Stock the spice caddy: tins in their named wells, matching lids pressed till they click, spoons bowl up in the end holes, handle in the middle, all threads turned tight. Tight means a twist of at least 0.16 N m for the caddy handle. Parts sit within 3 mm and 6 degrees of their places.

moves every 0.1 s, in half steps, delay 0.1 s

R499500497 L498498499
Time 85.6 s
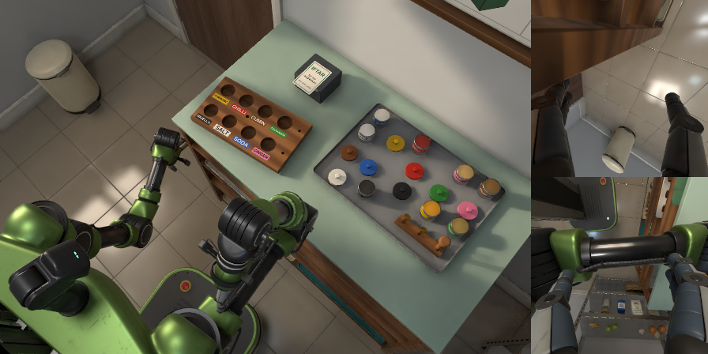C566 R466733290500600500557500582126t500425646i512574647m488574647e496756331 L382883445512588546446545429126t500575645i512426647m488426647e359835349

L490498494503498499500
L474498485504494498500
L447500464506488497500
L418500445512482495500
L410500420513480494500
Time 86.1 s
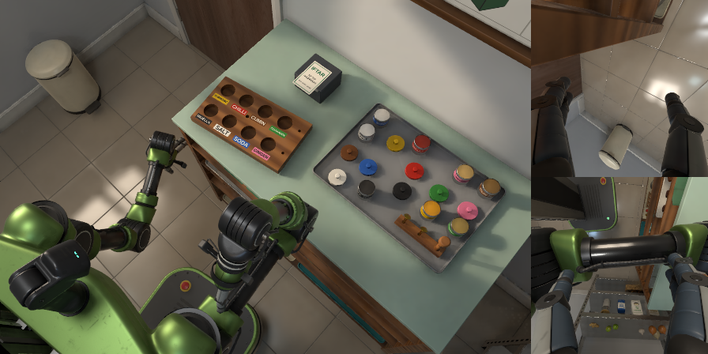C566 R466733290500600500557500582126t500425646i512574647m488574647e496756331 L374883440511586550451548427126t500575645i512426647m488426647e355838342

L417500400515482495500
L441500384513486494500
L463502377510492494500
L481502389
L490502411502498497500
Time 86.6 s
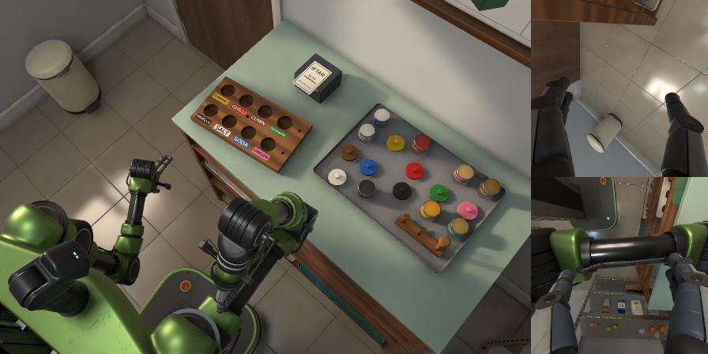C566 R466733290500600500557500582126t500425646i512574647m488574647e496756331 L362883417510581558460557428126t500575645i512426647m488426647e348841314

L496502444
L498502471
hold
hold
L499498497
hold
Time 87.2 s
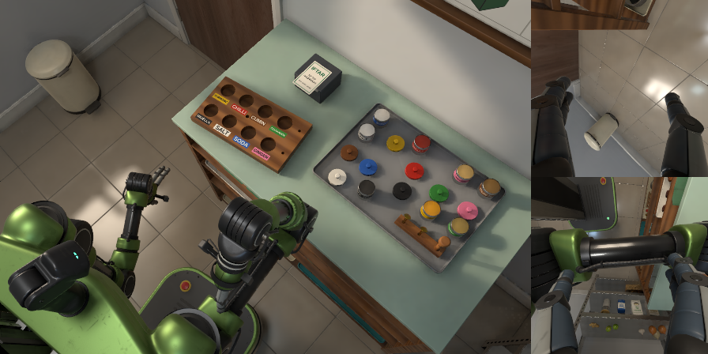C566 R466733290500600500557500582126t500425646i512574647m488574647e496757331 L361883410510581558461557427126t500575645i512426647m488426647e347840306

R499498497
R498492499e500494500 L500492500e500494500
R498482499e500484500 L500482500e500484500
R498470499e500472500 L500468500e500470500
R499456497e500460500 L498456499e500458500
R499444497e500446500 L498444499e500450500
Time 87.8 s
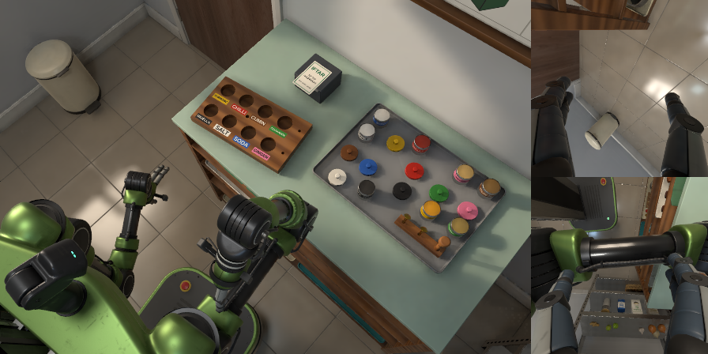C566 R466729290500600500557500582126t500425646i512574647m488574647e496752331 L361879410510581558461557427126t500575645i512426647m488426647e347836306

R499434497e502436501 L498434499e501446503
R499438497e500440500 L500436500e501446503
R499440497e500442500 L500440500e499446502
R499444497e500446500 L500444500e500446500
R498444499e500446500 L500444500e500446500
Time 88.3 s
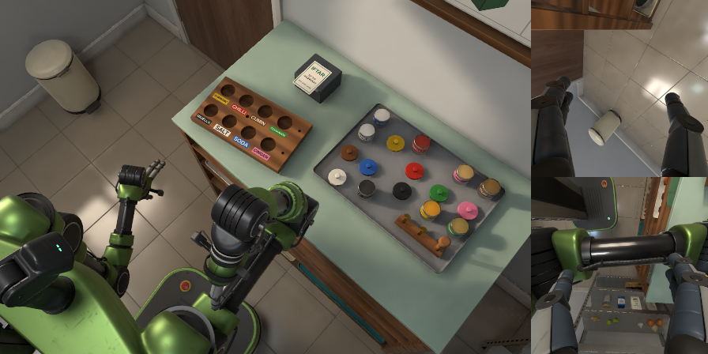C566 R466717290500600500557500582126t500425646i512574647m488574647e496741331 L361867410510581558461557427126t500575645i512426647m488426647e347827307

R498446499e500448500 L498444499e500446500
R498448499e500450500 L499448497e500446500
R499448497e500450500 L499448497e501446498
R499448497e500450500 L501448498e500446500
R499446497e500448500 L500446500e500446500
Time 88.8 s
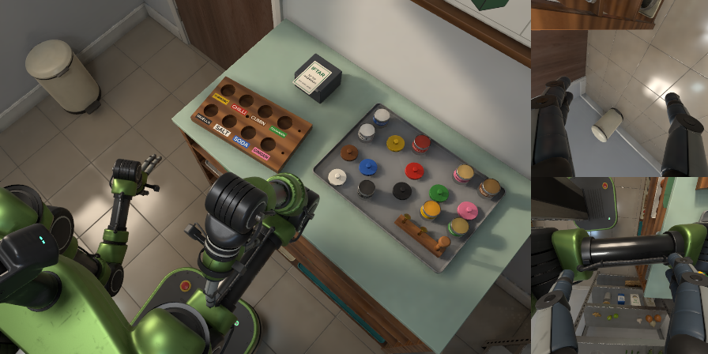C566 R466704290500600500557500582126t500425646i512574647m488574647e496727331 L361854410510581558461557427126t500575645i512426647m488426647e347813306

R499444497e500446500 L500444500e500446500
R499446497e500448500 L498444499e500446500
R499446497e500448500 L498446499e500446500
R498446499e500448500 L498446499e500446500
R498446499e500448500 L498446499e500446500
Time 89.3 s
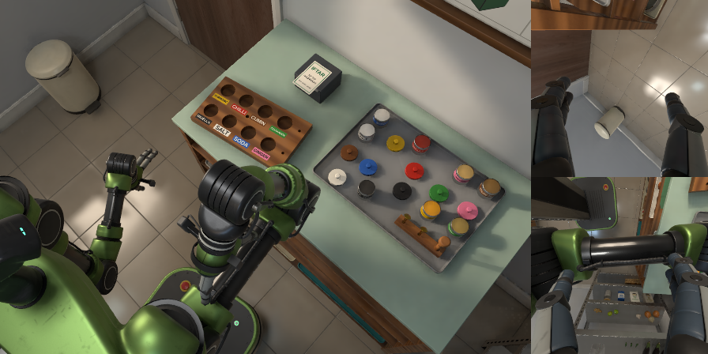C566 R466694290500600500557500582126t500425646i512574647m488574647e496718331 L361844410510581558461557427126t500575645i512426647m488426647e347804306

R498448499e500450500 L500446500e500446500
R498454496e500456500 L501452498e500446500
R498464496e498466499 L501464498e499452497
R499476497 L499478497
hold
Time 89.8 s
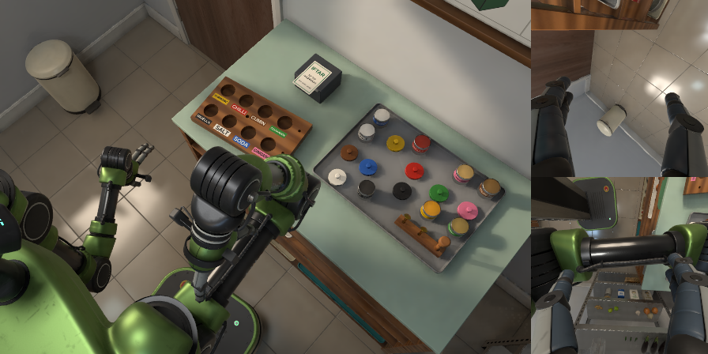C566 R466684290500600500557500582126t500425646i512574647m488574647e496707331 L361834410510581558461557427126t500575645i512426647m488426647e347791306

L498494499
hold
hold
hold
R499484502491500507500t500504500i500496500m500496500 L507500492501502498500
R500466504483498518500t500512500i500488500m500488500 L515502486501504498500
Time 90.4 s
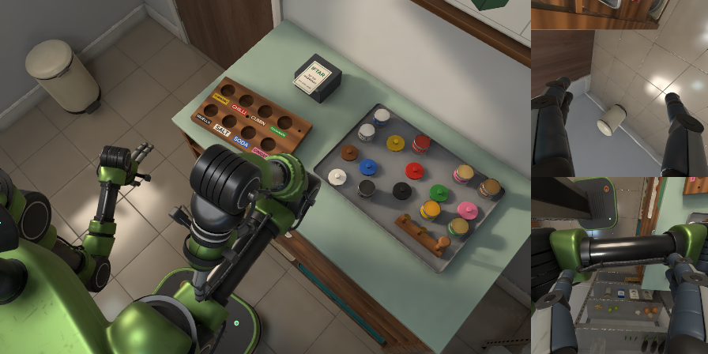C566 R466683290500600500557500582126t500425646i512574647m488574647e496706331 L361833410510581558461557427126t500575645i512426647m488426647e347790306

R496444507468494535500 L528506472501508498500
R490426506459492550500t500511499i500490499m500490499 L538508462499512497500
R480414502453492565500t500511499i500490499m500490499 L545510450499514497500
R469406501451492576500t500511500i500489500m500489500 L548510445499514495500
R467398504453496584500t500512500i500488500m500488500 L549512441499514495500
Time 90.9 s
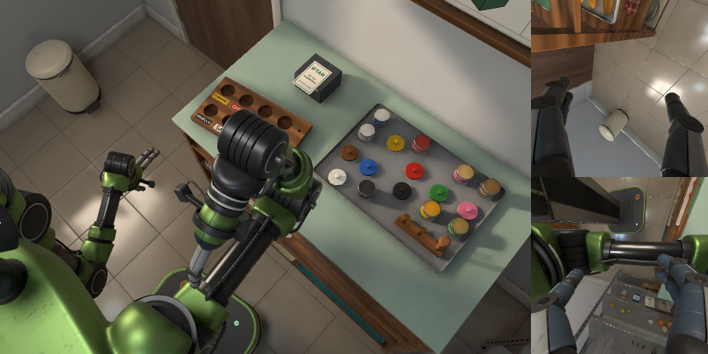C566 R464669291469591473546539580096t500443645i512556646m488556646e497711330 L368835403515581557457558430126t500575645i512426647m488426647e344789300

R471390511456500588500t500513500i500487500m500487500 L545514438498516496500
R480384523457506589500t500512500i500488500m500488500 L537518429495516497500
R489382535461512591500i500494500m500494500 L527522418493514496500
R502380552462518589500t500502500 L517526408490512497500
R513380565464524590500t500508499i500494500m500494500 L508528403490510497500
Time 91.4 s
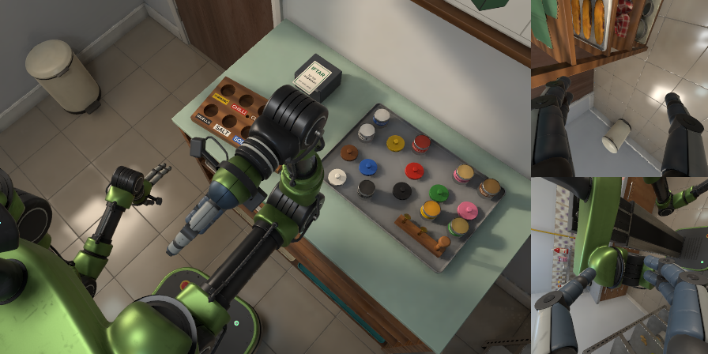C566 R458645295423543453508579560065t500459645i512541647m488541647e498721326 L377839388523582552452556433126t500575645i512426647m488426647e337786290

R529384577465530588500t500518497i500486498m500486498 L502528402489510498500
R541392589466536586500t500499500i500499500m500499500 L497530398488510500500
R556404598465542584500 L488530398486508501500
R567416604464548581500 L479530397486506501500
R578432608463552578500 L466530399486502501500
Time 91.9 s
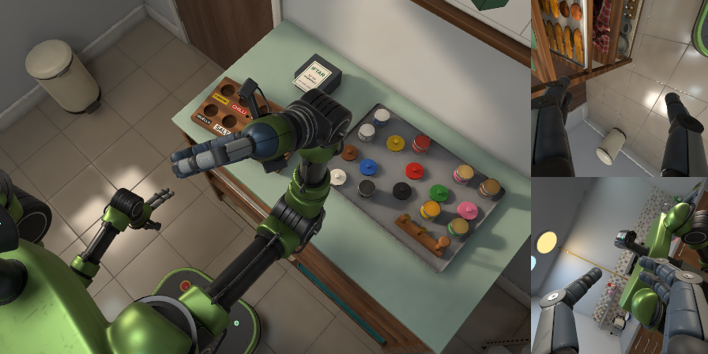C566 R466620313407477472466584543058t500462645i512537646m488537646e498732321 L376846366526586544447551432126t500575645i512426647m488426647e326780279

R589446610464556574500t500499500 L456530398486500504500
R599466609461560570500 L449528398485498505500
R608484608461564567500 L444528398484496507500
R617506601458566564500 L445526403484496507500
R622524597454566559500 L449524410485496505500
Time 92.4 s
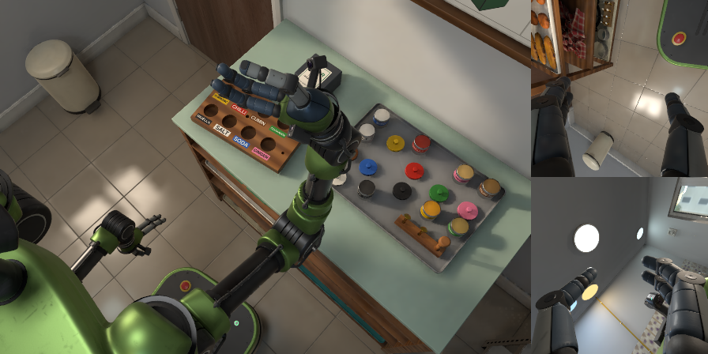C566 R484610336427434516444572541062t500460645i512539647m488539647e498741316 L367852347524591535446542427126t500575645i512426647m488426647e318772270

R620544584454562552500 L458518429488496505500
R615556572456558548500 L469512450
R616574563453558544500 L480508470496498502500
R621594559447558543500
R626620553440558543500
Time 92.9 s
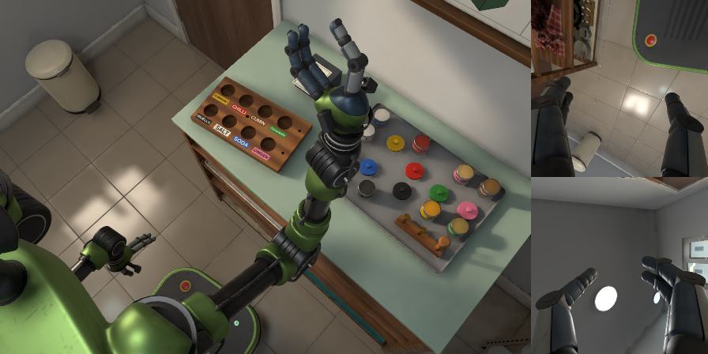C566 R514620357479428566438562547062t500460645i512539647m488539647e495754308 L359856332520594529447535423126t500575645i512426647m488426647e313765263

R626640542434558542500
R619660523431558543500 L499500497
R610674506427554541500
R596688491424550539500
R583700477421544540500
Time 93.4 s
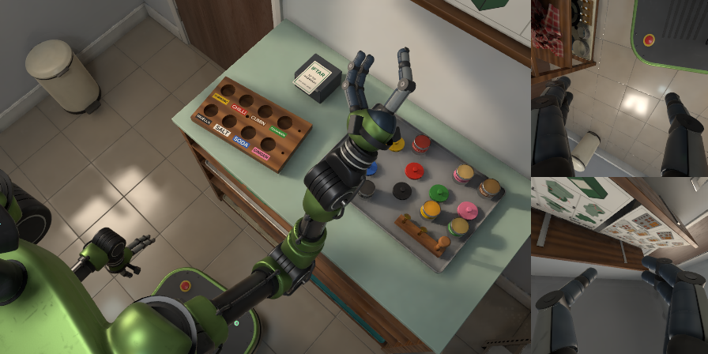C566 R542654364530470591437565542062t500460645i512539647m488539647e491763300 L359856332519594529447535423126t500575645i512426647m488426647e312765263

R570710464418538540500
R557716454417532542500
R539718442416528544500
R523718430416522544500
R502714418417516546500
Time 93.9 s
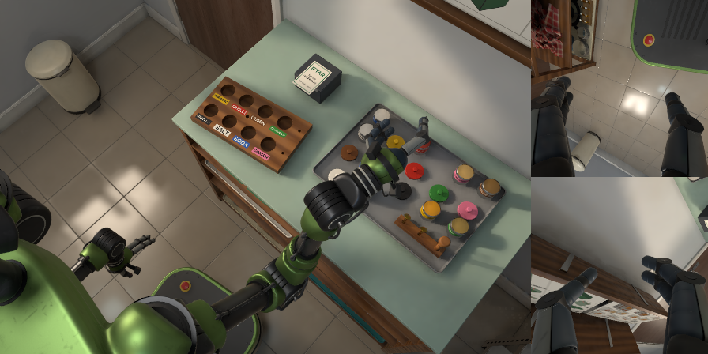C566 R556697357551529581427564524062t500460645i512539647m488539647e487770293 L359856332519594529447534423126t500575645i512426647m488426647e312765264

R481708406416510548500
R460698393417506551500
R442688382418502554500
R426668380421496556500
R415644380425492556500
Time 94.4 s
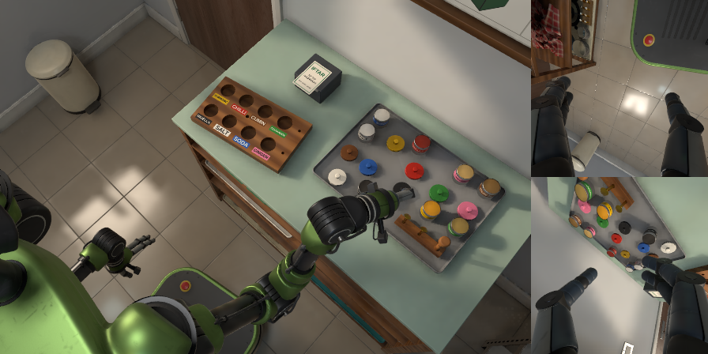C566 R551743335535584541408540497062t500460645i512539647m488539647e480777285 L359856332519594529447535423126t500575645i512426647m488426647e312765264

R418612394438490550500
R433578417453492540500
R454546448470494527500
R474520473484498516500
R490506489
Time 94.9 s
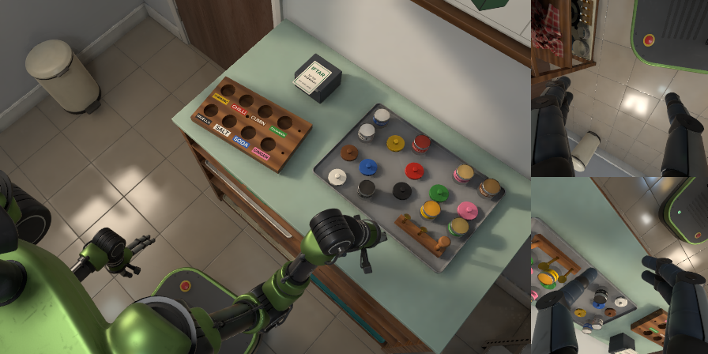C566 R535768313502600502402502482062t500460645i512539647m488539647e475781280 L359856332519594529447535423126t500575645i512426647m488426647e312765264

R497500498
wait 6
R498498499
hold
hold
B503500498
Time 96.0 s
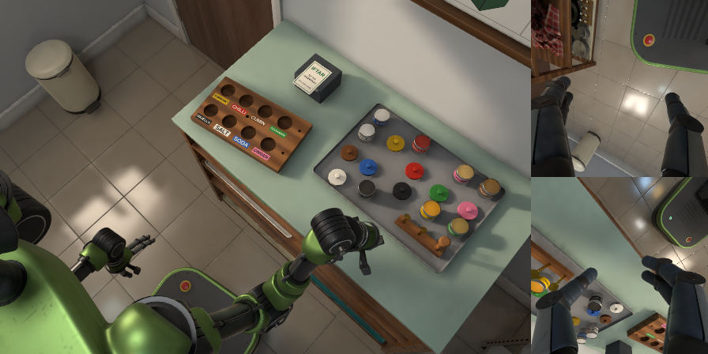C566 R534768313499600500402500482062t500460645i512539647m488539647e475781280 L359856332519594529447535423126t500575645i512426647m488426647e312765264

B513499492
B527497484
L502500504497500501500 B540495477
B550494472
B557493468
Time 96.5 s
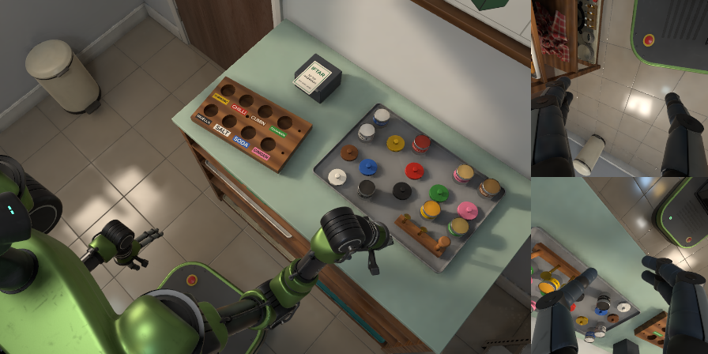C566 R544768314500600500401500487062t500460645i512539647m488539647e486781286 L370856343521594527443535426126t500575645i512426647m488426647e324765280

B558493467
B555493468
B549494471
B540495476
B527497484
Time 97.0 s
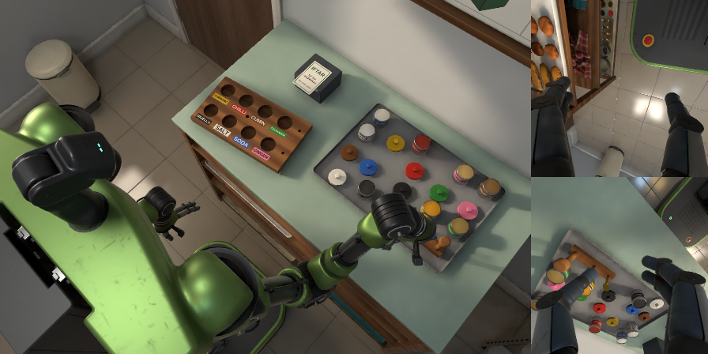C566 R569768317499600500400499499062t500460645i512539647m488539647e507781295 L400856366524594524434534433126t500575645i512426647m488426647e345765307

B513499492
hold
hold
hold
hold
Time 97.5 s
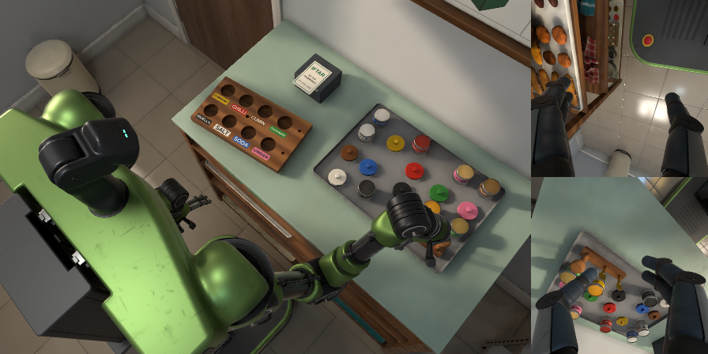C566 R573767316500600500400500501062t500460645i512539647m488539647e509781296 L404856369524594524433534434126t500575645i512426647m488426647e347765310

hold
hold
hold
hold
R498500499 L498502499
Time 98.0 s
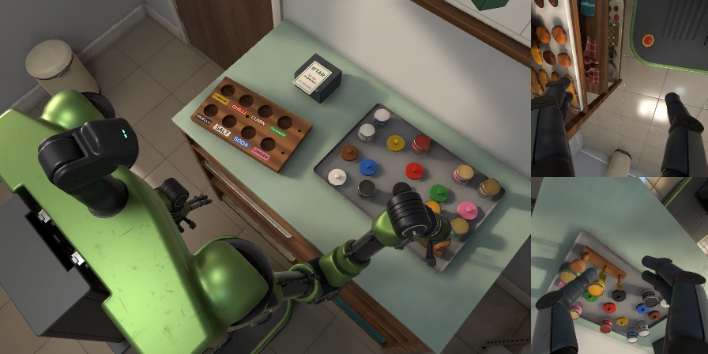C566 R573768317499600500400499501062t500460645i512539647m488539647e509781296 L405856369524594524433534434126t500575645i512426647m488426647e347765310

R498512499e500512500 L500512500e500512500
R498528499e500528500 L500528500e500528500
R498538499e502540501 L500538500e500540500
R498536499e502538501 L498536499e500540500
Re502524501 L498524499e500526500
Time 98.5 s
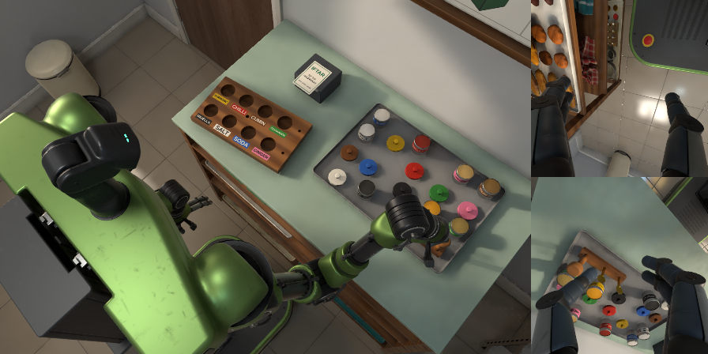C566 R573773317499600500400499501062t500460645i512539647m488539647e509787296 L405861369524594524433534434126t500575645i512426647m488426647e347770311

hold
hold
hold
hold
R504496509
R512494519
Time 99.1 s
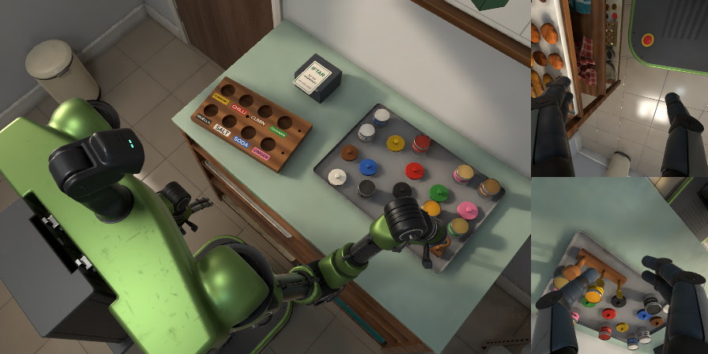C566 R573775317500600500400500501062t500460645i512539647m488539647e509788296 L405863369524594524433534434126t500575645i512426647m488426647e347772311

R527494541500504500500
R542496562500508500500
R557500584500514500500
R564506596500518500500
R569516600501520498500
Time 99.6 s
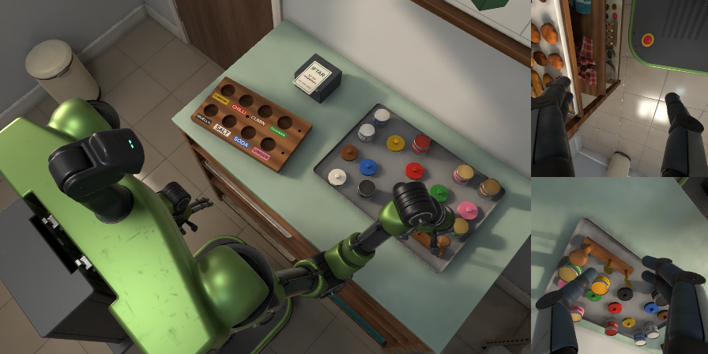C566 R580774326499600500400499505062t500460645i512539647m488539647e514784302 L405863369524594524433534434126t500575645i512426647m488426647e347772311

R567528599499522497500
R558546587
R546560568501508498500
R529562542
R513552521
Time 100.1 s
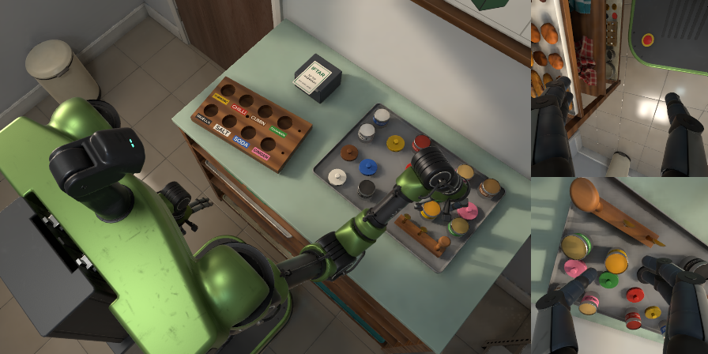C566 R595783347499600499402499518062t500460645i512539647m488539647e520777312 L405863369524594524433534434126t500575645i512426647m488426647e347772311

R503540506
R500530500
R498518499
hold
hold
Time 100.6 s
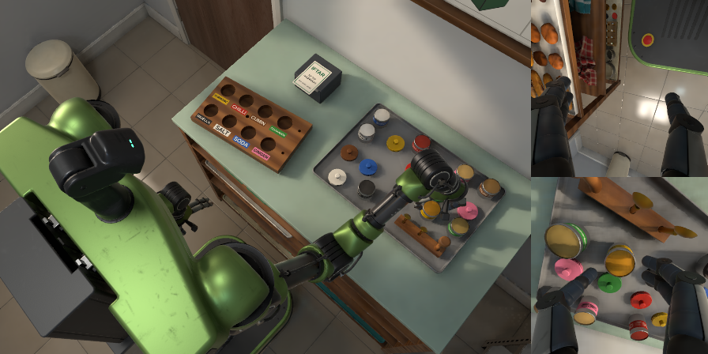C566 R596790349499600500402499518062t500460645i512539647m488539647e518779310 L405863369524594524433534434126t500575645i512426647m488426647e347772310

hold
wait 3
R499510497
R498522496499500497500
R498532496
R498532499t500504500i500496500m500496500
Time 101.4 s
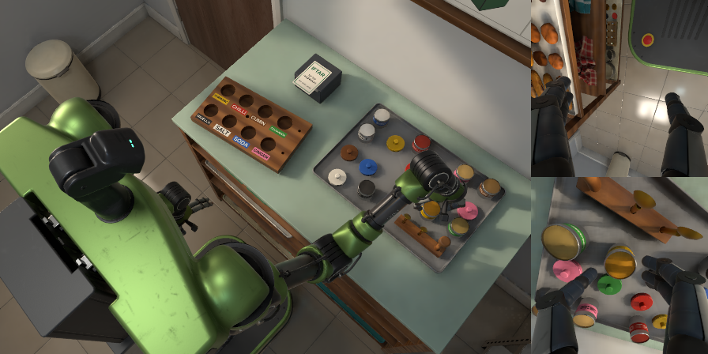C566 R596793348500600500402500518062t500460645i512539647m488539647e516780310 L405863369524594524433534434126t500575645i512426647m488426647e347772311

R498526499i500497500m500497500
R498518499t500511498i500491499m500491499
R498510499t500503500i500498500m500498500
Rt500510499i500491499m500491499
Rt500497501i500502500m500502500
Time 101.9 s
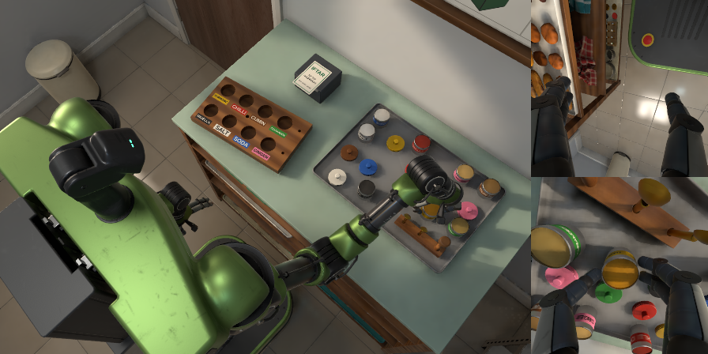C566 R596798348501600500402501518048t500467645i512533646m488533646e515781309 L405863369524594524433534434126t500575645i512426647m488426647e347772311

Rt500499501i500497501m500497501
Rt500504500i500497500m500497500
Rt500515497i500489498m500489498
Rt500523493i500483496m500483496
Rt500523492i500482495m500482495
Rt500523493i500480495m500480495
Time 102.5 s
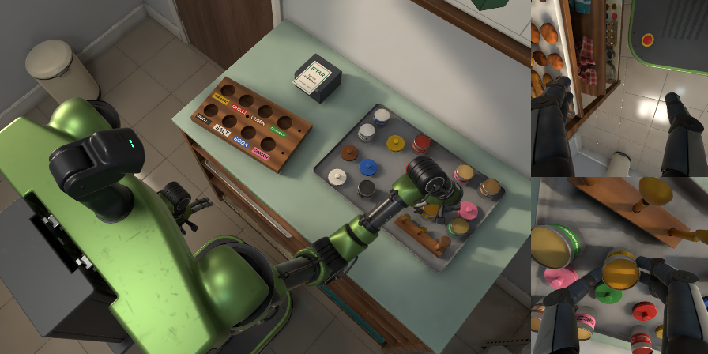C566 R596798348501600500402501518042t500471645i512530646m488530646e515781309 L405863369524594524433534434126t500575645i512426647m488426647e347772311

Rt500522493
hold
Rm500481495
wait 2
R498484499
R495468501
R485440510t500521494
R469420521
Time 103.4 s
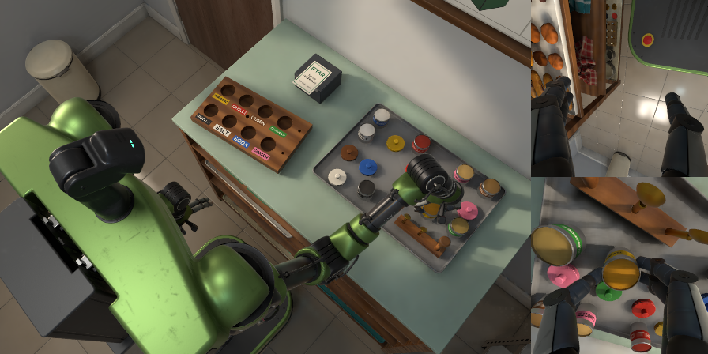C566 R596795348501600500402501518042t500471645i512530646m488530646e515781309 L405863369524594524433534434126t500575645i512426647m488426647e347772311

R444418539500498500500
R422434554500492500500
R413456561499478502500
R413476561499466502500
R408490566499462502500t500520493i500482495m500483495
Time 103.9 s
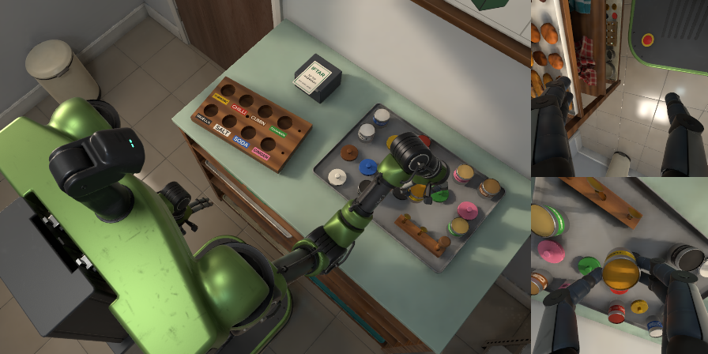C566 R581781360501600500400501507042t500471645i512530646m488529646e513779316 L405863369524594524433534434126t500575645i512426647m488426647e347772311

R396498574502464501500t500520494
R389500579502466501500
R385502581500468500500m500482495
R385502581500468500500
R385502581499468502500
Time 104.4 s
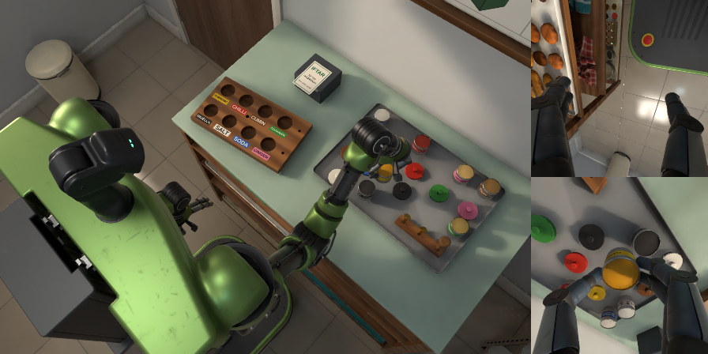C566 R558781377501600500402501482042t500471645i512530646m488529646e502782321 L405863369524594524433534434126t500575645i512426647m488426647e347772311

R385502581501468503500
R385500581501470503500
R385502581502470501500
R385502581502470501500
R385502581502468501500
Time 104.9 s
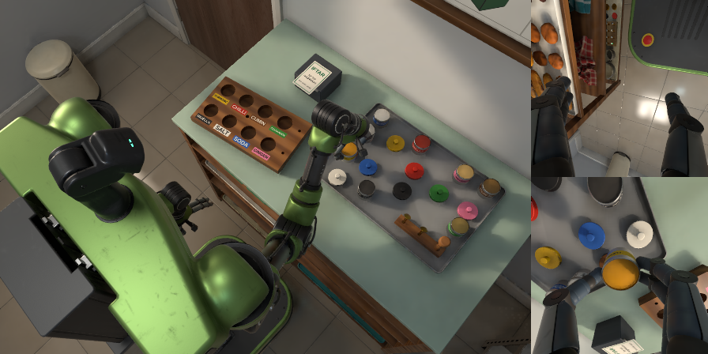C566 R534782395500600500408500460042t500471645i512530646m488529646e491782327 L405863369524594524433534434126t500575645i512426647m488426647e347772311

R385500581502468501500
R387500582502468501500
R387500582502470501500
R385502581500470500500
R386502579500468500500
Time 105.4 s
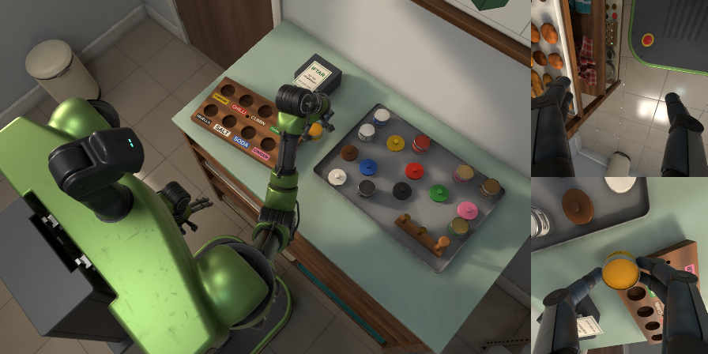C566 R510783413500600500420500440042t500471645i512530646m488529646e482778335 L405863369524594524433534434126t500575645i512426647m488426647e347772311

R386502579502468501500
R386502579502468501500
R385500581502470501500
R385500581502470501500
R386500579502470501500
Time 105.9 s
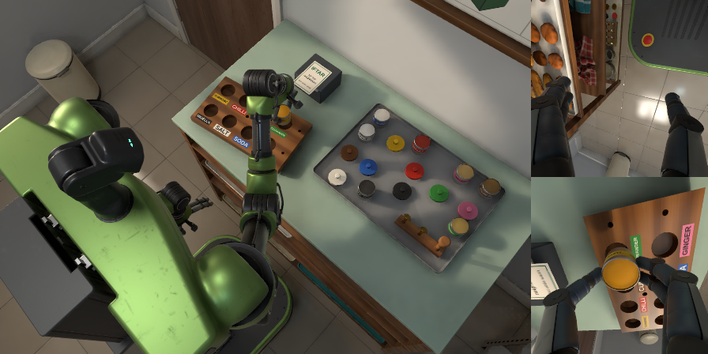C566 R485784431500600499436500423042t500471645i512530646m488529646e472771344 L405863369524594524433534434126t500575645i512426647m488426647e347772311

R386502579502468501500
R388500580502468501500
R389500579502468501500
R396500574502464501500
R405500567502460501500
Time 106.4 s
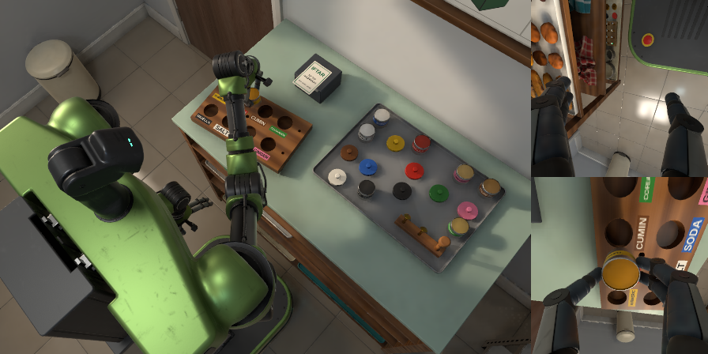C566 R461784449500600499457499410042t500471645i512530646m488529646e462760354 L405863369524594524433534434126t500575645i512426647m488426647e347772311

R411502564503466502500
R412504562503474502500
R424508555
R440512543
R464518525
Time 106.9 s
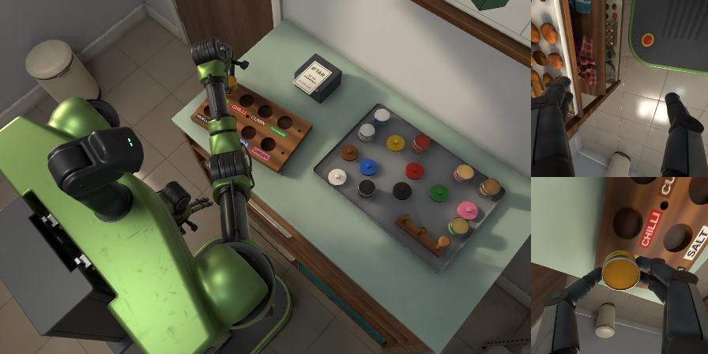C566 R444786462500600499473499404042t500471645i512530646m488529646e455745362 L405863369524594524433534434126t500575645i512426647m488426647e347772311

R485520510
R497516501 L501498498
hold
hold
hold
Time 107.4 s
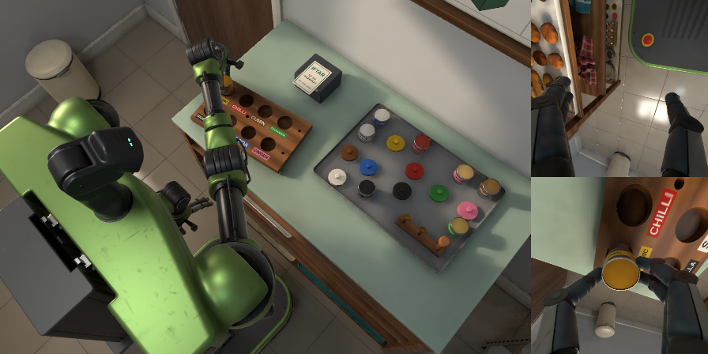C566 R442789464500600500473500404042t500471645i512530646m488529646e454743363 L405863369524594523433534434126t500575645i512426647m488426647e347772311

hold
hold
hold
R502496497
hold
hold
R500498496
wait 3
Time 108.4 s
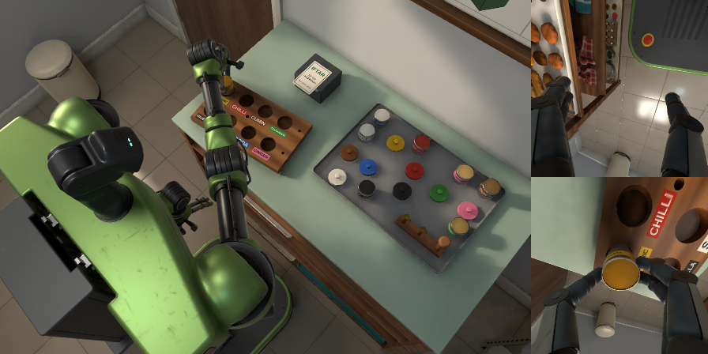C566 R442789464500600500473500404042t500471645i512530646m488529646e454744362 L405863369524594523433534434126t500575645i512426647m488426647e347772311

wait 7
R501498498
R505502499
R505504499
R505508499
R501510498
R501510498
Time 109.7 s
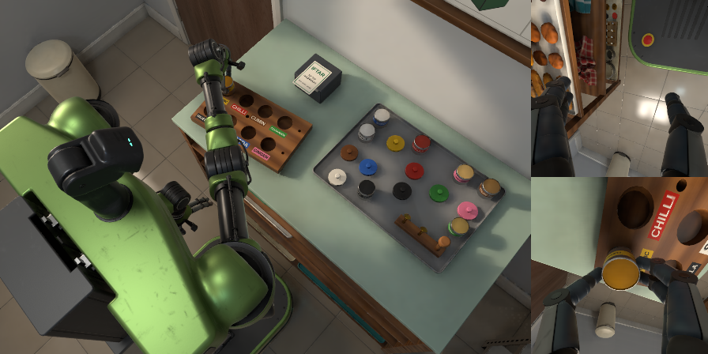C566 R443791464500600500473500404042t500471645i512530646m488529646e454744362 L405863369524594523433534434126t500575645i512426647m488426647e347772311

R499510497
R500510496
R500510496
R499510497
R499510497
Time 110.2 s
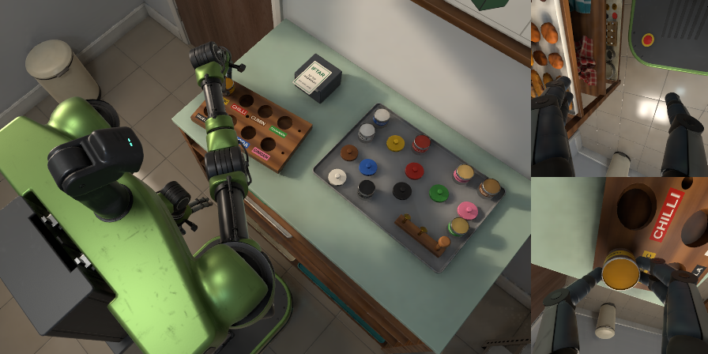C566 R443794464500600500473500404042t500471645i512530646m488529646e454744362 L405863369524594523433534434126t500575645i512426647m488426647e347772311

R501510498
R501510498
R501510498
R499508497
hold
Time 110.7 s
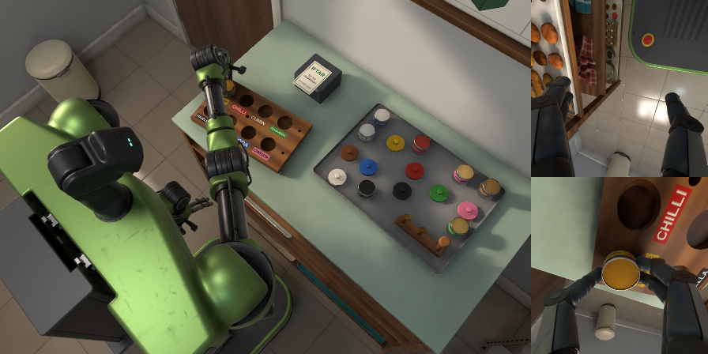C566 R443796464500600500473500404042t500471645i512530646m488529646e454744362 L405863369524594523433534434126t500575645i512426647m488426647e347772311

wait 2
Rt500510498i500490498m500491498
Rt500501500i500499500m500499500
Rt500499500i500502500m500502500
Rt500498500i500503500m500503500
R501498498t500497500i500504500m500504500
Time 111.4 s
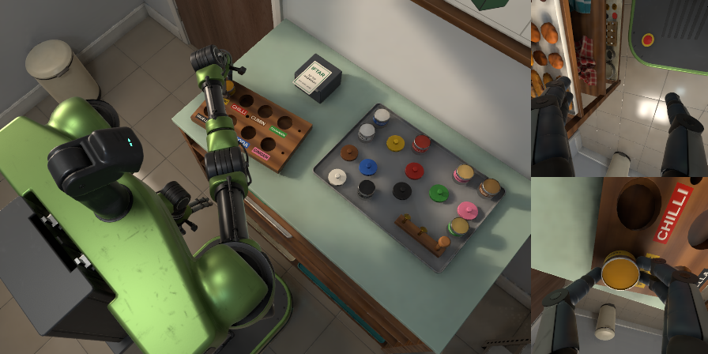C566 R443797464500600500473500404047t500468645i512533647m488532646e454744362 L405863369524594523433534434126t500575645i512426647m488426647e347772311

Rt500497500
hold
Rt500498500
R499490497t500495500i500503500m500504500
R499478497i500503500
R511466490500502500500t500495500i500504500m500504500
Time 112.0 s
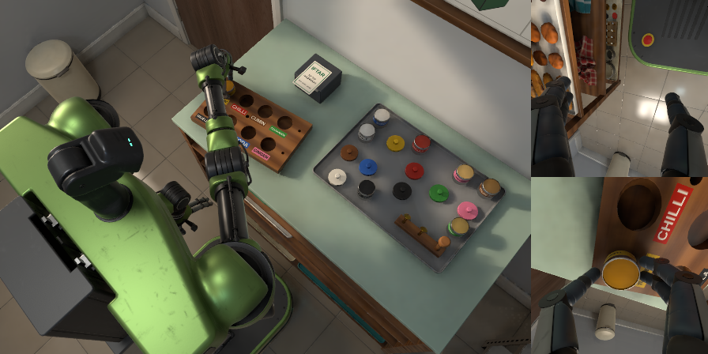C566 R443795464500600500473500404057t500462645i512536646m488537646e454744362 L405863369524594523433534434126t500575645i512426647m488426647e347772311

R529460478498506499500
R557464462500516500500
R583472445500526500500
R603482431500532500500
R613486425498536499500
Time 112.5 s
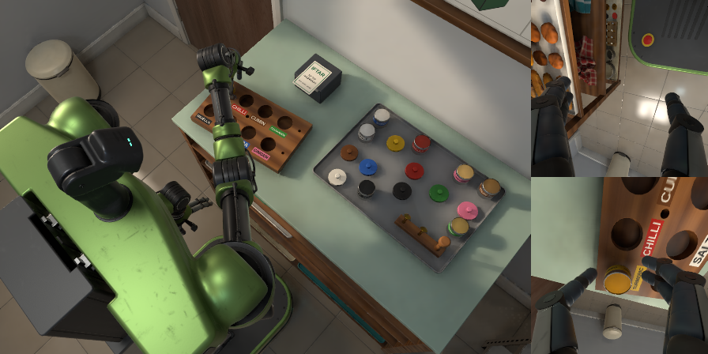C566 R455789456500600501461500408062t500460645i512539646m488539646e460755357 L405863369524594523433534434126t500575645i512426647m488426647e347772311

R617488423498536499500
R617488423498536499500
R620490422498536499500
R621490425498536499500
R623490428498538499500
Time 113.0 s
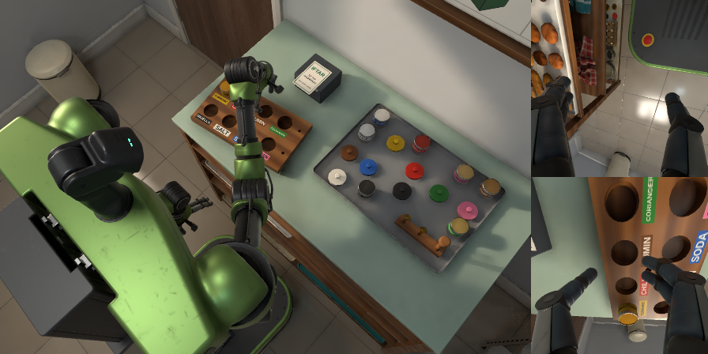C566 R480787440500600501438500421062t500460645i512539646m488539646e470768348 L405863369524594523433534434126t500575645i512426647m488426647e347772310

R625490434498538499500
R628492440498538499500
R631494447498536499500
R633496455498536499500
R634496461500536500500
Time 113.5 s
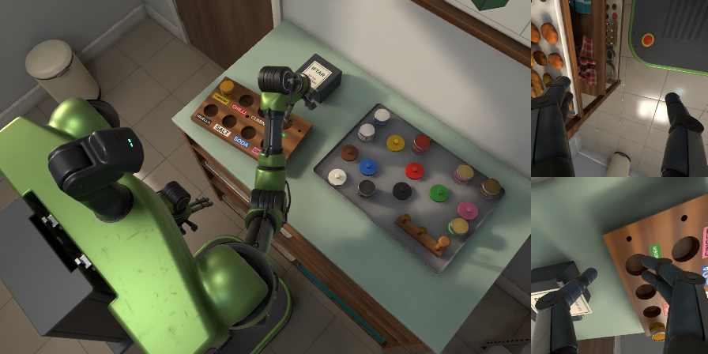C566 R508785428500600500419500441062t500460645i512539646m488539646e481772343 L405863369524594523433534434126t500575645i512426647m488426647e347772310

R636498466500536500500
R637498469500536500500
R637498469499536497500
R637496469499536497500
R628498471499536497500
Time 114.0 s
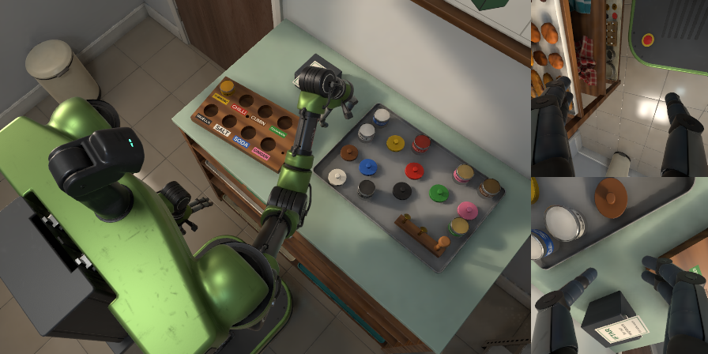C566 R534785421500600500407500462062t500460645i512539646m488539646e491769343 L405863369524594524433534434126t500575645i512426647m488426647e347772310

R616498473501536498500
R595504477501530498500
R570512483
R544522489
R520524493
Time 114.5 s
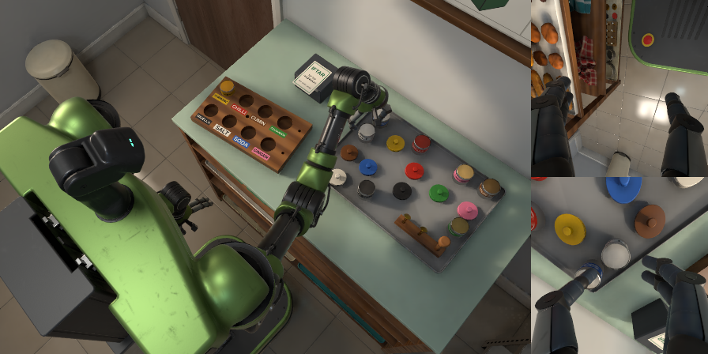C566 R556786417500600500402500483062t500460645i512539646m488539646e502765343 L405863369524594524433534434126t500575645i512426647m488426647e347772310

R506520497
R501512498500500500500
hold
hold
hold
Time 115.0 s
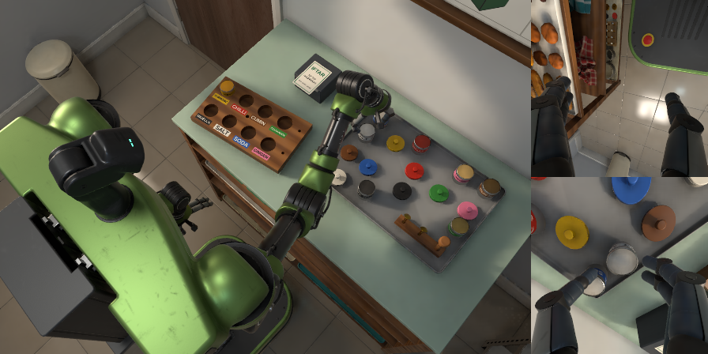C566 R557790416500600500401500483062t500460645i512539646m488539646e503765342 L405863369524594524433534434126t500575645i512426647m488426647e347772310

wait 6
R498500499
hold
hold
hold
R497502494
R494506490
R494516490
R495524493
R498530496
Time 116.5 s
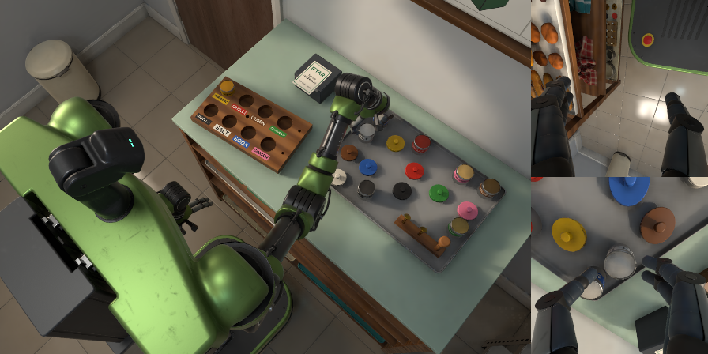C566 R556792415500600500401500483062t500460645i512539646m488539646e502767341 L405863369524594524433534434126t500575645i512426647m488426647e347772310

R499530497t500504500i500496500m500496500
R499524497i500497500m500497500
R499516497t500511499i500491499m500491499
R501508498t500503500i500498500m500498500
Rt500510498i500491499m500492499
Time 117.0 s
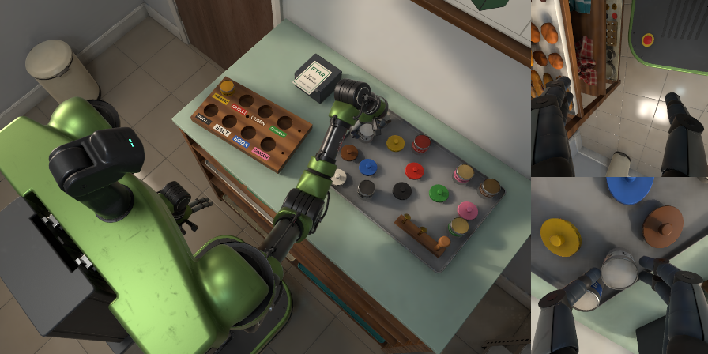C566 R556797415500600500401500483049t500467645i512533646m488533646e502769339 L405863369524594524433534434126t500575645i512426647m488426647e347772310

Rt500497501i500502501m500502501
R498498499t500502501i500497501m500497501
Rt500503500i500497500m500497500
Rt500514497i500489498m500489498
Rt500522493i500483495m500483495
Rt500523492i500482495m500482495
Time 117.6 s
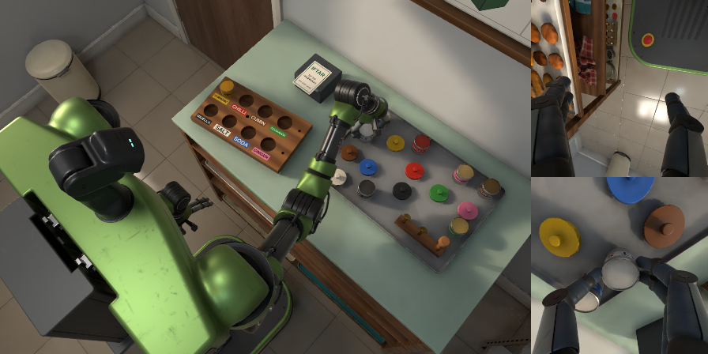C566 R556798415500600500401500483042t500471645i512530647m488530646e502769339 L405863369524594524433534434126t500575645i512426647m488426647e347772310

Ri500481495m500481495
Rt500521493
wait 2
R499486497
R496472500
R476450502
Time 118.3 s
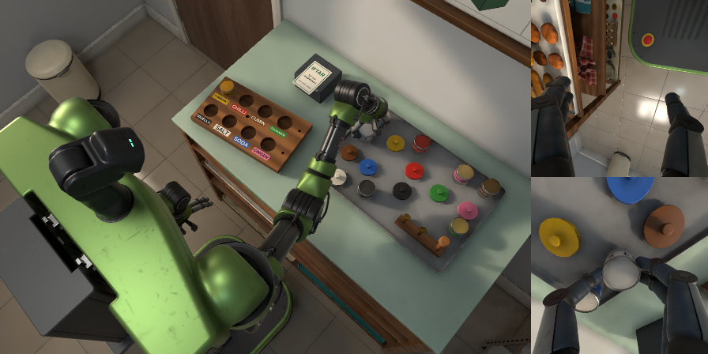C566 R556797415500600500401500483041t500472644i512530646m488530646e502768340 L405863369524594524433534434126t500575645i512426647m488426647e347772310

R451438504
R419440508500496500500
R392454513500490500500
R377472516500486500500
R369486518499486502500
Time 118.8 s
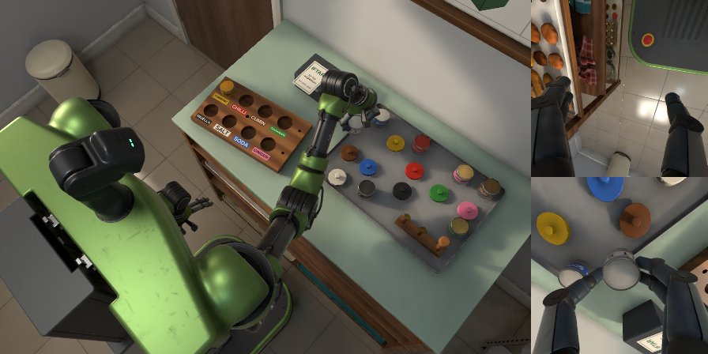C566 R545787417501600500402501481041t500472644i512530646m488530646e497768342 L405863369524594524433534434126t500575645i512426647m488426647e347772310

R369492518499486502500
R367496517499488502500
R367498517500488500500
R367498517502488501500
R367498517502488501500
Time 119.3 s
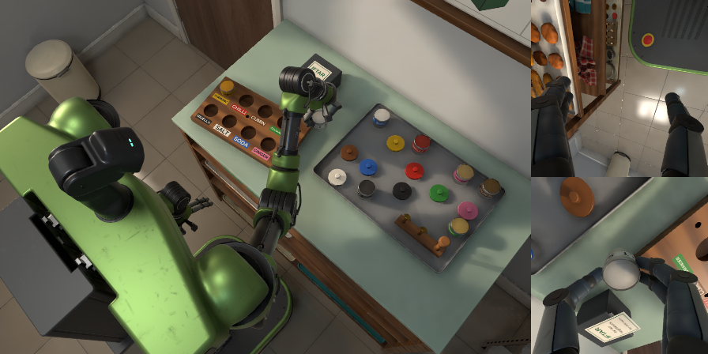C566 R514785422501600500405501470041t500472644i512530646m488530646e481772343 L405863369524594524433534434126t500575645i512426647m488426647e347772310

R367498517499488502500
R367498517499488502500
R368498515500488500500t500520494
R368498515500488500500
R368498515502488501500
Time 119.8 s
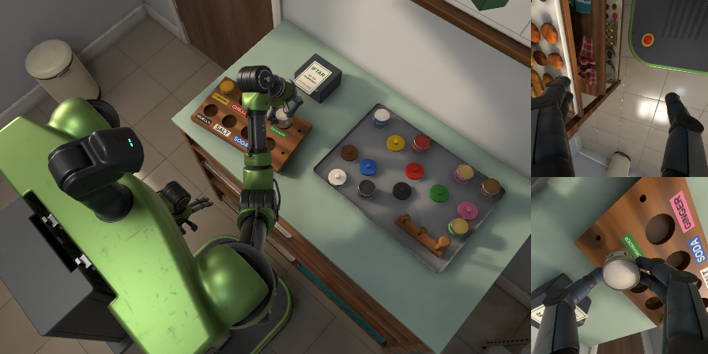C566 R485785426500600500408500462041t500472644i512530646m488530646e468771345 L405863369524594523433534434126t500575645i512426647m488426647e347772310

R367498517502488501500
R368500515501486503500
R370500516499486502500
R380502515500488500500
R401508511500492500500
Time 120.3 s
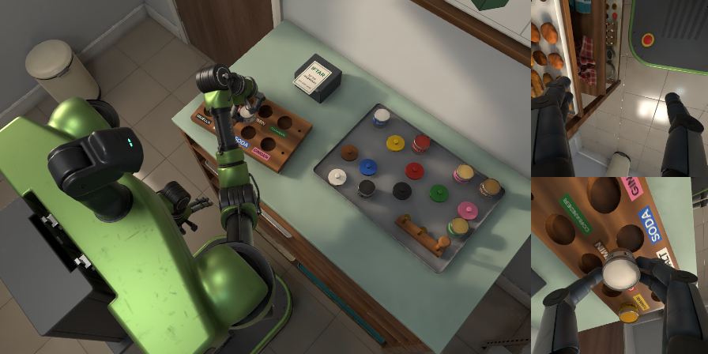C566 R457785431500600500412500453041t500472644i512529646m488530646e455767347 L405863369524594524433534434126t500575645i512426647m488426647e347772310

R426514508
R459518504
R481520501
hold
R499506497
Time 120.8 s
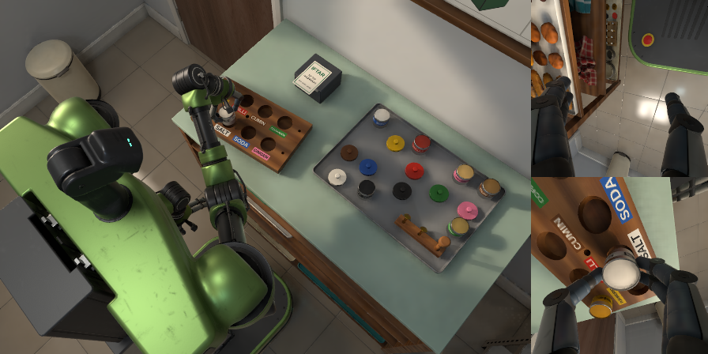C566 R445788433500600500413500451041t500472644i512529646m488530646e451765347 L405863369524594524433534434126t500575645i512426647m488426647e347772311

hold
R501500498
hold
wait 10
R503500495502500501500
R506504494
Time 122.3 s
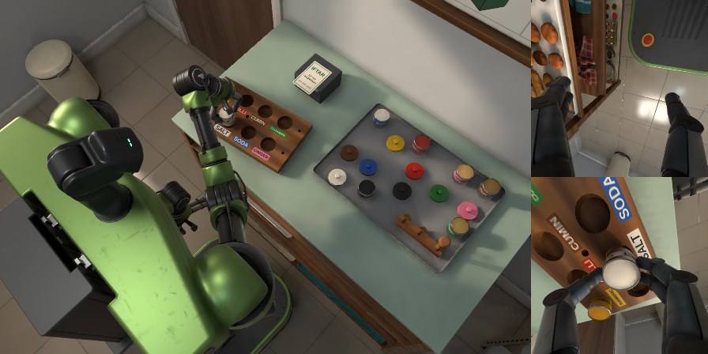C566 R445789433500600500413500451041t500472644i512529646m488530646e451766347 L405863369524594524433534434126t500575645i512426647m488426647e347772311

R506508494
R502508497
R501510498
R501510498
R501510498
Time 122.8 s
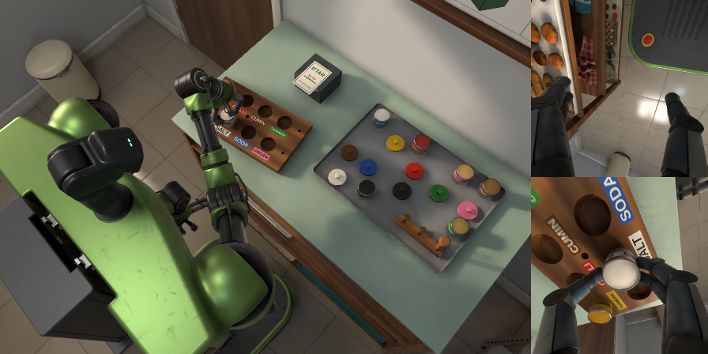C566 R445792432500600501413500451041t500472644i512529646m488530646e452767346 L405863369524594524433534434126t500575645i512426647m488426647e347772311

R499510497
R499510497
R499510497
R501510498
R501512498
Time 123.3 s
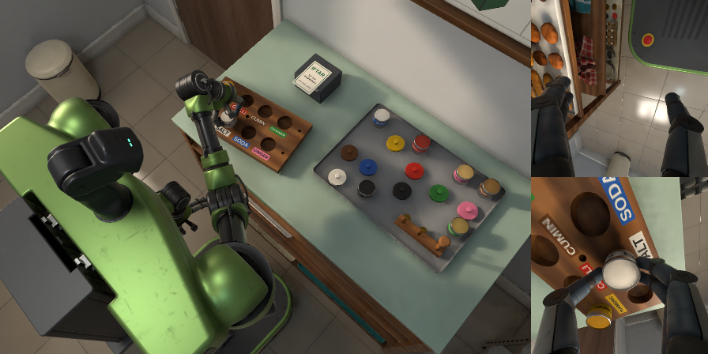C566 R445794432500600501413500451041t500472644i512529646m488530646e452768345 L405863369524594524433534434126t500575645i512426647m488426647e347772311

R501512498
R501510498
R499506497
hold
hold
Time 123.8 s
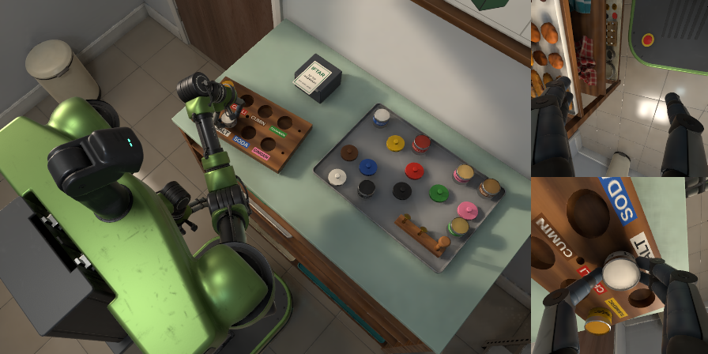C566 R445796432500600501413500451041t500472644i512529646m488530646e452768345 L405863369524594524433534434126t500575645i512426647m488426647e347772311

Rt500515497i500486497m500486497
Rt500505499i500495499m500495499
R501498498t500499500i500501500m500501500
Rt500499499i500502500m500502500
Rt500498500i500504500m500504500
Rt500497500i500504500m500504500
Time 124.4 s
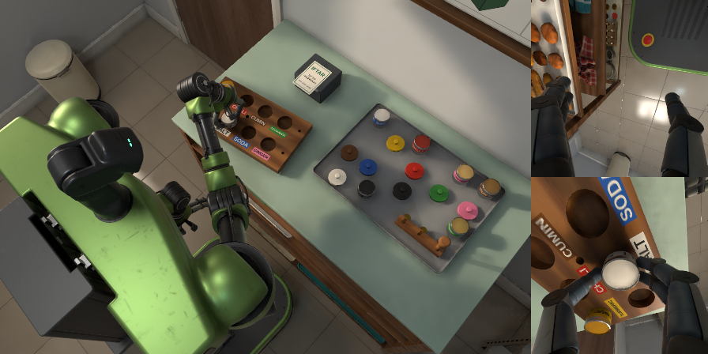C566 R445796432500600501413500451049t500467645i512534646m488534646e452768345 L405863369524594524433534434126t500575645i512426647m488426647e347772310

Rt500497500
Rt500497500
R501496498t500495500i500504500m500503500
R501486498t500495501m500503500
R502470497m500503500
R513444489
R531426479t500498500i500502500m500502500
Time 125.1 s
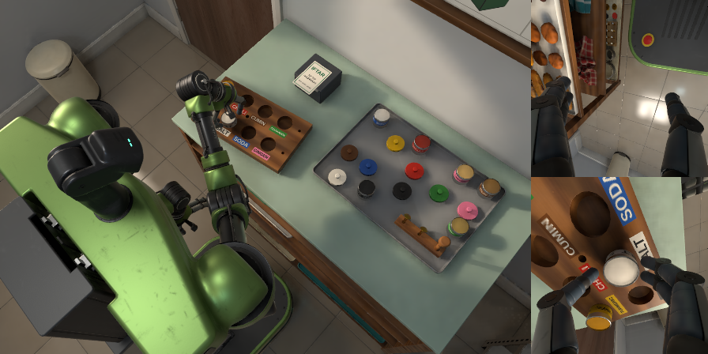C566 R446793432500600501413500451059t500461645i512537646m488537646e452768345 L405863369524594524433534434126t500575645i512426647m488426647e347772310

R561430459
R589446443500502500500
R608470431
R616486429500504500500
R618498425
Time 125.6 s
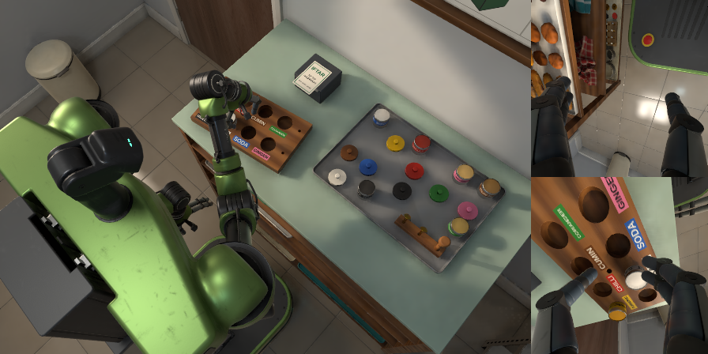C566 R461782422499600501413500451062t500460645i512539646m488539646e458772343 L405863369524594523433534434126t500575645i512426647m488426647e347772311

R618502425498504499500
R618504425
R618504425
R618504425498502499500
R618504425498504499500
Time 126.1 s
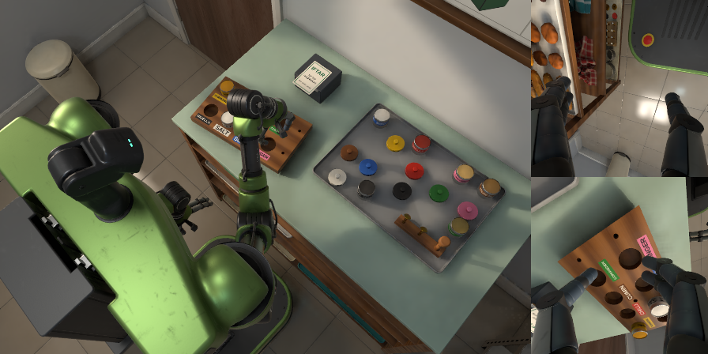C566 R489782405499600501411500453062t500460645i512539646m488539646e472782331 L405863369524594523433534434126t500575645i512426647m488426647e347772310

R618506425
R620506426
R618506425501502498500
R618504425501504498500
R618504425
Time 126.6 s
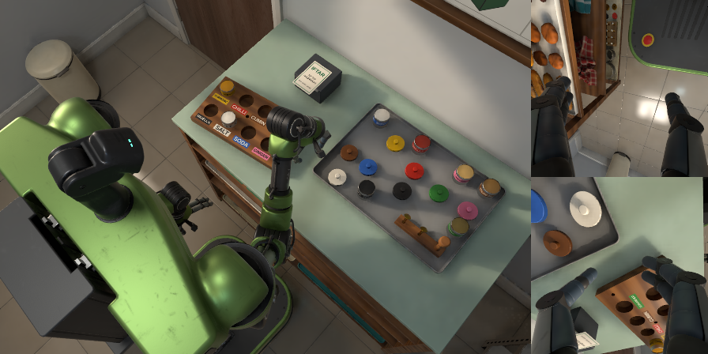C566 R512784391500600501411500455062t500460645i512539646m488539646e480786323 L405863369524594524433534434126t500575645i512426647m488426647e347772310

R617504427
R617506427498504499500
R617506427
R613508430
R604510433
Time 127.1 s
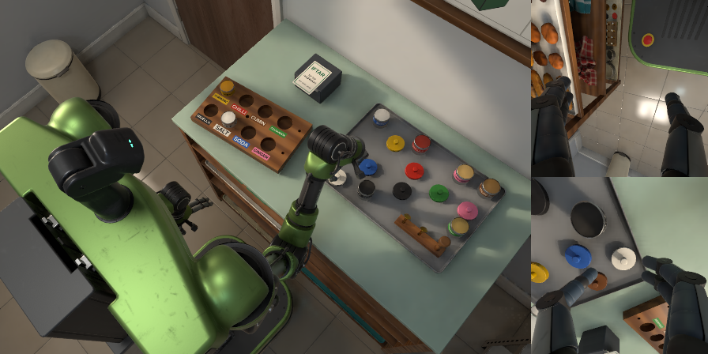C566 R539785374499600501409500458062t500460645i512539646m488539646e491789313 L405863369524594524433534434126t500575645i512426647m488426647e347772310

R582514446501502498500
R557518462
R531522479
R512522491
R502516497
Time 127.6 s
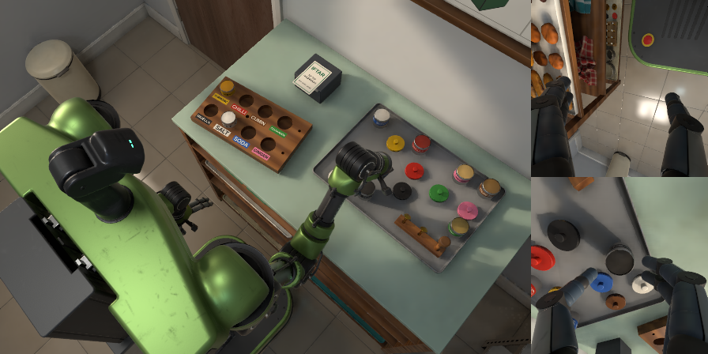C566 R552789366500600501409500458062t500460645i512539646m488539646e495790308 L405863369524594524433534434126t500575645i512426647m488426647e347772310

hold
R498502499
hold
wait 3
R497510501497500501500
R496522502
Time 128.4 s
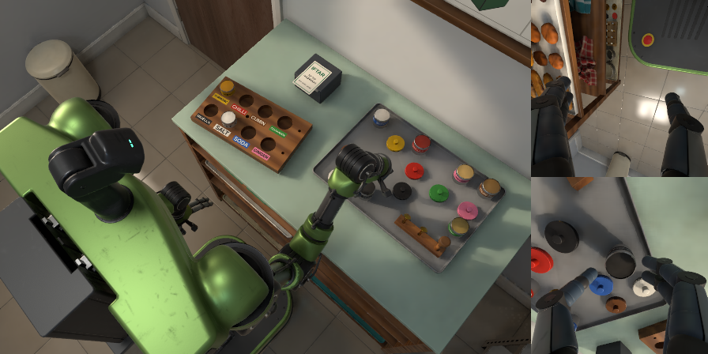C566 R551791366500600501409501458062t500460645i512539646m488539646e494790307 L405863369524594524433534434126t500575645i512426647m488426647e347772310

R496530502
R499532502t500504500i500496500m500496500
R500528500i500497500m500497500
R499520497t500511498i500491499m500491499
R499510497t500503500i500498500m500498500
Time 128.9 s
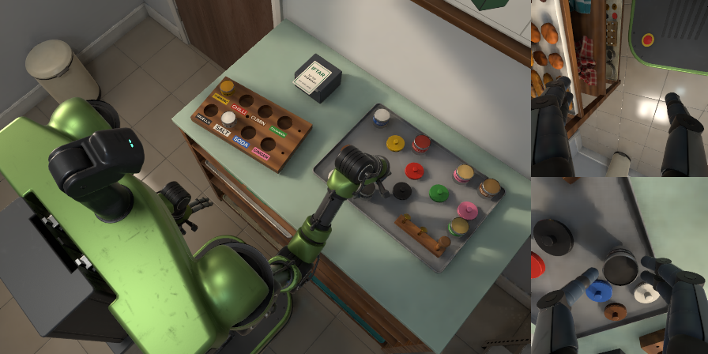C566 R551797367500600499409499458056t500463645i512536646m488536646e492792305 L405863369524594524433534434126t500575645i512426647m488426647e347772310

Rt500510498i500492499m500492499
Rt500497501i500502501m500502501
Rt500502501i500497501m500497501
Rt500503500i500497500m500497500
Rt500514497i500489498m500489498
Rt500522493i500483496m500483496
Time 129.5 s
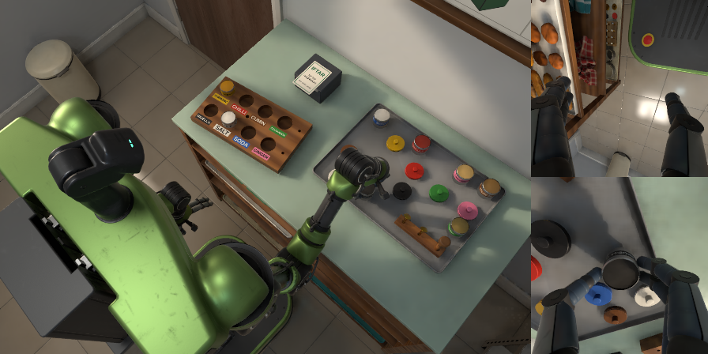C566 R551798366500600500409500458044t500469645i512531647m488531647e492792305 L405863369524594524433534434126t500575645i512426647m488426647e347772310

Rt500522492i500482495m500482495
Rt500522493i500481495m500481495
hold
Ri500480495m500480495
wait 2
R498486499
R495472501
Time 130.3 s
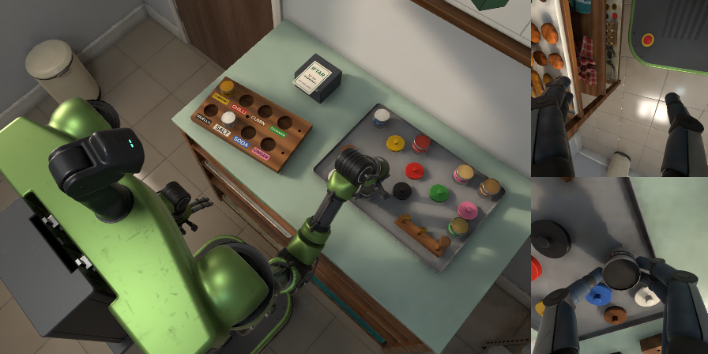C566 R551798366500600500409500458041t500472644i512530646m488530646e492792305 L405863369524594524433534434126t500575645i512426647m488426647e347772310

R479450513
R457436526t500521494i500482495m500482495
R429436542
R407446557
R393464565
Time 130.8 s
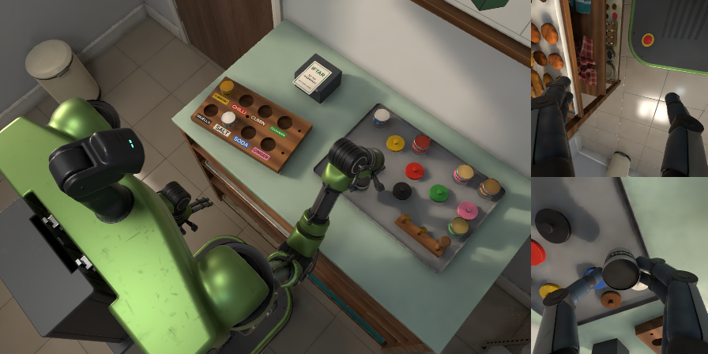C566 R545788370500600500409500458041t500472644i512530646m488530646e493790310 L405863369524594524433534434126t500575645i512426647m488426647e347772310

R385476569
R383484568t500520494
R382488570
R383490568
R384490571
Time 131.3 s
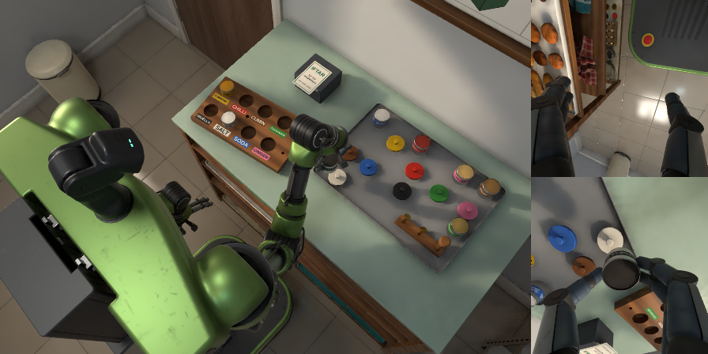C566 R522783385500600500409500458041t500472644i512530646m488530646e485787320 L405863369524594524433534434126t500575645i512426647m488426647e347772310

R385490569t500519494
R383490568
R383490568
R383490568
R385490569
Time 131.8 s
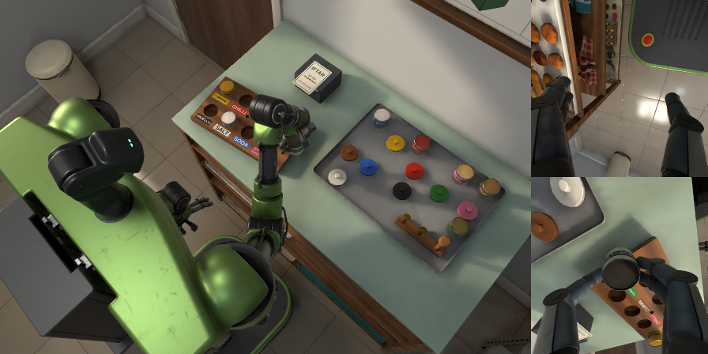C566 R497781401500600499409500458041t500472644i512530646m488530646e475783330 L405863369524594524433534434126t500575645i512426647m488426647e347772310

R385490569
R385490569
R383490568
R385490569
R385490569
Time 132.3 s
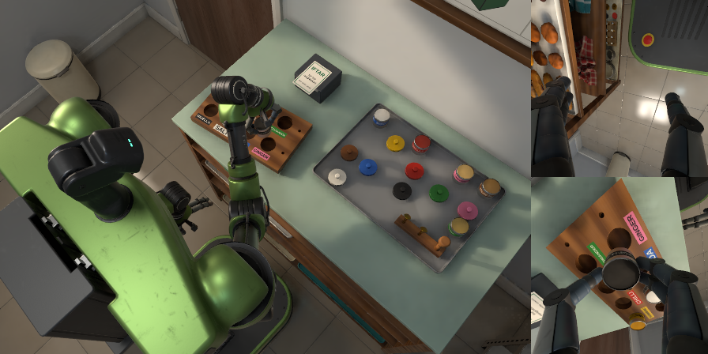C566 R470779418500600499409500458041t500472644i512530646m488530646e461772343 L405863369524594524433534434126t500575645i512426647m488426647e347772310

R385490569
R386490568
R384494567
R386500568
R391516564
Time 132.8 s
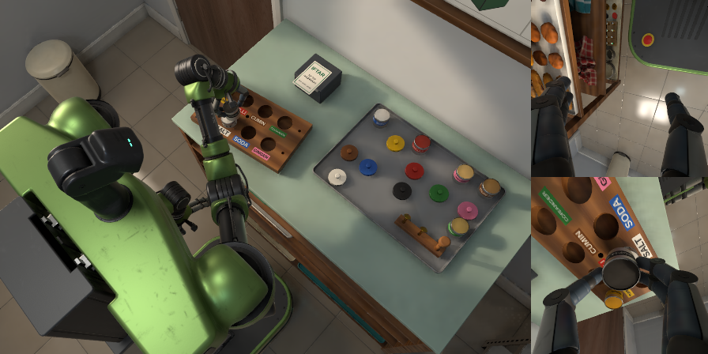C566 R445778434500600499409500458041t500472644i512530646m488530646e449757353 L405863369524594524433534434126t500575645i512426647m488426647e347772311

R404532557
R430548540
R458552524
R482546510
R496534502
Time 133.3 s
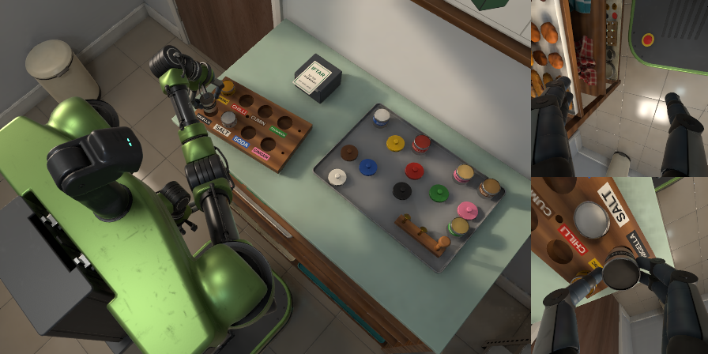C566 R429786444500600499409500458041t500472644i512530646m488530646e442746358 L405863369524594524433534434126t500575645i512426647m488426647e347772311

R501520498
hold
hold
hold
hold
hold
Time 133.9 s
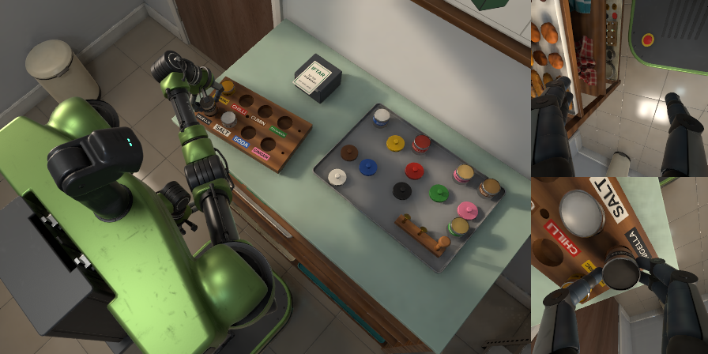C566 R428790444500600500409500458041t500472644i512530646m488530646e442747357 L405863369524594524433534434126t500575645i512426647m488426647e347772311

hold
R502498497
hold
hold
hold
R501498498
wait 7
R502500497
R504504498
R504508498501500498500
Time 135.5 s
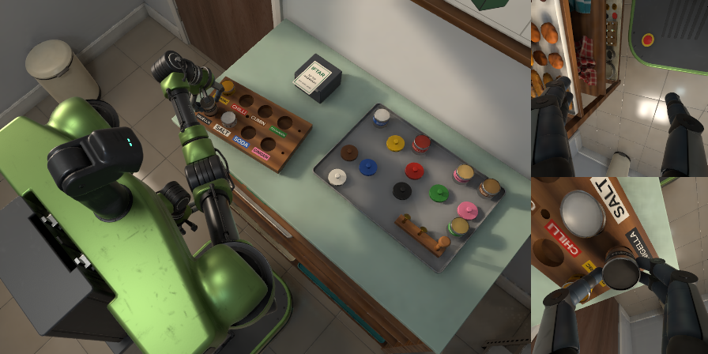C566 R429790444500600500409500458041t500472644i512530646m488530646e442748357 L405863369524594524433534434126t500575645i512426647m488426647e347772311

R504510498
R502510497
R501512498
R499512497
R499512497
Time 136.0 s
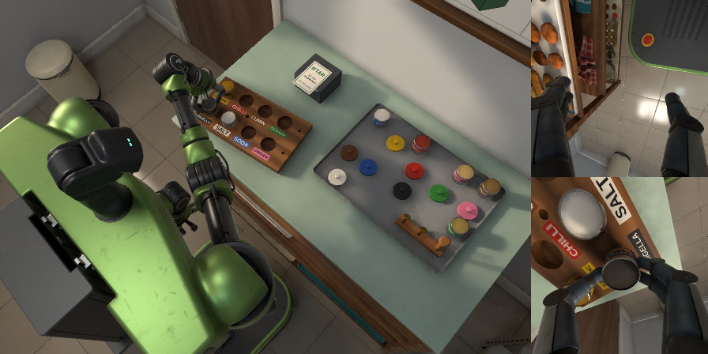C566 R429793444501600500409501458041t500472644i512530646m488530646e442748357 L405863369524594524433534434126t500575645i512426647m488426647e347772311

R499512497
R501512498
R501512498
R502510497
hold
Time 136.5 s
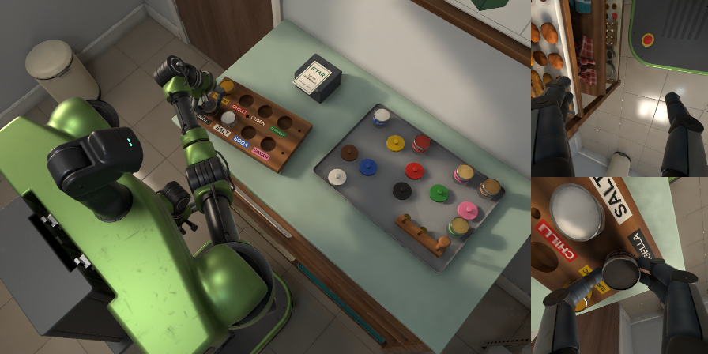C566 R429796444501600500409501458041t500472644i512530646m488530646e442749356 L405863369524594524433534434126t500575645i512426647m488426647e347772311

hold
hold
R501500498t500515497i500487497m500486497
Rt500505499i500495499m500495499
R501498498t500499500i500501500m500501500
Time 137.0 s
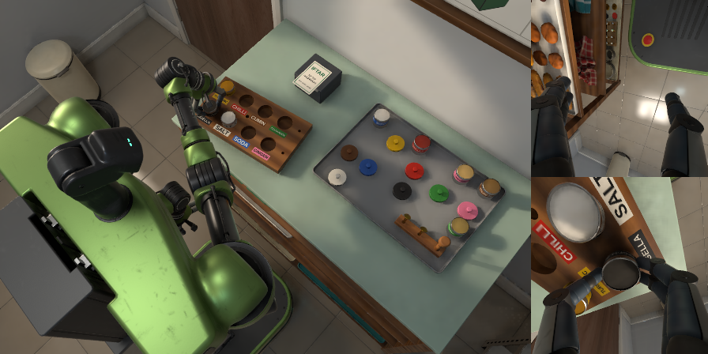C566 R429796444501600500409501458042t500471645i512530646m488530646e442749356 L405863369524594524433534434126t500575645i512426647m488426647e347772311

Rt500498500i500502500m500502500
Rt500498500i500503500m500503500
Rt500497500i500504500m500504500
hold
R499498497t500497500
hold
Rt500498500
R501496498t500496500i500503500m500503500
R501486498
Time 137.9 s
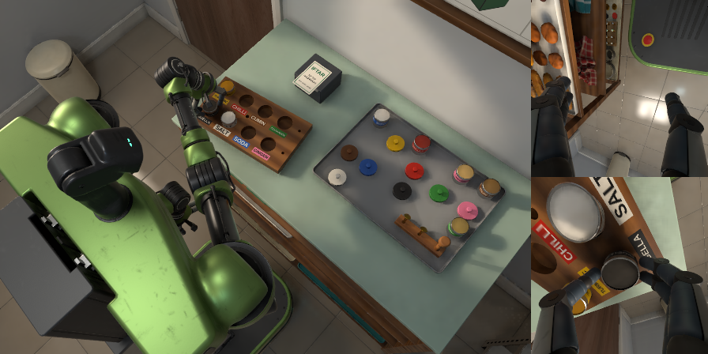C566 R429796444501600500409501458053t500465645i512535646m488535646e442749356 L405863369524594524433534434126t500575645i512426647m488426647e347772311

R504468498
R512440495
R528418491t500498500i500502500m500502500
R561424483500508500500
R594446474500514500500
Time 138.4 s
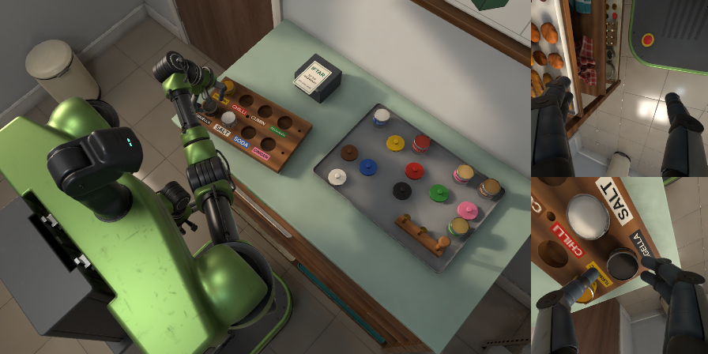C566 R431788444501600500409501458059t500462645i512538646m488537646e443749357 L405863369524594524433534434126t500575645i512426647m488426647e347772311

R619474468499518502500
R631490466499518502500
R636500466500518500500
R637502464498518499500
R637504464498518499500
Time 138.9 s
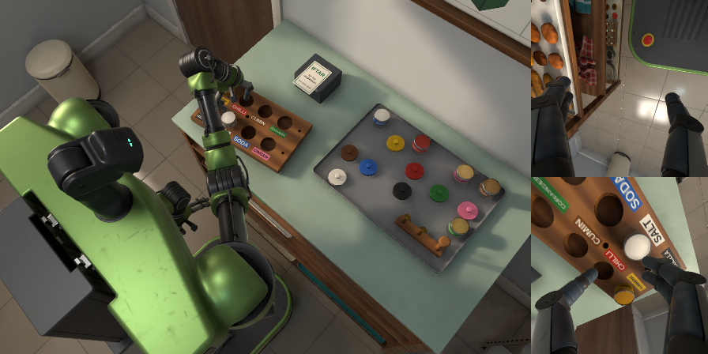C566 R455781438500600501405500469061t500460645i512539646m488539646e455758354 L405863369524594523433534434126t500575645i512426647m488426647e347772311

R637504464498520499500
R637504464500520500500
R637502464500518500500
R640502464500518500500
R639502465499518497500
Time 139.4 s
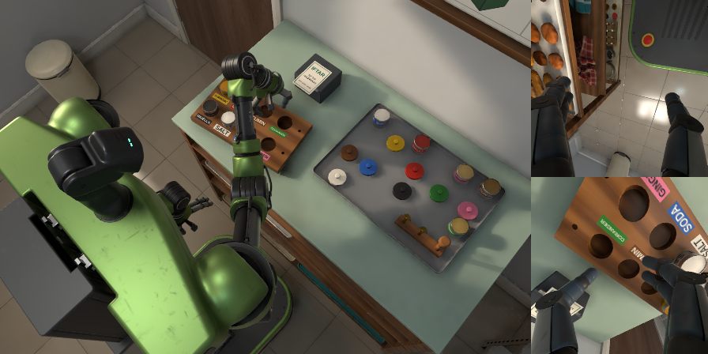C566 R484782431499600500401499483061t500460645i512539646m488539646e469765350 L405863369524594523433534434126t500575645i512426647m488426647e347772310

R637504464499518497500
R635504463500518500500
R638502463500518500500
R638502463500518500500
R637502464501518498500
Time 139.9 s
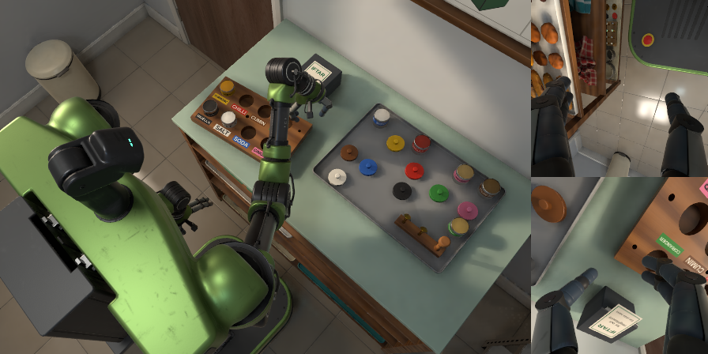C566 R517783422499600500400499497061t500460645i512539646m488539646e486767347 L405863369524594523433534434126t500575645i512426647m488426647e347772310

R637502464501518498500
R637502464501520498500
R637502464500520500500
R637502464500518500500
R637502464500518500500
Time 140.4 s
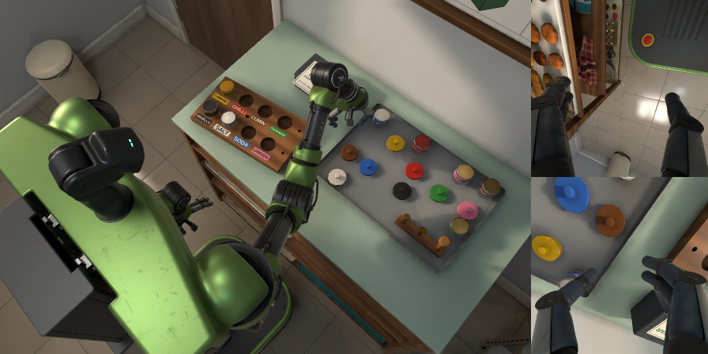C566 R546784415499600500401499512061t500460645i512539646m488539646e500764345 L405863369524594524433534434126t500575645i512426647m488426647e347772310

R637502464501518498500
R637504464501518498500
R637502464501518498500
R635502463501518498500
R629504466501520498500
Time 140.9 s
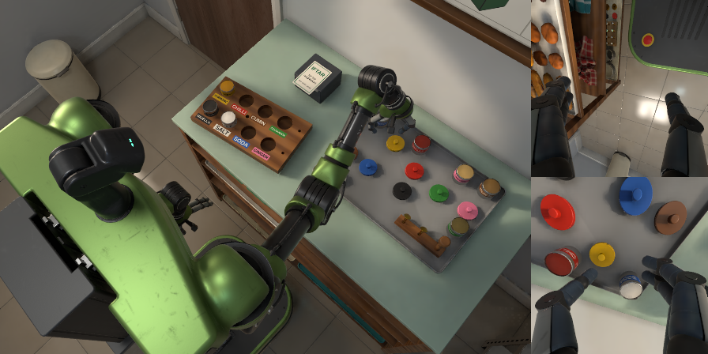C566 R576785408499600500403499525061t500460645i512539646m488539646e515755344 L405863369524594524433534434126t500575645i512426647m488426647e347772310

R619506468501520498500
R593512476
R565518480501508498500
R534522490
R515522495
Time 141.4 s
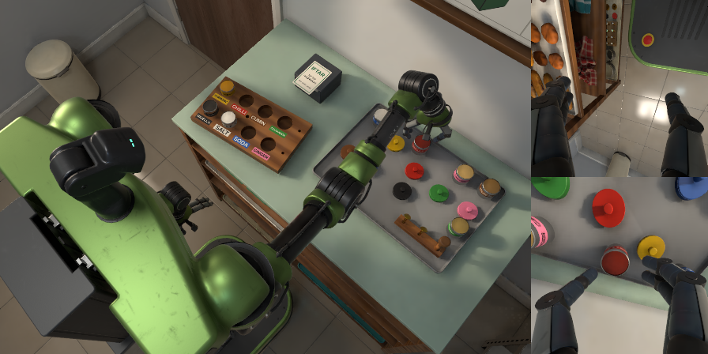C566 R596788402499600500406499535061t500460645i512539646m488539646e525745343 L405863369524594524433534434126t500575645i512426647m488426647e347772310

R503516499
hold
hold
hold
hold
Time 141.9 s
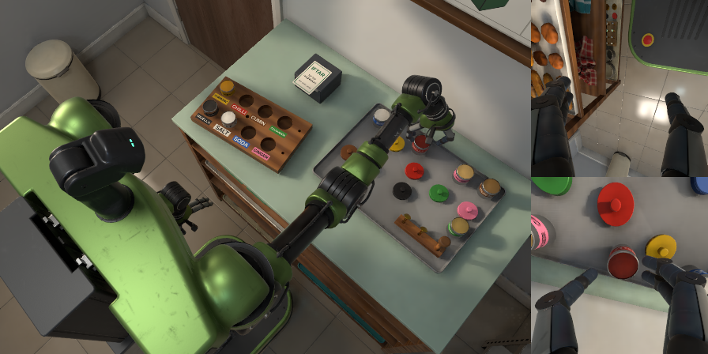C566 R598791402500600500406500535061t500460645i512539646m488539646e526745343 L405863369524594524433534434126t500575645i512426647m488426647e347772310

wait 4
R497498498
hold
hold
hold
R496500500
R494504503
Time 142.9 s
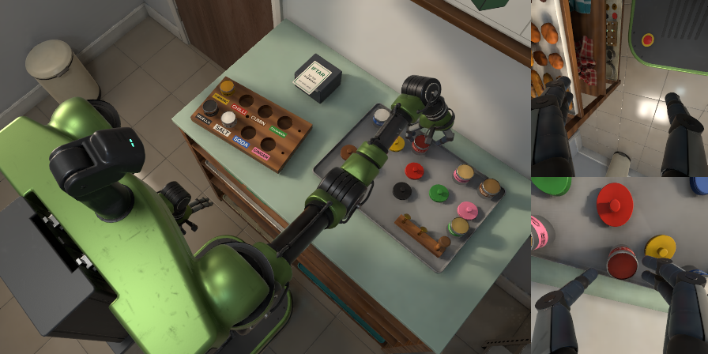C566 R598791402500600500406500535061t500460645i512539646m488539646e526745343 L405863369524594524433534434126t500575645i512426647m488426647e347772310

R494514503
R495520501
R497526498
R497526498t500504500i500496500m500496500
R498522499i500497500m500497500
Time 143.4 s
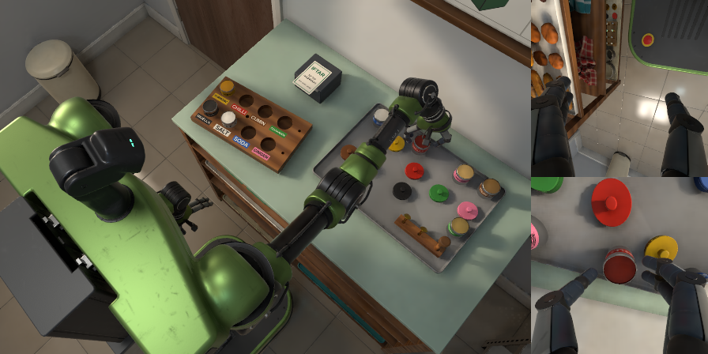C566 R597796402500600500406500535060t500461645i512538646m488538646e525746343 L405863369524594524433534434126t500575645i512426647m488426647e347772310

R498514499t500511499i500491499m500491499
Rt500502500i500498500m500498500
Rt500510499i500492499m500492499
Rt500497501i500502501m500502501
Rt500500501i500496501m500496501
Rt500503500i500497500m500497500
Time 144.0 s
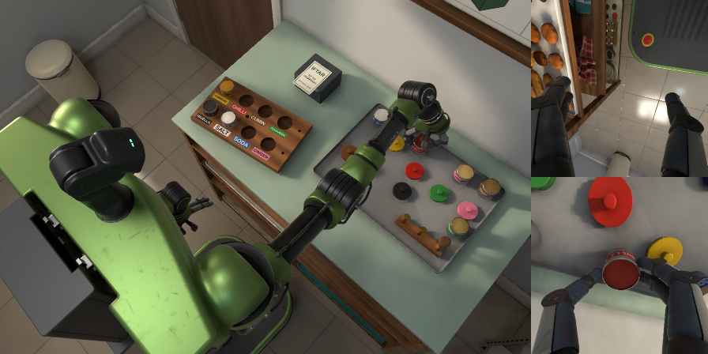C566 R597797402500600500406500535048t500467645i512532647m488532647e525746343 L405863369524594524433534434126t500575645i512426647m488426647e347772310

Rt500514497i500490498m500489498
Rt500523493i500484496m500484496
Rt500523492i500483495m500482495
Rt500523493i500481495m500480495
Rt500522493
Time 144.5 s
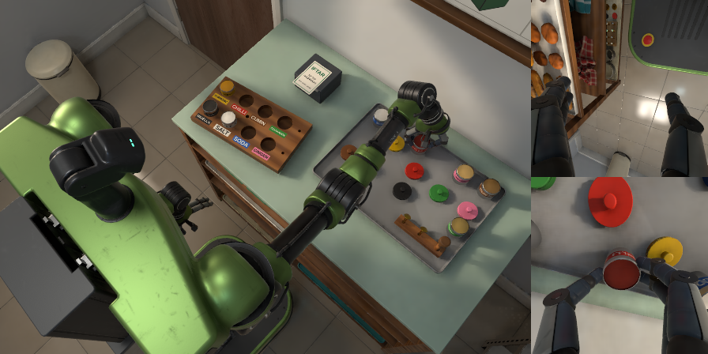C566 R597798402500600500406500535041t500472644i512530646m488530646e525746343 L405863369524594524433534434126t500575645i512426647m488426647e347772310

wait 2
R498484499
R496468500
R478442506
R452426514500498500500
R418436526498492499500
R391460536498484499500
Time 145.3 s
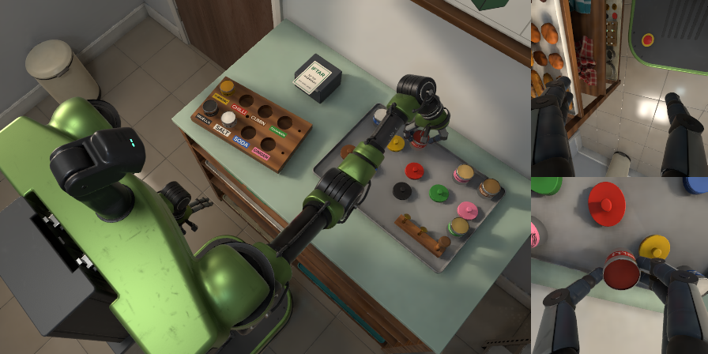C566 R593788404500600500406500534041t500472644i512530646m488530646e522748344 L405863369524594524433534434126t500575645i512426647m488426647e347772310

R371482542499480502500
R365494544499480502500
R363498545499482502500
R363500545500482500500
R363498545500482500500
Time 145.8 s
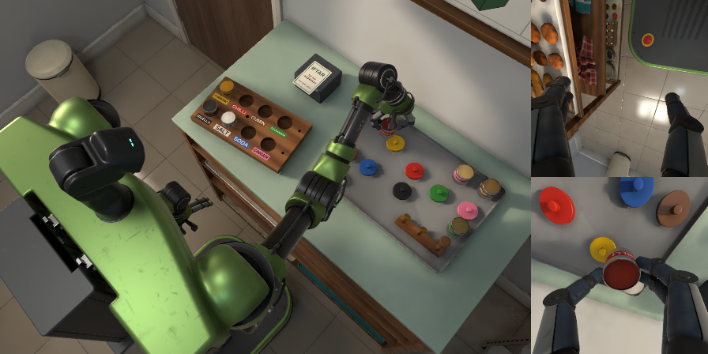C566 R568785413500600500403500523041t500472644i512530646m488530646e510756346 L405863369524594524433534434126t500575645i512426647m488426647e347772310

R364498546500482500500
R364498546499484502500
R363500545499484502500
R363498545499484502500
R364500543500482500500
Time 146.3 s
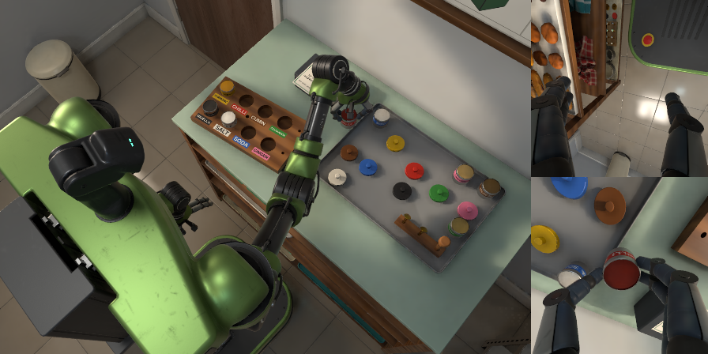C566 R536785424500600499400500509041t500472644i512530646m488530646e492761350 L405863369524594524433534434126t500575645i512426647m488426647e347772310

R364498543502482501500
R363500545502482501500
R364498546501482503500
R364498546499482502500
R365498544500484500500
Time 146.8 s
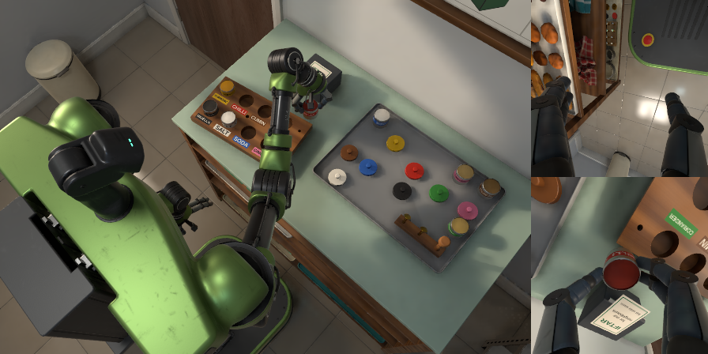C566 R507785435500600500400500496041t500472644i512530646m488530646e478759354 L405863369524594524433534434126t500575645i512426647m488426647e347772310

R364498543500484500500
R364498543502482501500
R364496543502482501500
R366498542502480501500
R374500542502480501500
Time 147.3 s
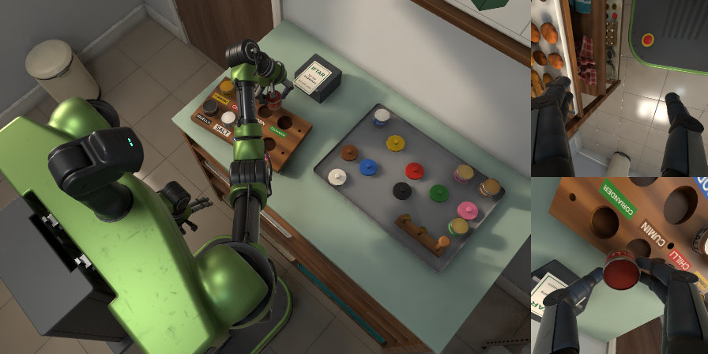C566 R478785445500600499401500483041t500472644i512530646m488530646e464751360 L405863369524594524433534434126t500575645i512426647m488426647e347772310

R394506535502484501500
R419514524
R452520514
R476522505
R496514500
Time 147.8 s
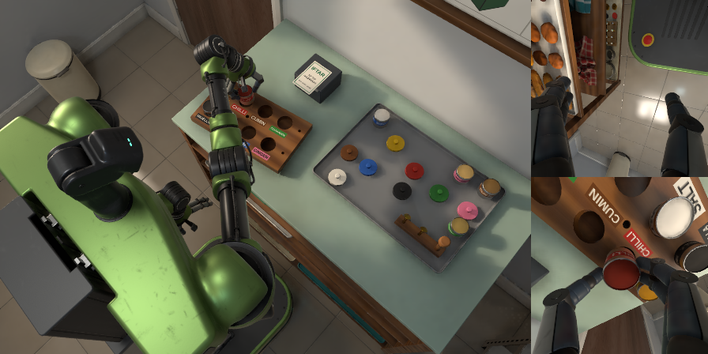C566 R459788452500600500403500474041t500472644i512530646m488530646e456743363 L405863369524594524433534434126t500575645i512426647m488426647e347772311

R499508497
hold
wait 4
R502496497
hold
Rt500521494m500480494
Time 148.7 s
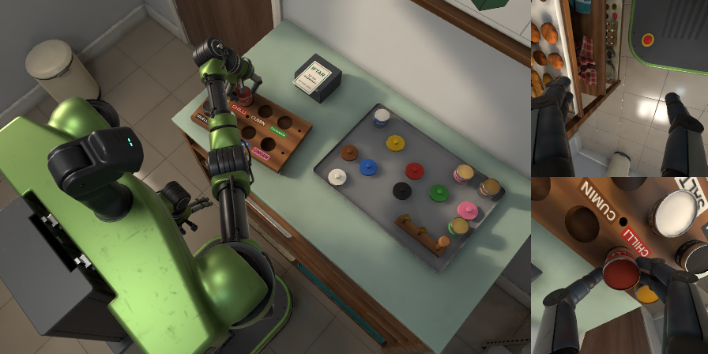C566 R459790452500600500403500474041t500472644i512530646m488530646e456744363 L405863369524594523433534434126t500575645i512426647m488426647e347772311

hold
hold
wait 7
R502500497
R502502497
R504506498
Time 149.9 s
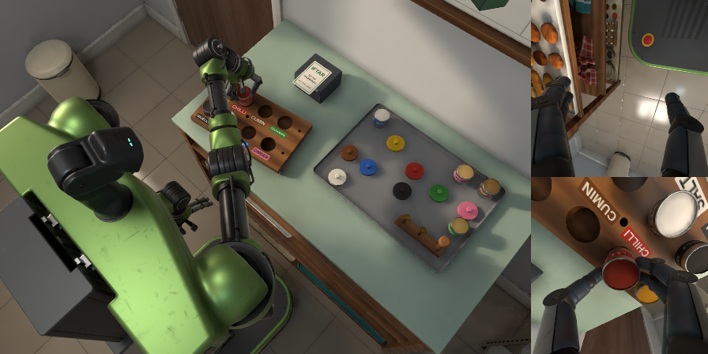C566 R459790452500600500403500474041t500471645i512530646m488530646e456744363 L405863369524594523433534434126t500575645i512426647m488426647e347772311

R501508498
R501510498
R499510497
R499512497
R499512497
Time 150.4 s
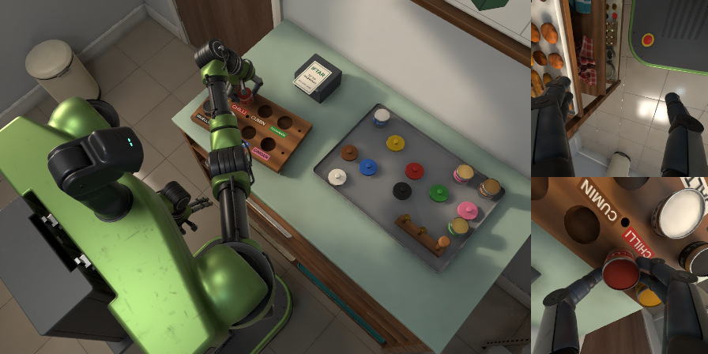C566 R459792452500600500403500475041t500471645i512530646m488530646e456745362 L405863369524594523433534434126t500575645i512426647m488426647e347772311

R501512498
R501510498
R501510498
R499510497
R499508497
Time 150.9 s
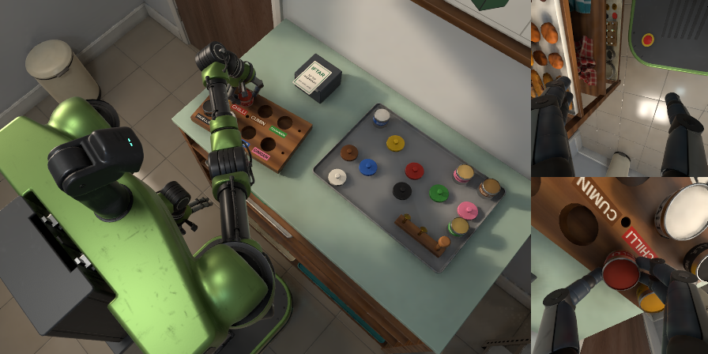C566 R459795452500600500403500475041t500471645i512530646m488530646e456745362 L405863369524594523433534434126t500575645i512426647m488426647e347772311

hold
hold
Rt500516496i500486497m500486497
Rt500505499i500495499m500495499
Rt500499500i500501500m500501500
Rt500498500i500502500m500502500
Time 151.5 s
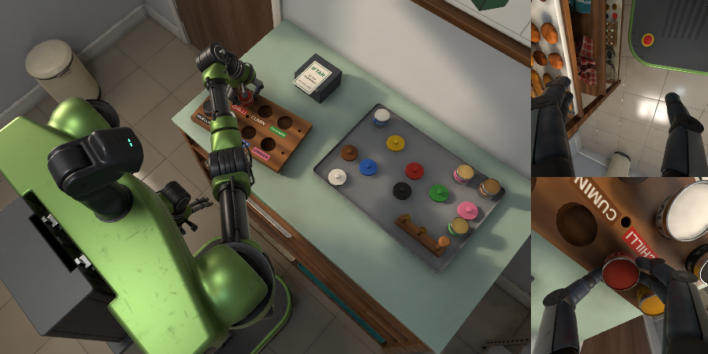C566 R459796452500600500403500475042t500470645i512530646m488530646e456745362 L405863369524594524433534434126t500575645i512426647m488426647e347772311

Rt500498500i500503500m500503500
Rt500497500i500504500m500504500
hold
Rt500498500m500502500
R500496496t500496500i500504500m500503500
R502484497t500495500m500503500
R503468495
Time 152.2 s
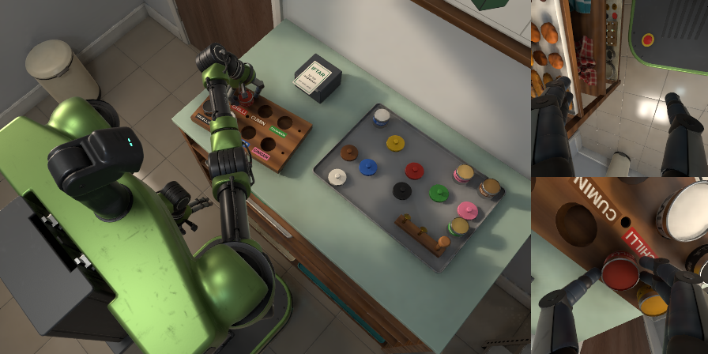C566 R459796452500600500403500474054t500464645i512536646m488536646e456745362 L405863369524594523433534434126t500575645i512426647m488426647e347772311

R516440489
R534422474t500498500i500502500m500502500
R563428451500502500500t500498501
R588448429500504500500
R605470416497506501500
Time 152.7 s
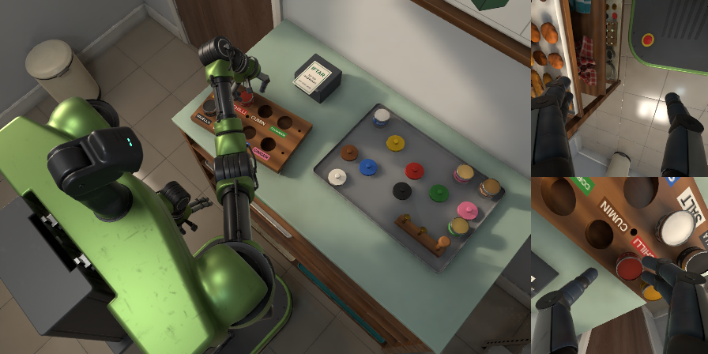C566 R468783445500600501403500475062t500460646i512539646m488538646e461753359 L405863369524594523433534434126t500575645i512426647m488426647e347772311

R614486412497508501500
R617496411
R617502411498506499500
R615504410498506499500
R615504410498506499500
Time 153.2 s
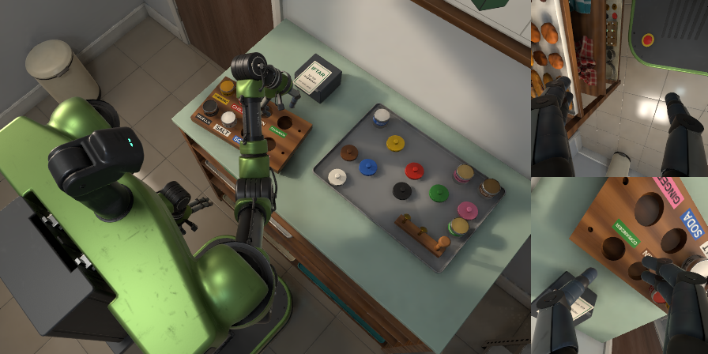C566 R490781428500600500402500479062t500459646i512539646m488538646e471765350 L405863369524594523433534434126t500575645i512426647m488426647e347772310

R615502410498506499500
R614502412500506500500
R616502413500506500500
R616502413498506499500
R615502410498506499500
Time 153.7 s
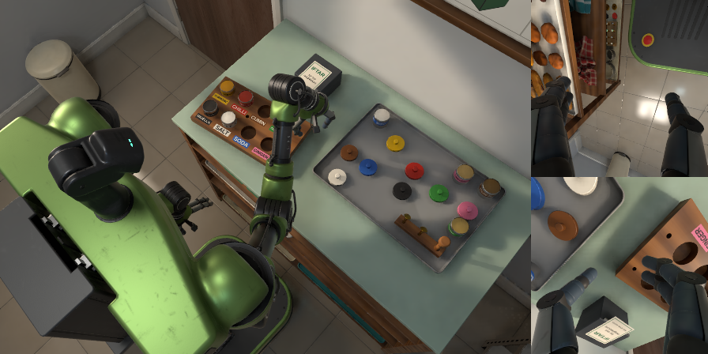C566 R515782410499600500401499484062t500459646i512539646m488538646e482775339 L405863369524594523433534434126t500575645i512426647m488426647e347772310

R615502410498506499500
R614502412501506498500
R614502412501506498500
R614502412500506500500
R614502412498506499500
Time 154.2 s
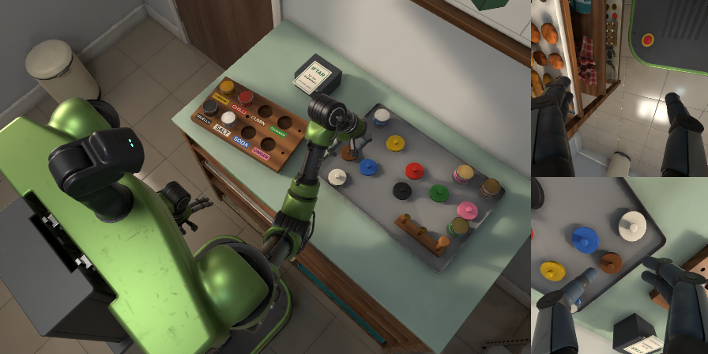C566 R542783389499600500401499489062t500459646i512539646m488538646e495781327 L405863369524594524433534434126t500575645i512426647m488426647e347772310

R614502412498506499500
R614502412
R614502412501506498500
R614502412501506498500
R614502412501506498500
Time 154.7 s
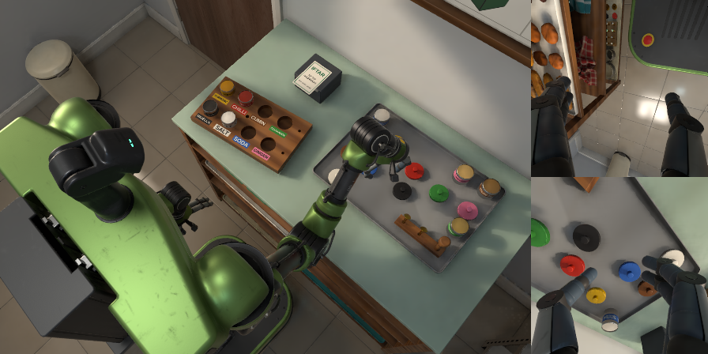C566 R567784370499600500400499493062t500459646i512539646m488538646e505782318 L405863369524594524433534434126t500575645i512426647m488426647e347772310

R614502412498506499500
R614502412498506499500
R613502413500506500500
R612500412501506498500
R612502412501508498500
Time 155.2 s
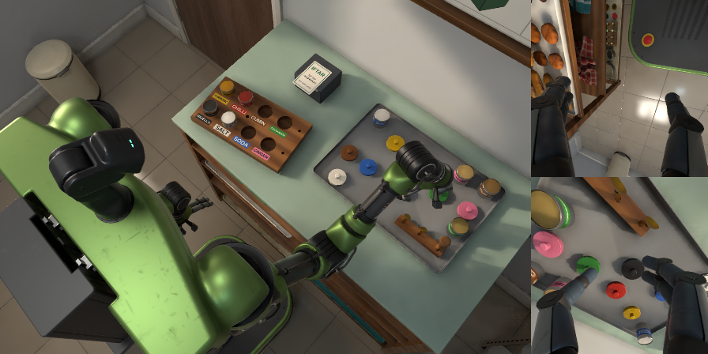C566 R589785353499600500400499497062t500459646i512539646m488538646e515780313 L405863369524594524433534434126t500575645i512426647m488426647e347772310

R611504414
R603506419501506498500
R582512435
R558516453
R531520474
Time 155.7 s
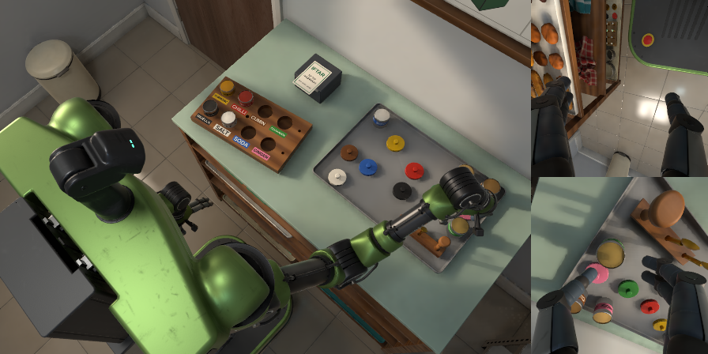C566 R612787336499600500400499501062t500459646i512539646m488538646e527774305 L405863369524594524433534434126t500575645i512426647m488426647e347772310

R514522488
R502516497
hold
hold
hold
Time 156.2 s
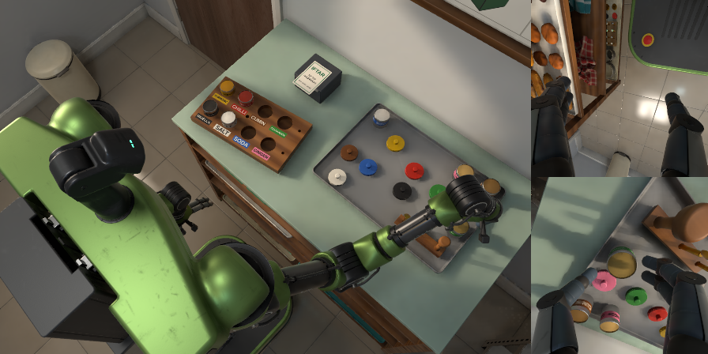C566 R614790334500600500400500501062t500459646i512539646m488538646e527775304 L405863369524594524433534434126t500575645i512426647m488426647e347772310

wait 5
R496498502
hold
hold
hold
hold
R495510501498500499500
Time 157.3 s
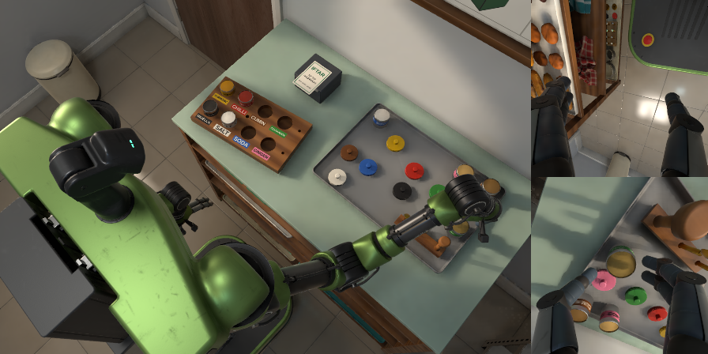C566 R614790335500600500400500501062t500459646i512539646m488538646e527775304 L405863369524594524433534434126t500575645i512426647m488426647e347772310

R492522502
R492532502
R495534501t500504500i500496501m500496501
R497528501t500504499i500497500m500497500
R498520499t500511498i500491499m500491499
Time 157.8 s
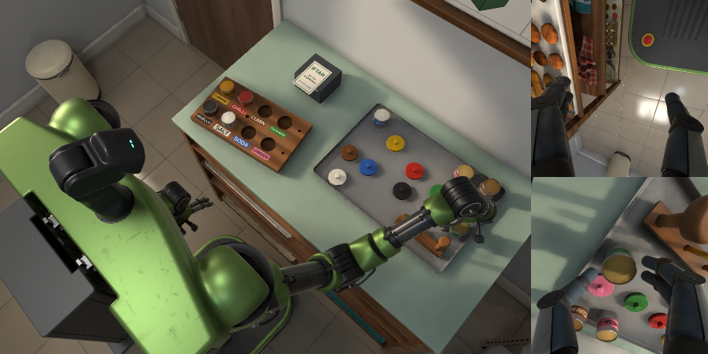C566 R613796335500600499400500501057t500462646i512537647m488536647e524777303 L405863369524594524433534434126t500575645i512426647m488426647e347772310

R498510499t500503500i500498500m500498500
Rt500510498i500492499m500492499
Rt500497501i500502501m500502501
Rt500503501i500497501m500497501
Rt500503500i500497500m500497500
Rt500514497i500489498m500489498
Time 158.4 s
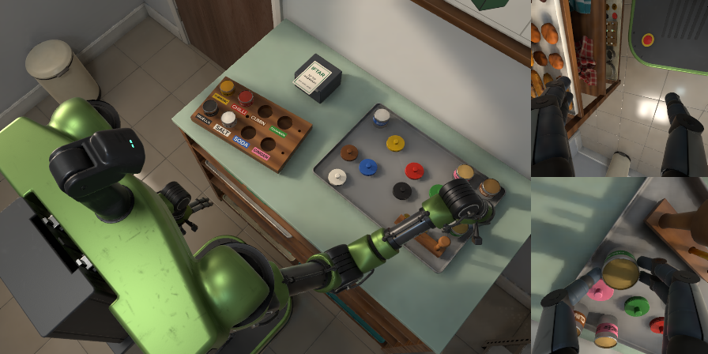C566 R613798335500600499400500501046t500468645i512532647m488531647e524778303 L405863369524594524433534434126t500575645i512426647m488426647e347772310

Rt500522493i500483496m500483496
Rt500523492i500482495m500482495
Ri500481495m500481495
Rt500521493
Rt500520494m500482495
Ri500482495
Rt500519494
hold
R497490501
R497478501
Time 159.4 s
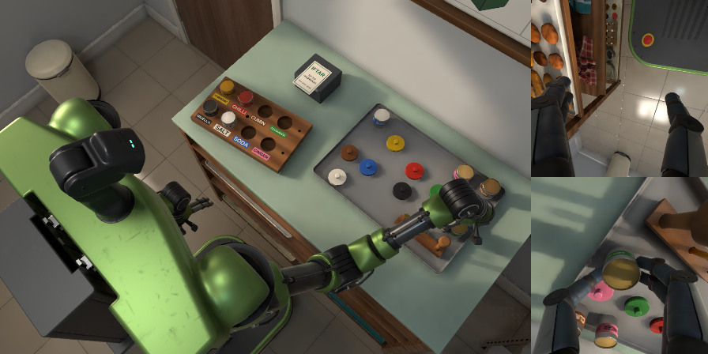C566 R613798335500600499400500501041t500472644i512530646m488530646e524778303 L405863369524594524433534434126t500575645i512426647m488426647e347772310

R488460509
R468440523
R442436543500498500500
R418444561500496500500
R399464573500494500500
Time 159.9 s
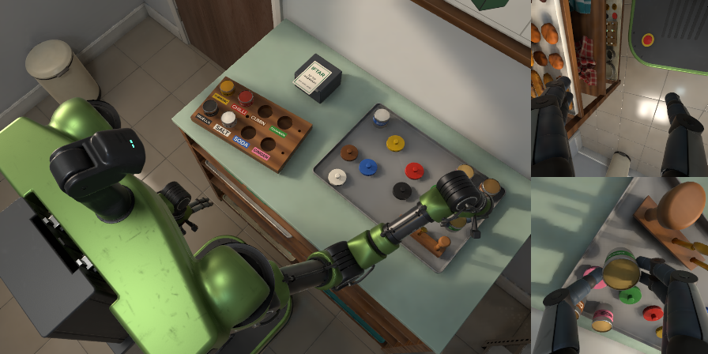C566 R609789338500600500400500501041t500472644i512530646m488530646e524777305 L405863369524594524433534434126t500575645i512426647m488426647e347772310

R391480580500492500500
R388490580499492502500
R388496580501492503500
R388498580501492503500
R389498583502492501500
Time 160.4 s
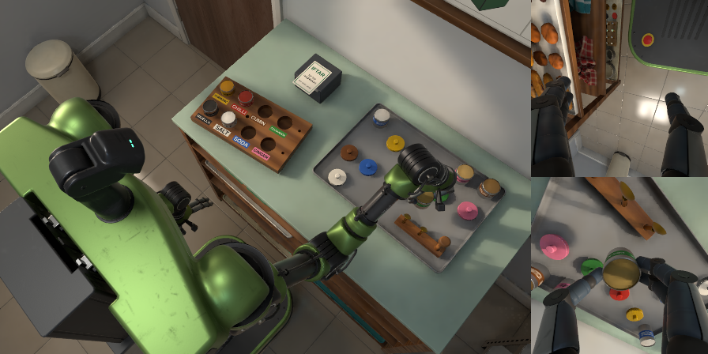C566 R584785357500600500400500495041t500472644i512530646m488530646e512781313 L405863369524594524433534434126t500575645i512426647m488426647e347772310

R389498583500492500500
R387500582500494500500
R388500580499494502500
R390498581499494502500
R390498581499492502500
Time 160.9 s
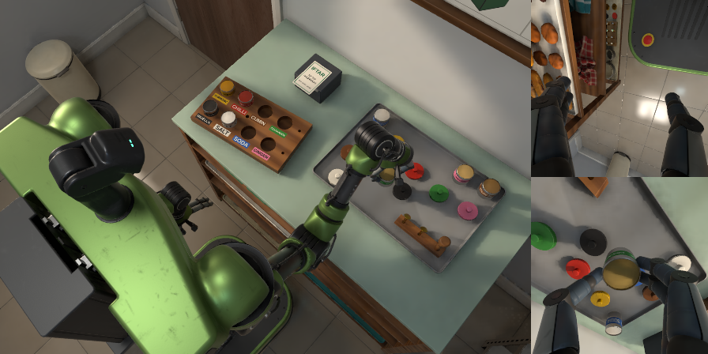C566 R563785373501600500400501490041t500472644i512530646m488530646e503783319 L405863369524594524433534434126t500575645i512426647m488426647e347772310

R389498583502492501500
R387498582502494501500
R388498580502494501500
R388498580500494500500
R388498580500492500500
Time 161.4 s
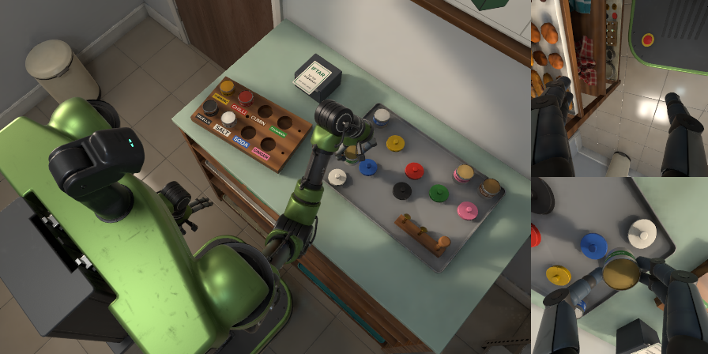C566 R537785393500600500401500485041t500472644i512530646m488530646e491781329 L405863369524594524433534434126t500575645i512426647m488426647e347772310

R390498581502492501500
R390498581502492501500
R391498580502492501500
R388498580502492501500
R389500579502492501500
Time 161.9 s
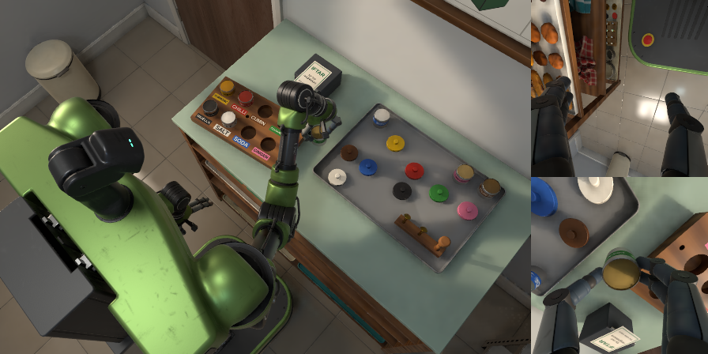C566 R514785412500600500402500479041t500472644i512530646m488530646e481776338 L405863369524594524433534434126t500575645i512426647m488426647e347772310

R392502578500492500500
R404504569
R424508555
R449514535
R475520515
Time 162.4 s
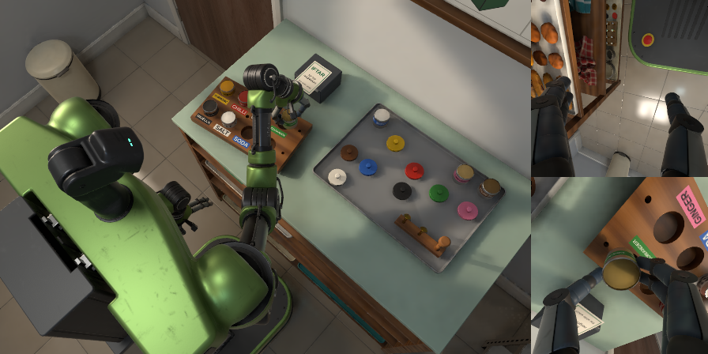C566 R493787427501600499403500475041t500472644i512530646m488530646e473769346 L405863369524594523433534434126t500575645i512426647m488426647e347772310

R491518504
hold
R501502498502500501500t500518495
hold
hold
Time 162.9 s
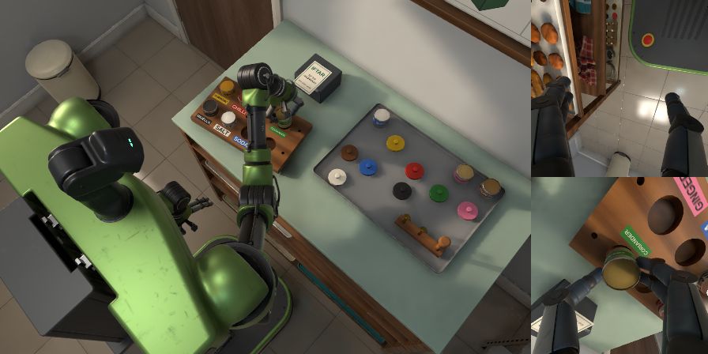C566 R491790429500600500403500475041t500472644i512530646m488529646e472769346 L405863369524594523433534434126t500575645i512426647m488426647e347772310

R499498497
hold
R500498496
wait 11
R502502497
R504504498
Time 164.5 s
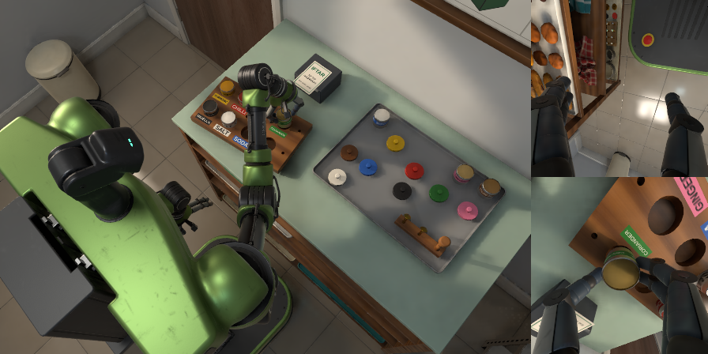C566 R491790429500600500403500475041t500472644i512530646m488529646e472770346 L405863369524594523433534434126t500575645i512426647m488426647e347772310

R504508498
R502510497
R499510497
R499510497
R499510497
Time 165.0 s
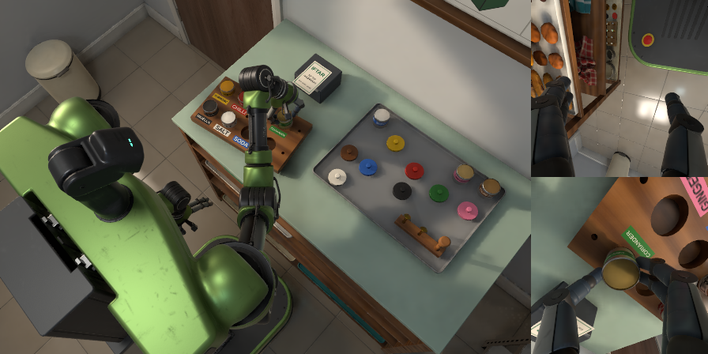C566 R492792429500600500403500475041t500472644i512530646m488529646e472770345 L405863369524594523433534434126t500575645i512426647m488426647e347772310

R499512497
R501510498
R501510498
R501510498
R499510497
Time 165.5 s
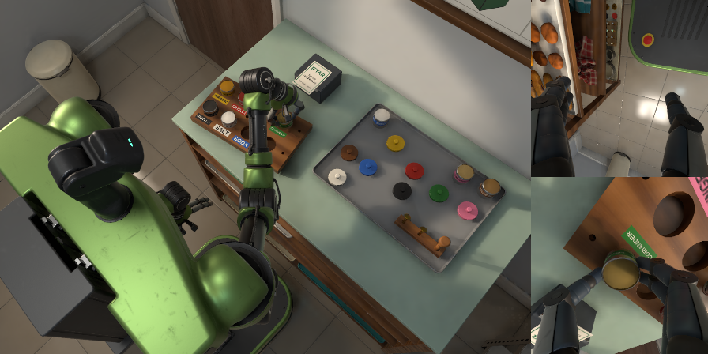C566 R492795429500600500403500475041t500472644i512530646m488529646e472771344 L405863369524594523433534434126t500575645i512426647m488426647e347772310

R499510497
R499510497
hold
hold
hold
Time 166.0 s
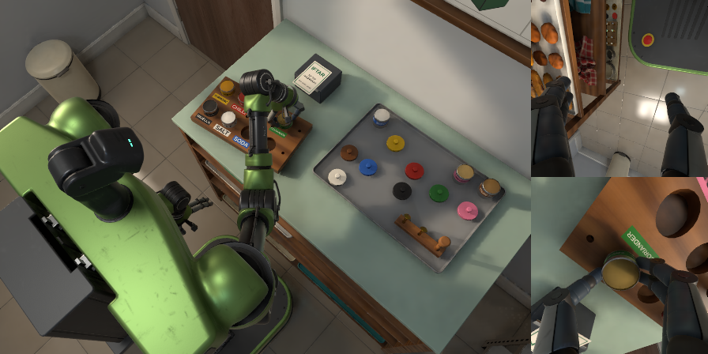C566 R492797429500600500403500475041t500471645i512530646m488529646e472772344 L405863369524594524433534434126t500575645i512426647m488426647e347772310

Rt500510498i500491498m500491498
Rt500501500i500500501m500500501
Rt500499500i500502500m500502500
Rt500498500i500503500m500503500
Rt500497500i500503500m500503500
Rt500497500i500503500m500503500
Rt500497500
Rt500497500m500502500
Ri500501500
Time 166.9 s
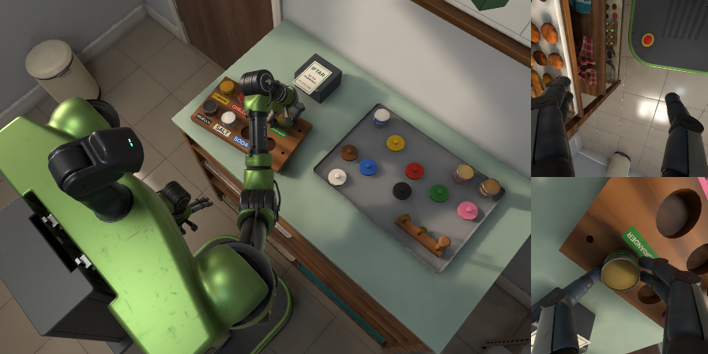C566 R492797429500600500403500475052t500465645i512535647m488534647e472772344 L405863369524594523433534434126t500575645i512426647m488426647e347772310

hold
R502490497t500496501i500503500m500504500
R500476496
R506452497i500503500m500503500
R520424498
R548420498500504500500t500498500i500502500m500501500
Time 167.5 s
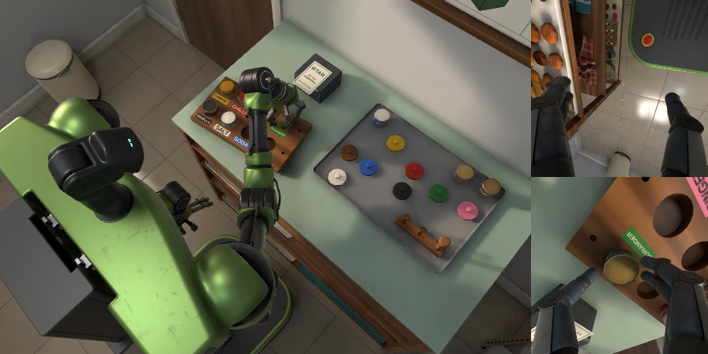C566 R492792428500600500403500475059t500461646i512537647m488538647e472771345 L405863369524594523433534434126t500575645i512426647m488426647e347772310

R583436497500512500500m500501500
R612464499500520500500
R633486499500524500500m500501500
R642498500500524500500
R643504498500524500500
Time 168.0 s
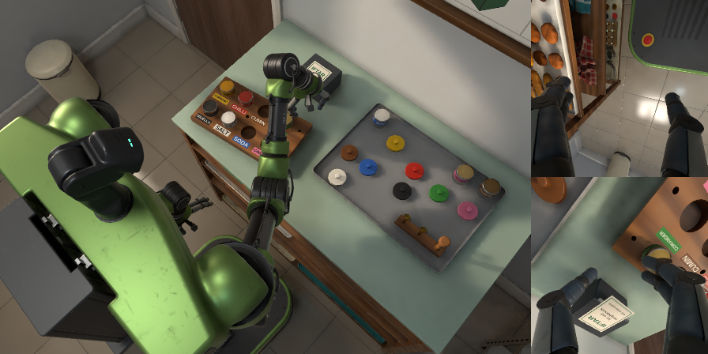C566 R516782429500600500401500488062t500460646i512539646m488539646e484763350 L405863369524594523433534434126t500575645i512426647m488426647e347772310

R643506498500522500500
R643506498503522499500
R643506498503522499500
R643506498501524498500
R640506499501524498500
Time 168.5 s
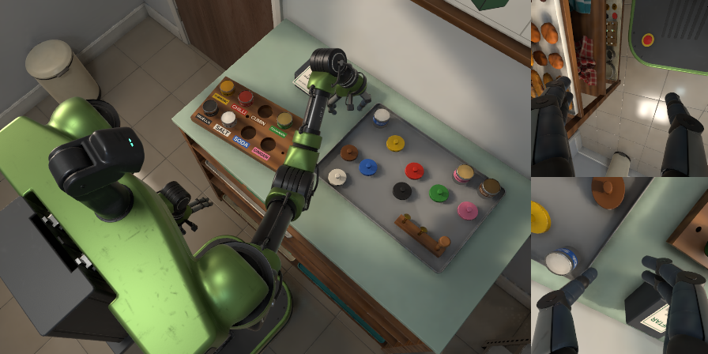C566 R546784429499600500400499505062t500460646i512539646m488539646e499754353 L405863369524594524433534434126t500575645i512426647m488426647e347772310

R633508499501526498500
R612512499501520498500
R584516498501512498500
R552522498
R524524498503502499500
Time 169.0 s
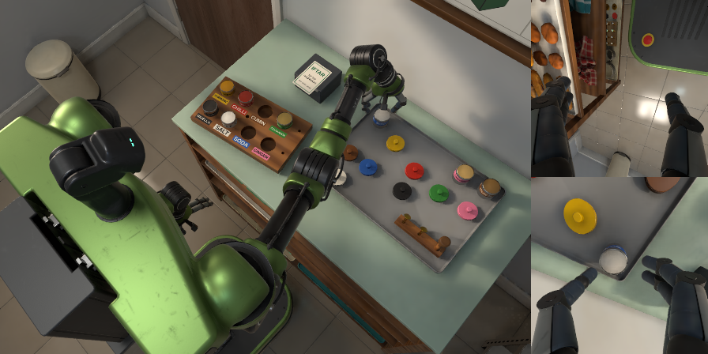C566 R568787428499600499402500517062t500460646i512539646m488539646e510741356 L405863369524594524433534434126t500575645i512426647m488426647e347772310

R508520498
R501512498
hold
hold
hold
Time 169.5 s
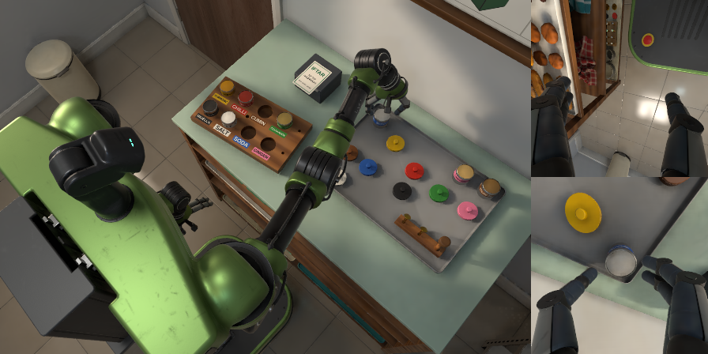C566 R570790428500600500402499518062t500460646i512539646m488539646e512739355 L405863369524594524433534434126t500575645i512426647m488426647e347772310

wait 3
R498510496498500499500
R496520495
R496530495
R498532496t500504500i500496500m500496500
R499528497t500504499i500497500m500497500
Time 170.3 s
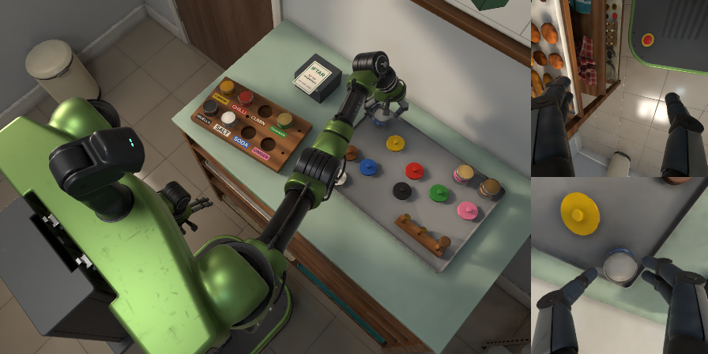C566 R570794428500600499402500518062t500460646i512539646m488539646e512740355 L405863369524594524433534434126t500575645i512426647m488426647e347772310

R499520497t500511498i500491499m500491499
Rt500503500i500498500m500498500
Rt500510498i500492499m500492499
Rt500497501i500502501m500502501
Rt500503501i500497501m500497501
Rt500503500i500497500m500497500
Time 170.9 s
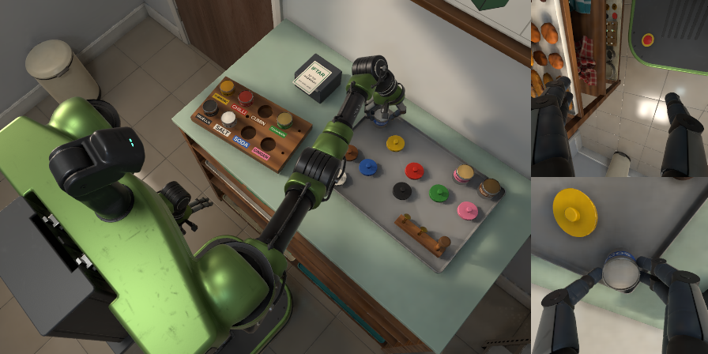C566 R570798428500600500402500518047t500468645i512532647m488532647e512740355 L405863369524594524433534434126t500575645i512426647m488426647e347772310

Rt500514497i500489498m500489498
Rt500521493i500483495m500483495
Rt500523492i500482495m500481495
Ri500481495m500481495
Rt500521493
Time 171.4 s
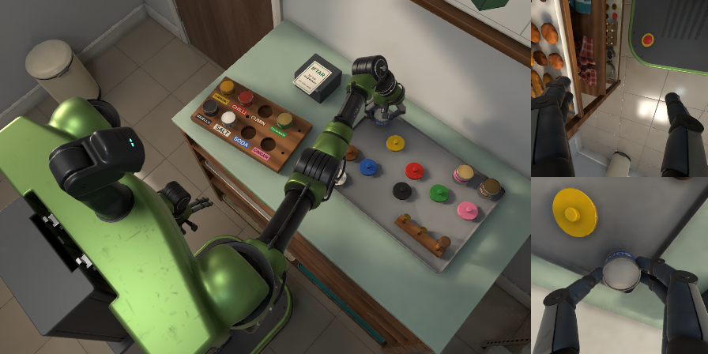C566 R570798428500600500402500518041t500472644i512530646m488530646e512740355 L405863369524594524433534434126t500575645i512426647m488426647e347772310

Ri500482495
Rt500520494
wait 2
R499484497
R497468498i500483496m500482496
R483442497
R464422495
R432420493500494500500t500519494
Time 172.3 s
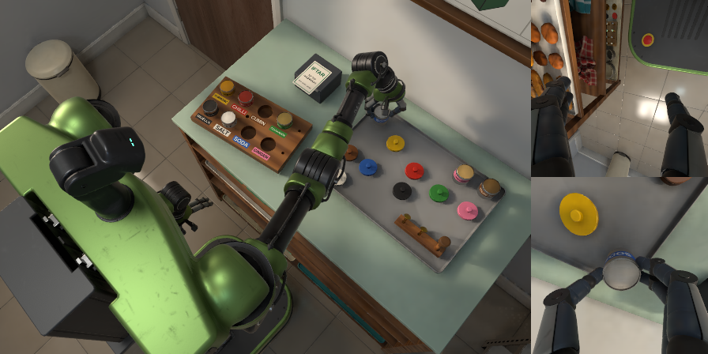C566 R568790428500600500402500518041t500472644i512530646m488530647e510742355 L405863369524594524433534434126t500575645i512426647m488426647e347772310

R408432490500488500500
R389456488500476500500
R377474488500468500500
R369488486499464502500
R365496486499466502500
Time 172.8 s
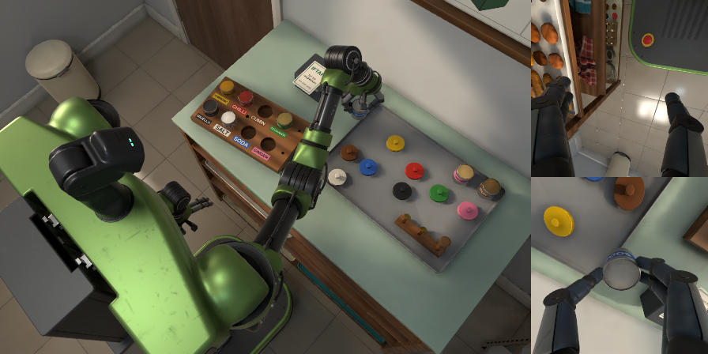C566 R545780427501600501400501501041t500472644i512530646m488530647e498756352 L405863369524594523433534434126t500575645i512426647m488426647e347772310

R362500486499470502500
R361502488498472499500
R361500488498472499500
R361500488499470502500
R361500488499470502500
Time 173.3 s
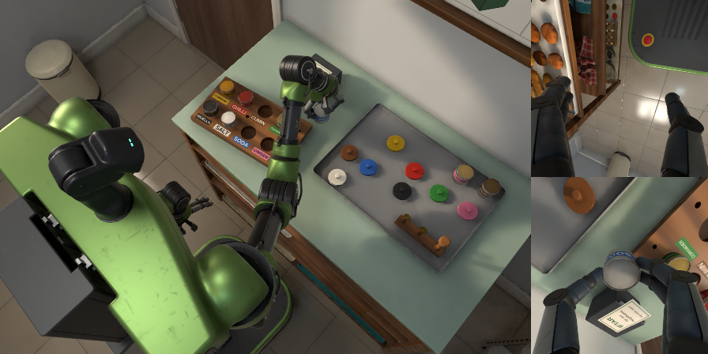C566 R515780425501600500402501479041t500472644i512530646m488530647e483767347 L405863369524594523433534434126t500575645i512426647m488426647e347772310

R362500486499470502500
R362502486500472500500
R362500486500470500500
R366502487499466502500
R371504487499464502500
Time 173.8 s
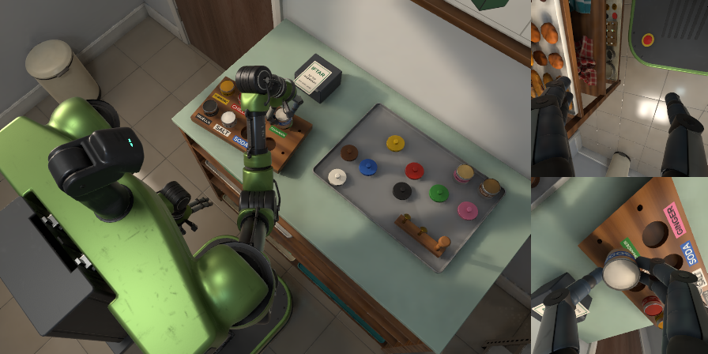C566 R485781423501600500410501457041t500472644i512530646m488530647e470772343 L405863369524594523433534434126t500575645i512426647m488426647e347772310

R378510486499468502500
R386518489500476500500
R408528490
R435538492
R466536494
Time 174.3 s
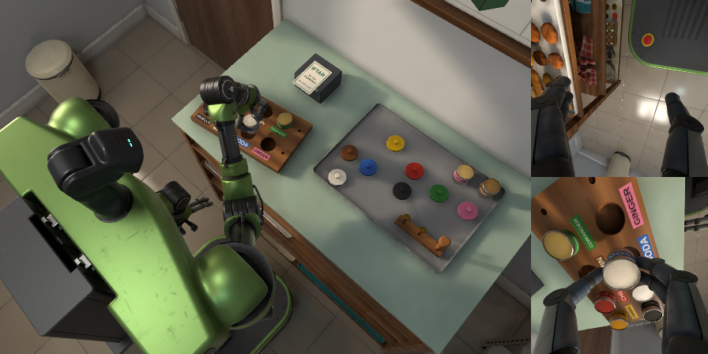C566 R463786421501600500418501443041t500472644i512530646m488530647e460775339 L405863369524594524433534434126t500575645i512426647m488426647e347772310

R486530496501500503500
R497518498
hold
hold
hold
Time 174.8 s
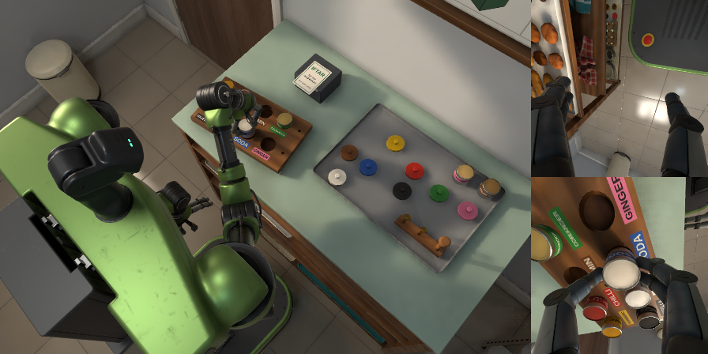C566 R461790421500600500418500443041t500472644i512530646m488530647e460777337 L405863369524594524433534434126t500575645i512426647m488426647e347772310

hold
Rt500518495m500483495
hold
R501498498
hold
hold
R501498498
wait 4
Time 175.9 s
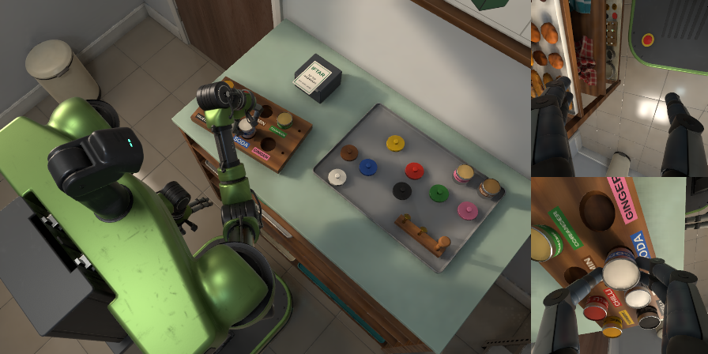C566 R461790421500600500418500443041t500472645i512529646m488530646e460777337 L405863369524594524433534434126t500575645i512426647m488426647e347772310

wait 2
R502500497
R502502497
R502506497
R502508497
R502512497
R501512498
R501512498
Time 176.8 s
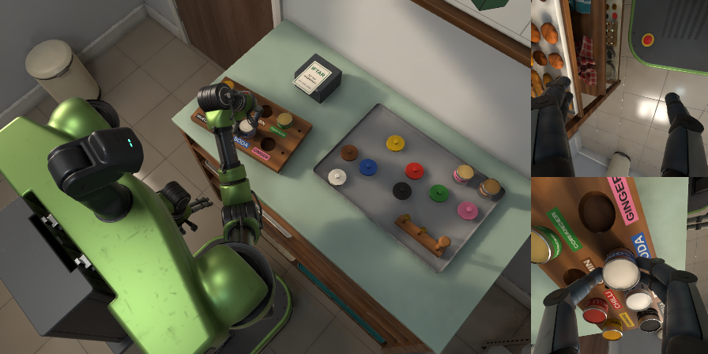C566 R462791421500600500418500443041t500472645i512529646m488530646e460777337 L405863369524594524433534434126t500575645i512426647m488426647e347772310

R499512497
R499512497
R499512497
R501512498
R501512498
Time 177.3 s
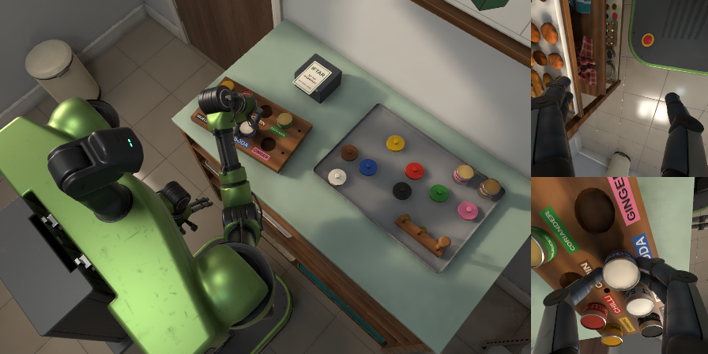C566 R461795421500600500418500443041t500472645i512529646m488530646e460778335 L405863369524594524433534434126t500575645i512426647m488426647e347772310

R501510498
hold
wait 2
Rt500509498i500492498m500492498
Rt500501500i500500501m500500501
Rt500499500i500501500m500501500
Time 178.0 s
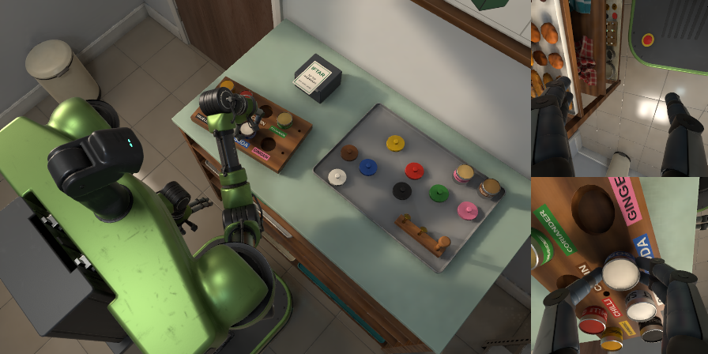C566 R462796421500600500418500443043t500470645i512530647m488531647e460779335 L405863369524594524433534434126t500575645i512426647m488426647e347772310

Rt500498500i500503500m500503500
Rt500497500i500504500m500503500
Rt500496500i500504500m500504500
Rm500502500
Rt500497500
Rm500501500
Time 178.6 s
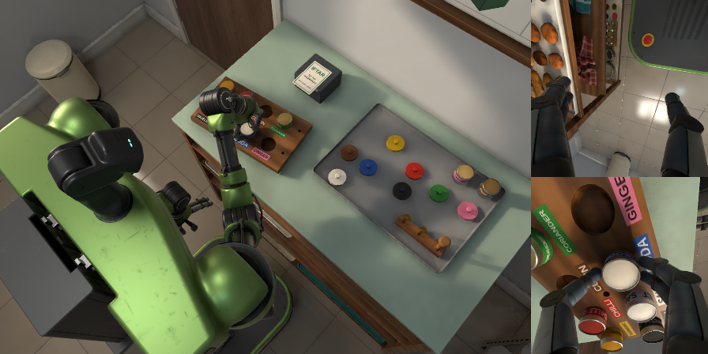C566 R462796421500600500418500443053t500465645i512535647m488535647e460779335 L405863369524594524433534434126t500575645i512426647m488426647e347772310

hold
R501490498t500496501i500503500m500503500
R501478498m500503500
R506454497
R516428493t500499500
R540420487500504500500t500498500i500502500m500502500
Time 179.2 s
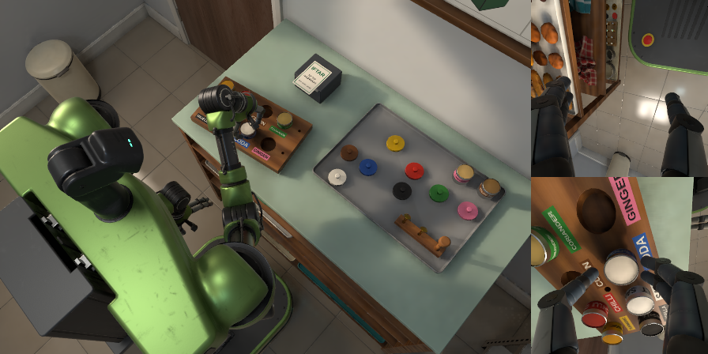C566 R462790421500600500418500443059t500461646i512537647m488537647e460777337 L405863369524594524433534434126t500575645i512426647m488426647e347772310

R571432477500510500500
R602458469500516500500t500499500
R620480466500520500500
R631496463500522500500
R633502462500522500500
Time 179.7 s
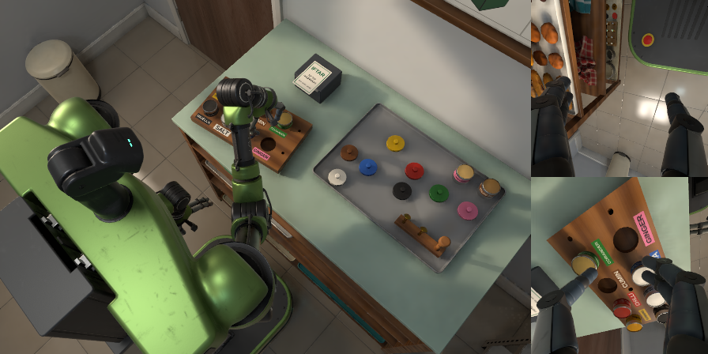C566 R483781415500600501412500453062t500460646i512539647m488539647e469777338 L405863369524594524433534434126t500575645i512426647m488426647e347772310

R635502463500520500500
R633502462498520499500
R633502462498520499500
R633502462500520500500
R633502462501520498500
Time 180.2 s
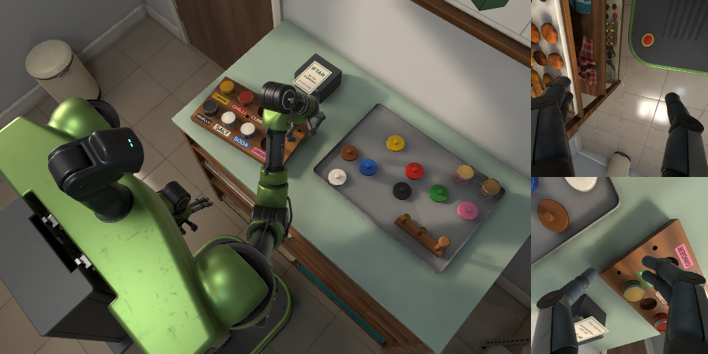C566 R509782408499600500406499465062t500460646i512539647m488539647e479779335 L405863369524594524433534434126t500575645i512426647m488426647e347772310

R634504461501520498500
R633504462501520498500
R633502462500522500500
R633502462500522500500
R633502462498520499500
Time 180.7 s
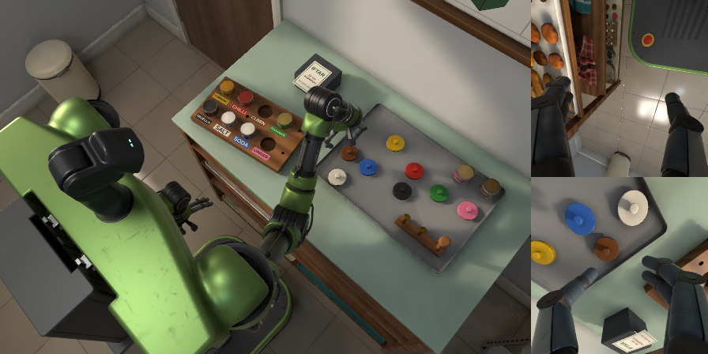C566 R538783400499600500402499480062t500460646i512539647m488539647e492778333 L405863369524594524433534434126t500575645i512426647m488426647e347772310

R633502462499520497500
R633502462501520498500
R633502462501520498500
R633502462501520498500
R633502462501520498500
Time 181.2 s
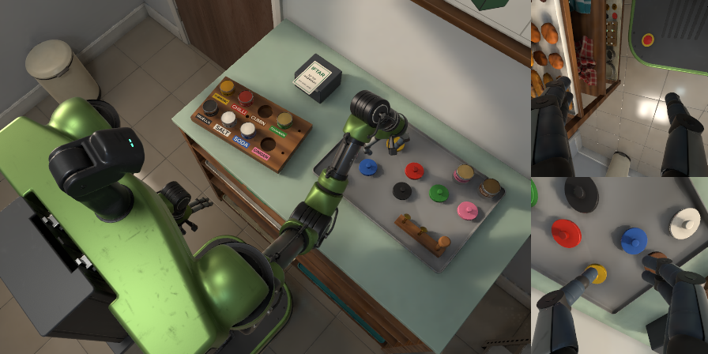C566 R566784392499600500400499495062t500460646i512539647m488539647e506773331 L405863369524594524433534434126t500575645i512426647m488426647e347772310

R633502462501522498500
R632502461501522498500
R632502461501520498500
R632502461501520498500
R633500462501520498500
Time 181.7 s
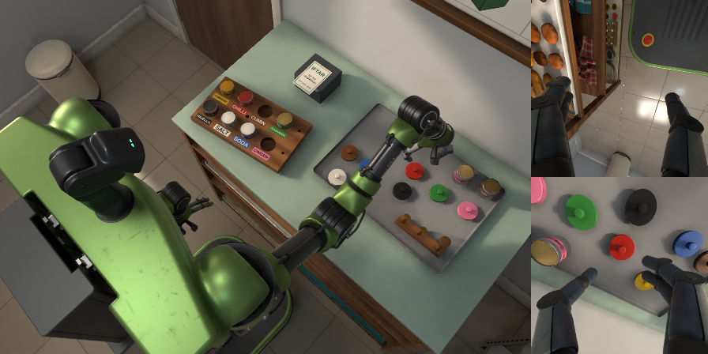C566 R598785383499600500401499512062t500460646i512539647m488539647e524762330 L405863369524594524433534434126t500575645i512426647m488426647e347772310

R628502464501522498500
R620502466499522497500
R600508473499518497500
R572514480
R544520489501504498500
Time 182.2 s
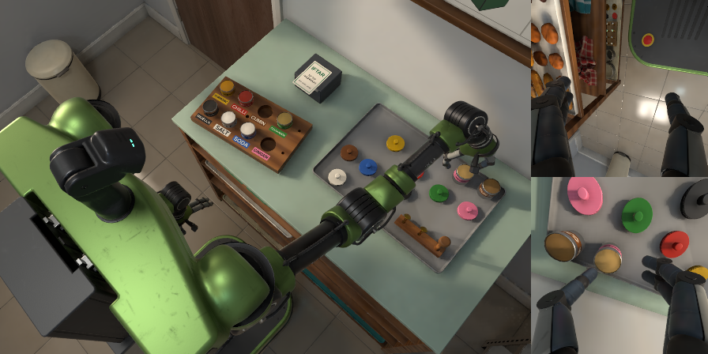C566 R621786377499600500403499525062t500460646i512539647m488539647e536748330 L405863369524594524433534434126t500575645i512426647m488426647e347772310

R519524495
R505520499
hold
hold
hold
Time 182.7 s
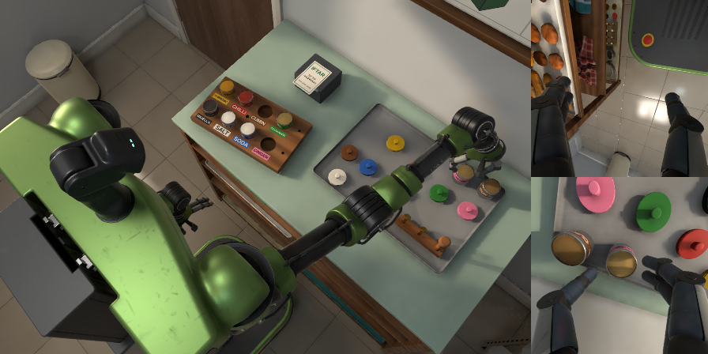C566 R625791376500600500403500526062t500460646i512539647m488539647e539744329 L405863369524594524433534434126t500575645i512426647m488426647e347772310

R498498499
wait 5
R496498500
hold
hold
hold
R496508500
R494520499
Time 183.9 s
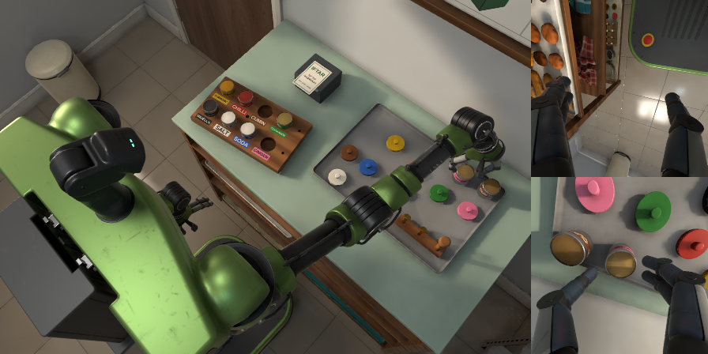C566 R625791376500600500403500526062t500460646i512539647m488539647e539744329 L405863369524594524433534434126t500575645i512426647m488426647e347772310

R494530499
R496532500t500504500i500496500m500496500
R496526500i500497500m500497500
R497518501t500511498i500491499m500491499
Rt500503500i500498500m500498500
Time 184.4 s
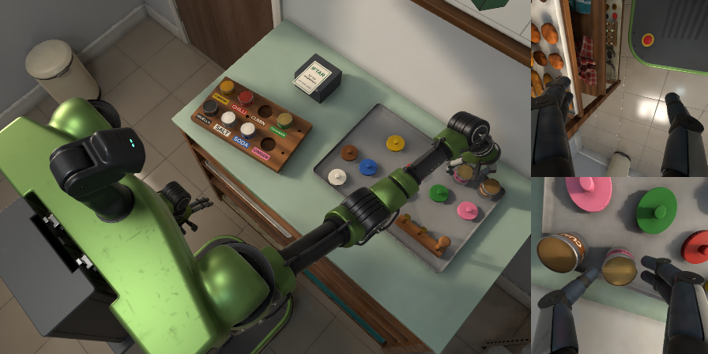C566 R624797376500600500403500526056t500463646i512536647m488536647e538746329 L405863369524594524433534434126t500575645i512426647m488426647e347772310

R498502499t500511498i500491499m500491499
Rt500497501i500502501m500502501
Rt500503500i500497500m500497500
Rt500504500i500497500m500497500
Rt500514497i500489498m500489498
Rt500522493i500483496m500483496
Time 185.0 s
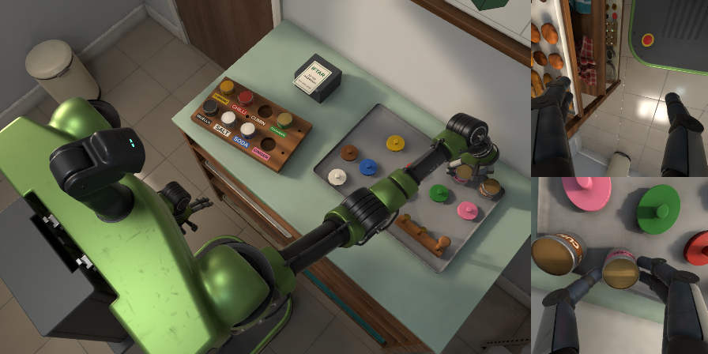C566 R624798376500600500403500526044t500470645i512531647m488531647e538746329 L405863369524594524433534434126t500575645i512426647m488426647e347772310

Rt500523492i500481495m500482495
Ri500481495m500481495
Rt500520493
Rt500519494m500482496
Ri500482495
Ri500482496m500483496
Ri500483496
R497490498
R497478498t500518495
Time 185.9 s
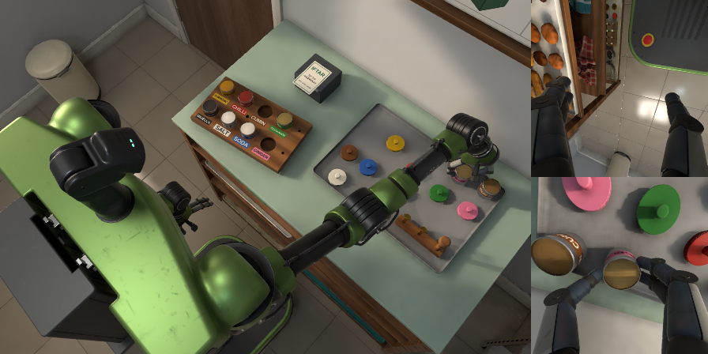C566 R624798376500600500403500526041t500472644i512531646m488530646e538746329 L405863369524594524433534434126t500575645i512426647m488426647e347772310

R483460502
R461442507
R431438515500496500500
R407446520500488500500t500518495i500484496m500484496
R389466523499478502500
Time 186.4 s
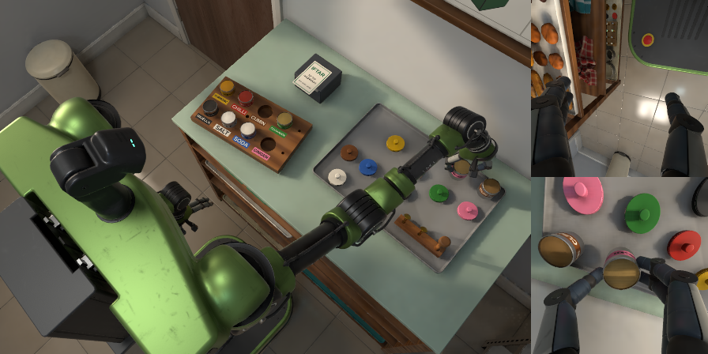C566 R617788378500600500403500525041t500472645i512530646m488530646e533753329 L405863369524594524433534434126t500575645i512426647m488426647e347772310

R376480525499472502500t500517495
R369490525499468502500
R364496527500470500500
R363498529499472502500
R360500529499474502500
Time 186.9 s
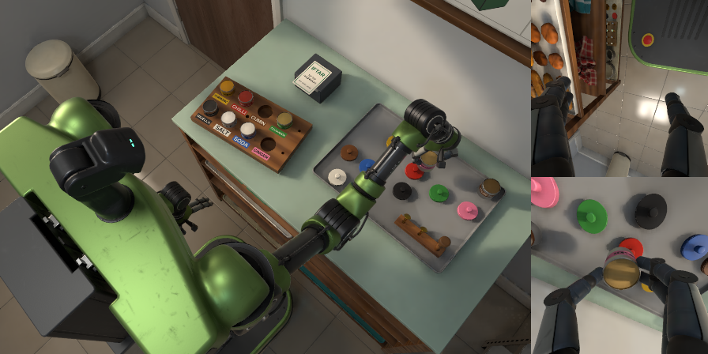C566 R594785383500600500400500507041t500472645i512530646m488530646e521766329 L405863369524594524433534434126t500575645i512426647m488426647e347772310

R362500530499474502500
R361500527499474502500
R363500529499474502500
R363500529499474502500
R363500529500474500500
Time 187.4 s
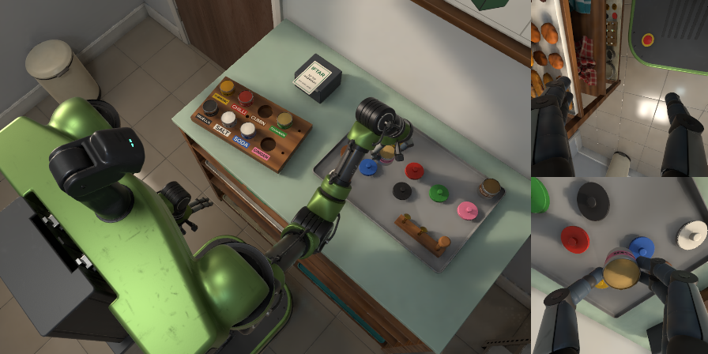C566 R561785390500600500401500486041t500472645i512530646m488530646e502777328 L405863369524594524433534434126t500575645i512426647m488426647e347772310

R363500529500474500500
R361500527499474502500
R363498529499474502500
R363498529499474502500
R364498527502474501500
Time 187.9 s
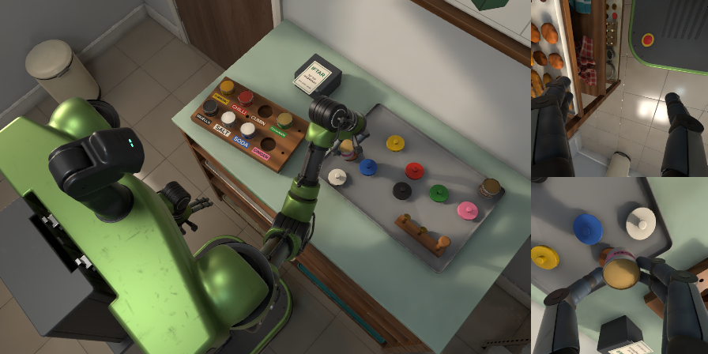C566 R535785396501600500405501469041t500472645i512530646m488530646e491781328 L405863369524594524433534434126t500575645i512426647m488426647e347772310

R364500527501476503500
R364498527501476503500
R365500528499472502500
R368500527500468500500
R373502523500468500500
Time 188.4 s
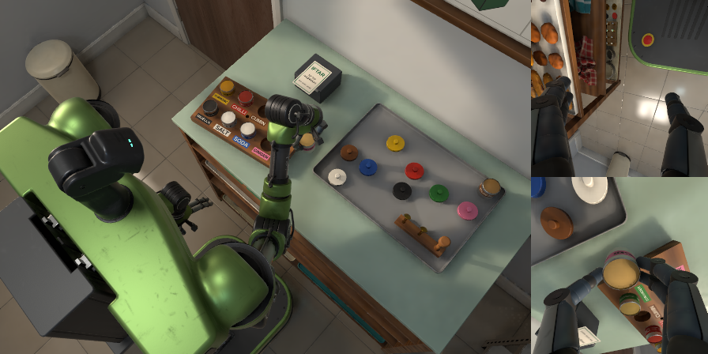C566 R506785403500600500412500452041t500472645i512530646m488530646e479783329 L405863369524594524433534434126t500575645i512426647m488426647e347772310

R380502522500472500500
R394506519502480501500
R414510517
R440516511
R466520506499500502500
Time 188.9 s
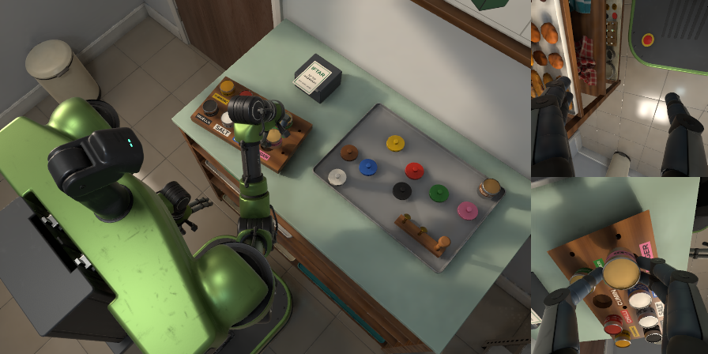C566 R480787409501600500423501436041t500472645i512530646m488530646e468783329 L405863369524594524433534434126t500575645i512426647m488426647e347772310

R488518500
hold
R501504498
hold
hold
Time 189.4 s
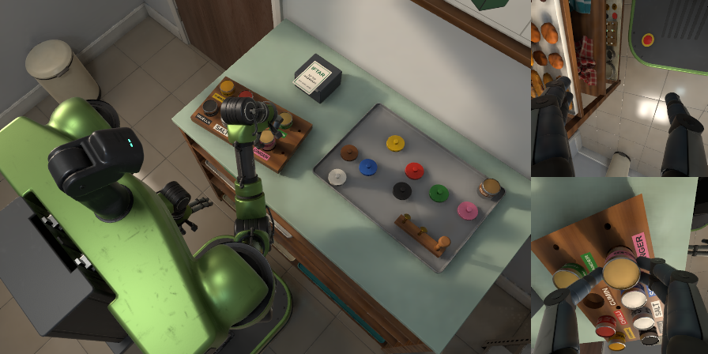C566 R477790409500600499423500436041t500472645i512530646m488530646e468784329 L405863369524594524433534434126t500575645i512426647m488426647e347772310

hold
hold
hold
R502500497
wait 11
R501500498502500501500
R502504497
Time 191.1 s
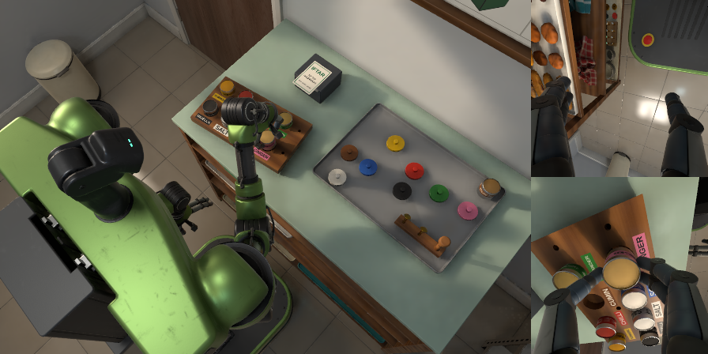C566 R477790409500600500423500436041t500472645i512530646m488530646e468784328 L405863369524594524433534434126t500575645i512426647m488426647e347772310

R502508497
R502510497
R501510498
R501512498
R499512497
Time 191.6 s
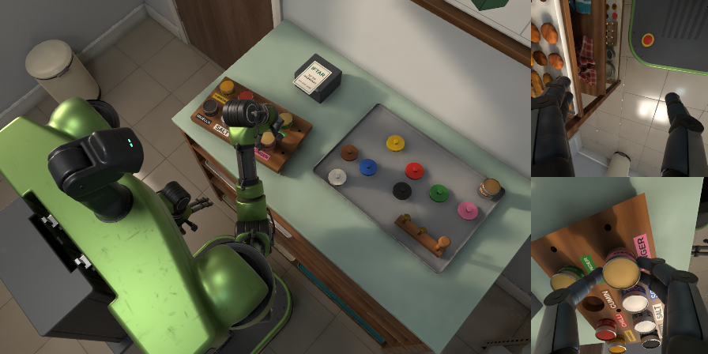C566 R478792409500600500423500436041t500472645i512530646m488530646e468785327 L405863369524594524433534434126t500575645i512426647m488426647e347772310

R499512497
R499512497
R501512498
R501512498503500499500
R501510498
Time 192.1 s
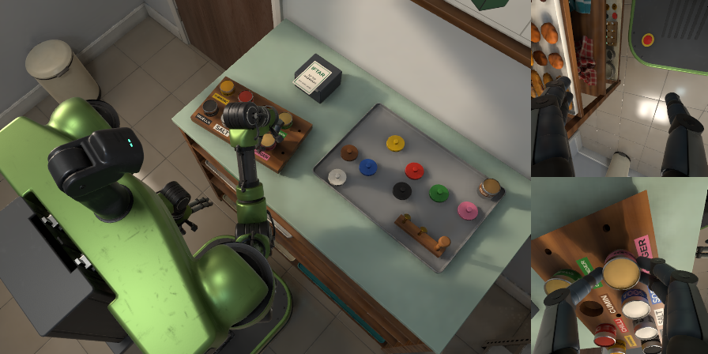C566 R478795409500600500423500436041t500472645i512530646m488530646e468786325 L405863369524594524433534434126t500575645i512426647m488426647e347772310

hold
R499502497
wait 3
Rt500513497i500488497m500488497
Rt500504499i500496499m500496499
Rt500499500i500501500m500501500
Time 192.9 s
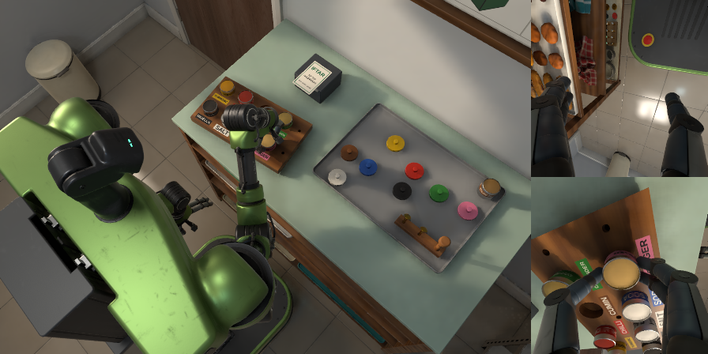C566 R478796409500600501423501436041t500472645i512530646m488530646e468786325 L405863369524594524433534434126t500575645i512426647m488426647e347772310

Rt500498500i500502500m500502500
Rt500498500i500503500m500503500
Rt500497500i500504500m500504500
Rt500495500i500504500m500504500
Ri500502500m500502500
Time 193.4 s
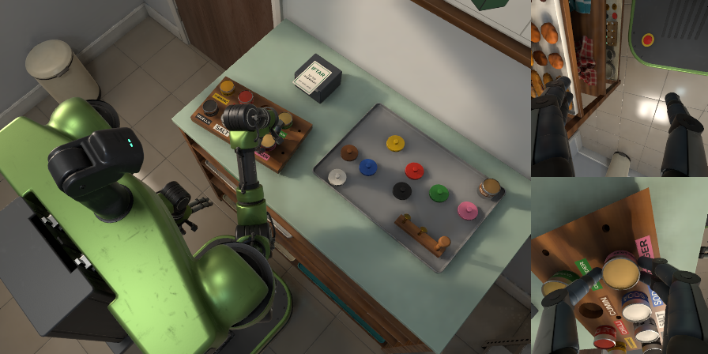C566 R478796409500600501423501436049t500468645i512534646m488534646e468786324 L405863369524594524433534434126t500575645i512426647m488426647e347772310

Rm500501500
hold
R501496498t500497500i500503500m500503500
R501484498
R504468498
R519442495
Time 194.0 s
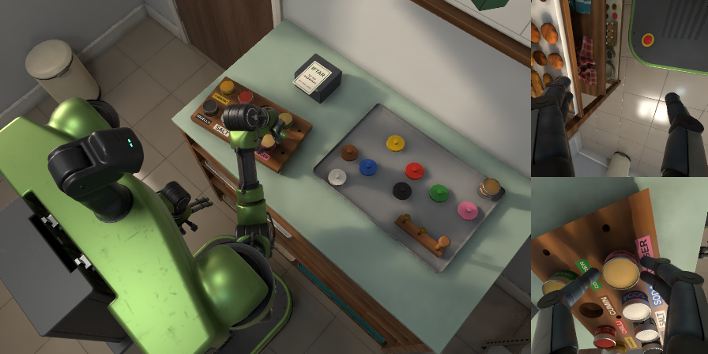C566 R478795409500600501423501436058t500462645i512537646m488537646e468786325 L405863369524594524433534434126t500575645i512426647m488426647e347772310

R541424489t500498500i500501500m500502500
R575428479500504500500i500501500
R606448469499508502500
R628470464499512502500
R637488460500516500500
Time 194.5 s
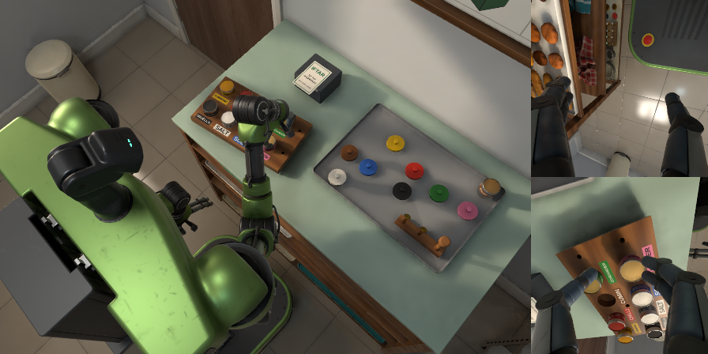C566 R491782406500600501421500439061t500460645i512538646m488539646e475783330 L405863369524594524433534434126t500575645i512426647m488426647e347772310

R640498459498516499500
R640502459498514499500
R639502461498514499500
R639502461501514498500
R639502461501514498500
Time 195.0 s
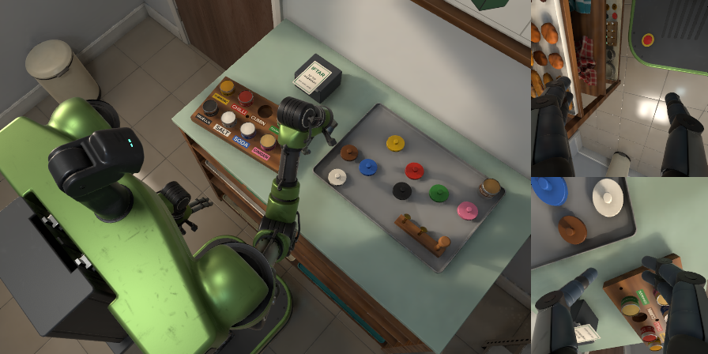C566 R521782397499600500415499448061t500460645i512538646m488539646e488783327 L405863369524594524433534434126t500575645i512426647m488426647e347772310

R639504461501512498500
R639504461500512500500
R639502461500512500500
R639502461501512498500
R637502460499514497500
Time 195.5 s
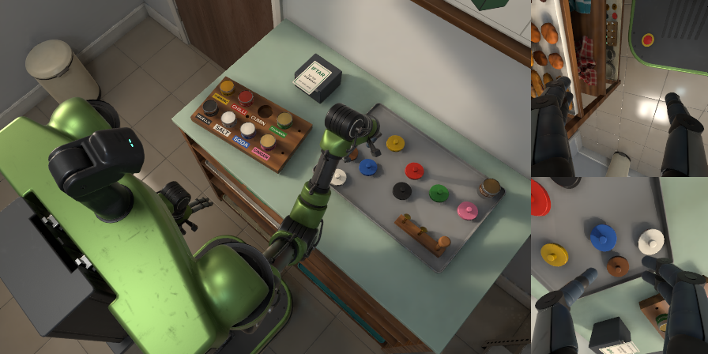C566 R548783390499600500411499455062t500460645i512538646m488539646e498781325 L405863369524594524433534434126t500575645i512426647m488426647e347772310

R637502460499514497500
R637502460501514498500
R637502460501512498500
R639504461501512498500
R638504463501512498500
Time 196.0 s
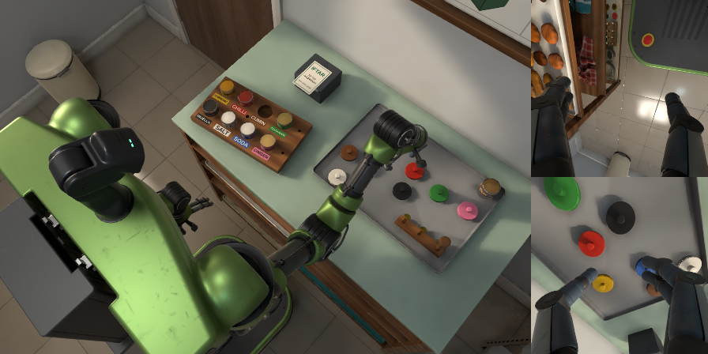C566 R581784381499600500406499465062t500460645i512538646m488539646e516774323 L405863369524594524433534434126t500575645i512426647m488426647e347772310

R639502461501514498500
R636502462499512497500
R636502462499514497500
R636502462499516497500
R636502462501518498500
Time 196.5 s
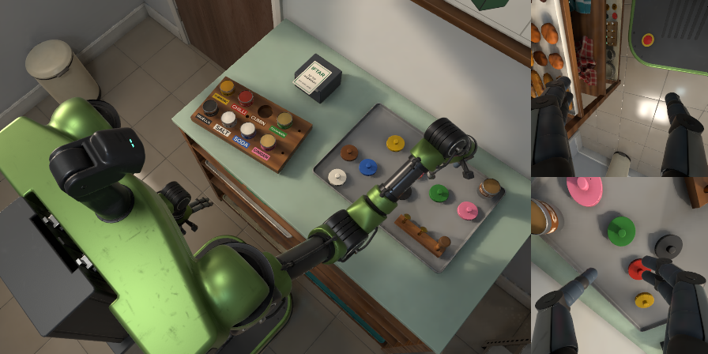C566 R611785372499600500403499474062t500460645i512538646m488539646e532761322 L405863369524594524433534434126t500575645i512426647m488426647e347772310

R633504462501516498500
R627506465501512498500
R600512473
R569516480
R537520489
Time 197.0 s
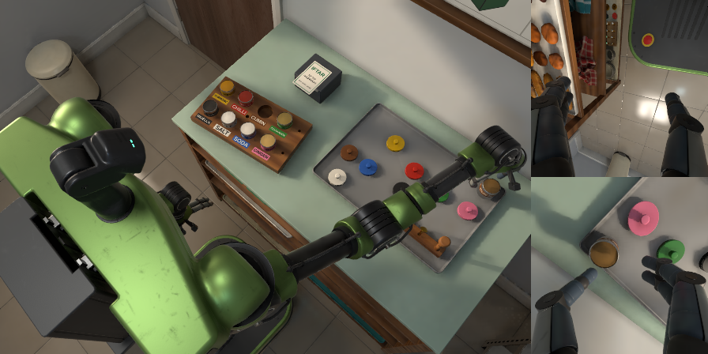C566 R637787365498600500401498483062t500460645i512539646m488539646e546740320 L405863369524594524433534434126t500575645i512426647m488426647e347772310

R516520496
R503516499
hold
hold
hold
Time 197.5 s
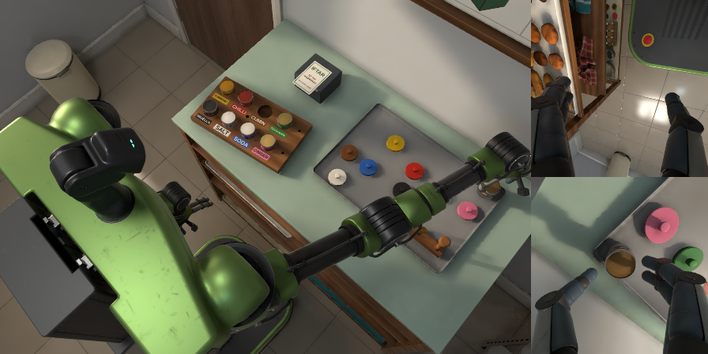C566 R641791364499600500401499483062t500460645i512539646m488539646e548738320 L405863369524594524433534434126t500575645i512426647m488426647e347772310

hold
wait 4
R495496501
hold
hold
hold
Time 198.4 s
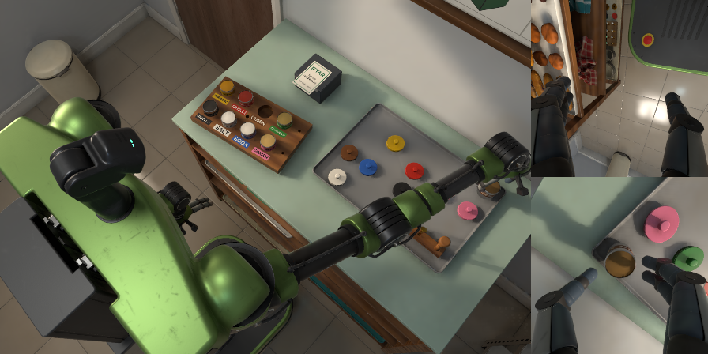C566 R640791364500600500401500483062t500460645i512539646m488539646e547739320 L405863369524594524433534434126t500575645i512426647m488426647e347772310

hold
R498508499
R497520498
R497528498
R497530498t500504500i500496500m500496500
R498524499i500497500m500497500
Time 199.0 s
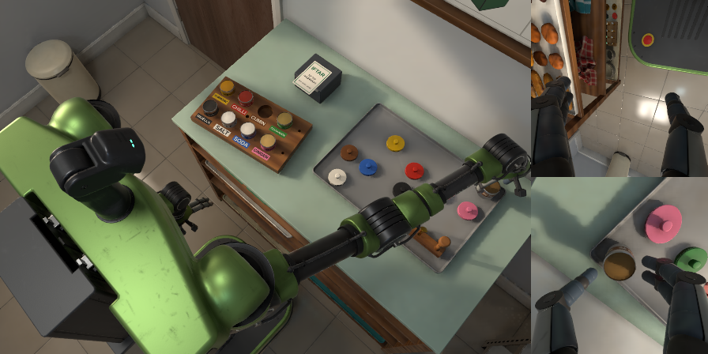C566 R640794364499600500401499483062t500460645i512538646m488539646e547740320 L405863369524594524433534434126t500575645i512426647m488426647e347772310

R497518501t500511499i500491499m500491499
R497508501t500502500i500498500m500498500
Rt500510498i500492499m500492499
Rt500497501i500502501m500501501
Rt500502501i500497501m500497501
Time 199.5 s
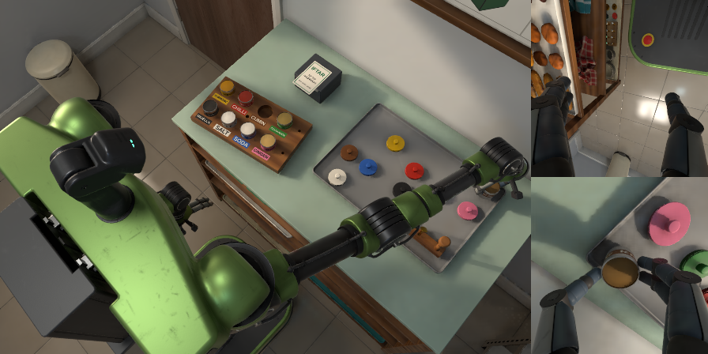C566 R640798364500600500401500483045t500469644i512532646m488531646e547739320 L405863369524594524433534434126t500575645i512426647m488426647e347772310

Rt500502500i500498500m500498500
Rt500513497i500490498m500490498
Rt500521494i500484496m500484496
Rt500522493i500481495m500483496
Rt500522493i500480495m500481495
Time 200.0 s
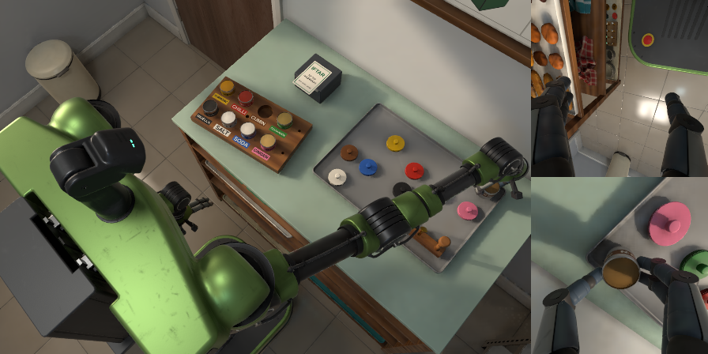C566 R640798364500600500401500483041t500472644i512530646m488529646e547739320 L405863369524594524433534434126t500575645i512426647m488426647e347772310

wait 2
R497484498t500521493m500482495
R492468502
R471444511
R443430522
R412436536
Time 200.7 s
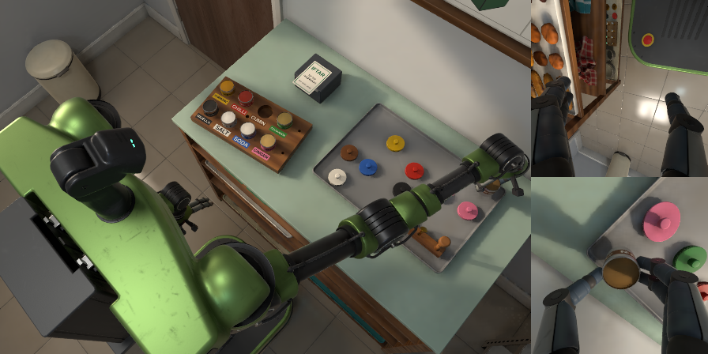C566 R637790366500600500401500483041t500472644i512530646m488529646e544744321 L405863369524594524433534434126t500575645i512426647m488426647e347772310

R388450548
R372470557
R366482558
R363488559
R364492557t500520494i500481495m500483496
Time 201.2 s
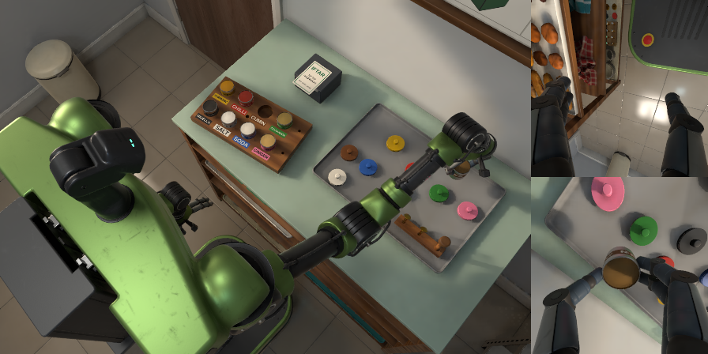C566 R611783378500600500401501483041t500472644i512530646m488529646e530760325 L405863369524594524433534434126t500575645i512426647m488426647e347772310

R365492560
R366494558
R365492560
R366492558
R366492558
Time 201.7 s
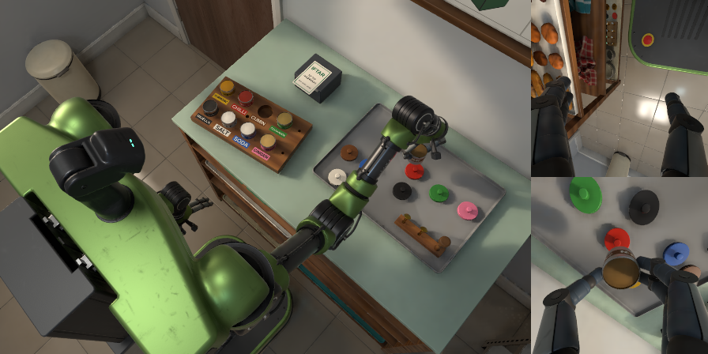C566 R583782391500600500401500483041t500472644i512530646m488529646e516768331 L405863369524594524433534434126t500575645i512426647m488426647e347772310

R366492558500500500500
R366494558
R366492558
R367492557t500519494i500482495
R367492557
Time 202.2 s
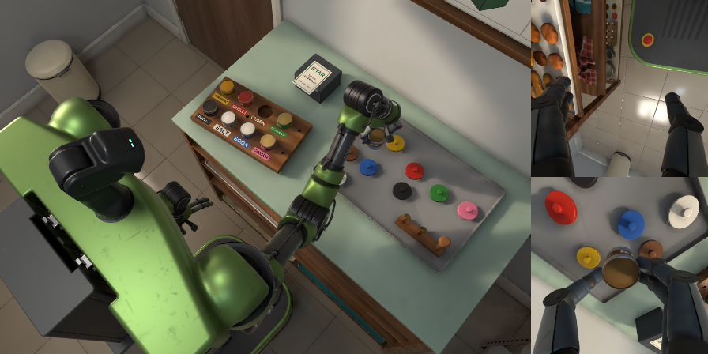C566 R555781404501600500401501483041t500472644i512530646m488529646e502771337 L405863369524594524433534434126t500575645i512426647m488426647e347772310

R367492557
R367492557
R369492558
R369492558
R367492557
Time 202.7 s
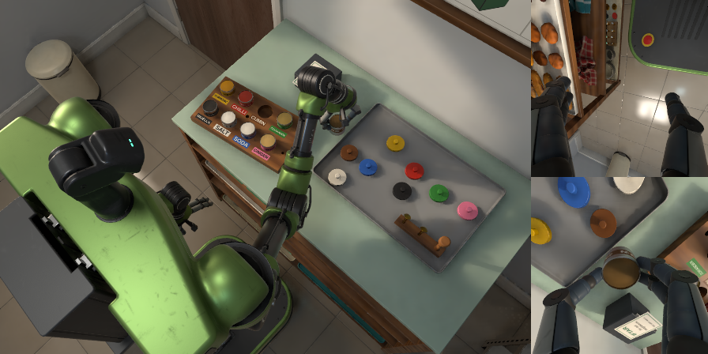C566 R527779417501600500401501483041t500472644i512530646m488529646e489769344 L405863369524594524433534434126t500575645i512426647m488426647e347772310

R367492557
R367490557
R367492557
R369494558
R370500556500500500500
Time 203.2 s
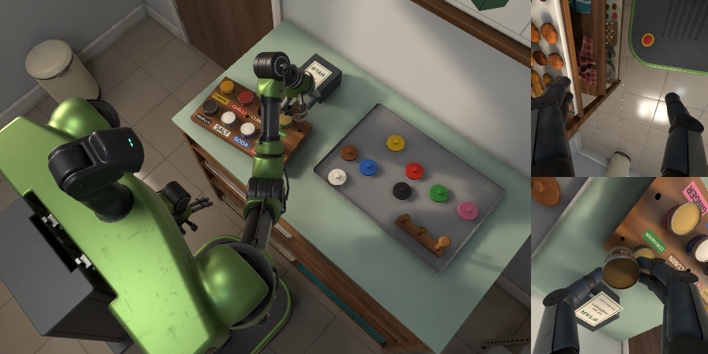C566 R498778430501600500401501483041t500472644i512530646m488529646e475763351 L405863369524594524433534434126t500575645i512426647m488426647e347772310

R374514553
R383530550
R413548535
R446556521
R474550508
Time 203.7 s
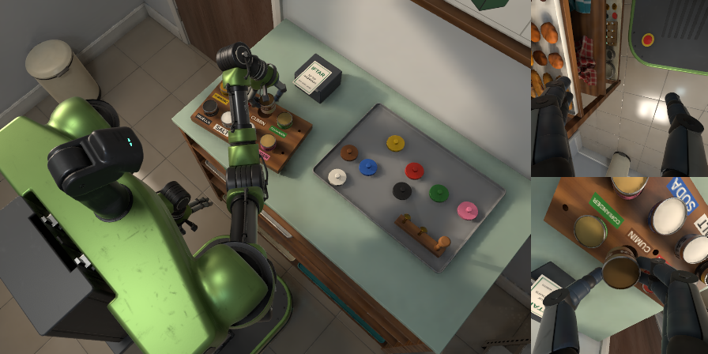C566 R476786440501600499401501483041t500472644i512530646m488529646e465757356 L405863369524594524433534434126t500575645i512426647m488426647e347772311

R492536502
R497520498
R499508497
hold
hold
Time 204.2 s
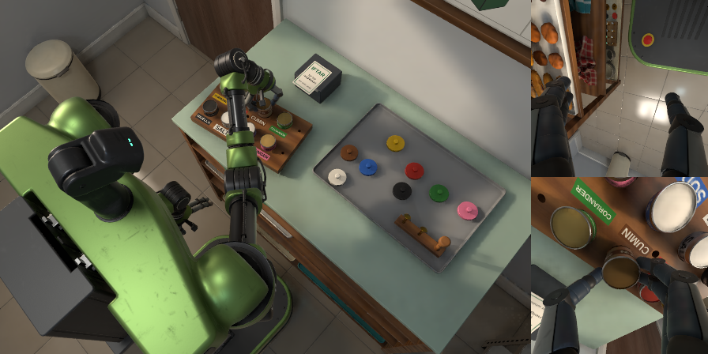C566 R475791441501600500401501483041t500472644i512530646m488529646e464759355 L405863369524594523433534434126t500575645i512426647m488426647e347772310

hold
hold
R502498497
R503498495
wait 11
R500500500
R500504500
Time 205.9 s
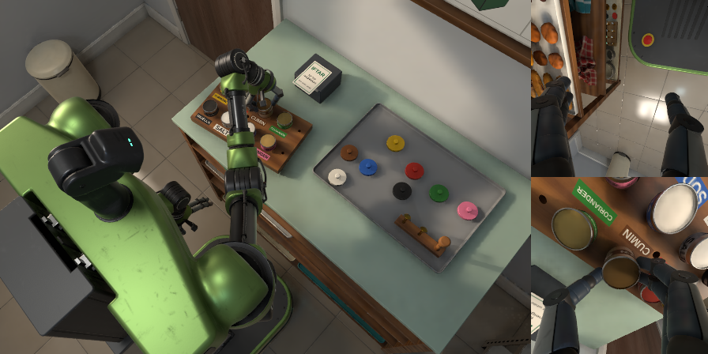C566 R475791440501600500401501483041t500472644i512530646m488529646e464759355 L405863369524594523433534434126t500575645i512426647m488426647e347772310

R500506500501500503500
R500508500
R501508498
R499510497
R499510497
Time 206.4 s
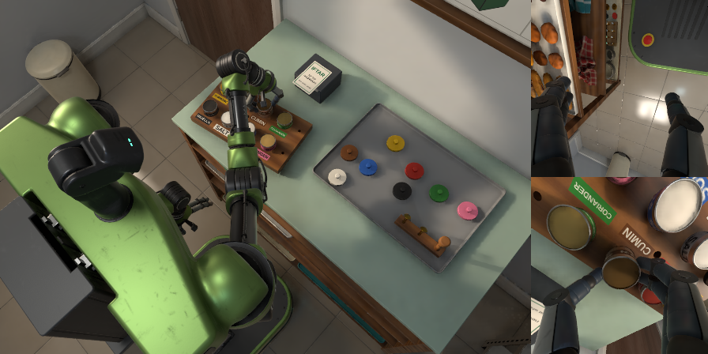C566 R475792441499600500401499483041t500472644i512530646m488529646e465759355 L405863369524594523433534434126t500575645i512426647m488426647e347772310

R499510497
R501510498
R501510498
R501510498
R499510497
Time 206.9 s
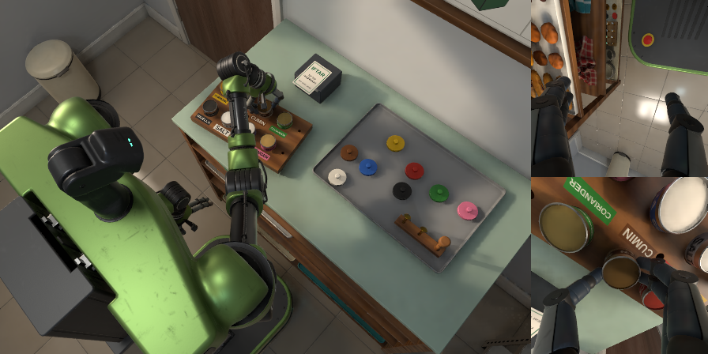C566 R475795441499600500401499483041t500472644i512530646m488529646e465760354 L405863369524594523433534434126t500575645i512426647m488426647e347772310

R499508497
hold
hold
Rt500515497i500486497m500487497
Rt500505499i500495499m500496499
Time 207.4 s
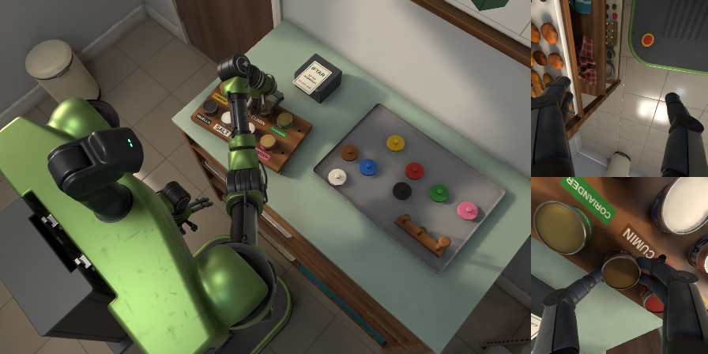C566 R475796441499600500401499483041t500471644i512530646m488529646e465760354 L405863369524594524433534434126t500575645i512426647m488426647e347772310

R499500497t500499500i500501500m500501500
Rt500498500i500502500m500502500
Rt500498500i500503500m500503500
Rt500497500i500504500m500504500
hold
Rt500498500i500502500m500503500
Rt500498500
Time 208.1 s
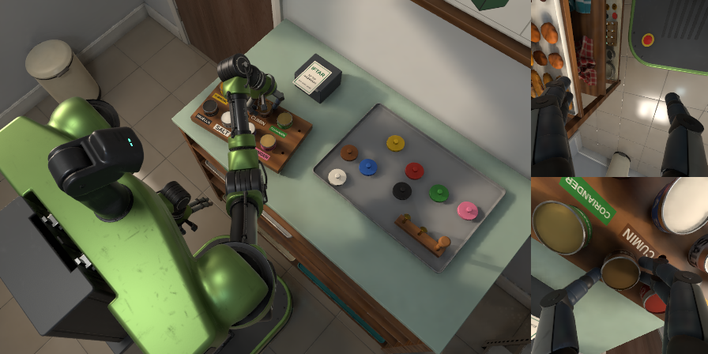C566 R475797441499600500401499483052t500466645i512535646m488534646e465760354 L405863369524594524433534434126t500575645i512426647m488426647e347772310

Rt500498500
R501496498t500495500i500503500m500504500
R501484498
R502468497t500497501
R511440490
R525420482t500504500i500496500m500496500
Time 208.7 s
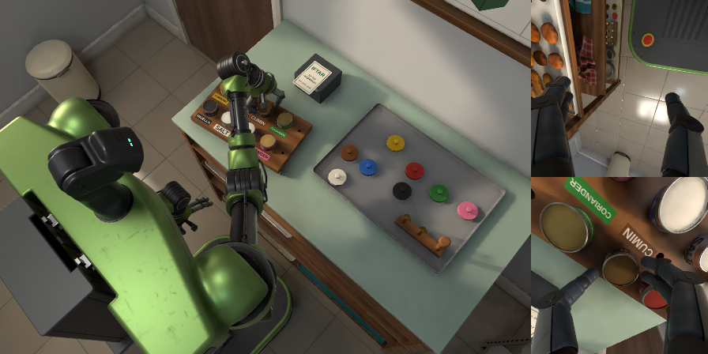C566 R476792440499600500401500483059t500461645i512537646m488538646e465759354 L405863369524594523433534434126t500575645i512426647m488426647e347772310

R558430464t500512500i500488500m500488500
R590456446t500512500
R611486433t500512500i500488500m500488500
R620502426t500502500i500499500m500498500
R620512426t500509497i500493498m500493498
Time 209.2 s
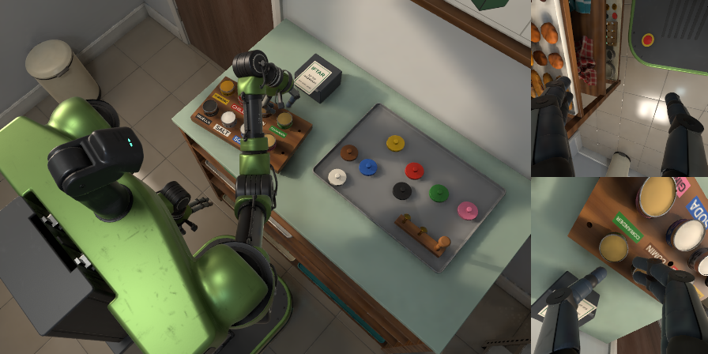C566 R494783430499600500401499483033t500475645i512525646m488525646e473766350 L405863369524594523433534434126t500575645i512426647m488426647e347772310

R620514426t500504500i500496500m500496500
R620514426
R622514426499500497500t500498501i500501501m500501501
R622516426t500508498i500494499m500494499
R621516427t500501500i500499500m500499500
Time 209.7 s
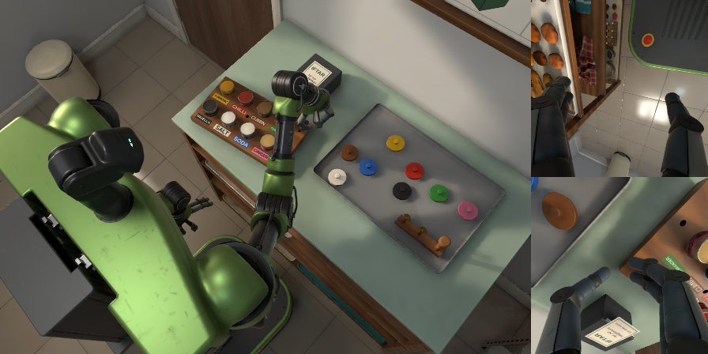C566 R517786416500600500401500483026t500478645i512521646m488521646e483773341 L405863369524594523433534434126t500575645i512426647m488426647e347772310

R616518429t500506498i500495499m500495499
R608518434t500496501i500501501m500501501
R585522446t500497501
R560524461
R531526479
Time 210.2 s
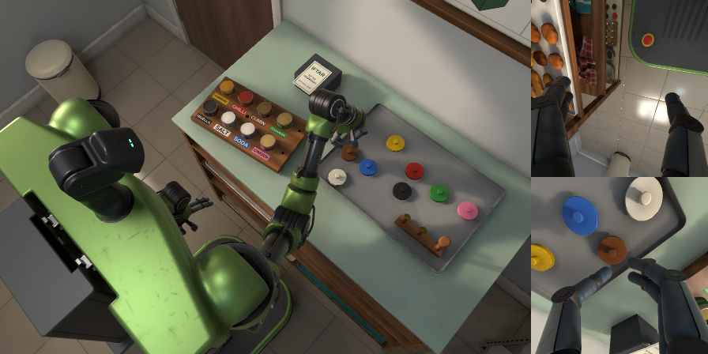C566 R541792402500600500401500483022t500480645i512519647m488519647e493779331 L405863369524594524433534434126t500575645i512426647m488426647e347772310

R513524489
R502518497
hold
hold
hold
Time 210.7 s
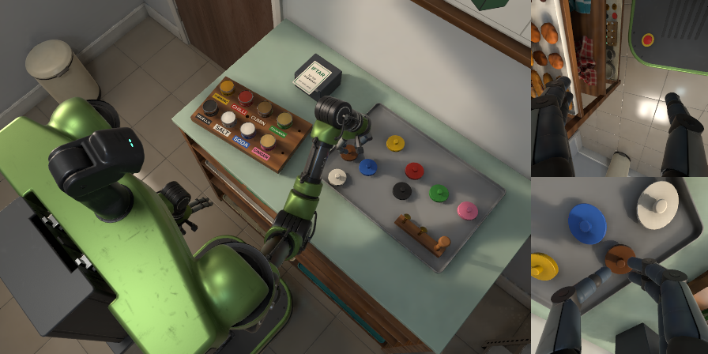C566 R542795400500600500401500483023t500480645i512519647m488519647e493780329 L405863369524594524433534434126t500575645i512426647m488426647e347772310

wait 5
R498498499
hold
hold
R500510500
R500520500
R501530498
R501532498m500499500
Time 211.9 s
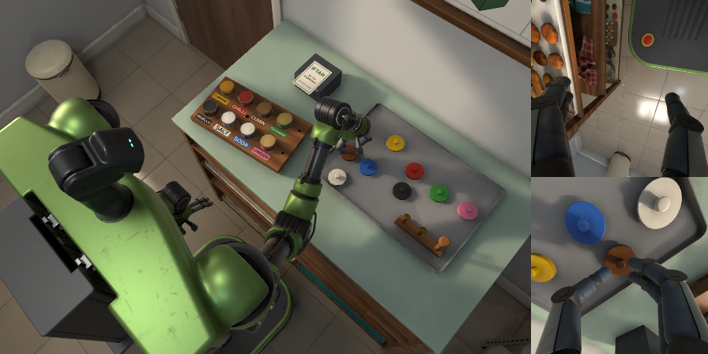C566 R542798401500600500401500483023t500479645i512519647m488519647e493781328 L405863369524594524433534434126t500575645i512426647m488426647e347772310

R501526498t500503499i500497499m500497499
R498520499t500502500i500498500m500498500
Rt500504499i500496499m500496499
Rt500509497i500493498m500493498
Rt500501500i500499500m500499500
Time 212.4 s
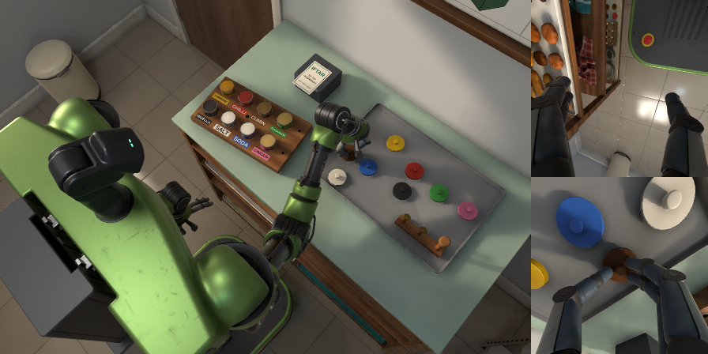C566 R542802401500600500401500483017t500483644i512516646m488516646e492782327 L405863369524594524433534434126t500575645i512426647m488426647e347772310

Rt500503499i500497499m500497499
Rt500506498i500494498m500494498
Rt500510496i500492497m500492497
Rt500506498i500494499m500495499
Rt500503499i500496499m500498500
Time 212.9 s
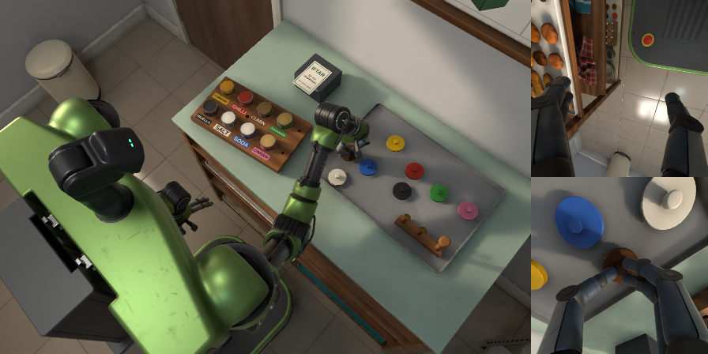C566 R542802401500600500401500483005t500489643i512512645m488510644e492782327 L405863369524594524433534434126t500575645i512426647m488426647e347772310

Rt500504499i500495499
Rt500505499m500497500
Ri500494498m500497499
Rt500506498m500496499
Rt500507498i500493498
hold
R499498497t500507497i500492497m500495498
R499496497t500508497i500491497
R499494497m500494498
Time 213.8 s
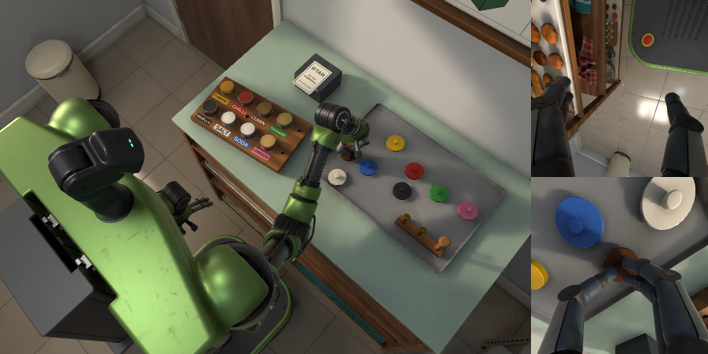C566 R542802401500600500401500483005t500489644i512512645m488510645e492782327 L405863369524594524433534434126t500575645i512426647m488426647e347772310

R499492497
R498482499
R495470501t500509496i500491497m500494498
R476450514t500510496i500490497
R453438526
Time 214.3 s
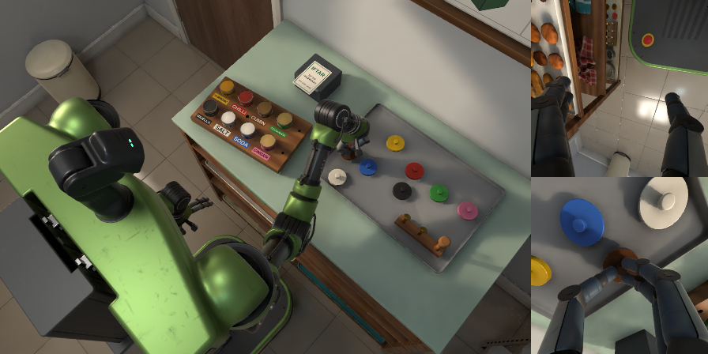C566 R542799401500600500401500483004t500489644i512512646m488509645e493781327 L405863369524594524433534434126t500575645i512426647m488426647e347772310

R427436541i500490496
R408448550
R394462558499502502500
R387474562
R386480563
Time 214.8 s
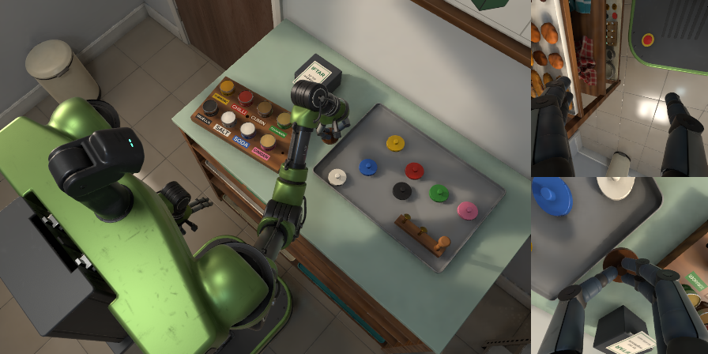C566 R522787413500600500401500484004t500489644i512511646m488509645e486775338 L405863369524594524433534434126t500575645i512426647m488426647e347772310

R386484563
R386486563
R385486565
R385486565
R385488562
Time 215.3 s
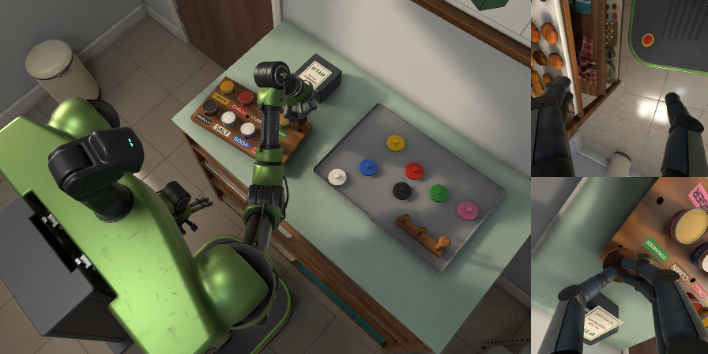C566 R498785427500600499401500484004t500489644i512511646m488509645e475767348 L405863369524594524433534434126t500575645i512426647m488426647e347772310

R388490560
R395492557
R415498545
R437506533
R465514516
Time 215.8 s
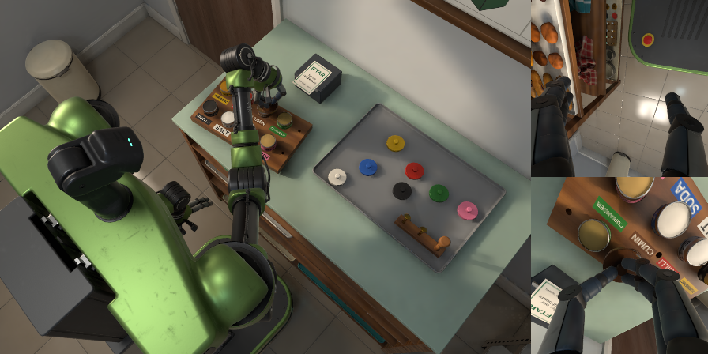C566 R479784439500600499401500484004t500489644i512511646m488509645e467759355 L405863369524594524433534434126t500575645i512426647m488426647e347772310

R484516507
R497514501
hold
R499502497502500501500
R499498497
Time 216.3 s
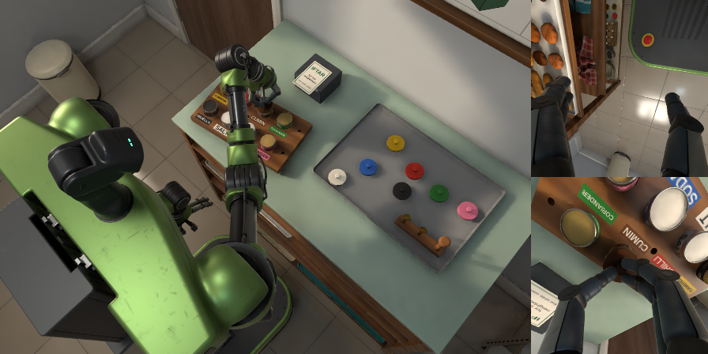C566 R476787441500600499401500484004t500489644i512511646m488509645e465757356 L405863369524594523433534434126t500575645i512426647m488426647e347772311

Ri500489495m500493497
hold
hold
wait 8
R499502497501500498500
R499504497
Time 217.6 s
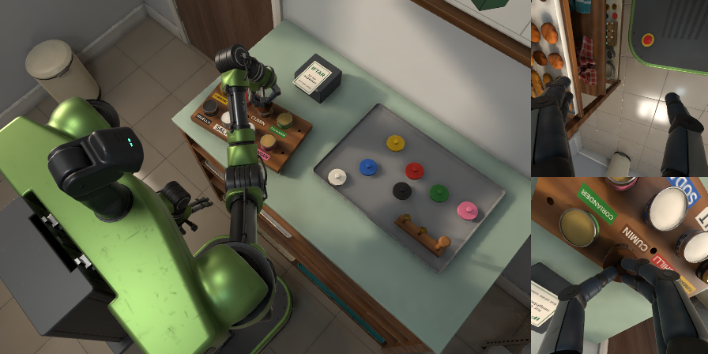C566 R476787441500600500401500484004t500489644i512511646m488509645e465757356 L405863369524594523433534434126t500575645i512426647m488426647e347772310

R499508497
R499510497
R500512496
R500512496
R499514497
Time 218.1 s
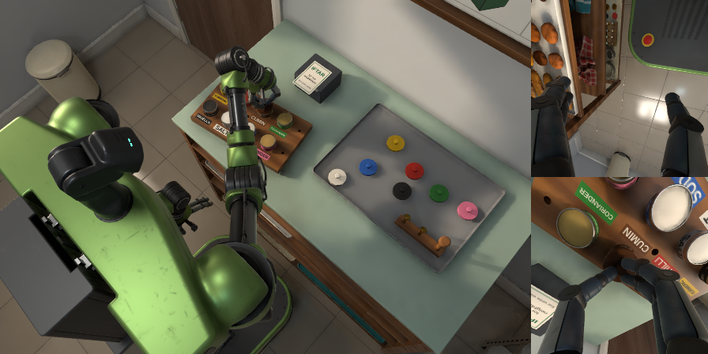C566 R476789440500600500401500484004t500489644i512511646m488509645e465758355 L405863369524594523433534434126t500575645i512426647m488426647e347772310

R499514497
R499514497
R499516497
R501522498
R499524497498500499500
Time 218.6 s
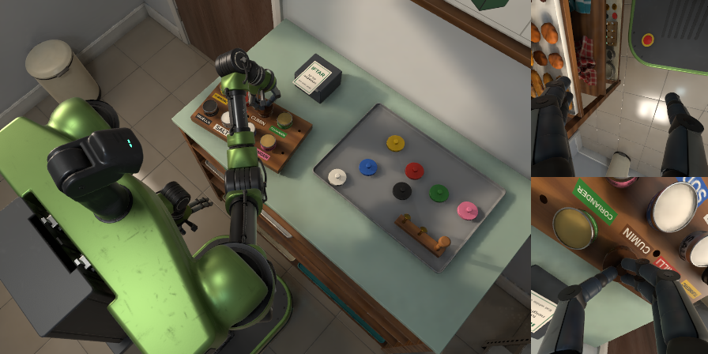C566 R476790440500600501401501484004t500489644i512511645m488508645e465759355 L405863369524594524433534434126t500575645i512426647m488426647e347772310

R501500498500500500500
Rt500510496i500491498
hold
hold
R500500496500500500500
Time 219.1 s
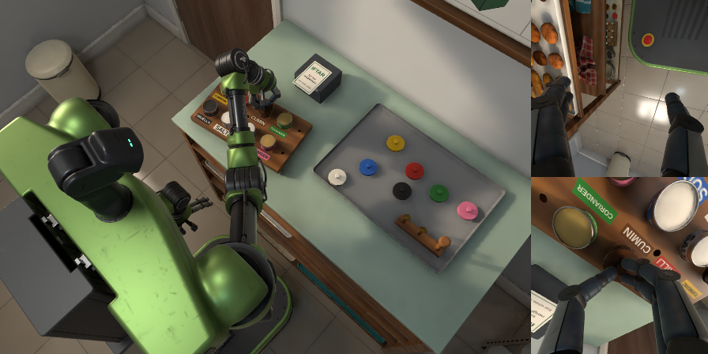C566 R476790441501600501401501484004t500489644i512511646m488508645e464759355 L405863369524594524433534434126t500575645i512426647m488426647e347772310

hold
Rt500507497i500493497m500495498
Rt500502499i500498499m500499499
R500500496t500499500i500501500m500501500
Rt500498500i500502500m500502500
Rt500497500i500504500m500503500
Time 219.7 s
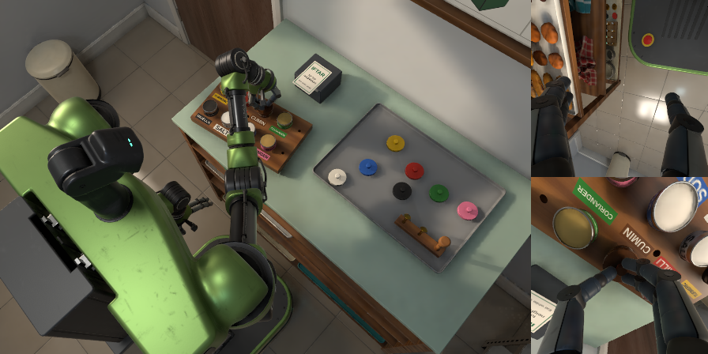C566 R476790440501600500401501484007t500487644i512512646m488510645e464759355 L405863369524594524433534434126t500575645i512426647m488426647e347772310

Rt500497500i500504500m500504500
Rt500497500i500504501m500504500
Ri500504501m500503500
R499496497t500496500i500506501m500505500
R499484497t500496501i500507501m500505501
R504468493i500507501
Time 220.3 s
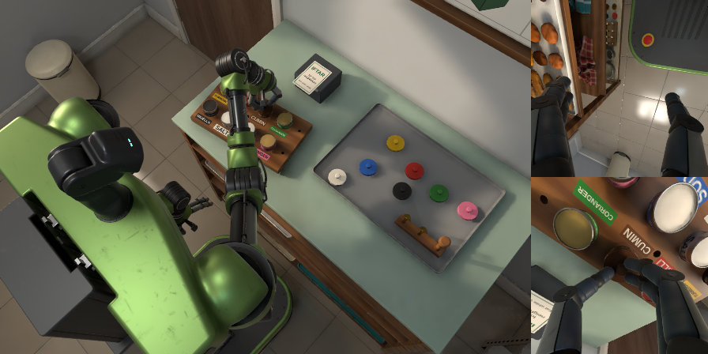C566 R476790440501600500401501484015t500483644i512516645m488515645e465759355 L405863369524594524433534434126t500575645i512426647m488426647e347772310

R521448475500500500500t500498501i500502501m500503501
R543440454500498500500m500502501
R568454428500488500500t500499501i500499500
R583476410498478499500i500499500
R592498399497474501500
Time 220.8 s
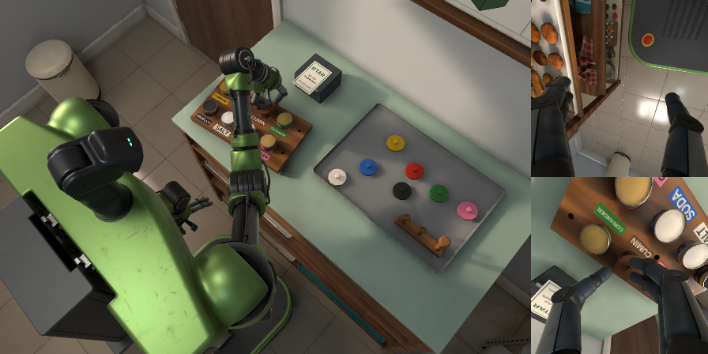C566 R482781434500600501402501482023t500480645i512521647m488519646e467762353 L405863369524594523433534434126t500575645i512426647m488426647e347772310

R596510396497474501500
R597518394498476499500
R597520394498476499500
R597522394498478499500
R597520394500478500500
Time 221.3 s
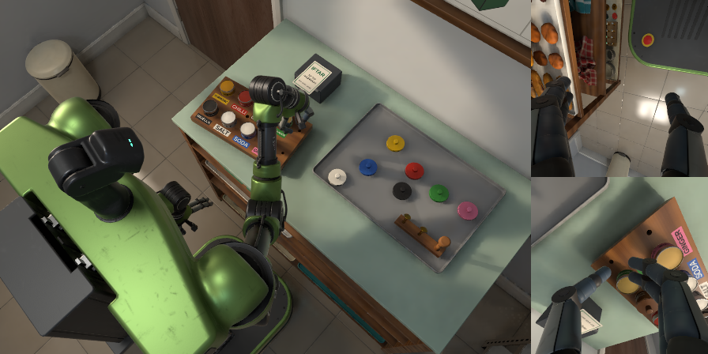C566 R504783410500600500407500462024t500479646i512520647m488520647e479780333 L405863369524594523433534434126t500575645i512426647m488426647e347772310

R596522396500476500500
R596522396500474500500
R591524400498476499500
R584524408498480499500
R566526427
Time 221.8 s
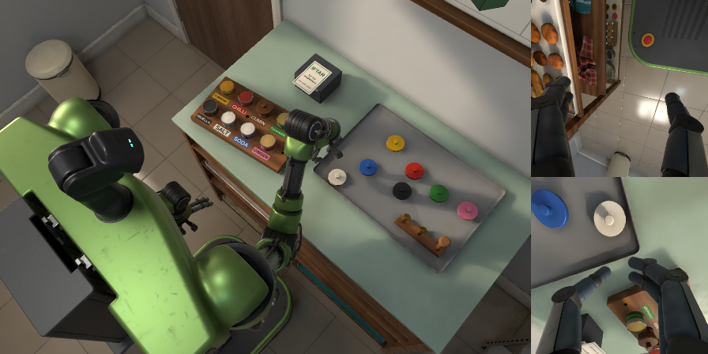C566 R524788388500600500416500446024t500479646i512520647m488520647e486789316 L405863369524594524433534434126t500575645i512426647m488426647e347772310

R545526450500494500500
R523528472
R510526487
hold
hold
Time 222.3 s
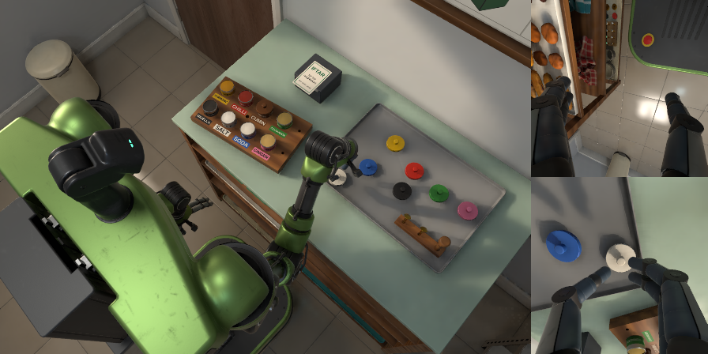C566 R532794380500600500418500443024t500479646i512520647m488520647e486791310 L405863369524594524433534434126t500575645i512426647m488426647e347772310

R498502499
hold
hold
hold
hold
R498510499
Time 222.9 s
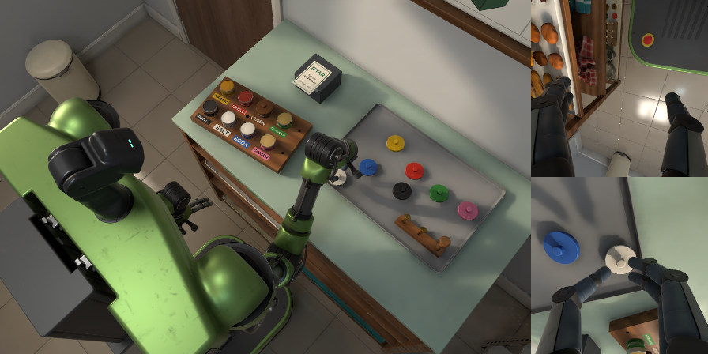C566 R532795380500600500418500443024t500479646i512520647m488520647e486792309 L405863369524594524433534434126t500575645i512426647m488426647e347772310

R498522499
R498532499
R500534500t500501500
R500528500t500505498i500497499m500497499
R498520499t500502500i500497500m500498500
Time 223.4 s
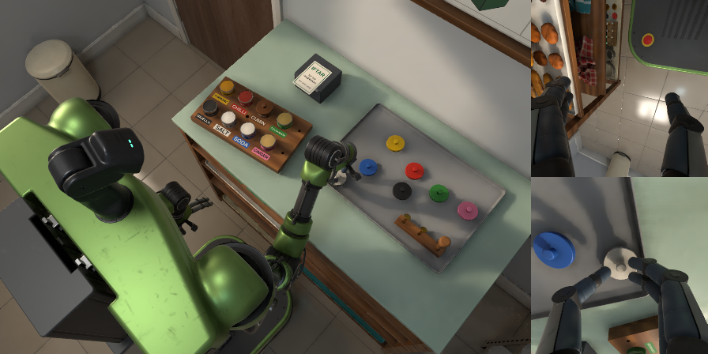C566 R531801380500600499418500443022t500481645i512520647m488519646e485793307 L405863369524594524433534434126t500575645i512426647m488426647e347772310

Rt500505498i500496499m500496499
Rt500509497i500493498m500493498
Rt500499501i500500501m500500501
Rt500501502i500497501m500497501
Rt500500502i500498501
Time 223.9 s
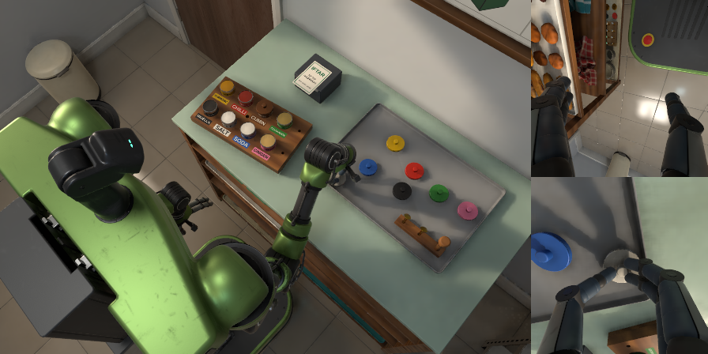C566 R531802380500600500418500443012t500486644i512515646m488514646e484793306 L405863369524594524433534434126t500575645i512426647m488426647e347772310

Rt500503501i500496501m500496501
Rt500502499i500498499m500499499
Rt500507497i500495498m500495498
Rt500510495i500492496m500492496
Rt500510495i500491496
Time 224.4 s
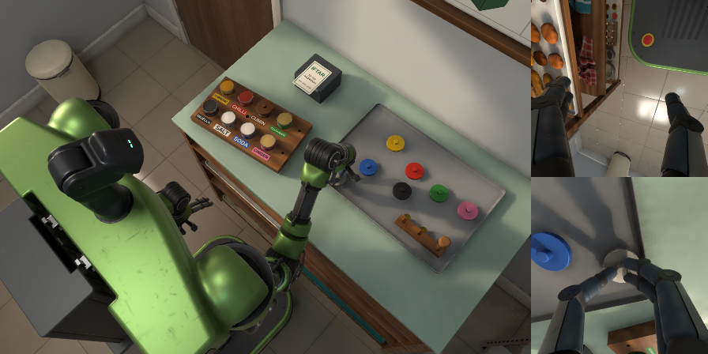C566 R531802380500600500418500443007t500488644i512513646m488512646e484793306 L405863369524594524433534434126t500575645i512426647m488426647e347772310

Rt500511496i500490497m500492497
Rt500510496i500491497
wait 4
R501502498
hold
hold
R500500500
R500496500
R500484500
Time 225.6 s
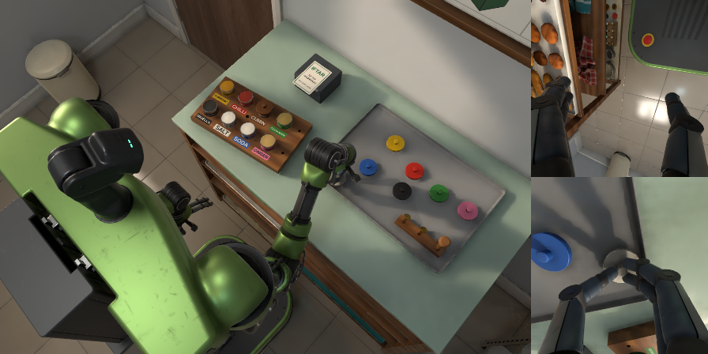C566 R531802380500600499418500443004t500490644i512512646m488511645e484793306 L405863369524594524433534434126t500575645i512426647m488426647e347772310

R496466502
R483440509
R464422518
R438422535
R413434549
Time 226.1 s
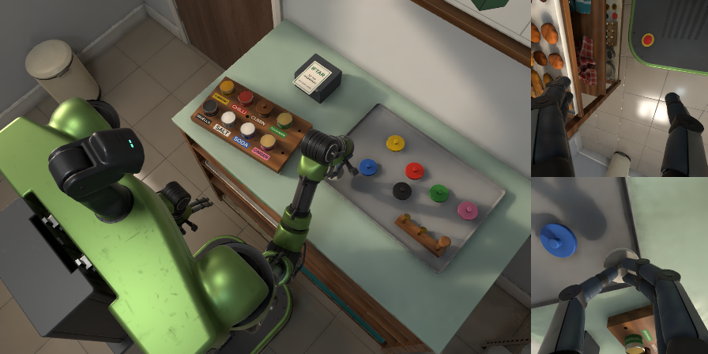C566 R527790383500600500418500443004t500490644i512512646m488511645e486790313 L405863369524594524433534434126t500575645i512426647m488426647e347772310

R396454559
R388472564
R384486567
R383492568
R383494568
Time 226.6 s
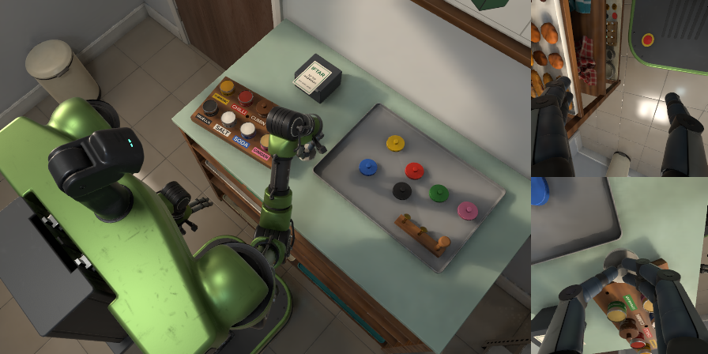C566 R503784397500600499418500443004t500490644i512512646m488511645e478786325 L405863369524594524433534434126t500575645i512426647m488426647e347772310

R383494568
R384494567502500501500
R384494567
R383496566
R383496566
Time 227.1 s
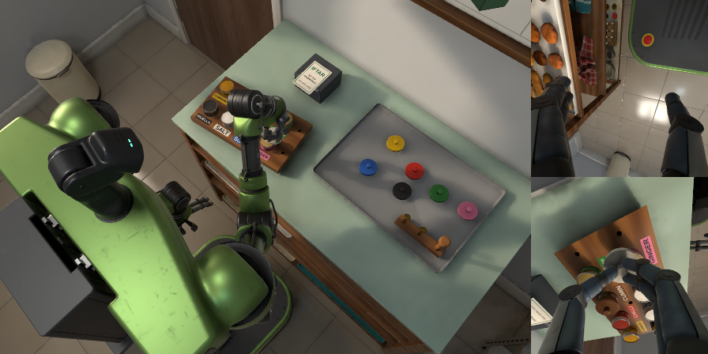C566 R479783413500600499418500443004t500490644i512512646m488511645e467780335 L405863369524594524433534434126t500575645i512426647m488426647e347772310

R384496567
R384496567
R387498566
R392500562
R411504550
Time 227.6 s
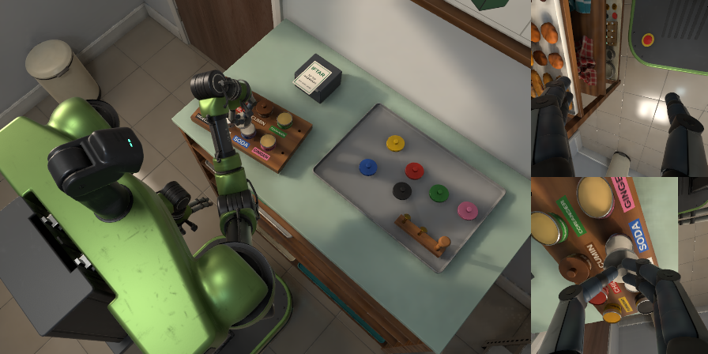C566 R454783428500600499418500443004t500490644i512512646m488511645e456769345 L405863369524594524433534434126t500575645i512426647m488426647e347772310

R435510536
R463516520
R483520509
R495516501
hold
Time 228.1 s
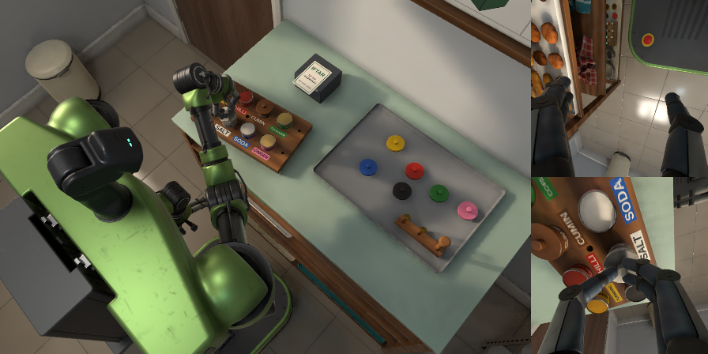C566 R445786433500600500418500443004t500490644i512512646m488511645e452766347 L405863369524594524433534434126t500575645i512426647m488426647e347772311

hold
hold
hold
hold
R502498497
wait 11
R501500498501500498500
R501504498
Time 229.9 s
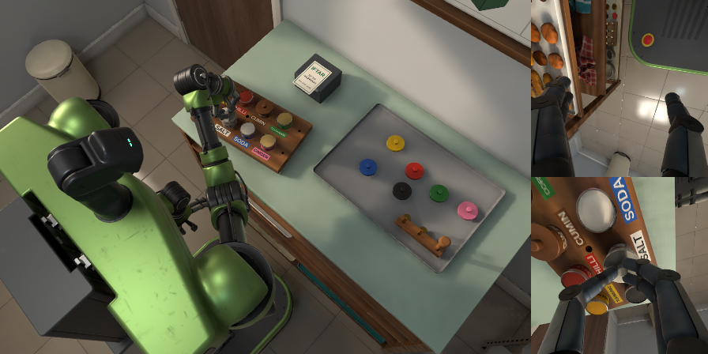C566 R445787433500600500418500443004t500490644i512512646m488511645e452766347 L405863369524594524433534434126t500575645i512426647m488426647e347772311

R501508498499500497500
R501510498
R499512497
R499512497
R499514497
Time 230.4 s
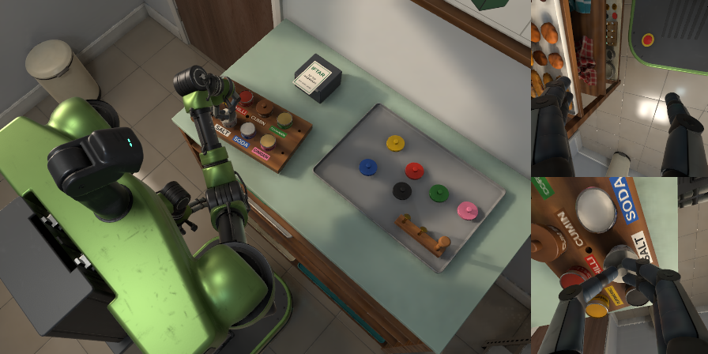C566 R445789433501600499418501443004t500490644i512512646m488511645e452767346 L405863369524594524433534434126t500575645i512426647m488426647e347772311

R501512498
R500512500
R501516498
R501520498
R501524498
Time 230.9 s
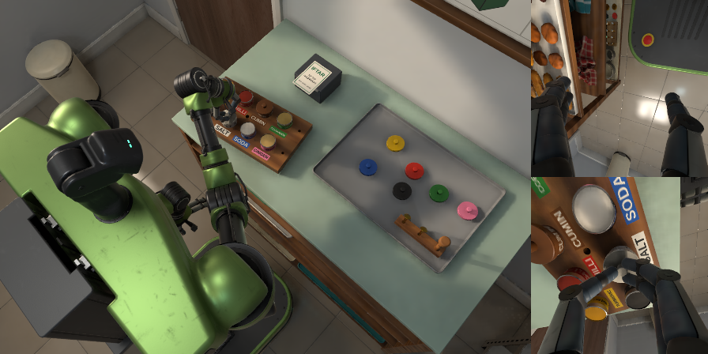C566 R445790433501600500418501443004t500489644i512511645m488510645e452767346 L405863369524594524433534434126t500575645i512426647m488426647e347772310

R500500500
hold
hold
R501500498
hold
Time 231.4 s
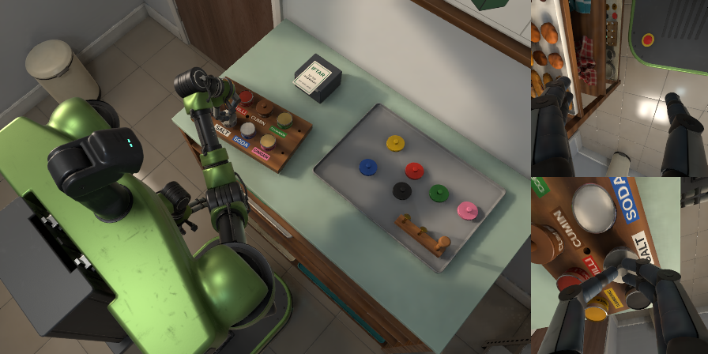C566 R445790433501600499418501443004t500490644i512511645m488510645e452767346 L405863369524594523433534434126t500575645i512426647m488426647e347772310

hold
Rt500506497i500495498m500495498
Rt500501500i500499500m500499500
Rt500499500i500501500m500501500
Rt500498500i500503500m500503500
Rt500497500i500504500m500504500
Rt500497500i500504500m500504500
Rt500496500
R499498497i500503500m500503500
R499494497t500494501i500505501m500505501
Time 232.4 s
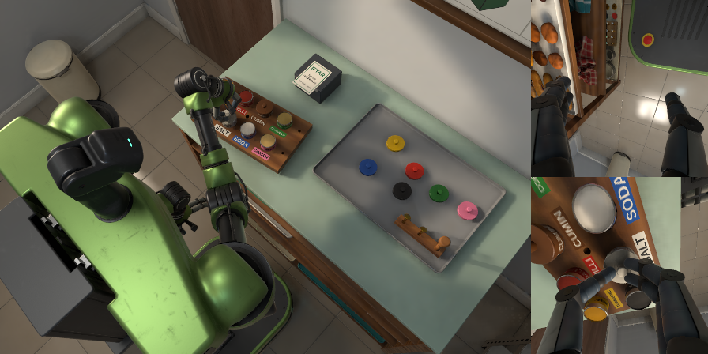C566 R446790433501600500418501443012t500485644i512515645m488514645e452767346 L405863369524594524433534434126t500575645i512426647m488426647e347772311

R501482498t500493502i500506502m500507502
R509466496t500495501i500504501m500505501
R532446493t500498501i500501501m500502501
R561440487
R594450481500502500500
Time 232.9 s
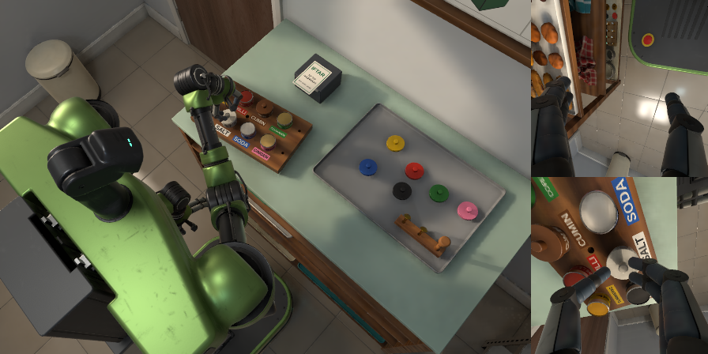C566 R448784432501600500418501443025t500479645i512520647m488520646e453766347 L405863369524594524433534434126t500575645i512426647m488426647e347772311

R618470476
R629490474500504500500
R634502474
R635510472500504500500
R635512472
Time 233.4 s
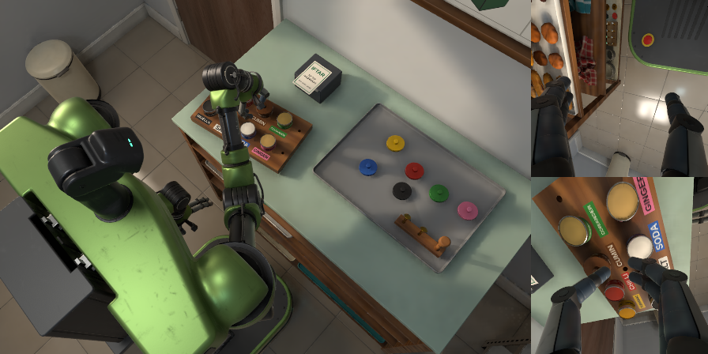C566 R474780428501600500417501445024t500479646i512520647m488520647e466771345 L405863369524594523433534434126t500575645i512426647m488426647e347772310

R635512472500502500500
R634512474500502500500
R634512474
R634512474500502500500
R635512472502504501500
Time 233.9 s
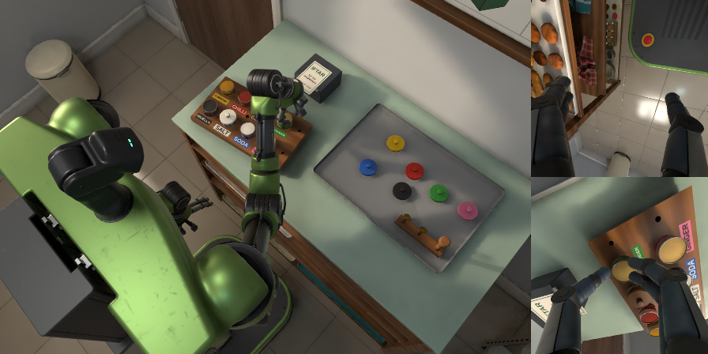C566 R499782423500600500416500446024t500479646i512520647m488520647e477774342 L405863369524594523433534434126t500575645i512426647m488426647e347772310

R635512472
R633512471
R634512474501502498500
R634510474
R634510474501504498500
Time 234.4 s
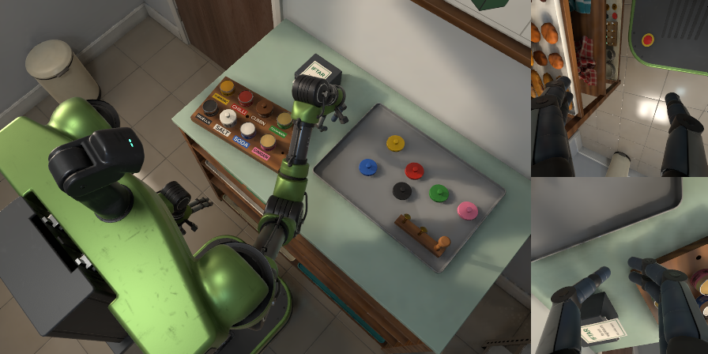C566 R531786417500600500415500448024t500479646i512520647m488520647e493774338 L405863369524594524433534434126t500575645i512426647m488426647e347772310

R632510473
R632512473
R635512472500504500500
R632514473
R626514474
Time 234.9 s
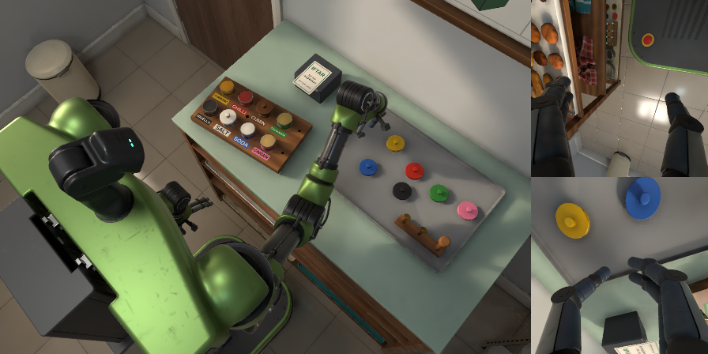C566 R560789411500600500413499450024t500479646i512520647m488520647e506769336 L405863369524594524433534434126t500575645i512426647m488426647e347772310

R611518477
R582520483
R553522489
R525524494
R509520496
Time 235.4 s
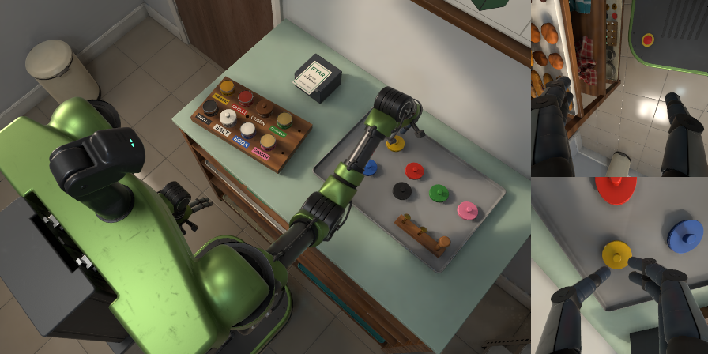C566 R579793407499600500413499450024t500479646i512520647m488520647e514766335 L405863369524594524433534434126t500575645i512426647m488426647e347772310

hold
hold
R498500499
R498500499
hold
hold
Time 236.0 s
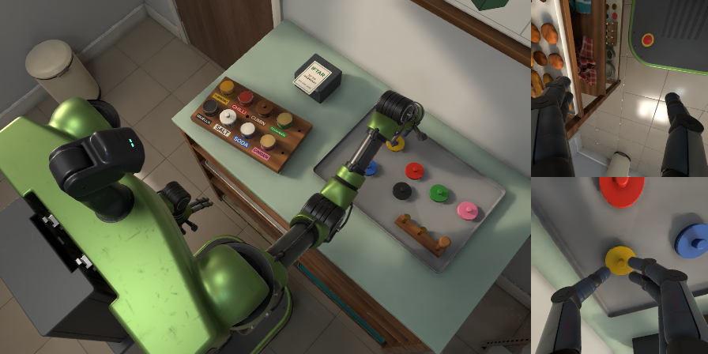C566 R580795407500600500413500450024t500479646i512520647m488520647e514766334 L405863369524594524433534434126t500575645i512426647m488426647e347772310

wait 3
R498498499
hold
hold
R497508501
R497518501
R497528501
R498530499t500501500i500499500
R500526500t500504499i500496499m500497499
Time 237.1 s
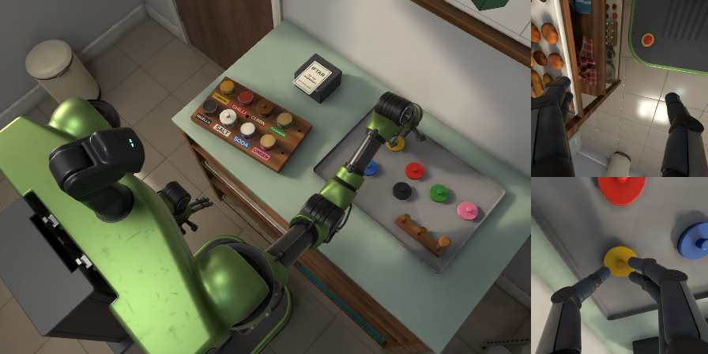C566 R580799408500600500413500450024t500479646i512520647m488520647e513767334 L405863369524594524433534434126t500575645i512426647m488426647e347772310

R500518500t500502500i500498500m500498500
Rt500505499i500496499m500496499
Rt500500501i500499500m500499500
Ri500501500
Rt500504500i500496500m500496500
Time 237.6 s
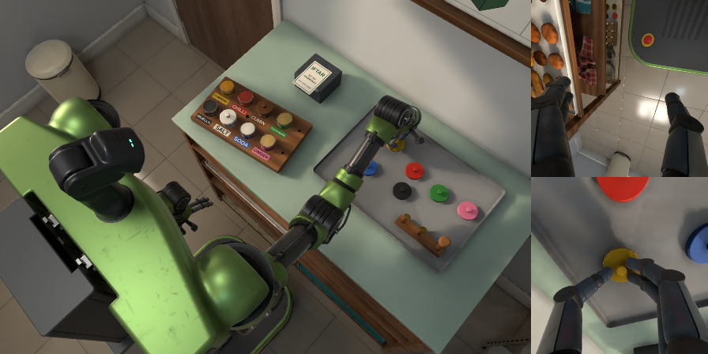C566 R580802408500600500413500450017t500483645i512517646m488517646e513768333 L405863369524594524433534434126t500575645i512426647m488426647e347772310

Rt500505500
Rt500505500
Ri500501500m500496500
Rt500504498i500496498m500498499
Rt500508496i500492497m500495498
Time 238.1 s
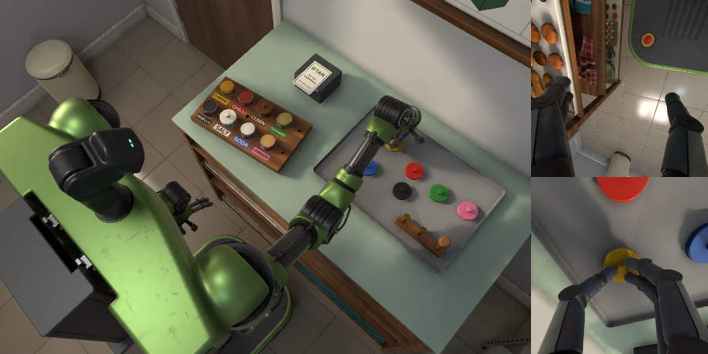C566 R580802408500600500413500450010t500487646i512515647m488513646e513768333 L405863369524594524433534434126t500575645i512426647m488426647e347772310

Rt500512494i500489496m500492496
Rt500510495
Rt500510496i500490497
Rt500505498i500493498m500497499
hold
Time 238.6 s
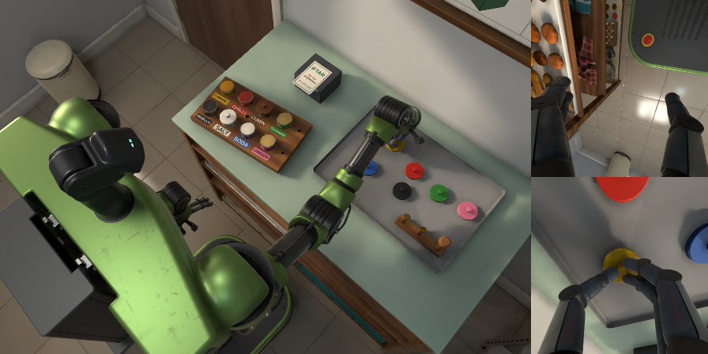C566 R580802408500600500413500450005t500490644i512513646m488510645e513768333 L405863369524594524433534434126t500575645i512426647m488426647e347772310

hold
R498498499t500506498
R498494499
R497482498
R491466499
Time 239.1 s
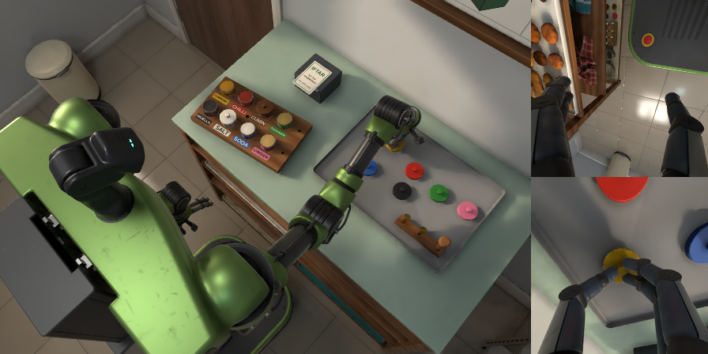C566 R580802408500600500413500450005t500489644i512513646m488510645e513768333 L405863369524594524433534434126t500575645i512426647m488426647e347772310

R466452506503496499500
R436446514502492501500
R405452521500488500500
R383460526500484500500t500508497i500492497m500496499
R373466527500482500500t500509496i500491497m500495499
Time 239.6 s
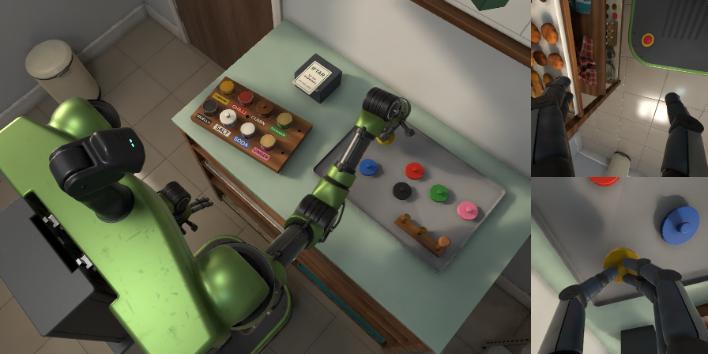C566 R566792411500600501416501445005t500490644i512513646m488511645e507770335 L405863369524594524433534434126t500575645i512426647m488426647e347772310

R370468528500482500500t500510495i500490496m500494498
R370468528499482502500t500510496
R369468530499482502500i500489496m500494498
R369470530499482502500
R369470530500482500500
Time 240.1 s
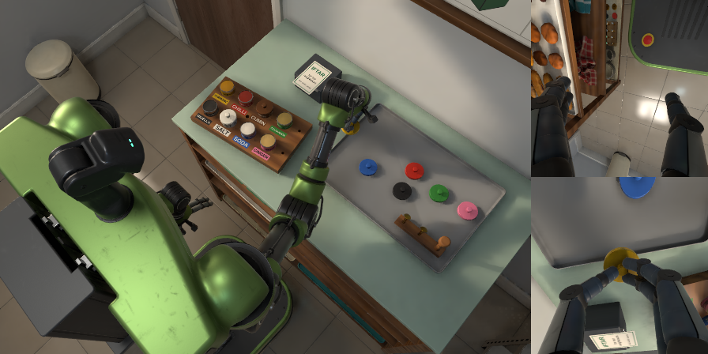C566 R538785418500600501425501434004t500490644i512513646m488510645e495773338 L405863369524594524433534434126t500575645i512426647m488426647e347772310

R369470530500482500500
R370470533500482500500
R369474537499482502500
R371478542499482502500
R374484549499482502500
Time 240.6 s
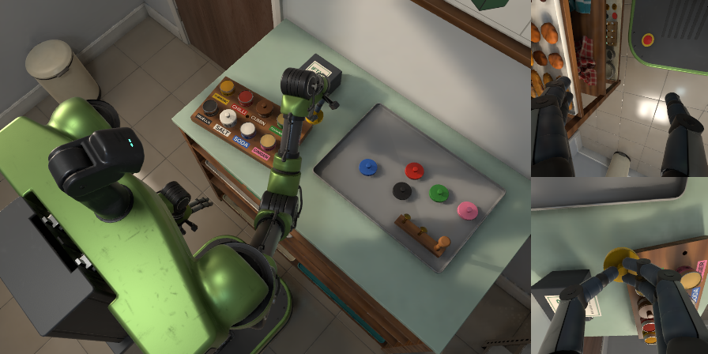C566 R513780425500600500433501426004t500490644i512513646m488510645e486772341 L405863369524594524433534434126t500575645i512426647m488426647e347772310

R376488553500482500500
R380492559502482501500
R379496564502482501500
R380496566502482501500
R380496566502482501500
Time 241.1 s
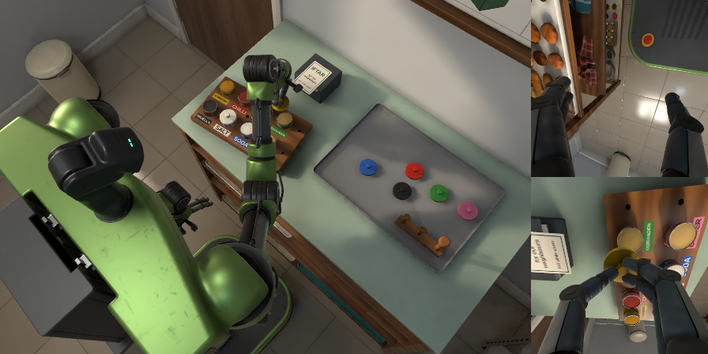C566 R484778440500600500445500417004t500490644i512513646m488510645e472765350 L405863369524594524433534434126t500575645i512426647m488426647e347772310

R383496566500482500500
R383498566502480501500
R383498566502480501500
R383498566502482501500
R385502565503482499500
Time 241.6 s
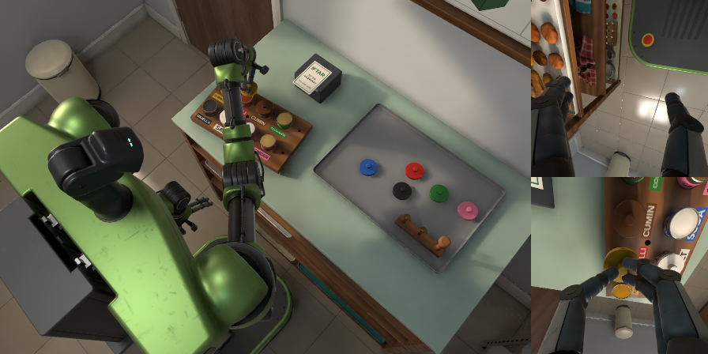C566 R461778454500600500456500410004t500490644i512513646m488510645e463755357 L405863369524594524433534434126t500575645i512426647m488426647e347772310

R394510558503482499500
R422526542
R453540526
R480542511502498501500
R494534503
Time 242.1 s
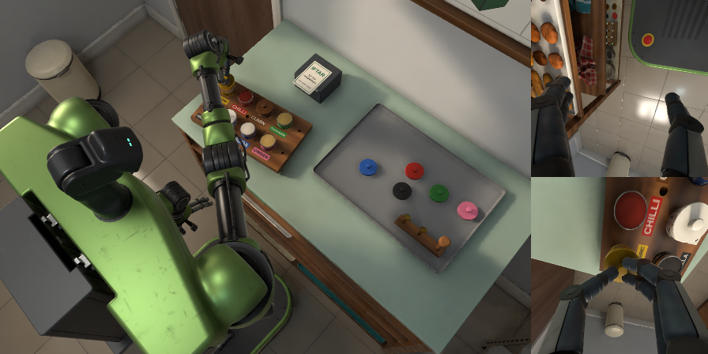C566 R443784464501600500464500407004t500490644i512513646m488510645e453740364 L405863369524594524433534434126t500575645i512426647m488426647e347772311

R500518500
hold
hold
hold
hold
hold
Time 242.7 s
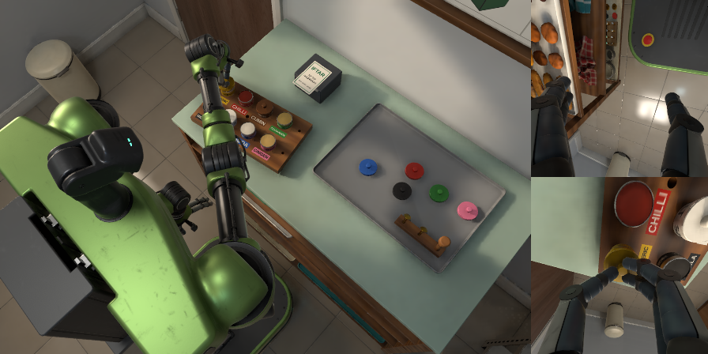C566 R443787465500600500465500407004t500490644i512513646m488510645e453740364 L405863369524594523433534434126t500575645i512426647m488426647e347772311

hold
Ri500488495
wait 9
R500500496
R499502495502500501500
R499506495
R498508496
R499510497
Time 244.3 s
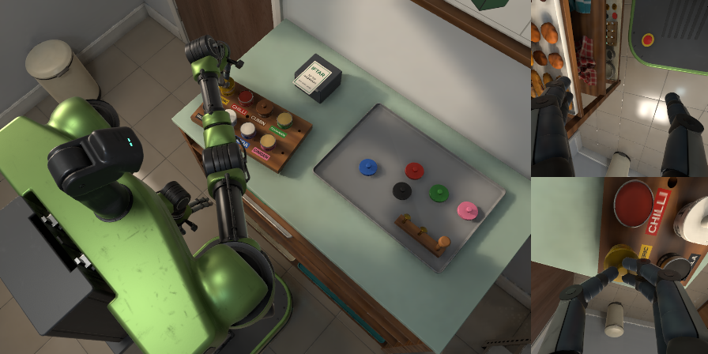C566 R443788464500600501465501407004t500490644i512512646m488510645e454742363 L405863369524594523433534434126t500575645i512426647m488426647e347772311

R499512497
R501512498
R501512498
R501512498
R500514496
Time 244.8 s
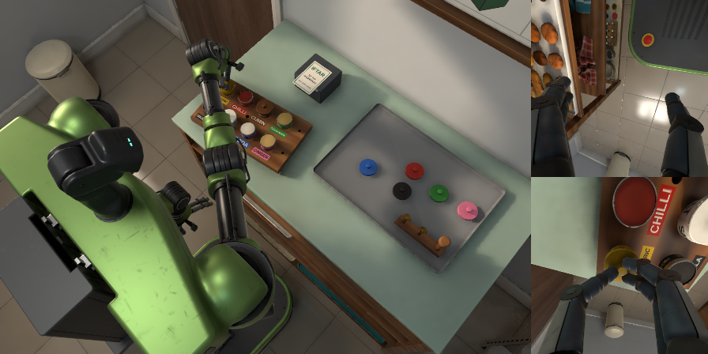C566 R443790465500600501464501407004t500490644i512512646m488510645e454742363 L405863369524594524433534434126t500575645i512426647m488426647e347772311

R500518496
R502524497
R501524498
R501500498500500500500
Rt500510495i500490497m500493497
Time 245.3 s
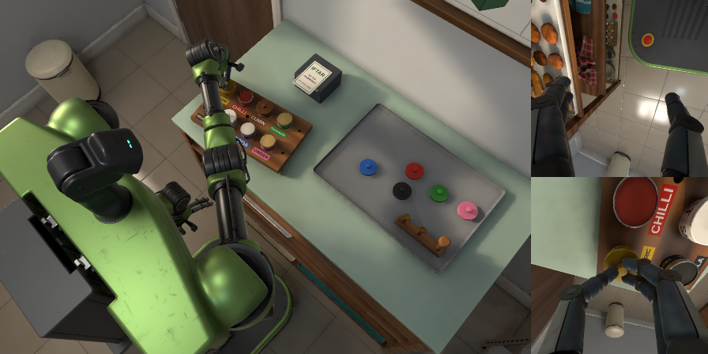C566 R443790465500600502464502407004t500490644i512512645m488510645e454742363 L405863369524594524433534434126t500575645i512426647m488426647e347772310

hold
hold
R500500496
hold
Rt500508497i500492498m500495498
R500500496t500503499i500497499m500498499
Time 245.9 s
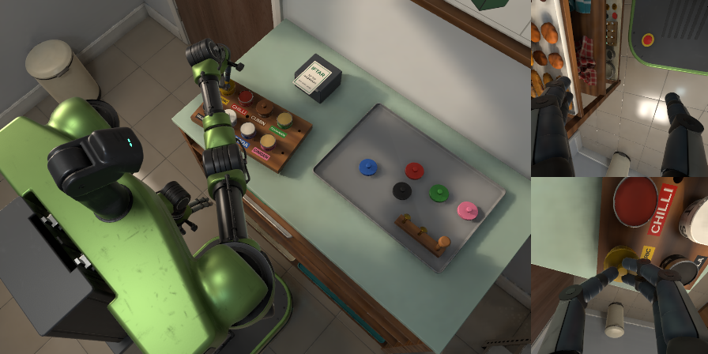C566 R443790465500600501464501407004t500490644i512512645m488509645e453742363 L405863369524594524433534434126t500575645i512426647m488426647e347772311

Rt500499500i500501500m500501500
Rt500498500i500502500m500502500
Rt500497500i500504500m500503500
Rt500497500i500504500m500504500
Ri500504500m500504500
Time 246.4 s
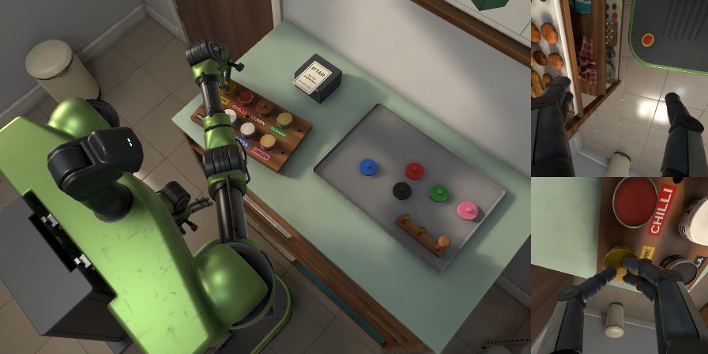C566 R443790464500600501464501407010t500487644i512514645m488512645e454743363 L405863369524594524433534434126t500575645i512426647m488426647e347772311

Rt500498500i500504501
R501496498t500495500i500505501m500503500
R502488497t500493501i500507502m500504501
R506474494i500508502m500504501
R526462480t500497501i500503501m500503501
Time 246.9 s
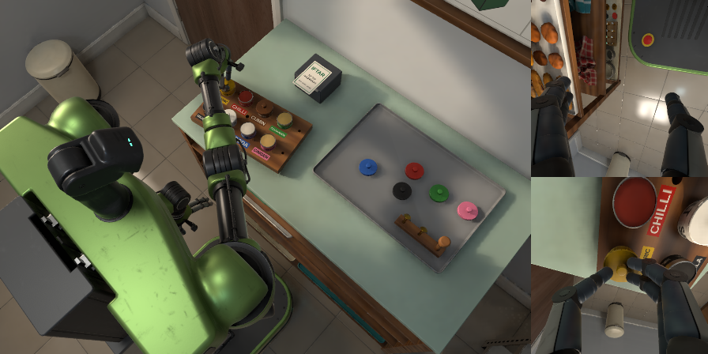C566 R443789464500600501465501407022t500480645i512522647m488517646e454743363 L405863369524594523433534434126t500575645i512426647m488426647e347772311

R552458463i500499500m500502501
R571468451497510501500i500497500
R577478448497522501500
R579490444497534501500
R583496442498540499500
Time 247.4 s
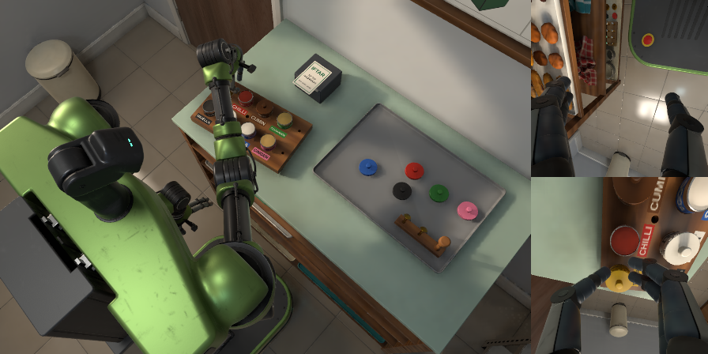C566 R456783455499600501455501411024t500479645i512520647m488519647e460754358 L405863369524594523433534434126t500575645i512426647m488426647e347772311

R594500435500542500500
R605500427498540499500
R613502422498540499500
R615502422498538499500
R615502422498538499500
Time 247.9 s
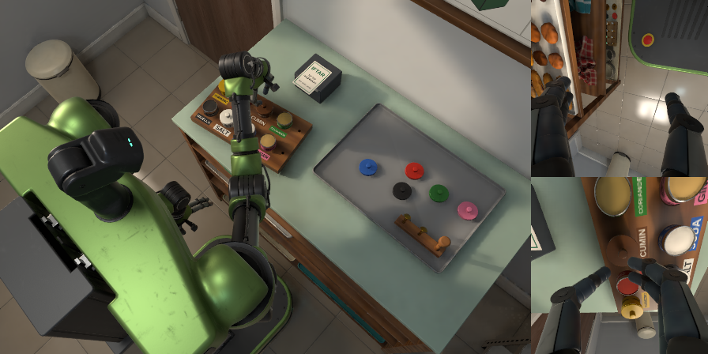C566 R478783440500600501431501428023t500479645i512520647m488519647e468766350 L405863369524594523433534434126t500575645i512426647m488426647e347772310

R615502422498538499500
R615502422498538499500
R615504422498538499500
R615504422498538499500
R615502422498538499500
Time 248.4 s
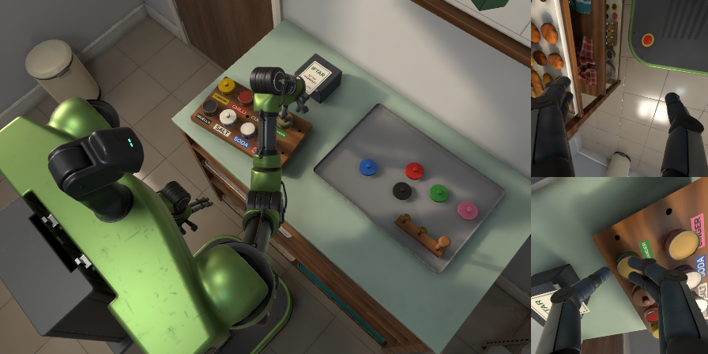C566 R503784424500600501414500450023t500479645i512520647m488519647e478773342 L405863369524594523433534434126t500575645i512426647m488426647e347772310

R615502422498538499500
R614502421498538499500
R613502422500538500500
R613502422500538500500
R612504424500540500500
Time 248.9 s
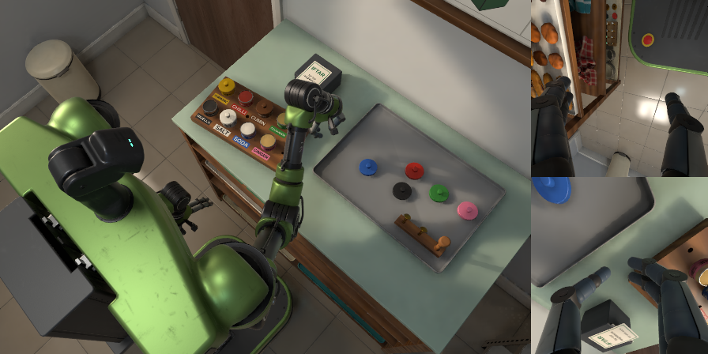C566 R525785409500600501404500473023t500479645i512520647m488519647e486777336 L405863369524594523433534434126t500575645i512426647m488426647e347772310

R605504427498540499500
R590504437498544499500
R575506447498544499500
R574512448498534499500
R581522445
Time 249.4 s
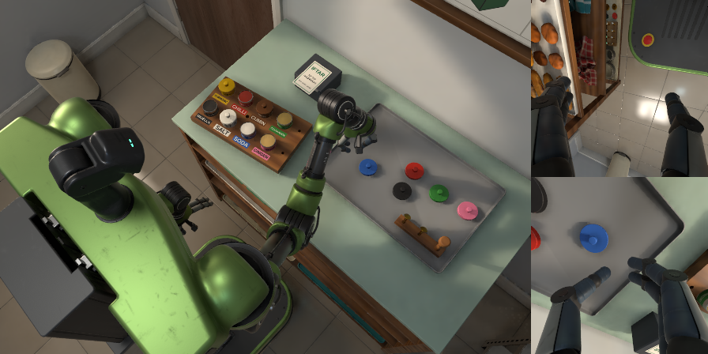C566 R545786395500600500400500504023t500479645i512520647m488519647e496778331 L405863369524594524433534434126t500575645i512426647m488426647e347772310

R568532452
R548540466
R523538481
R509530493
R499518497
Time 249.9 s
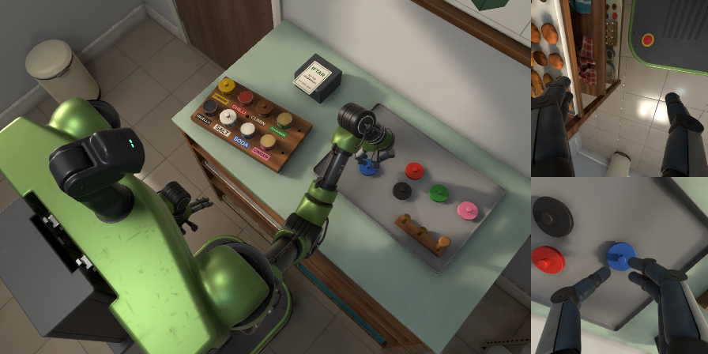C566 R557794387500600499400500509023t500479645i512520647m488519647e500780325 L405863369524594524433534434126t500575645i512426647m488426647e347772310

R498508499
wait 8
R498498499
hold
hold
R498510499502500501500
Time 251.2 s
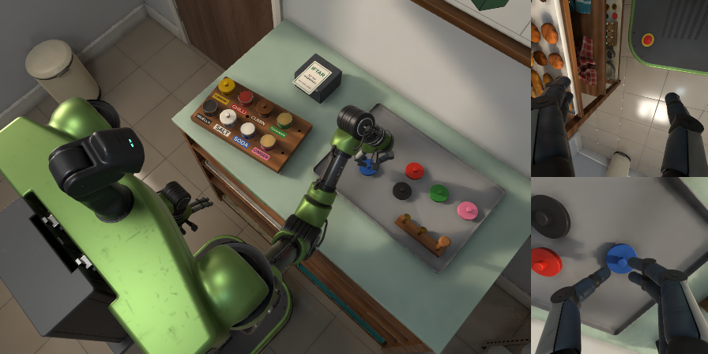C566 R556795387500600499400500509023t500479645i512520647m488519647e499781325 L405863369524594524433534434126t500575645i512426647m488426647e347772310

R497522498
R497532498
R498532499t500502500i500498500m500498500
R498528499t500503499i500497499m500497499
R499520497t500502500i500498500m500498500
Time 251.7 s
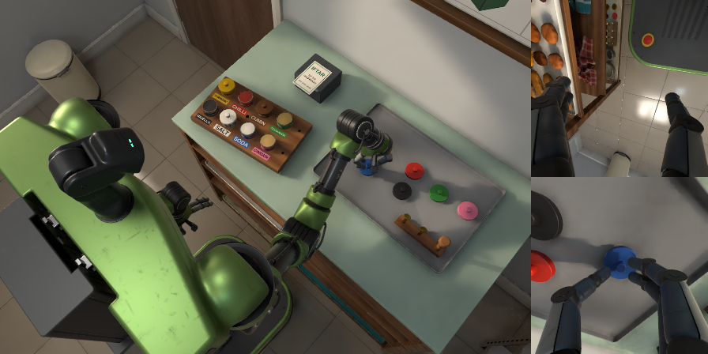C566 R556801387500600500400500509021t500481645i512518647m488518646e498782323 L405863369524594524433534434126t500575645i512426647m488426647e347772310

Rt500503499i500496499m500497499
Rt500500501i500500501m500500501
Rt500502499i500497499m500497499
Rt500507498i500494498m500494498
Rt500512495i500489496m500490496
Ri500491497
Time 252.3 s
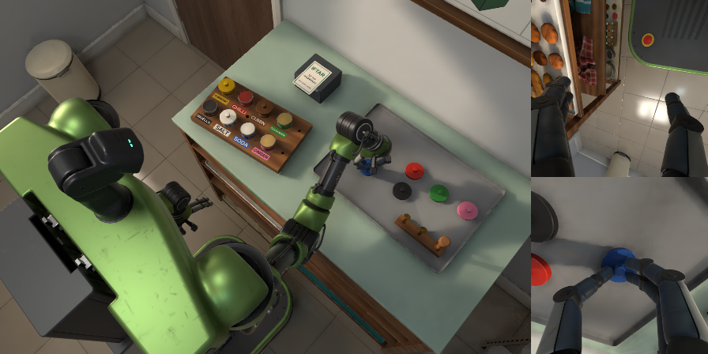C566 R556802387500600500400500509010t500486643i512514645m488513645e498783323 L405863369524594524433534434126t500575645i512426647m488426647e347772310

Rt500508497i500493498m500494498
Rt500507498m500495499
Ri500493498
hold
Rt500508497i500492497m500494498
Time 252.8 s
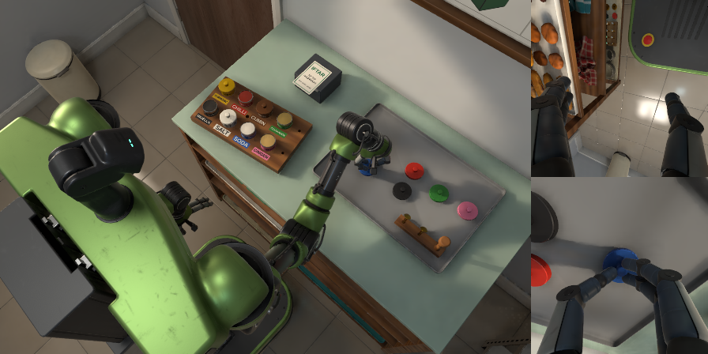C566 R556802387500600500400500509005t500489643i512512645m488510644e498783322 L405863369524594524433534434126t500575645i512426647m488426647e347772310

hold
R498496499
hold
R498494499
R498492499
R498482499
R493468500
R472448509
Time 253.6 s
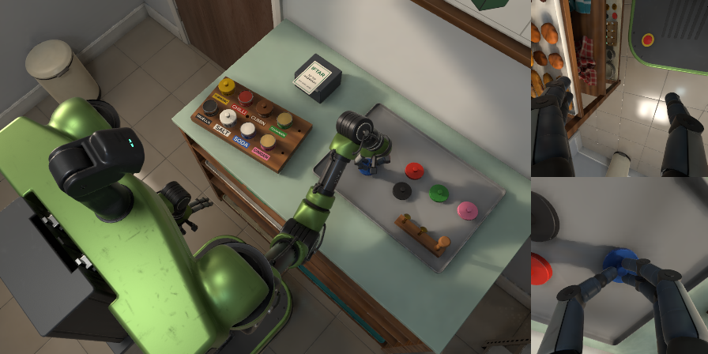C566 R556800387500600500400500509005t500489643i512512645m488510644e498782323 L405863369524594524433534434126t500575645i512426647m488426647e347772310

R444436516500498500500
R420440525500490500500
R404454529500480500500
R391470536500472500500
R380480539500468500500
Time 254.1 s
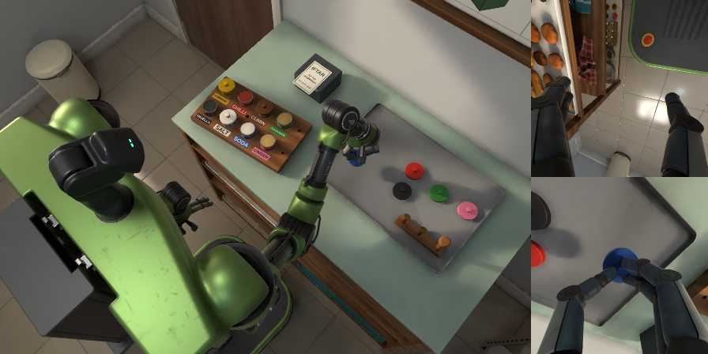C566 R544790392500600500400500504005t500489643i512512645m488510644e495781327 L405863369524594524433534434126t500575645i512426647m488426647e347772310

R374486542500468500500
R371488542499470502500
R371488542499472502500
R371488542500472500500
R372490541502472501500
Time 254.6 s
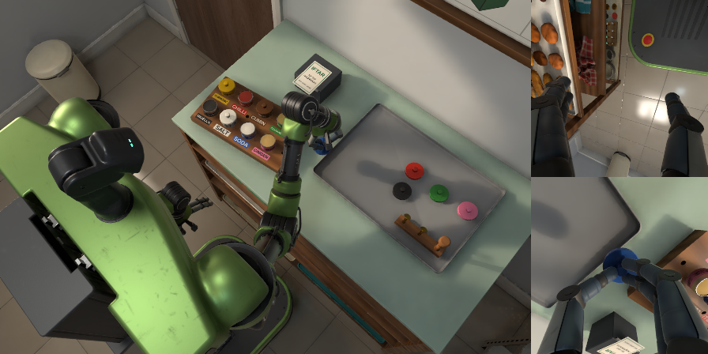C566 R518787401500600500402500481005t500489643i512512645m488510644e484781330 L405863369524594524433534434126t500575645i512426647m488426647e347772310

R372490541502474501500
R372490541501474503500
R371488542499472502500
R374488542500468500500
R377490539500466500500
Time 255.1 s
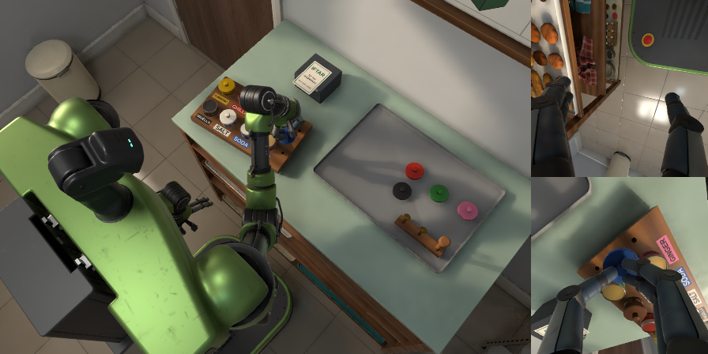C566 R488784412500600500408500460005t500489643i512512645m488510644e470779336 L405863369524594524433534434126t500575645i512426647m488426647e347772310

R384492536502470501500
R392496534502476501500
R409502528502484501500
R432508521
R461516512
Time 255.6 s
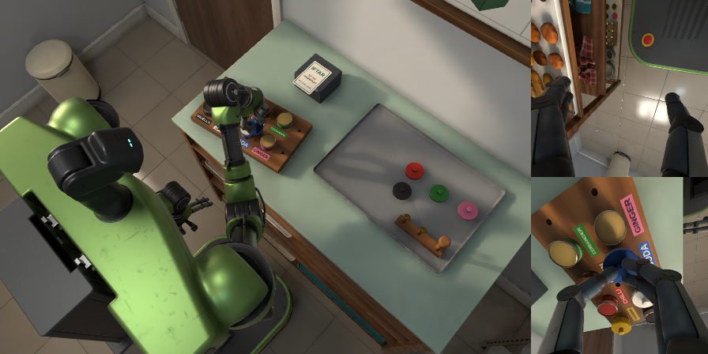C566 R465784420501600500417501444005t500489643i512512645m488510644e460775339 L405863369524594524433534434126t500575645i512426647m488426647e347772310

R482518503
R496514500
hold
hold
hold
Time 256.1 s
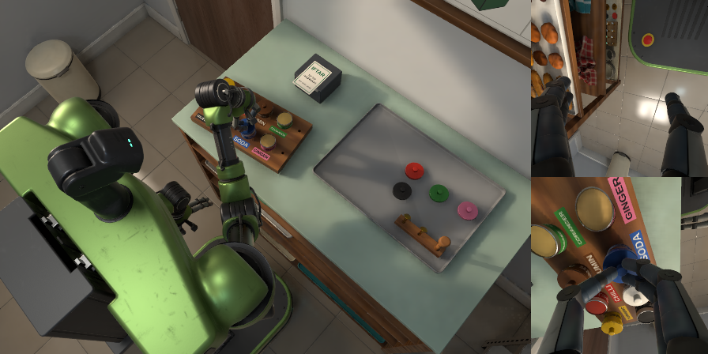C566 R461787421500600500418500443005t500489643i512512645m488510644e460776339 L405863369524594524433534434126t500575645i512426647m488426647e347772310

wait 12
R501500498
R503504499497500501500
R504508498496500500500
R503510499
R501512498
R501512498
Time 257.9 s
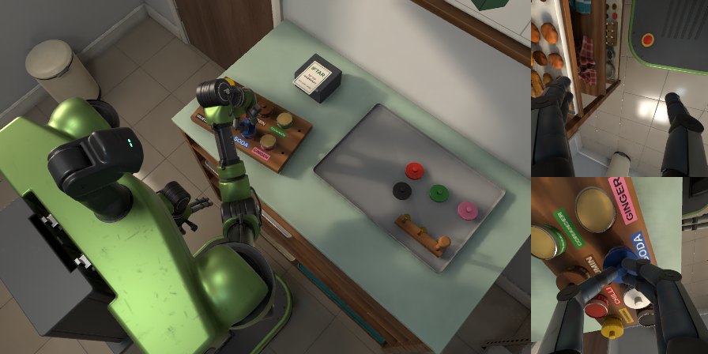C566 R462788421500600498418499443005t500489643i512512645m488510644e460776339 L405863369524594524433534434126t500575645i512426647m488426647e347772310

R499512497
R499512497
R499514497
R499514497
R499518497
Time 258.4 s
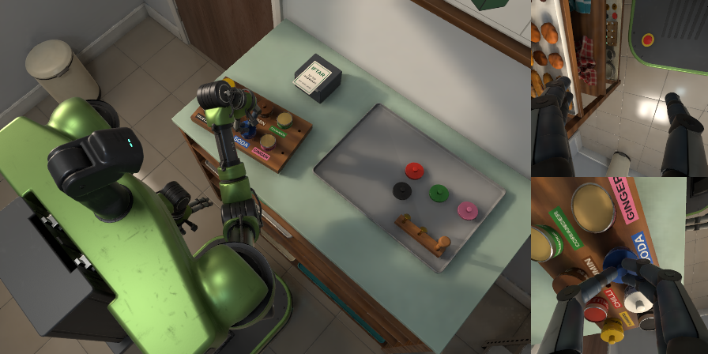C566 R461790421500600499418500443004t500489643i512511645m488509644e460776338 L405863369524594524433534434126t500575645i512426647m488426647e347772310

R501524498
R500500500500500500500
R501500498
R501500498
hold
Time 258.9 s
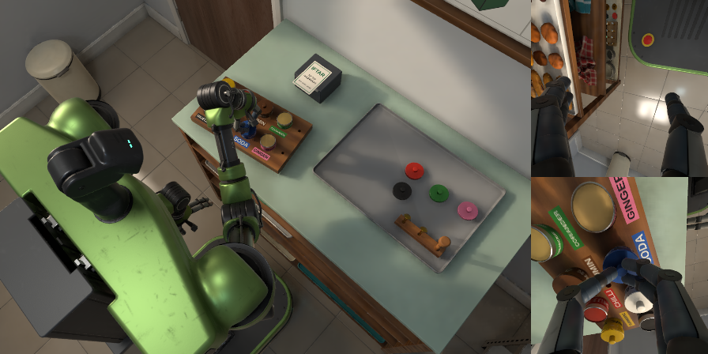C566 R462790421501600499418500443004t500489643i512511645m488509644e460776338 L405863369524594524433534434126t500575645i512426647m488426647e347772310

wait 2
Rt500507497i500493498
R500500496499500502500t500503499i500497499m500498499
Rt500499500i500501500m500501500
Rt500498500i500502500m500502500
Rt500498500i500503500m500503500
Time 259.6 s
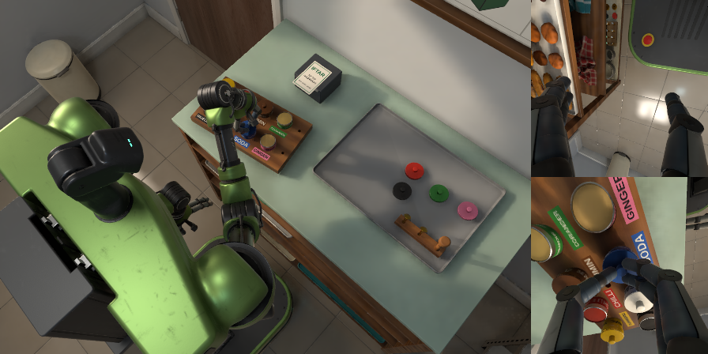C566 R461790421500600499418499443007t500487643i512513645m488510644e460776338 L405863369524594524433534434126t500575645i512426647m488426647e347772310

Ri500502500m500502500
Rt500498500
R501490498t500497500i500503500m500502500
R502478497m500503500
R517456494i500501500m500502500
R539440488t500498501i500502501m500504501
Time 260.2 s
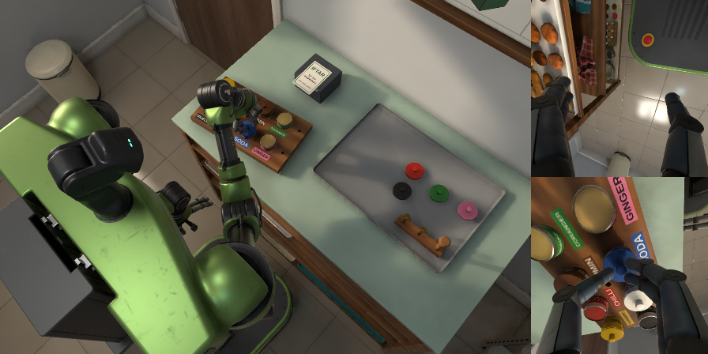C566 R462789421500600498418499443014t500484643i512516645m488514644e460776338 L405863369524594524433534434126t500575645i512426647m488426647e347772310

R572442480500502500500t500497502m500504502
R601458471500506500500t500496502i500503501m500504501
R619480463500508500500m500503501
R627496461500510500500t500498501i500502501
R630504460500508500500m500502501
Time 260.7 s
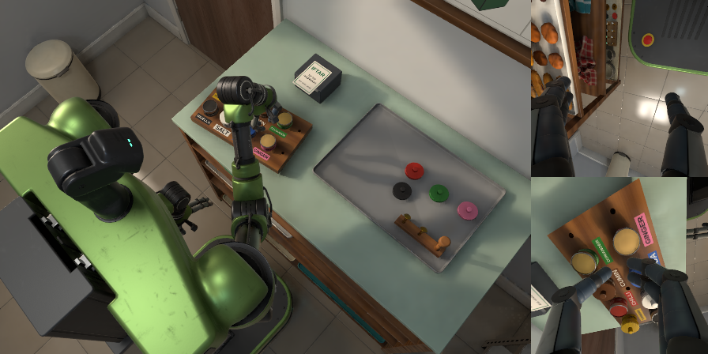C566 R482780415499600499416499446022t500480645i512519646m488519646e469777338 L405863369524594524433534434126t500575645i512426647m488426647e347772310

R630510460498508499500
R630510460500508500500
R628512459501508498500
R630512460501508498500
R630512460501508498500
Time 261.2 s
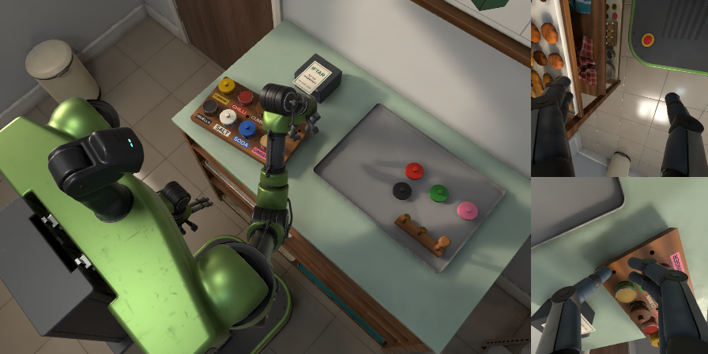C566 R510782407499600499413499451023t500479645i512520646m488520647e482780333 L405863369524594523433534434126t500575645i512426647m488426647e347772310

R630512460500508500500
R628512459500508500500
R628512459500508500500
R628512459501508498500
R628512459501506498500
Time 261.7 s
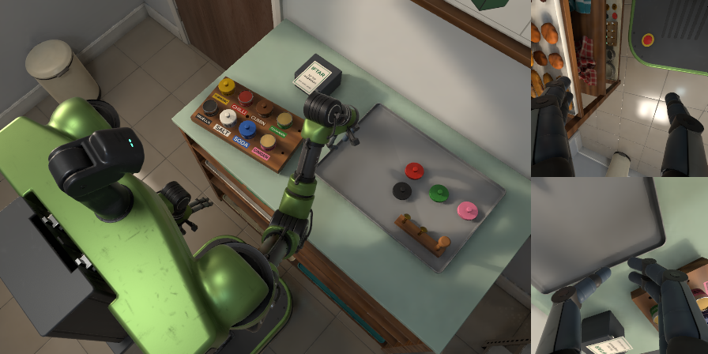C566 R535785399499600499410498456023t500479645i512520646m488520647e491780330 L405863369524594524433534434126t500575645i512426647m488426647e347772310

R628512459501508498500
R628512459501508498500
R630510460501508498500
R630510460501508498500
R628512459501510498500
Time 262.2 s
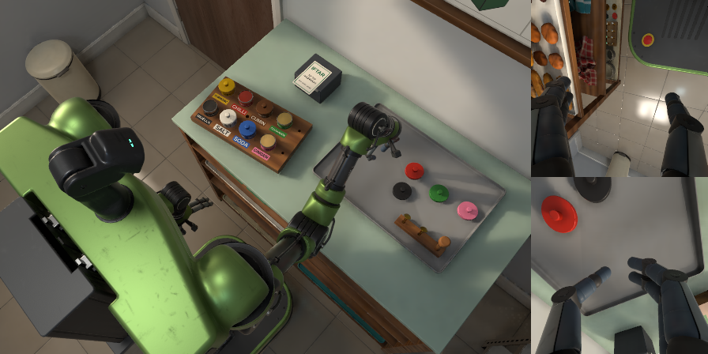C566 R566788390499600499408499462023t500479645i512520646m488520647e506777326 L405863369524594524433534434126t500575645i512426647m488426647e347772310

R624514462501510498500
R616516464
R596518471501504498500
R569522478
R539522486
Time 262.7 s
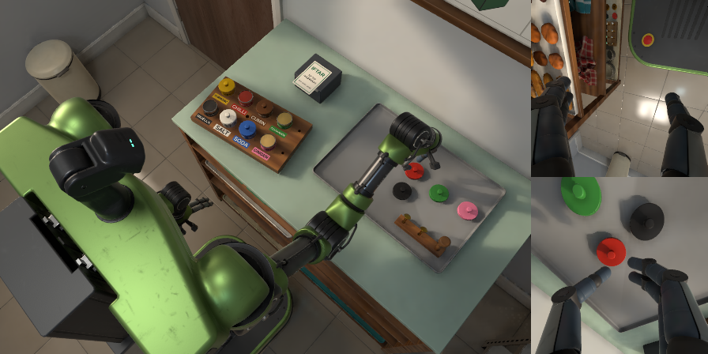C566 R588792383499600499406499466023t500479645i512520646m488520647e516773324 L405863369524594524433534434126t500575645i512426647m488426647e347772310

R516522493
R505518496
hold
hold
hold
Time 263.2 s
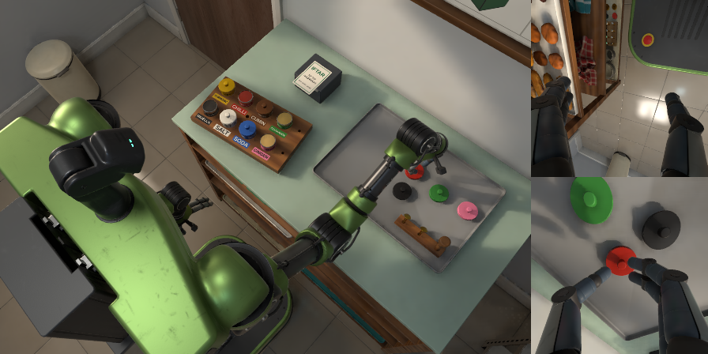C566 R592796382500600499406499466023t500479645i512520646m488520647e517773322 L405863369524594524433534434126t500575645i512426647m488426647e347772310

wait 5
R496498500
hold
hold
hold
R497508501
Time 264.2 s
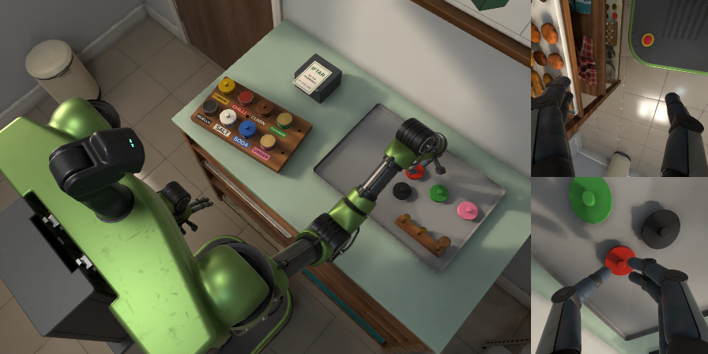C566 R591796382500600499406499466023t500479645i512520646m488520647e517773322 L405863369524594524433534434126t500575645i512426647m488426647e347772310

R496518502
R495528504
R496530502m500499500
R497526501t500504499i500497499m500497499
R498518499t500502500i500498500m500498500
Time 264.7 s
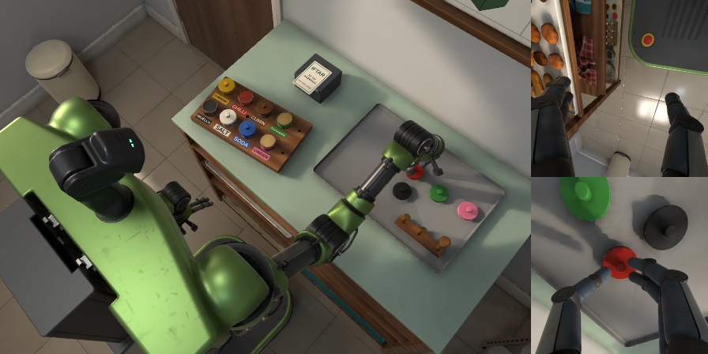C566 R591801383500600499406499466022t500480645i512519646m488519647e516774322 L405863369524594524433534434126t500575645i512426647m488426647e347772310

Rt500505499i500497499m500496499
Rt500500501i500500501m500500501
hold
Rt500503501i500496501m500496501
Rt500504500i500495500m500495500
Rt500505500i500494500m500494500
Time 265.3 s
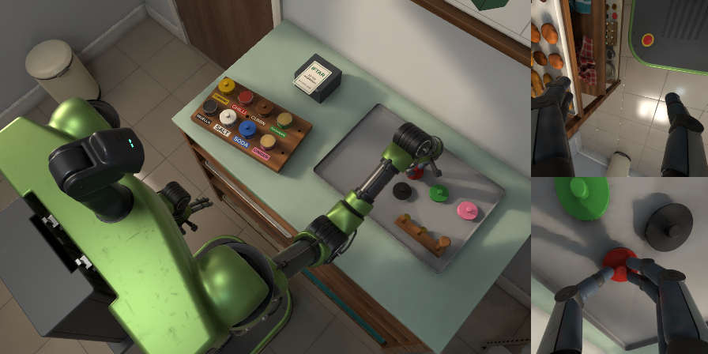C566 R591802383500600500406500467015t500484646i512516647m488516647e516775321 L405863369524594524433534434126t500575645i512426647m488426647e347772310

Rt500503499i500497499m500496499
Rt500508497i500494498m500493498
Rt500512495i500490496m500491496
Rt500512495i500489496m500491496
Rt500512495i500488496
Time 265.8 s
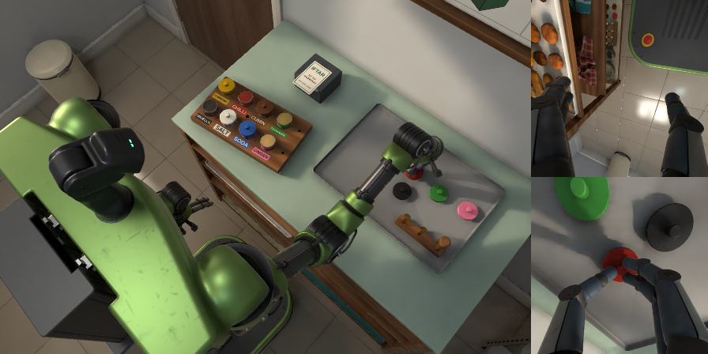C566 R591802383500600499406499467004t500489644i512513646m488509645e516775321 L405863369524594524433534434126t500575645i512426647m488426647e347772310

hold
Rt500511495i500489496
Rm500495498
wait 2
R498498499
R498494499
R497480498
R492464502t500510496
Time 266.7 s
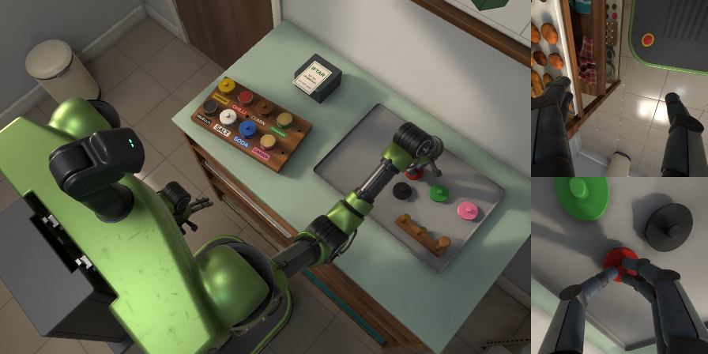C566 R591802383499600499406499467004t500489644i512512646m488508645e516775321 L405863369524594524433534434126t500575645i512426647m488426647e347772310

R468444516
R439434529
R408438546
R389452555
R376468562
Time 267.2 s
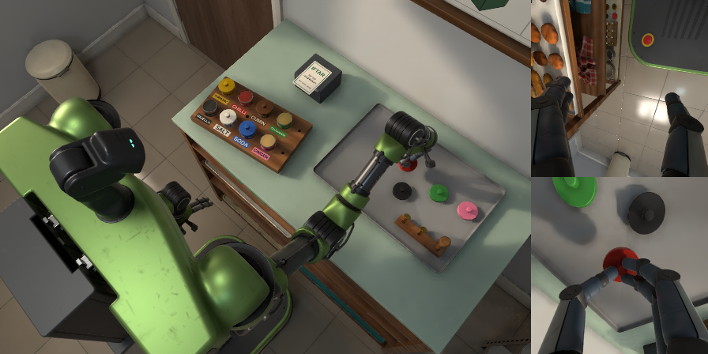C566 R582791387500600500406500466004t500489644i512512646m488508645e513774325 L405863369524594524433534434126t500575645i512426647m488426647e347772310

R373480562500500500500t500509496
R372484564m500496499
R372486564
R372486564
R371488566
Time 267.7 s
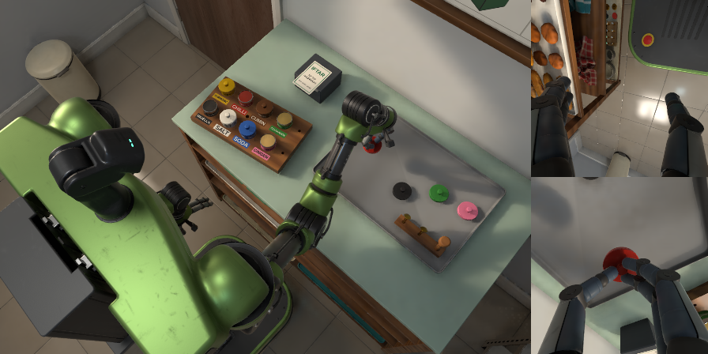C566 R553786403500600500406500467004t500489644i512512646m488508645e499775333 L405863369524594524433534434126t500575645i512426647m488426647e347772310

R372488564502500501500
R370488563
R370488563t500508497i500490496
R370486563
R372486564
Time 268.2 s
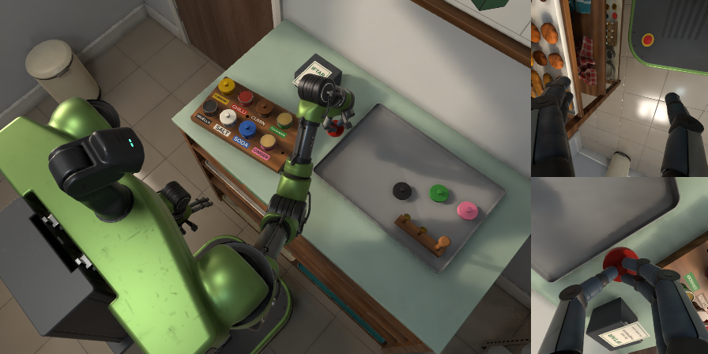C566 R528784416500600500406500466004t500489644i512512646m488508646e490773340 L405863369524594524433534434126t500575645i512426647m488426647e347772310

R372486564
R372488564
R370488563
R371486561
R371486561
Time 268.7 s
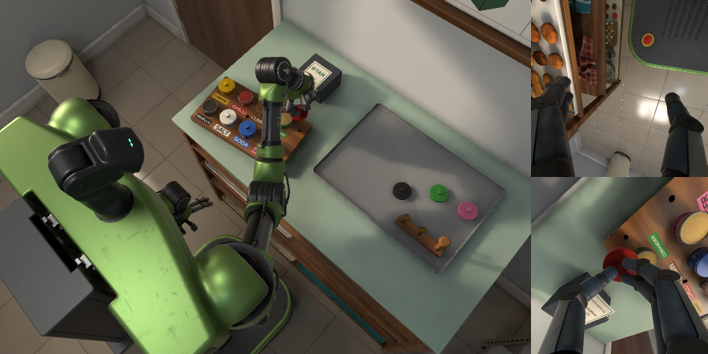C566 R498782432500600500406500466004t500489645i512512646m488508646e474764351 L405863369524594524433534434126t500575645i512426647m488426647e347772310

R373486562t500507497i500491496m500497498
R373490562
R374494561m500497499
R380504559t500509496i500490496
R403518547t500510496i500489496m500495498
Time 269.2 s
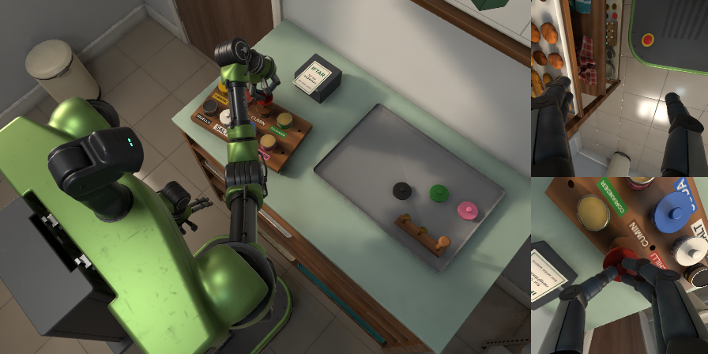C566 R474780445500600500406500467004t500489645i512512646m488508645e464754358 L405863369524594524433534434126t500575645i512426647m488426647e347772310

R430530533
R463534515
R484530504t500509496
hold
R499508497
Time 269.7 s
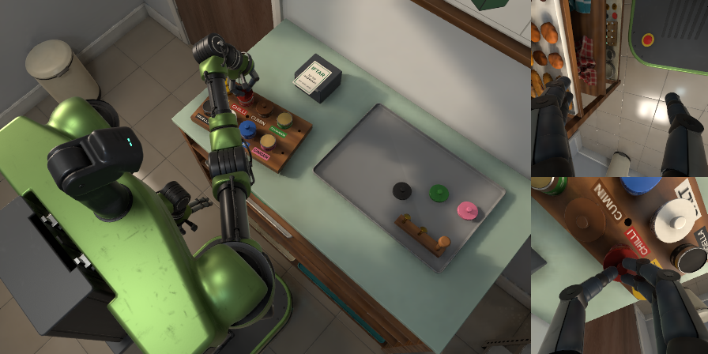C566 R459786452500600500406500466004t500489644i512512646m488508645e457745362 L405863369524594524433534434126t500575645i512426647m488426647e347772311

hold
hold
hold
R501498498
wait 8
R499500497501500498500
R500502496502500497500
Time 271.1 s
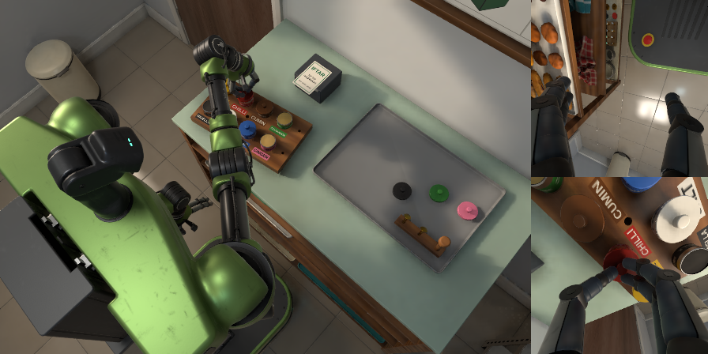C566 R459787452500600500406500466004t500489644i512512646m488508645e457745362 L405863369524594523433534434126t500575645i512426647m488426647e347772311

R500506496
R500508496
R499510497
R499512497
R501512498
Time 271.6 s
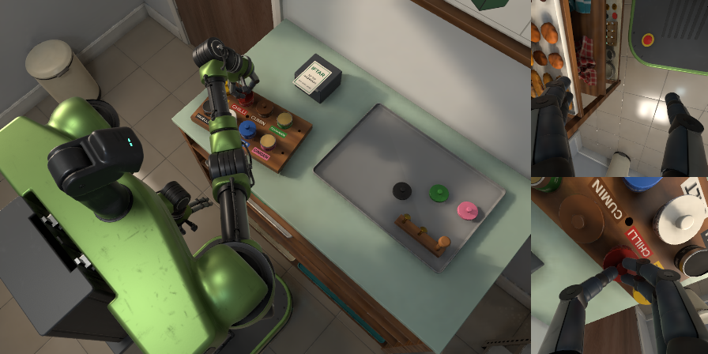C566 R459789452501600501406502466004t500489644i512512646m488508645e456746361 L405863369524594523433534434126t500575645i512426647m488426647e347772311

R502514497
R502512497
R500516496
R500518496
R501522498
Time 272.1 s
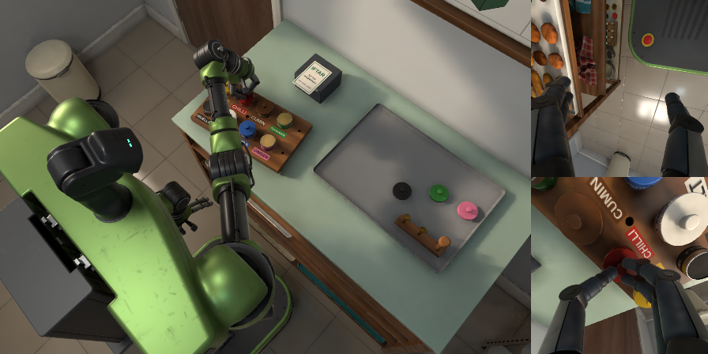C566 R459790452501600501406502466004t500489644i512512646m488508645e456746361 L405863369524594524433534434126t500575645i512426647m488426647e347772311

R502524497498500499500t500511496i500489496
R501500498
R501498498500500500500t500512495i500490497m500494497
hold
hold
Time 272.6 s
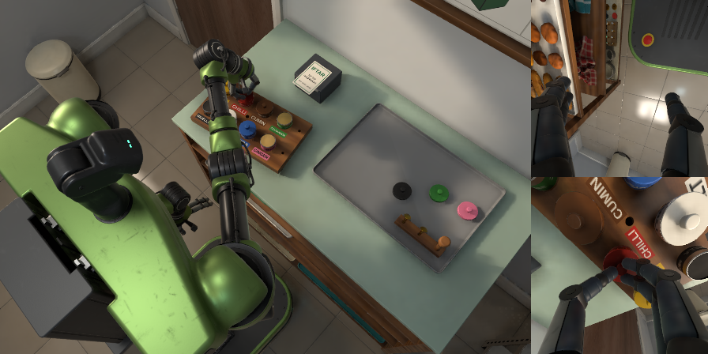C566 R459790452502600501406502467003t500489644i512512646m488508645e456746362 L405863369524594523433534434126t500575645i512426647m488426647e347772310

R500500496
hold
R500500496t500506498i500494498m500497499
R500500496498500499500t500501500i500499500m500500501
Rt500498500i500502500m500502500
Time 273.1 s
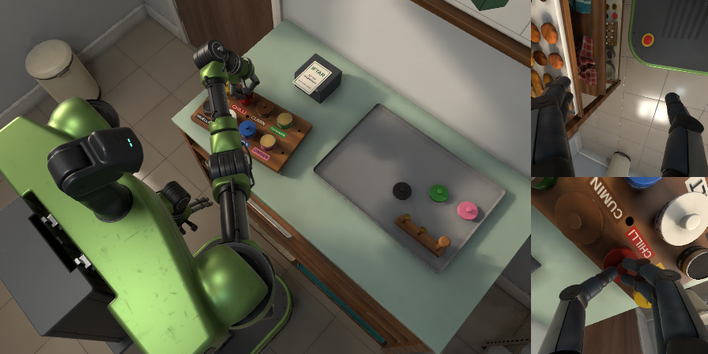C566 R459790452502600501406502467004t500489645i512512646m488508645e456746361 L405863369524594524433534434126t500575645i512426647m488426647e347772311

Rt500497500i500503500m500503500
Rt500496500i500504500m500504500
Rt500494500i500506500m500507500
Rt500493501i500507501m500509501
R501498498t500493501i500507501m500508501
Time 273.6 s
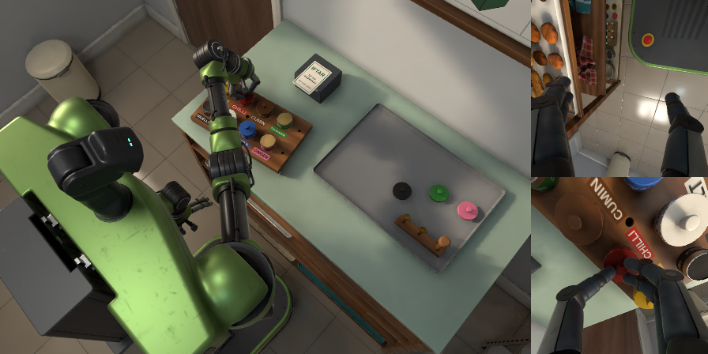C566 R459790452502600500406502466012t500485645i512515646m488512645e456746362 L405863369524594523433534434126t500575645i512426647m488426647e347772311

Rt500495501i500506501m500504501
Rt500496501m500501501
R499492497t500496500i500505501m500501500
R499482497t500498500m500501500
R511466490502502501500t500501500i500500501
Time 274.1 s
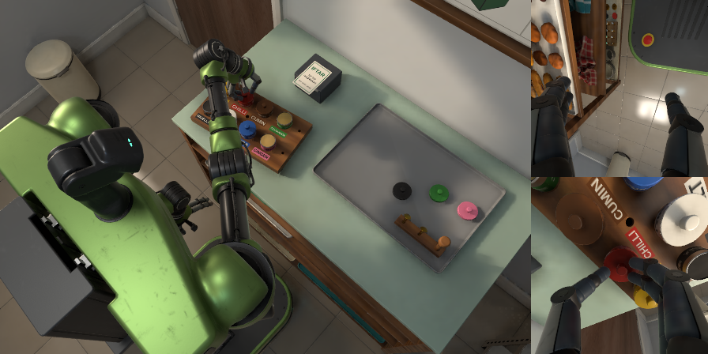C566 R460790452502600500406502466027t500477646i512523647m488519646e456746362 L405863369524594523433534434126t500575645i512426647m488426647e347772311

R530454476502504501500i500497500
R559458455500508500500t500502500i500496500
R585476438500512500500
R601494427500514500500
R609504420500516500500
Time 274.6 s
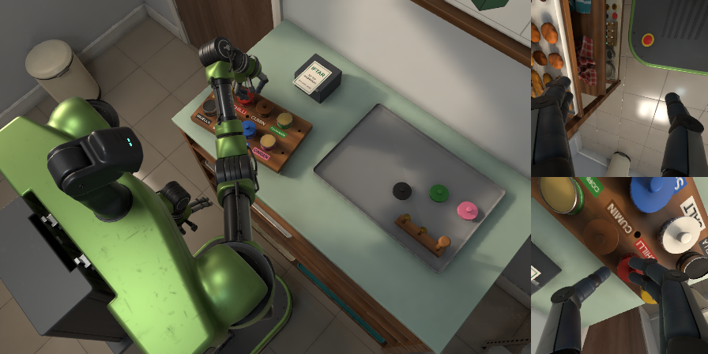C566 R468783446502600501405502470025t500479646i512521647m488520646e460752359 L405863369524594523433534434126t500575645i512426647m488426647e347772311

R610506419498516499500
R610506419498516499500
R609506420497516501500
R610506419499516502500
R610506419500518500500
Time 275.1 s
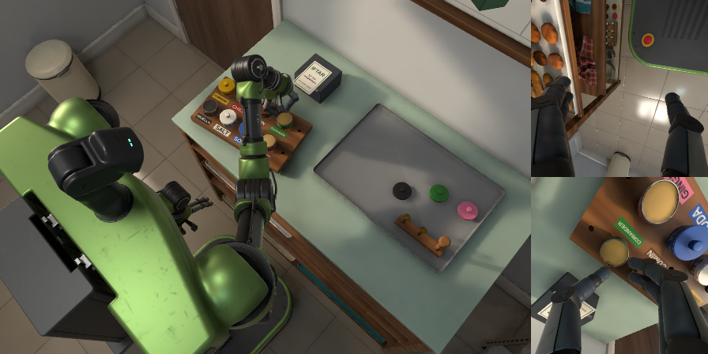C566 R493784428501600501401501483024t500479646i512520647m488520646e474769347 L405863369524594523433534434126t500575645i512426647m488426647e347772310

R610506419500518500500
R610506419498516499500
R610506419498516499500
R609506420498516499500
R609506420498516499500
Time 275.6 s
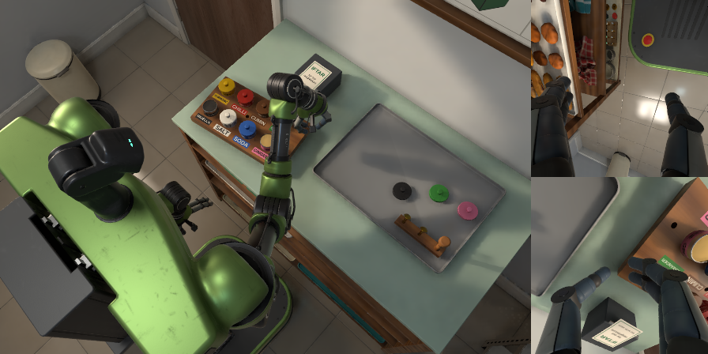C566 R517786411501600501400501495024t500479646i512520647m488520646e484776337 L405863369524594523433534434126t500575645i512426647m488426647e347772310

R610506419500516500500
R610504419500516500500
R610506419500516500500
R609506420498516499500
R609506420498516499500
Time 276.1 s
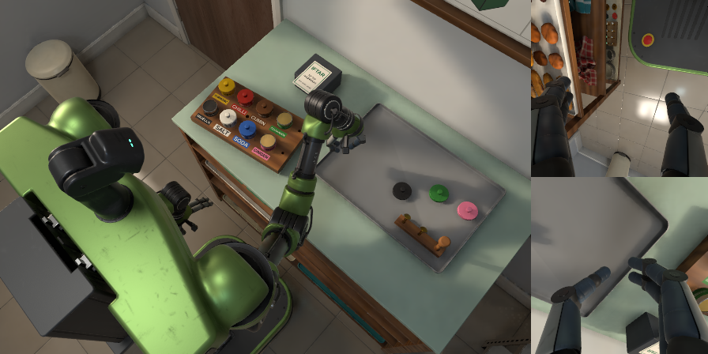C566 R541787393501600501400501507024t500479646i512520647m488520646e494780329 L405863369524594524433534434126t500575645i512426647m488426647e347772310

R609506420500516500500
R609506420500516500500
R610504419500516500500
R607506421500516500500
R602506425500518500500
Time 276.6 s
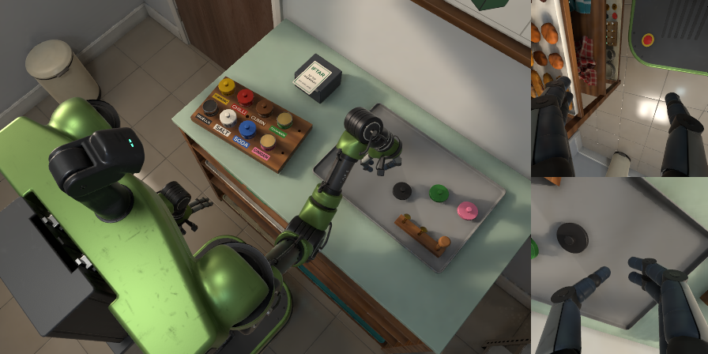C566 R564789376500600500402500519024t500479646i512520647m488520646e505780322 L405863369524594524433534434126t500575645i512426647m488426647e347772310

R583510437498514499500
R560518457
R534524474499504497500
R515526486501502498500
R504520493
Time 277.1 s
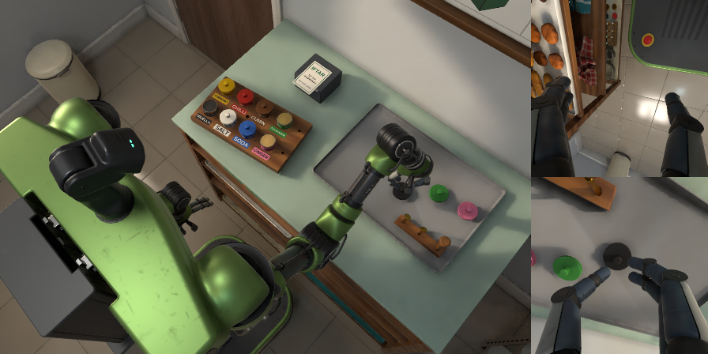C566 R579792366500600500404500527024t500479646i512520647m488520646e509780318 L405863369524594524433534434126t500575645i512426647m488426647e347772310

R499512497
hold
hold
hold
hold
hold
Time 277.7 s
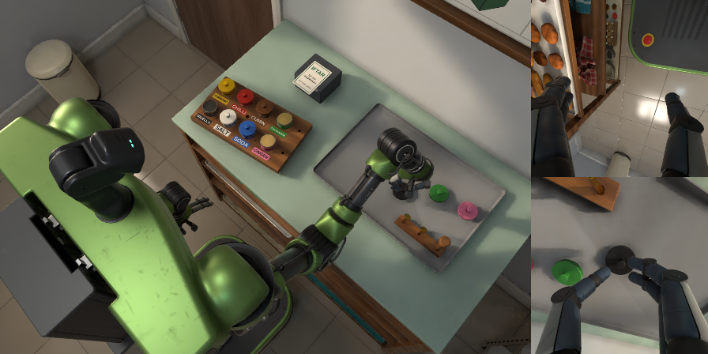C566 R579795366500600500404500527024t500479646i512520647m488520646e509781317 L405863369524594524433534434126t500575645i512426647m488426647e347772310

hold
R501510503
R502522504
R501532503
R500534500t500503500i500497500m500498501
R500528500t500504499i500496499m500498500
R498520499t500502500i500498500m500498500
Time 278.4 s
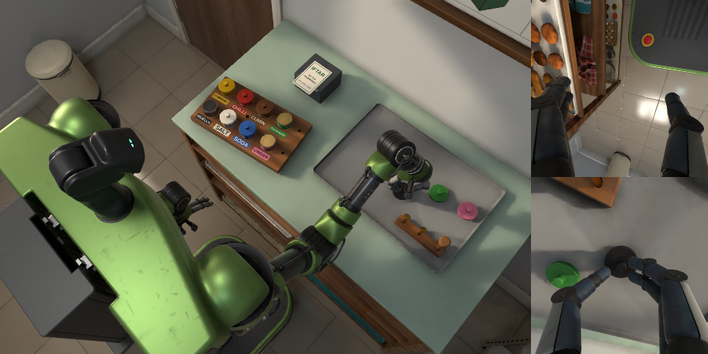C566 R580800366500600500404500527022t500480646i512519647m488519647e508782316 L405863369524594524433534434126t500575645i512426647m488426647e347772310

R498510499
hold
hold
Rt500505500i500495500m500495500
hold
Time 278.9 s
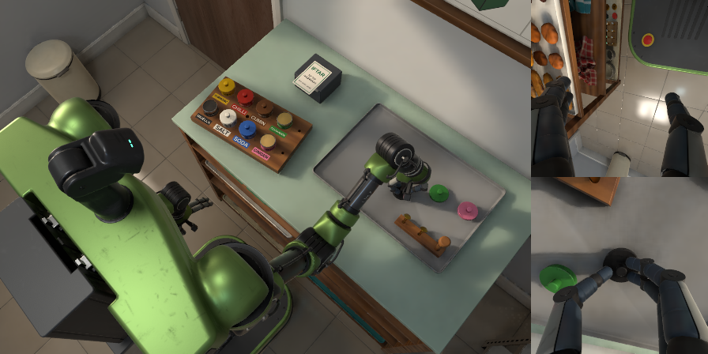C566 R580802366500600500404500527018t500482646i512517647m488517646e507782316 L405863369524594524433534434126t500575645i512426647m488426647e347772310

Rt500505500i500495500
Rt500501500i500499500m500499500
Rt500506498i500495499m500496499
Rt500511496i500491497m500492497
Rt500514494i500489496m500490496
hold
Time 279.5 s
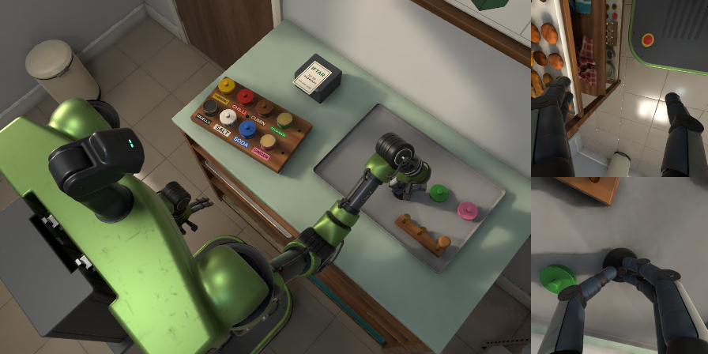C566 R580802366500600500404500527007t500488645i512512646m488511646e507782316 L405863369524594524433534434126t500575645i512426647m488426647e347772310

Rm500491497
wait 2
R498498499m500492497
R498494499
R497482501
R493468505
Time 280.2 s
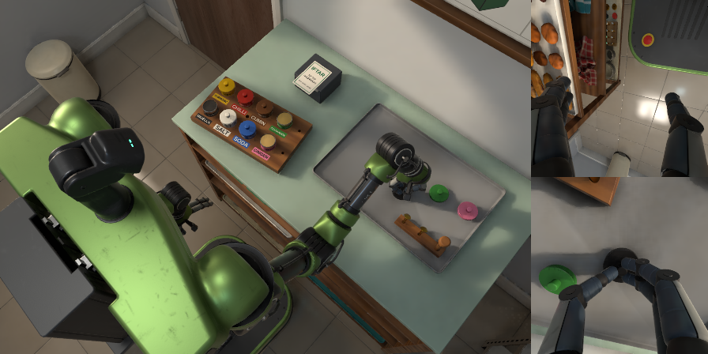C566 R580802366500600500404500527004t500489644i512511646m488510646e508782316 L405863369524594524433534434126t500575645i512426647m488426647e347772310

R473454522500496500500
R448448541500494500500
R424452562500492500500
R407460575500490500500
R399468582500488500500
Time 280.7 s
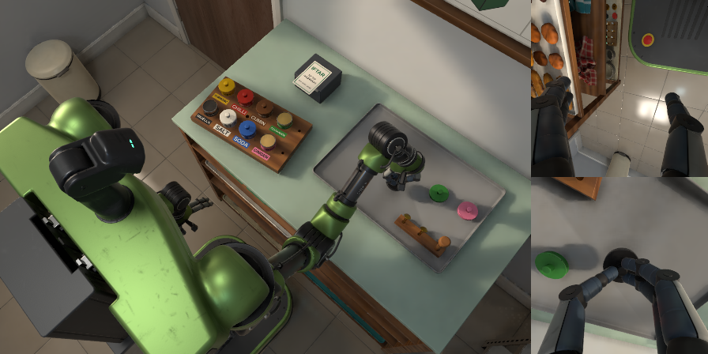C566 R573793372500600500403500524004t500489644i512511646m488510646e506780320 L405863369524594524433534434126t500575645i512426647m488426647e347772310

R395472584500488500500
R395474584500488500500
R395474584499488502500
R397472585499488502500
R395474584501488503500
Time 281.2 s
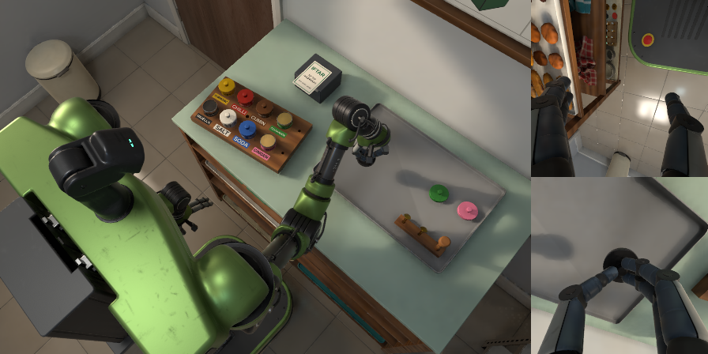C566 R551787391501600500401501515004t500489644i512511646m488510646e498778330 L405863369524594524433534434126t500575645i512426647m488426647e347772310

R395472584502488501500
R395474584502488501500
R395472584500488500500
R392474581500488500500
R389478574500488500500
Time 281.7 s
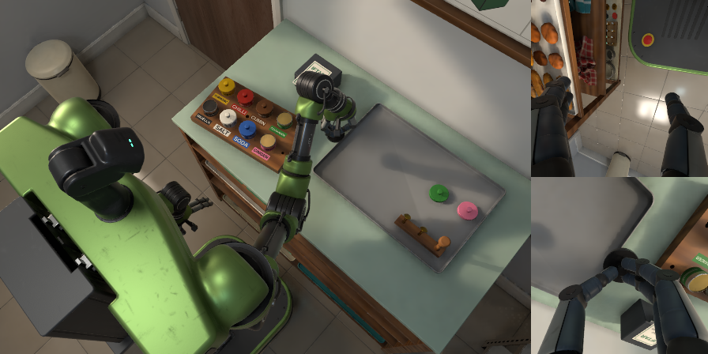C566 R527781412500600499400501506004t500489644i512511646m488510646e488770344 L405863369524594524433534434126t500575645i512426647m488426647e347772310

R383480568502488501500
R378484558502488501500
R374488549502488501500
R370494540502488501500
R369496534502488501500
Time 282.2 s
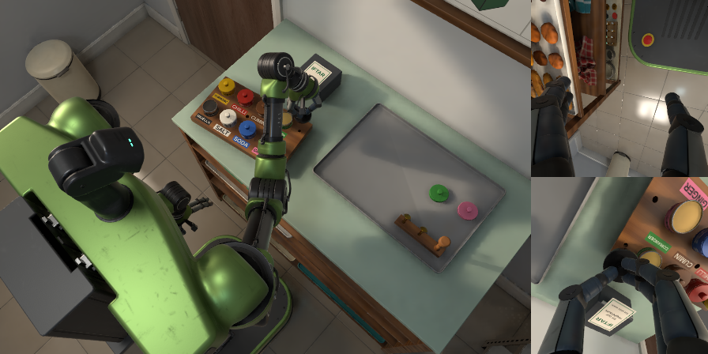C566 R501778426501600500400501497004t500489644i512511646m488510646e475764351 L405863369524594524433534434126t500575645i512426647m488426647e347772310

R368498532502488501500
R367498529500488500500
R367498529499488502500
R367498529499488502500
R367498529502488501500
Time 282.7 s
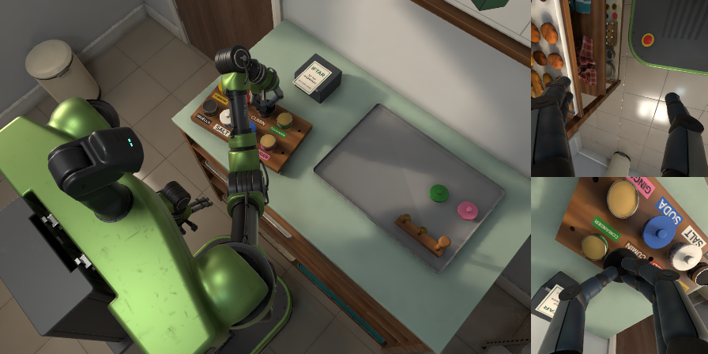C566 R475778433501600499401501489004t500489644i512511646m488510646e464760354 L405863369524594523433534434126t500575645i512426647m488426647e347772310

R367498529502488501500
R365498528502488501500
R365498528502488501500
R370504528502488501500
R380510527502488501500
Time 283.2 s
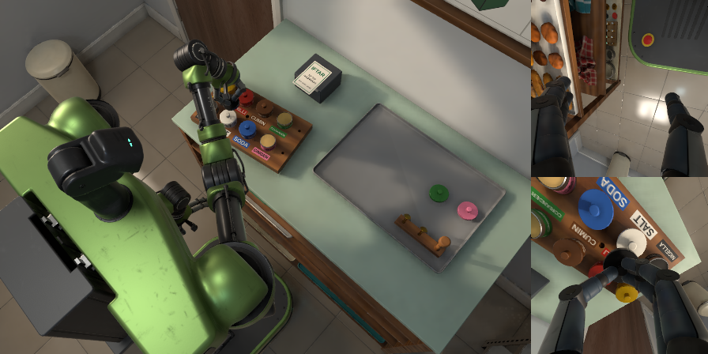C566 R444778441501600500402500479004t500489644i512511646m488510646e447748358 L405863369524594524433534434126t500575645i512426647m488426647e347772311

R411526517
R444540509
R476542502
R493532500
R498518499
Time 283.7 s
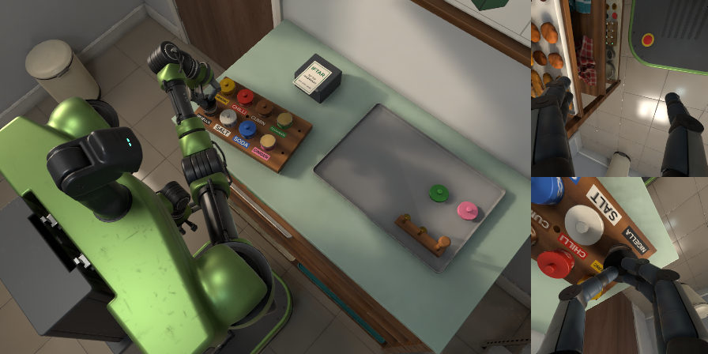C566 R429785444500600500403500475004t500489644i512511646m488510646e441742359 L405863369524594524433534434126t500575645i512426647m488426647e347772311

R501508498
Rt500510496i500490496
hold
hold
hold
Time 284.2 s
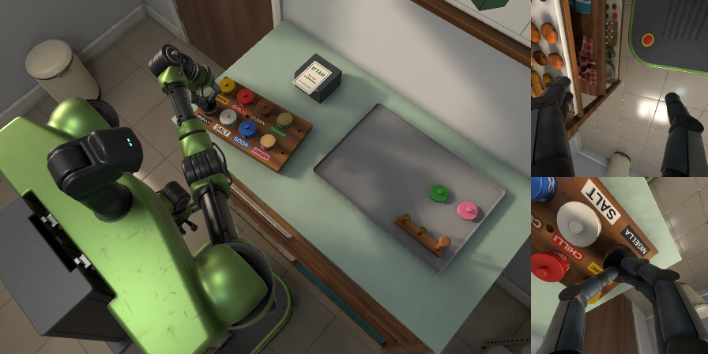C566 R429787444500600500403500475004t500489644i512511646m488510646e441743359 L405863369524594524433534434126t500575645i512426647m488426647e347772311

hold
hold
R502498497
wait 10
R501500498
R501502498
R503504499498500499500
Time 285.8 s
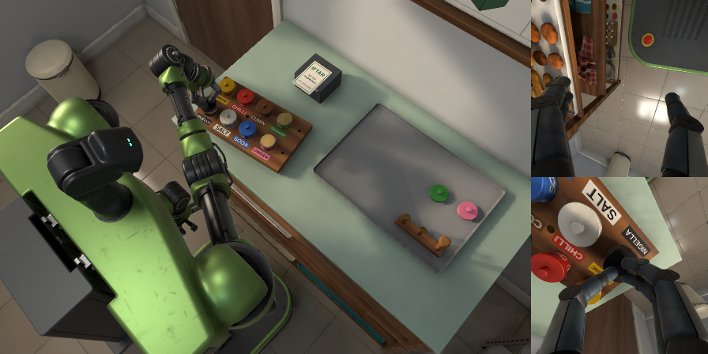C566 R429787444500600500403500475004t500489644i512511646m488510646e441743359 L405863369524594524433534434126t500575645i512426647m488426647e347772311

R503508499
R503510499
R501512498
R501512498
R499512497
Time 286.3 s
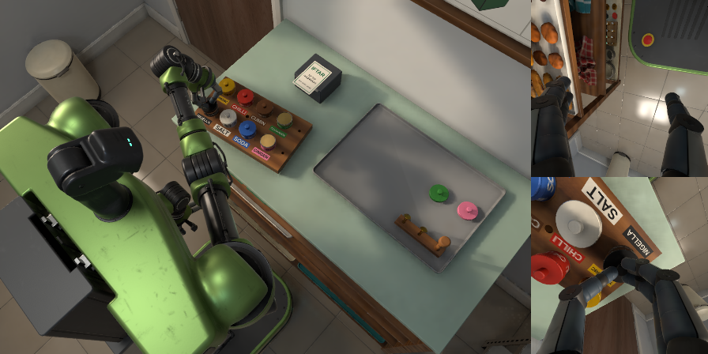C566 R429789444501600499403500475004t500489644i512511646m488510646e441742360 L405863369524594524433534434126t500575645i512426647m488426647e347772311

R499512497
R499514497
R499518497
R501522498
R501524498
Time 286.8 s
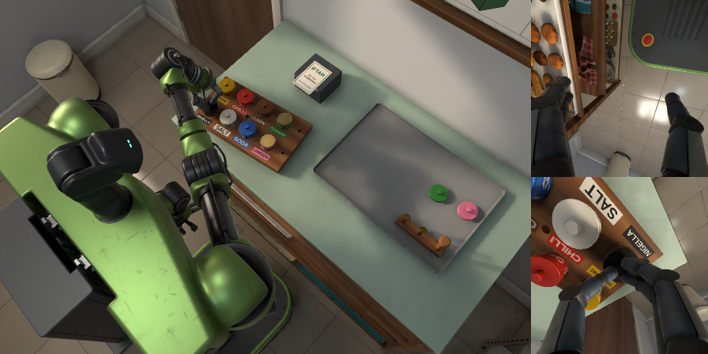C566 R429790444501600500403500475004t500489644i512511646m488510645e441742359 L405863369524594524433534434126t500575645i512426647m488426647e347772311

R501500498500500500500
hold
hold
hold
hold
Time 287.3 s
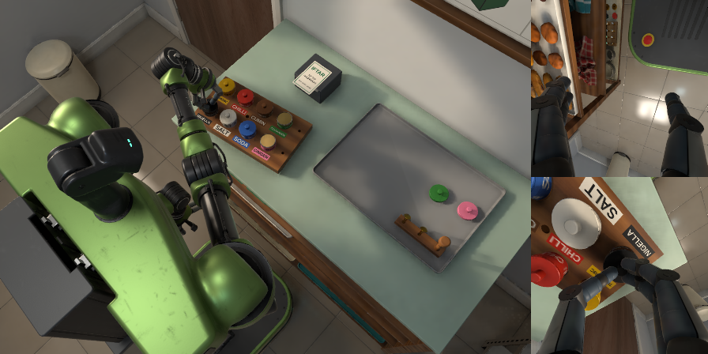C566 R429790445501600500403501475004t500489644i512511646m488510645e441743359 L405863369524594523433534434126t500575645i512426647m488426647e347772310

hold
Rt500506498i500495499m500496499
R500500496t500501500i500499500m500499500
Rt500498500i500502500m500501500
Rt500497500i500503500m500503500
Rt500496500i500504500m500504500
Rt500496500i500504500m500505500
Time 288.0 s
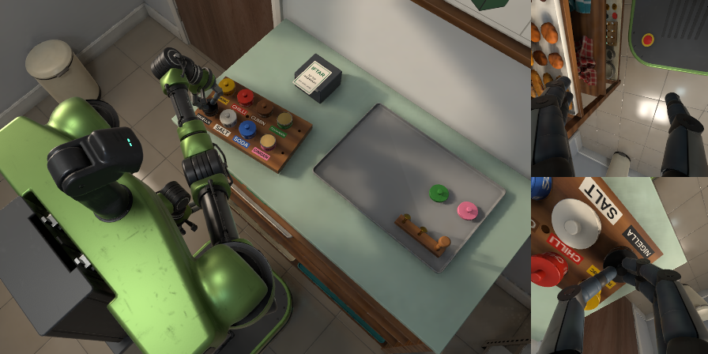C566 R429790444501600500403501475008t500487644i512512646m488511646e441743359 L405863369524594524433534434126t500575645i512426647m488426647e347772311

Rt500496500i500504500
Ri500504500m500504500
R501498498
Rt500498500i500503500
R501492498t500495501i500505501m500505501
R501478498t500496501i500503501m500503501
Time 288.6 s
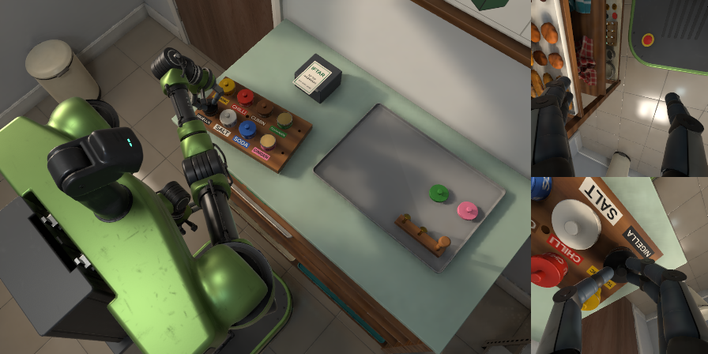C566 R429790444501600500403501475018t500482644i512518645m488517645e441743359 L405863369524594524433534434126t500575645i512426647m488426647e347772311

R514458492t500498501i500501501
R539440481
R571440465
R600454452
R618474444
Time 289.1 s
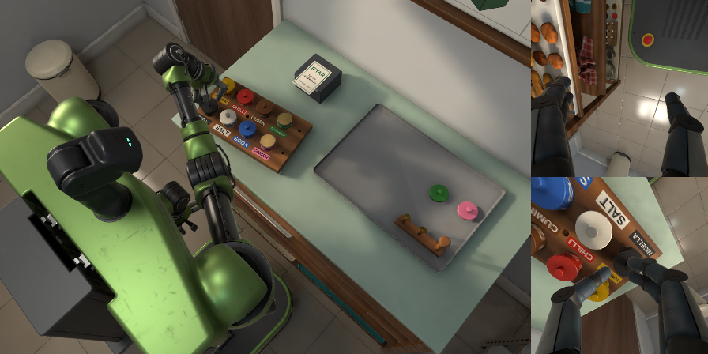C566 R435782442500600500403501475023t500479645i512520647m488519646e444747358 L405863369524594523433534434126t500575645i512426647m488426647e347772311

R628492440498502499500
R630502440
R633508439
R633508439500502500500
R633508439
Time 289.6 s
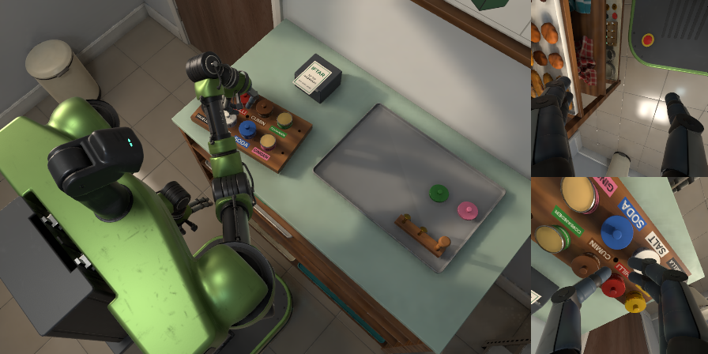C566 R464780429500600500403500476023t500479645i512520647m488519646e460766349 L405863369524594523433534434126t500575645i512426647m488426647e347772310

R630508440500502500500
R630510440498502499500
R630510440
R630508440498502499500
R630508440
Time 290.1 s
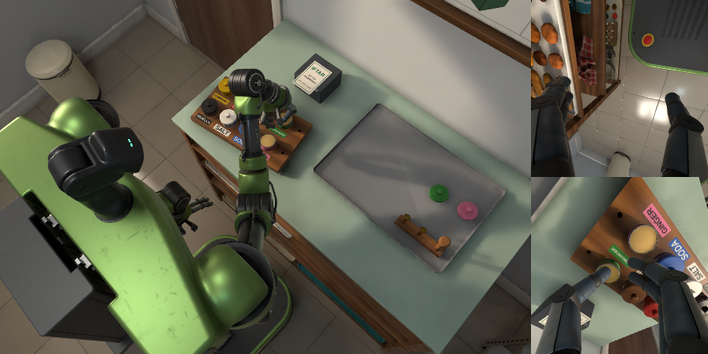C566 R492782416500600500403500477023t500479645i512520647m488519646e474775340 L405863369524594523433534434126t500575645i512426647m488426647e347772310

R630508440501502498500
R631508438
R630508440501502498500
R630508440500504500500
R630508440
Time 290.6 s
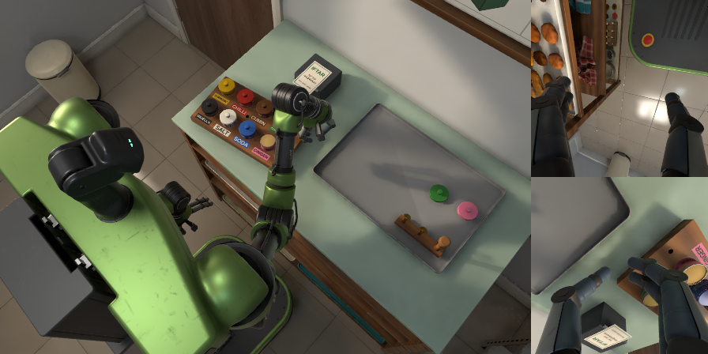C566 R517783404500600500402500478023t500479645i512520647m488519646e484779333 L405863369524594523433534434126t500575645i512426647m488426647e347772310

R630508440
R630508440
R630508440501502498500
R630508440
R629508439
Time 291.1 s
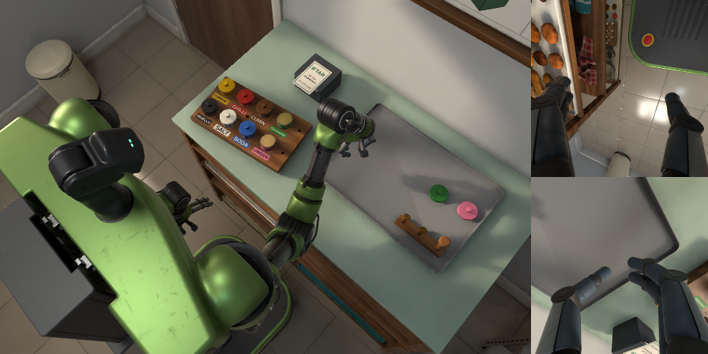C566 R548786390500600500402500480023t500479645i512520647m488519646e498781326 L405863369524594524433534434126t500575645i512426647m488426647e347772310

R629508439500502500500
R629508439
R630508440499502497500
R629508441499502497500
R629508441501504498500
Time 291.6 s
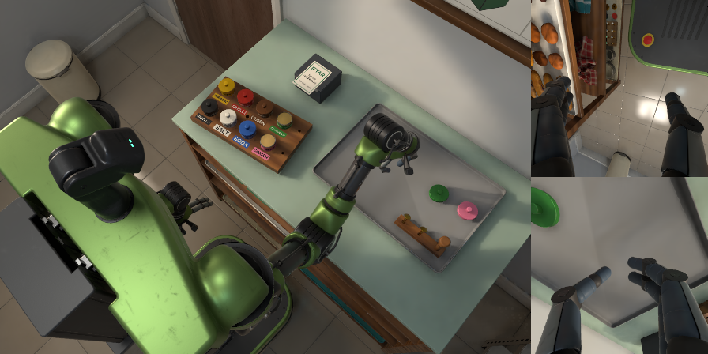C566 R576788378499600500402499481023t500479645i512520647m488519646e511778321 L405863369524594524433534434126t500575645i512426647m488426647e347772310

R628510440
R624510443
R606514449
R581518461
R549522475
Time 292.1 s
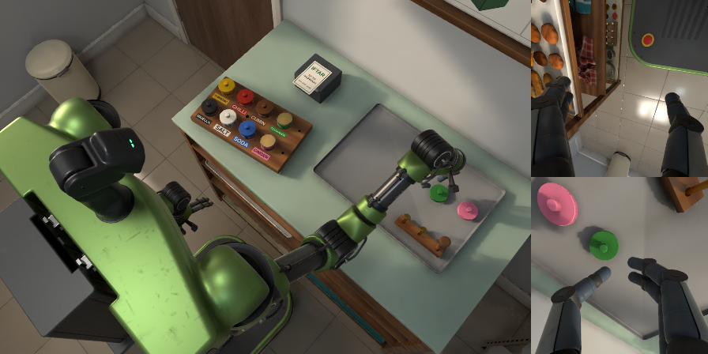C566 R602791366499600500401499483023t500479645i512520647m488519646e523772316 L405863369524594524433534434126t500575645i512426647m488426647e347772310

R523524488
R507520495
hold
R498504499
hold
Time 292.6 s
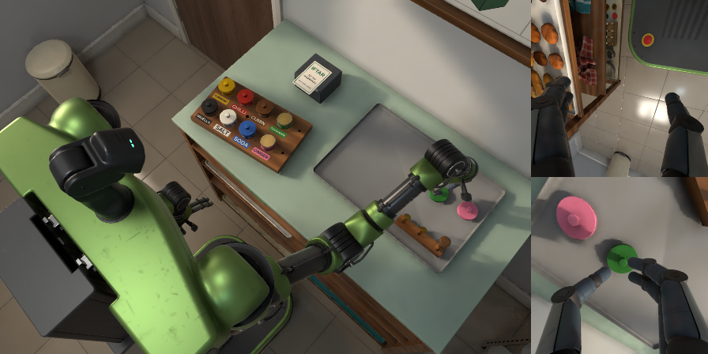C566 R607795363500600500401500483023t500479645i512520647m488519646e524772315 L405863369524594524433534434126t500575645i512426647m488426647e347772310

hold
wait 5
R496498500
hold
hold
hold
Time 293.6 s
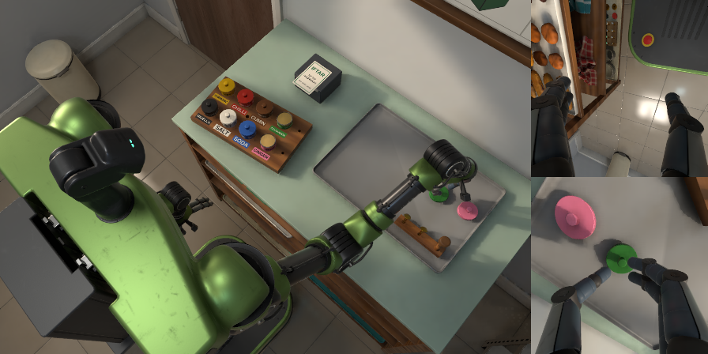C566 R607795364500600500401500483023t500479645i512520647m488519646e524772315 L405863369524594524433534434126t500575645i512426647m488426647e347772310

R496508500
R496520500
R496530500
R497532498
R498526499t500504499i500497499m500498499
R498518499t500502500i500498500m500498500
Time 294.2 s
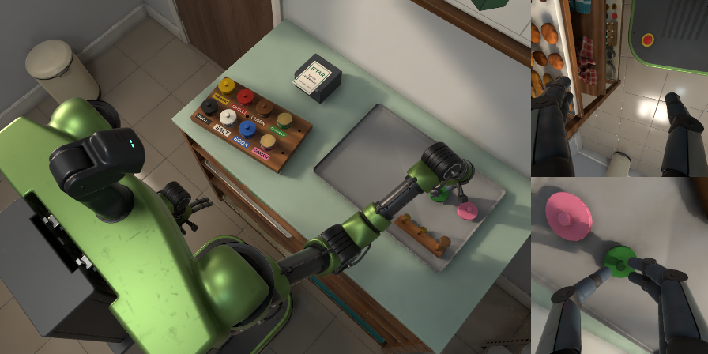C566 R606799364500600500401500483023t500479645i512520647m488519646e523774315 L405863369524594524433534434126t500575645i512426647m488426647e347772310

R498510499t500504499i500496499m500497499
Rt500500501i500499501m500499501
Rt500503499i500498499m500498499
Rt500508497i500494498m500495498
Rt500513495i500490497m500491497
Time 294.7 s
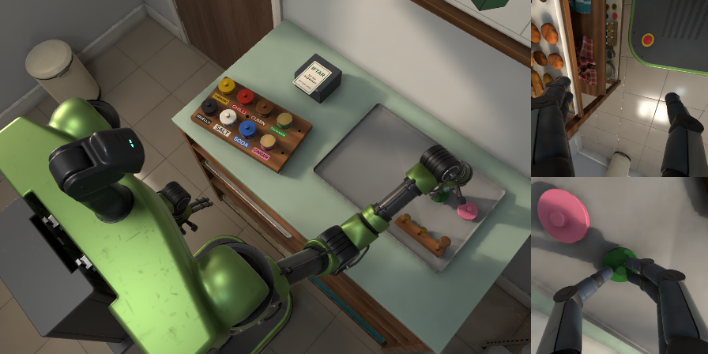C566 R606802364500600500401500483016t500483645i512516646m488516646e522774314 L405863369524594524433534434126t500575645i512426647m488426647e347772310

Rm500492498
Ri500493498
Rt500507498i500493498m500495499
hold
Rt500508497
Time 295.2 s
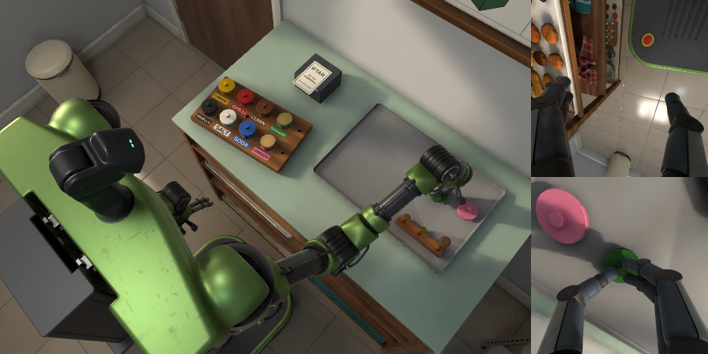C566 R606802364500600500401500483005t500489643i512512645m488511645e522774314 L405863369524594524433534434126t500575645i512426647m488426647e347772310

Ri500492498m500494498
Rt500508497
R498496499i500492497
hold
R498494499
R498492499
R497480501
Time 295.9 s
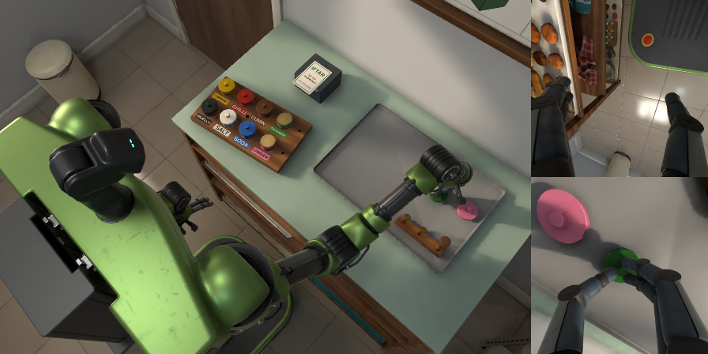C566 R606802364500600500401500483005t500489643i512512645m488511645e522774314 L405863369524594524433534434126t500575645i512426647m488426647e347772310

R491466504
R470448515
R445436530
R417440546
R397454558498498499500
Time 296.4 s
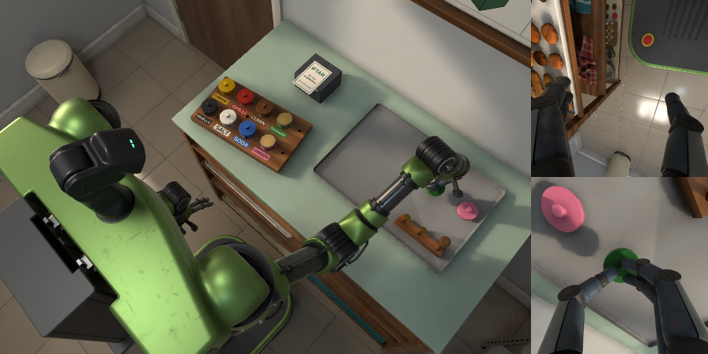C566 R601793367500600501401500483005t500489643i512512645m488511645e521774316 L405863369524594524433534434126t500575645i512426647m488426647e347772310

R382472563
R378482565499496502500
R377488567
R377490567
R378492565500498500500
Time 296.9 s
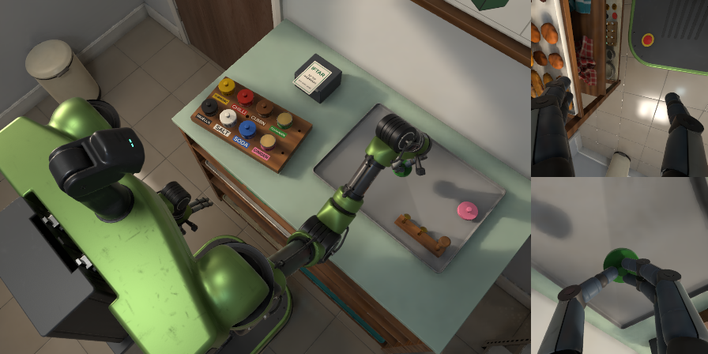C566 R576788381500600500402500481005t500489643i512512645m488511645e511777322 L405863369524594524433534434126t500575645i512426647m488426647e347772310

R378492565500498500500
R378492565
R377492567499498502500
R377492567499496502500
R377492567
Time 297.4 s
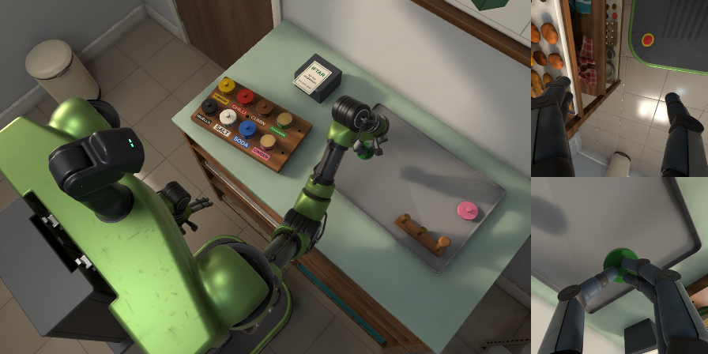C566 R550786396501600500402501480005t500489643i512512645m488511645e499778329 L405863369524594524433534434126t500575645i512426647m488426647e347772310

R378492565
R380492566500498500500
R380492566
R378492565500496500500
R378492565
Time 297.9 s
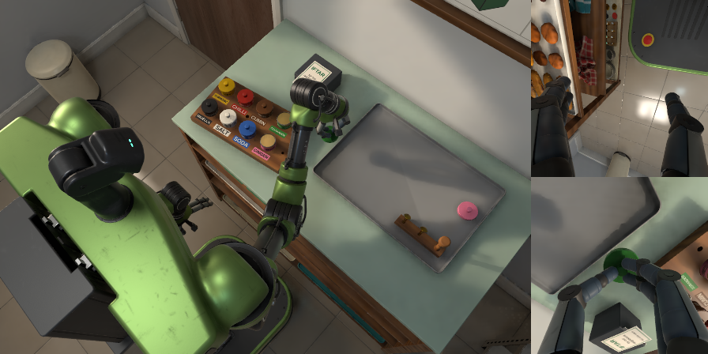C566 R522785412501600499403501477005t500489643i512512645m488511645e486775338 L405863369524594524433534434126t500575645i512426647m488426647e347772310

R378490565502496501500
R379492564
R386496561
R404502548500498500500
R428508536
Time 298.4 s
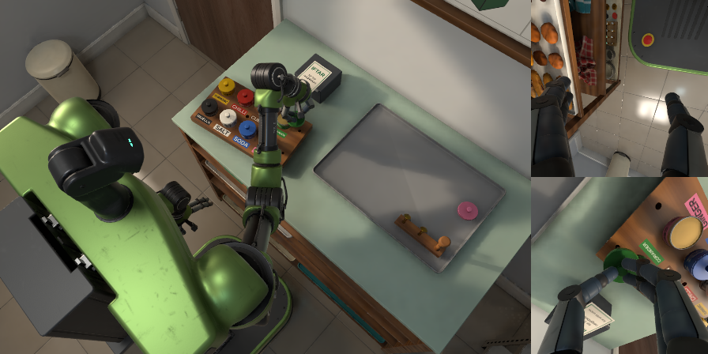C566 R499784425501600499403501476005t500489643i512512645m488511645e477770345 L405863369524594524433534434126t500575645i512426647m488426647e347772310

R458516520
R482520508
R496516500
hold
R501502498502500501500
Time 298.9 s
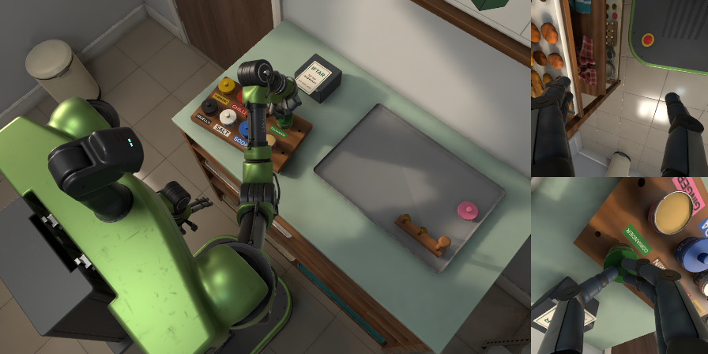C566 R492787429501600499403501475005t500489643i512512645m488511645e472768347 L405863369524594523433534434126t500575645i512426647m488426647e347772310

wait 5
R500498496
hold
hold
R502498497
hold
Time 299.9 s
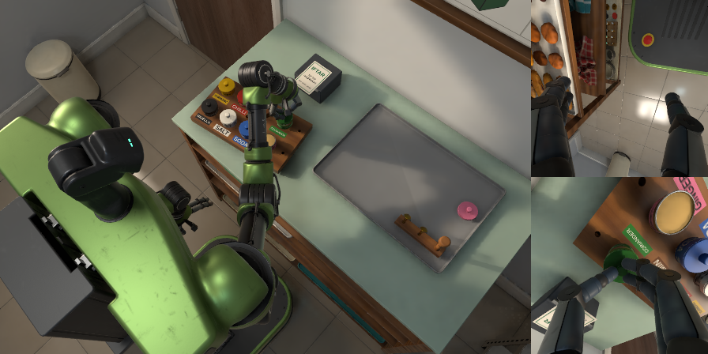C566 R492787429500600500403500475005t500489643i512512645m488511645e472769347 L405863369524594523433534434126t500575645i512426647m488426647e347772310

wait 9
R499498497
R498502496498500499500
R499506495
R499508495
R500510496
R499510497
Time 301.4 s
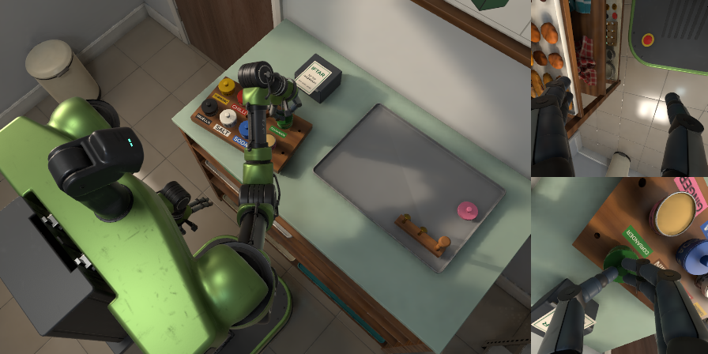C566 R492789429501600499403501475005t500489643i512512645m488511645e472769347 L405863369524594523433534434126t500575645i512426647m488426647e347772310

R501510498
R501510498
R499512497
R499514497
R499518497
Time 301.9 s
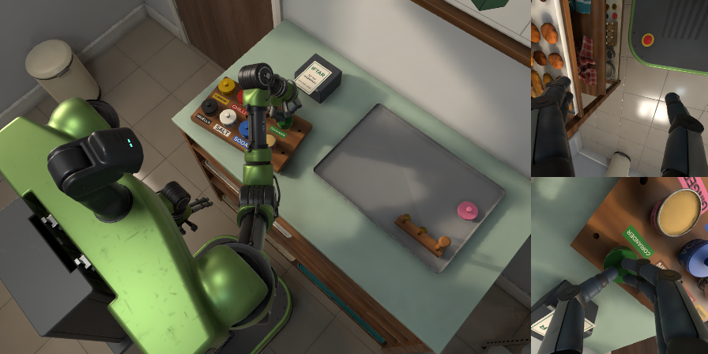C566 R492790429501600499403501475005t500489643i512511645m488511645e472769346 L405863369524594524433534434126t500575645i512426647m488426647e347772310

R501522498
R501522498
R501500498
hold
hold
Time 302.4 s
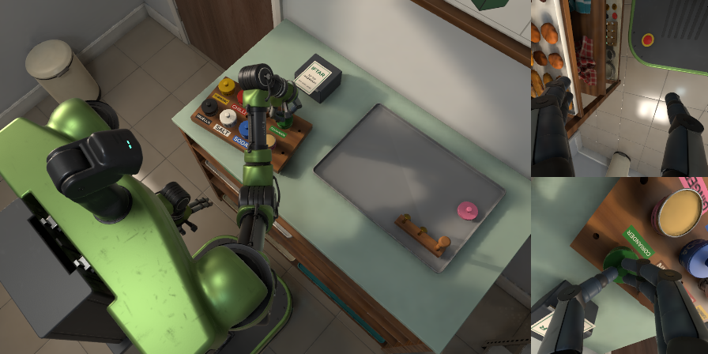C566 R492790429501600499403501475004t500490643i512512645m488511644e472769346 L405863369524594524433534434126t500575645i512426647m488426647e347772310

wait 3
R499500497t500505498i500496499m500497499
Rt500501500i500499500m500499500
Rt500499500i500501500m500501500
Rt500497500i500503500m500503500
Rm500503500
hold
Ri500502500
Rt500499500i500502500m500502500
R499494497t500497500i500504500m500504500
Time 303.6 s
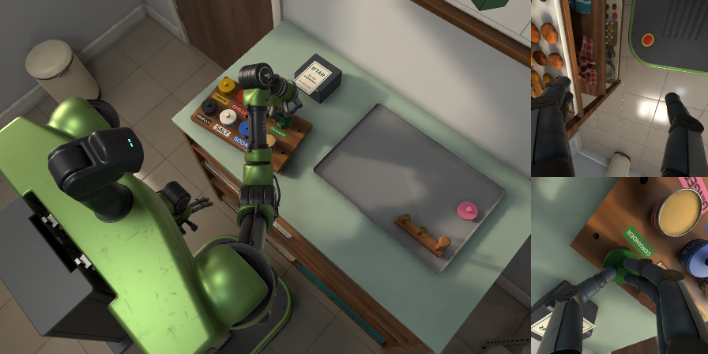C566 R492790429501600499403501475010t500487643i512514645m488513644e472769346 L405863369524594524433534434126t500575645i512426647m488426647e347772310

R500480496
R511462490t500497501i500502501m500503501
R533442480t500497501i500501501m500502501
R561438464t500496502i500502502m500502502
R588450445500504500500m500502501
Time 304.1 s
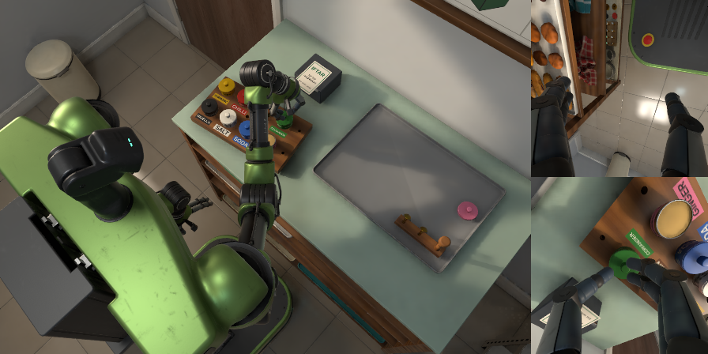C566 R496782426501600499403501475019t500482644i512518646m488518646e475768347 L405863369524594523433534434126t500575645i512426647m488426647e347772310

R607472433t500497501m500502501
R617490427500506500500
R620502426500506500500
R622508426
R621510425500504500500
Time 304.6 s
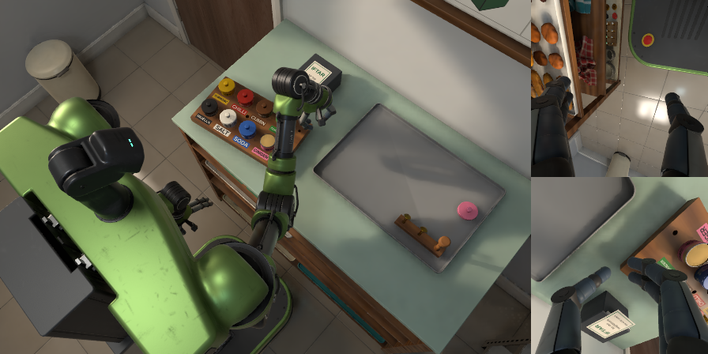C566 R521780412500600499402500479023t500479645i512519647m488519646e486774340 L405863369524594523433534434126t500575645i512426647m488426647e347772310

R620510426500504500500
R620510426501506498500
R620510426
R621510425498504499500
R621510425498504499500
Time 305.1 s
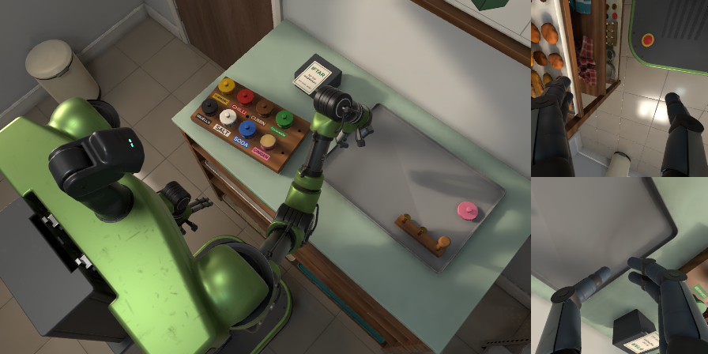C566 R544782397500600500402500482023t500479645i512519647m488519646e495777333 L405863369524594523433534434126t500575645i512426647m488426647e347772310

R620510426500506500500
R620510426
R620508426501504498500
R620508426501504498500
R620510426501504498500
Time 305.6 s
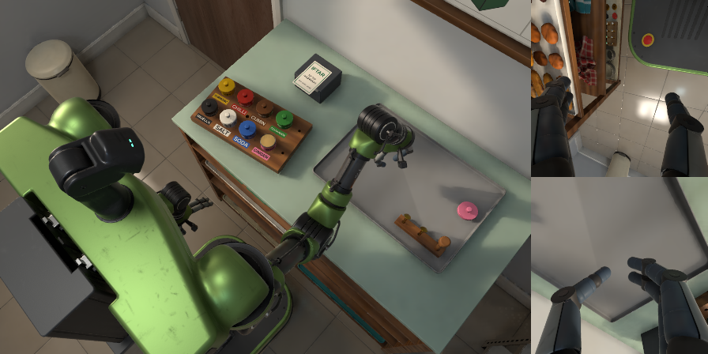C566 R572785380500600499401500485023t500479645i512519647m488519646e509777324 L405863369524594524433534434126t500575645i512426647m488426647e347772310

R620510426501506498500
R620510426
R619510428500504500500
R619508428500506500500
R620508426501506498500
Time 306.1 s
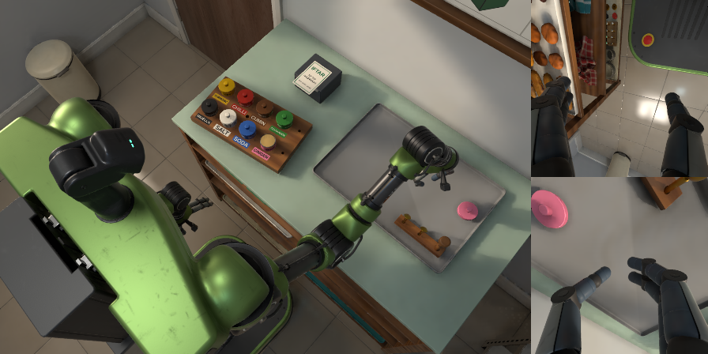C566 R596787366500600499401500488023t500479645i512519647m488519646e519774318 L405863369524594524433534434126t500575645i512426647m488426647e347772310

R617510427501506498500
R613514430501504498500
R598516439501504498500
R574518453
R548522470
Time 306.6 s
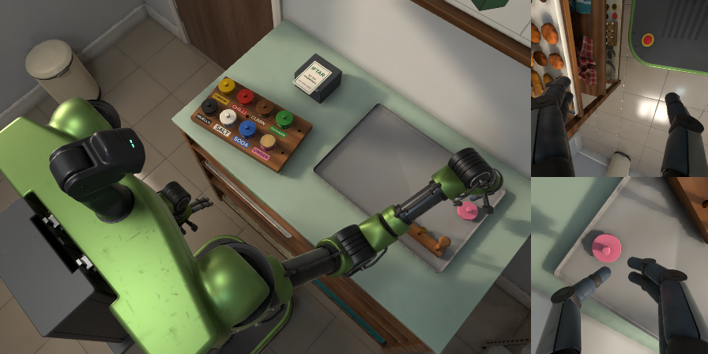C566 R621791351499600500400499492023t500479645i512519647m488519646e533766312 L405863369524594524433534434126t500575645i512426647m488426647e347772310

R522522485
R507520495
R498512499
hold
hold
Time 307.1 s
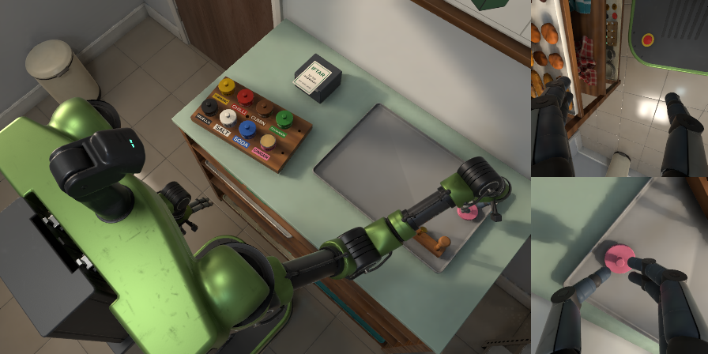C566 R624795349500600500400500492023t500479645i512519647m488519646e534766311 L405863369524594524433534434126t500575645i512426647m488426647e347772310

R498498499
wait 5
R496498502
hold
hold
hold
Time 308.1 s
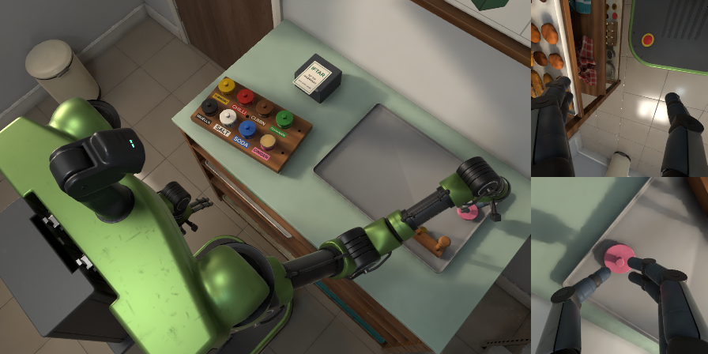C566 R624795349500600500400500492023t500479645i512519647m488519646e533766311 L405863369524594524433534434126t500575645i512426647m488426647e347772310

R500508500
R500520500
R500532500
R500534500t500502500i500498500m500498500
R500528500t500503499i500497499m500498499
R498518499t500502500i500498500m500498500
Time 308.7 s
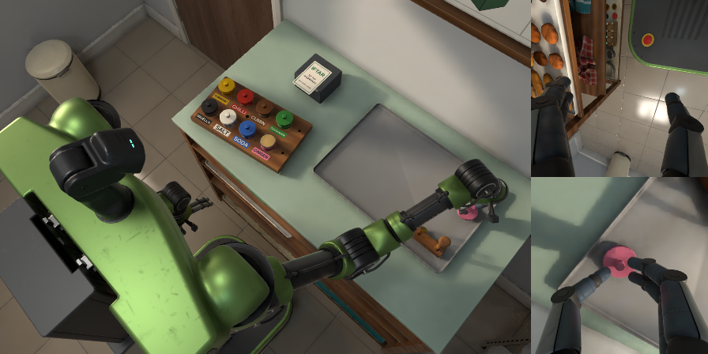C566 R624799349500600500400500492023t500480645i512519647m488519646e533767310 L405863369524594524433534434126t500575645i512426647m488426647e347772310

R498510499t500504499i500496499m500497499
Rt500499500i500501500m500501500
Rt500499501m500500501
Rt500502501i500497501m500498501
Rm500497501
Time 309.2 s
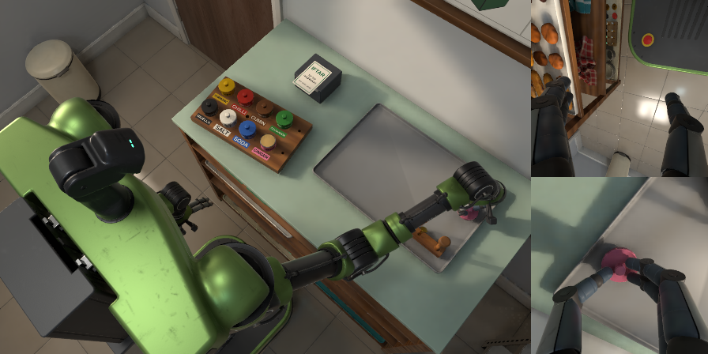C566 R625802349500600500400500492018t500482645i512517646m488517646e532767310 L405863369524594524433534434126t500575645i512426647m488426647e347772310

Rt500504500i500495500m500495500
Rt500505500i500495500m500495500
Rt500505498i500496498m500497498
Rt500509496i500494497m500494497
Rt500512494i500490495m500492496
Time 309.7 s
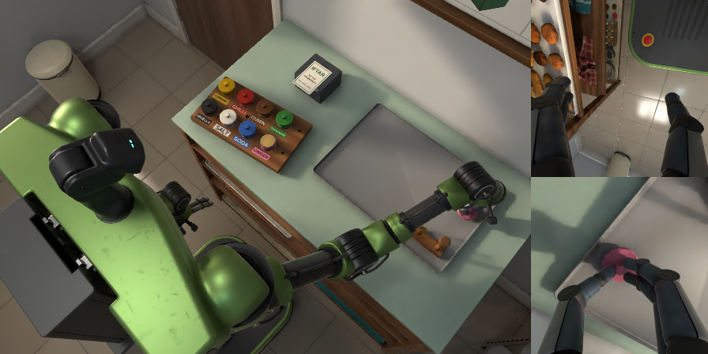C566 R625802349500600500400500492007t500487645i512512646m488511645e532767310 L405863369524594524433534434126t500575645i512426647m488426647e347772310

hold
Rt500506498i500493498m500497500
Rm500498500
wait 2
R497496501t500507498m500497499
R497492501
R496480500
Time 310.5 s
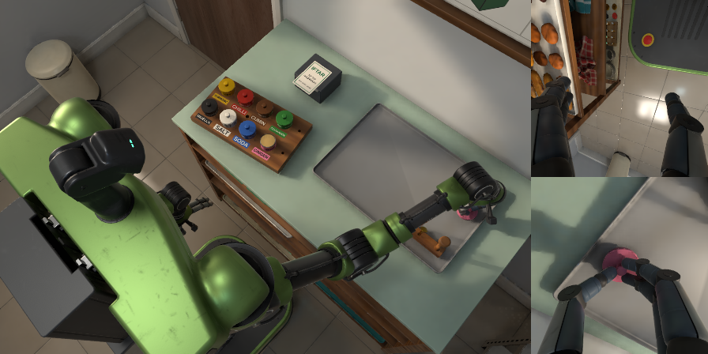C566 R624802349500600500400500492005t500488644i512512646m488509645e532767310 L405863369524594524433534434126t500575645i512426647m488426647e347772310

R489464503i500492497m500496498
R467446513
R439436525500498500500
R408442534500490500500
R387456543500482500500t500508497i500490497m500495499
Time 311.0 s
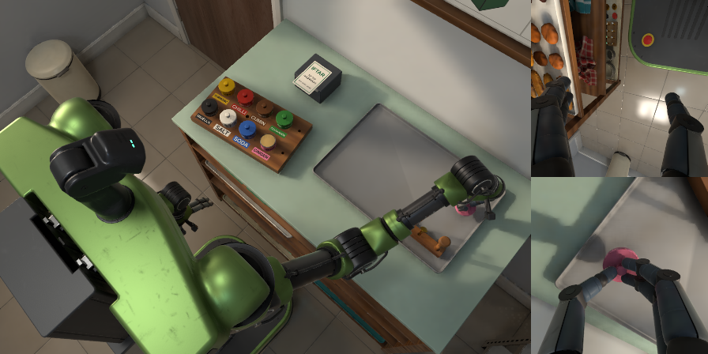C566 R618793352501600500400501491005t500488645i512512646m488509645e529770312 L405863369524594524433534434126t500575645i512426647m488426647e347772310

R374472549499478502500t500510496i500489496m500494498
R368482550499478502500t500511495m500493497
R367490552499480502500
R366492551499482502500i500488495
R366492551499482502500m500494498
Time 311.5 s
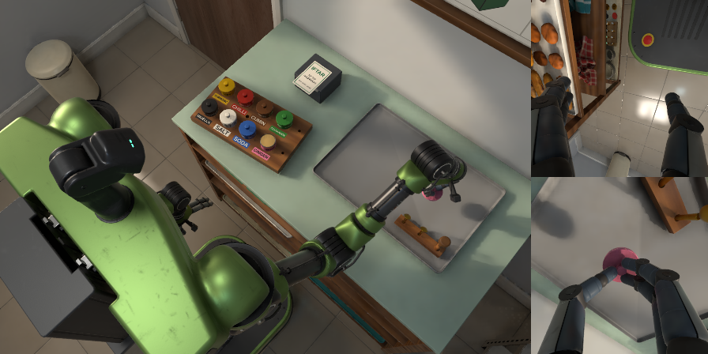C566 R592788363501600500403501477004t500489644i512511646m488508644e515779314 L405863369524594524433534434126t500575645i512426647m488426647e347772310

R365492553501482503500
R365494553501482503500
R366494551501482503500
R367492552500482500500
R367492552499482502500
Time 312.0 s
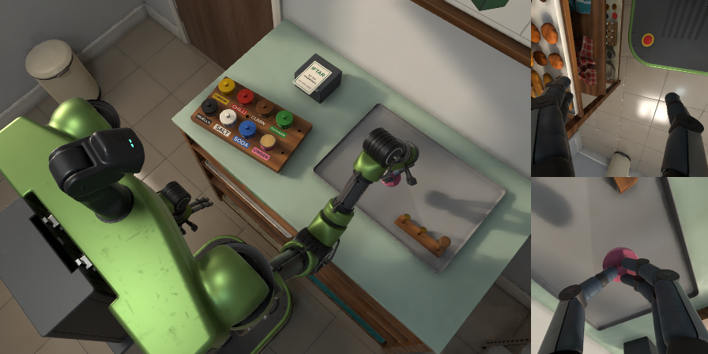C566 R563786374500600500407500464004t500489644i512511646m488508645e501784317 L405863369524594524433534434126t500575645i512426647m488426647e347772310

R367492552499482502500
R367492549499482502500
R367492549502482501500
R368492550502482501500
R368492550502482501500
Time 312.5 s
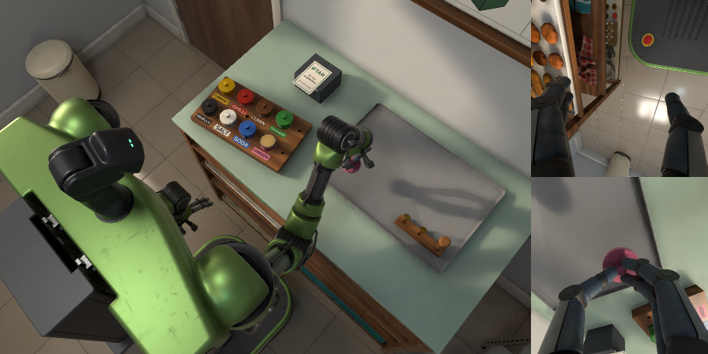C566 R535785386501600500412501452004t500489644i512511646m488508645e490786320 L405863369524594524433534434126t500575645i512426647m488426647e347772310

R368492550499482502500
R366492551499482502500
R367492549499482502500
R368494550502478501500
R368494550502478501500
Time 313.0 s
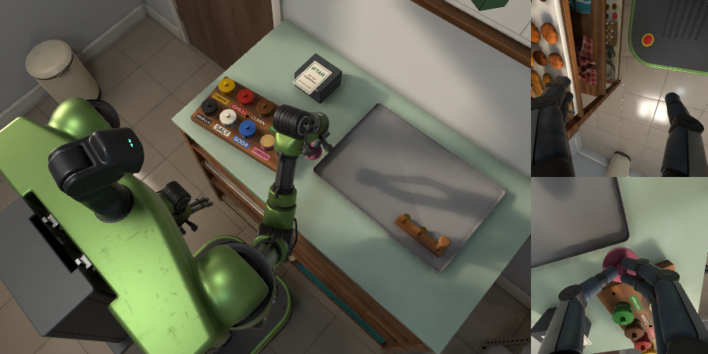C566 R510784396500600500419500442004t500489644i512511646m488508645e481786324 L405863369524594524433534434126t500575645i512426647m488426647e347772310

R371494550502478501500
R378496547500480500500
R399504538
R420510530
R453516517501498503500
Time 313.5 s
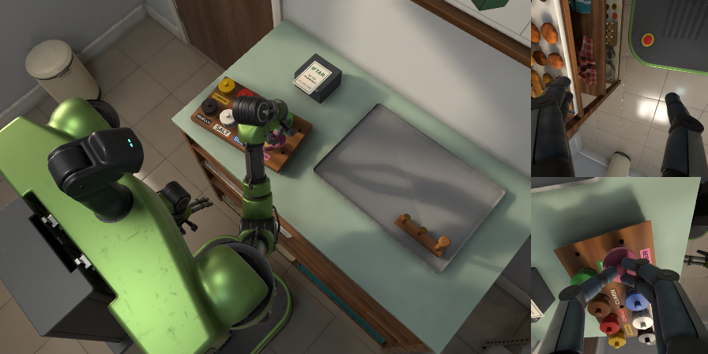C566 R482783408501600500428501430004t500489644i512511646m488508645e469783330 L405863369524594524433534434126t500575645i512426647m488426647e347772310

R478520506
R496516500
hold
hold
hold
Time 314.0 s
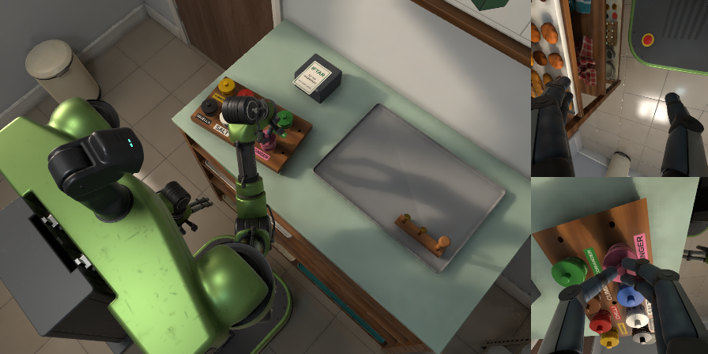C566 R477787410500600500429500430004t500489644i512511646m488508645e468783329 L405863369524594524433534434126t500575645i512426647m488426647e347772310

Rt500510496m500494497
hold
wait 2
R502500497
hold
hold
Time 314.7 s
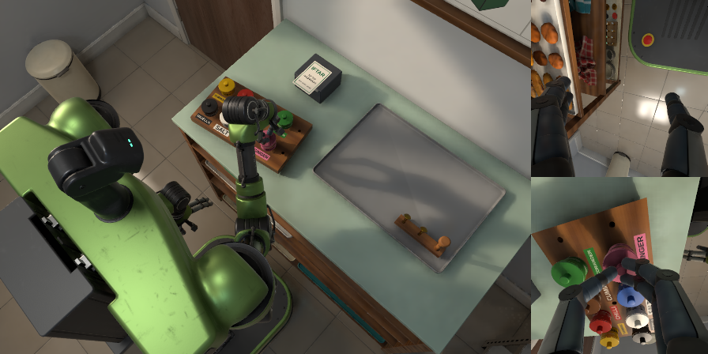C566 R478787410500600500429500430003t500489644i512511646m488507644e468783329 L405863369524594524433534434126t500575645i512426647m488426647e347772310

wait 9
R500500500
R500504500
R498508499
R499512497
R499512497
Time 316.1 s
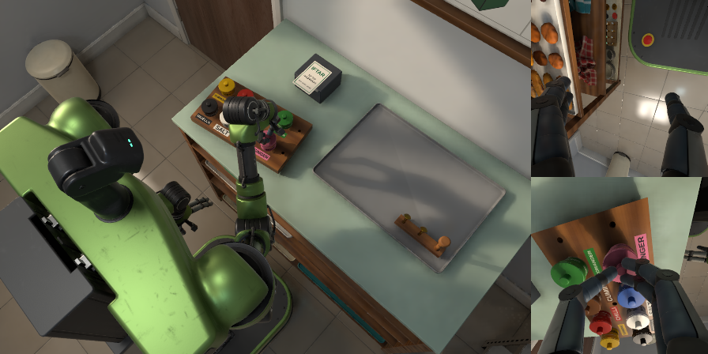C566 R477788410500600500429500430003t500489644i512511646m488507644e468784328 L405863369524594524433534434126t500575645i512426647m488426647e347772310

R501512498
R501512498
R501514498
R499514497
R499518497
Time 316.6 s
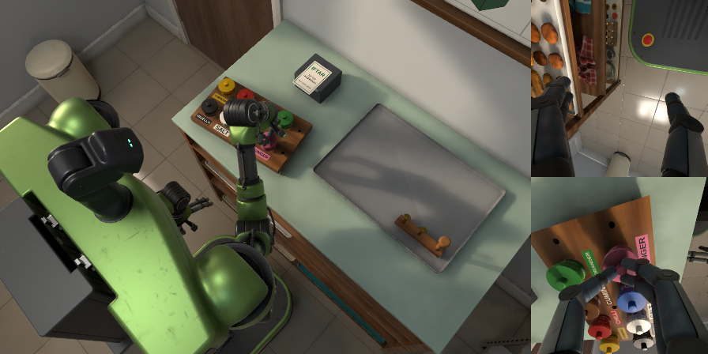C566 R478790410500600500429500430003t500489644i512511646m488507644e468784327 L405863369524594524433534434126t500575645i512426647m488426647e347772310

R501522498
R500500500500500500500
Rt500512495i500489497m500495498
hold
R501500498
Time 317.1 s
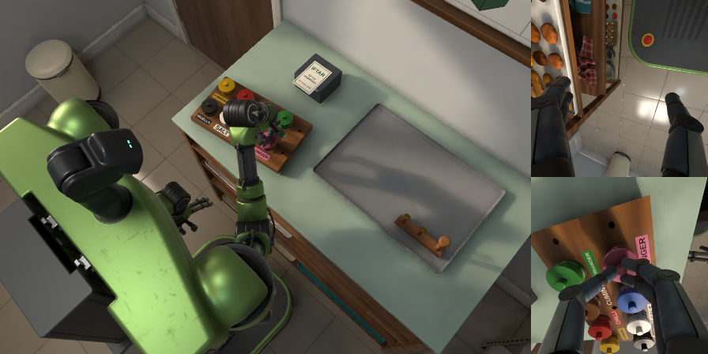C566 R478790410500600500429500430003t500489644i512511646m488507644e468784327 L405863369524594524433534434126t500575645i512426647m488426647e347772310

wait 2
Rt500510496i500490496m500495498
Rt500505498i500495498m500498499
R499500497t500499500i500501500m500501500
Rt500498500i500502500m500502500
Rt500497500i500503500m500503500
Rt500497500i500504500m500504500
Rt500495500i500506500m500508501
Rt500494501i500507501m500509502
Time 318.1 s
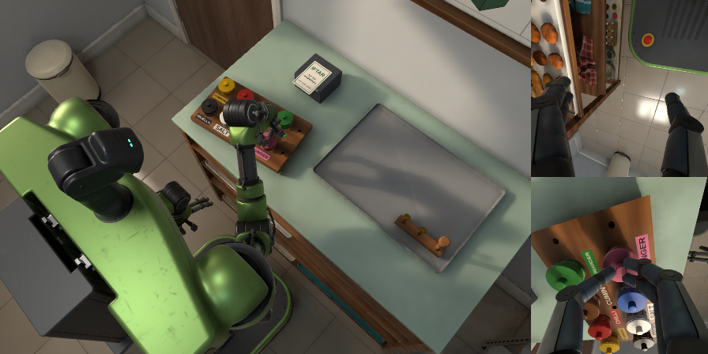C566 R477790410500600500429500430010t500485644i512514646m488511645e468784327 L405863369524594524433534434126t500575645i512426647m488426647e347772310

Rt500493501i500506501m500506502
Rt500494501i500505501
Rt500494501i500505501m500502501
R502492497m500503501
R505478496
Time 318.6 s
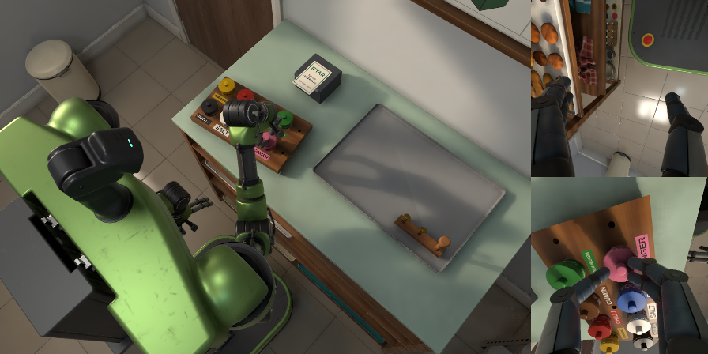C566 R477790410500600500429500430025t500477645i512521646m488518647e468784327 L405863369524594524433534434126t500575645i512426647m488426647e347772310

R524464484t500500501i500501500m500502500
R548454466t500502500i500498500m500499500
R578456446499506502500t500503499i500497499m500497499
R599466430499516502500i500498500m500498500
R610478423498522503500t500504499i500497499m500497499
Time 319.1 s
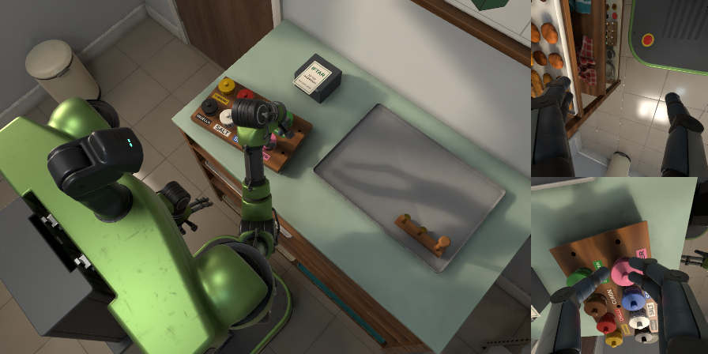C566 R486782404500600500427500431025t500478646i512521647m488519647e471784328 L405863369524594523433534434126t500575645i512426647m488426647e347772310

R615486419496522502500t500509497i500494498m500494498
R615490419496520502500t500500501i500499500m500501500
R615490419497518501500t500501500i500499500m500499500
R615492419497518501500t500497501i500501501m500503501
R615490419497518501500
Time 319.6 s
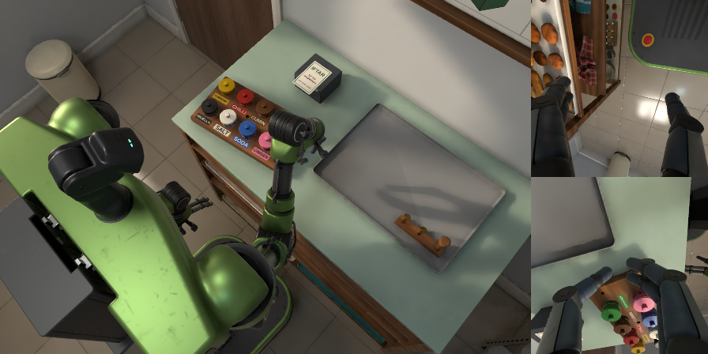C566 R513779385497600499417497444018t500482645i512518646m488516646e483787321 L405863369524594524433534434126t500575645i512426647m488426647e347772310

R616492417497518501500
R616492417499518502500
R615492419499518502500
R615490419499518502500
R615490419497518501500
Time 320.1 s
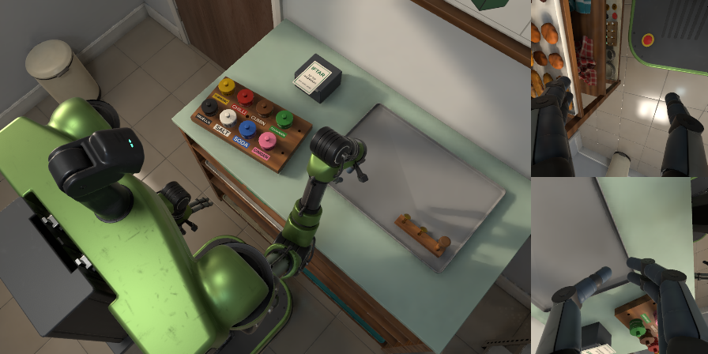C566 R538778367495600499410495456020t500481645i512518646m488518646e495787315 L405863369524594524433534434126t500575645i512426647m488426647e347772310

R615492419498518499500
R615492419497520501500
R615492419497522501500
R613492422497522501500
R607496424500518500500
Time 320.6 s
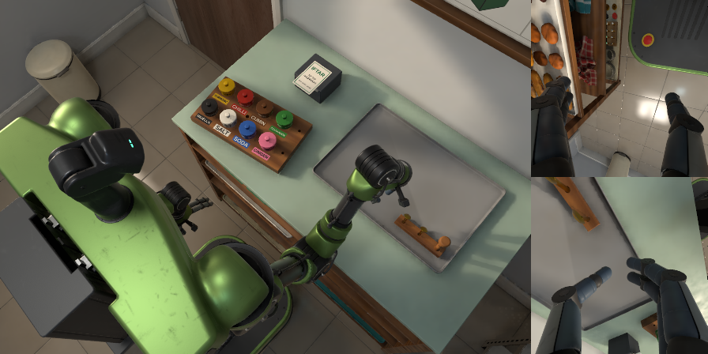C566 R563776350493600498405493470020t500481645i512518646m488518646e507785310 L405863369524594524433534434126t500575645i512426647m488426647e347772310

R589502436500512500500
R565510452
R538516471
R517520487
R503518495
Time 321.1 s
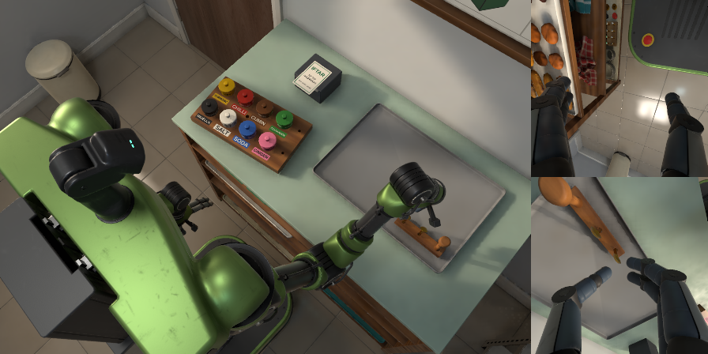C566 R576778341493600498403492475020t500481645i512518646m488518646e513783306 L405863369524594524433534434126t500575645i512426647m488426647e347772310

hold
hold
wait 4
R497498501
hold
hold
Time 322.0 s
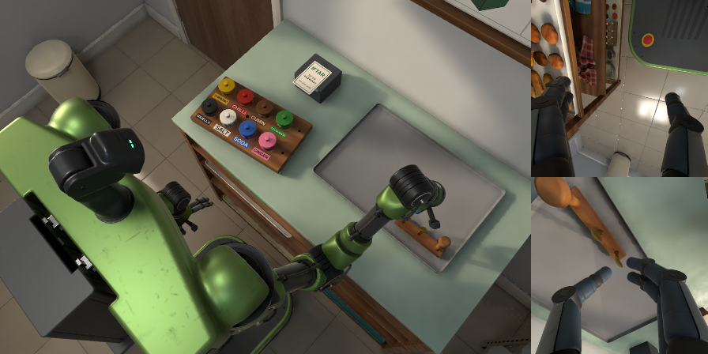C566 R576780341493600498403493475020t500481645i512518646m488518646e512784305 L405863369524594524433534434126t500575645i512426647m488426647e347772310

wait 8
R498510499
R498522499
R498534499
R498536499t500503500i500496500m500496500
R498530499t500504500
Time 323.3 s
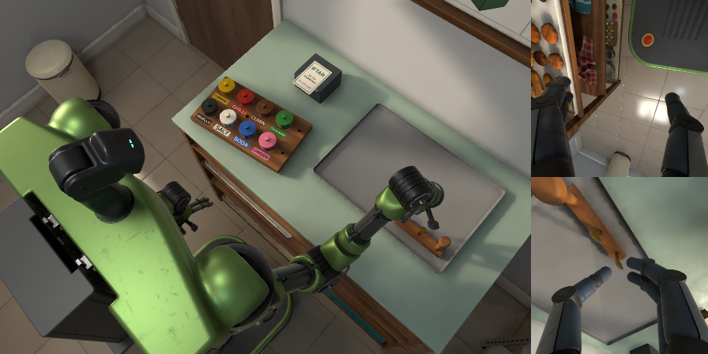C566 R576783341493600498403493475020t500481645i512518646m488518646e510785304 L405863369524594524433534434126t500575645i512426647m488426647e347772310

R498520499i500496500m500496500
Rt500501500i500499500m500499500
Rt500506498i500495498m500495498
R498500499t500501500i500499500m500498500
Rt500505498i500495498m500495498
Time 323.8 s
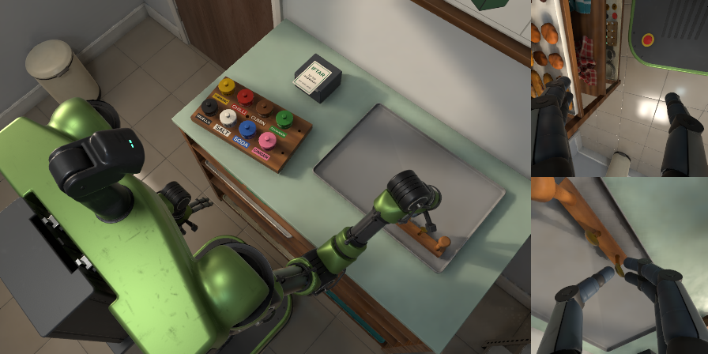C566 R576788341493600498403493475009t500486644i512512646m488512646e508787302 L405863369524594524433534434126t500575645i512426647m488426647e347772310

Rt500502501i500497501m500497501
Rm500497501
Ri500498501m500498501
Rt500503501i500496500m500496500
Rt500504500i500495500m500495500
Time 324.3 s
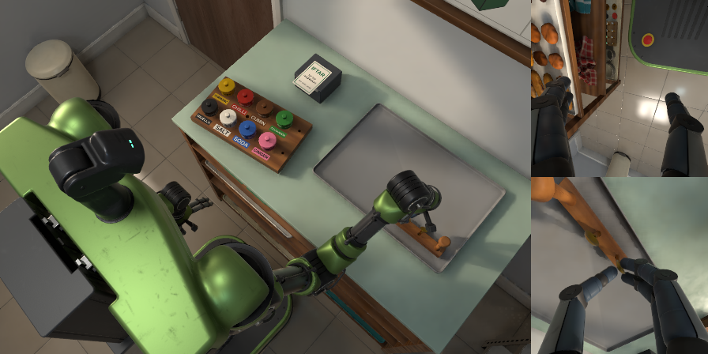C566 R576788341493600498403493475003t500489645i512509646m488508647e508787302 L405863369524594524433534434126t500575645i512426647m488426647e347772310

Rt500504500
Rt500502499i500498499m500499499
Rt500508496i500494497m500495497
Rt500513493i500489494m500491495
Rt500515492i500487494m500490495
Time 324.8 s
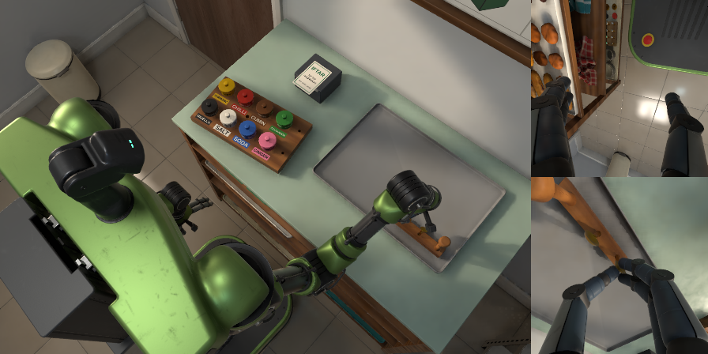C566 R576788341493600498403493475000t500493644i512507646m488503645e508787302 L405863369524594524433534434126t500575645i512426647m488426647e347772310

Rt500513493i500487494
hold
Rt500512494
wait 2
R498490499
R498480499
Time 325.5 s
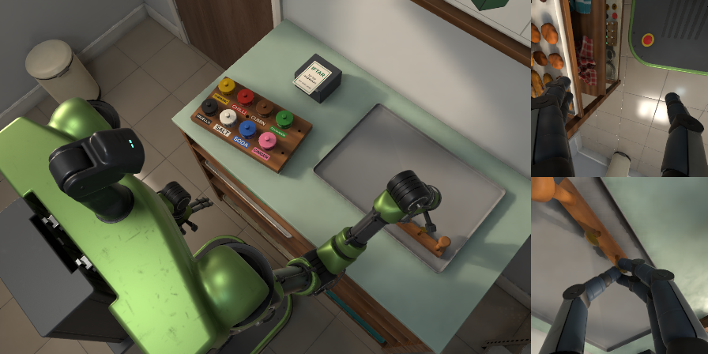C566 R576788341493600498403493475000t500494644i512506646m488501644e508787302 L405863369524594524433534434126t500575645i512426647m488426647e347772310

R498466499
R496456502
R480448518
R461446540i500486493
R436456567498496499500
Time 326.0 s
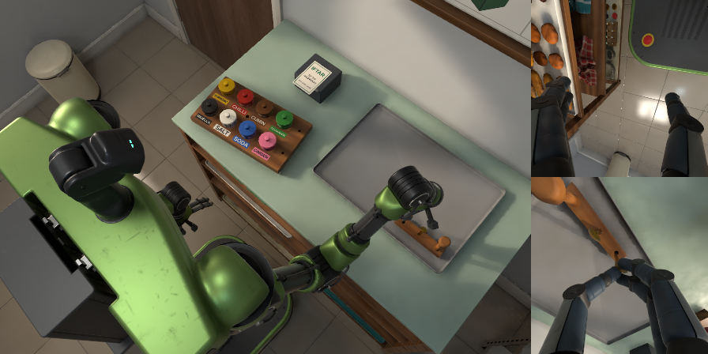C566 R575780342493600499403493475000t500494644i512506646m488501644e511784306 L405863369524594524433534434126t500575645i512426647m488426647e347772310

R417470586498490499500
R406484598500488500500
R402494600500488500500
R402498600500490500500
R401500602500490500500
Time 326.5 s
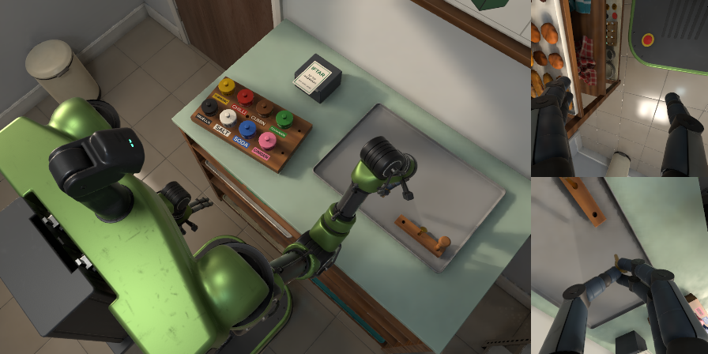C566 R557775362494600497405494469000t500494644i512506646m488501644e504783317 L405863369524594524433534434126t500575645i512426647m488426647e347772310

R401500602502490501500
R401498602502490501500
R402498600502490501500
R402498600500490500500
R402500600500490500500
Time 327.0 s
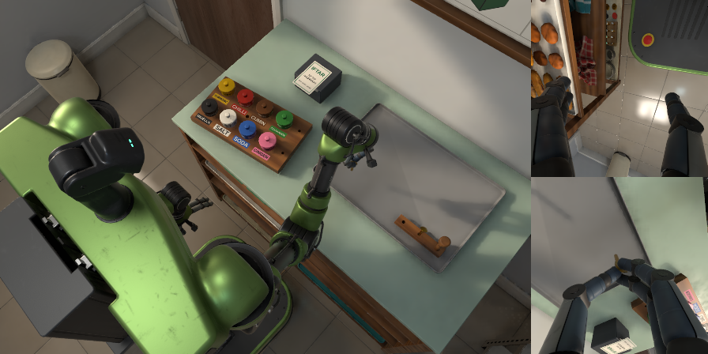C566 R536775384494600497408493462000t500494644i512506646m488501644e495780328 L405863369524594524433534434126t500575645i512426647m488426647e347772310

R401498602502490501500t500511495
R402500600502490501500
R402500600502488501500
R405502599500488500500
R408504594500488500500
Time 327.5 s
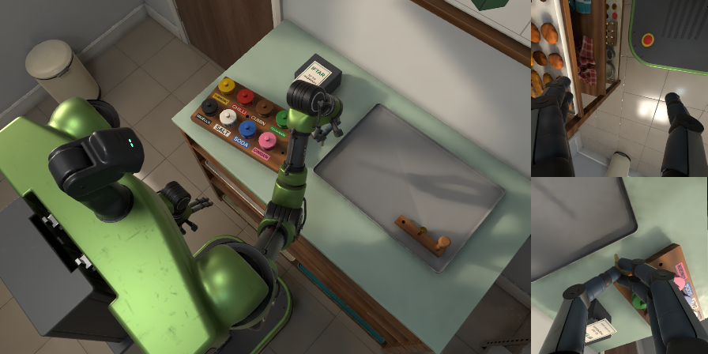C566 R516776406494600496411493454000t500494644i512506646m488501644e485775339 L405863369524594524433534434126t500575645i512426647m488426647e347772310

R421508579
R441514558
R465518533
R485520514
R496514502
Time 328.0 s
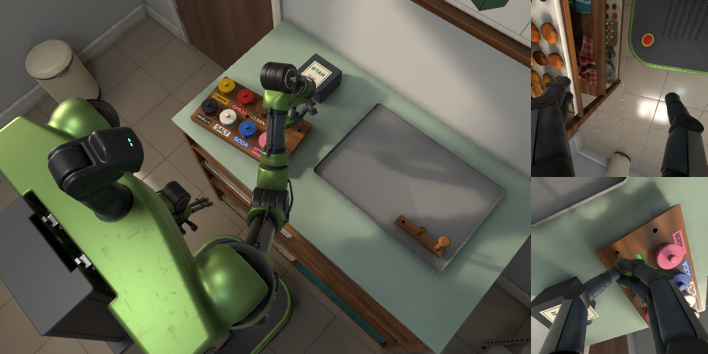C566 R502779421495600495413493451000t500494644i512506646m488501644e480771344 L405863369524594523433534434126t500575645i512426647m488426647e347772310

R499508497502500501500
Ri500485492
hold
hold
hold
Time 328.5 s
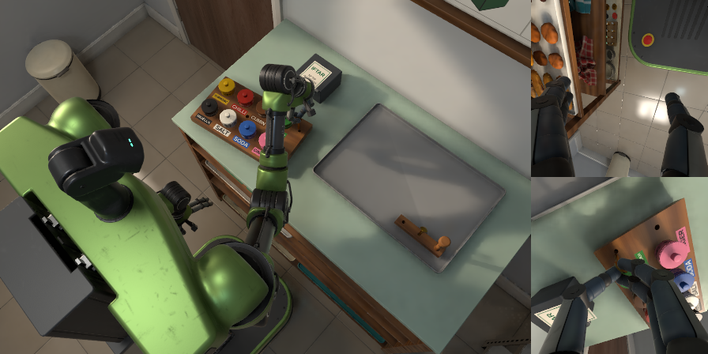C566 R502780421494600496413493451000t500494644i512506646m488501644e480771344 L405863369524594523433534434126t500575645i512426647m488426647e347772310

hold
R502498497
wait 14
R501498498496500500500
R503498499490500501500
R504498500485500503500
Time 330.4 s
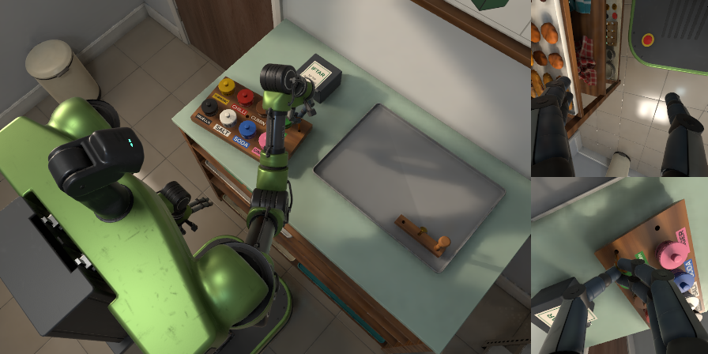C566 R502780421494600494413492451000t500494644i512506646m488501644e480770345 L405863369524594524433534434126t500575645i512426647m488426647e347772310

R504500500485500503500
R503504499
R501508498t500510496i500484492
R499510497
R499512497
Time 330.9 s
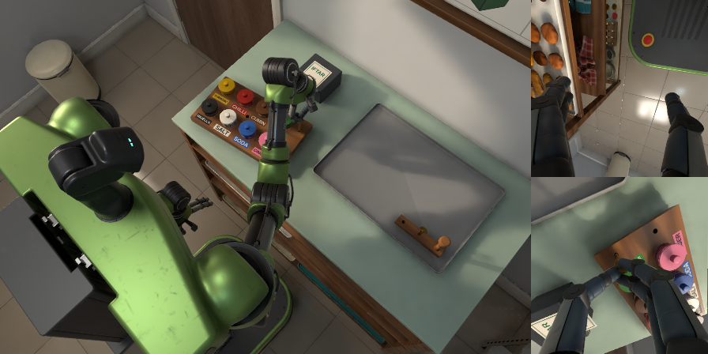C566 R503782421493599487413487452000t500493644i512505646m488500644e481768347 L405863369524594523433534434126t500575645i512426647m488426647e347772310

R501512498
R499498497
hold
hold
hold
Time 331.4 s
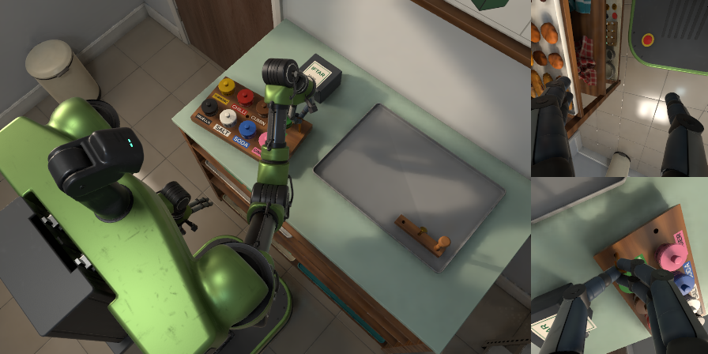C566 R503782421493599487413487452000t500493644i512505646m488500644e481768347 L405863369524594523433534434126t500575645i512426647m488426647e347772310

hold
hold
R501492498
R501486498
R501486498
hold
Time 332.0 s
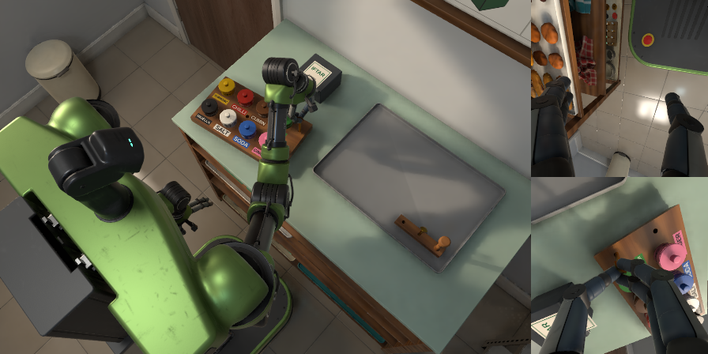C566 R503781421493599487413487452000t500493644i512505646m488500644e481768347 L405863369524594523433534434126t500575645i512426647m488426647e347772310

hold
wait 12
R500498496503500499500
R499498495505500499500
R499498495508500498500
R497500494510500499500
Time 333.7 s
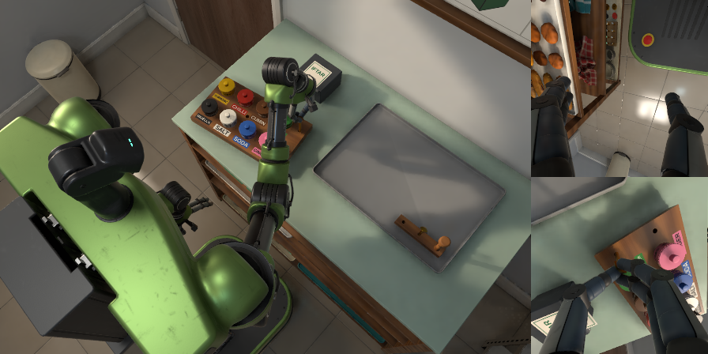C566 R503780421493599488413488451000t500493644i512505646m488500644e481768347 L405863369524594523433534434126t500575645i512426647m488426647e347772310

R498504496
R499508497
R499510497
R499512497
R499512497
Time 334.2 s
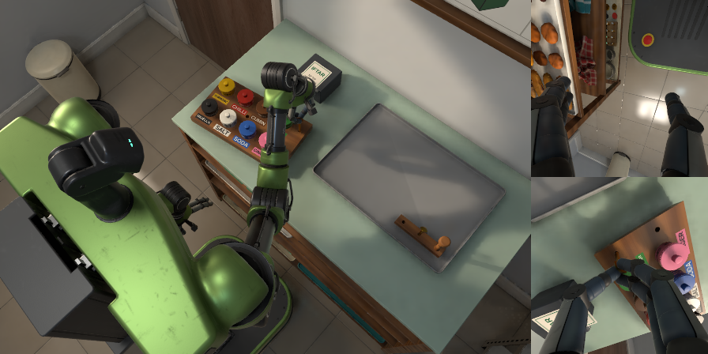C566 R503782421494599492413491451000t500493644i512505646m488500644e480770344 L405863369524594523433534434126t500575645i512426647m488426647e347772310

R499512497
R499510497
R499510497
R499510497
R499512497
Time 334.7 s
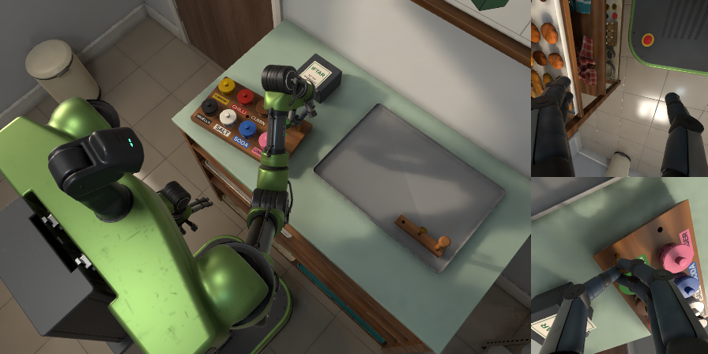C566 R503785421494599492413491451000t500493644i512505646m488500644e480772343 L405863369524594523433534434126t500575645i512426647m488426647e347772310

R499512497
R501510498
R501506498
hold
R499498497
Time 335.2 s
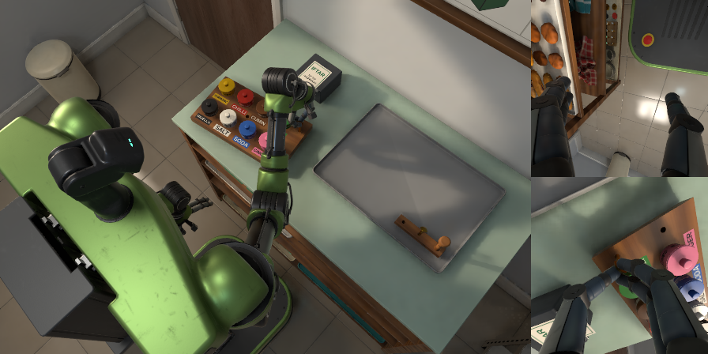C566 R503787421494599492413491451000t500493644i512505646m488500644e480772343 L405863369524594523433534434126t500575645i512426647m488426647e347772310

hold
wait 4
Rt500509496i500488493m500495497
Rt500503499i500495498m500498499
Rt500499500i500501500m500501500
Rt500498500i500502500m500502500
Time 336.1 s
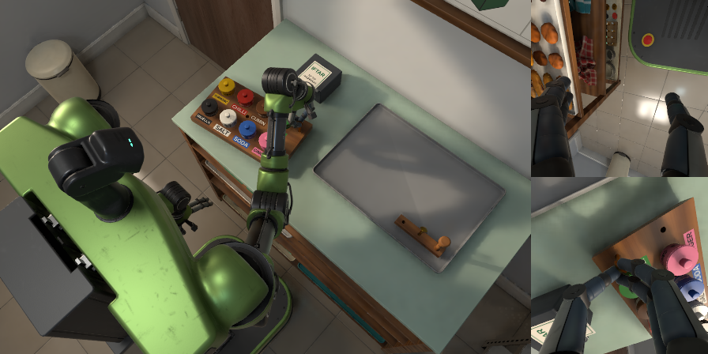C566 R503787421494599492413491451000t500492645i512506646m488501644e480772343 L405863369524594524433534434126t500575645i512426647m488426647e347772310

R499498497t500497500i500503500m500503500
Rt500496500i500503500m500504500
Rt500493500i500507500m500509501
Rt500494501m500510502
Rm500508502
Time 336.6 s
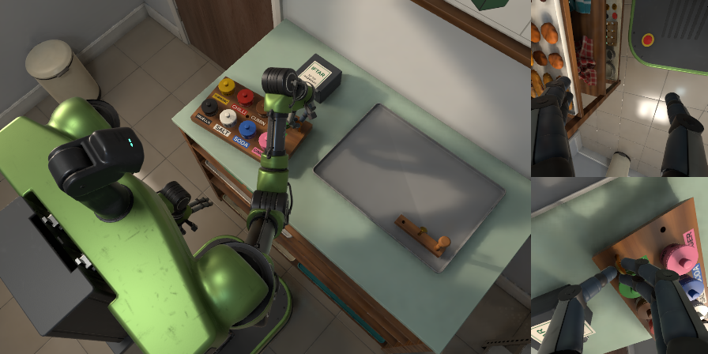C566 R503787421494599492413491451009t500485645i512513646m488509645e480772343 L405863369524594523433534434126t500575645i512426647m488426647e347772310

Ri500502501m500505502
R501496498t500498500i500503501m500505501
R501486498t500498500
R502474497
R512454484
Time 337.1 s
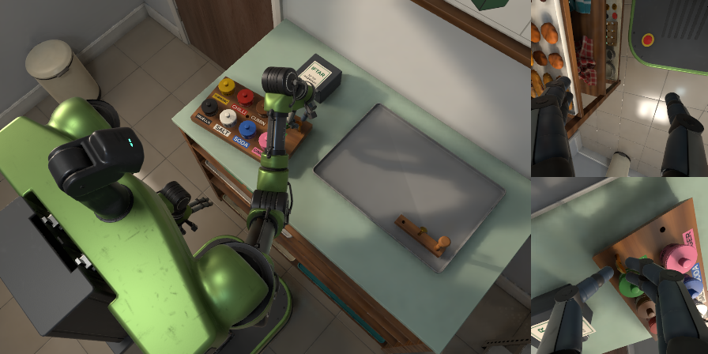C566 R503785421494599492413491451017t500482645i512517647m488516647e480771343 L405863369524594523433534434126t500575645i512426647m488426647e347772310

R525438469t500498500i500501500m500502500
R549444443500504500500
R572464421502510501500t500499500
R586484404502512501500
R591494400503512499500
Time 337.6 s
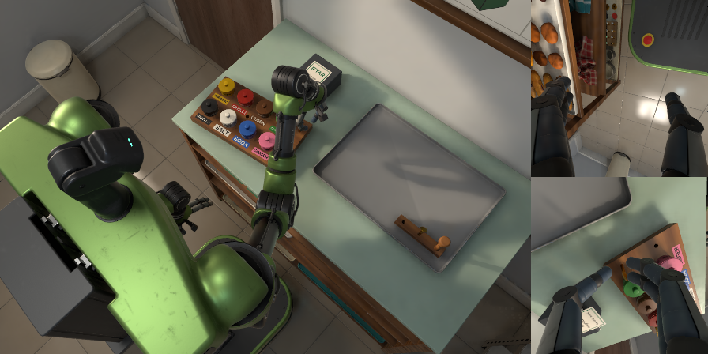C566 R514776409493600494411491455020t500481646i512518647m488518647e486773340 L405863369524594523433534434126t500575645i512426647m488426647e347772310

R592496399501512498500
R592498399501512498500
R592498399500512500500
R592498399500512500500
R591498400498510499500
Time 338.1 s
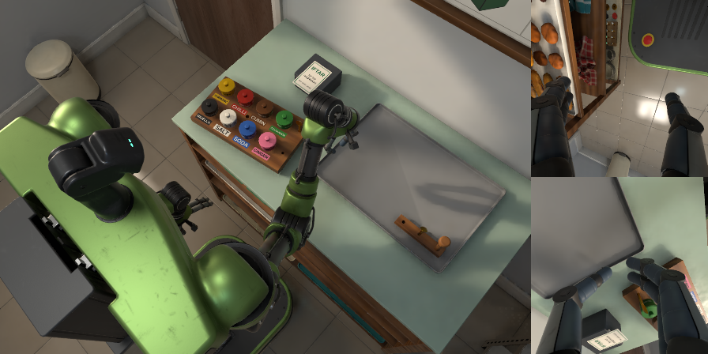C566 R533776388493600496408492463020t500481646i512518647m488518647e495780329 L405863369524594523433534434126t500575645i512426647m488426647e347772310

R591498400500510500500
R591498400501510498500
R592498399501512498500
R592498399501512498500
R591498400500512500500
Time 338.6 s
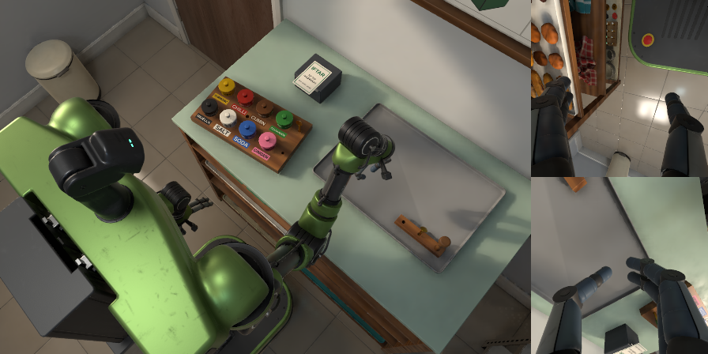C566 R553775366493600497405492470020t500481646i512518647m488518647e504782319 L405863369524594524433534434126t500575645i512426647m488426647e347772310

R591498400500512500500
R591498400501510498500
R591498400501510498500
R589498399501510498500
R586500404501512498500
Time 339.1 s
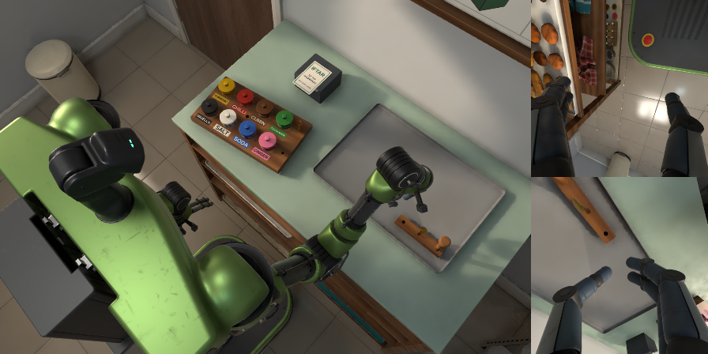C566 R573775345493600498403492478020t500481646i512518647m488518647e513782309 L405863369524594524433534434126t500575645i512426647m488426647e347772310

R580502410501512498500
R564508431
R543516451
R522522474
R507524488
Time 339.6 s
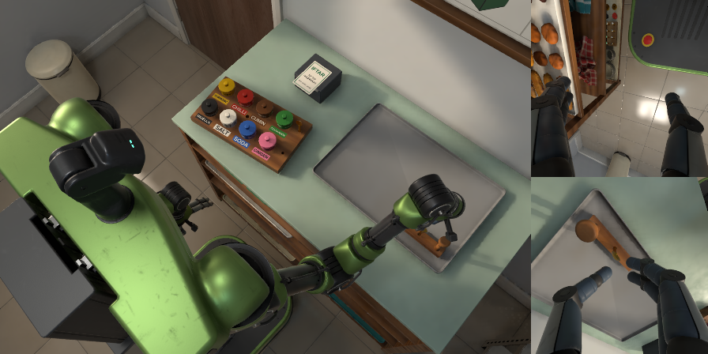C566 R586778331493600499402493483020t500481646i512518647m488518647e518782302 L405863369524594524433534434126t500575645i512426647m488426647e347772310

R500516496
R498508499500502500500
hold
hold
hold
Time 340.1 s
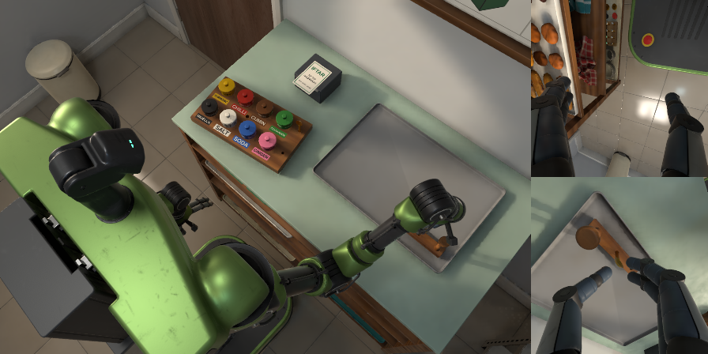C566 R586780331493600499402493484020t500481646i512518647m488518647e517783301 L405863369524594524433534434126t500575645i512426647m488426647e347772310

hold
hold
R497498501
hold
hold
R496498500
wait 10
R500510500
R500522500499500497500
R500532500
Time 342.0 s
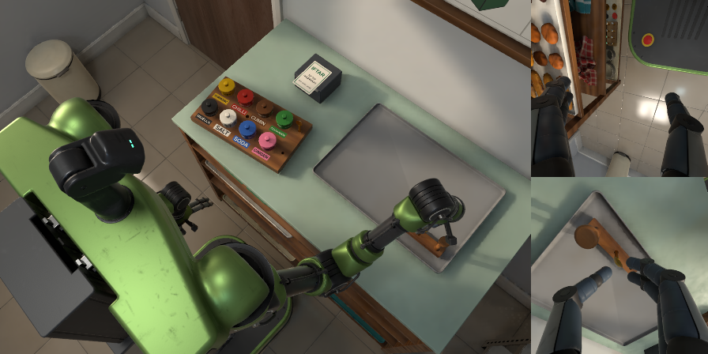C566 R586781331493600499402493484020t500481646i512518647m488518647e516783301 L405863369524594524433534434126t500575645i512426647m488426647e347772310

R499534502t500504500i500496500m500495500
R497528501t500503499i500497499m500497499
R498520499t500508497i500493498m500493498
R498510499t500502499i500498499m500498499
Rt500507497i500494498m500494498
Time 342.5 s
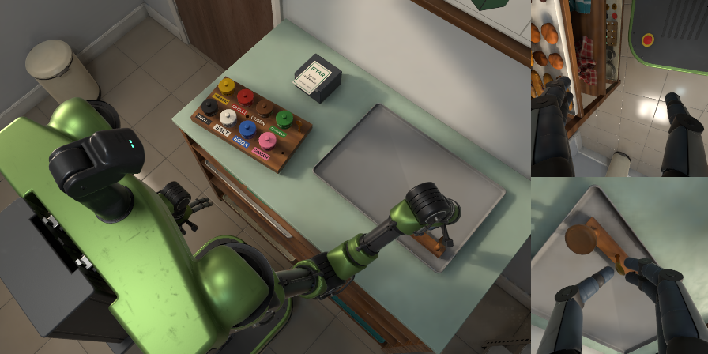C566 R586787331494600499402494484010t500486644i512513646m488513646e513785300 L405863369524594524433534434126t500575645i512426647m488426647e347772310

Rt500498501i500500501m500501500
Rt500503499i500497499m500497499
Rt500499503i500498502m500499502
Ri500497501
Rt500501502i500497501m500498502
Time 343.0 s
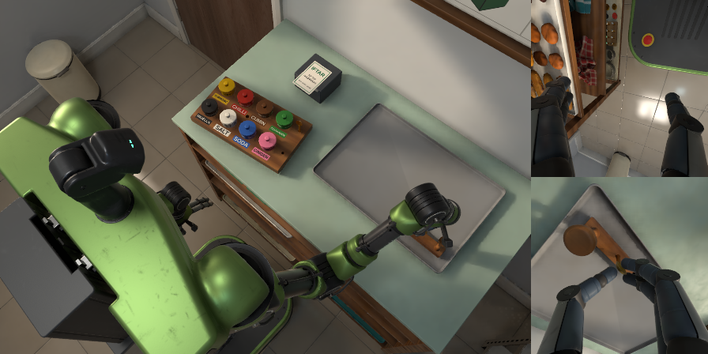C566 R586788331494600499402494484005t500488644i512510646m488511645e513785299 L405863369524594524433534434126t500575645i512426647m488426647e347772310

Rt500504500i500495500m500496500
Rt500506500i500495500m500494500
Rt500505500
Rt500504498i500496498m500497499
Rt500509494i500491495m500494496
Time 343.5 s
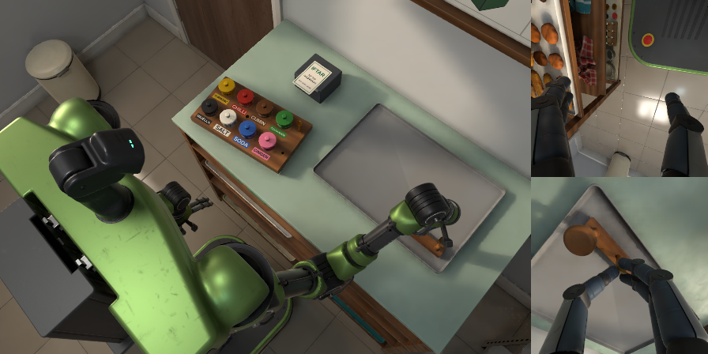C566 R586788331494600499402494484000t500492646i512507648m488505647e513785299 L405863369524594524433534434126t500575645i512426647m488426647e347772310

Rt500514491i500486492m500490494
hold
Rt500513494i500486493m500492496
Rm500493497
hold
Rt500512494
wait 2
R498490499
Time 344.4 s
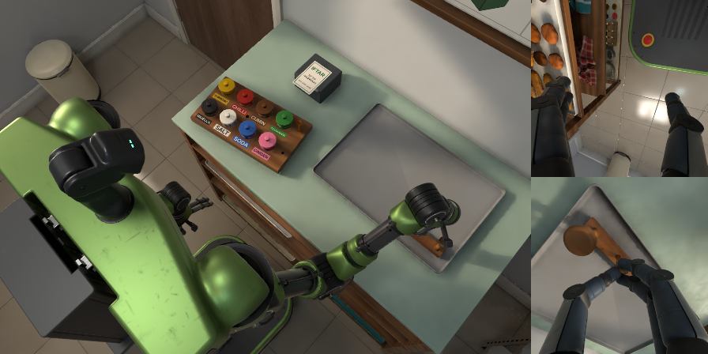C566 R586788331494600499402494484000t500494644i512506646m488501644e513785299 L405863369524594524433534434126t500575645i512426647m488426647e347772310

R498480499
R498466499
R496454502
R486444512
R471440525500496500500
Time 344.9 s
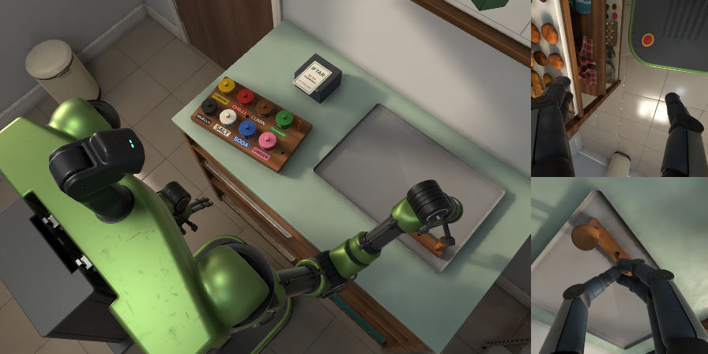C566 R586781332494600499402494484000t500494644i512506646m488501644e516783301 L405863369524594524433534434126t500575645i512426647m488426647e347772310

R448454549500486500500
R429472570499476502500
R413488586499472502500
R407494592500472500500i500485493
R403498594502472501500
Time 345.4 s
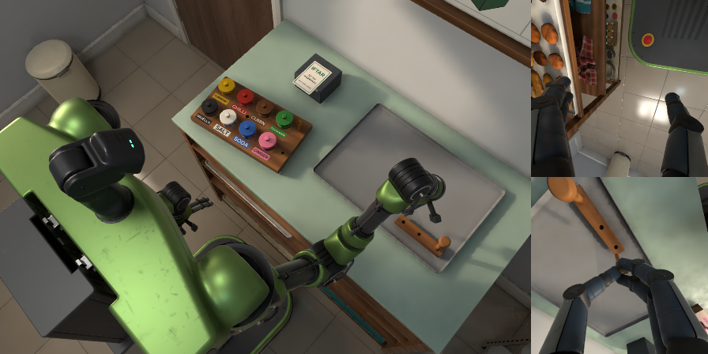C566 R571775347494600497405494469000t500494644i512506646m488501644e512783309 L405863369524594524433534434126t500575645i512426647m488426647e347772310

R403498594502472501500
R403498594501472503500
R401498593499472502500
R399498589500472500500
R395498584502472501500
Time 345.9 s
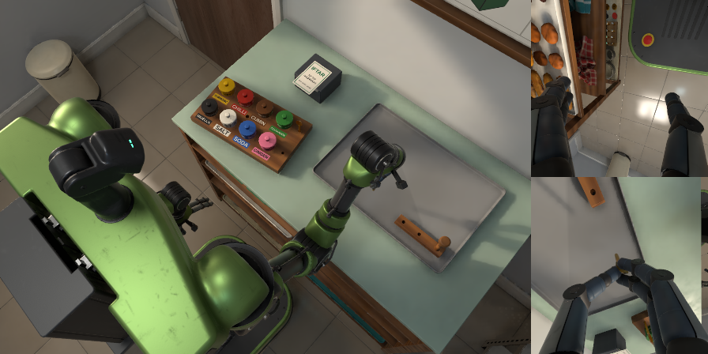C566 R553775365494600496413493452000t500494644i512506646m488501644e505783316 L405863369524594524433534434126t500575645i512426647m488426647e347772310

R389498579502472501500
R384498571502472501500
R381500565502472501500
R380500559502472501500
R377500555501472503500
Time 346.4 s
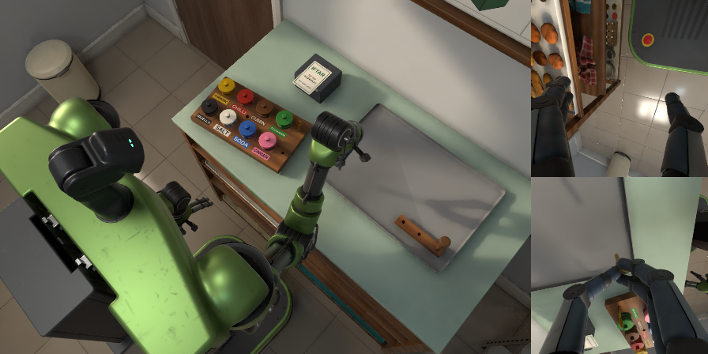C566 R527775383496600495426494433000t500494644i512506646m488501644e492784324 L405863369524594524433534434126t500575645i512426647m488426647e347772310

R375498554499472502500t500511495i500484492
R375498554499472502500
R376498553502472501500
R383500550502472501500
R393502544502472501500
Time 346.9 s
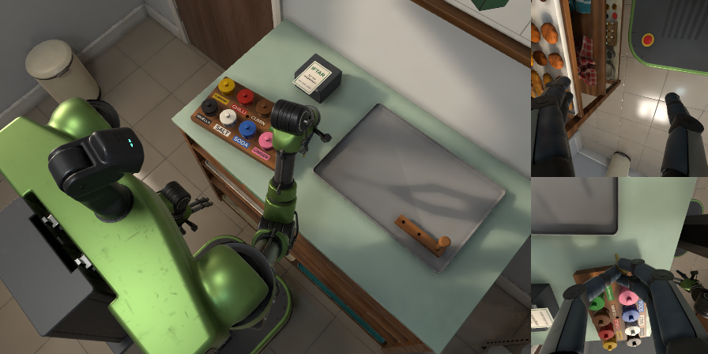C566 R500775395496600494442493419000t500494644i512506646m488501644e481783329 L405863369524594524433534434126t500575645i512426647m488426647e347772310

R414508536502478501500
R436514525
R464520514
R484522504
R496516500
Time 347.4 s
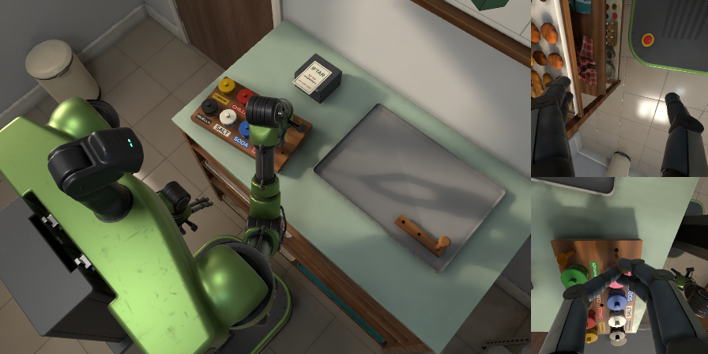C566 R488778401497600494450493414000t500494644i512506646m488501644e475783329 L405863369524594524433534434126t500575645i512426647m488426647e347772310

hold
R501502498
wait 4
R502500497
hold
hold
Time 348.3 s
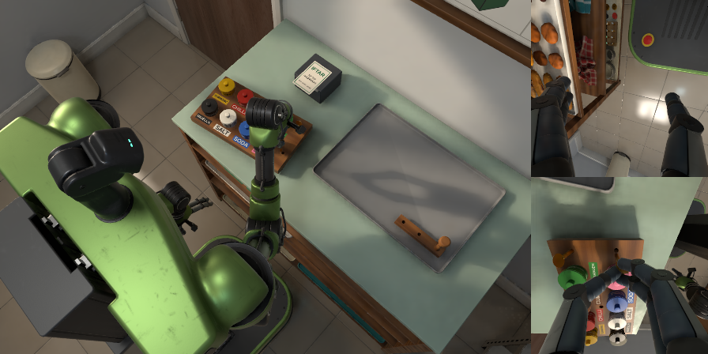C566 R488780401496600494450493414000t500494644i512506646m488501644e475784328 L405863369524594524433534434126t500575645i512426647m488426647e347772310

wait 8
Rt500511495i500483491
hold
hold
R501498498498500499500
R501498498495500497500
R500498500491500495500
R501500503488500493500
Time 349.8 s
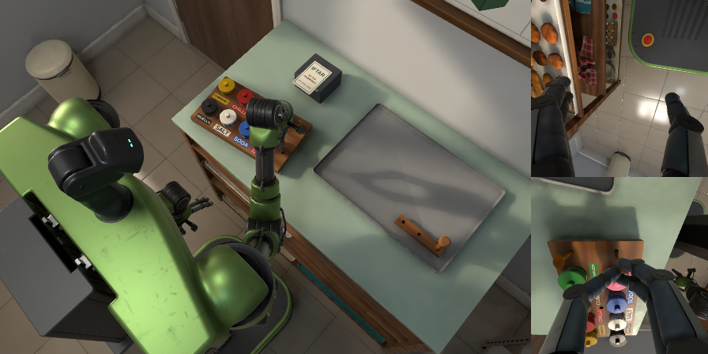C566 R488779401497600493450492414000t500494644i512506646m488501644e475783329 L405863369524594524433534434126t500575645i512426647m488426647e347772310

R500502504488500493500
R501504503491500495500
R500508500
R499512497
R499514497
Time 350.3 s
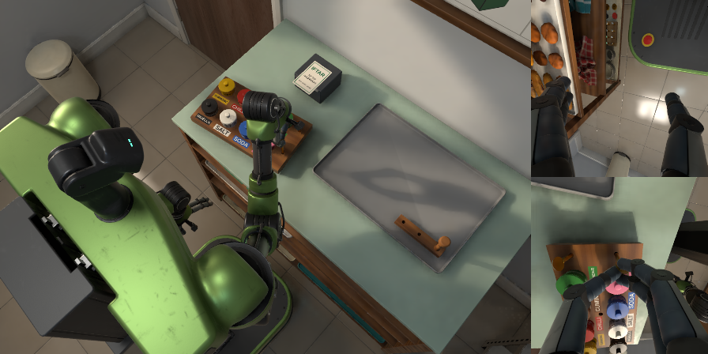C566 R488780402501599486449489415000t500494644i512506646m488501644e474782332 L405863369524594524433534434126t500575645i512426647m488426647e347772310

R499514497
R501514498
R501512498
R501512498
R499512497
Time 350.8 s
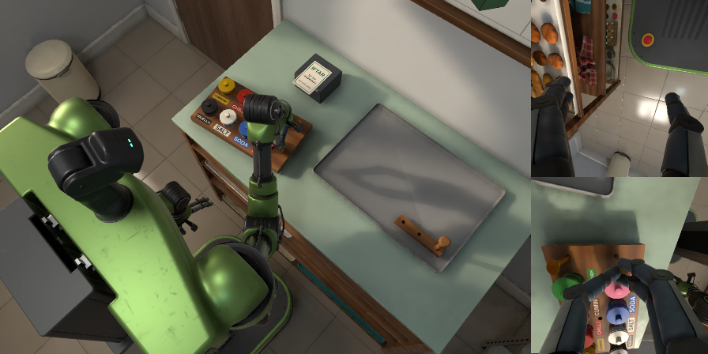C566 R488783402501599486449488415000t500494644i512506646m488501644e474783330 L405863369524594524433534434126t500575645i512426647m488426647e347772310

R499514497
R499514497
R499512497
R501508498
hold
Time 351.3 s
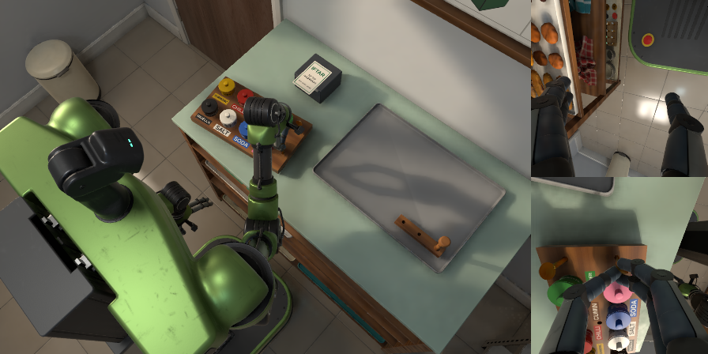C566 R488787401501599486449488415000t500494644i512506646m488501644e474784328 L405863369524594524433534434126t500575645i512426647m488426647e347772310

hold
hold
Rt500505498i500491496m500497498
R499500497t500499500i500499500m500499500
Rt500498500i500501500m500502500
Rt500498500i500503500m500503500
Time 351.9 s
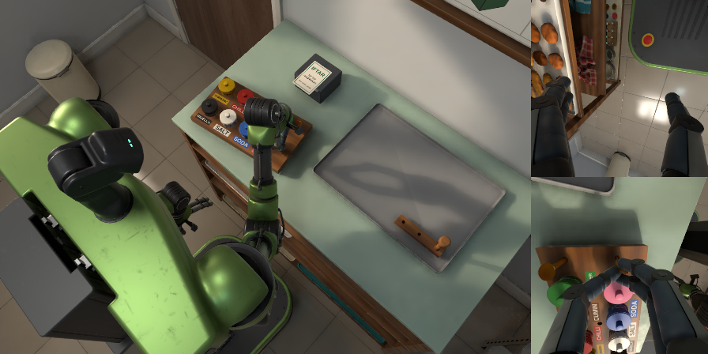C566 R488787402501599486449489415000t500492644i512506646m488501644e474784328 L405863369524594524433534434126t500575645i512426647m488426647e347772310

Rt500497500i500504500m500504500
Rt500493500i500507500m500509501
Rt500492501i500507500m500509502
Rt500495501i500505500m500508502
Ri500502500m500505501
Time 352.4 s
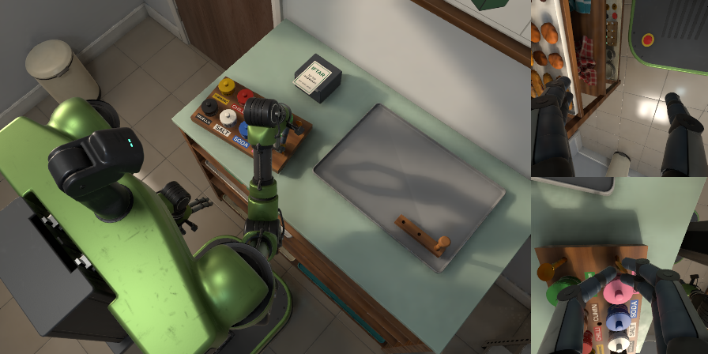C566 R488787401501599486449489415010t500485645i512514646m488510645e474784328 L405863369524594524433534434126t500575645i512426647m488426647e347772310

hold
R501492498t500498500i500502500m500504500
R499482497
R499462497t500492500i500509500m500510500
R499438497503500499500t500486500i500514500m500514500
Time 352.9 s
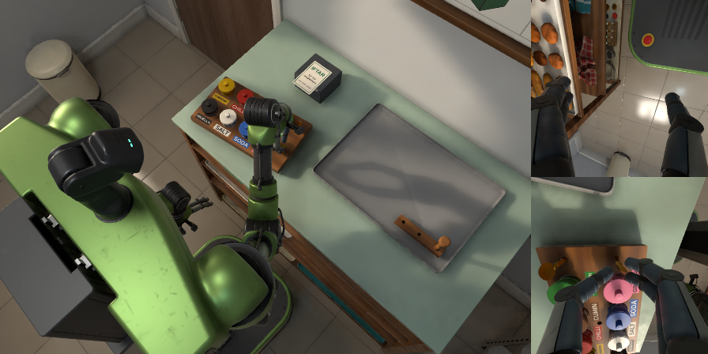C566 R488785401501599486449488415017t500482645i512517646m488516646e474783329 L405863369524594524433534434126t500575645i512426647m488426647e347772310

R501430498509500501500t500488500
R500442496520500502500
R500466496522500501500
R500488496520500502500
R500500496
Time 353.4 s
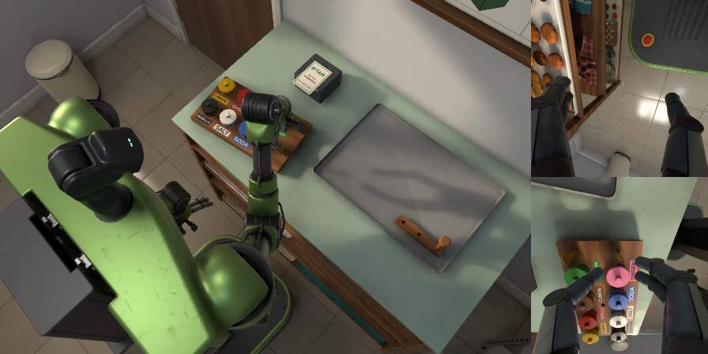C566 R488774401500600496449497414043t500469645i512530646m488529646e475782330 L405863369524594523433534434126t500575645i512426647m488426647e347772310

hold
hold
hold
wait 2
R501500498 L501496498
Re500496493 L501490498e500492500
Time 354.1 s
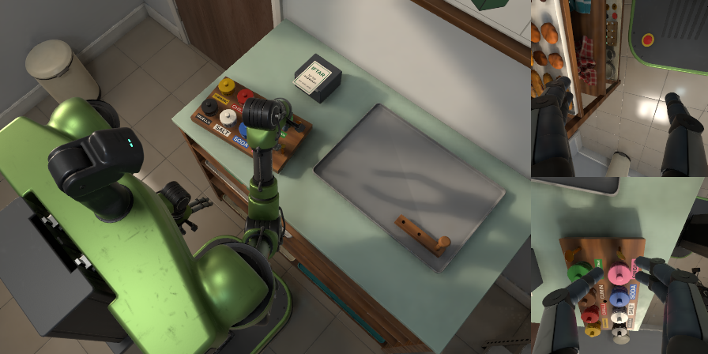C566 R488775401500600500449499414044t500469645i512530646m488529646e475783329 L405863369524594524433534434126t500575645i512426647m488426647e347772310

Re500492488 L500484500e500484500
Re498488483 L498480499e503478499
Re498486480 L499476497e501474498
R499500497e499484478 L499470497e500470500
Re498480476 L501464498e500466500
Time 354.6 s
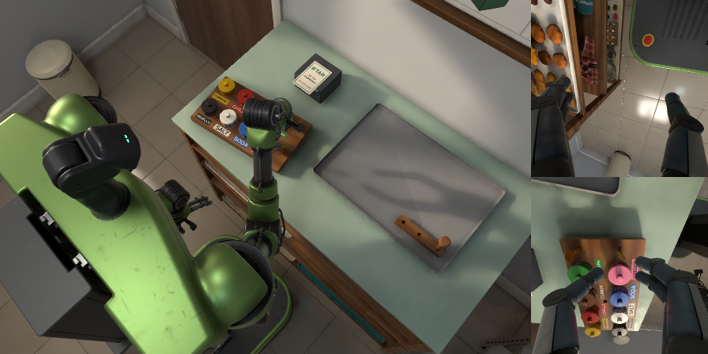C566 R488775401500600499449499414044t500469645i512530646m488529646e474780326 L405858369524594524433534434126t500575645i512426647m488426647e347767310

Re497476473 L500460500e500462500
Re498472471 L500458500e500458500
Re497470470 L500454500e500454500
Re498466468 L501450498e500450500
Re498464468 L501448498e500448500
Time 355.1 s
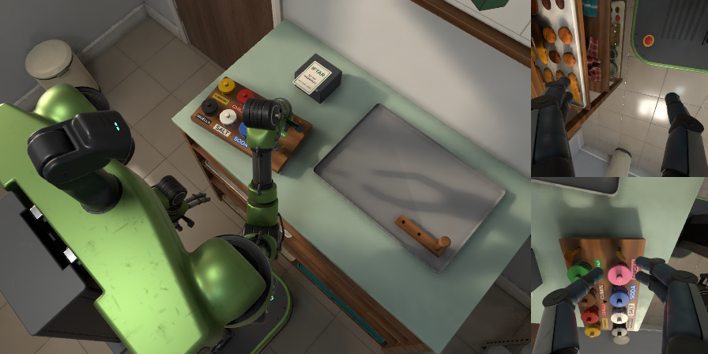C566 R488775401500600499449499414044t500469645i512530646m488529646e474774321 L405849369524594524433534434126t500575645i512426647m488426647e347758310

Re498462468 L499446497e500446500
Re498462468 L499444497e500446500
Re498460468 L499442497e498446499
R500500500e497460470 L500442500e498446499
Re498458471 L500442500e500446500
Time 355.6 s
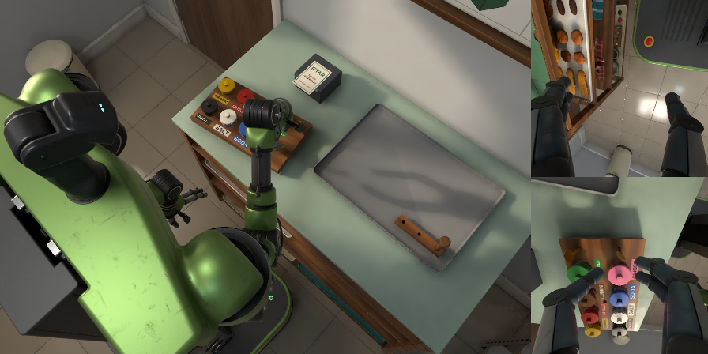C566 R488775401500600499449499414044t500469645i512530646m488529646e473766314 L405837369524594523433534434126t500575645i512426647m488426647e347746310

Re497458473 L500444500e500446500
Re497458473 L501444498e500446500
Re499458474 L501446498e500448500
Re498456476 L501448498e500448500
Re498456476 L499452497e500448500
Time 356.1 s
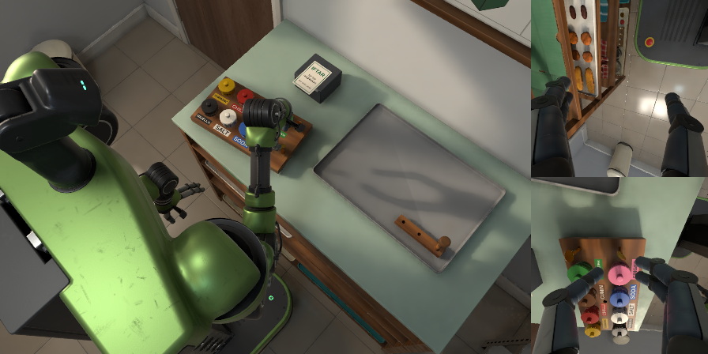C566 R488775401500600499449499414044t500469645i512530646m488529646e473756309 L405825369524594523433534434126t500575645i512426647m488426647e347735310

Re499454478 L498454499e502450501
Re498458480 L500458500e502454501
R499498497e498464483 L500462500e502460501
Re499470486 L501468498e500466500
Re499476490 L499472497e500472500
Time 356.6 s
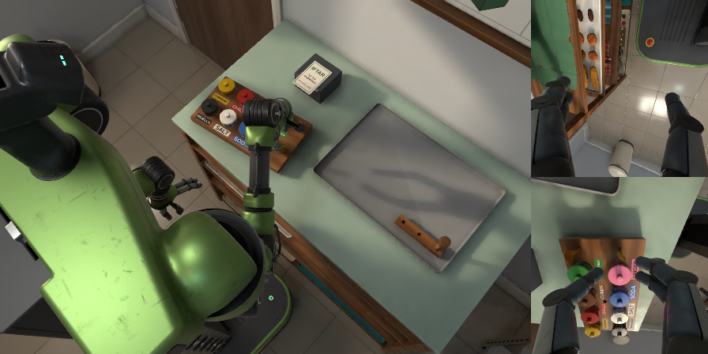C566 R488775401500600499449499414044t500469645i512530646m488529646e473749306 L405817369524594524433534434126t500575645i512426647m488426647e347727310

R501498498e501480491 L501476498e500476500
Re500484493 L501480498e500482500
L500486500
hold
hold
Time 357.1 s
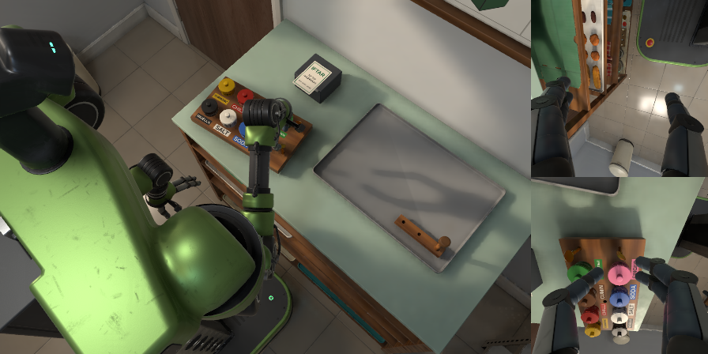C566 R488775401500600499449499414044t500469645i512530646m488529646e473745304 L405813369524594524433534434126t500575645i512426647m488426647e348722310

hold
R510492492 L499498497
R522488483
R545488466
R566490451500502500500
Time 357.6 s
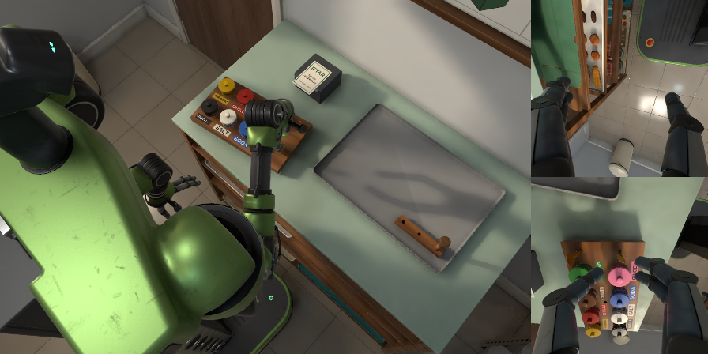C566 R490774400500600499449499414044t500469645i512530646m488529646e473745304 L405813369524594524433534434126t500575645i512426647m488426647e347722310

R576492442500516500500
R579494440499530502500
R587496435498538503500
R598498428498538503500
R607498421498536503500
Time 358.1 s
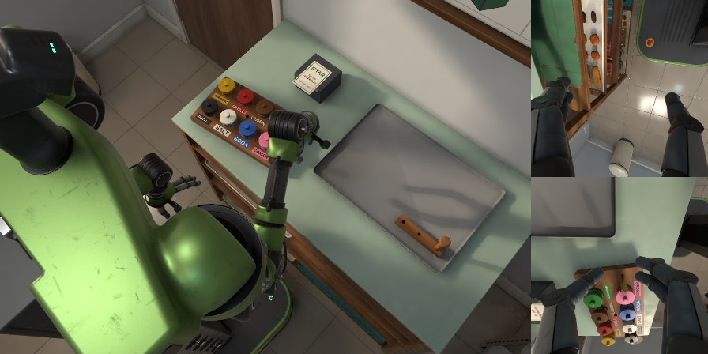C566 R509773386498600499434498425044t500469645i512530646m488529646e476747296 L405813369524594524433534434126t500575645i512426647m488426647e347722310

R610500419499532502500
R610498419499530502500
R610498419497530501500
R610498419497530501500
R610500419497530501500
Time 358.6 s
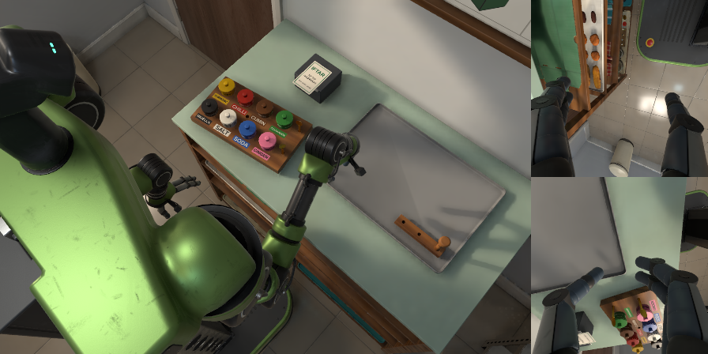C566 R533773368495600499418496443044t500469645i512530646m488529646e478747291 L405813369524594524433534434126t500575645i512426647m488426647e347722310

R609500418496530502500
R609498418496530502500
R610498419497530501500
R610498419497530501500
R610498419497530501500
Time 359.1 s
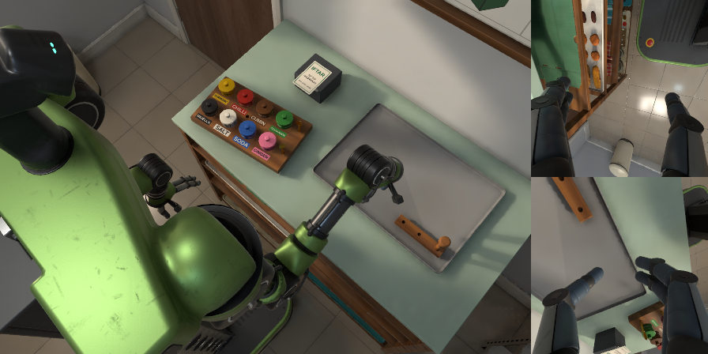C566 R557773351493600499408493462044t500469645i512530646m488529646e484746291 L405813369524594524433534434126t500575645i512426647m488426647e347722310

R610498419497530501500
R609498420497532501500
R607498421499532502500
R599498426499538502500
R591498433496540502500
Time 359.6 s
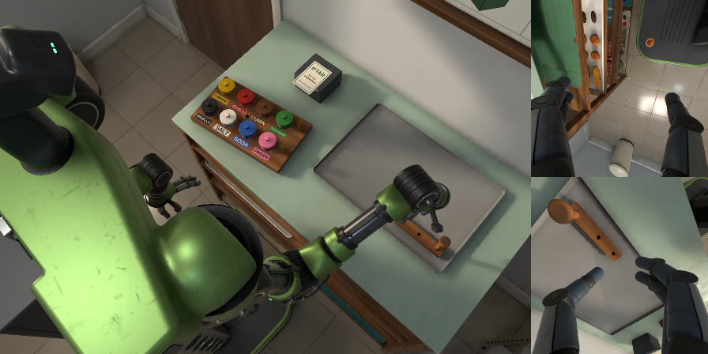C566 R580773334490600500402490486044t500469645i512530646m488529646e496744292 L405813369524594524433534434126t500575645i512426647m488426647e347722310

R586500437497532501500
R582504439497520501500
R567510449
R548516461
R527520478
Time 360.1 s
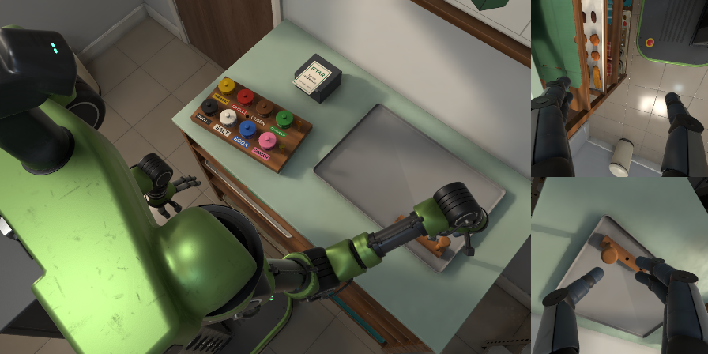C566 R595774322489599501401489501044t500469645i512530646m488529646e506740292 L405813369524594524433534434126t500575645i512426647m488426647e347722310

R511520490
R501514498
hold
hold
hold
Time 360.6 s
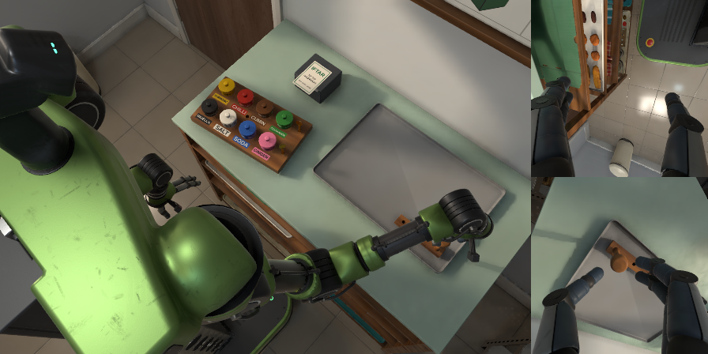C566 R597778321489599500401489501044t500469645i512530646m488529646e507740292 L405813369524594524433534434126t500575645i512426647m488426647e347722310

hold
hold
hold
R496498500
hold
hold
R497498501
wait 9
R498510499
R499520497
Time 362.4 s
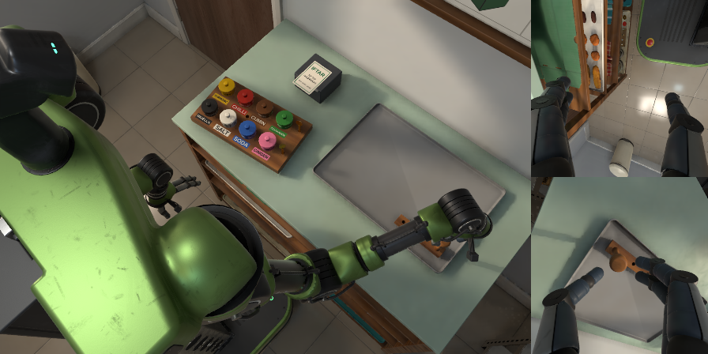C566 R597778321489599500401489501044t500469645i512530646m488529646e507740292 L405813369524594524433534434126t500575645i512426647m488426647e347722310

R499532497
R498534499t500504500i500496500m500497500
R498528499t500503500i500498500m500498500
R498520499t500510498i500493499m500493499
Rt500502500i500498500m500499500
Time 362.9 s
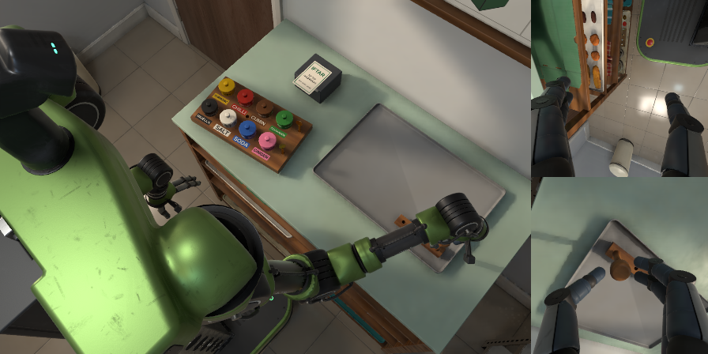C566 R597784321489599500401489501037t500473645i512527646m488527646e506740291 L405813369524594524433534434126t500575645i512426647m488426647e347722310

Rt500509498i500493499m500493499
Rt500497501i500500501m500501501
Rt500502501i500497501m500498501
Rt500508501i500491501m500491501
Rt500502500i500498500m500498500
Rt500510497i500492498m500492498
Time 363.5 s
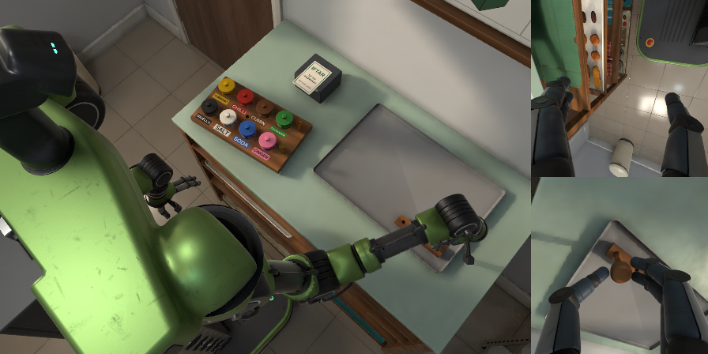C566 R597785321489599500401489501023t500480646i512520647m488521647e506741291 L405813369524594524433534434126t500575645i512426647m488426647e347722310

Rt500516493i500488495m500488495
Rt500520491i500484494m500484494
hold
Rt500518492i500484494m500484494
hold
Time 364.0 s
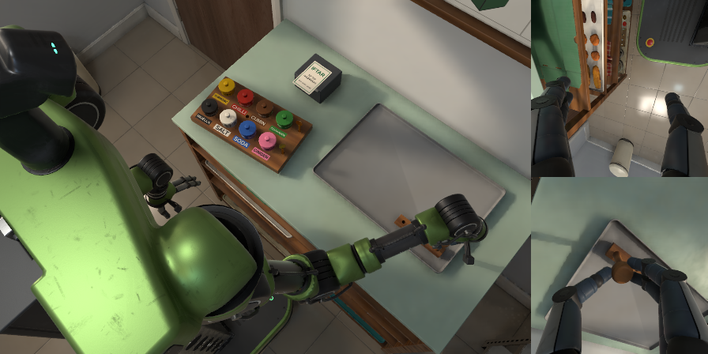C566 R597785321489599500401489501019t500483644i512519646m488520646e506741291 L405813369524594524433534434126t500575645i512426647m488426647e347722310

hold
R497492501
R497484501
R498472499
R498460499
R498442499
R498432499
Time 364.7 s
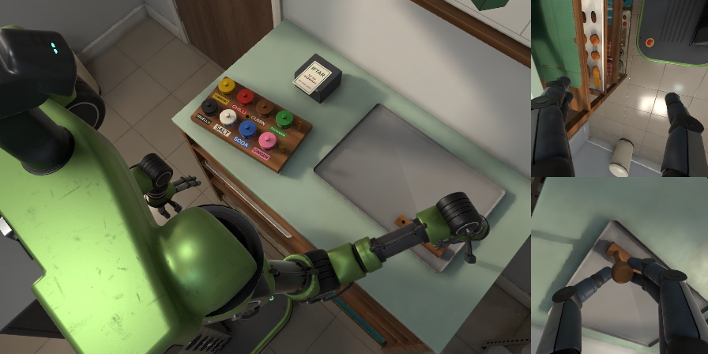C566 R597780321489599500401489501019t500483644i512519646m488520646e506740292 L405813369524594524433534434126t500575645i512426647m488426647e347722310

R498436499
R497450501
R497470501
hold
hold
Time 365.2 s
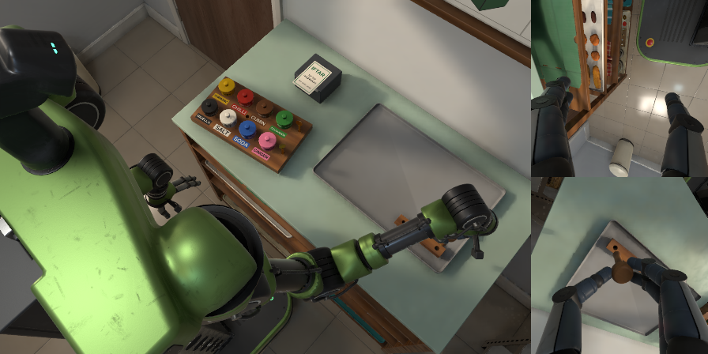C566 R597770321490599500401490501019t500483644i512519646m488520646e509739292 L405813369524594524433534434126t500575645i512426647m488426647e347722310

hold
R498498499
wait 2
R494490503
R484482511
R460480532
R437482551500498500500
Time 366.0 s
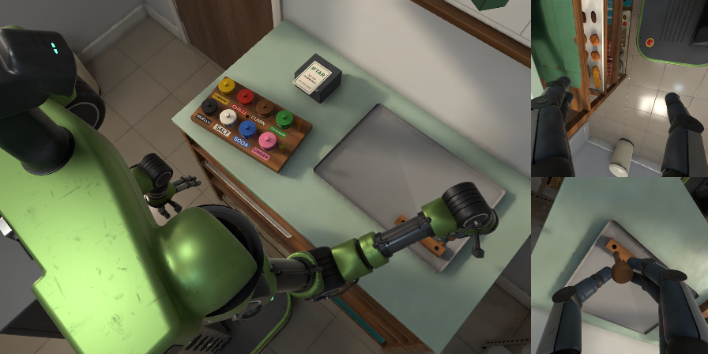C566 R596768322489599500401489501019t500483644i512519646m488520646e508739293 L405813369524594524433534434126t500575645i512426647m488426647e347722310

R425488560500486500500
R424492562500474500500
R417496567500464500500
R407498575499462502500
R398498584499464502500
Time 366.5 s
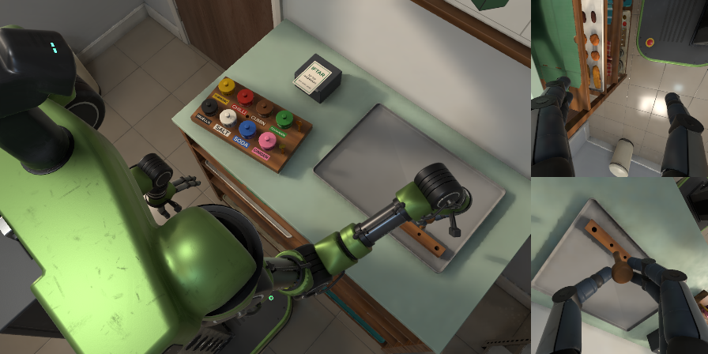C566 R580766335490599498402490486019t500483644i512519646m488520646e498743295 L405813369524594524433534434126t500575645i512426647m488426647e347722310

R394498586499468502500
R393498588501468503500
R393500588501470503500
R393500588502470501500t500517494i500483494m500483494
R393498588502470501500
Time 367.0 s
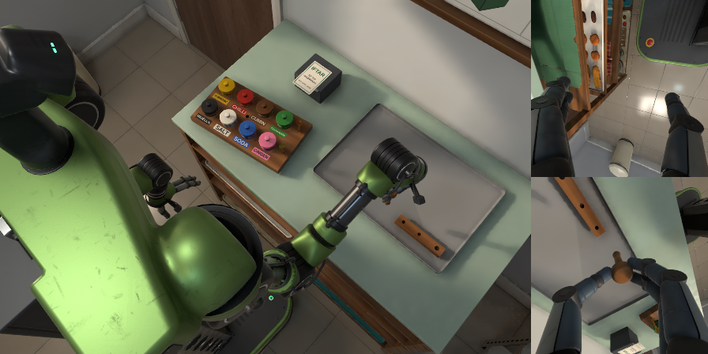C566 R558766354490599495408489462019t500483644i512519646m488520646e489744297 L405813369524594524433534434126t500575645i512426647m488426647e347722310

R393498588501468503500
R393498588501468503500
R393500588501470503500
R393500588502470501500
R393498588502470501500
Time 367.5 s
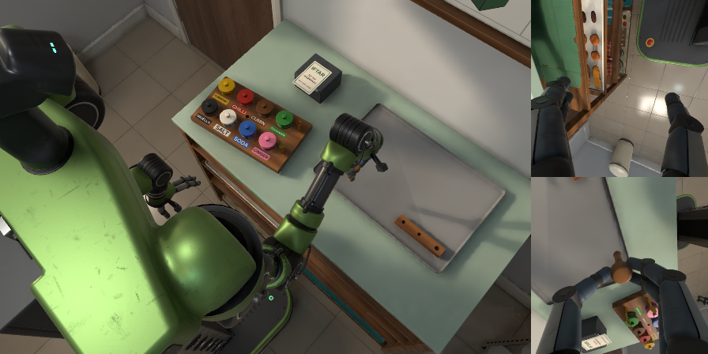C566 R536766374491599493419488442019t500482645i512518646m488519646e484744302 L405813369524594524433534434126t500575645i512426647m488426647e347722310

R393498588501470503500
R394498586501470503500
R394498586501468503500
R394498586502468501500
R393498588502468501500
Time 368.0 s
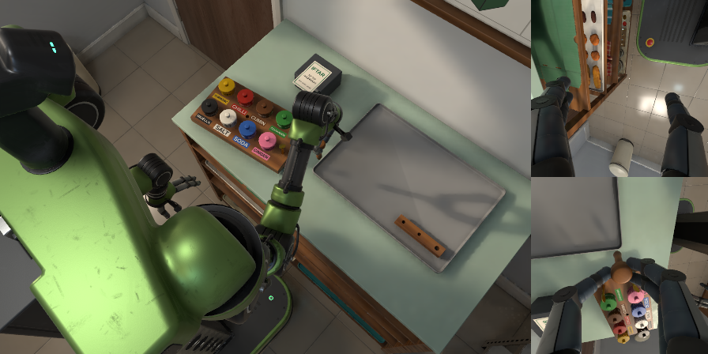C566 R513766393492599491435488425019t500482645i512518646m488519646e480742311 L405813369524594524433534434126t500575645i512426647m488426647e347722310

R393498588502470501500t500519492i500485494m500485494
R393498588501470503500
R394498586501470503500
R394498586501470503500
R395500584502468501500
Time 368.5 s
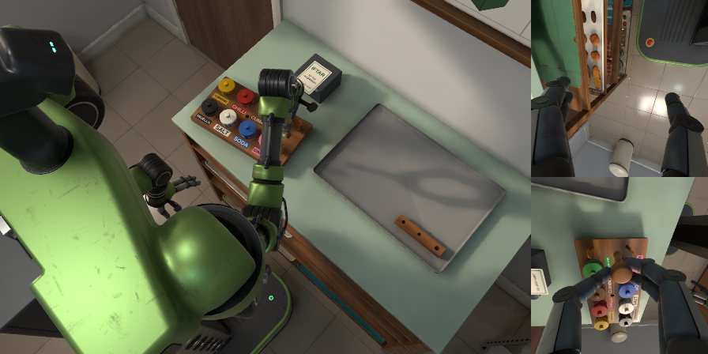C566 R493766410493599489452487414019t500482645i512518646m488519646e476738321 L405813369524594524433534434126t500575645i512426647m488426647e347722310

R398500584502464501500
R408502574502462501500
R419508566502462501500
R424524562502472501500
R424540562
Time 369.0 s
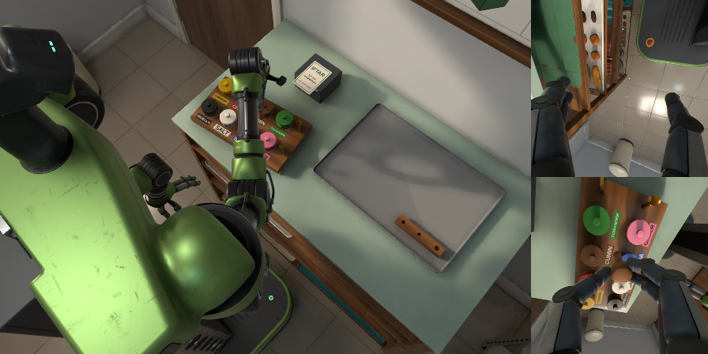C566 R470767430496599487478486403019t500482645i512518646m488519646e469728337 L405813369524594524433534434126t500575645i512426647m488426647e347722310

R439552548
R462554529502500501500
R484548511
R497536501
R501520498
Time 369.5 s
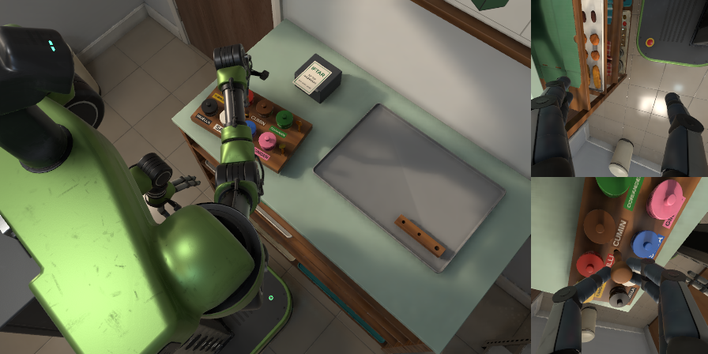C566 R460778438497599487482486403019t500482645i512518646m488519646e466724342 L405813369524594523433534434126t500575645i512426647m488426647e347722310

hold
hold
hold
hold
hold
R502498497
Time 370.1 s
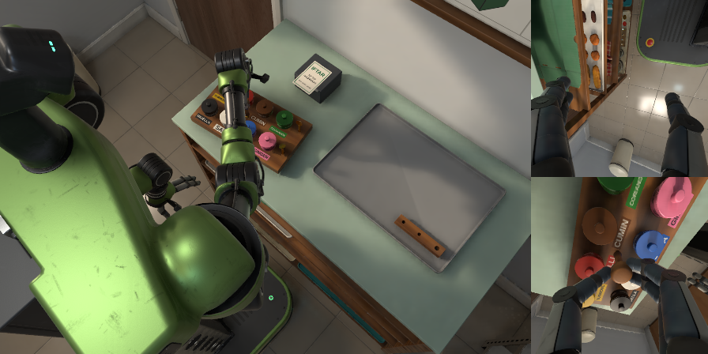C566 R461780438496599487482487403019t500482645i512518646m488519646e466724342 L405813369524594523433534434126t500575645i512426647m488426647e347722310

R503498495
hold
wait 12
R499498497
R499500495504500498500
R495502493506500494500
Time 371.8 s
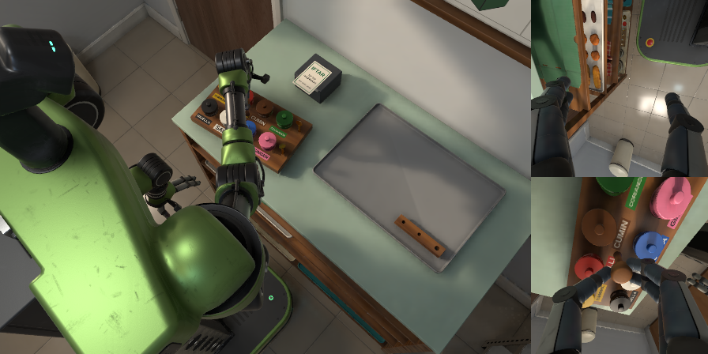C566 R461780438496599487482487403019t500482645i512518646m488519646e466724341 L405813369524594523433534434126t500575645i512426647m488426647e347722310

R495506493
R497508494
R499508497
R501508498
hold
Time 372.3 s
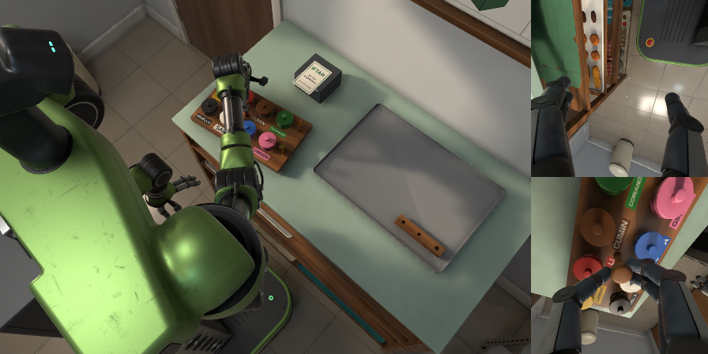C566 R460782437499599490482490402019t500482645i512518646m488519646e465726339 L405813369524594524433534434126t500575645i512426647m488426647e347722310

R501498498
hold
hold
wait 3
R502500497502522501500
R502500497502546501500t500525488i500480491m500479491
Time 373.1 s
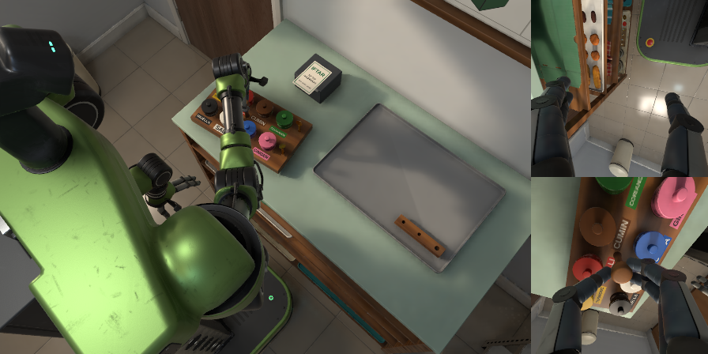C566 R460782437499599490481490402019t500482644i512518646m488519646e465726339 L405813369524594524433534434126t500575645i512426647m488426647e347722310

R503500495500576500500t500526487i500478491m500478491
R503500495500598500500
R503500495500612500500t500527487m500478491
R501500494500616500500
R501500494500618500500
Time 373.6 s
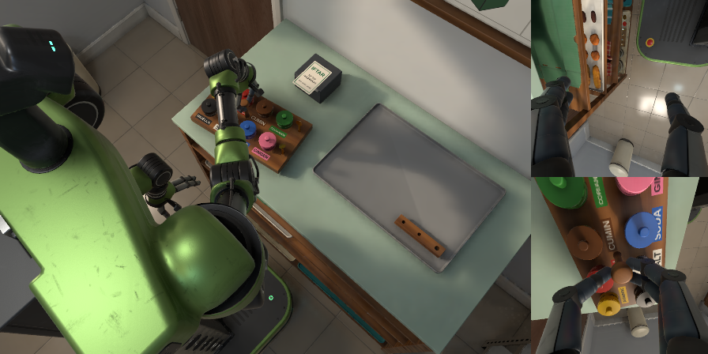C566 R461782437492599493422489439019t500482644i512517646m488519646e462722344 L405813369524594524433534434126t500575645i512426647m488426647e347722310

R501500494500618500500
R501500494498620499500
R499500495498616499500
R499500495498602499500
R500500496500580500500t500520491i500483494m500483494
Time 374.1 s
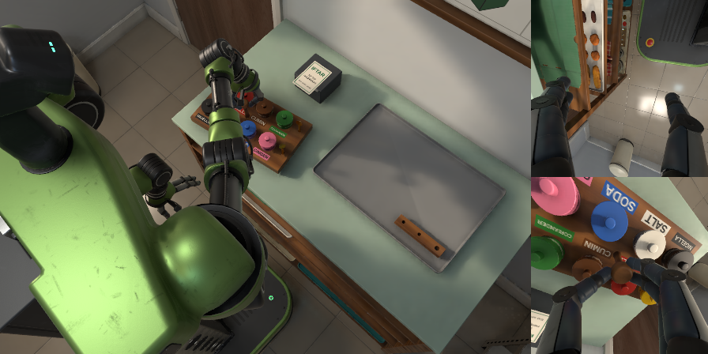C566 R461782436490599502402490519019t500482644i512517646m488519646e460710354 L405813369524594524433534434126t500575645i512426647m488426647e347722310

R500500496499550502500t500507497i500494498m500494498
Rt500499500i500501500m500501500
Rt500498500i500502500m500502500
R501500498500502500500t500497500i500503500m500503500
hold
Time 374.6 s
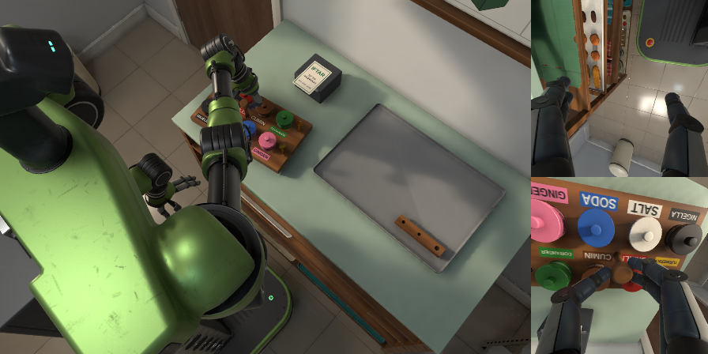C566 R461782436490599504409489540024t500480644i512521646m488522646e461705357 L405813369524594524433534434126t500575645i512426647m488426647e347722310

R498498499502496501500t500496500i500504500m500503500
R500496500502478504500t500495501i500506500m500505500
R500496500505452507500t500495501m500504500
R502496501504422509500t500496501i500503500
R502498501503398511500
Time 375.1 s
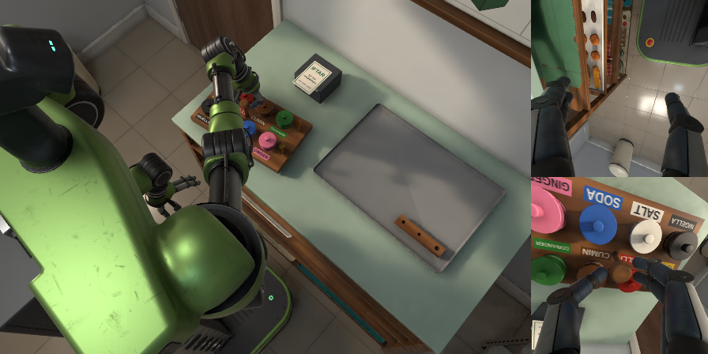C566 R461782436486599502403486517036t500474645i512527646m488527646e462711353 L405813369524594523433534434126t500575645i512426647m488426647e347722310

R501498503500384512500
R501498503498380511500
R501498503499378506500
R499500502501378503500
R499500502502376501500
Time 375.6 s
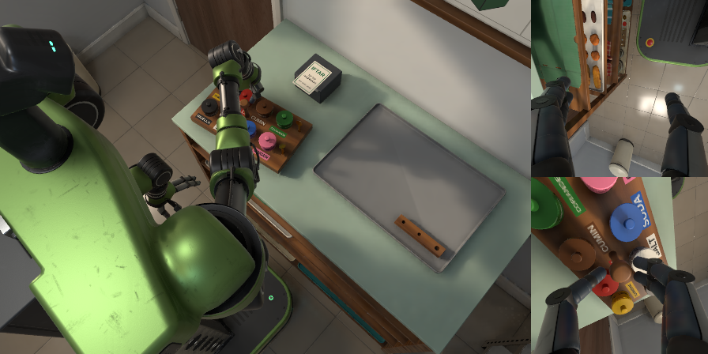C566 R460782437484598486426479437037t500472646i512527646m488527646e464718348 L405813369524594523433534434126t500575645i512426647m488426647e347722310

R497498501503380499500t500503500i500497500m500497500
R498498499503396499500t500506498i500495499m500496499
R498498499503416499500t500503500i500497500m500498500
R498498499503448499500t500509500i500491500m500491500
R499498497502474501500t500509501i500490501m500490501
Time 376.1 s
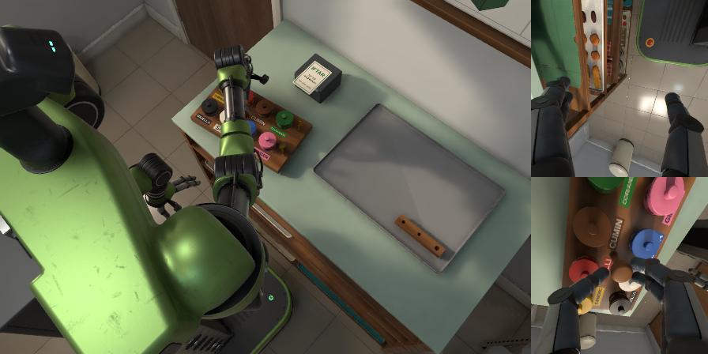C566 R460782437497598480485480403028t500478645i512522646m488523646e465720345 L405813369524594524433534434126t500575645i512426647m488426647e347722310

Rt500501500i500499500m500499500
Rt500510495i500492496m500494497
Rt500521489i500483492m500485493
Rt500528485i500478490m500480491
Rt500526486i500479491m500481492
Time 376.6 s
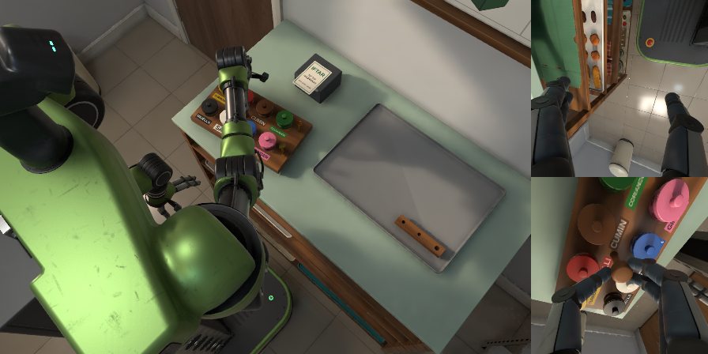C566 R460782437497598480489480403020t500482644i512519646m488519645e466721345 L405813369524594523433534434126t500575645i512426647m488426647e347722310

Rt500526487i500478491m500480492
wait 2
R502498497500526500500
R503498495500556500500
R504498493500592500500
R504498493498618499500
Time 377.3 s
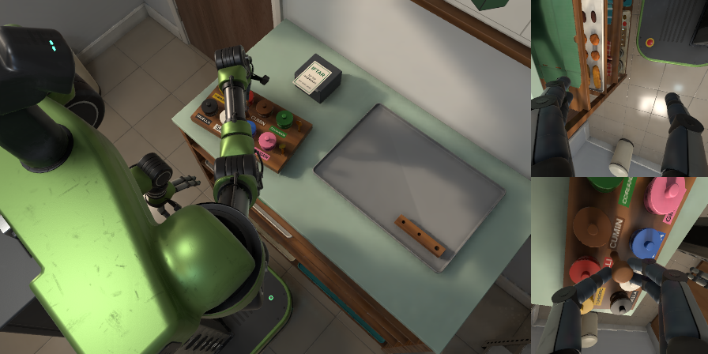C566 R460782437493598481471480407019t500483644i512519646m488518645e466721345 L405813369524594523433534434126t500575645i512426647m488426647e347722310

R504498493497634501500
R502498492500640500500
R501498491500642500500
R501498491498644499500
R498496492498644499500
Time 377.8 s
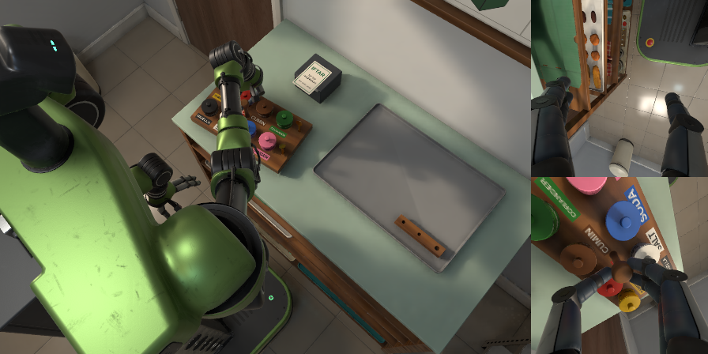C566 R461782436478598497404478483019t500483644i512519646m488518645e464716349 L405813369524594524433534434126t500575645i512426647m488426647e347722310

R498496492498644499500
R495496493498642499500
R494496494499642502500
R493496496499644502500
R495496497499644502500
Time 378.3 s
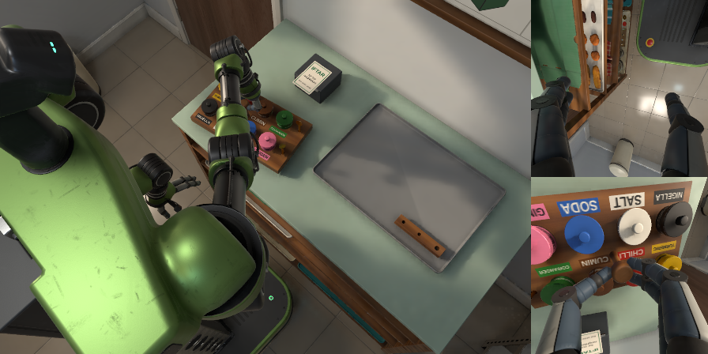C566 R461782435487598517438478575019t500482644i512518646m488518645e464710354 L405813369524594524433534434126t500575645i512426647m488426647e347722310

R494496499499644502500
R493496500499642502500
R495496501501642503500
R495496504501642503500
R495496504501644503500
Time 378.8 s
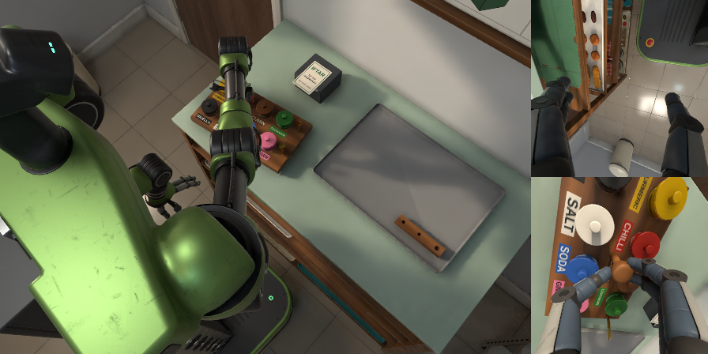C566 R460782435506598521524478595019t500482644i512518646m488518645e466708356 L405813369524594524433534434126t500575645i512426647m488426647e347722310

R497496505501644503500
R499496506502644504500
R499496506502644504500
R501496505502644504500
R503496506503644502500
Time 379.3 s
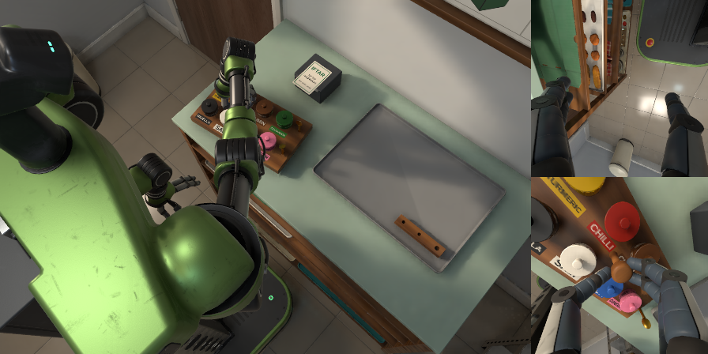C566 R459782436521598505594479525019t500482644i512518646m488518645e467713352 L404813369524594524433534434126t500575645i512426647m488426647e347722310

R504496505502644501500
R504496505502644501500
R507496504502644501500
R508496502503640499500
R506496501503622499500
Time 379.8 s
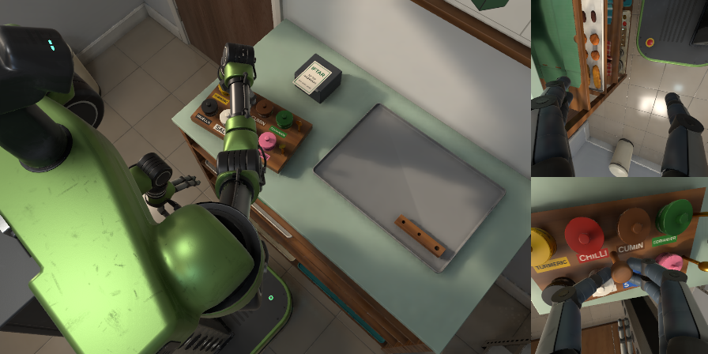C566 R459782437514598484568479430019t500482644i512518646m488518645e468718347 L404813370524594523433534434126t500575645i512426647m488426647e347722310

R504496500503598499500t500520491i500483493m500485494
R504496498503562499500t500507497i500494498m500495498
Rt500499500i500501500m500501500
Rt500498500i500502500m500502500
R501498498i500502500m500502500
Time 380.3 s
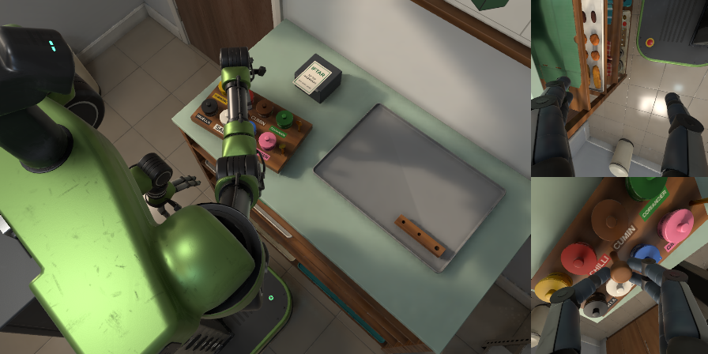C566 R460782437504598480522480405022t500480644i512519646m488519646e467721345 L405813369524594523433534434126t500575645i512426647m488426647e347722311

hold
R501498498500496500500t500497500i500505500m500504500
R499498497500474500500t500494501i500505501m500505501
R498498496500446500500t500493502i500505501m500505501
R496500495500412500500t500496501
R497498494501384498500i500502500
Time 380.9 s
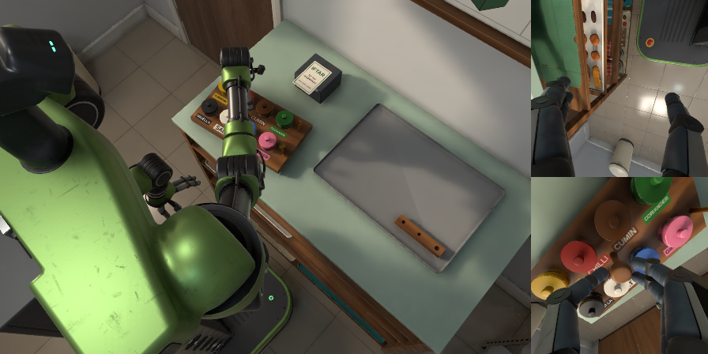C566 R460782437508598481539479410035t500473645i512525647m488525646e467720346 L405813369524594523433534434126t500575645i512426647m488426647e347722310

R496498495502366501500m500501500
R496498495502360501500m500501500
R498498496502358501500
R499498495500358500500
R500498493500358500500
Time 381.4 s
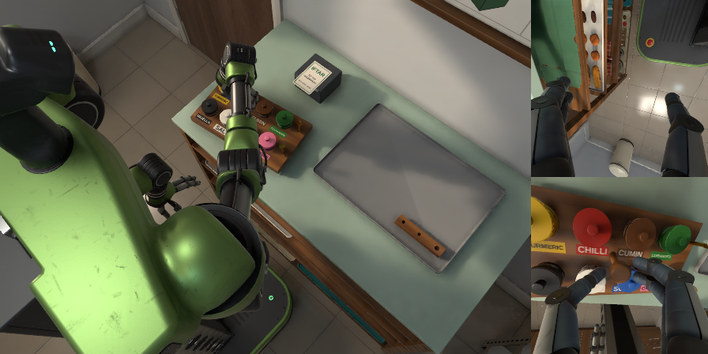C566 R459782436521598497596479483037t500472645i512527647m488526646e468716349 L405813369524594524433534434126t500575645i512426647m488426647e347722310

R500496493499358502500
R501498494499358502500
R501498494500358500500
R504498493500358500500
R504498493498358499500
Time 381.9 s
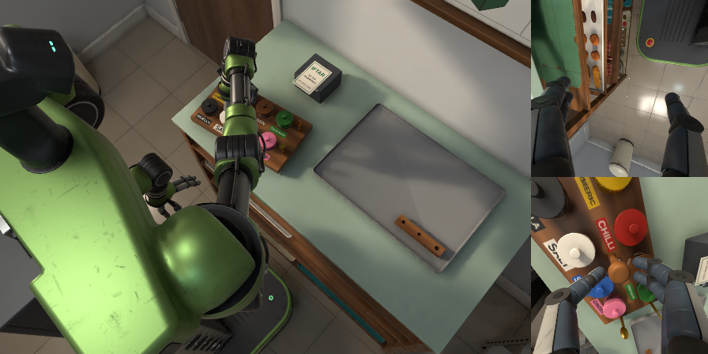C566 R460782436515598516570478568037t500472645i512527647m488527647e467711354 L405813369524594524433534434126t500575645i512426647m488426647e347722310

R503496495498358499500
R503498495498358499500
R502496497499358497500
R504498498499358497500
R504498498499358497500
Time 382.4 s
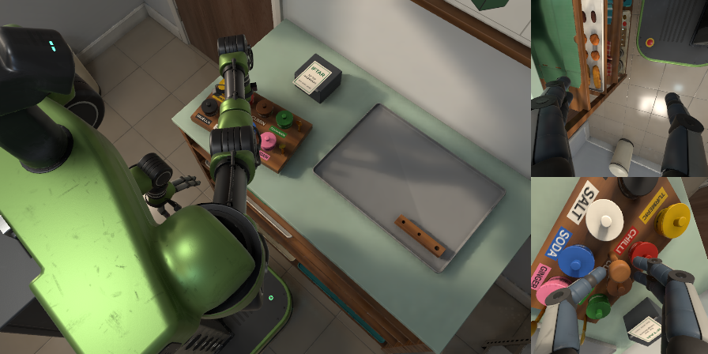C566 R460782436494598521475478594037t500472645i512527647m488527647e465707356 L405813369524594523433534434126t500575645i512426647m488426647e347722310

R503498499499358497500
R503498499501358498500
R502498501501358498500
R502498501501358498500
R500500500502358497500
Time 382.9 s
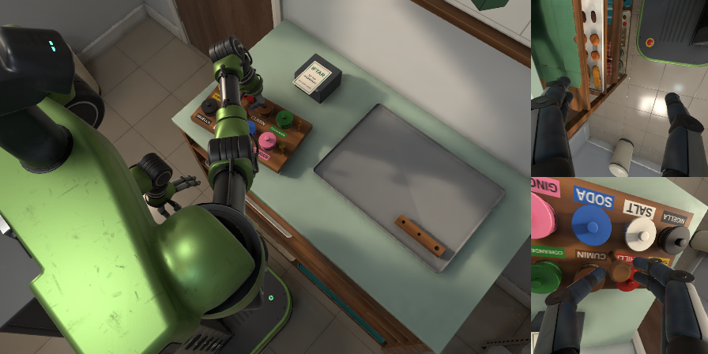C566 R460782437478597503404478514037t500472645i512527647m488527647e464714351 L405813369524594523433534434126t500575645i512426647m488426647e347722310

R499500502502358497500
R499498502501358498500
R499498502501358498500
R499498502503362499500t500503500i500497500m500497500
R497500501503380499500t500506499i500495499m500495499
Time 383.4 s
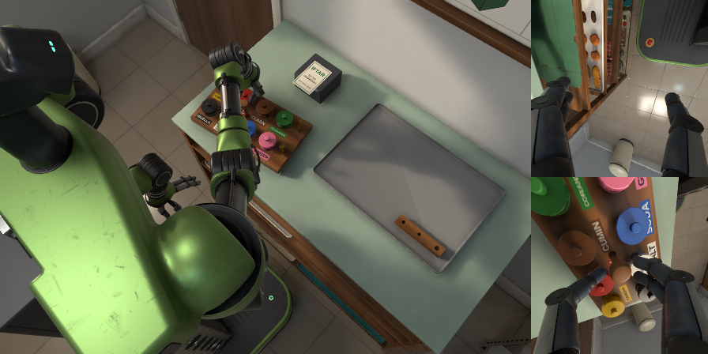C566 R460782437485598484432478430037t500472645i512527647m488527647e464718347 L405813369524594523433534434126t500575645i512426647m488426647e347722310

R497498501504404500500t500502500i500497500m500497500
R498498499503440499500t500509500i500490500m500490500
R501498498t500504499i500497499m500497499
Rt500515494i500488496m500488496
Rt500523489i500481492m500482493
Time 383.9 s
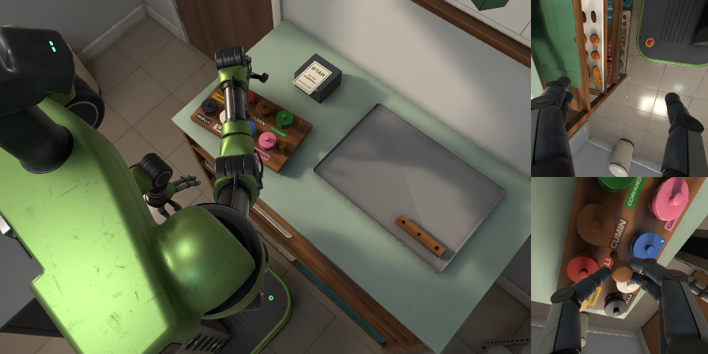C566 R460782437498598480489480403023t500480645i512520646m488520646e466721345 L405813369524594524433534434126t500575645i512426647m488426647e347722310

Rt500526487i500478491m500479491
Ri500478491m500479491
hold
hold
R502498497500526500500
R503498495499554502500
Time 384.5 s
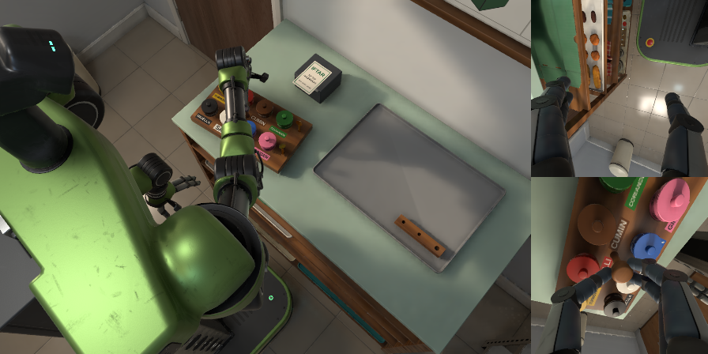C566 R460782437497598480488480403019t500483643i512519646m488518645e466721345 L405813369524594523433534434126t500575645i512426647m488426647e347722310

R503498495499590502500
R504498493499618502500
R504498493500634500500
R502498492500640500500
R502498492498642499500
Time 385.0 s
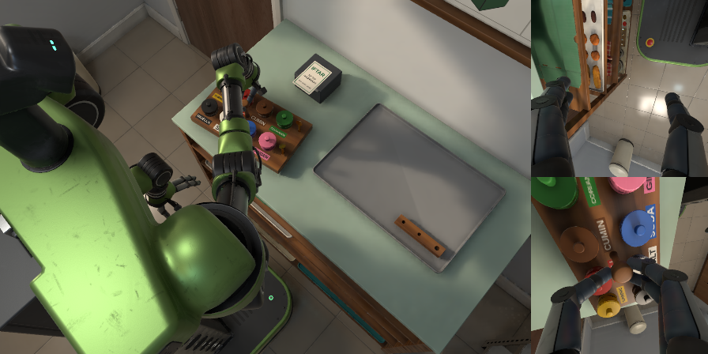C566 R461782437483598487425479437019t500482643i512518646m488518645e465719346 L405813369524594523433534434126t500575645i512426647m488426647e347722310

R501498491498642499500
R500498493498644499500
R498498492498644499500
R497496494499642502500
R496496495499642502500
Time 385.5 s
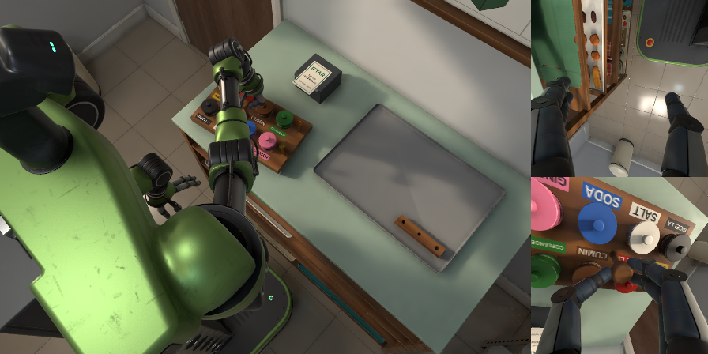C566 R461783436481598511413479543019t500482643i512518646m488518645e464712353 L405813369524594524433534434126t500575645i512426647m488426647e347722310

R496496495499642502500
R493496496499642502500
R494496499499642502500
R493496500500642504500
R495496501500644504500
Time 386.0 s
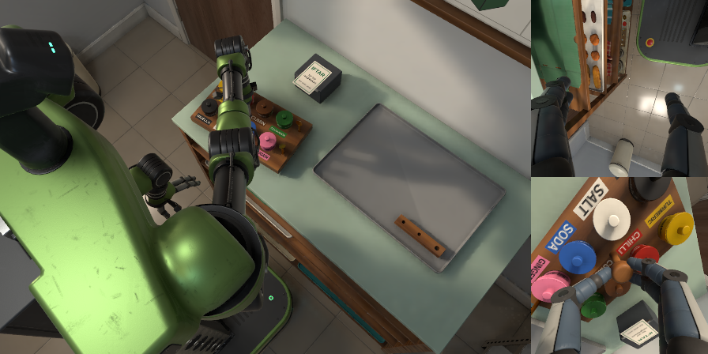C566 R460783435498598521484478596019t500482643i512518646m488518645e465708356 L405813369524594524433534434126t500575645i512426647m488426647e347722310

R495496501500644504500
R495496504501644503500
R497496505501644503500
R497496505502644504500
R499498506502642504500
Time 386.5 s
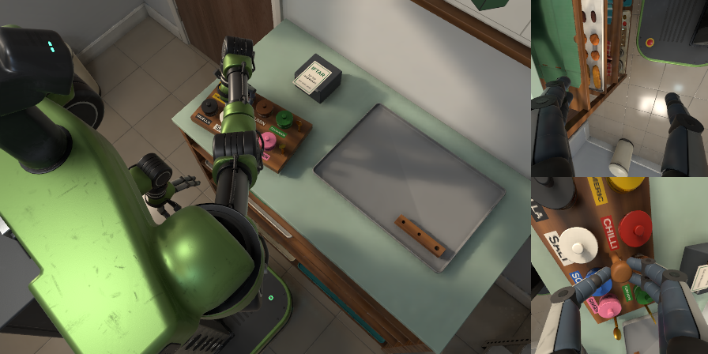C566 R459783436518598511582479553019t500482643i512518645m488518645e467711354 L404813369524594524433534434126t500575645i512426647m488426647e347722310

R500498507503642502500
R501496505502644501500
R504496505502644501500
R504496505503644502500
R505498503503642502500
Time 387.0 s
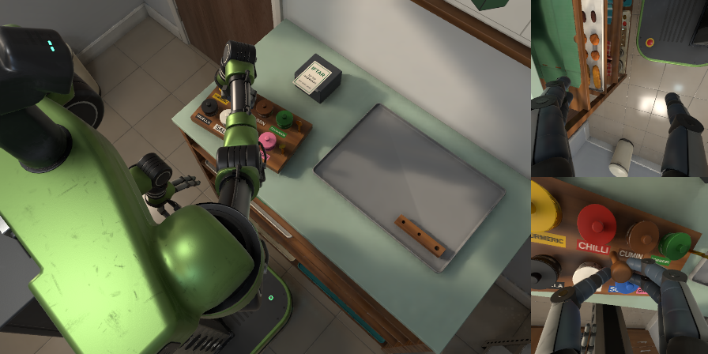C566 R459783436520598491591479464019t500482643i512518645m488518645e468716349 L404813369524594523433534434126t500575645i512426647m488426647e347722310

R505496503503640499500
R506496501503622499500
R504496500503598499500t500519492i500484494m500484494
R504496500503560499500t500507498i500494498m500495498
Rt500499500i500501500m500501500
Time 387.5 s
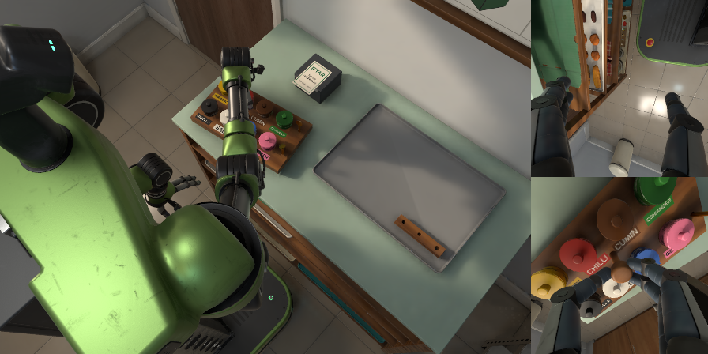C566 R460783437505598480525480405020t500481643i512518646m488518646e467721345 L405813369524594523433534434126t500575645i512426647m488426647e347722311

R501498498501510498500t500498500i500502500m500502500
R501498498
hold
R501498498500496500500t500497500i500503500m500503500
R499498497500474500500i500503500m500503500
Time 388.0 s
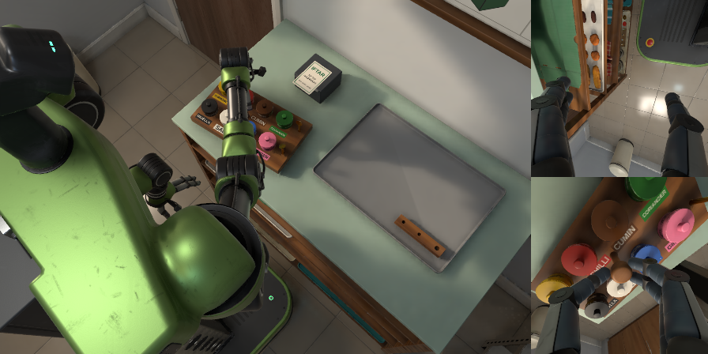C566 R460782437504598480521480404025t500478644i512521646m488521646e466721345 L405813369524594523433534434126t500575645i512426647m488426647e347722310

R498498496500446500500t500497500m500503500
R496498495500410500500i500503500m500503500
R497498494500382500500t500497501i500503500m500503500
R497498494502366501500i500503501m500503501
R496498495502360501500t500497502
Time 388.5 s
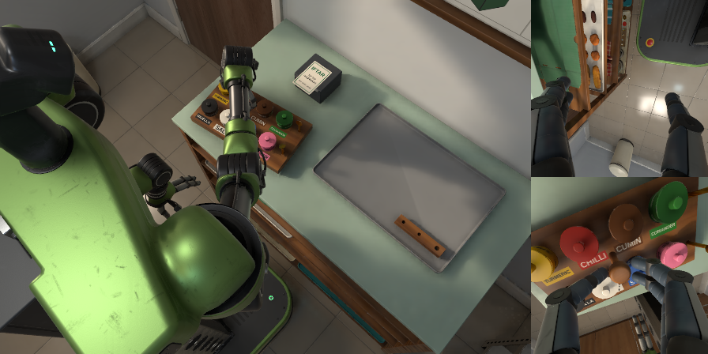C566 R460782436515598485568479430033t500475644i512525646m488525646e467720346 L405813369524594524433534434126t500575645i512426647m488426647e347722310

R498498496502358501500t500498501
R499498495500358500500i500501500
R500498493500358500500
R500498493500358500500
R501498494499358502500
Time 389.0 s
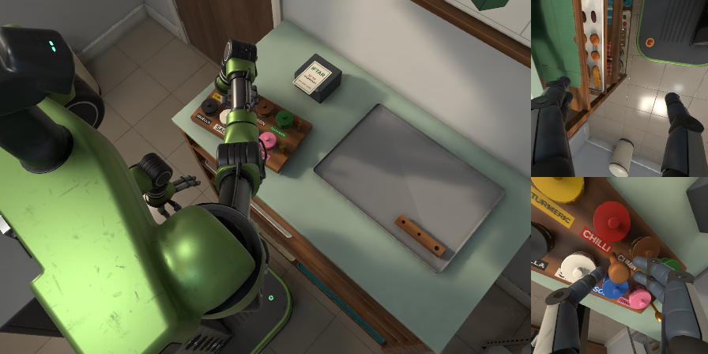C566 R460783436520598508591478534037t500472645i512527647m488527647e468713352 L405813369524594524433534434126t500575645i512426647m488426647e347722310

R501498494499358502500
R503496495498358499500
R502498492498358499500
R503498495498358499500
R503498495498360499500
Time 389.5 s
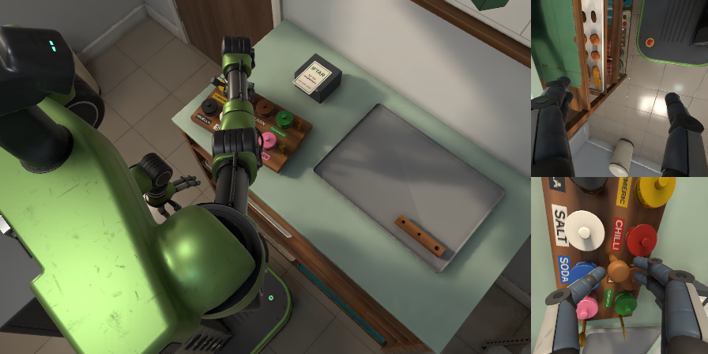C566 R460783436503598522515478596038t500472645i512527647m488527647e466707356 L405813369524594523433534434126t500575645i512426647m488426647e347722310

R504496498500358500500
R504498498501358498500
R504498498501358498500
R504498498499358497500
R503498499499358497500
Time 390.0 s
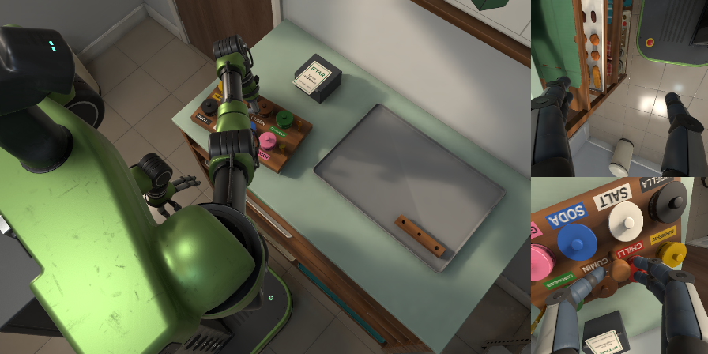C566 R461782436482597514424477561038t500472645i512527647m488527647e464710354 L405813369524594523433534434126t500575645i512426647m488426647e347722310

R502500501500358496500
R501498503502358497500
R500498500501358498500
R499498502501358498500
R499500502503358499500
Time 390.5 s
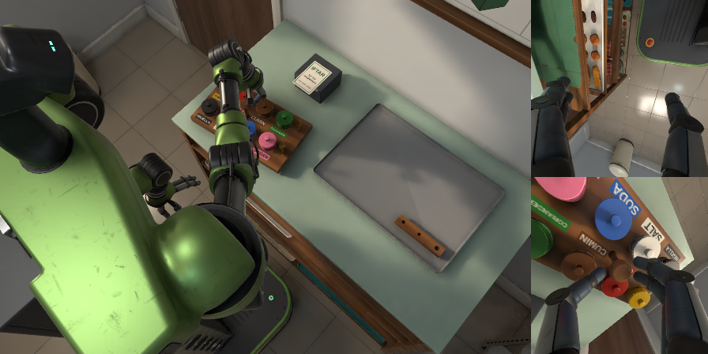C566 R460783437479598494406478473038t500472645i512527647m488527647e464715350 L405813369524594523433534434126t500575645i512426647m488426647e347722310

R499498502503358499500
R497498501503362499500t500503500i500497500m500497500
R497498501503380499500t500506499i500495499m500495499
R498498499503404499500t500503500i500497500m500497500
R500498500503440499500t500509500i500490500m500490500
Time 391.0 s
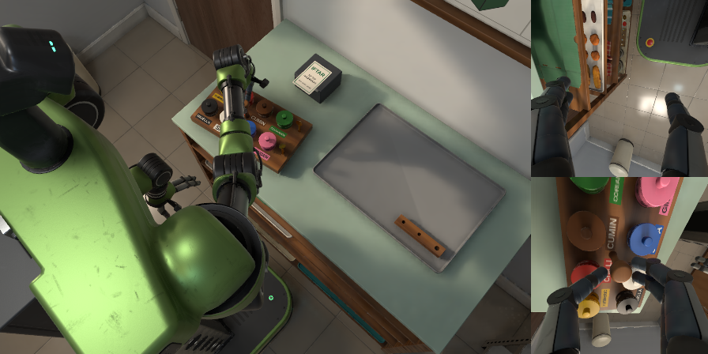C566 R460782437495598480476479405030t500476645i512523646m488523646e465720346 L405813369524594523433534434126t500575645i512426647m488426647e347722310

Rt500504499i500496499m500496499
Rt500516494i500488496m500488496
Rt500525488i500480492m500480492
Rt500527486i500478491m500478491
Rt500526487i500478491m500478491
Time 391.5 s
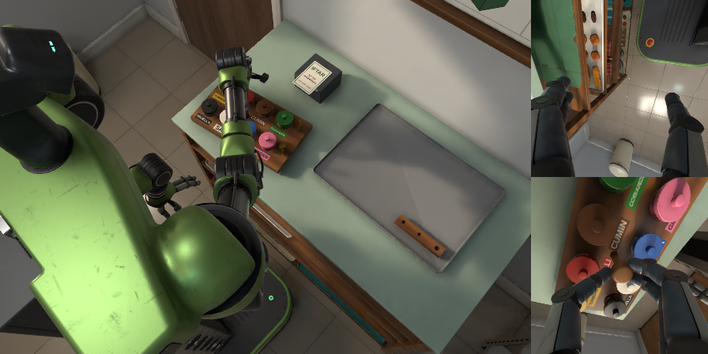C566 R460783437498598480489480403020t500482644i512519646m488519646e466720345 L405813369524594523433534434126t500575645i512426647m488426647e347722310

Rm500478491
Rt500525488
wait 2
R502496497500526500500
R503498495500554500500
R503498495500590500500
R504498493500616500500
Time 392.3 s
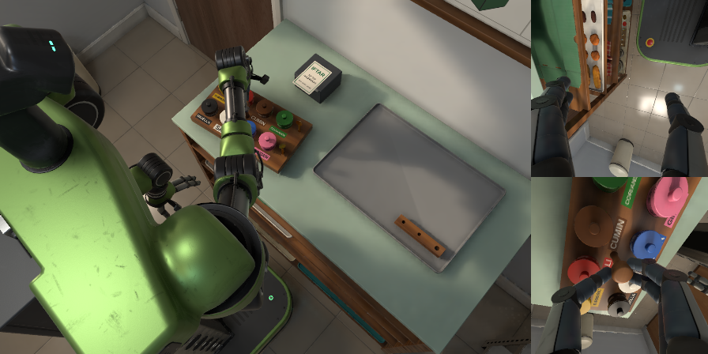C566 R460783437493598480471479407019t500482643i512518646m488518646e465720346 L405813369524594523433534434126t500575645i512426647m488426647e347722310

R504498493500632500500
R502498492500638500500
R502498492500640500500
R501498491500640500500
R500498493498640499500
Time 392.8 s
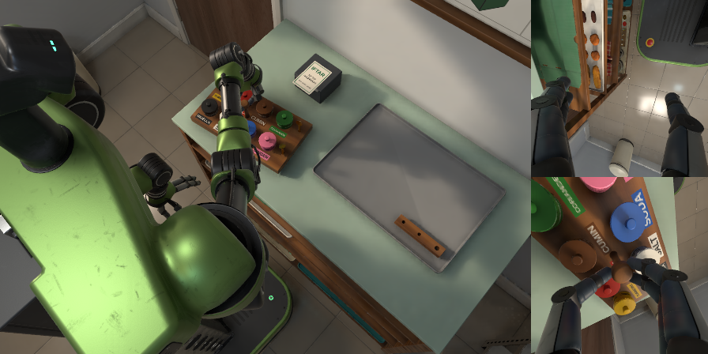C566 R461783437480598493410479462019t500482643i512518646m488518646e464717348 L405813369524594523433534434126t500575645i512426647m488426647e347722310

R497496494497640501500
R497496494497640501500
R496496495499642502500
R496496495499642502500
R495496497499640502500
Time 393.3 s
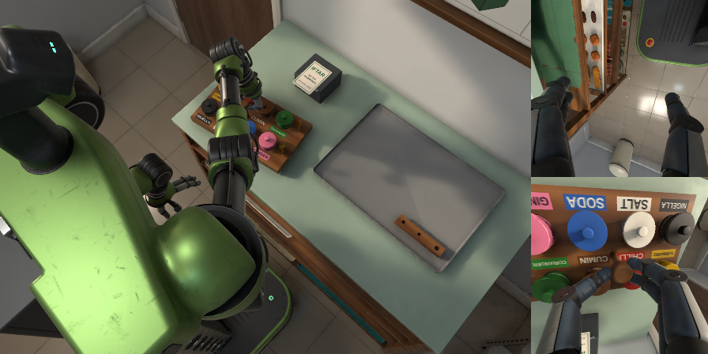C566 R461783436485598515429478567019t500482644i512518646m488518646e464709355 L405813369524594524433534434126t500575645i512426647m488426647e347722310

R494496499499640502500
R493496500499640502500
R495496501501640503500
R495496501501642503500
R495496504502642504500
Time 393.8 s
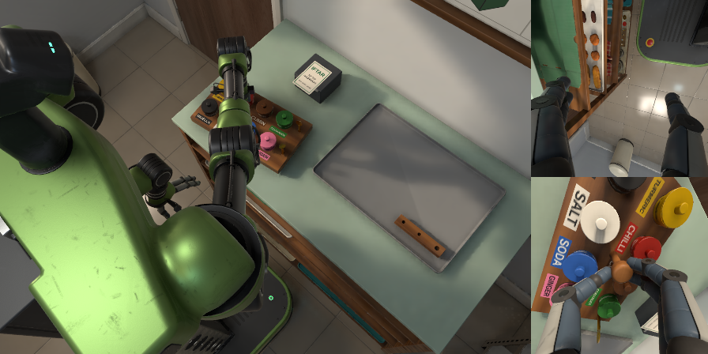C566 R460783435506598521521479595019t500482644i512518646m488518646e466707356 L405813369524594524433534434126t500575645i512426647m488426647e347722310

R497496505502642504500
R499496506502640504500
R499496506502638504500
R500496504502620504500
R501496505502600504500
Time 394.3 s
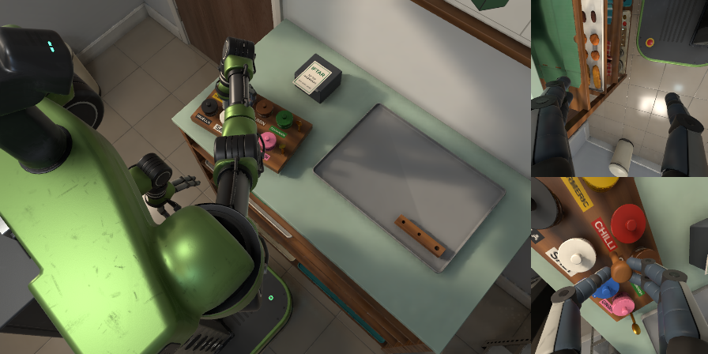C566 R459783436520598506593479531019t500482644i512518646m488518646e468713352 L404813369524594524433534434126t500575645i512426647m488426647e347722310

R502496504503574502500
R502496501502554501500
R502496501503542499500
R502496501503538499500
R502496501503538499500
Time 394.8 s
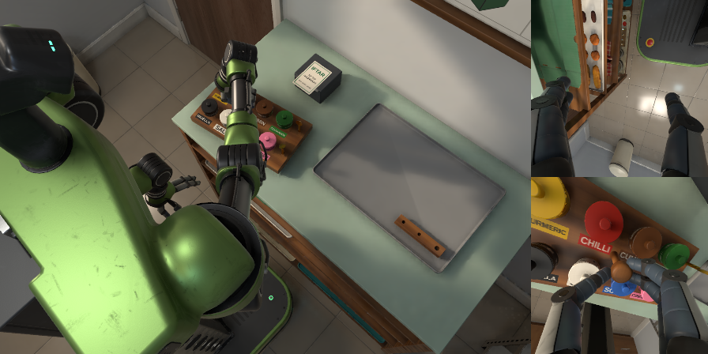C566 R459783436520598496597480484019t500482644i512518646m488518646e468716349 L405813369524594523433534434126t500575645i512426647m488426647e347722310

R503496502502538501500
R503496502502538501500
R504496500502538501500
R504496500501538498500
R503496499501536498500
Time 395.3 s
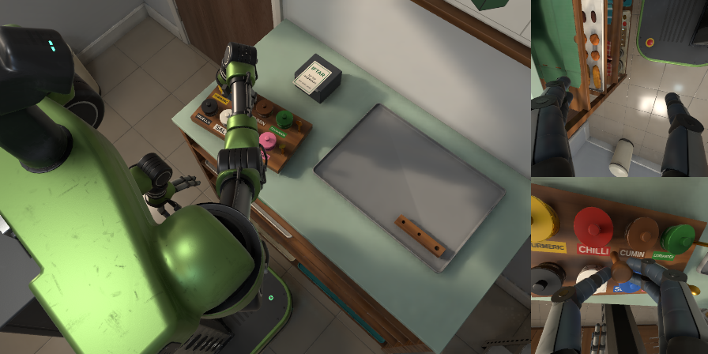C566 R459783436518598492590480461019t500482644i512518646m488518646e468718348 L405813369524594523433534434126t500575645i512426647m488426647e347722310

R503498499501530498500
R503498499503522499500
R503498499501516498500
R503498499501514498500
R499498497500498500500
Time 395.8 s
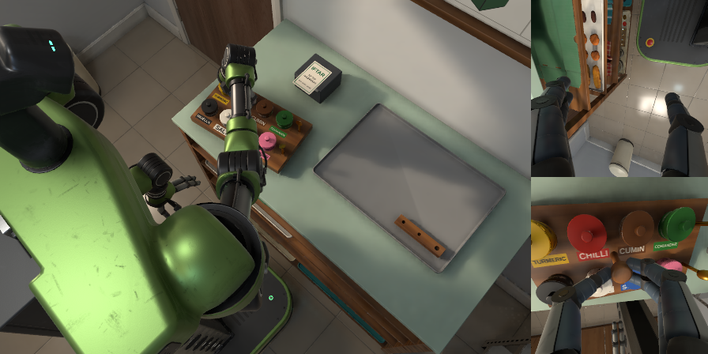C566 R459783437516598488580480444018t500482644i512517645m488518646e468719347 L405813369524594523433534434126t500575645i512426647m488426647e347722310

hold
Rt500524489m500477490
hold
hold
R501498498500512500500
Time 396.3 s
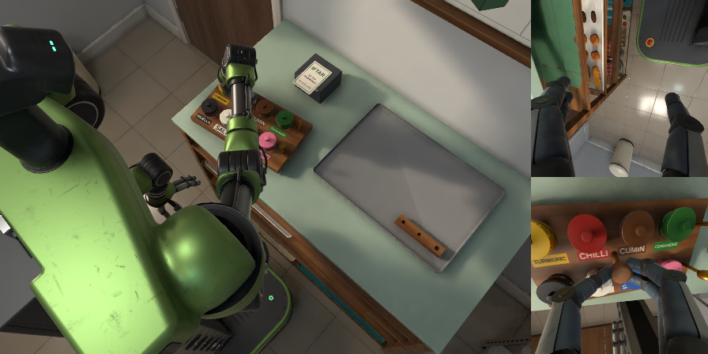C566 R459783437516598488581480444018t500482643i512517646m488518646e468718347 L405813369524594523433534434126t500575645i512426647m488426647e347722310

R501498498500522500500
R501498498500520500500
R499498497501512498500
hold
hold
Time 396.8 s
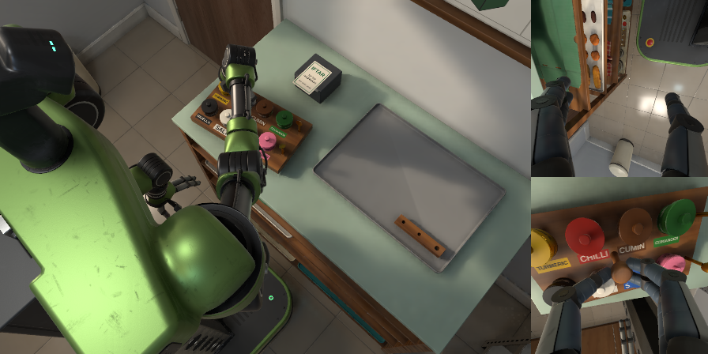C566 R459783437515598487575480437018t500482643i512517645m488518646e468719347 L405813369524594523433534434126t500575645i512426647m488426647e347722310

hold
Rt500513495i500490496m500488495
Rt500499500i500499500m500499500
Rt500498500i500501500m500501500
Rt500497500i500502500m500502500
Rt500497500i500503500m500503500
Rt500495501i500506500m500506500
R501498498t500494501i500507500
hold
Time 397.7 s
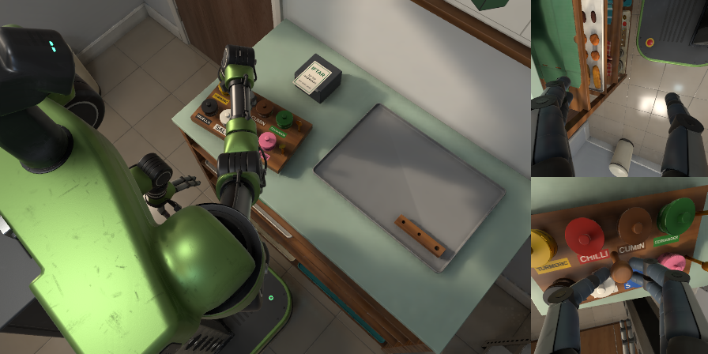C566 R459783437515598487575480436028t500477644i512522646m488523646e468719347 L405813369524594523433534434126t500575645i512426647m488426647e347722310

Rt500497501i500503500
hold
R499492497t500494500i500505500m500506500
R499482497t500494500
R500462496
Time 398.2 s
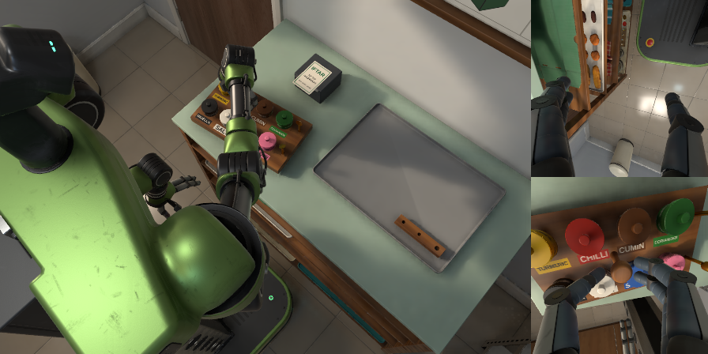C566 R459782437515598487574480436042t500470645i512529646m488529646e468719347 L405813369524594523433534434126t500575645i512426647m488426647e347722310

R500436496
R502412489
R501394478
R504390458
R504396438
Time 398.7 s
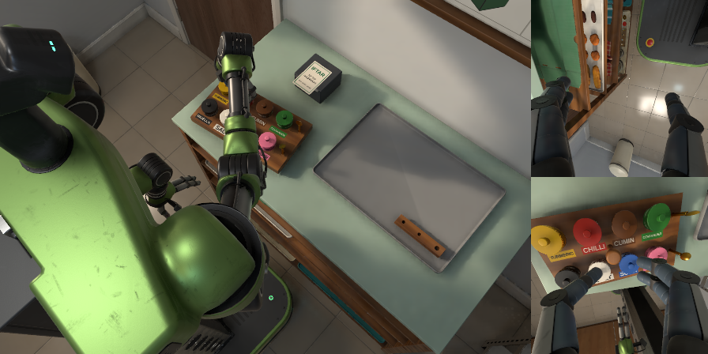C566 R459764434515598488575481436048t500467645i512532646m488532646e468721345 L405813369524594523433534434126t500575645i512426647m488426647e347722310

R504410421
R506426415
R505446424
R504464442
R503480463
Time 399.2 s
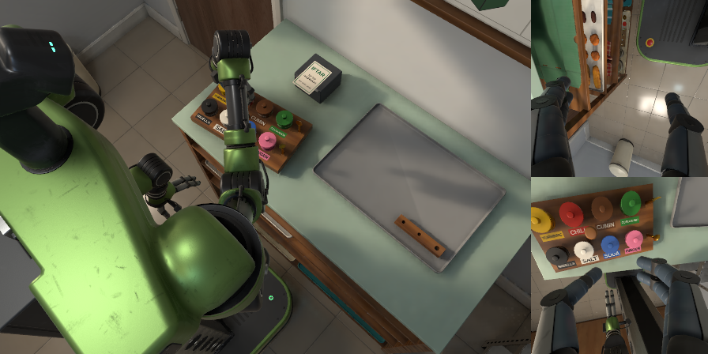C566 R460750420515598488575481436048t500467645i512532646m488532646e468727338 L405813369524594523433534434126t500575645i512426647m488426647e347722310

R502490480
hold
hold
hold
hold
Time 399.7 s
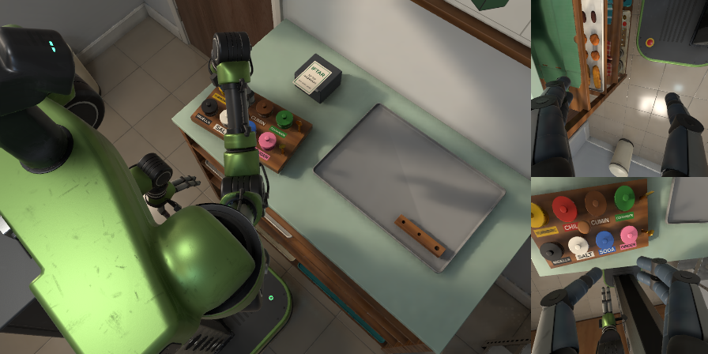C566 R460748417515598487574480436048t500467645i512532646m488532646e468729336 L405813369524594523433534434126t500575645i512426647m488426647e347722310

hold
hold
hold
hold
hold
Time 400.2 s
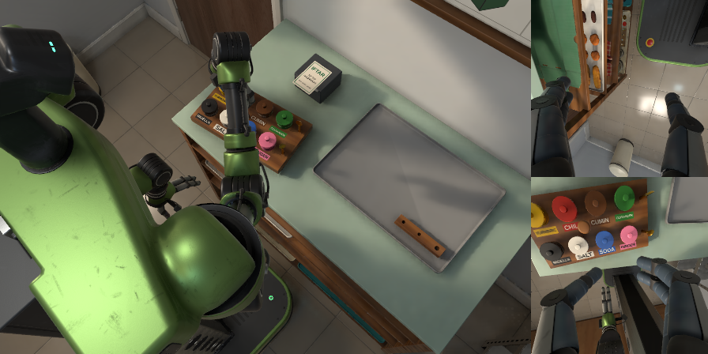C566 R460748417515598487574480436048t500467645i512532646m488532646e468729336 L405813369524594524433534434126t500575645i512426647m488426647e347722310

done
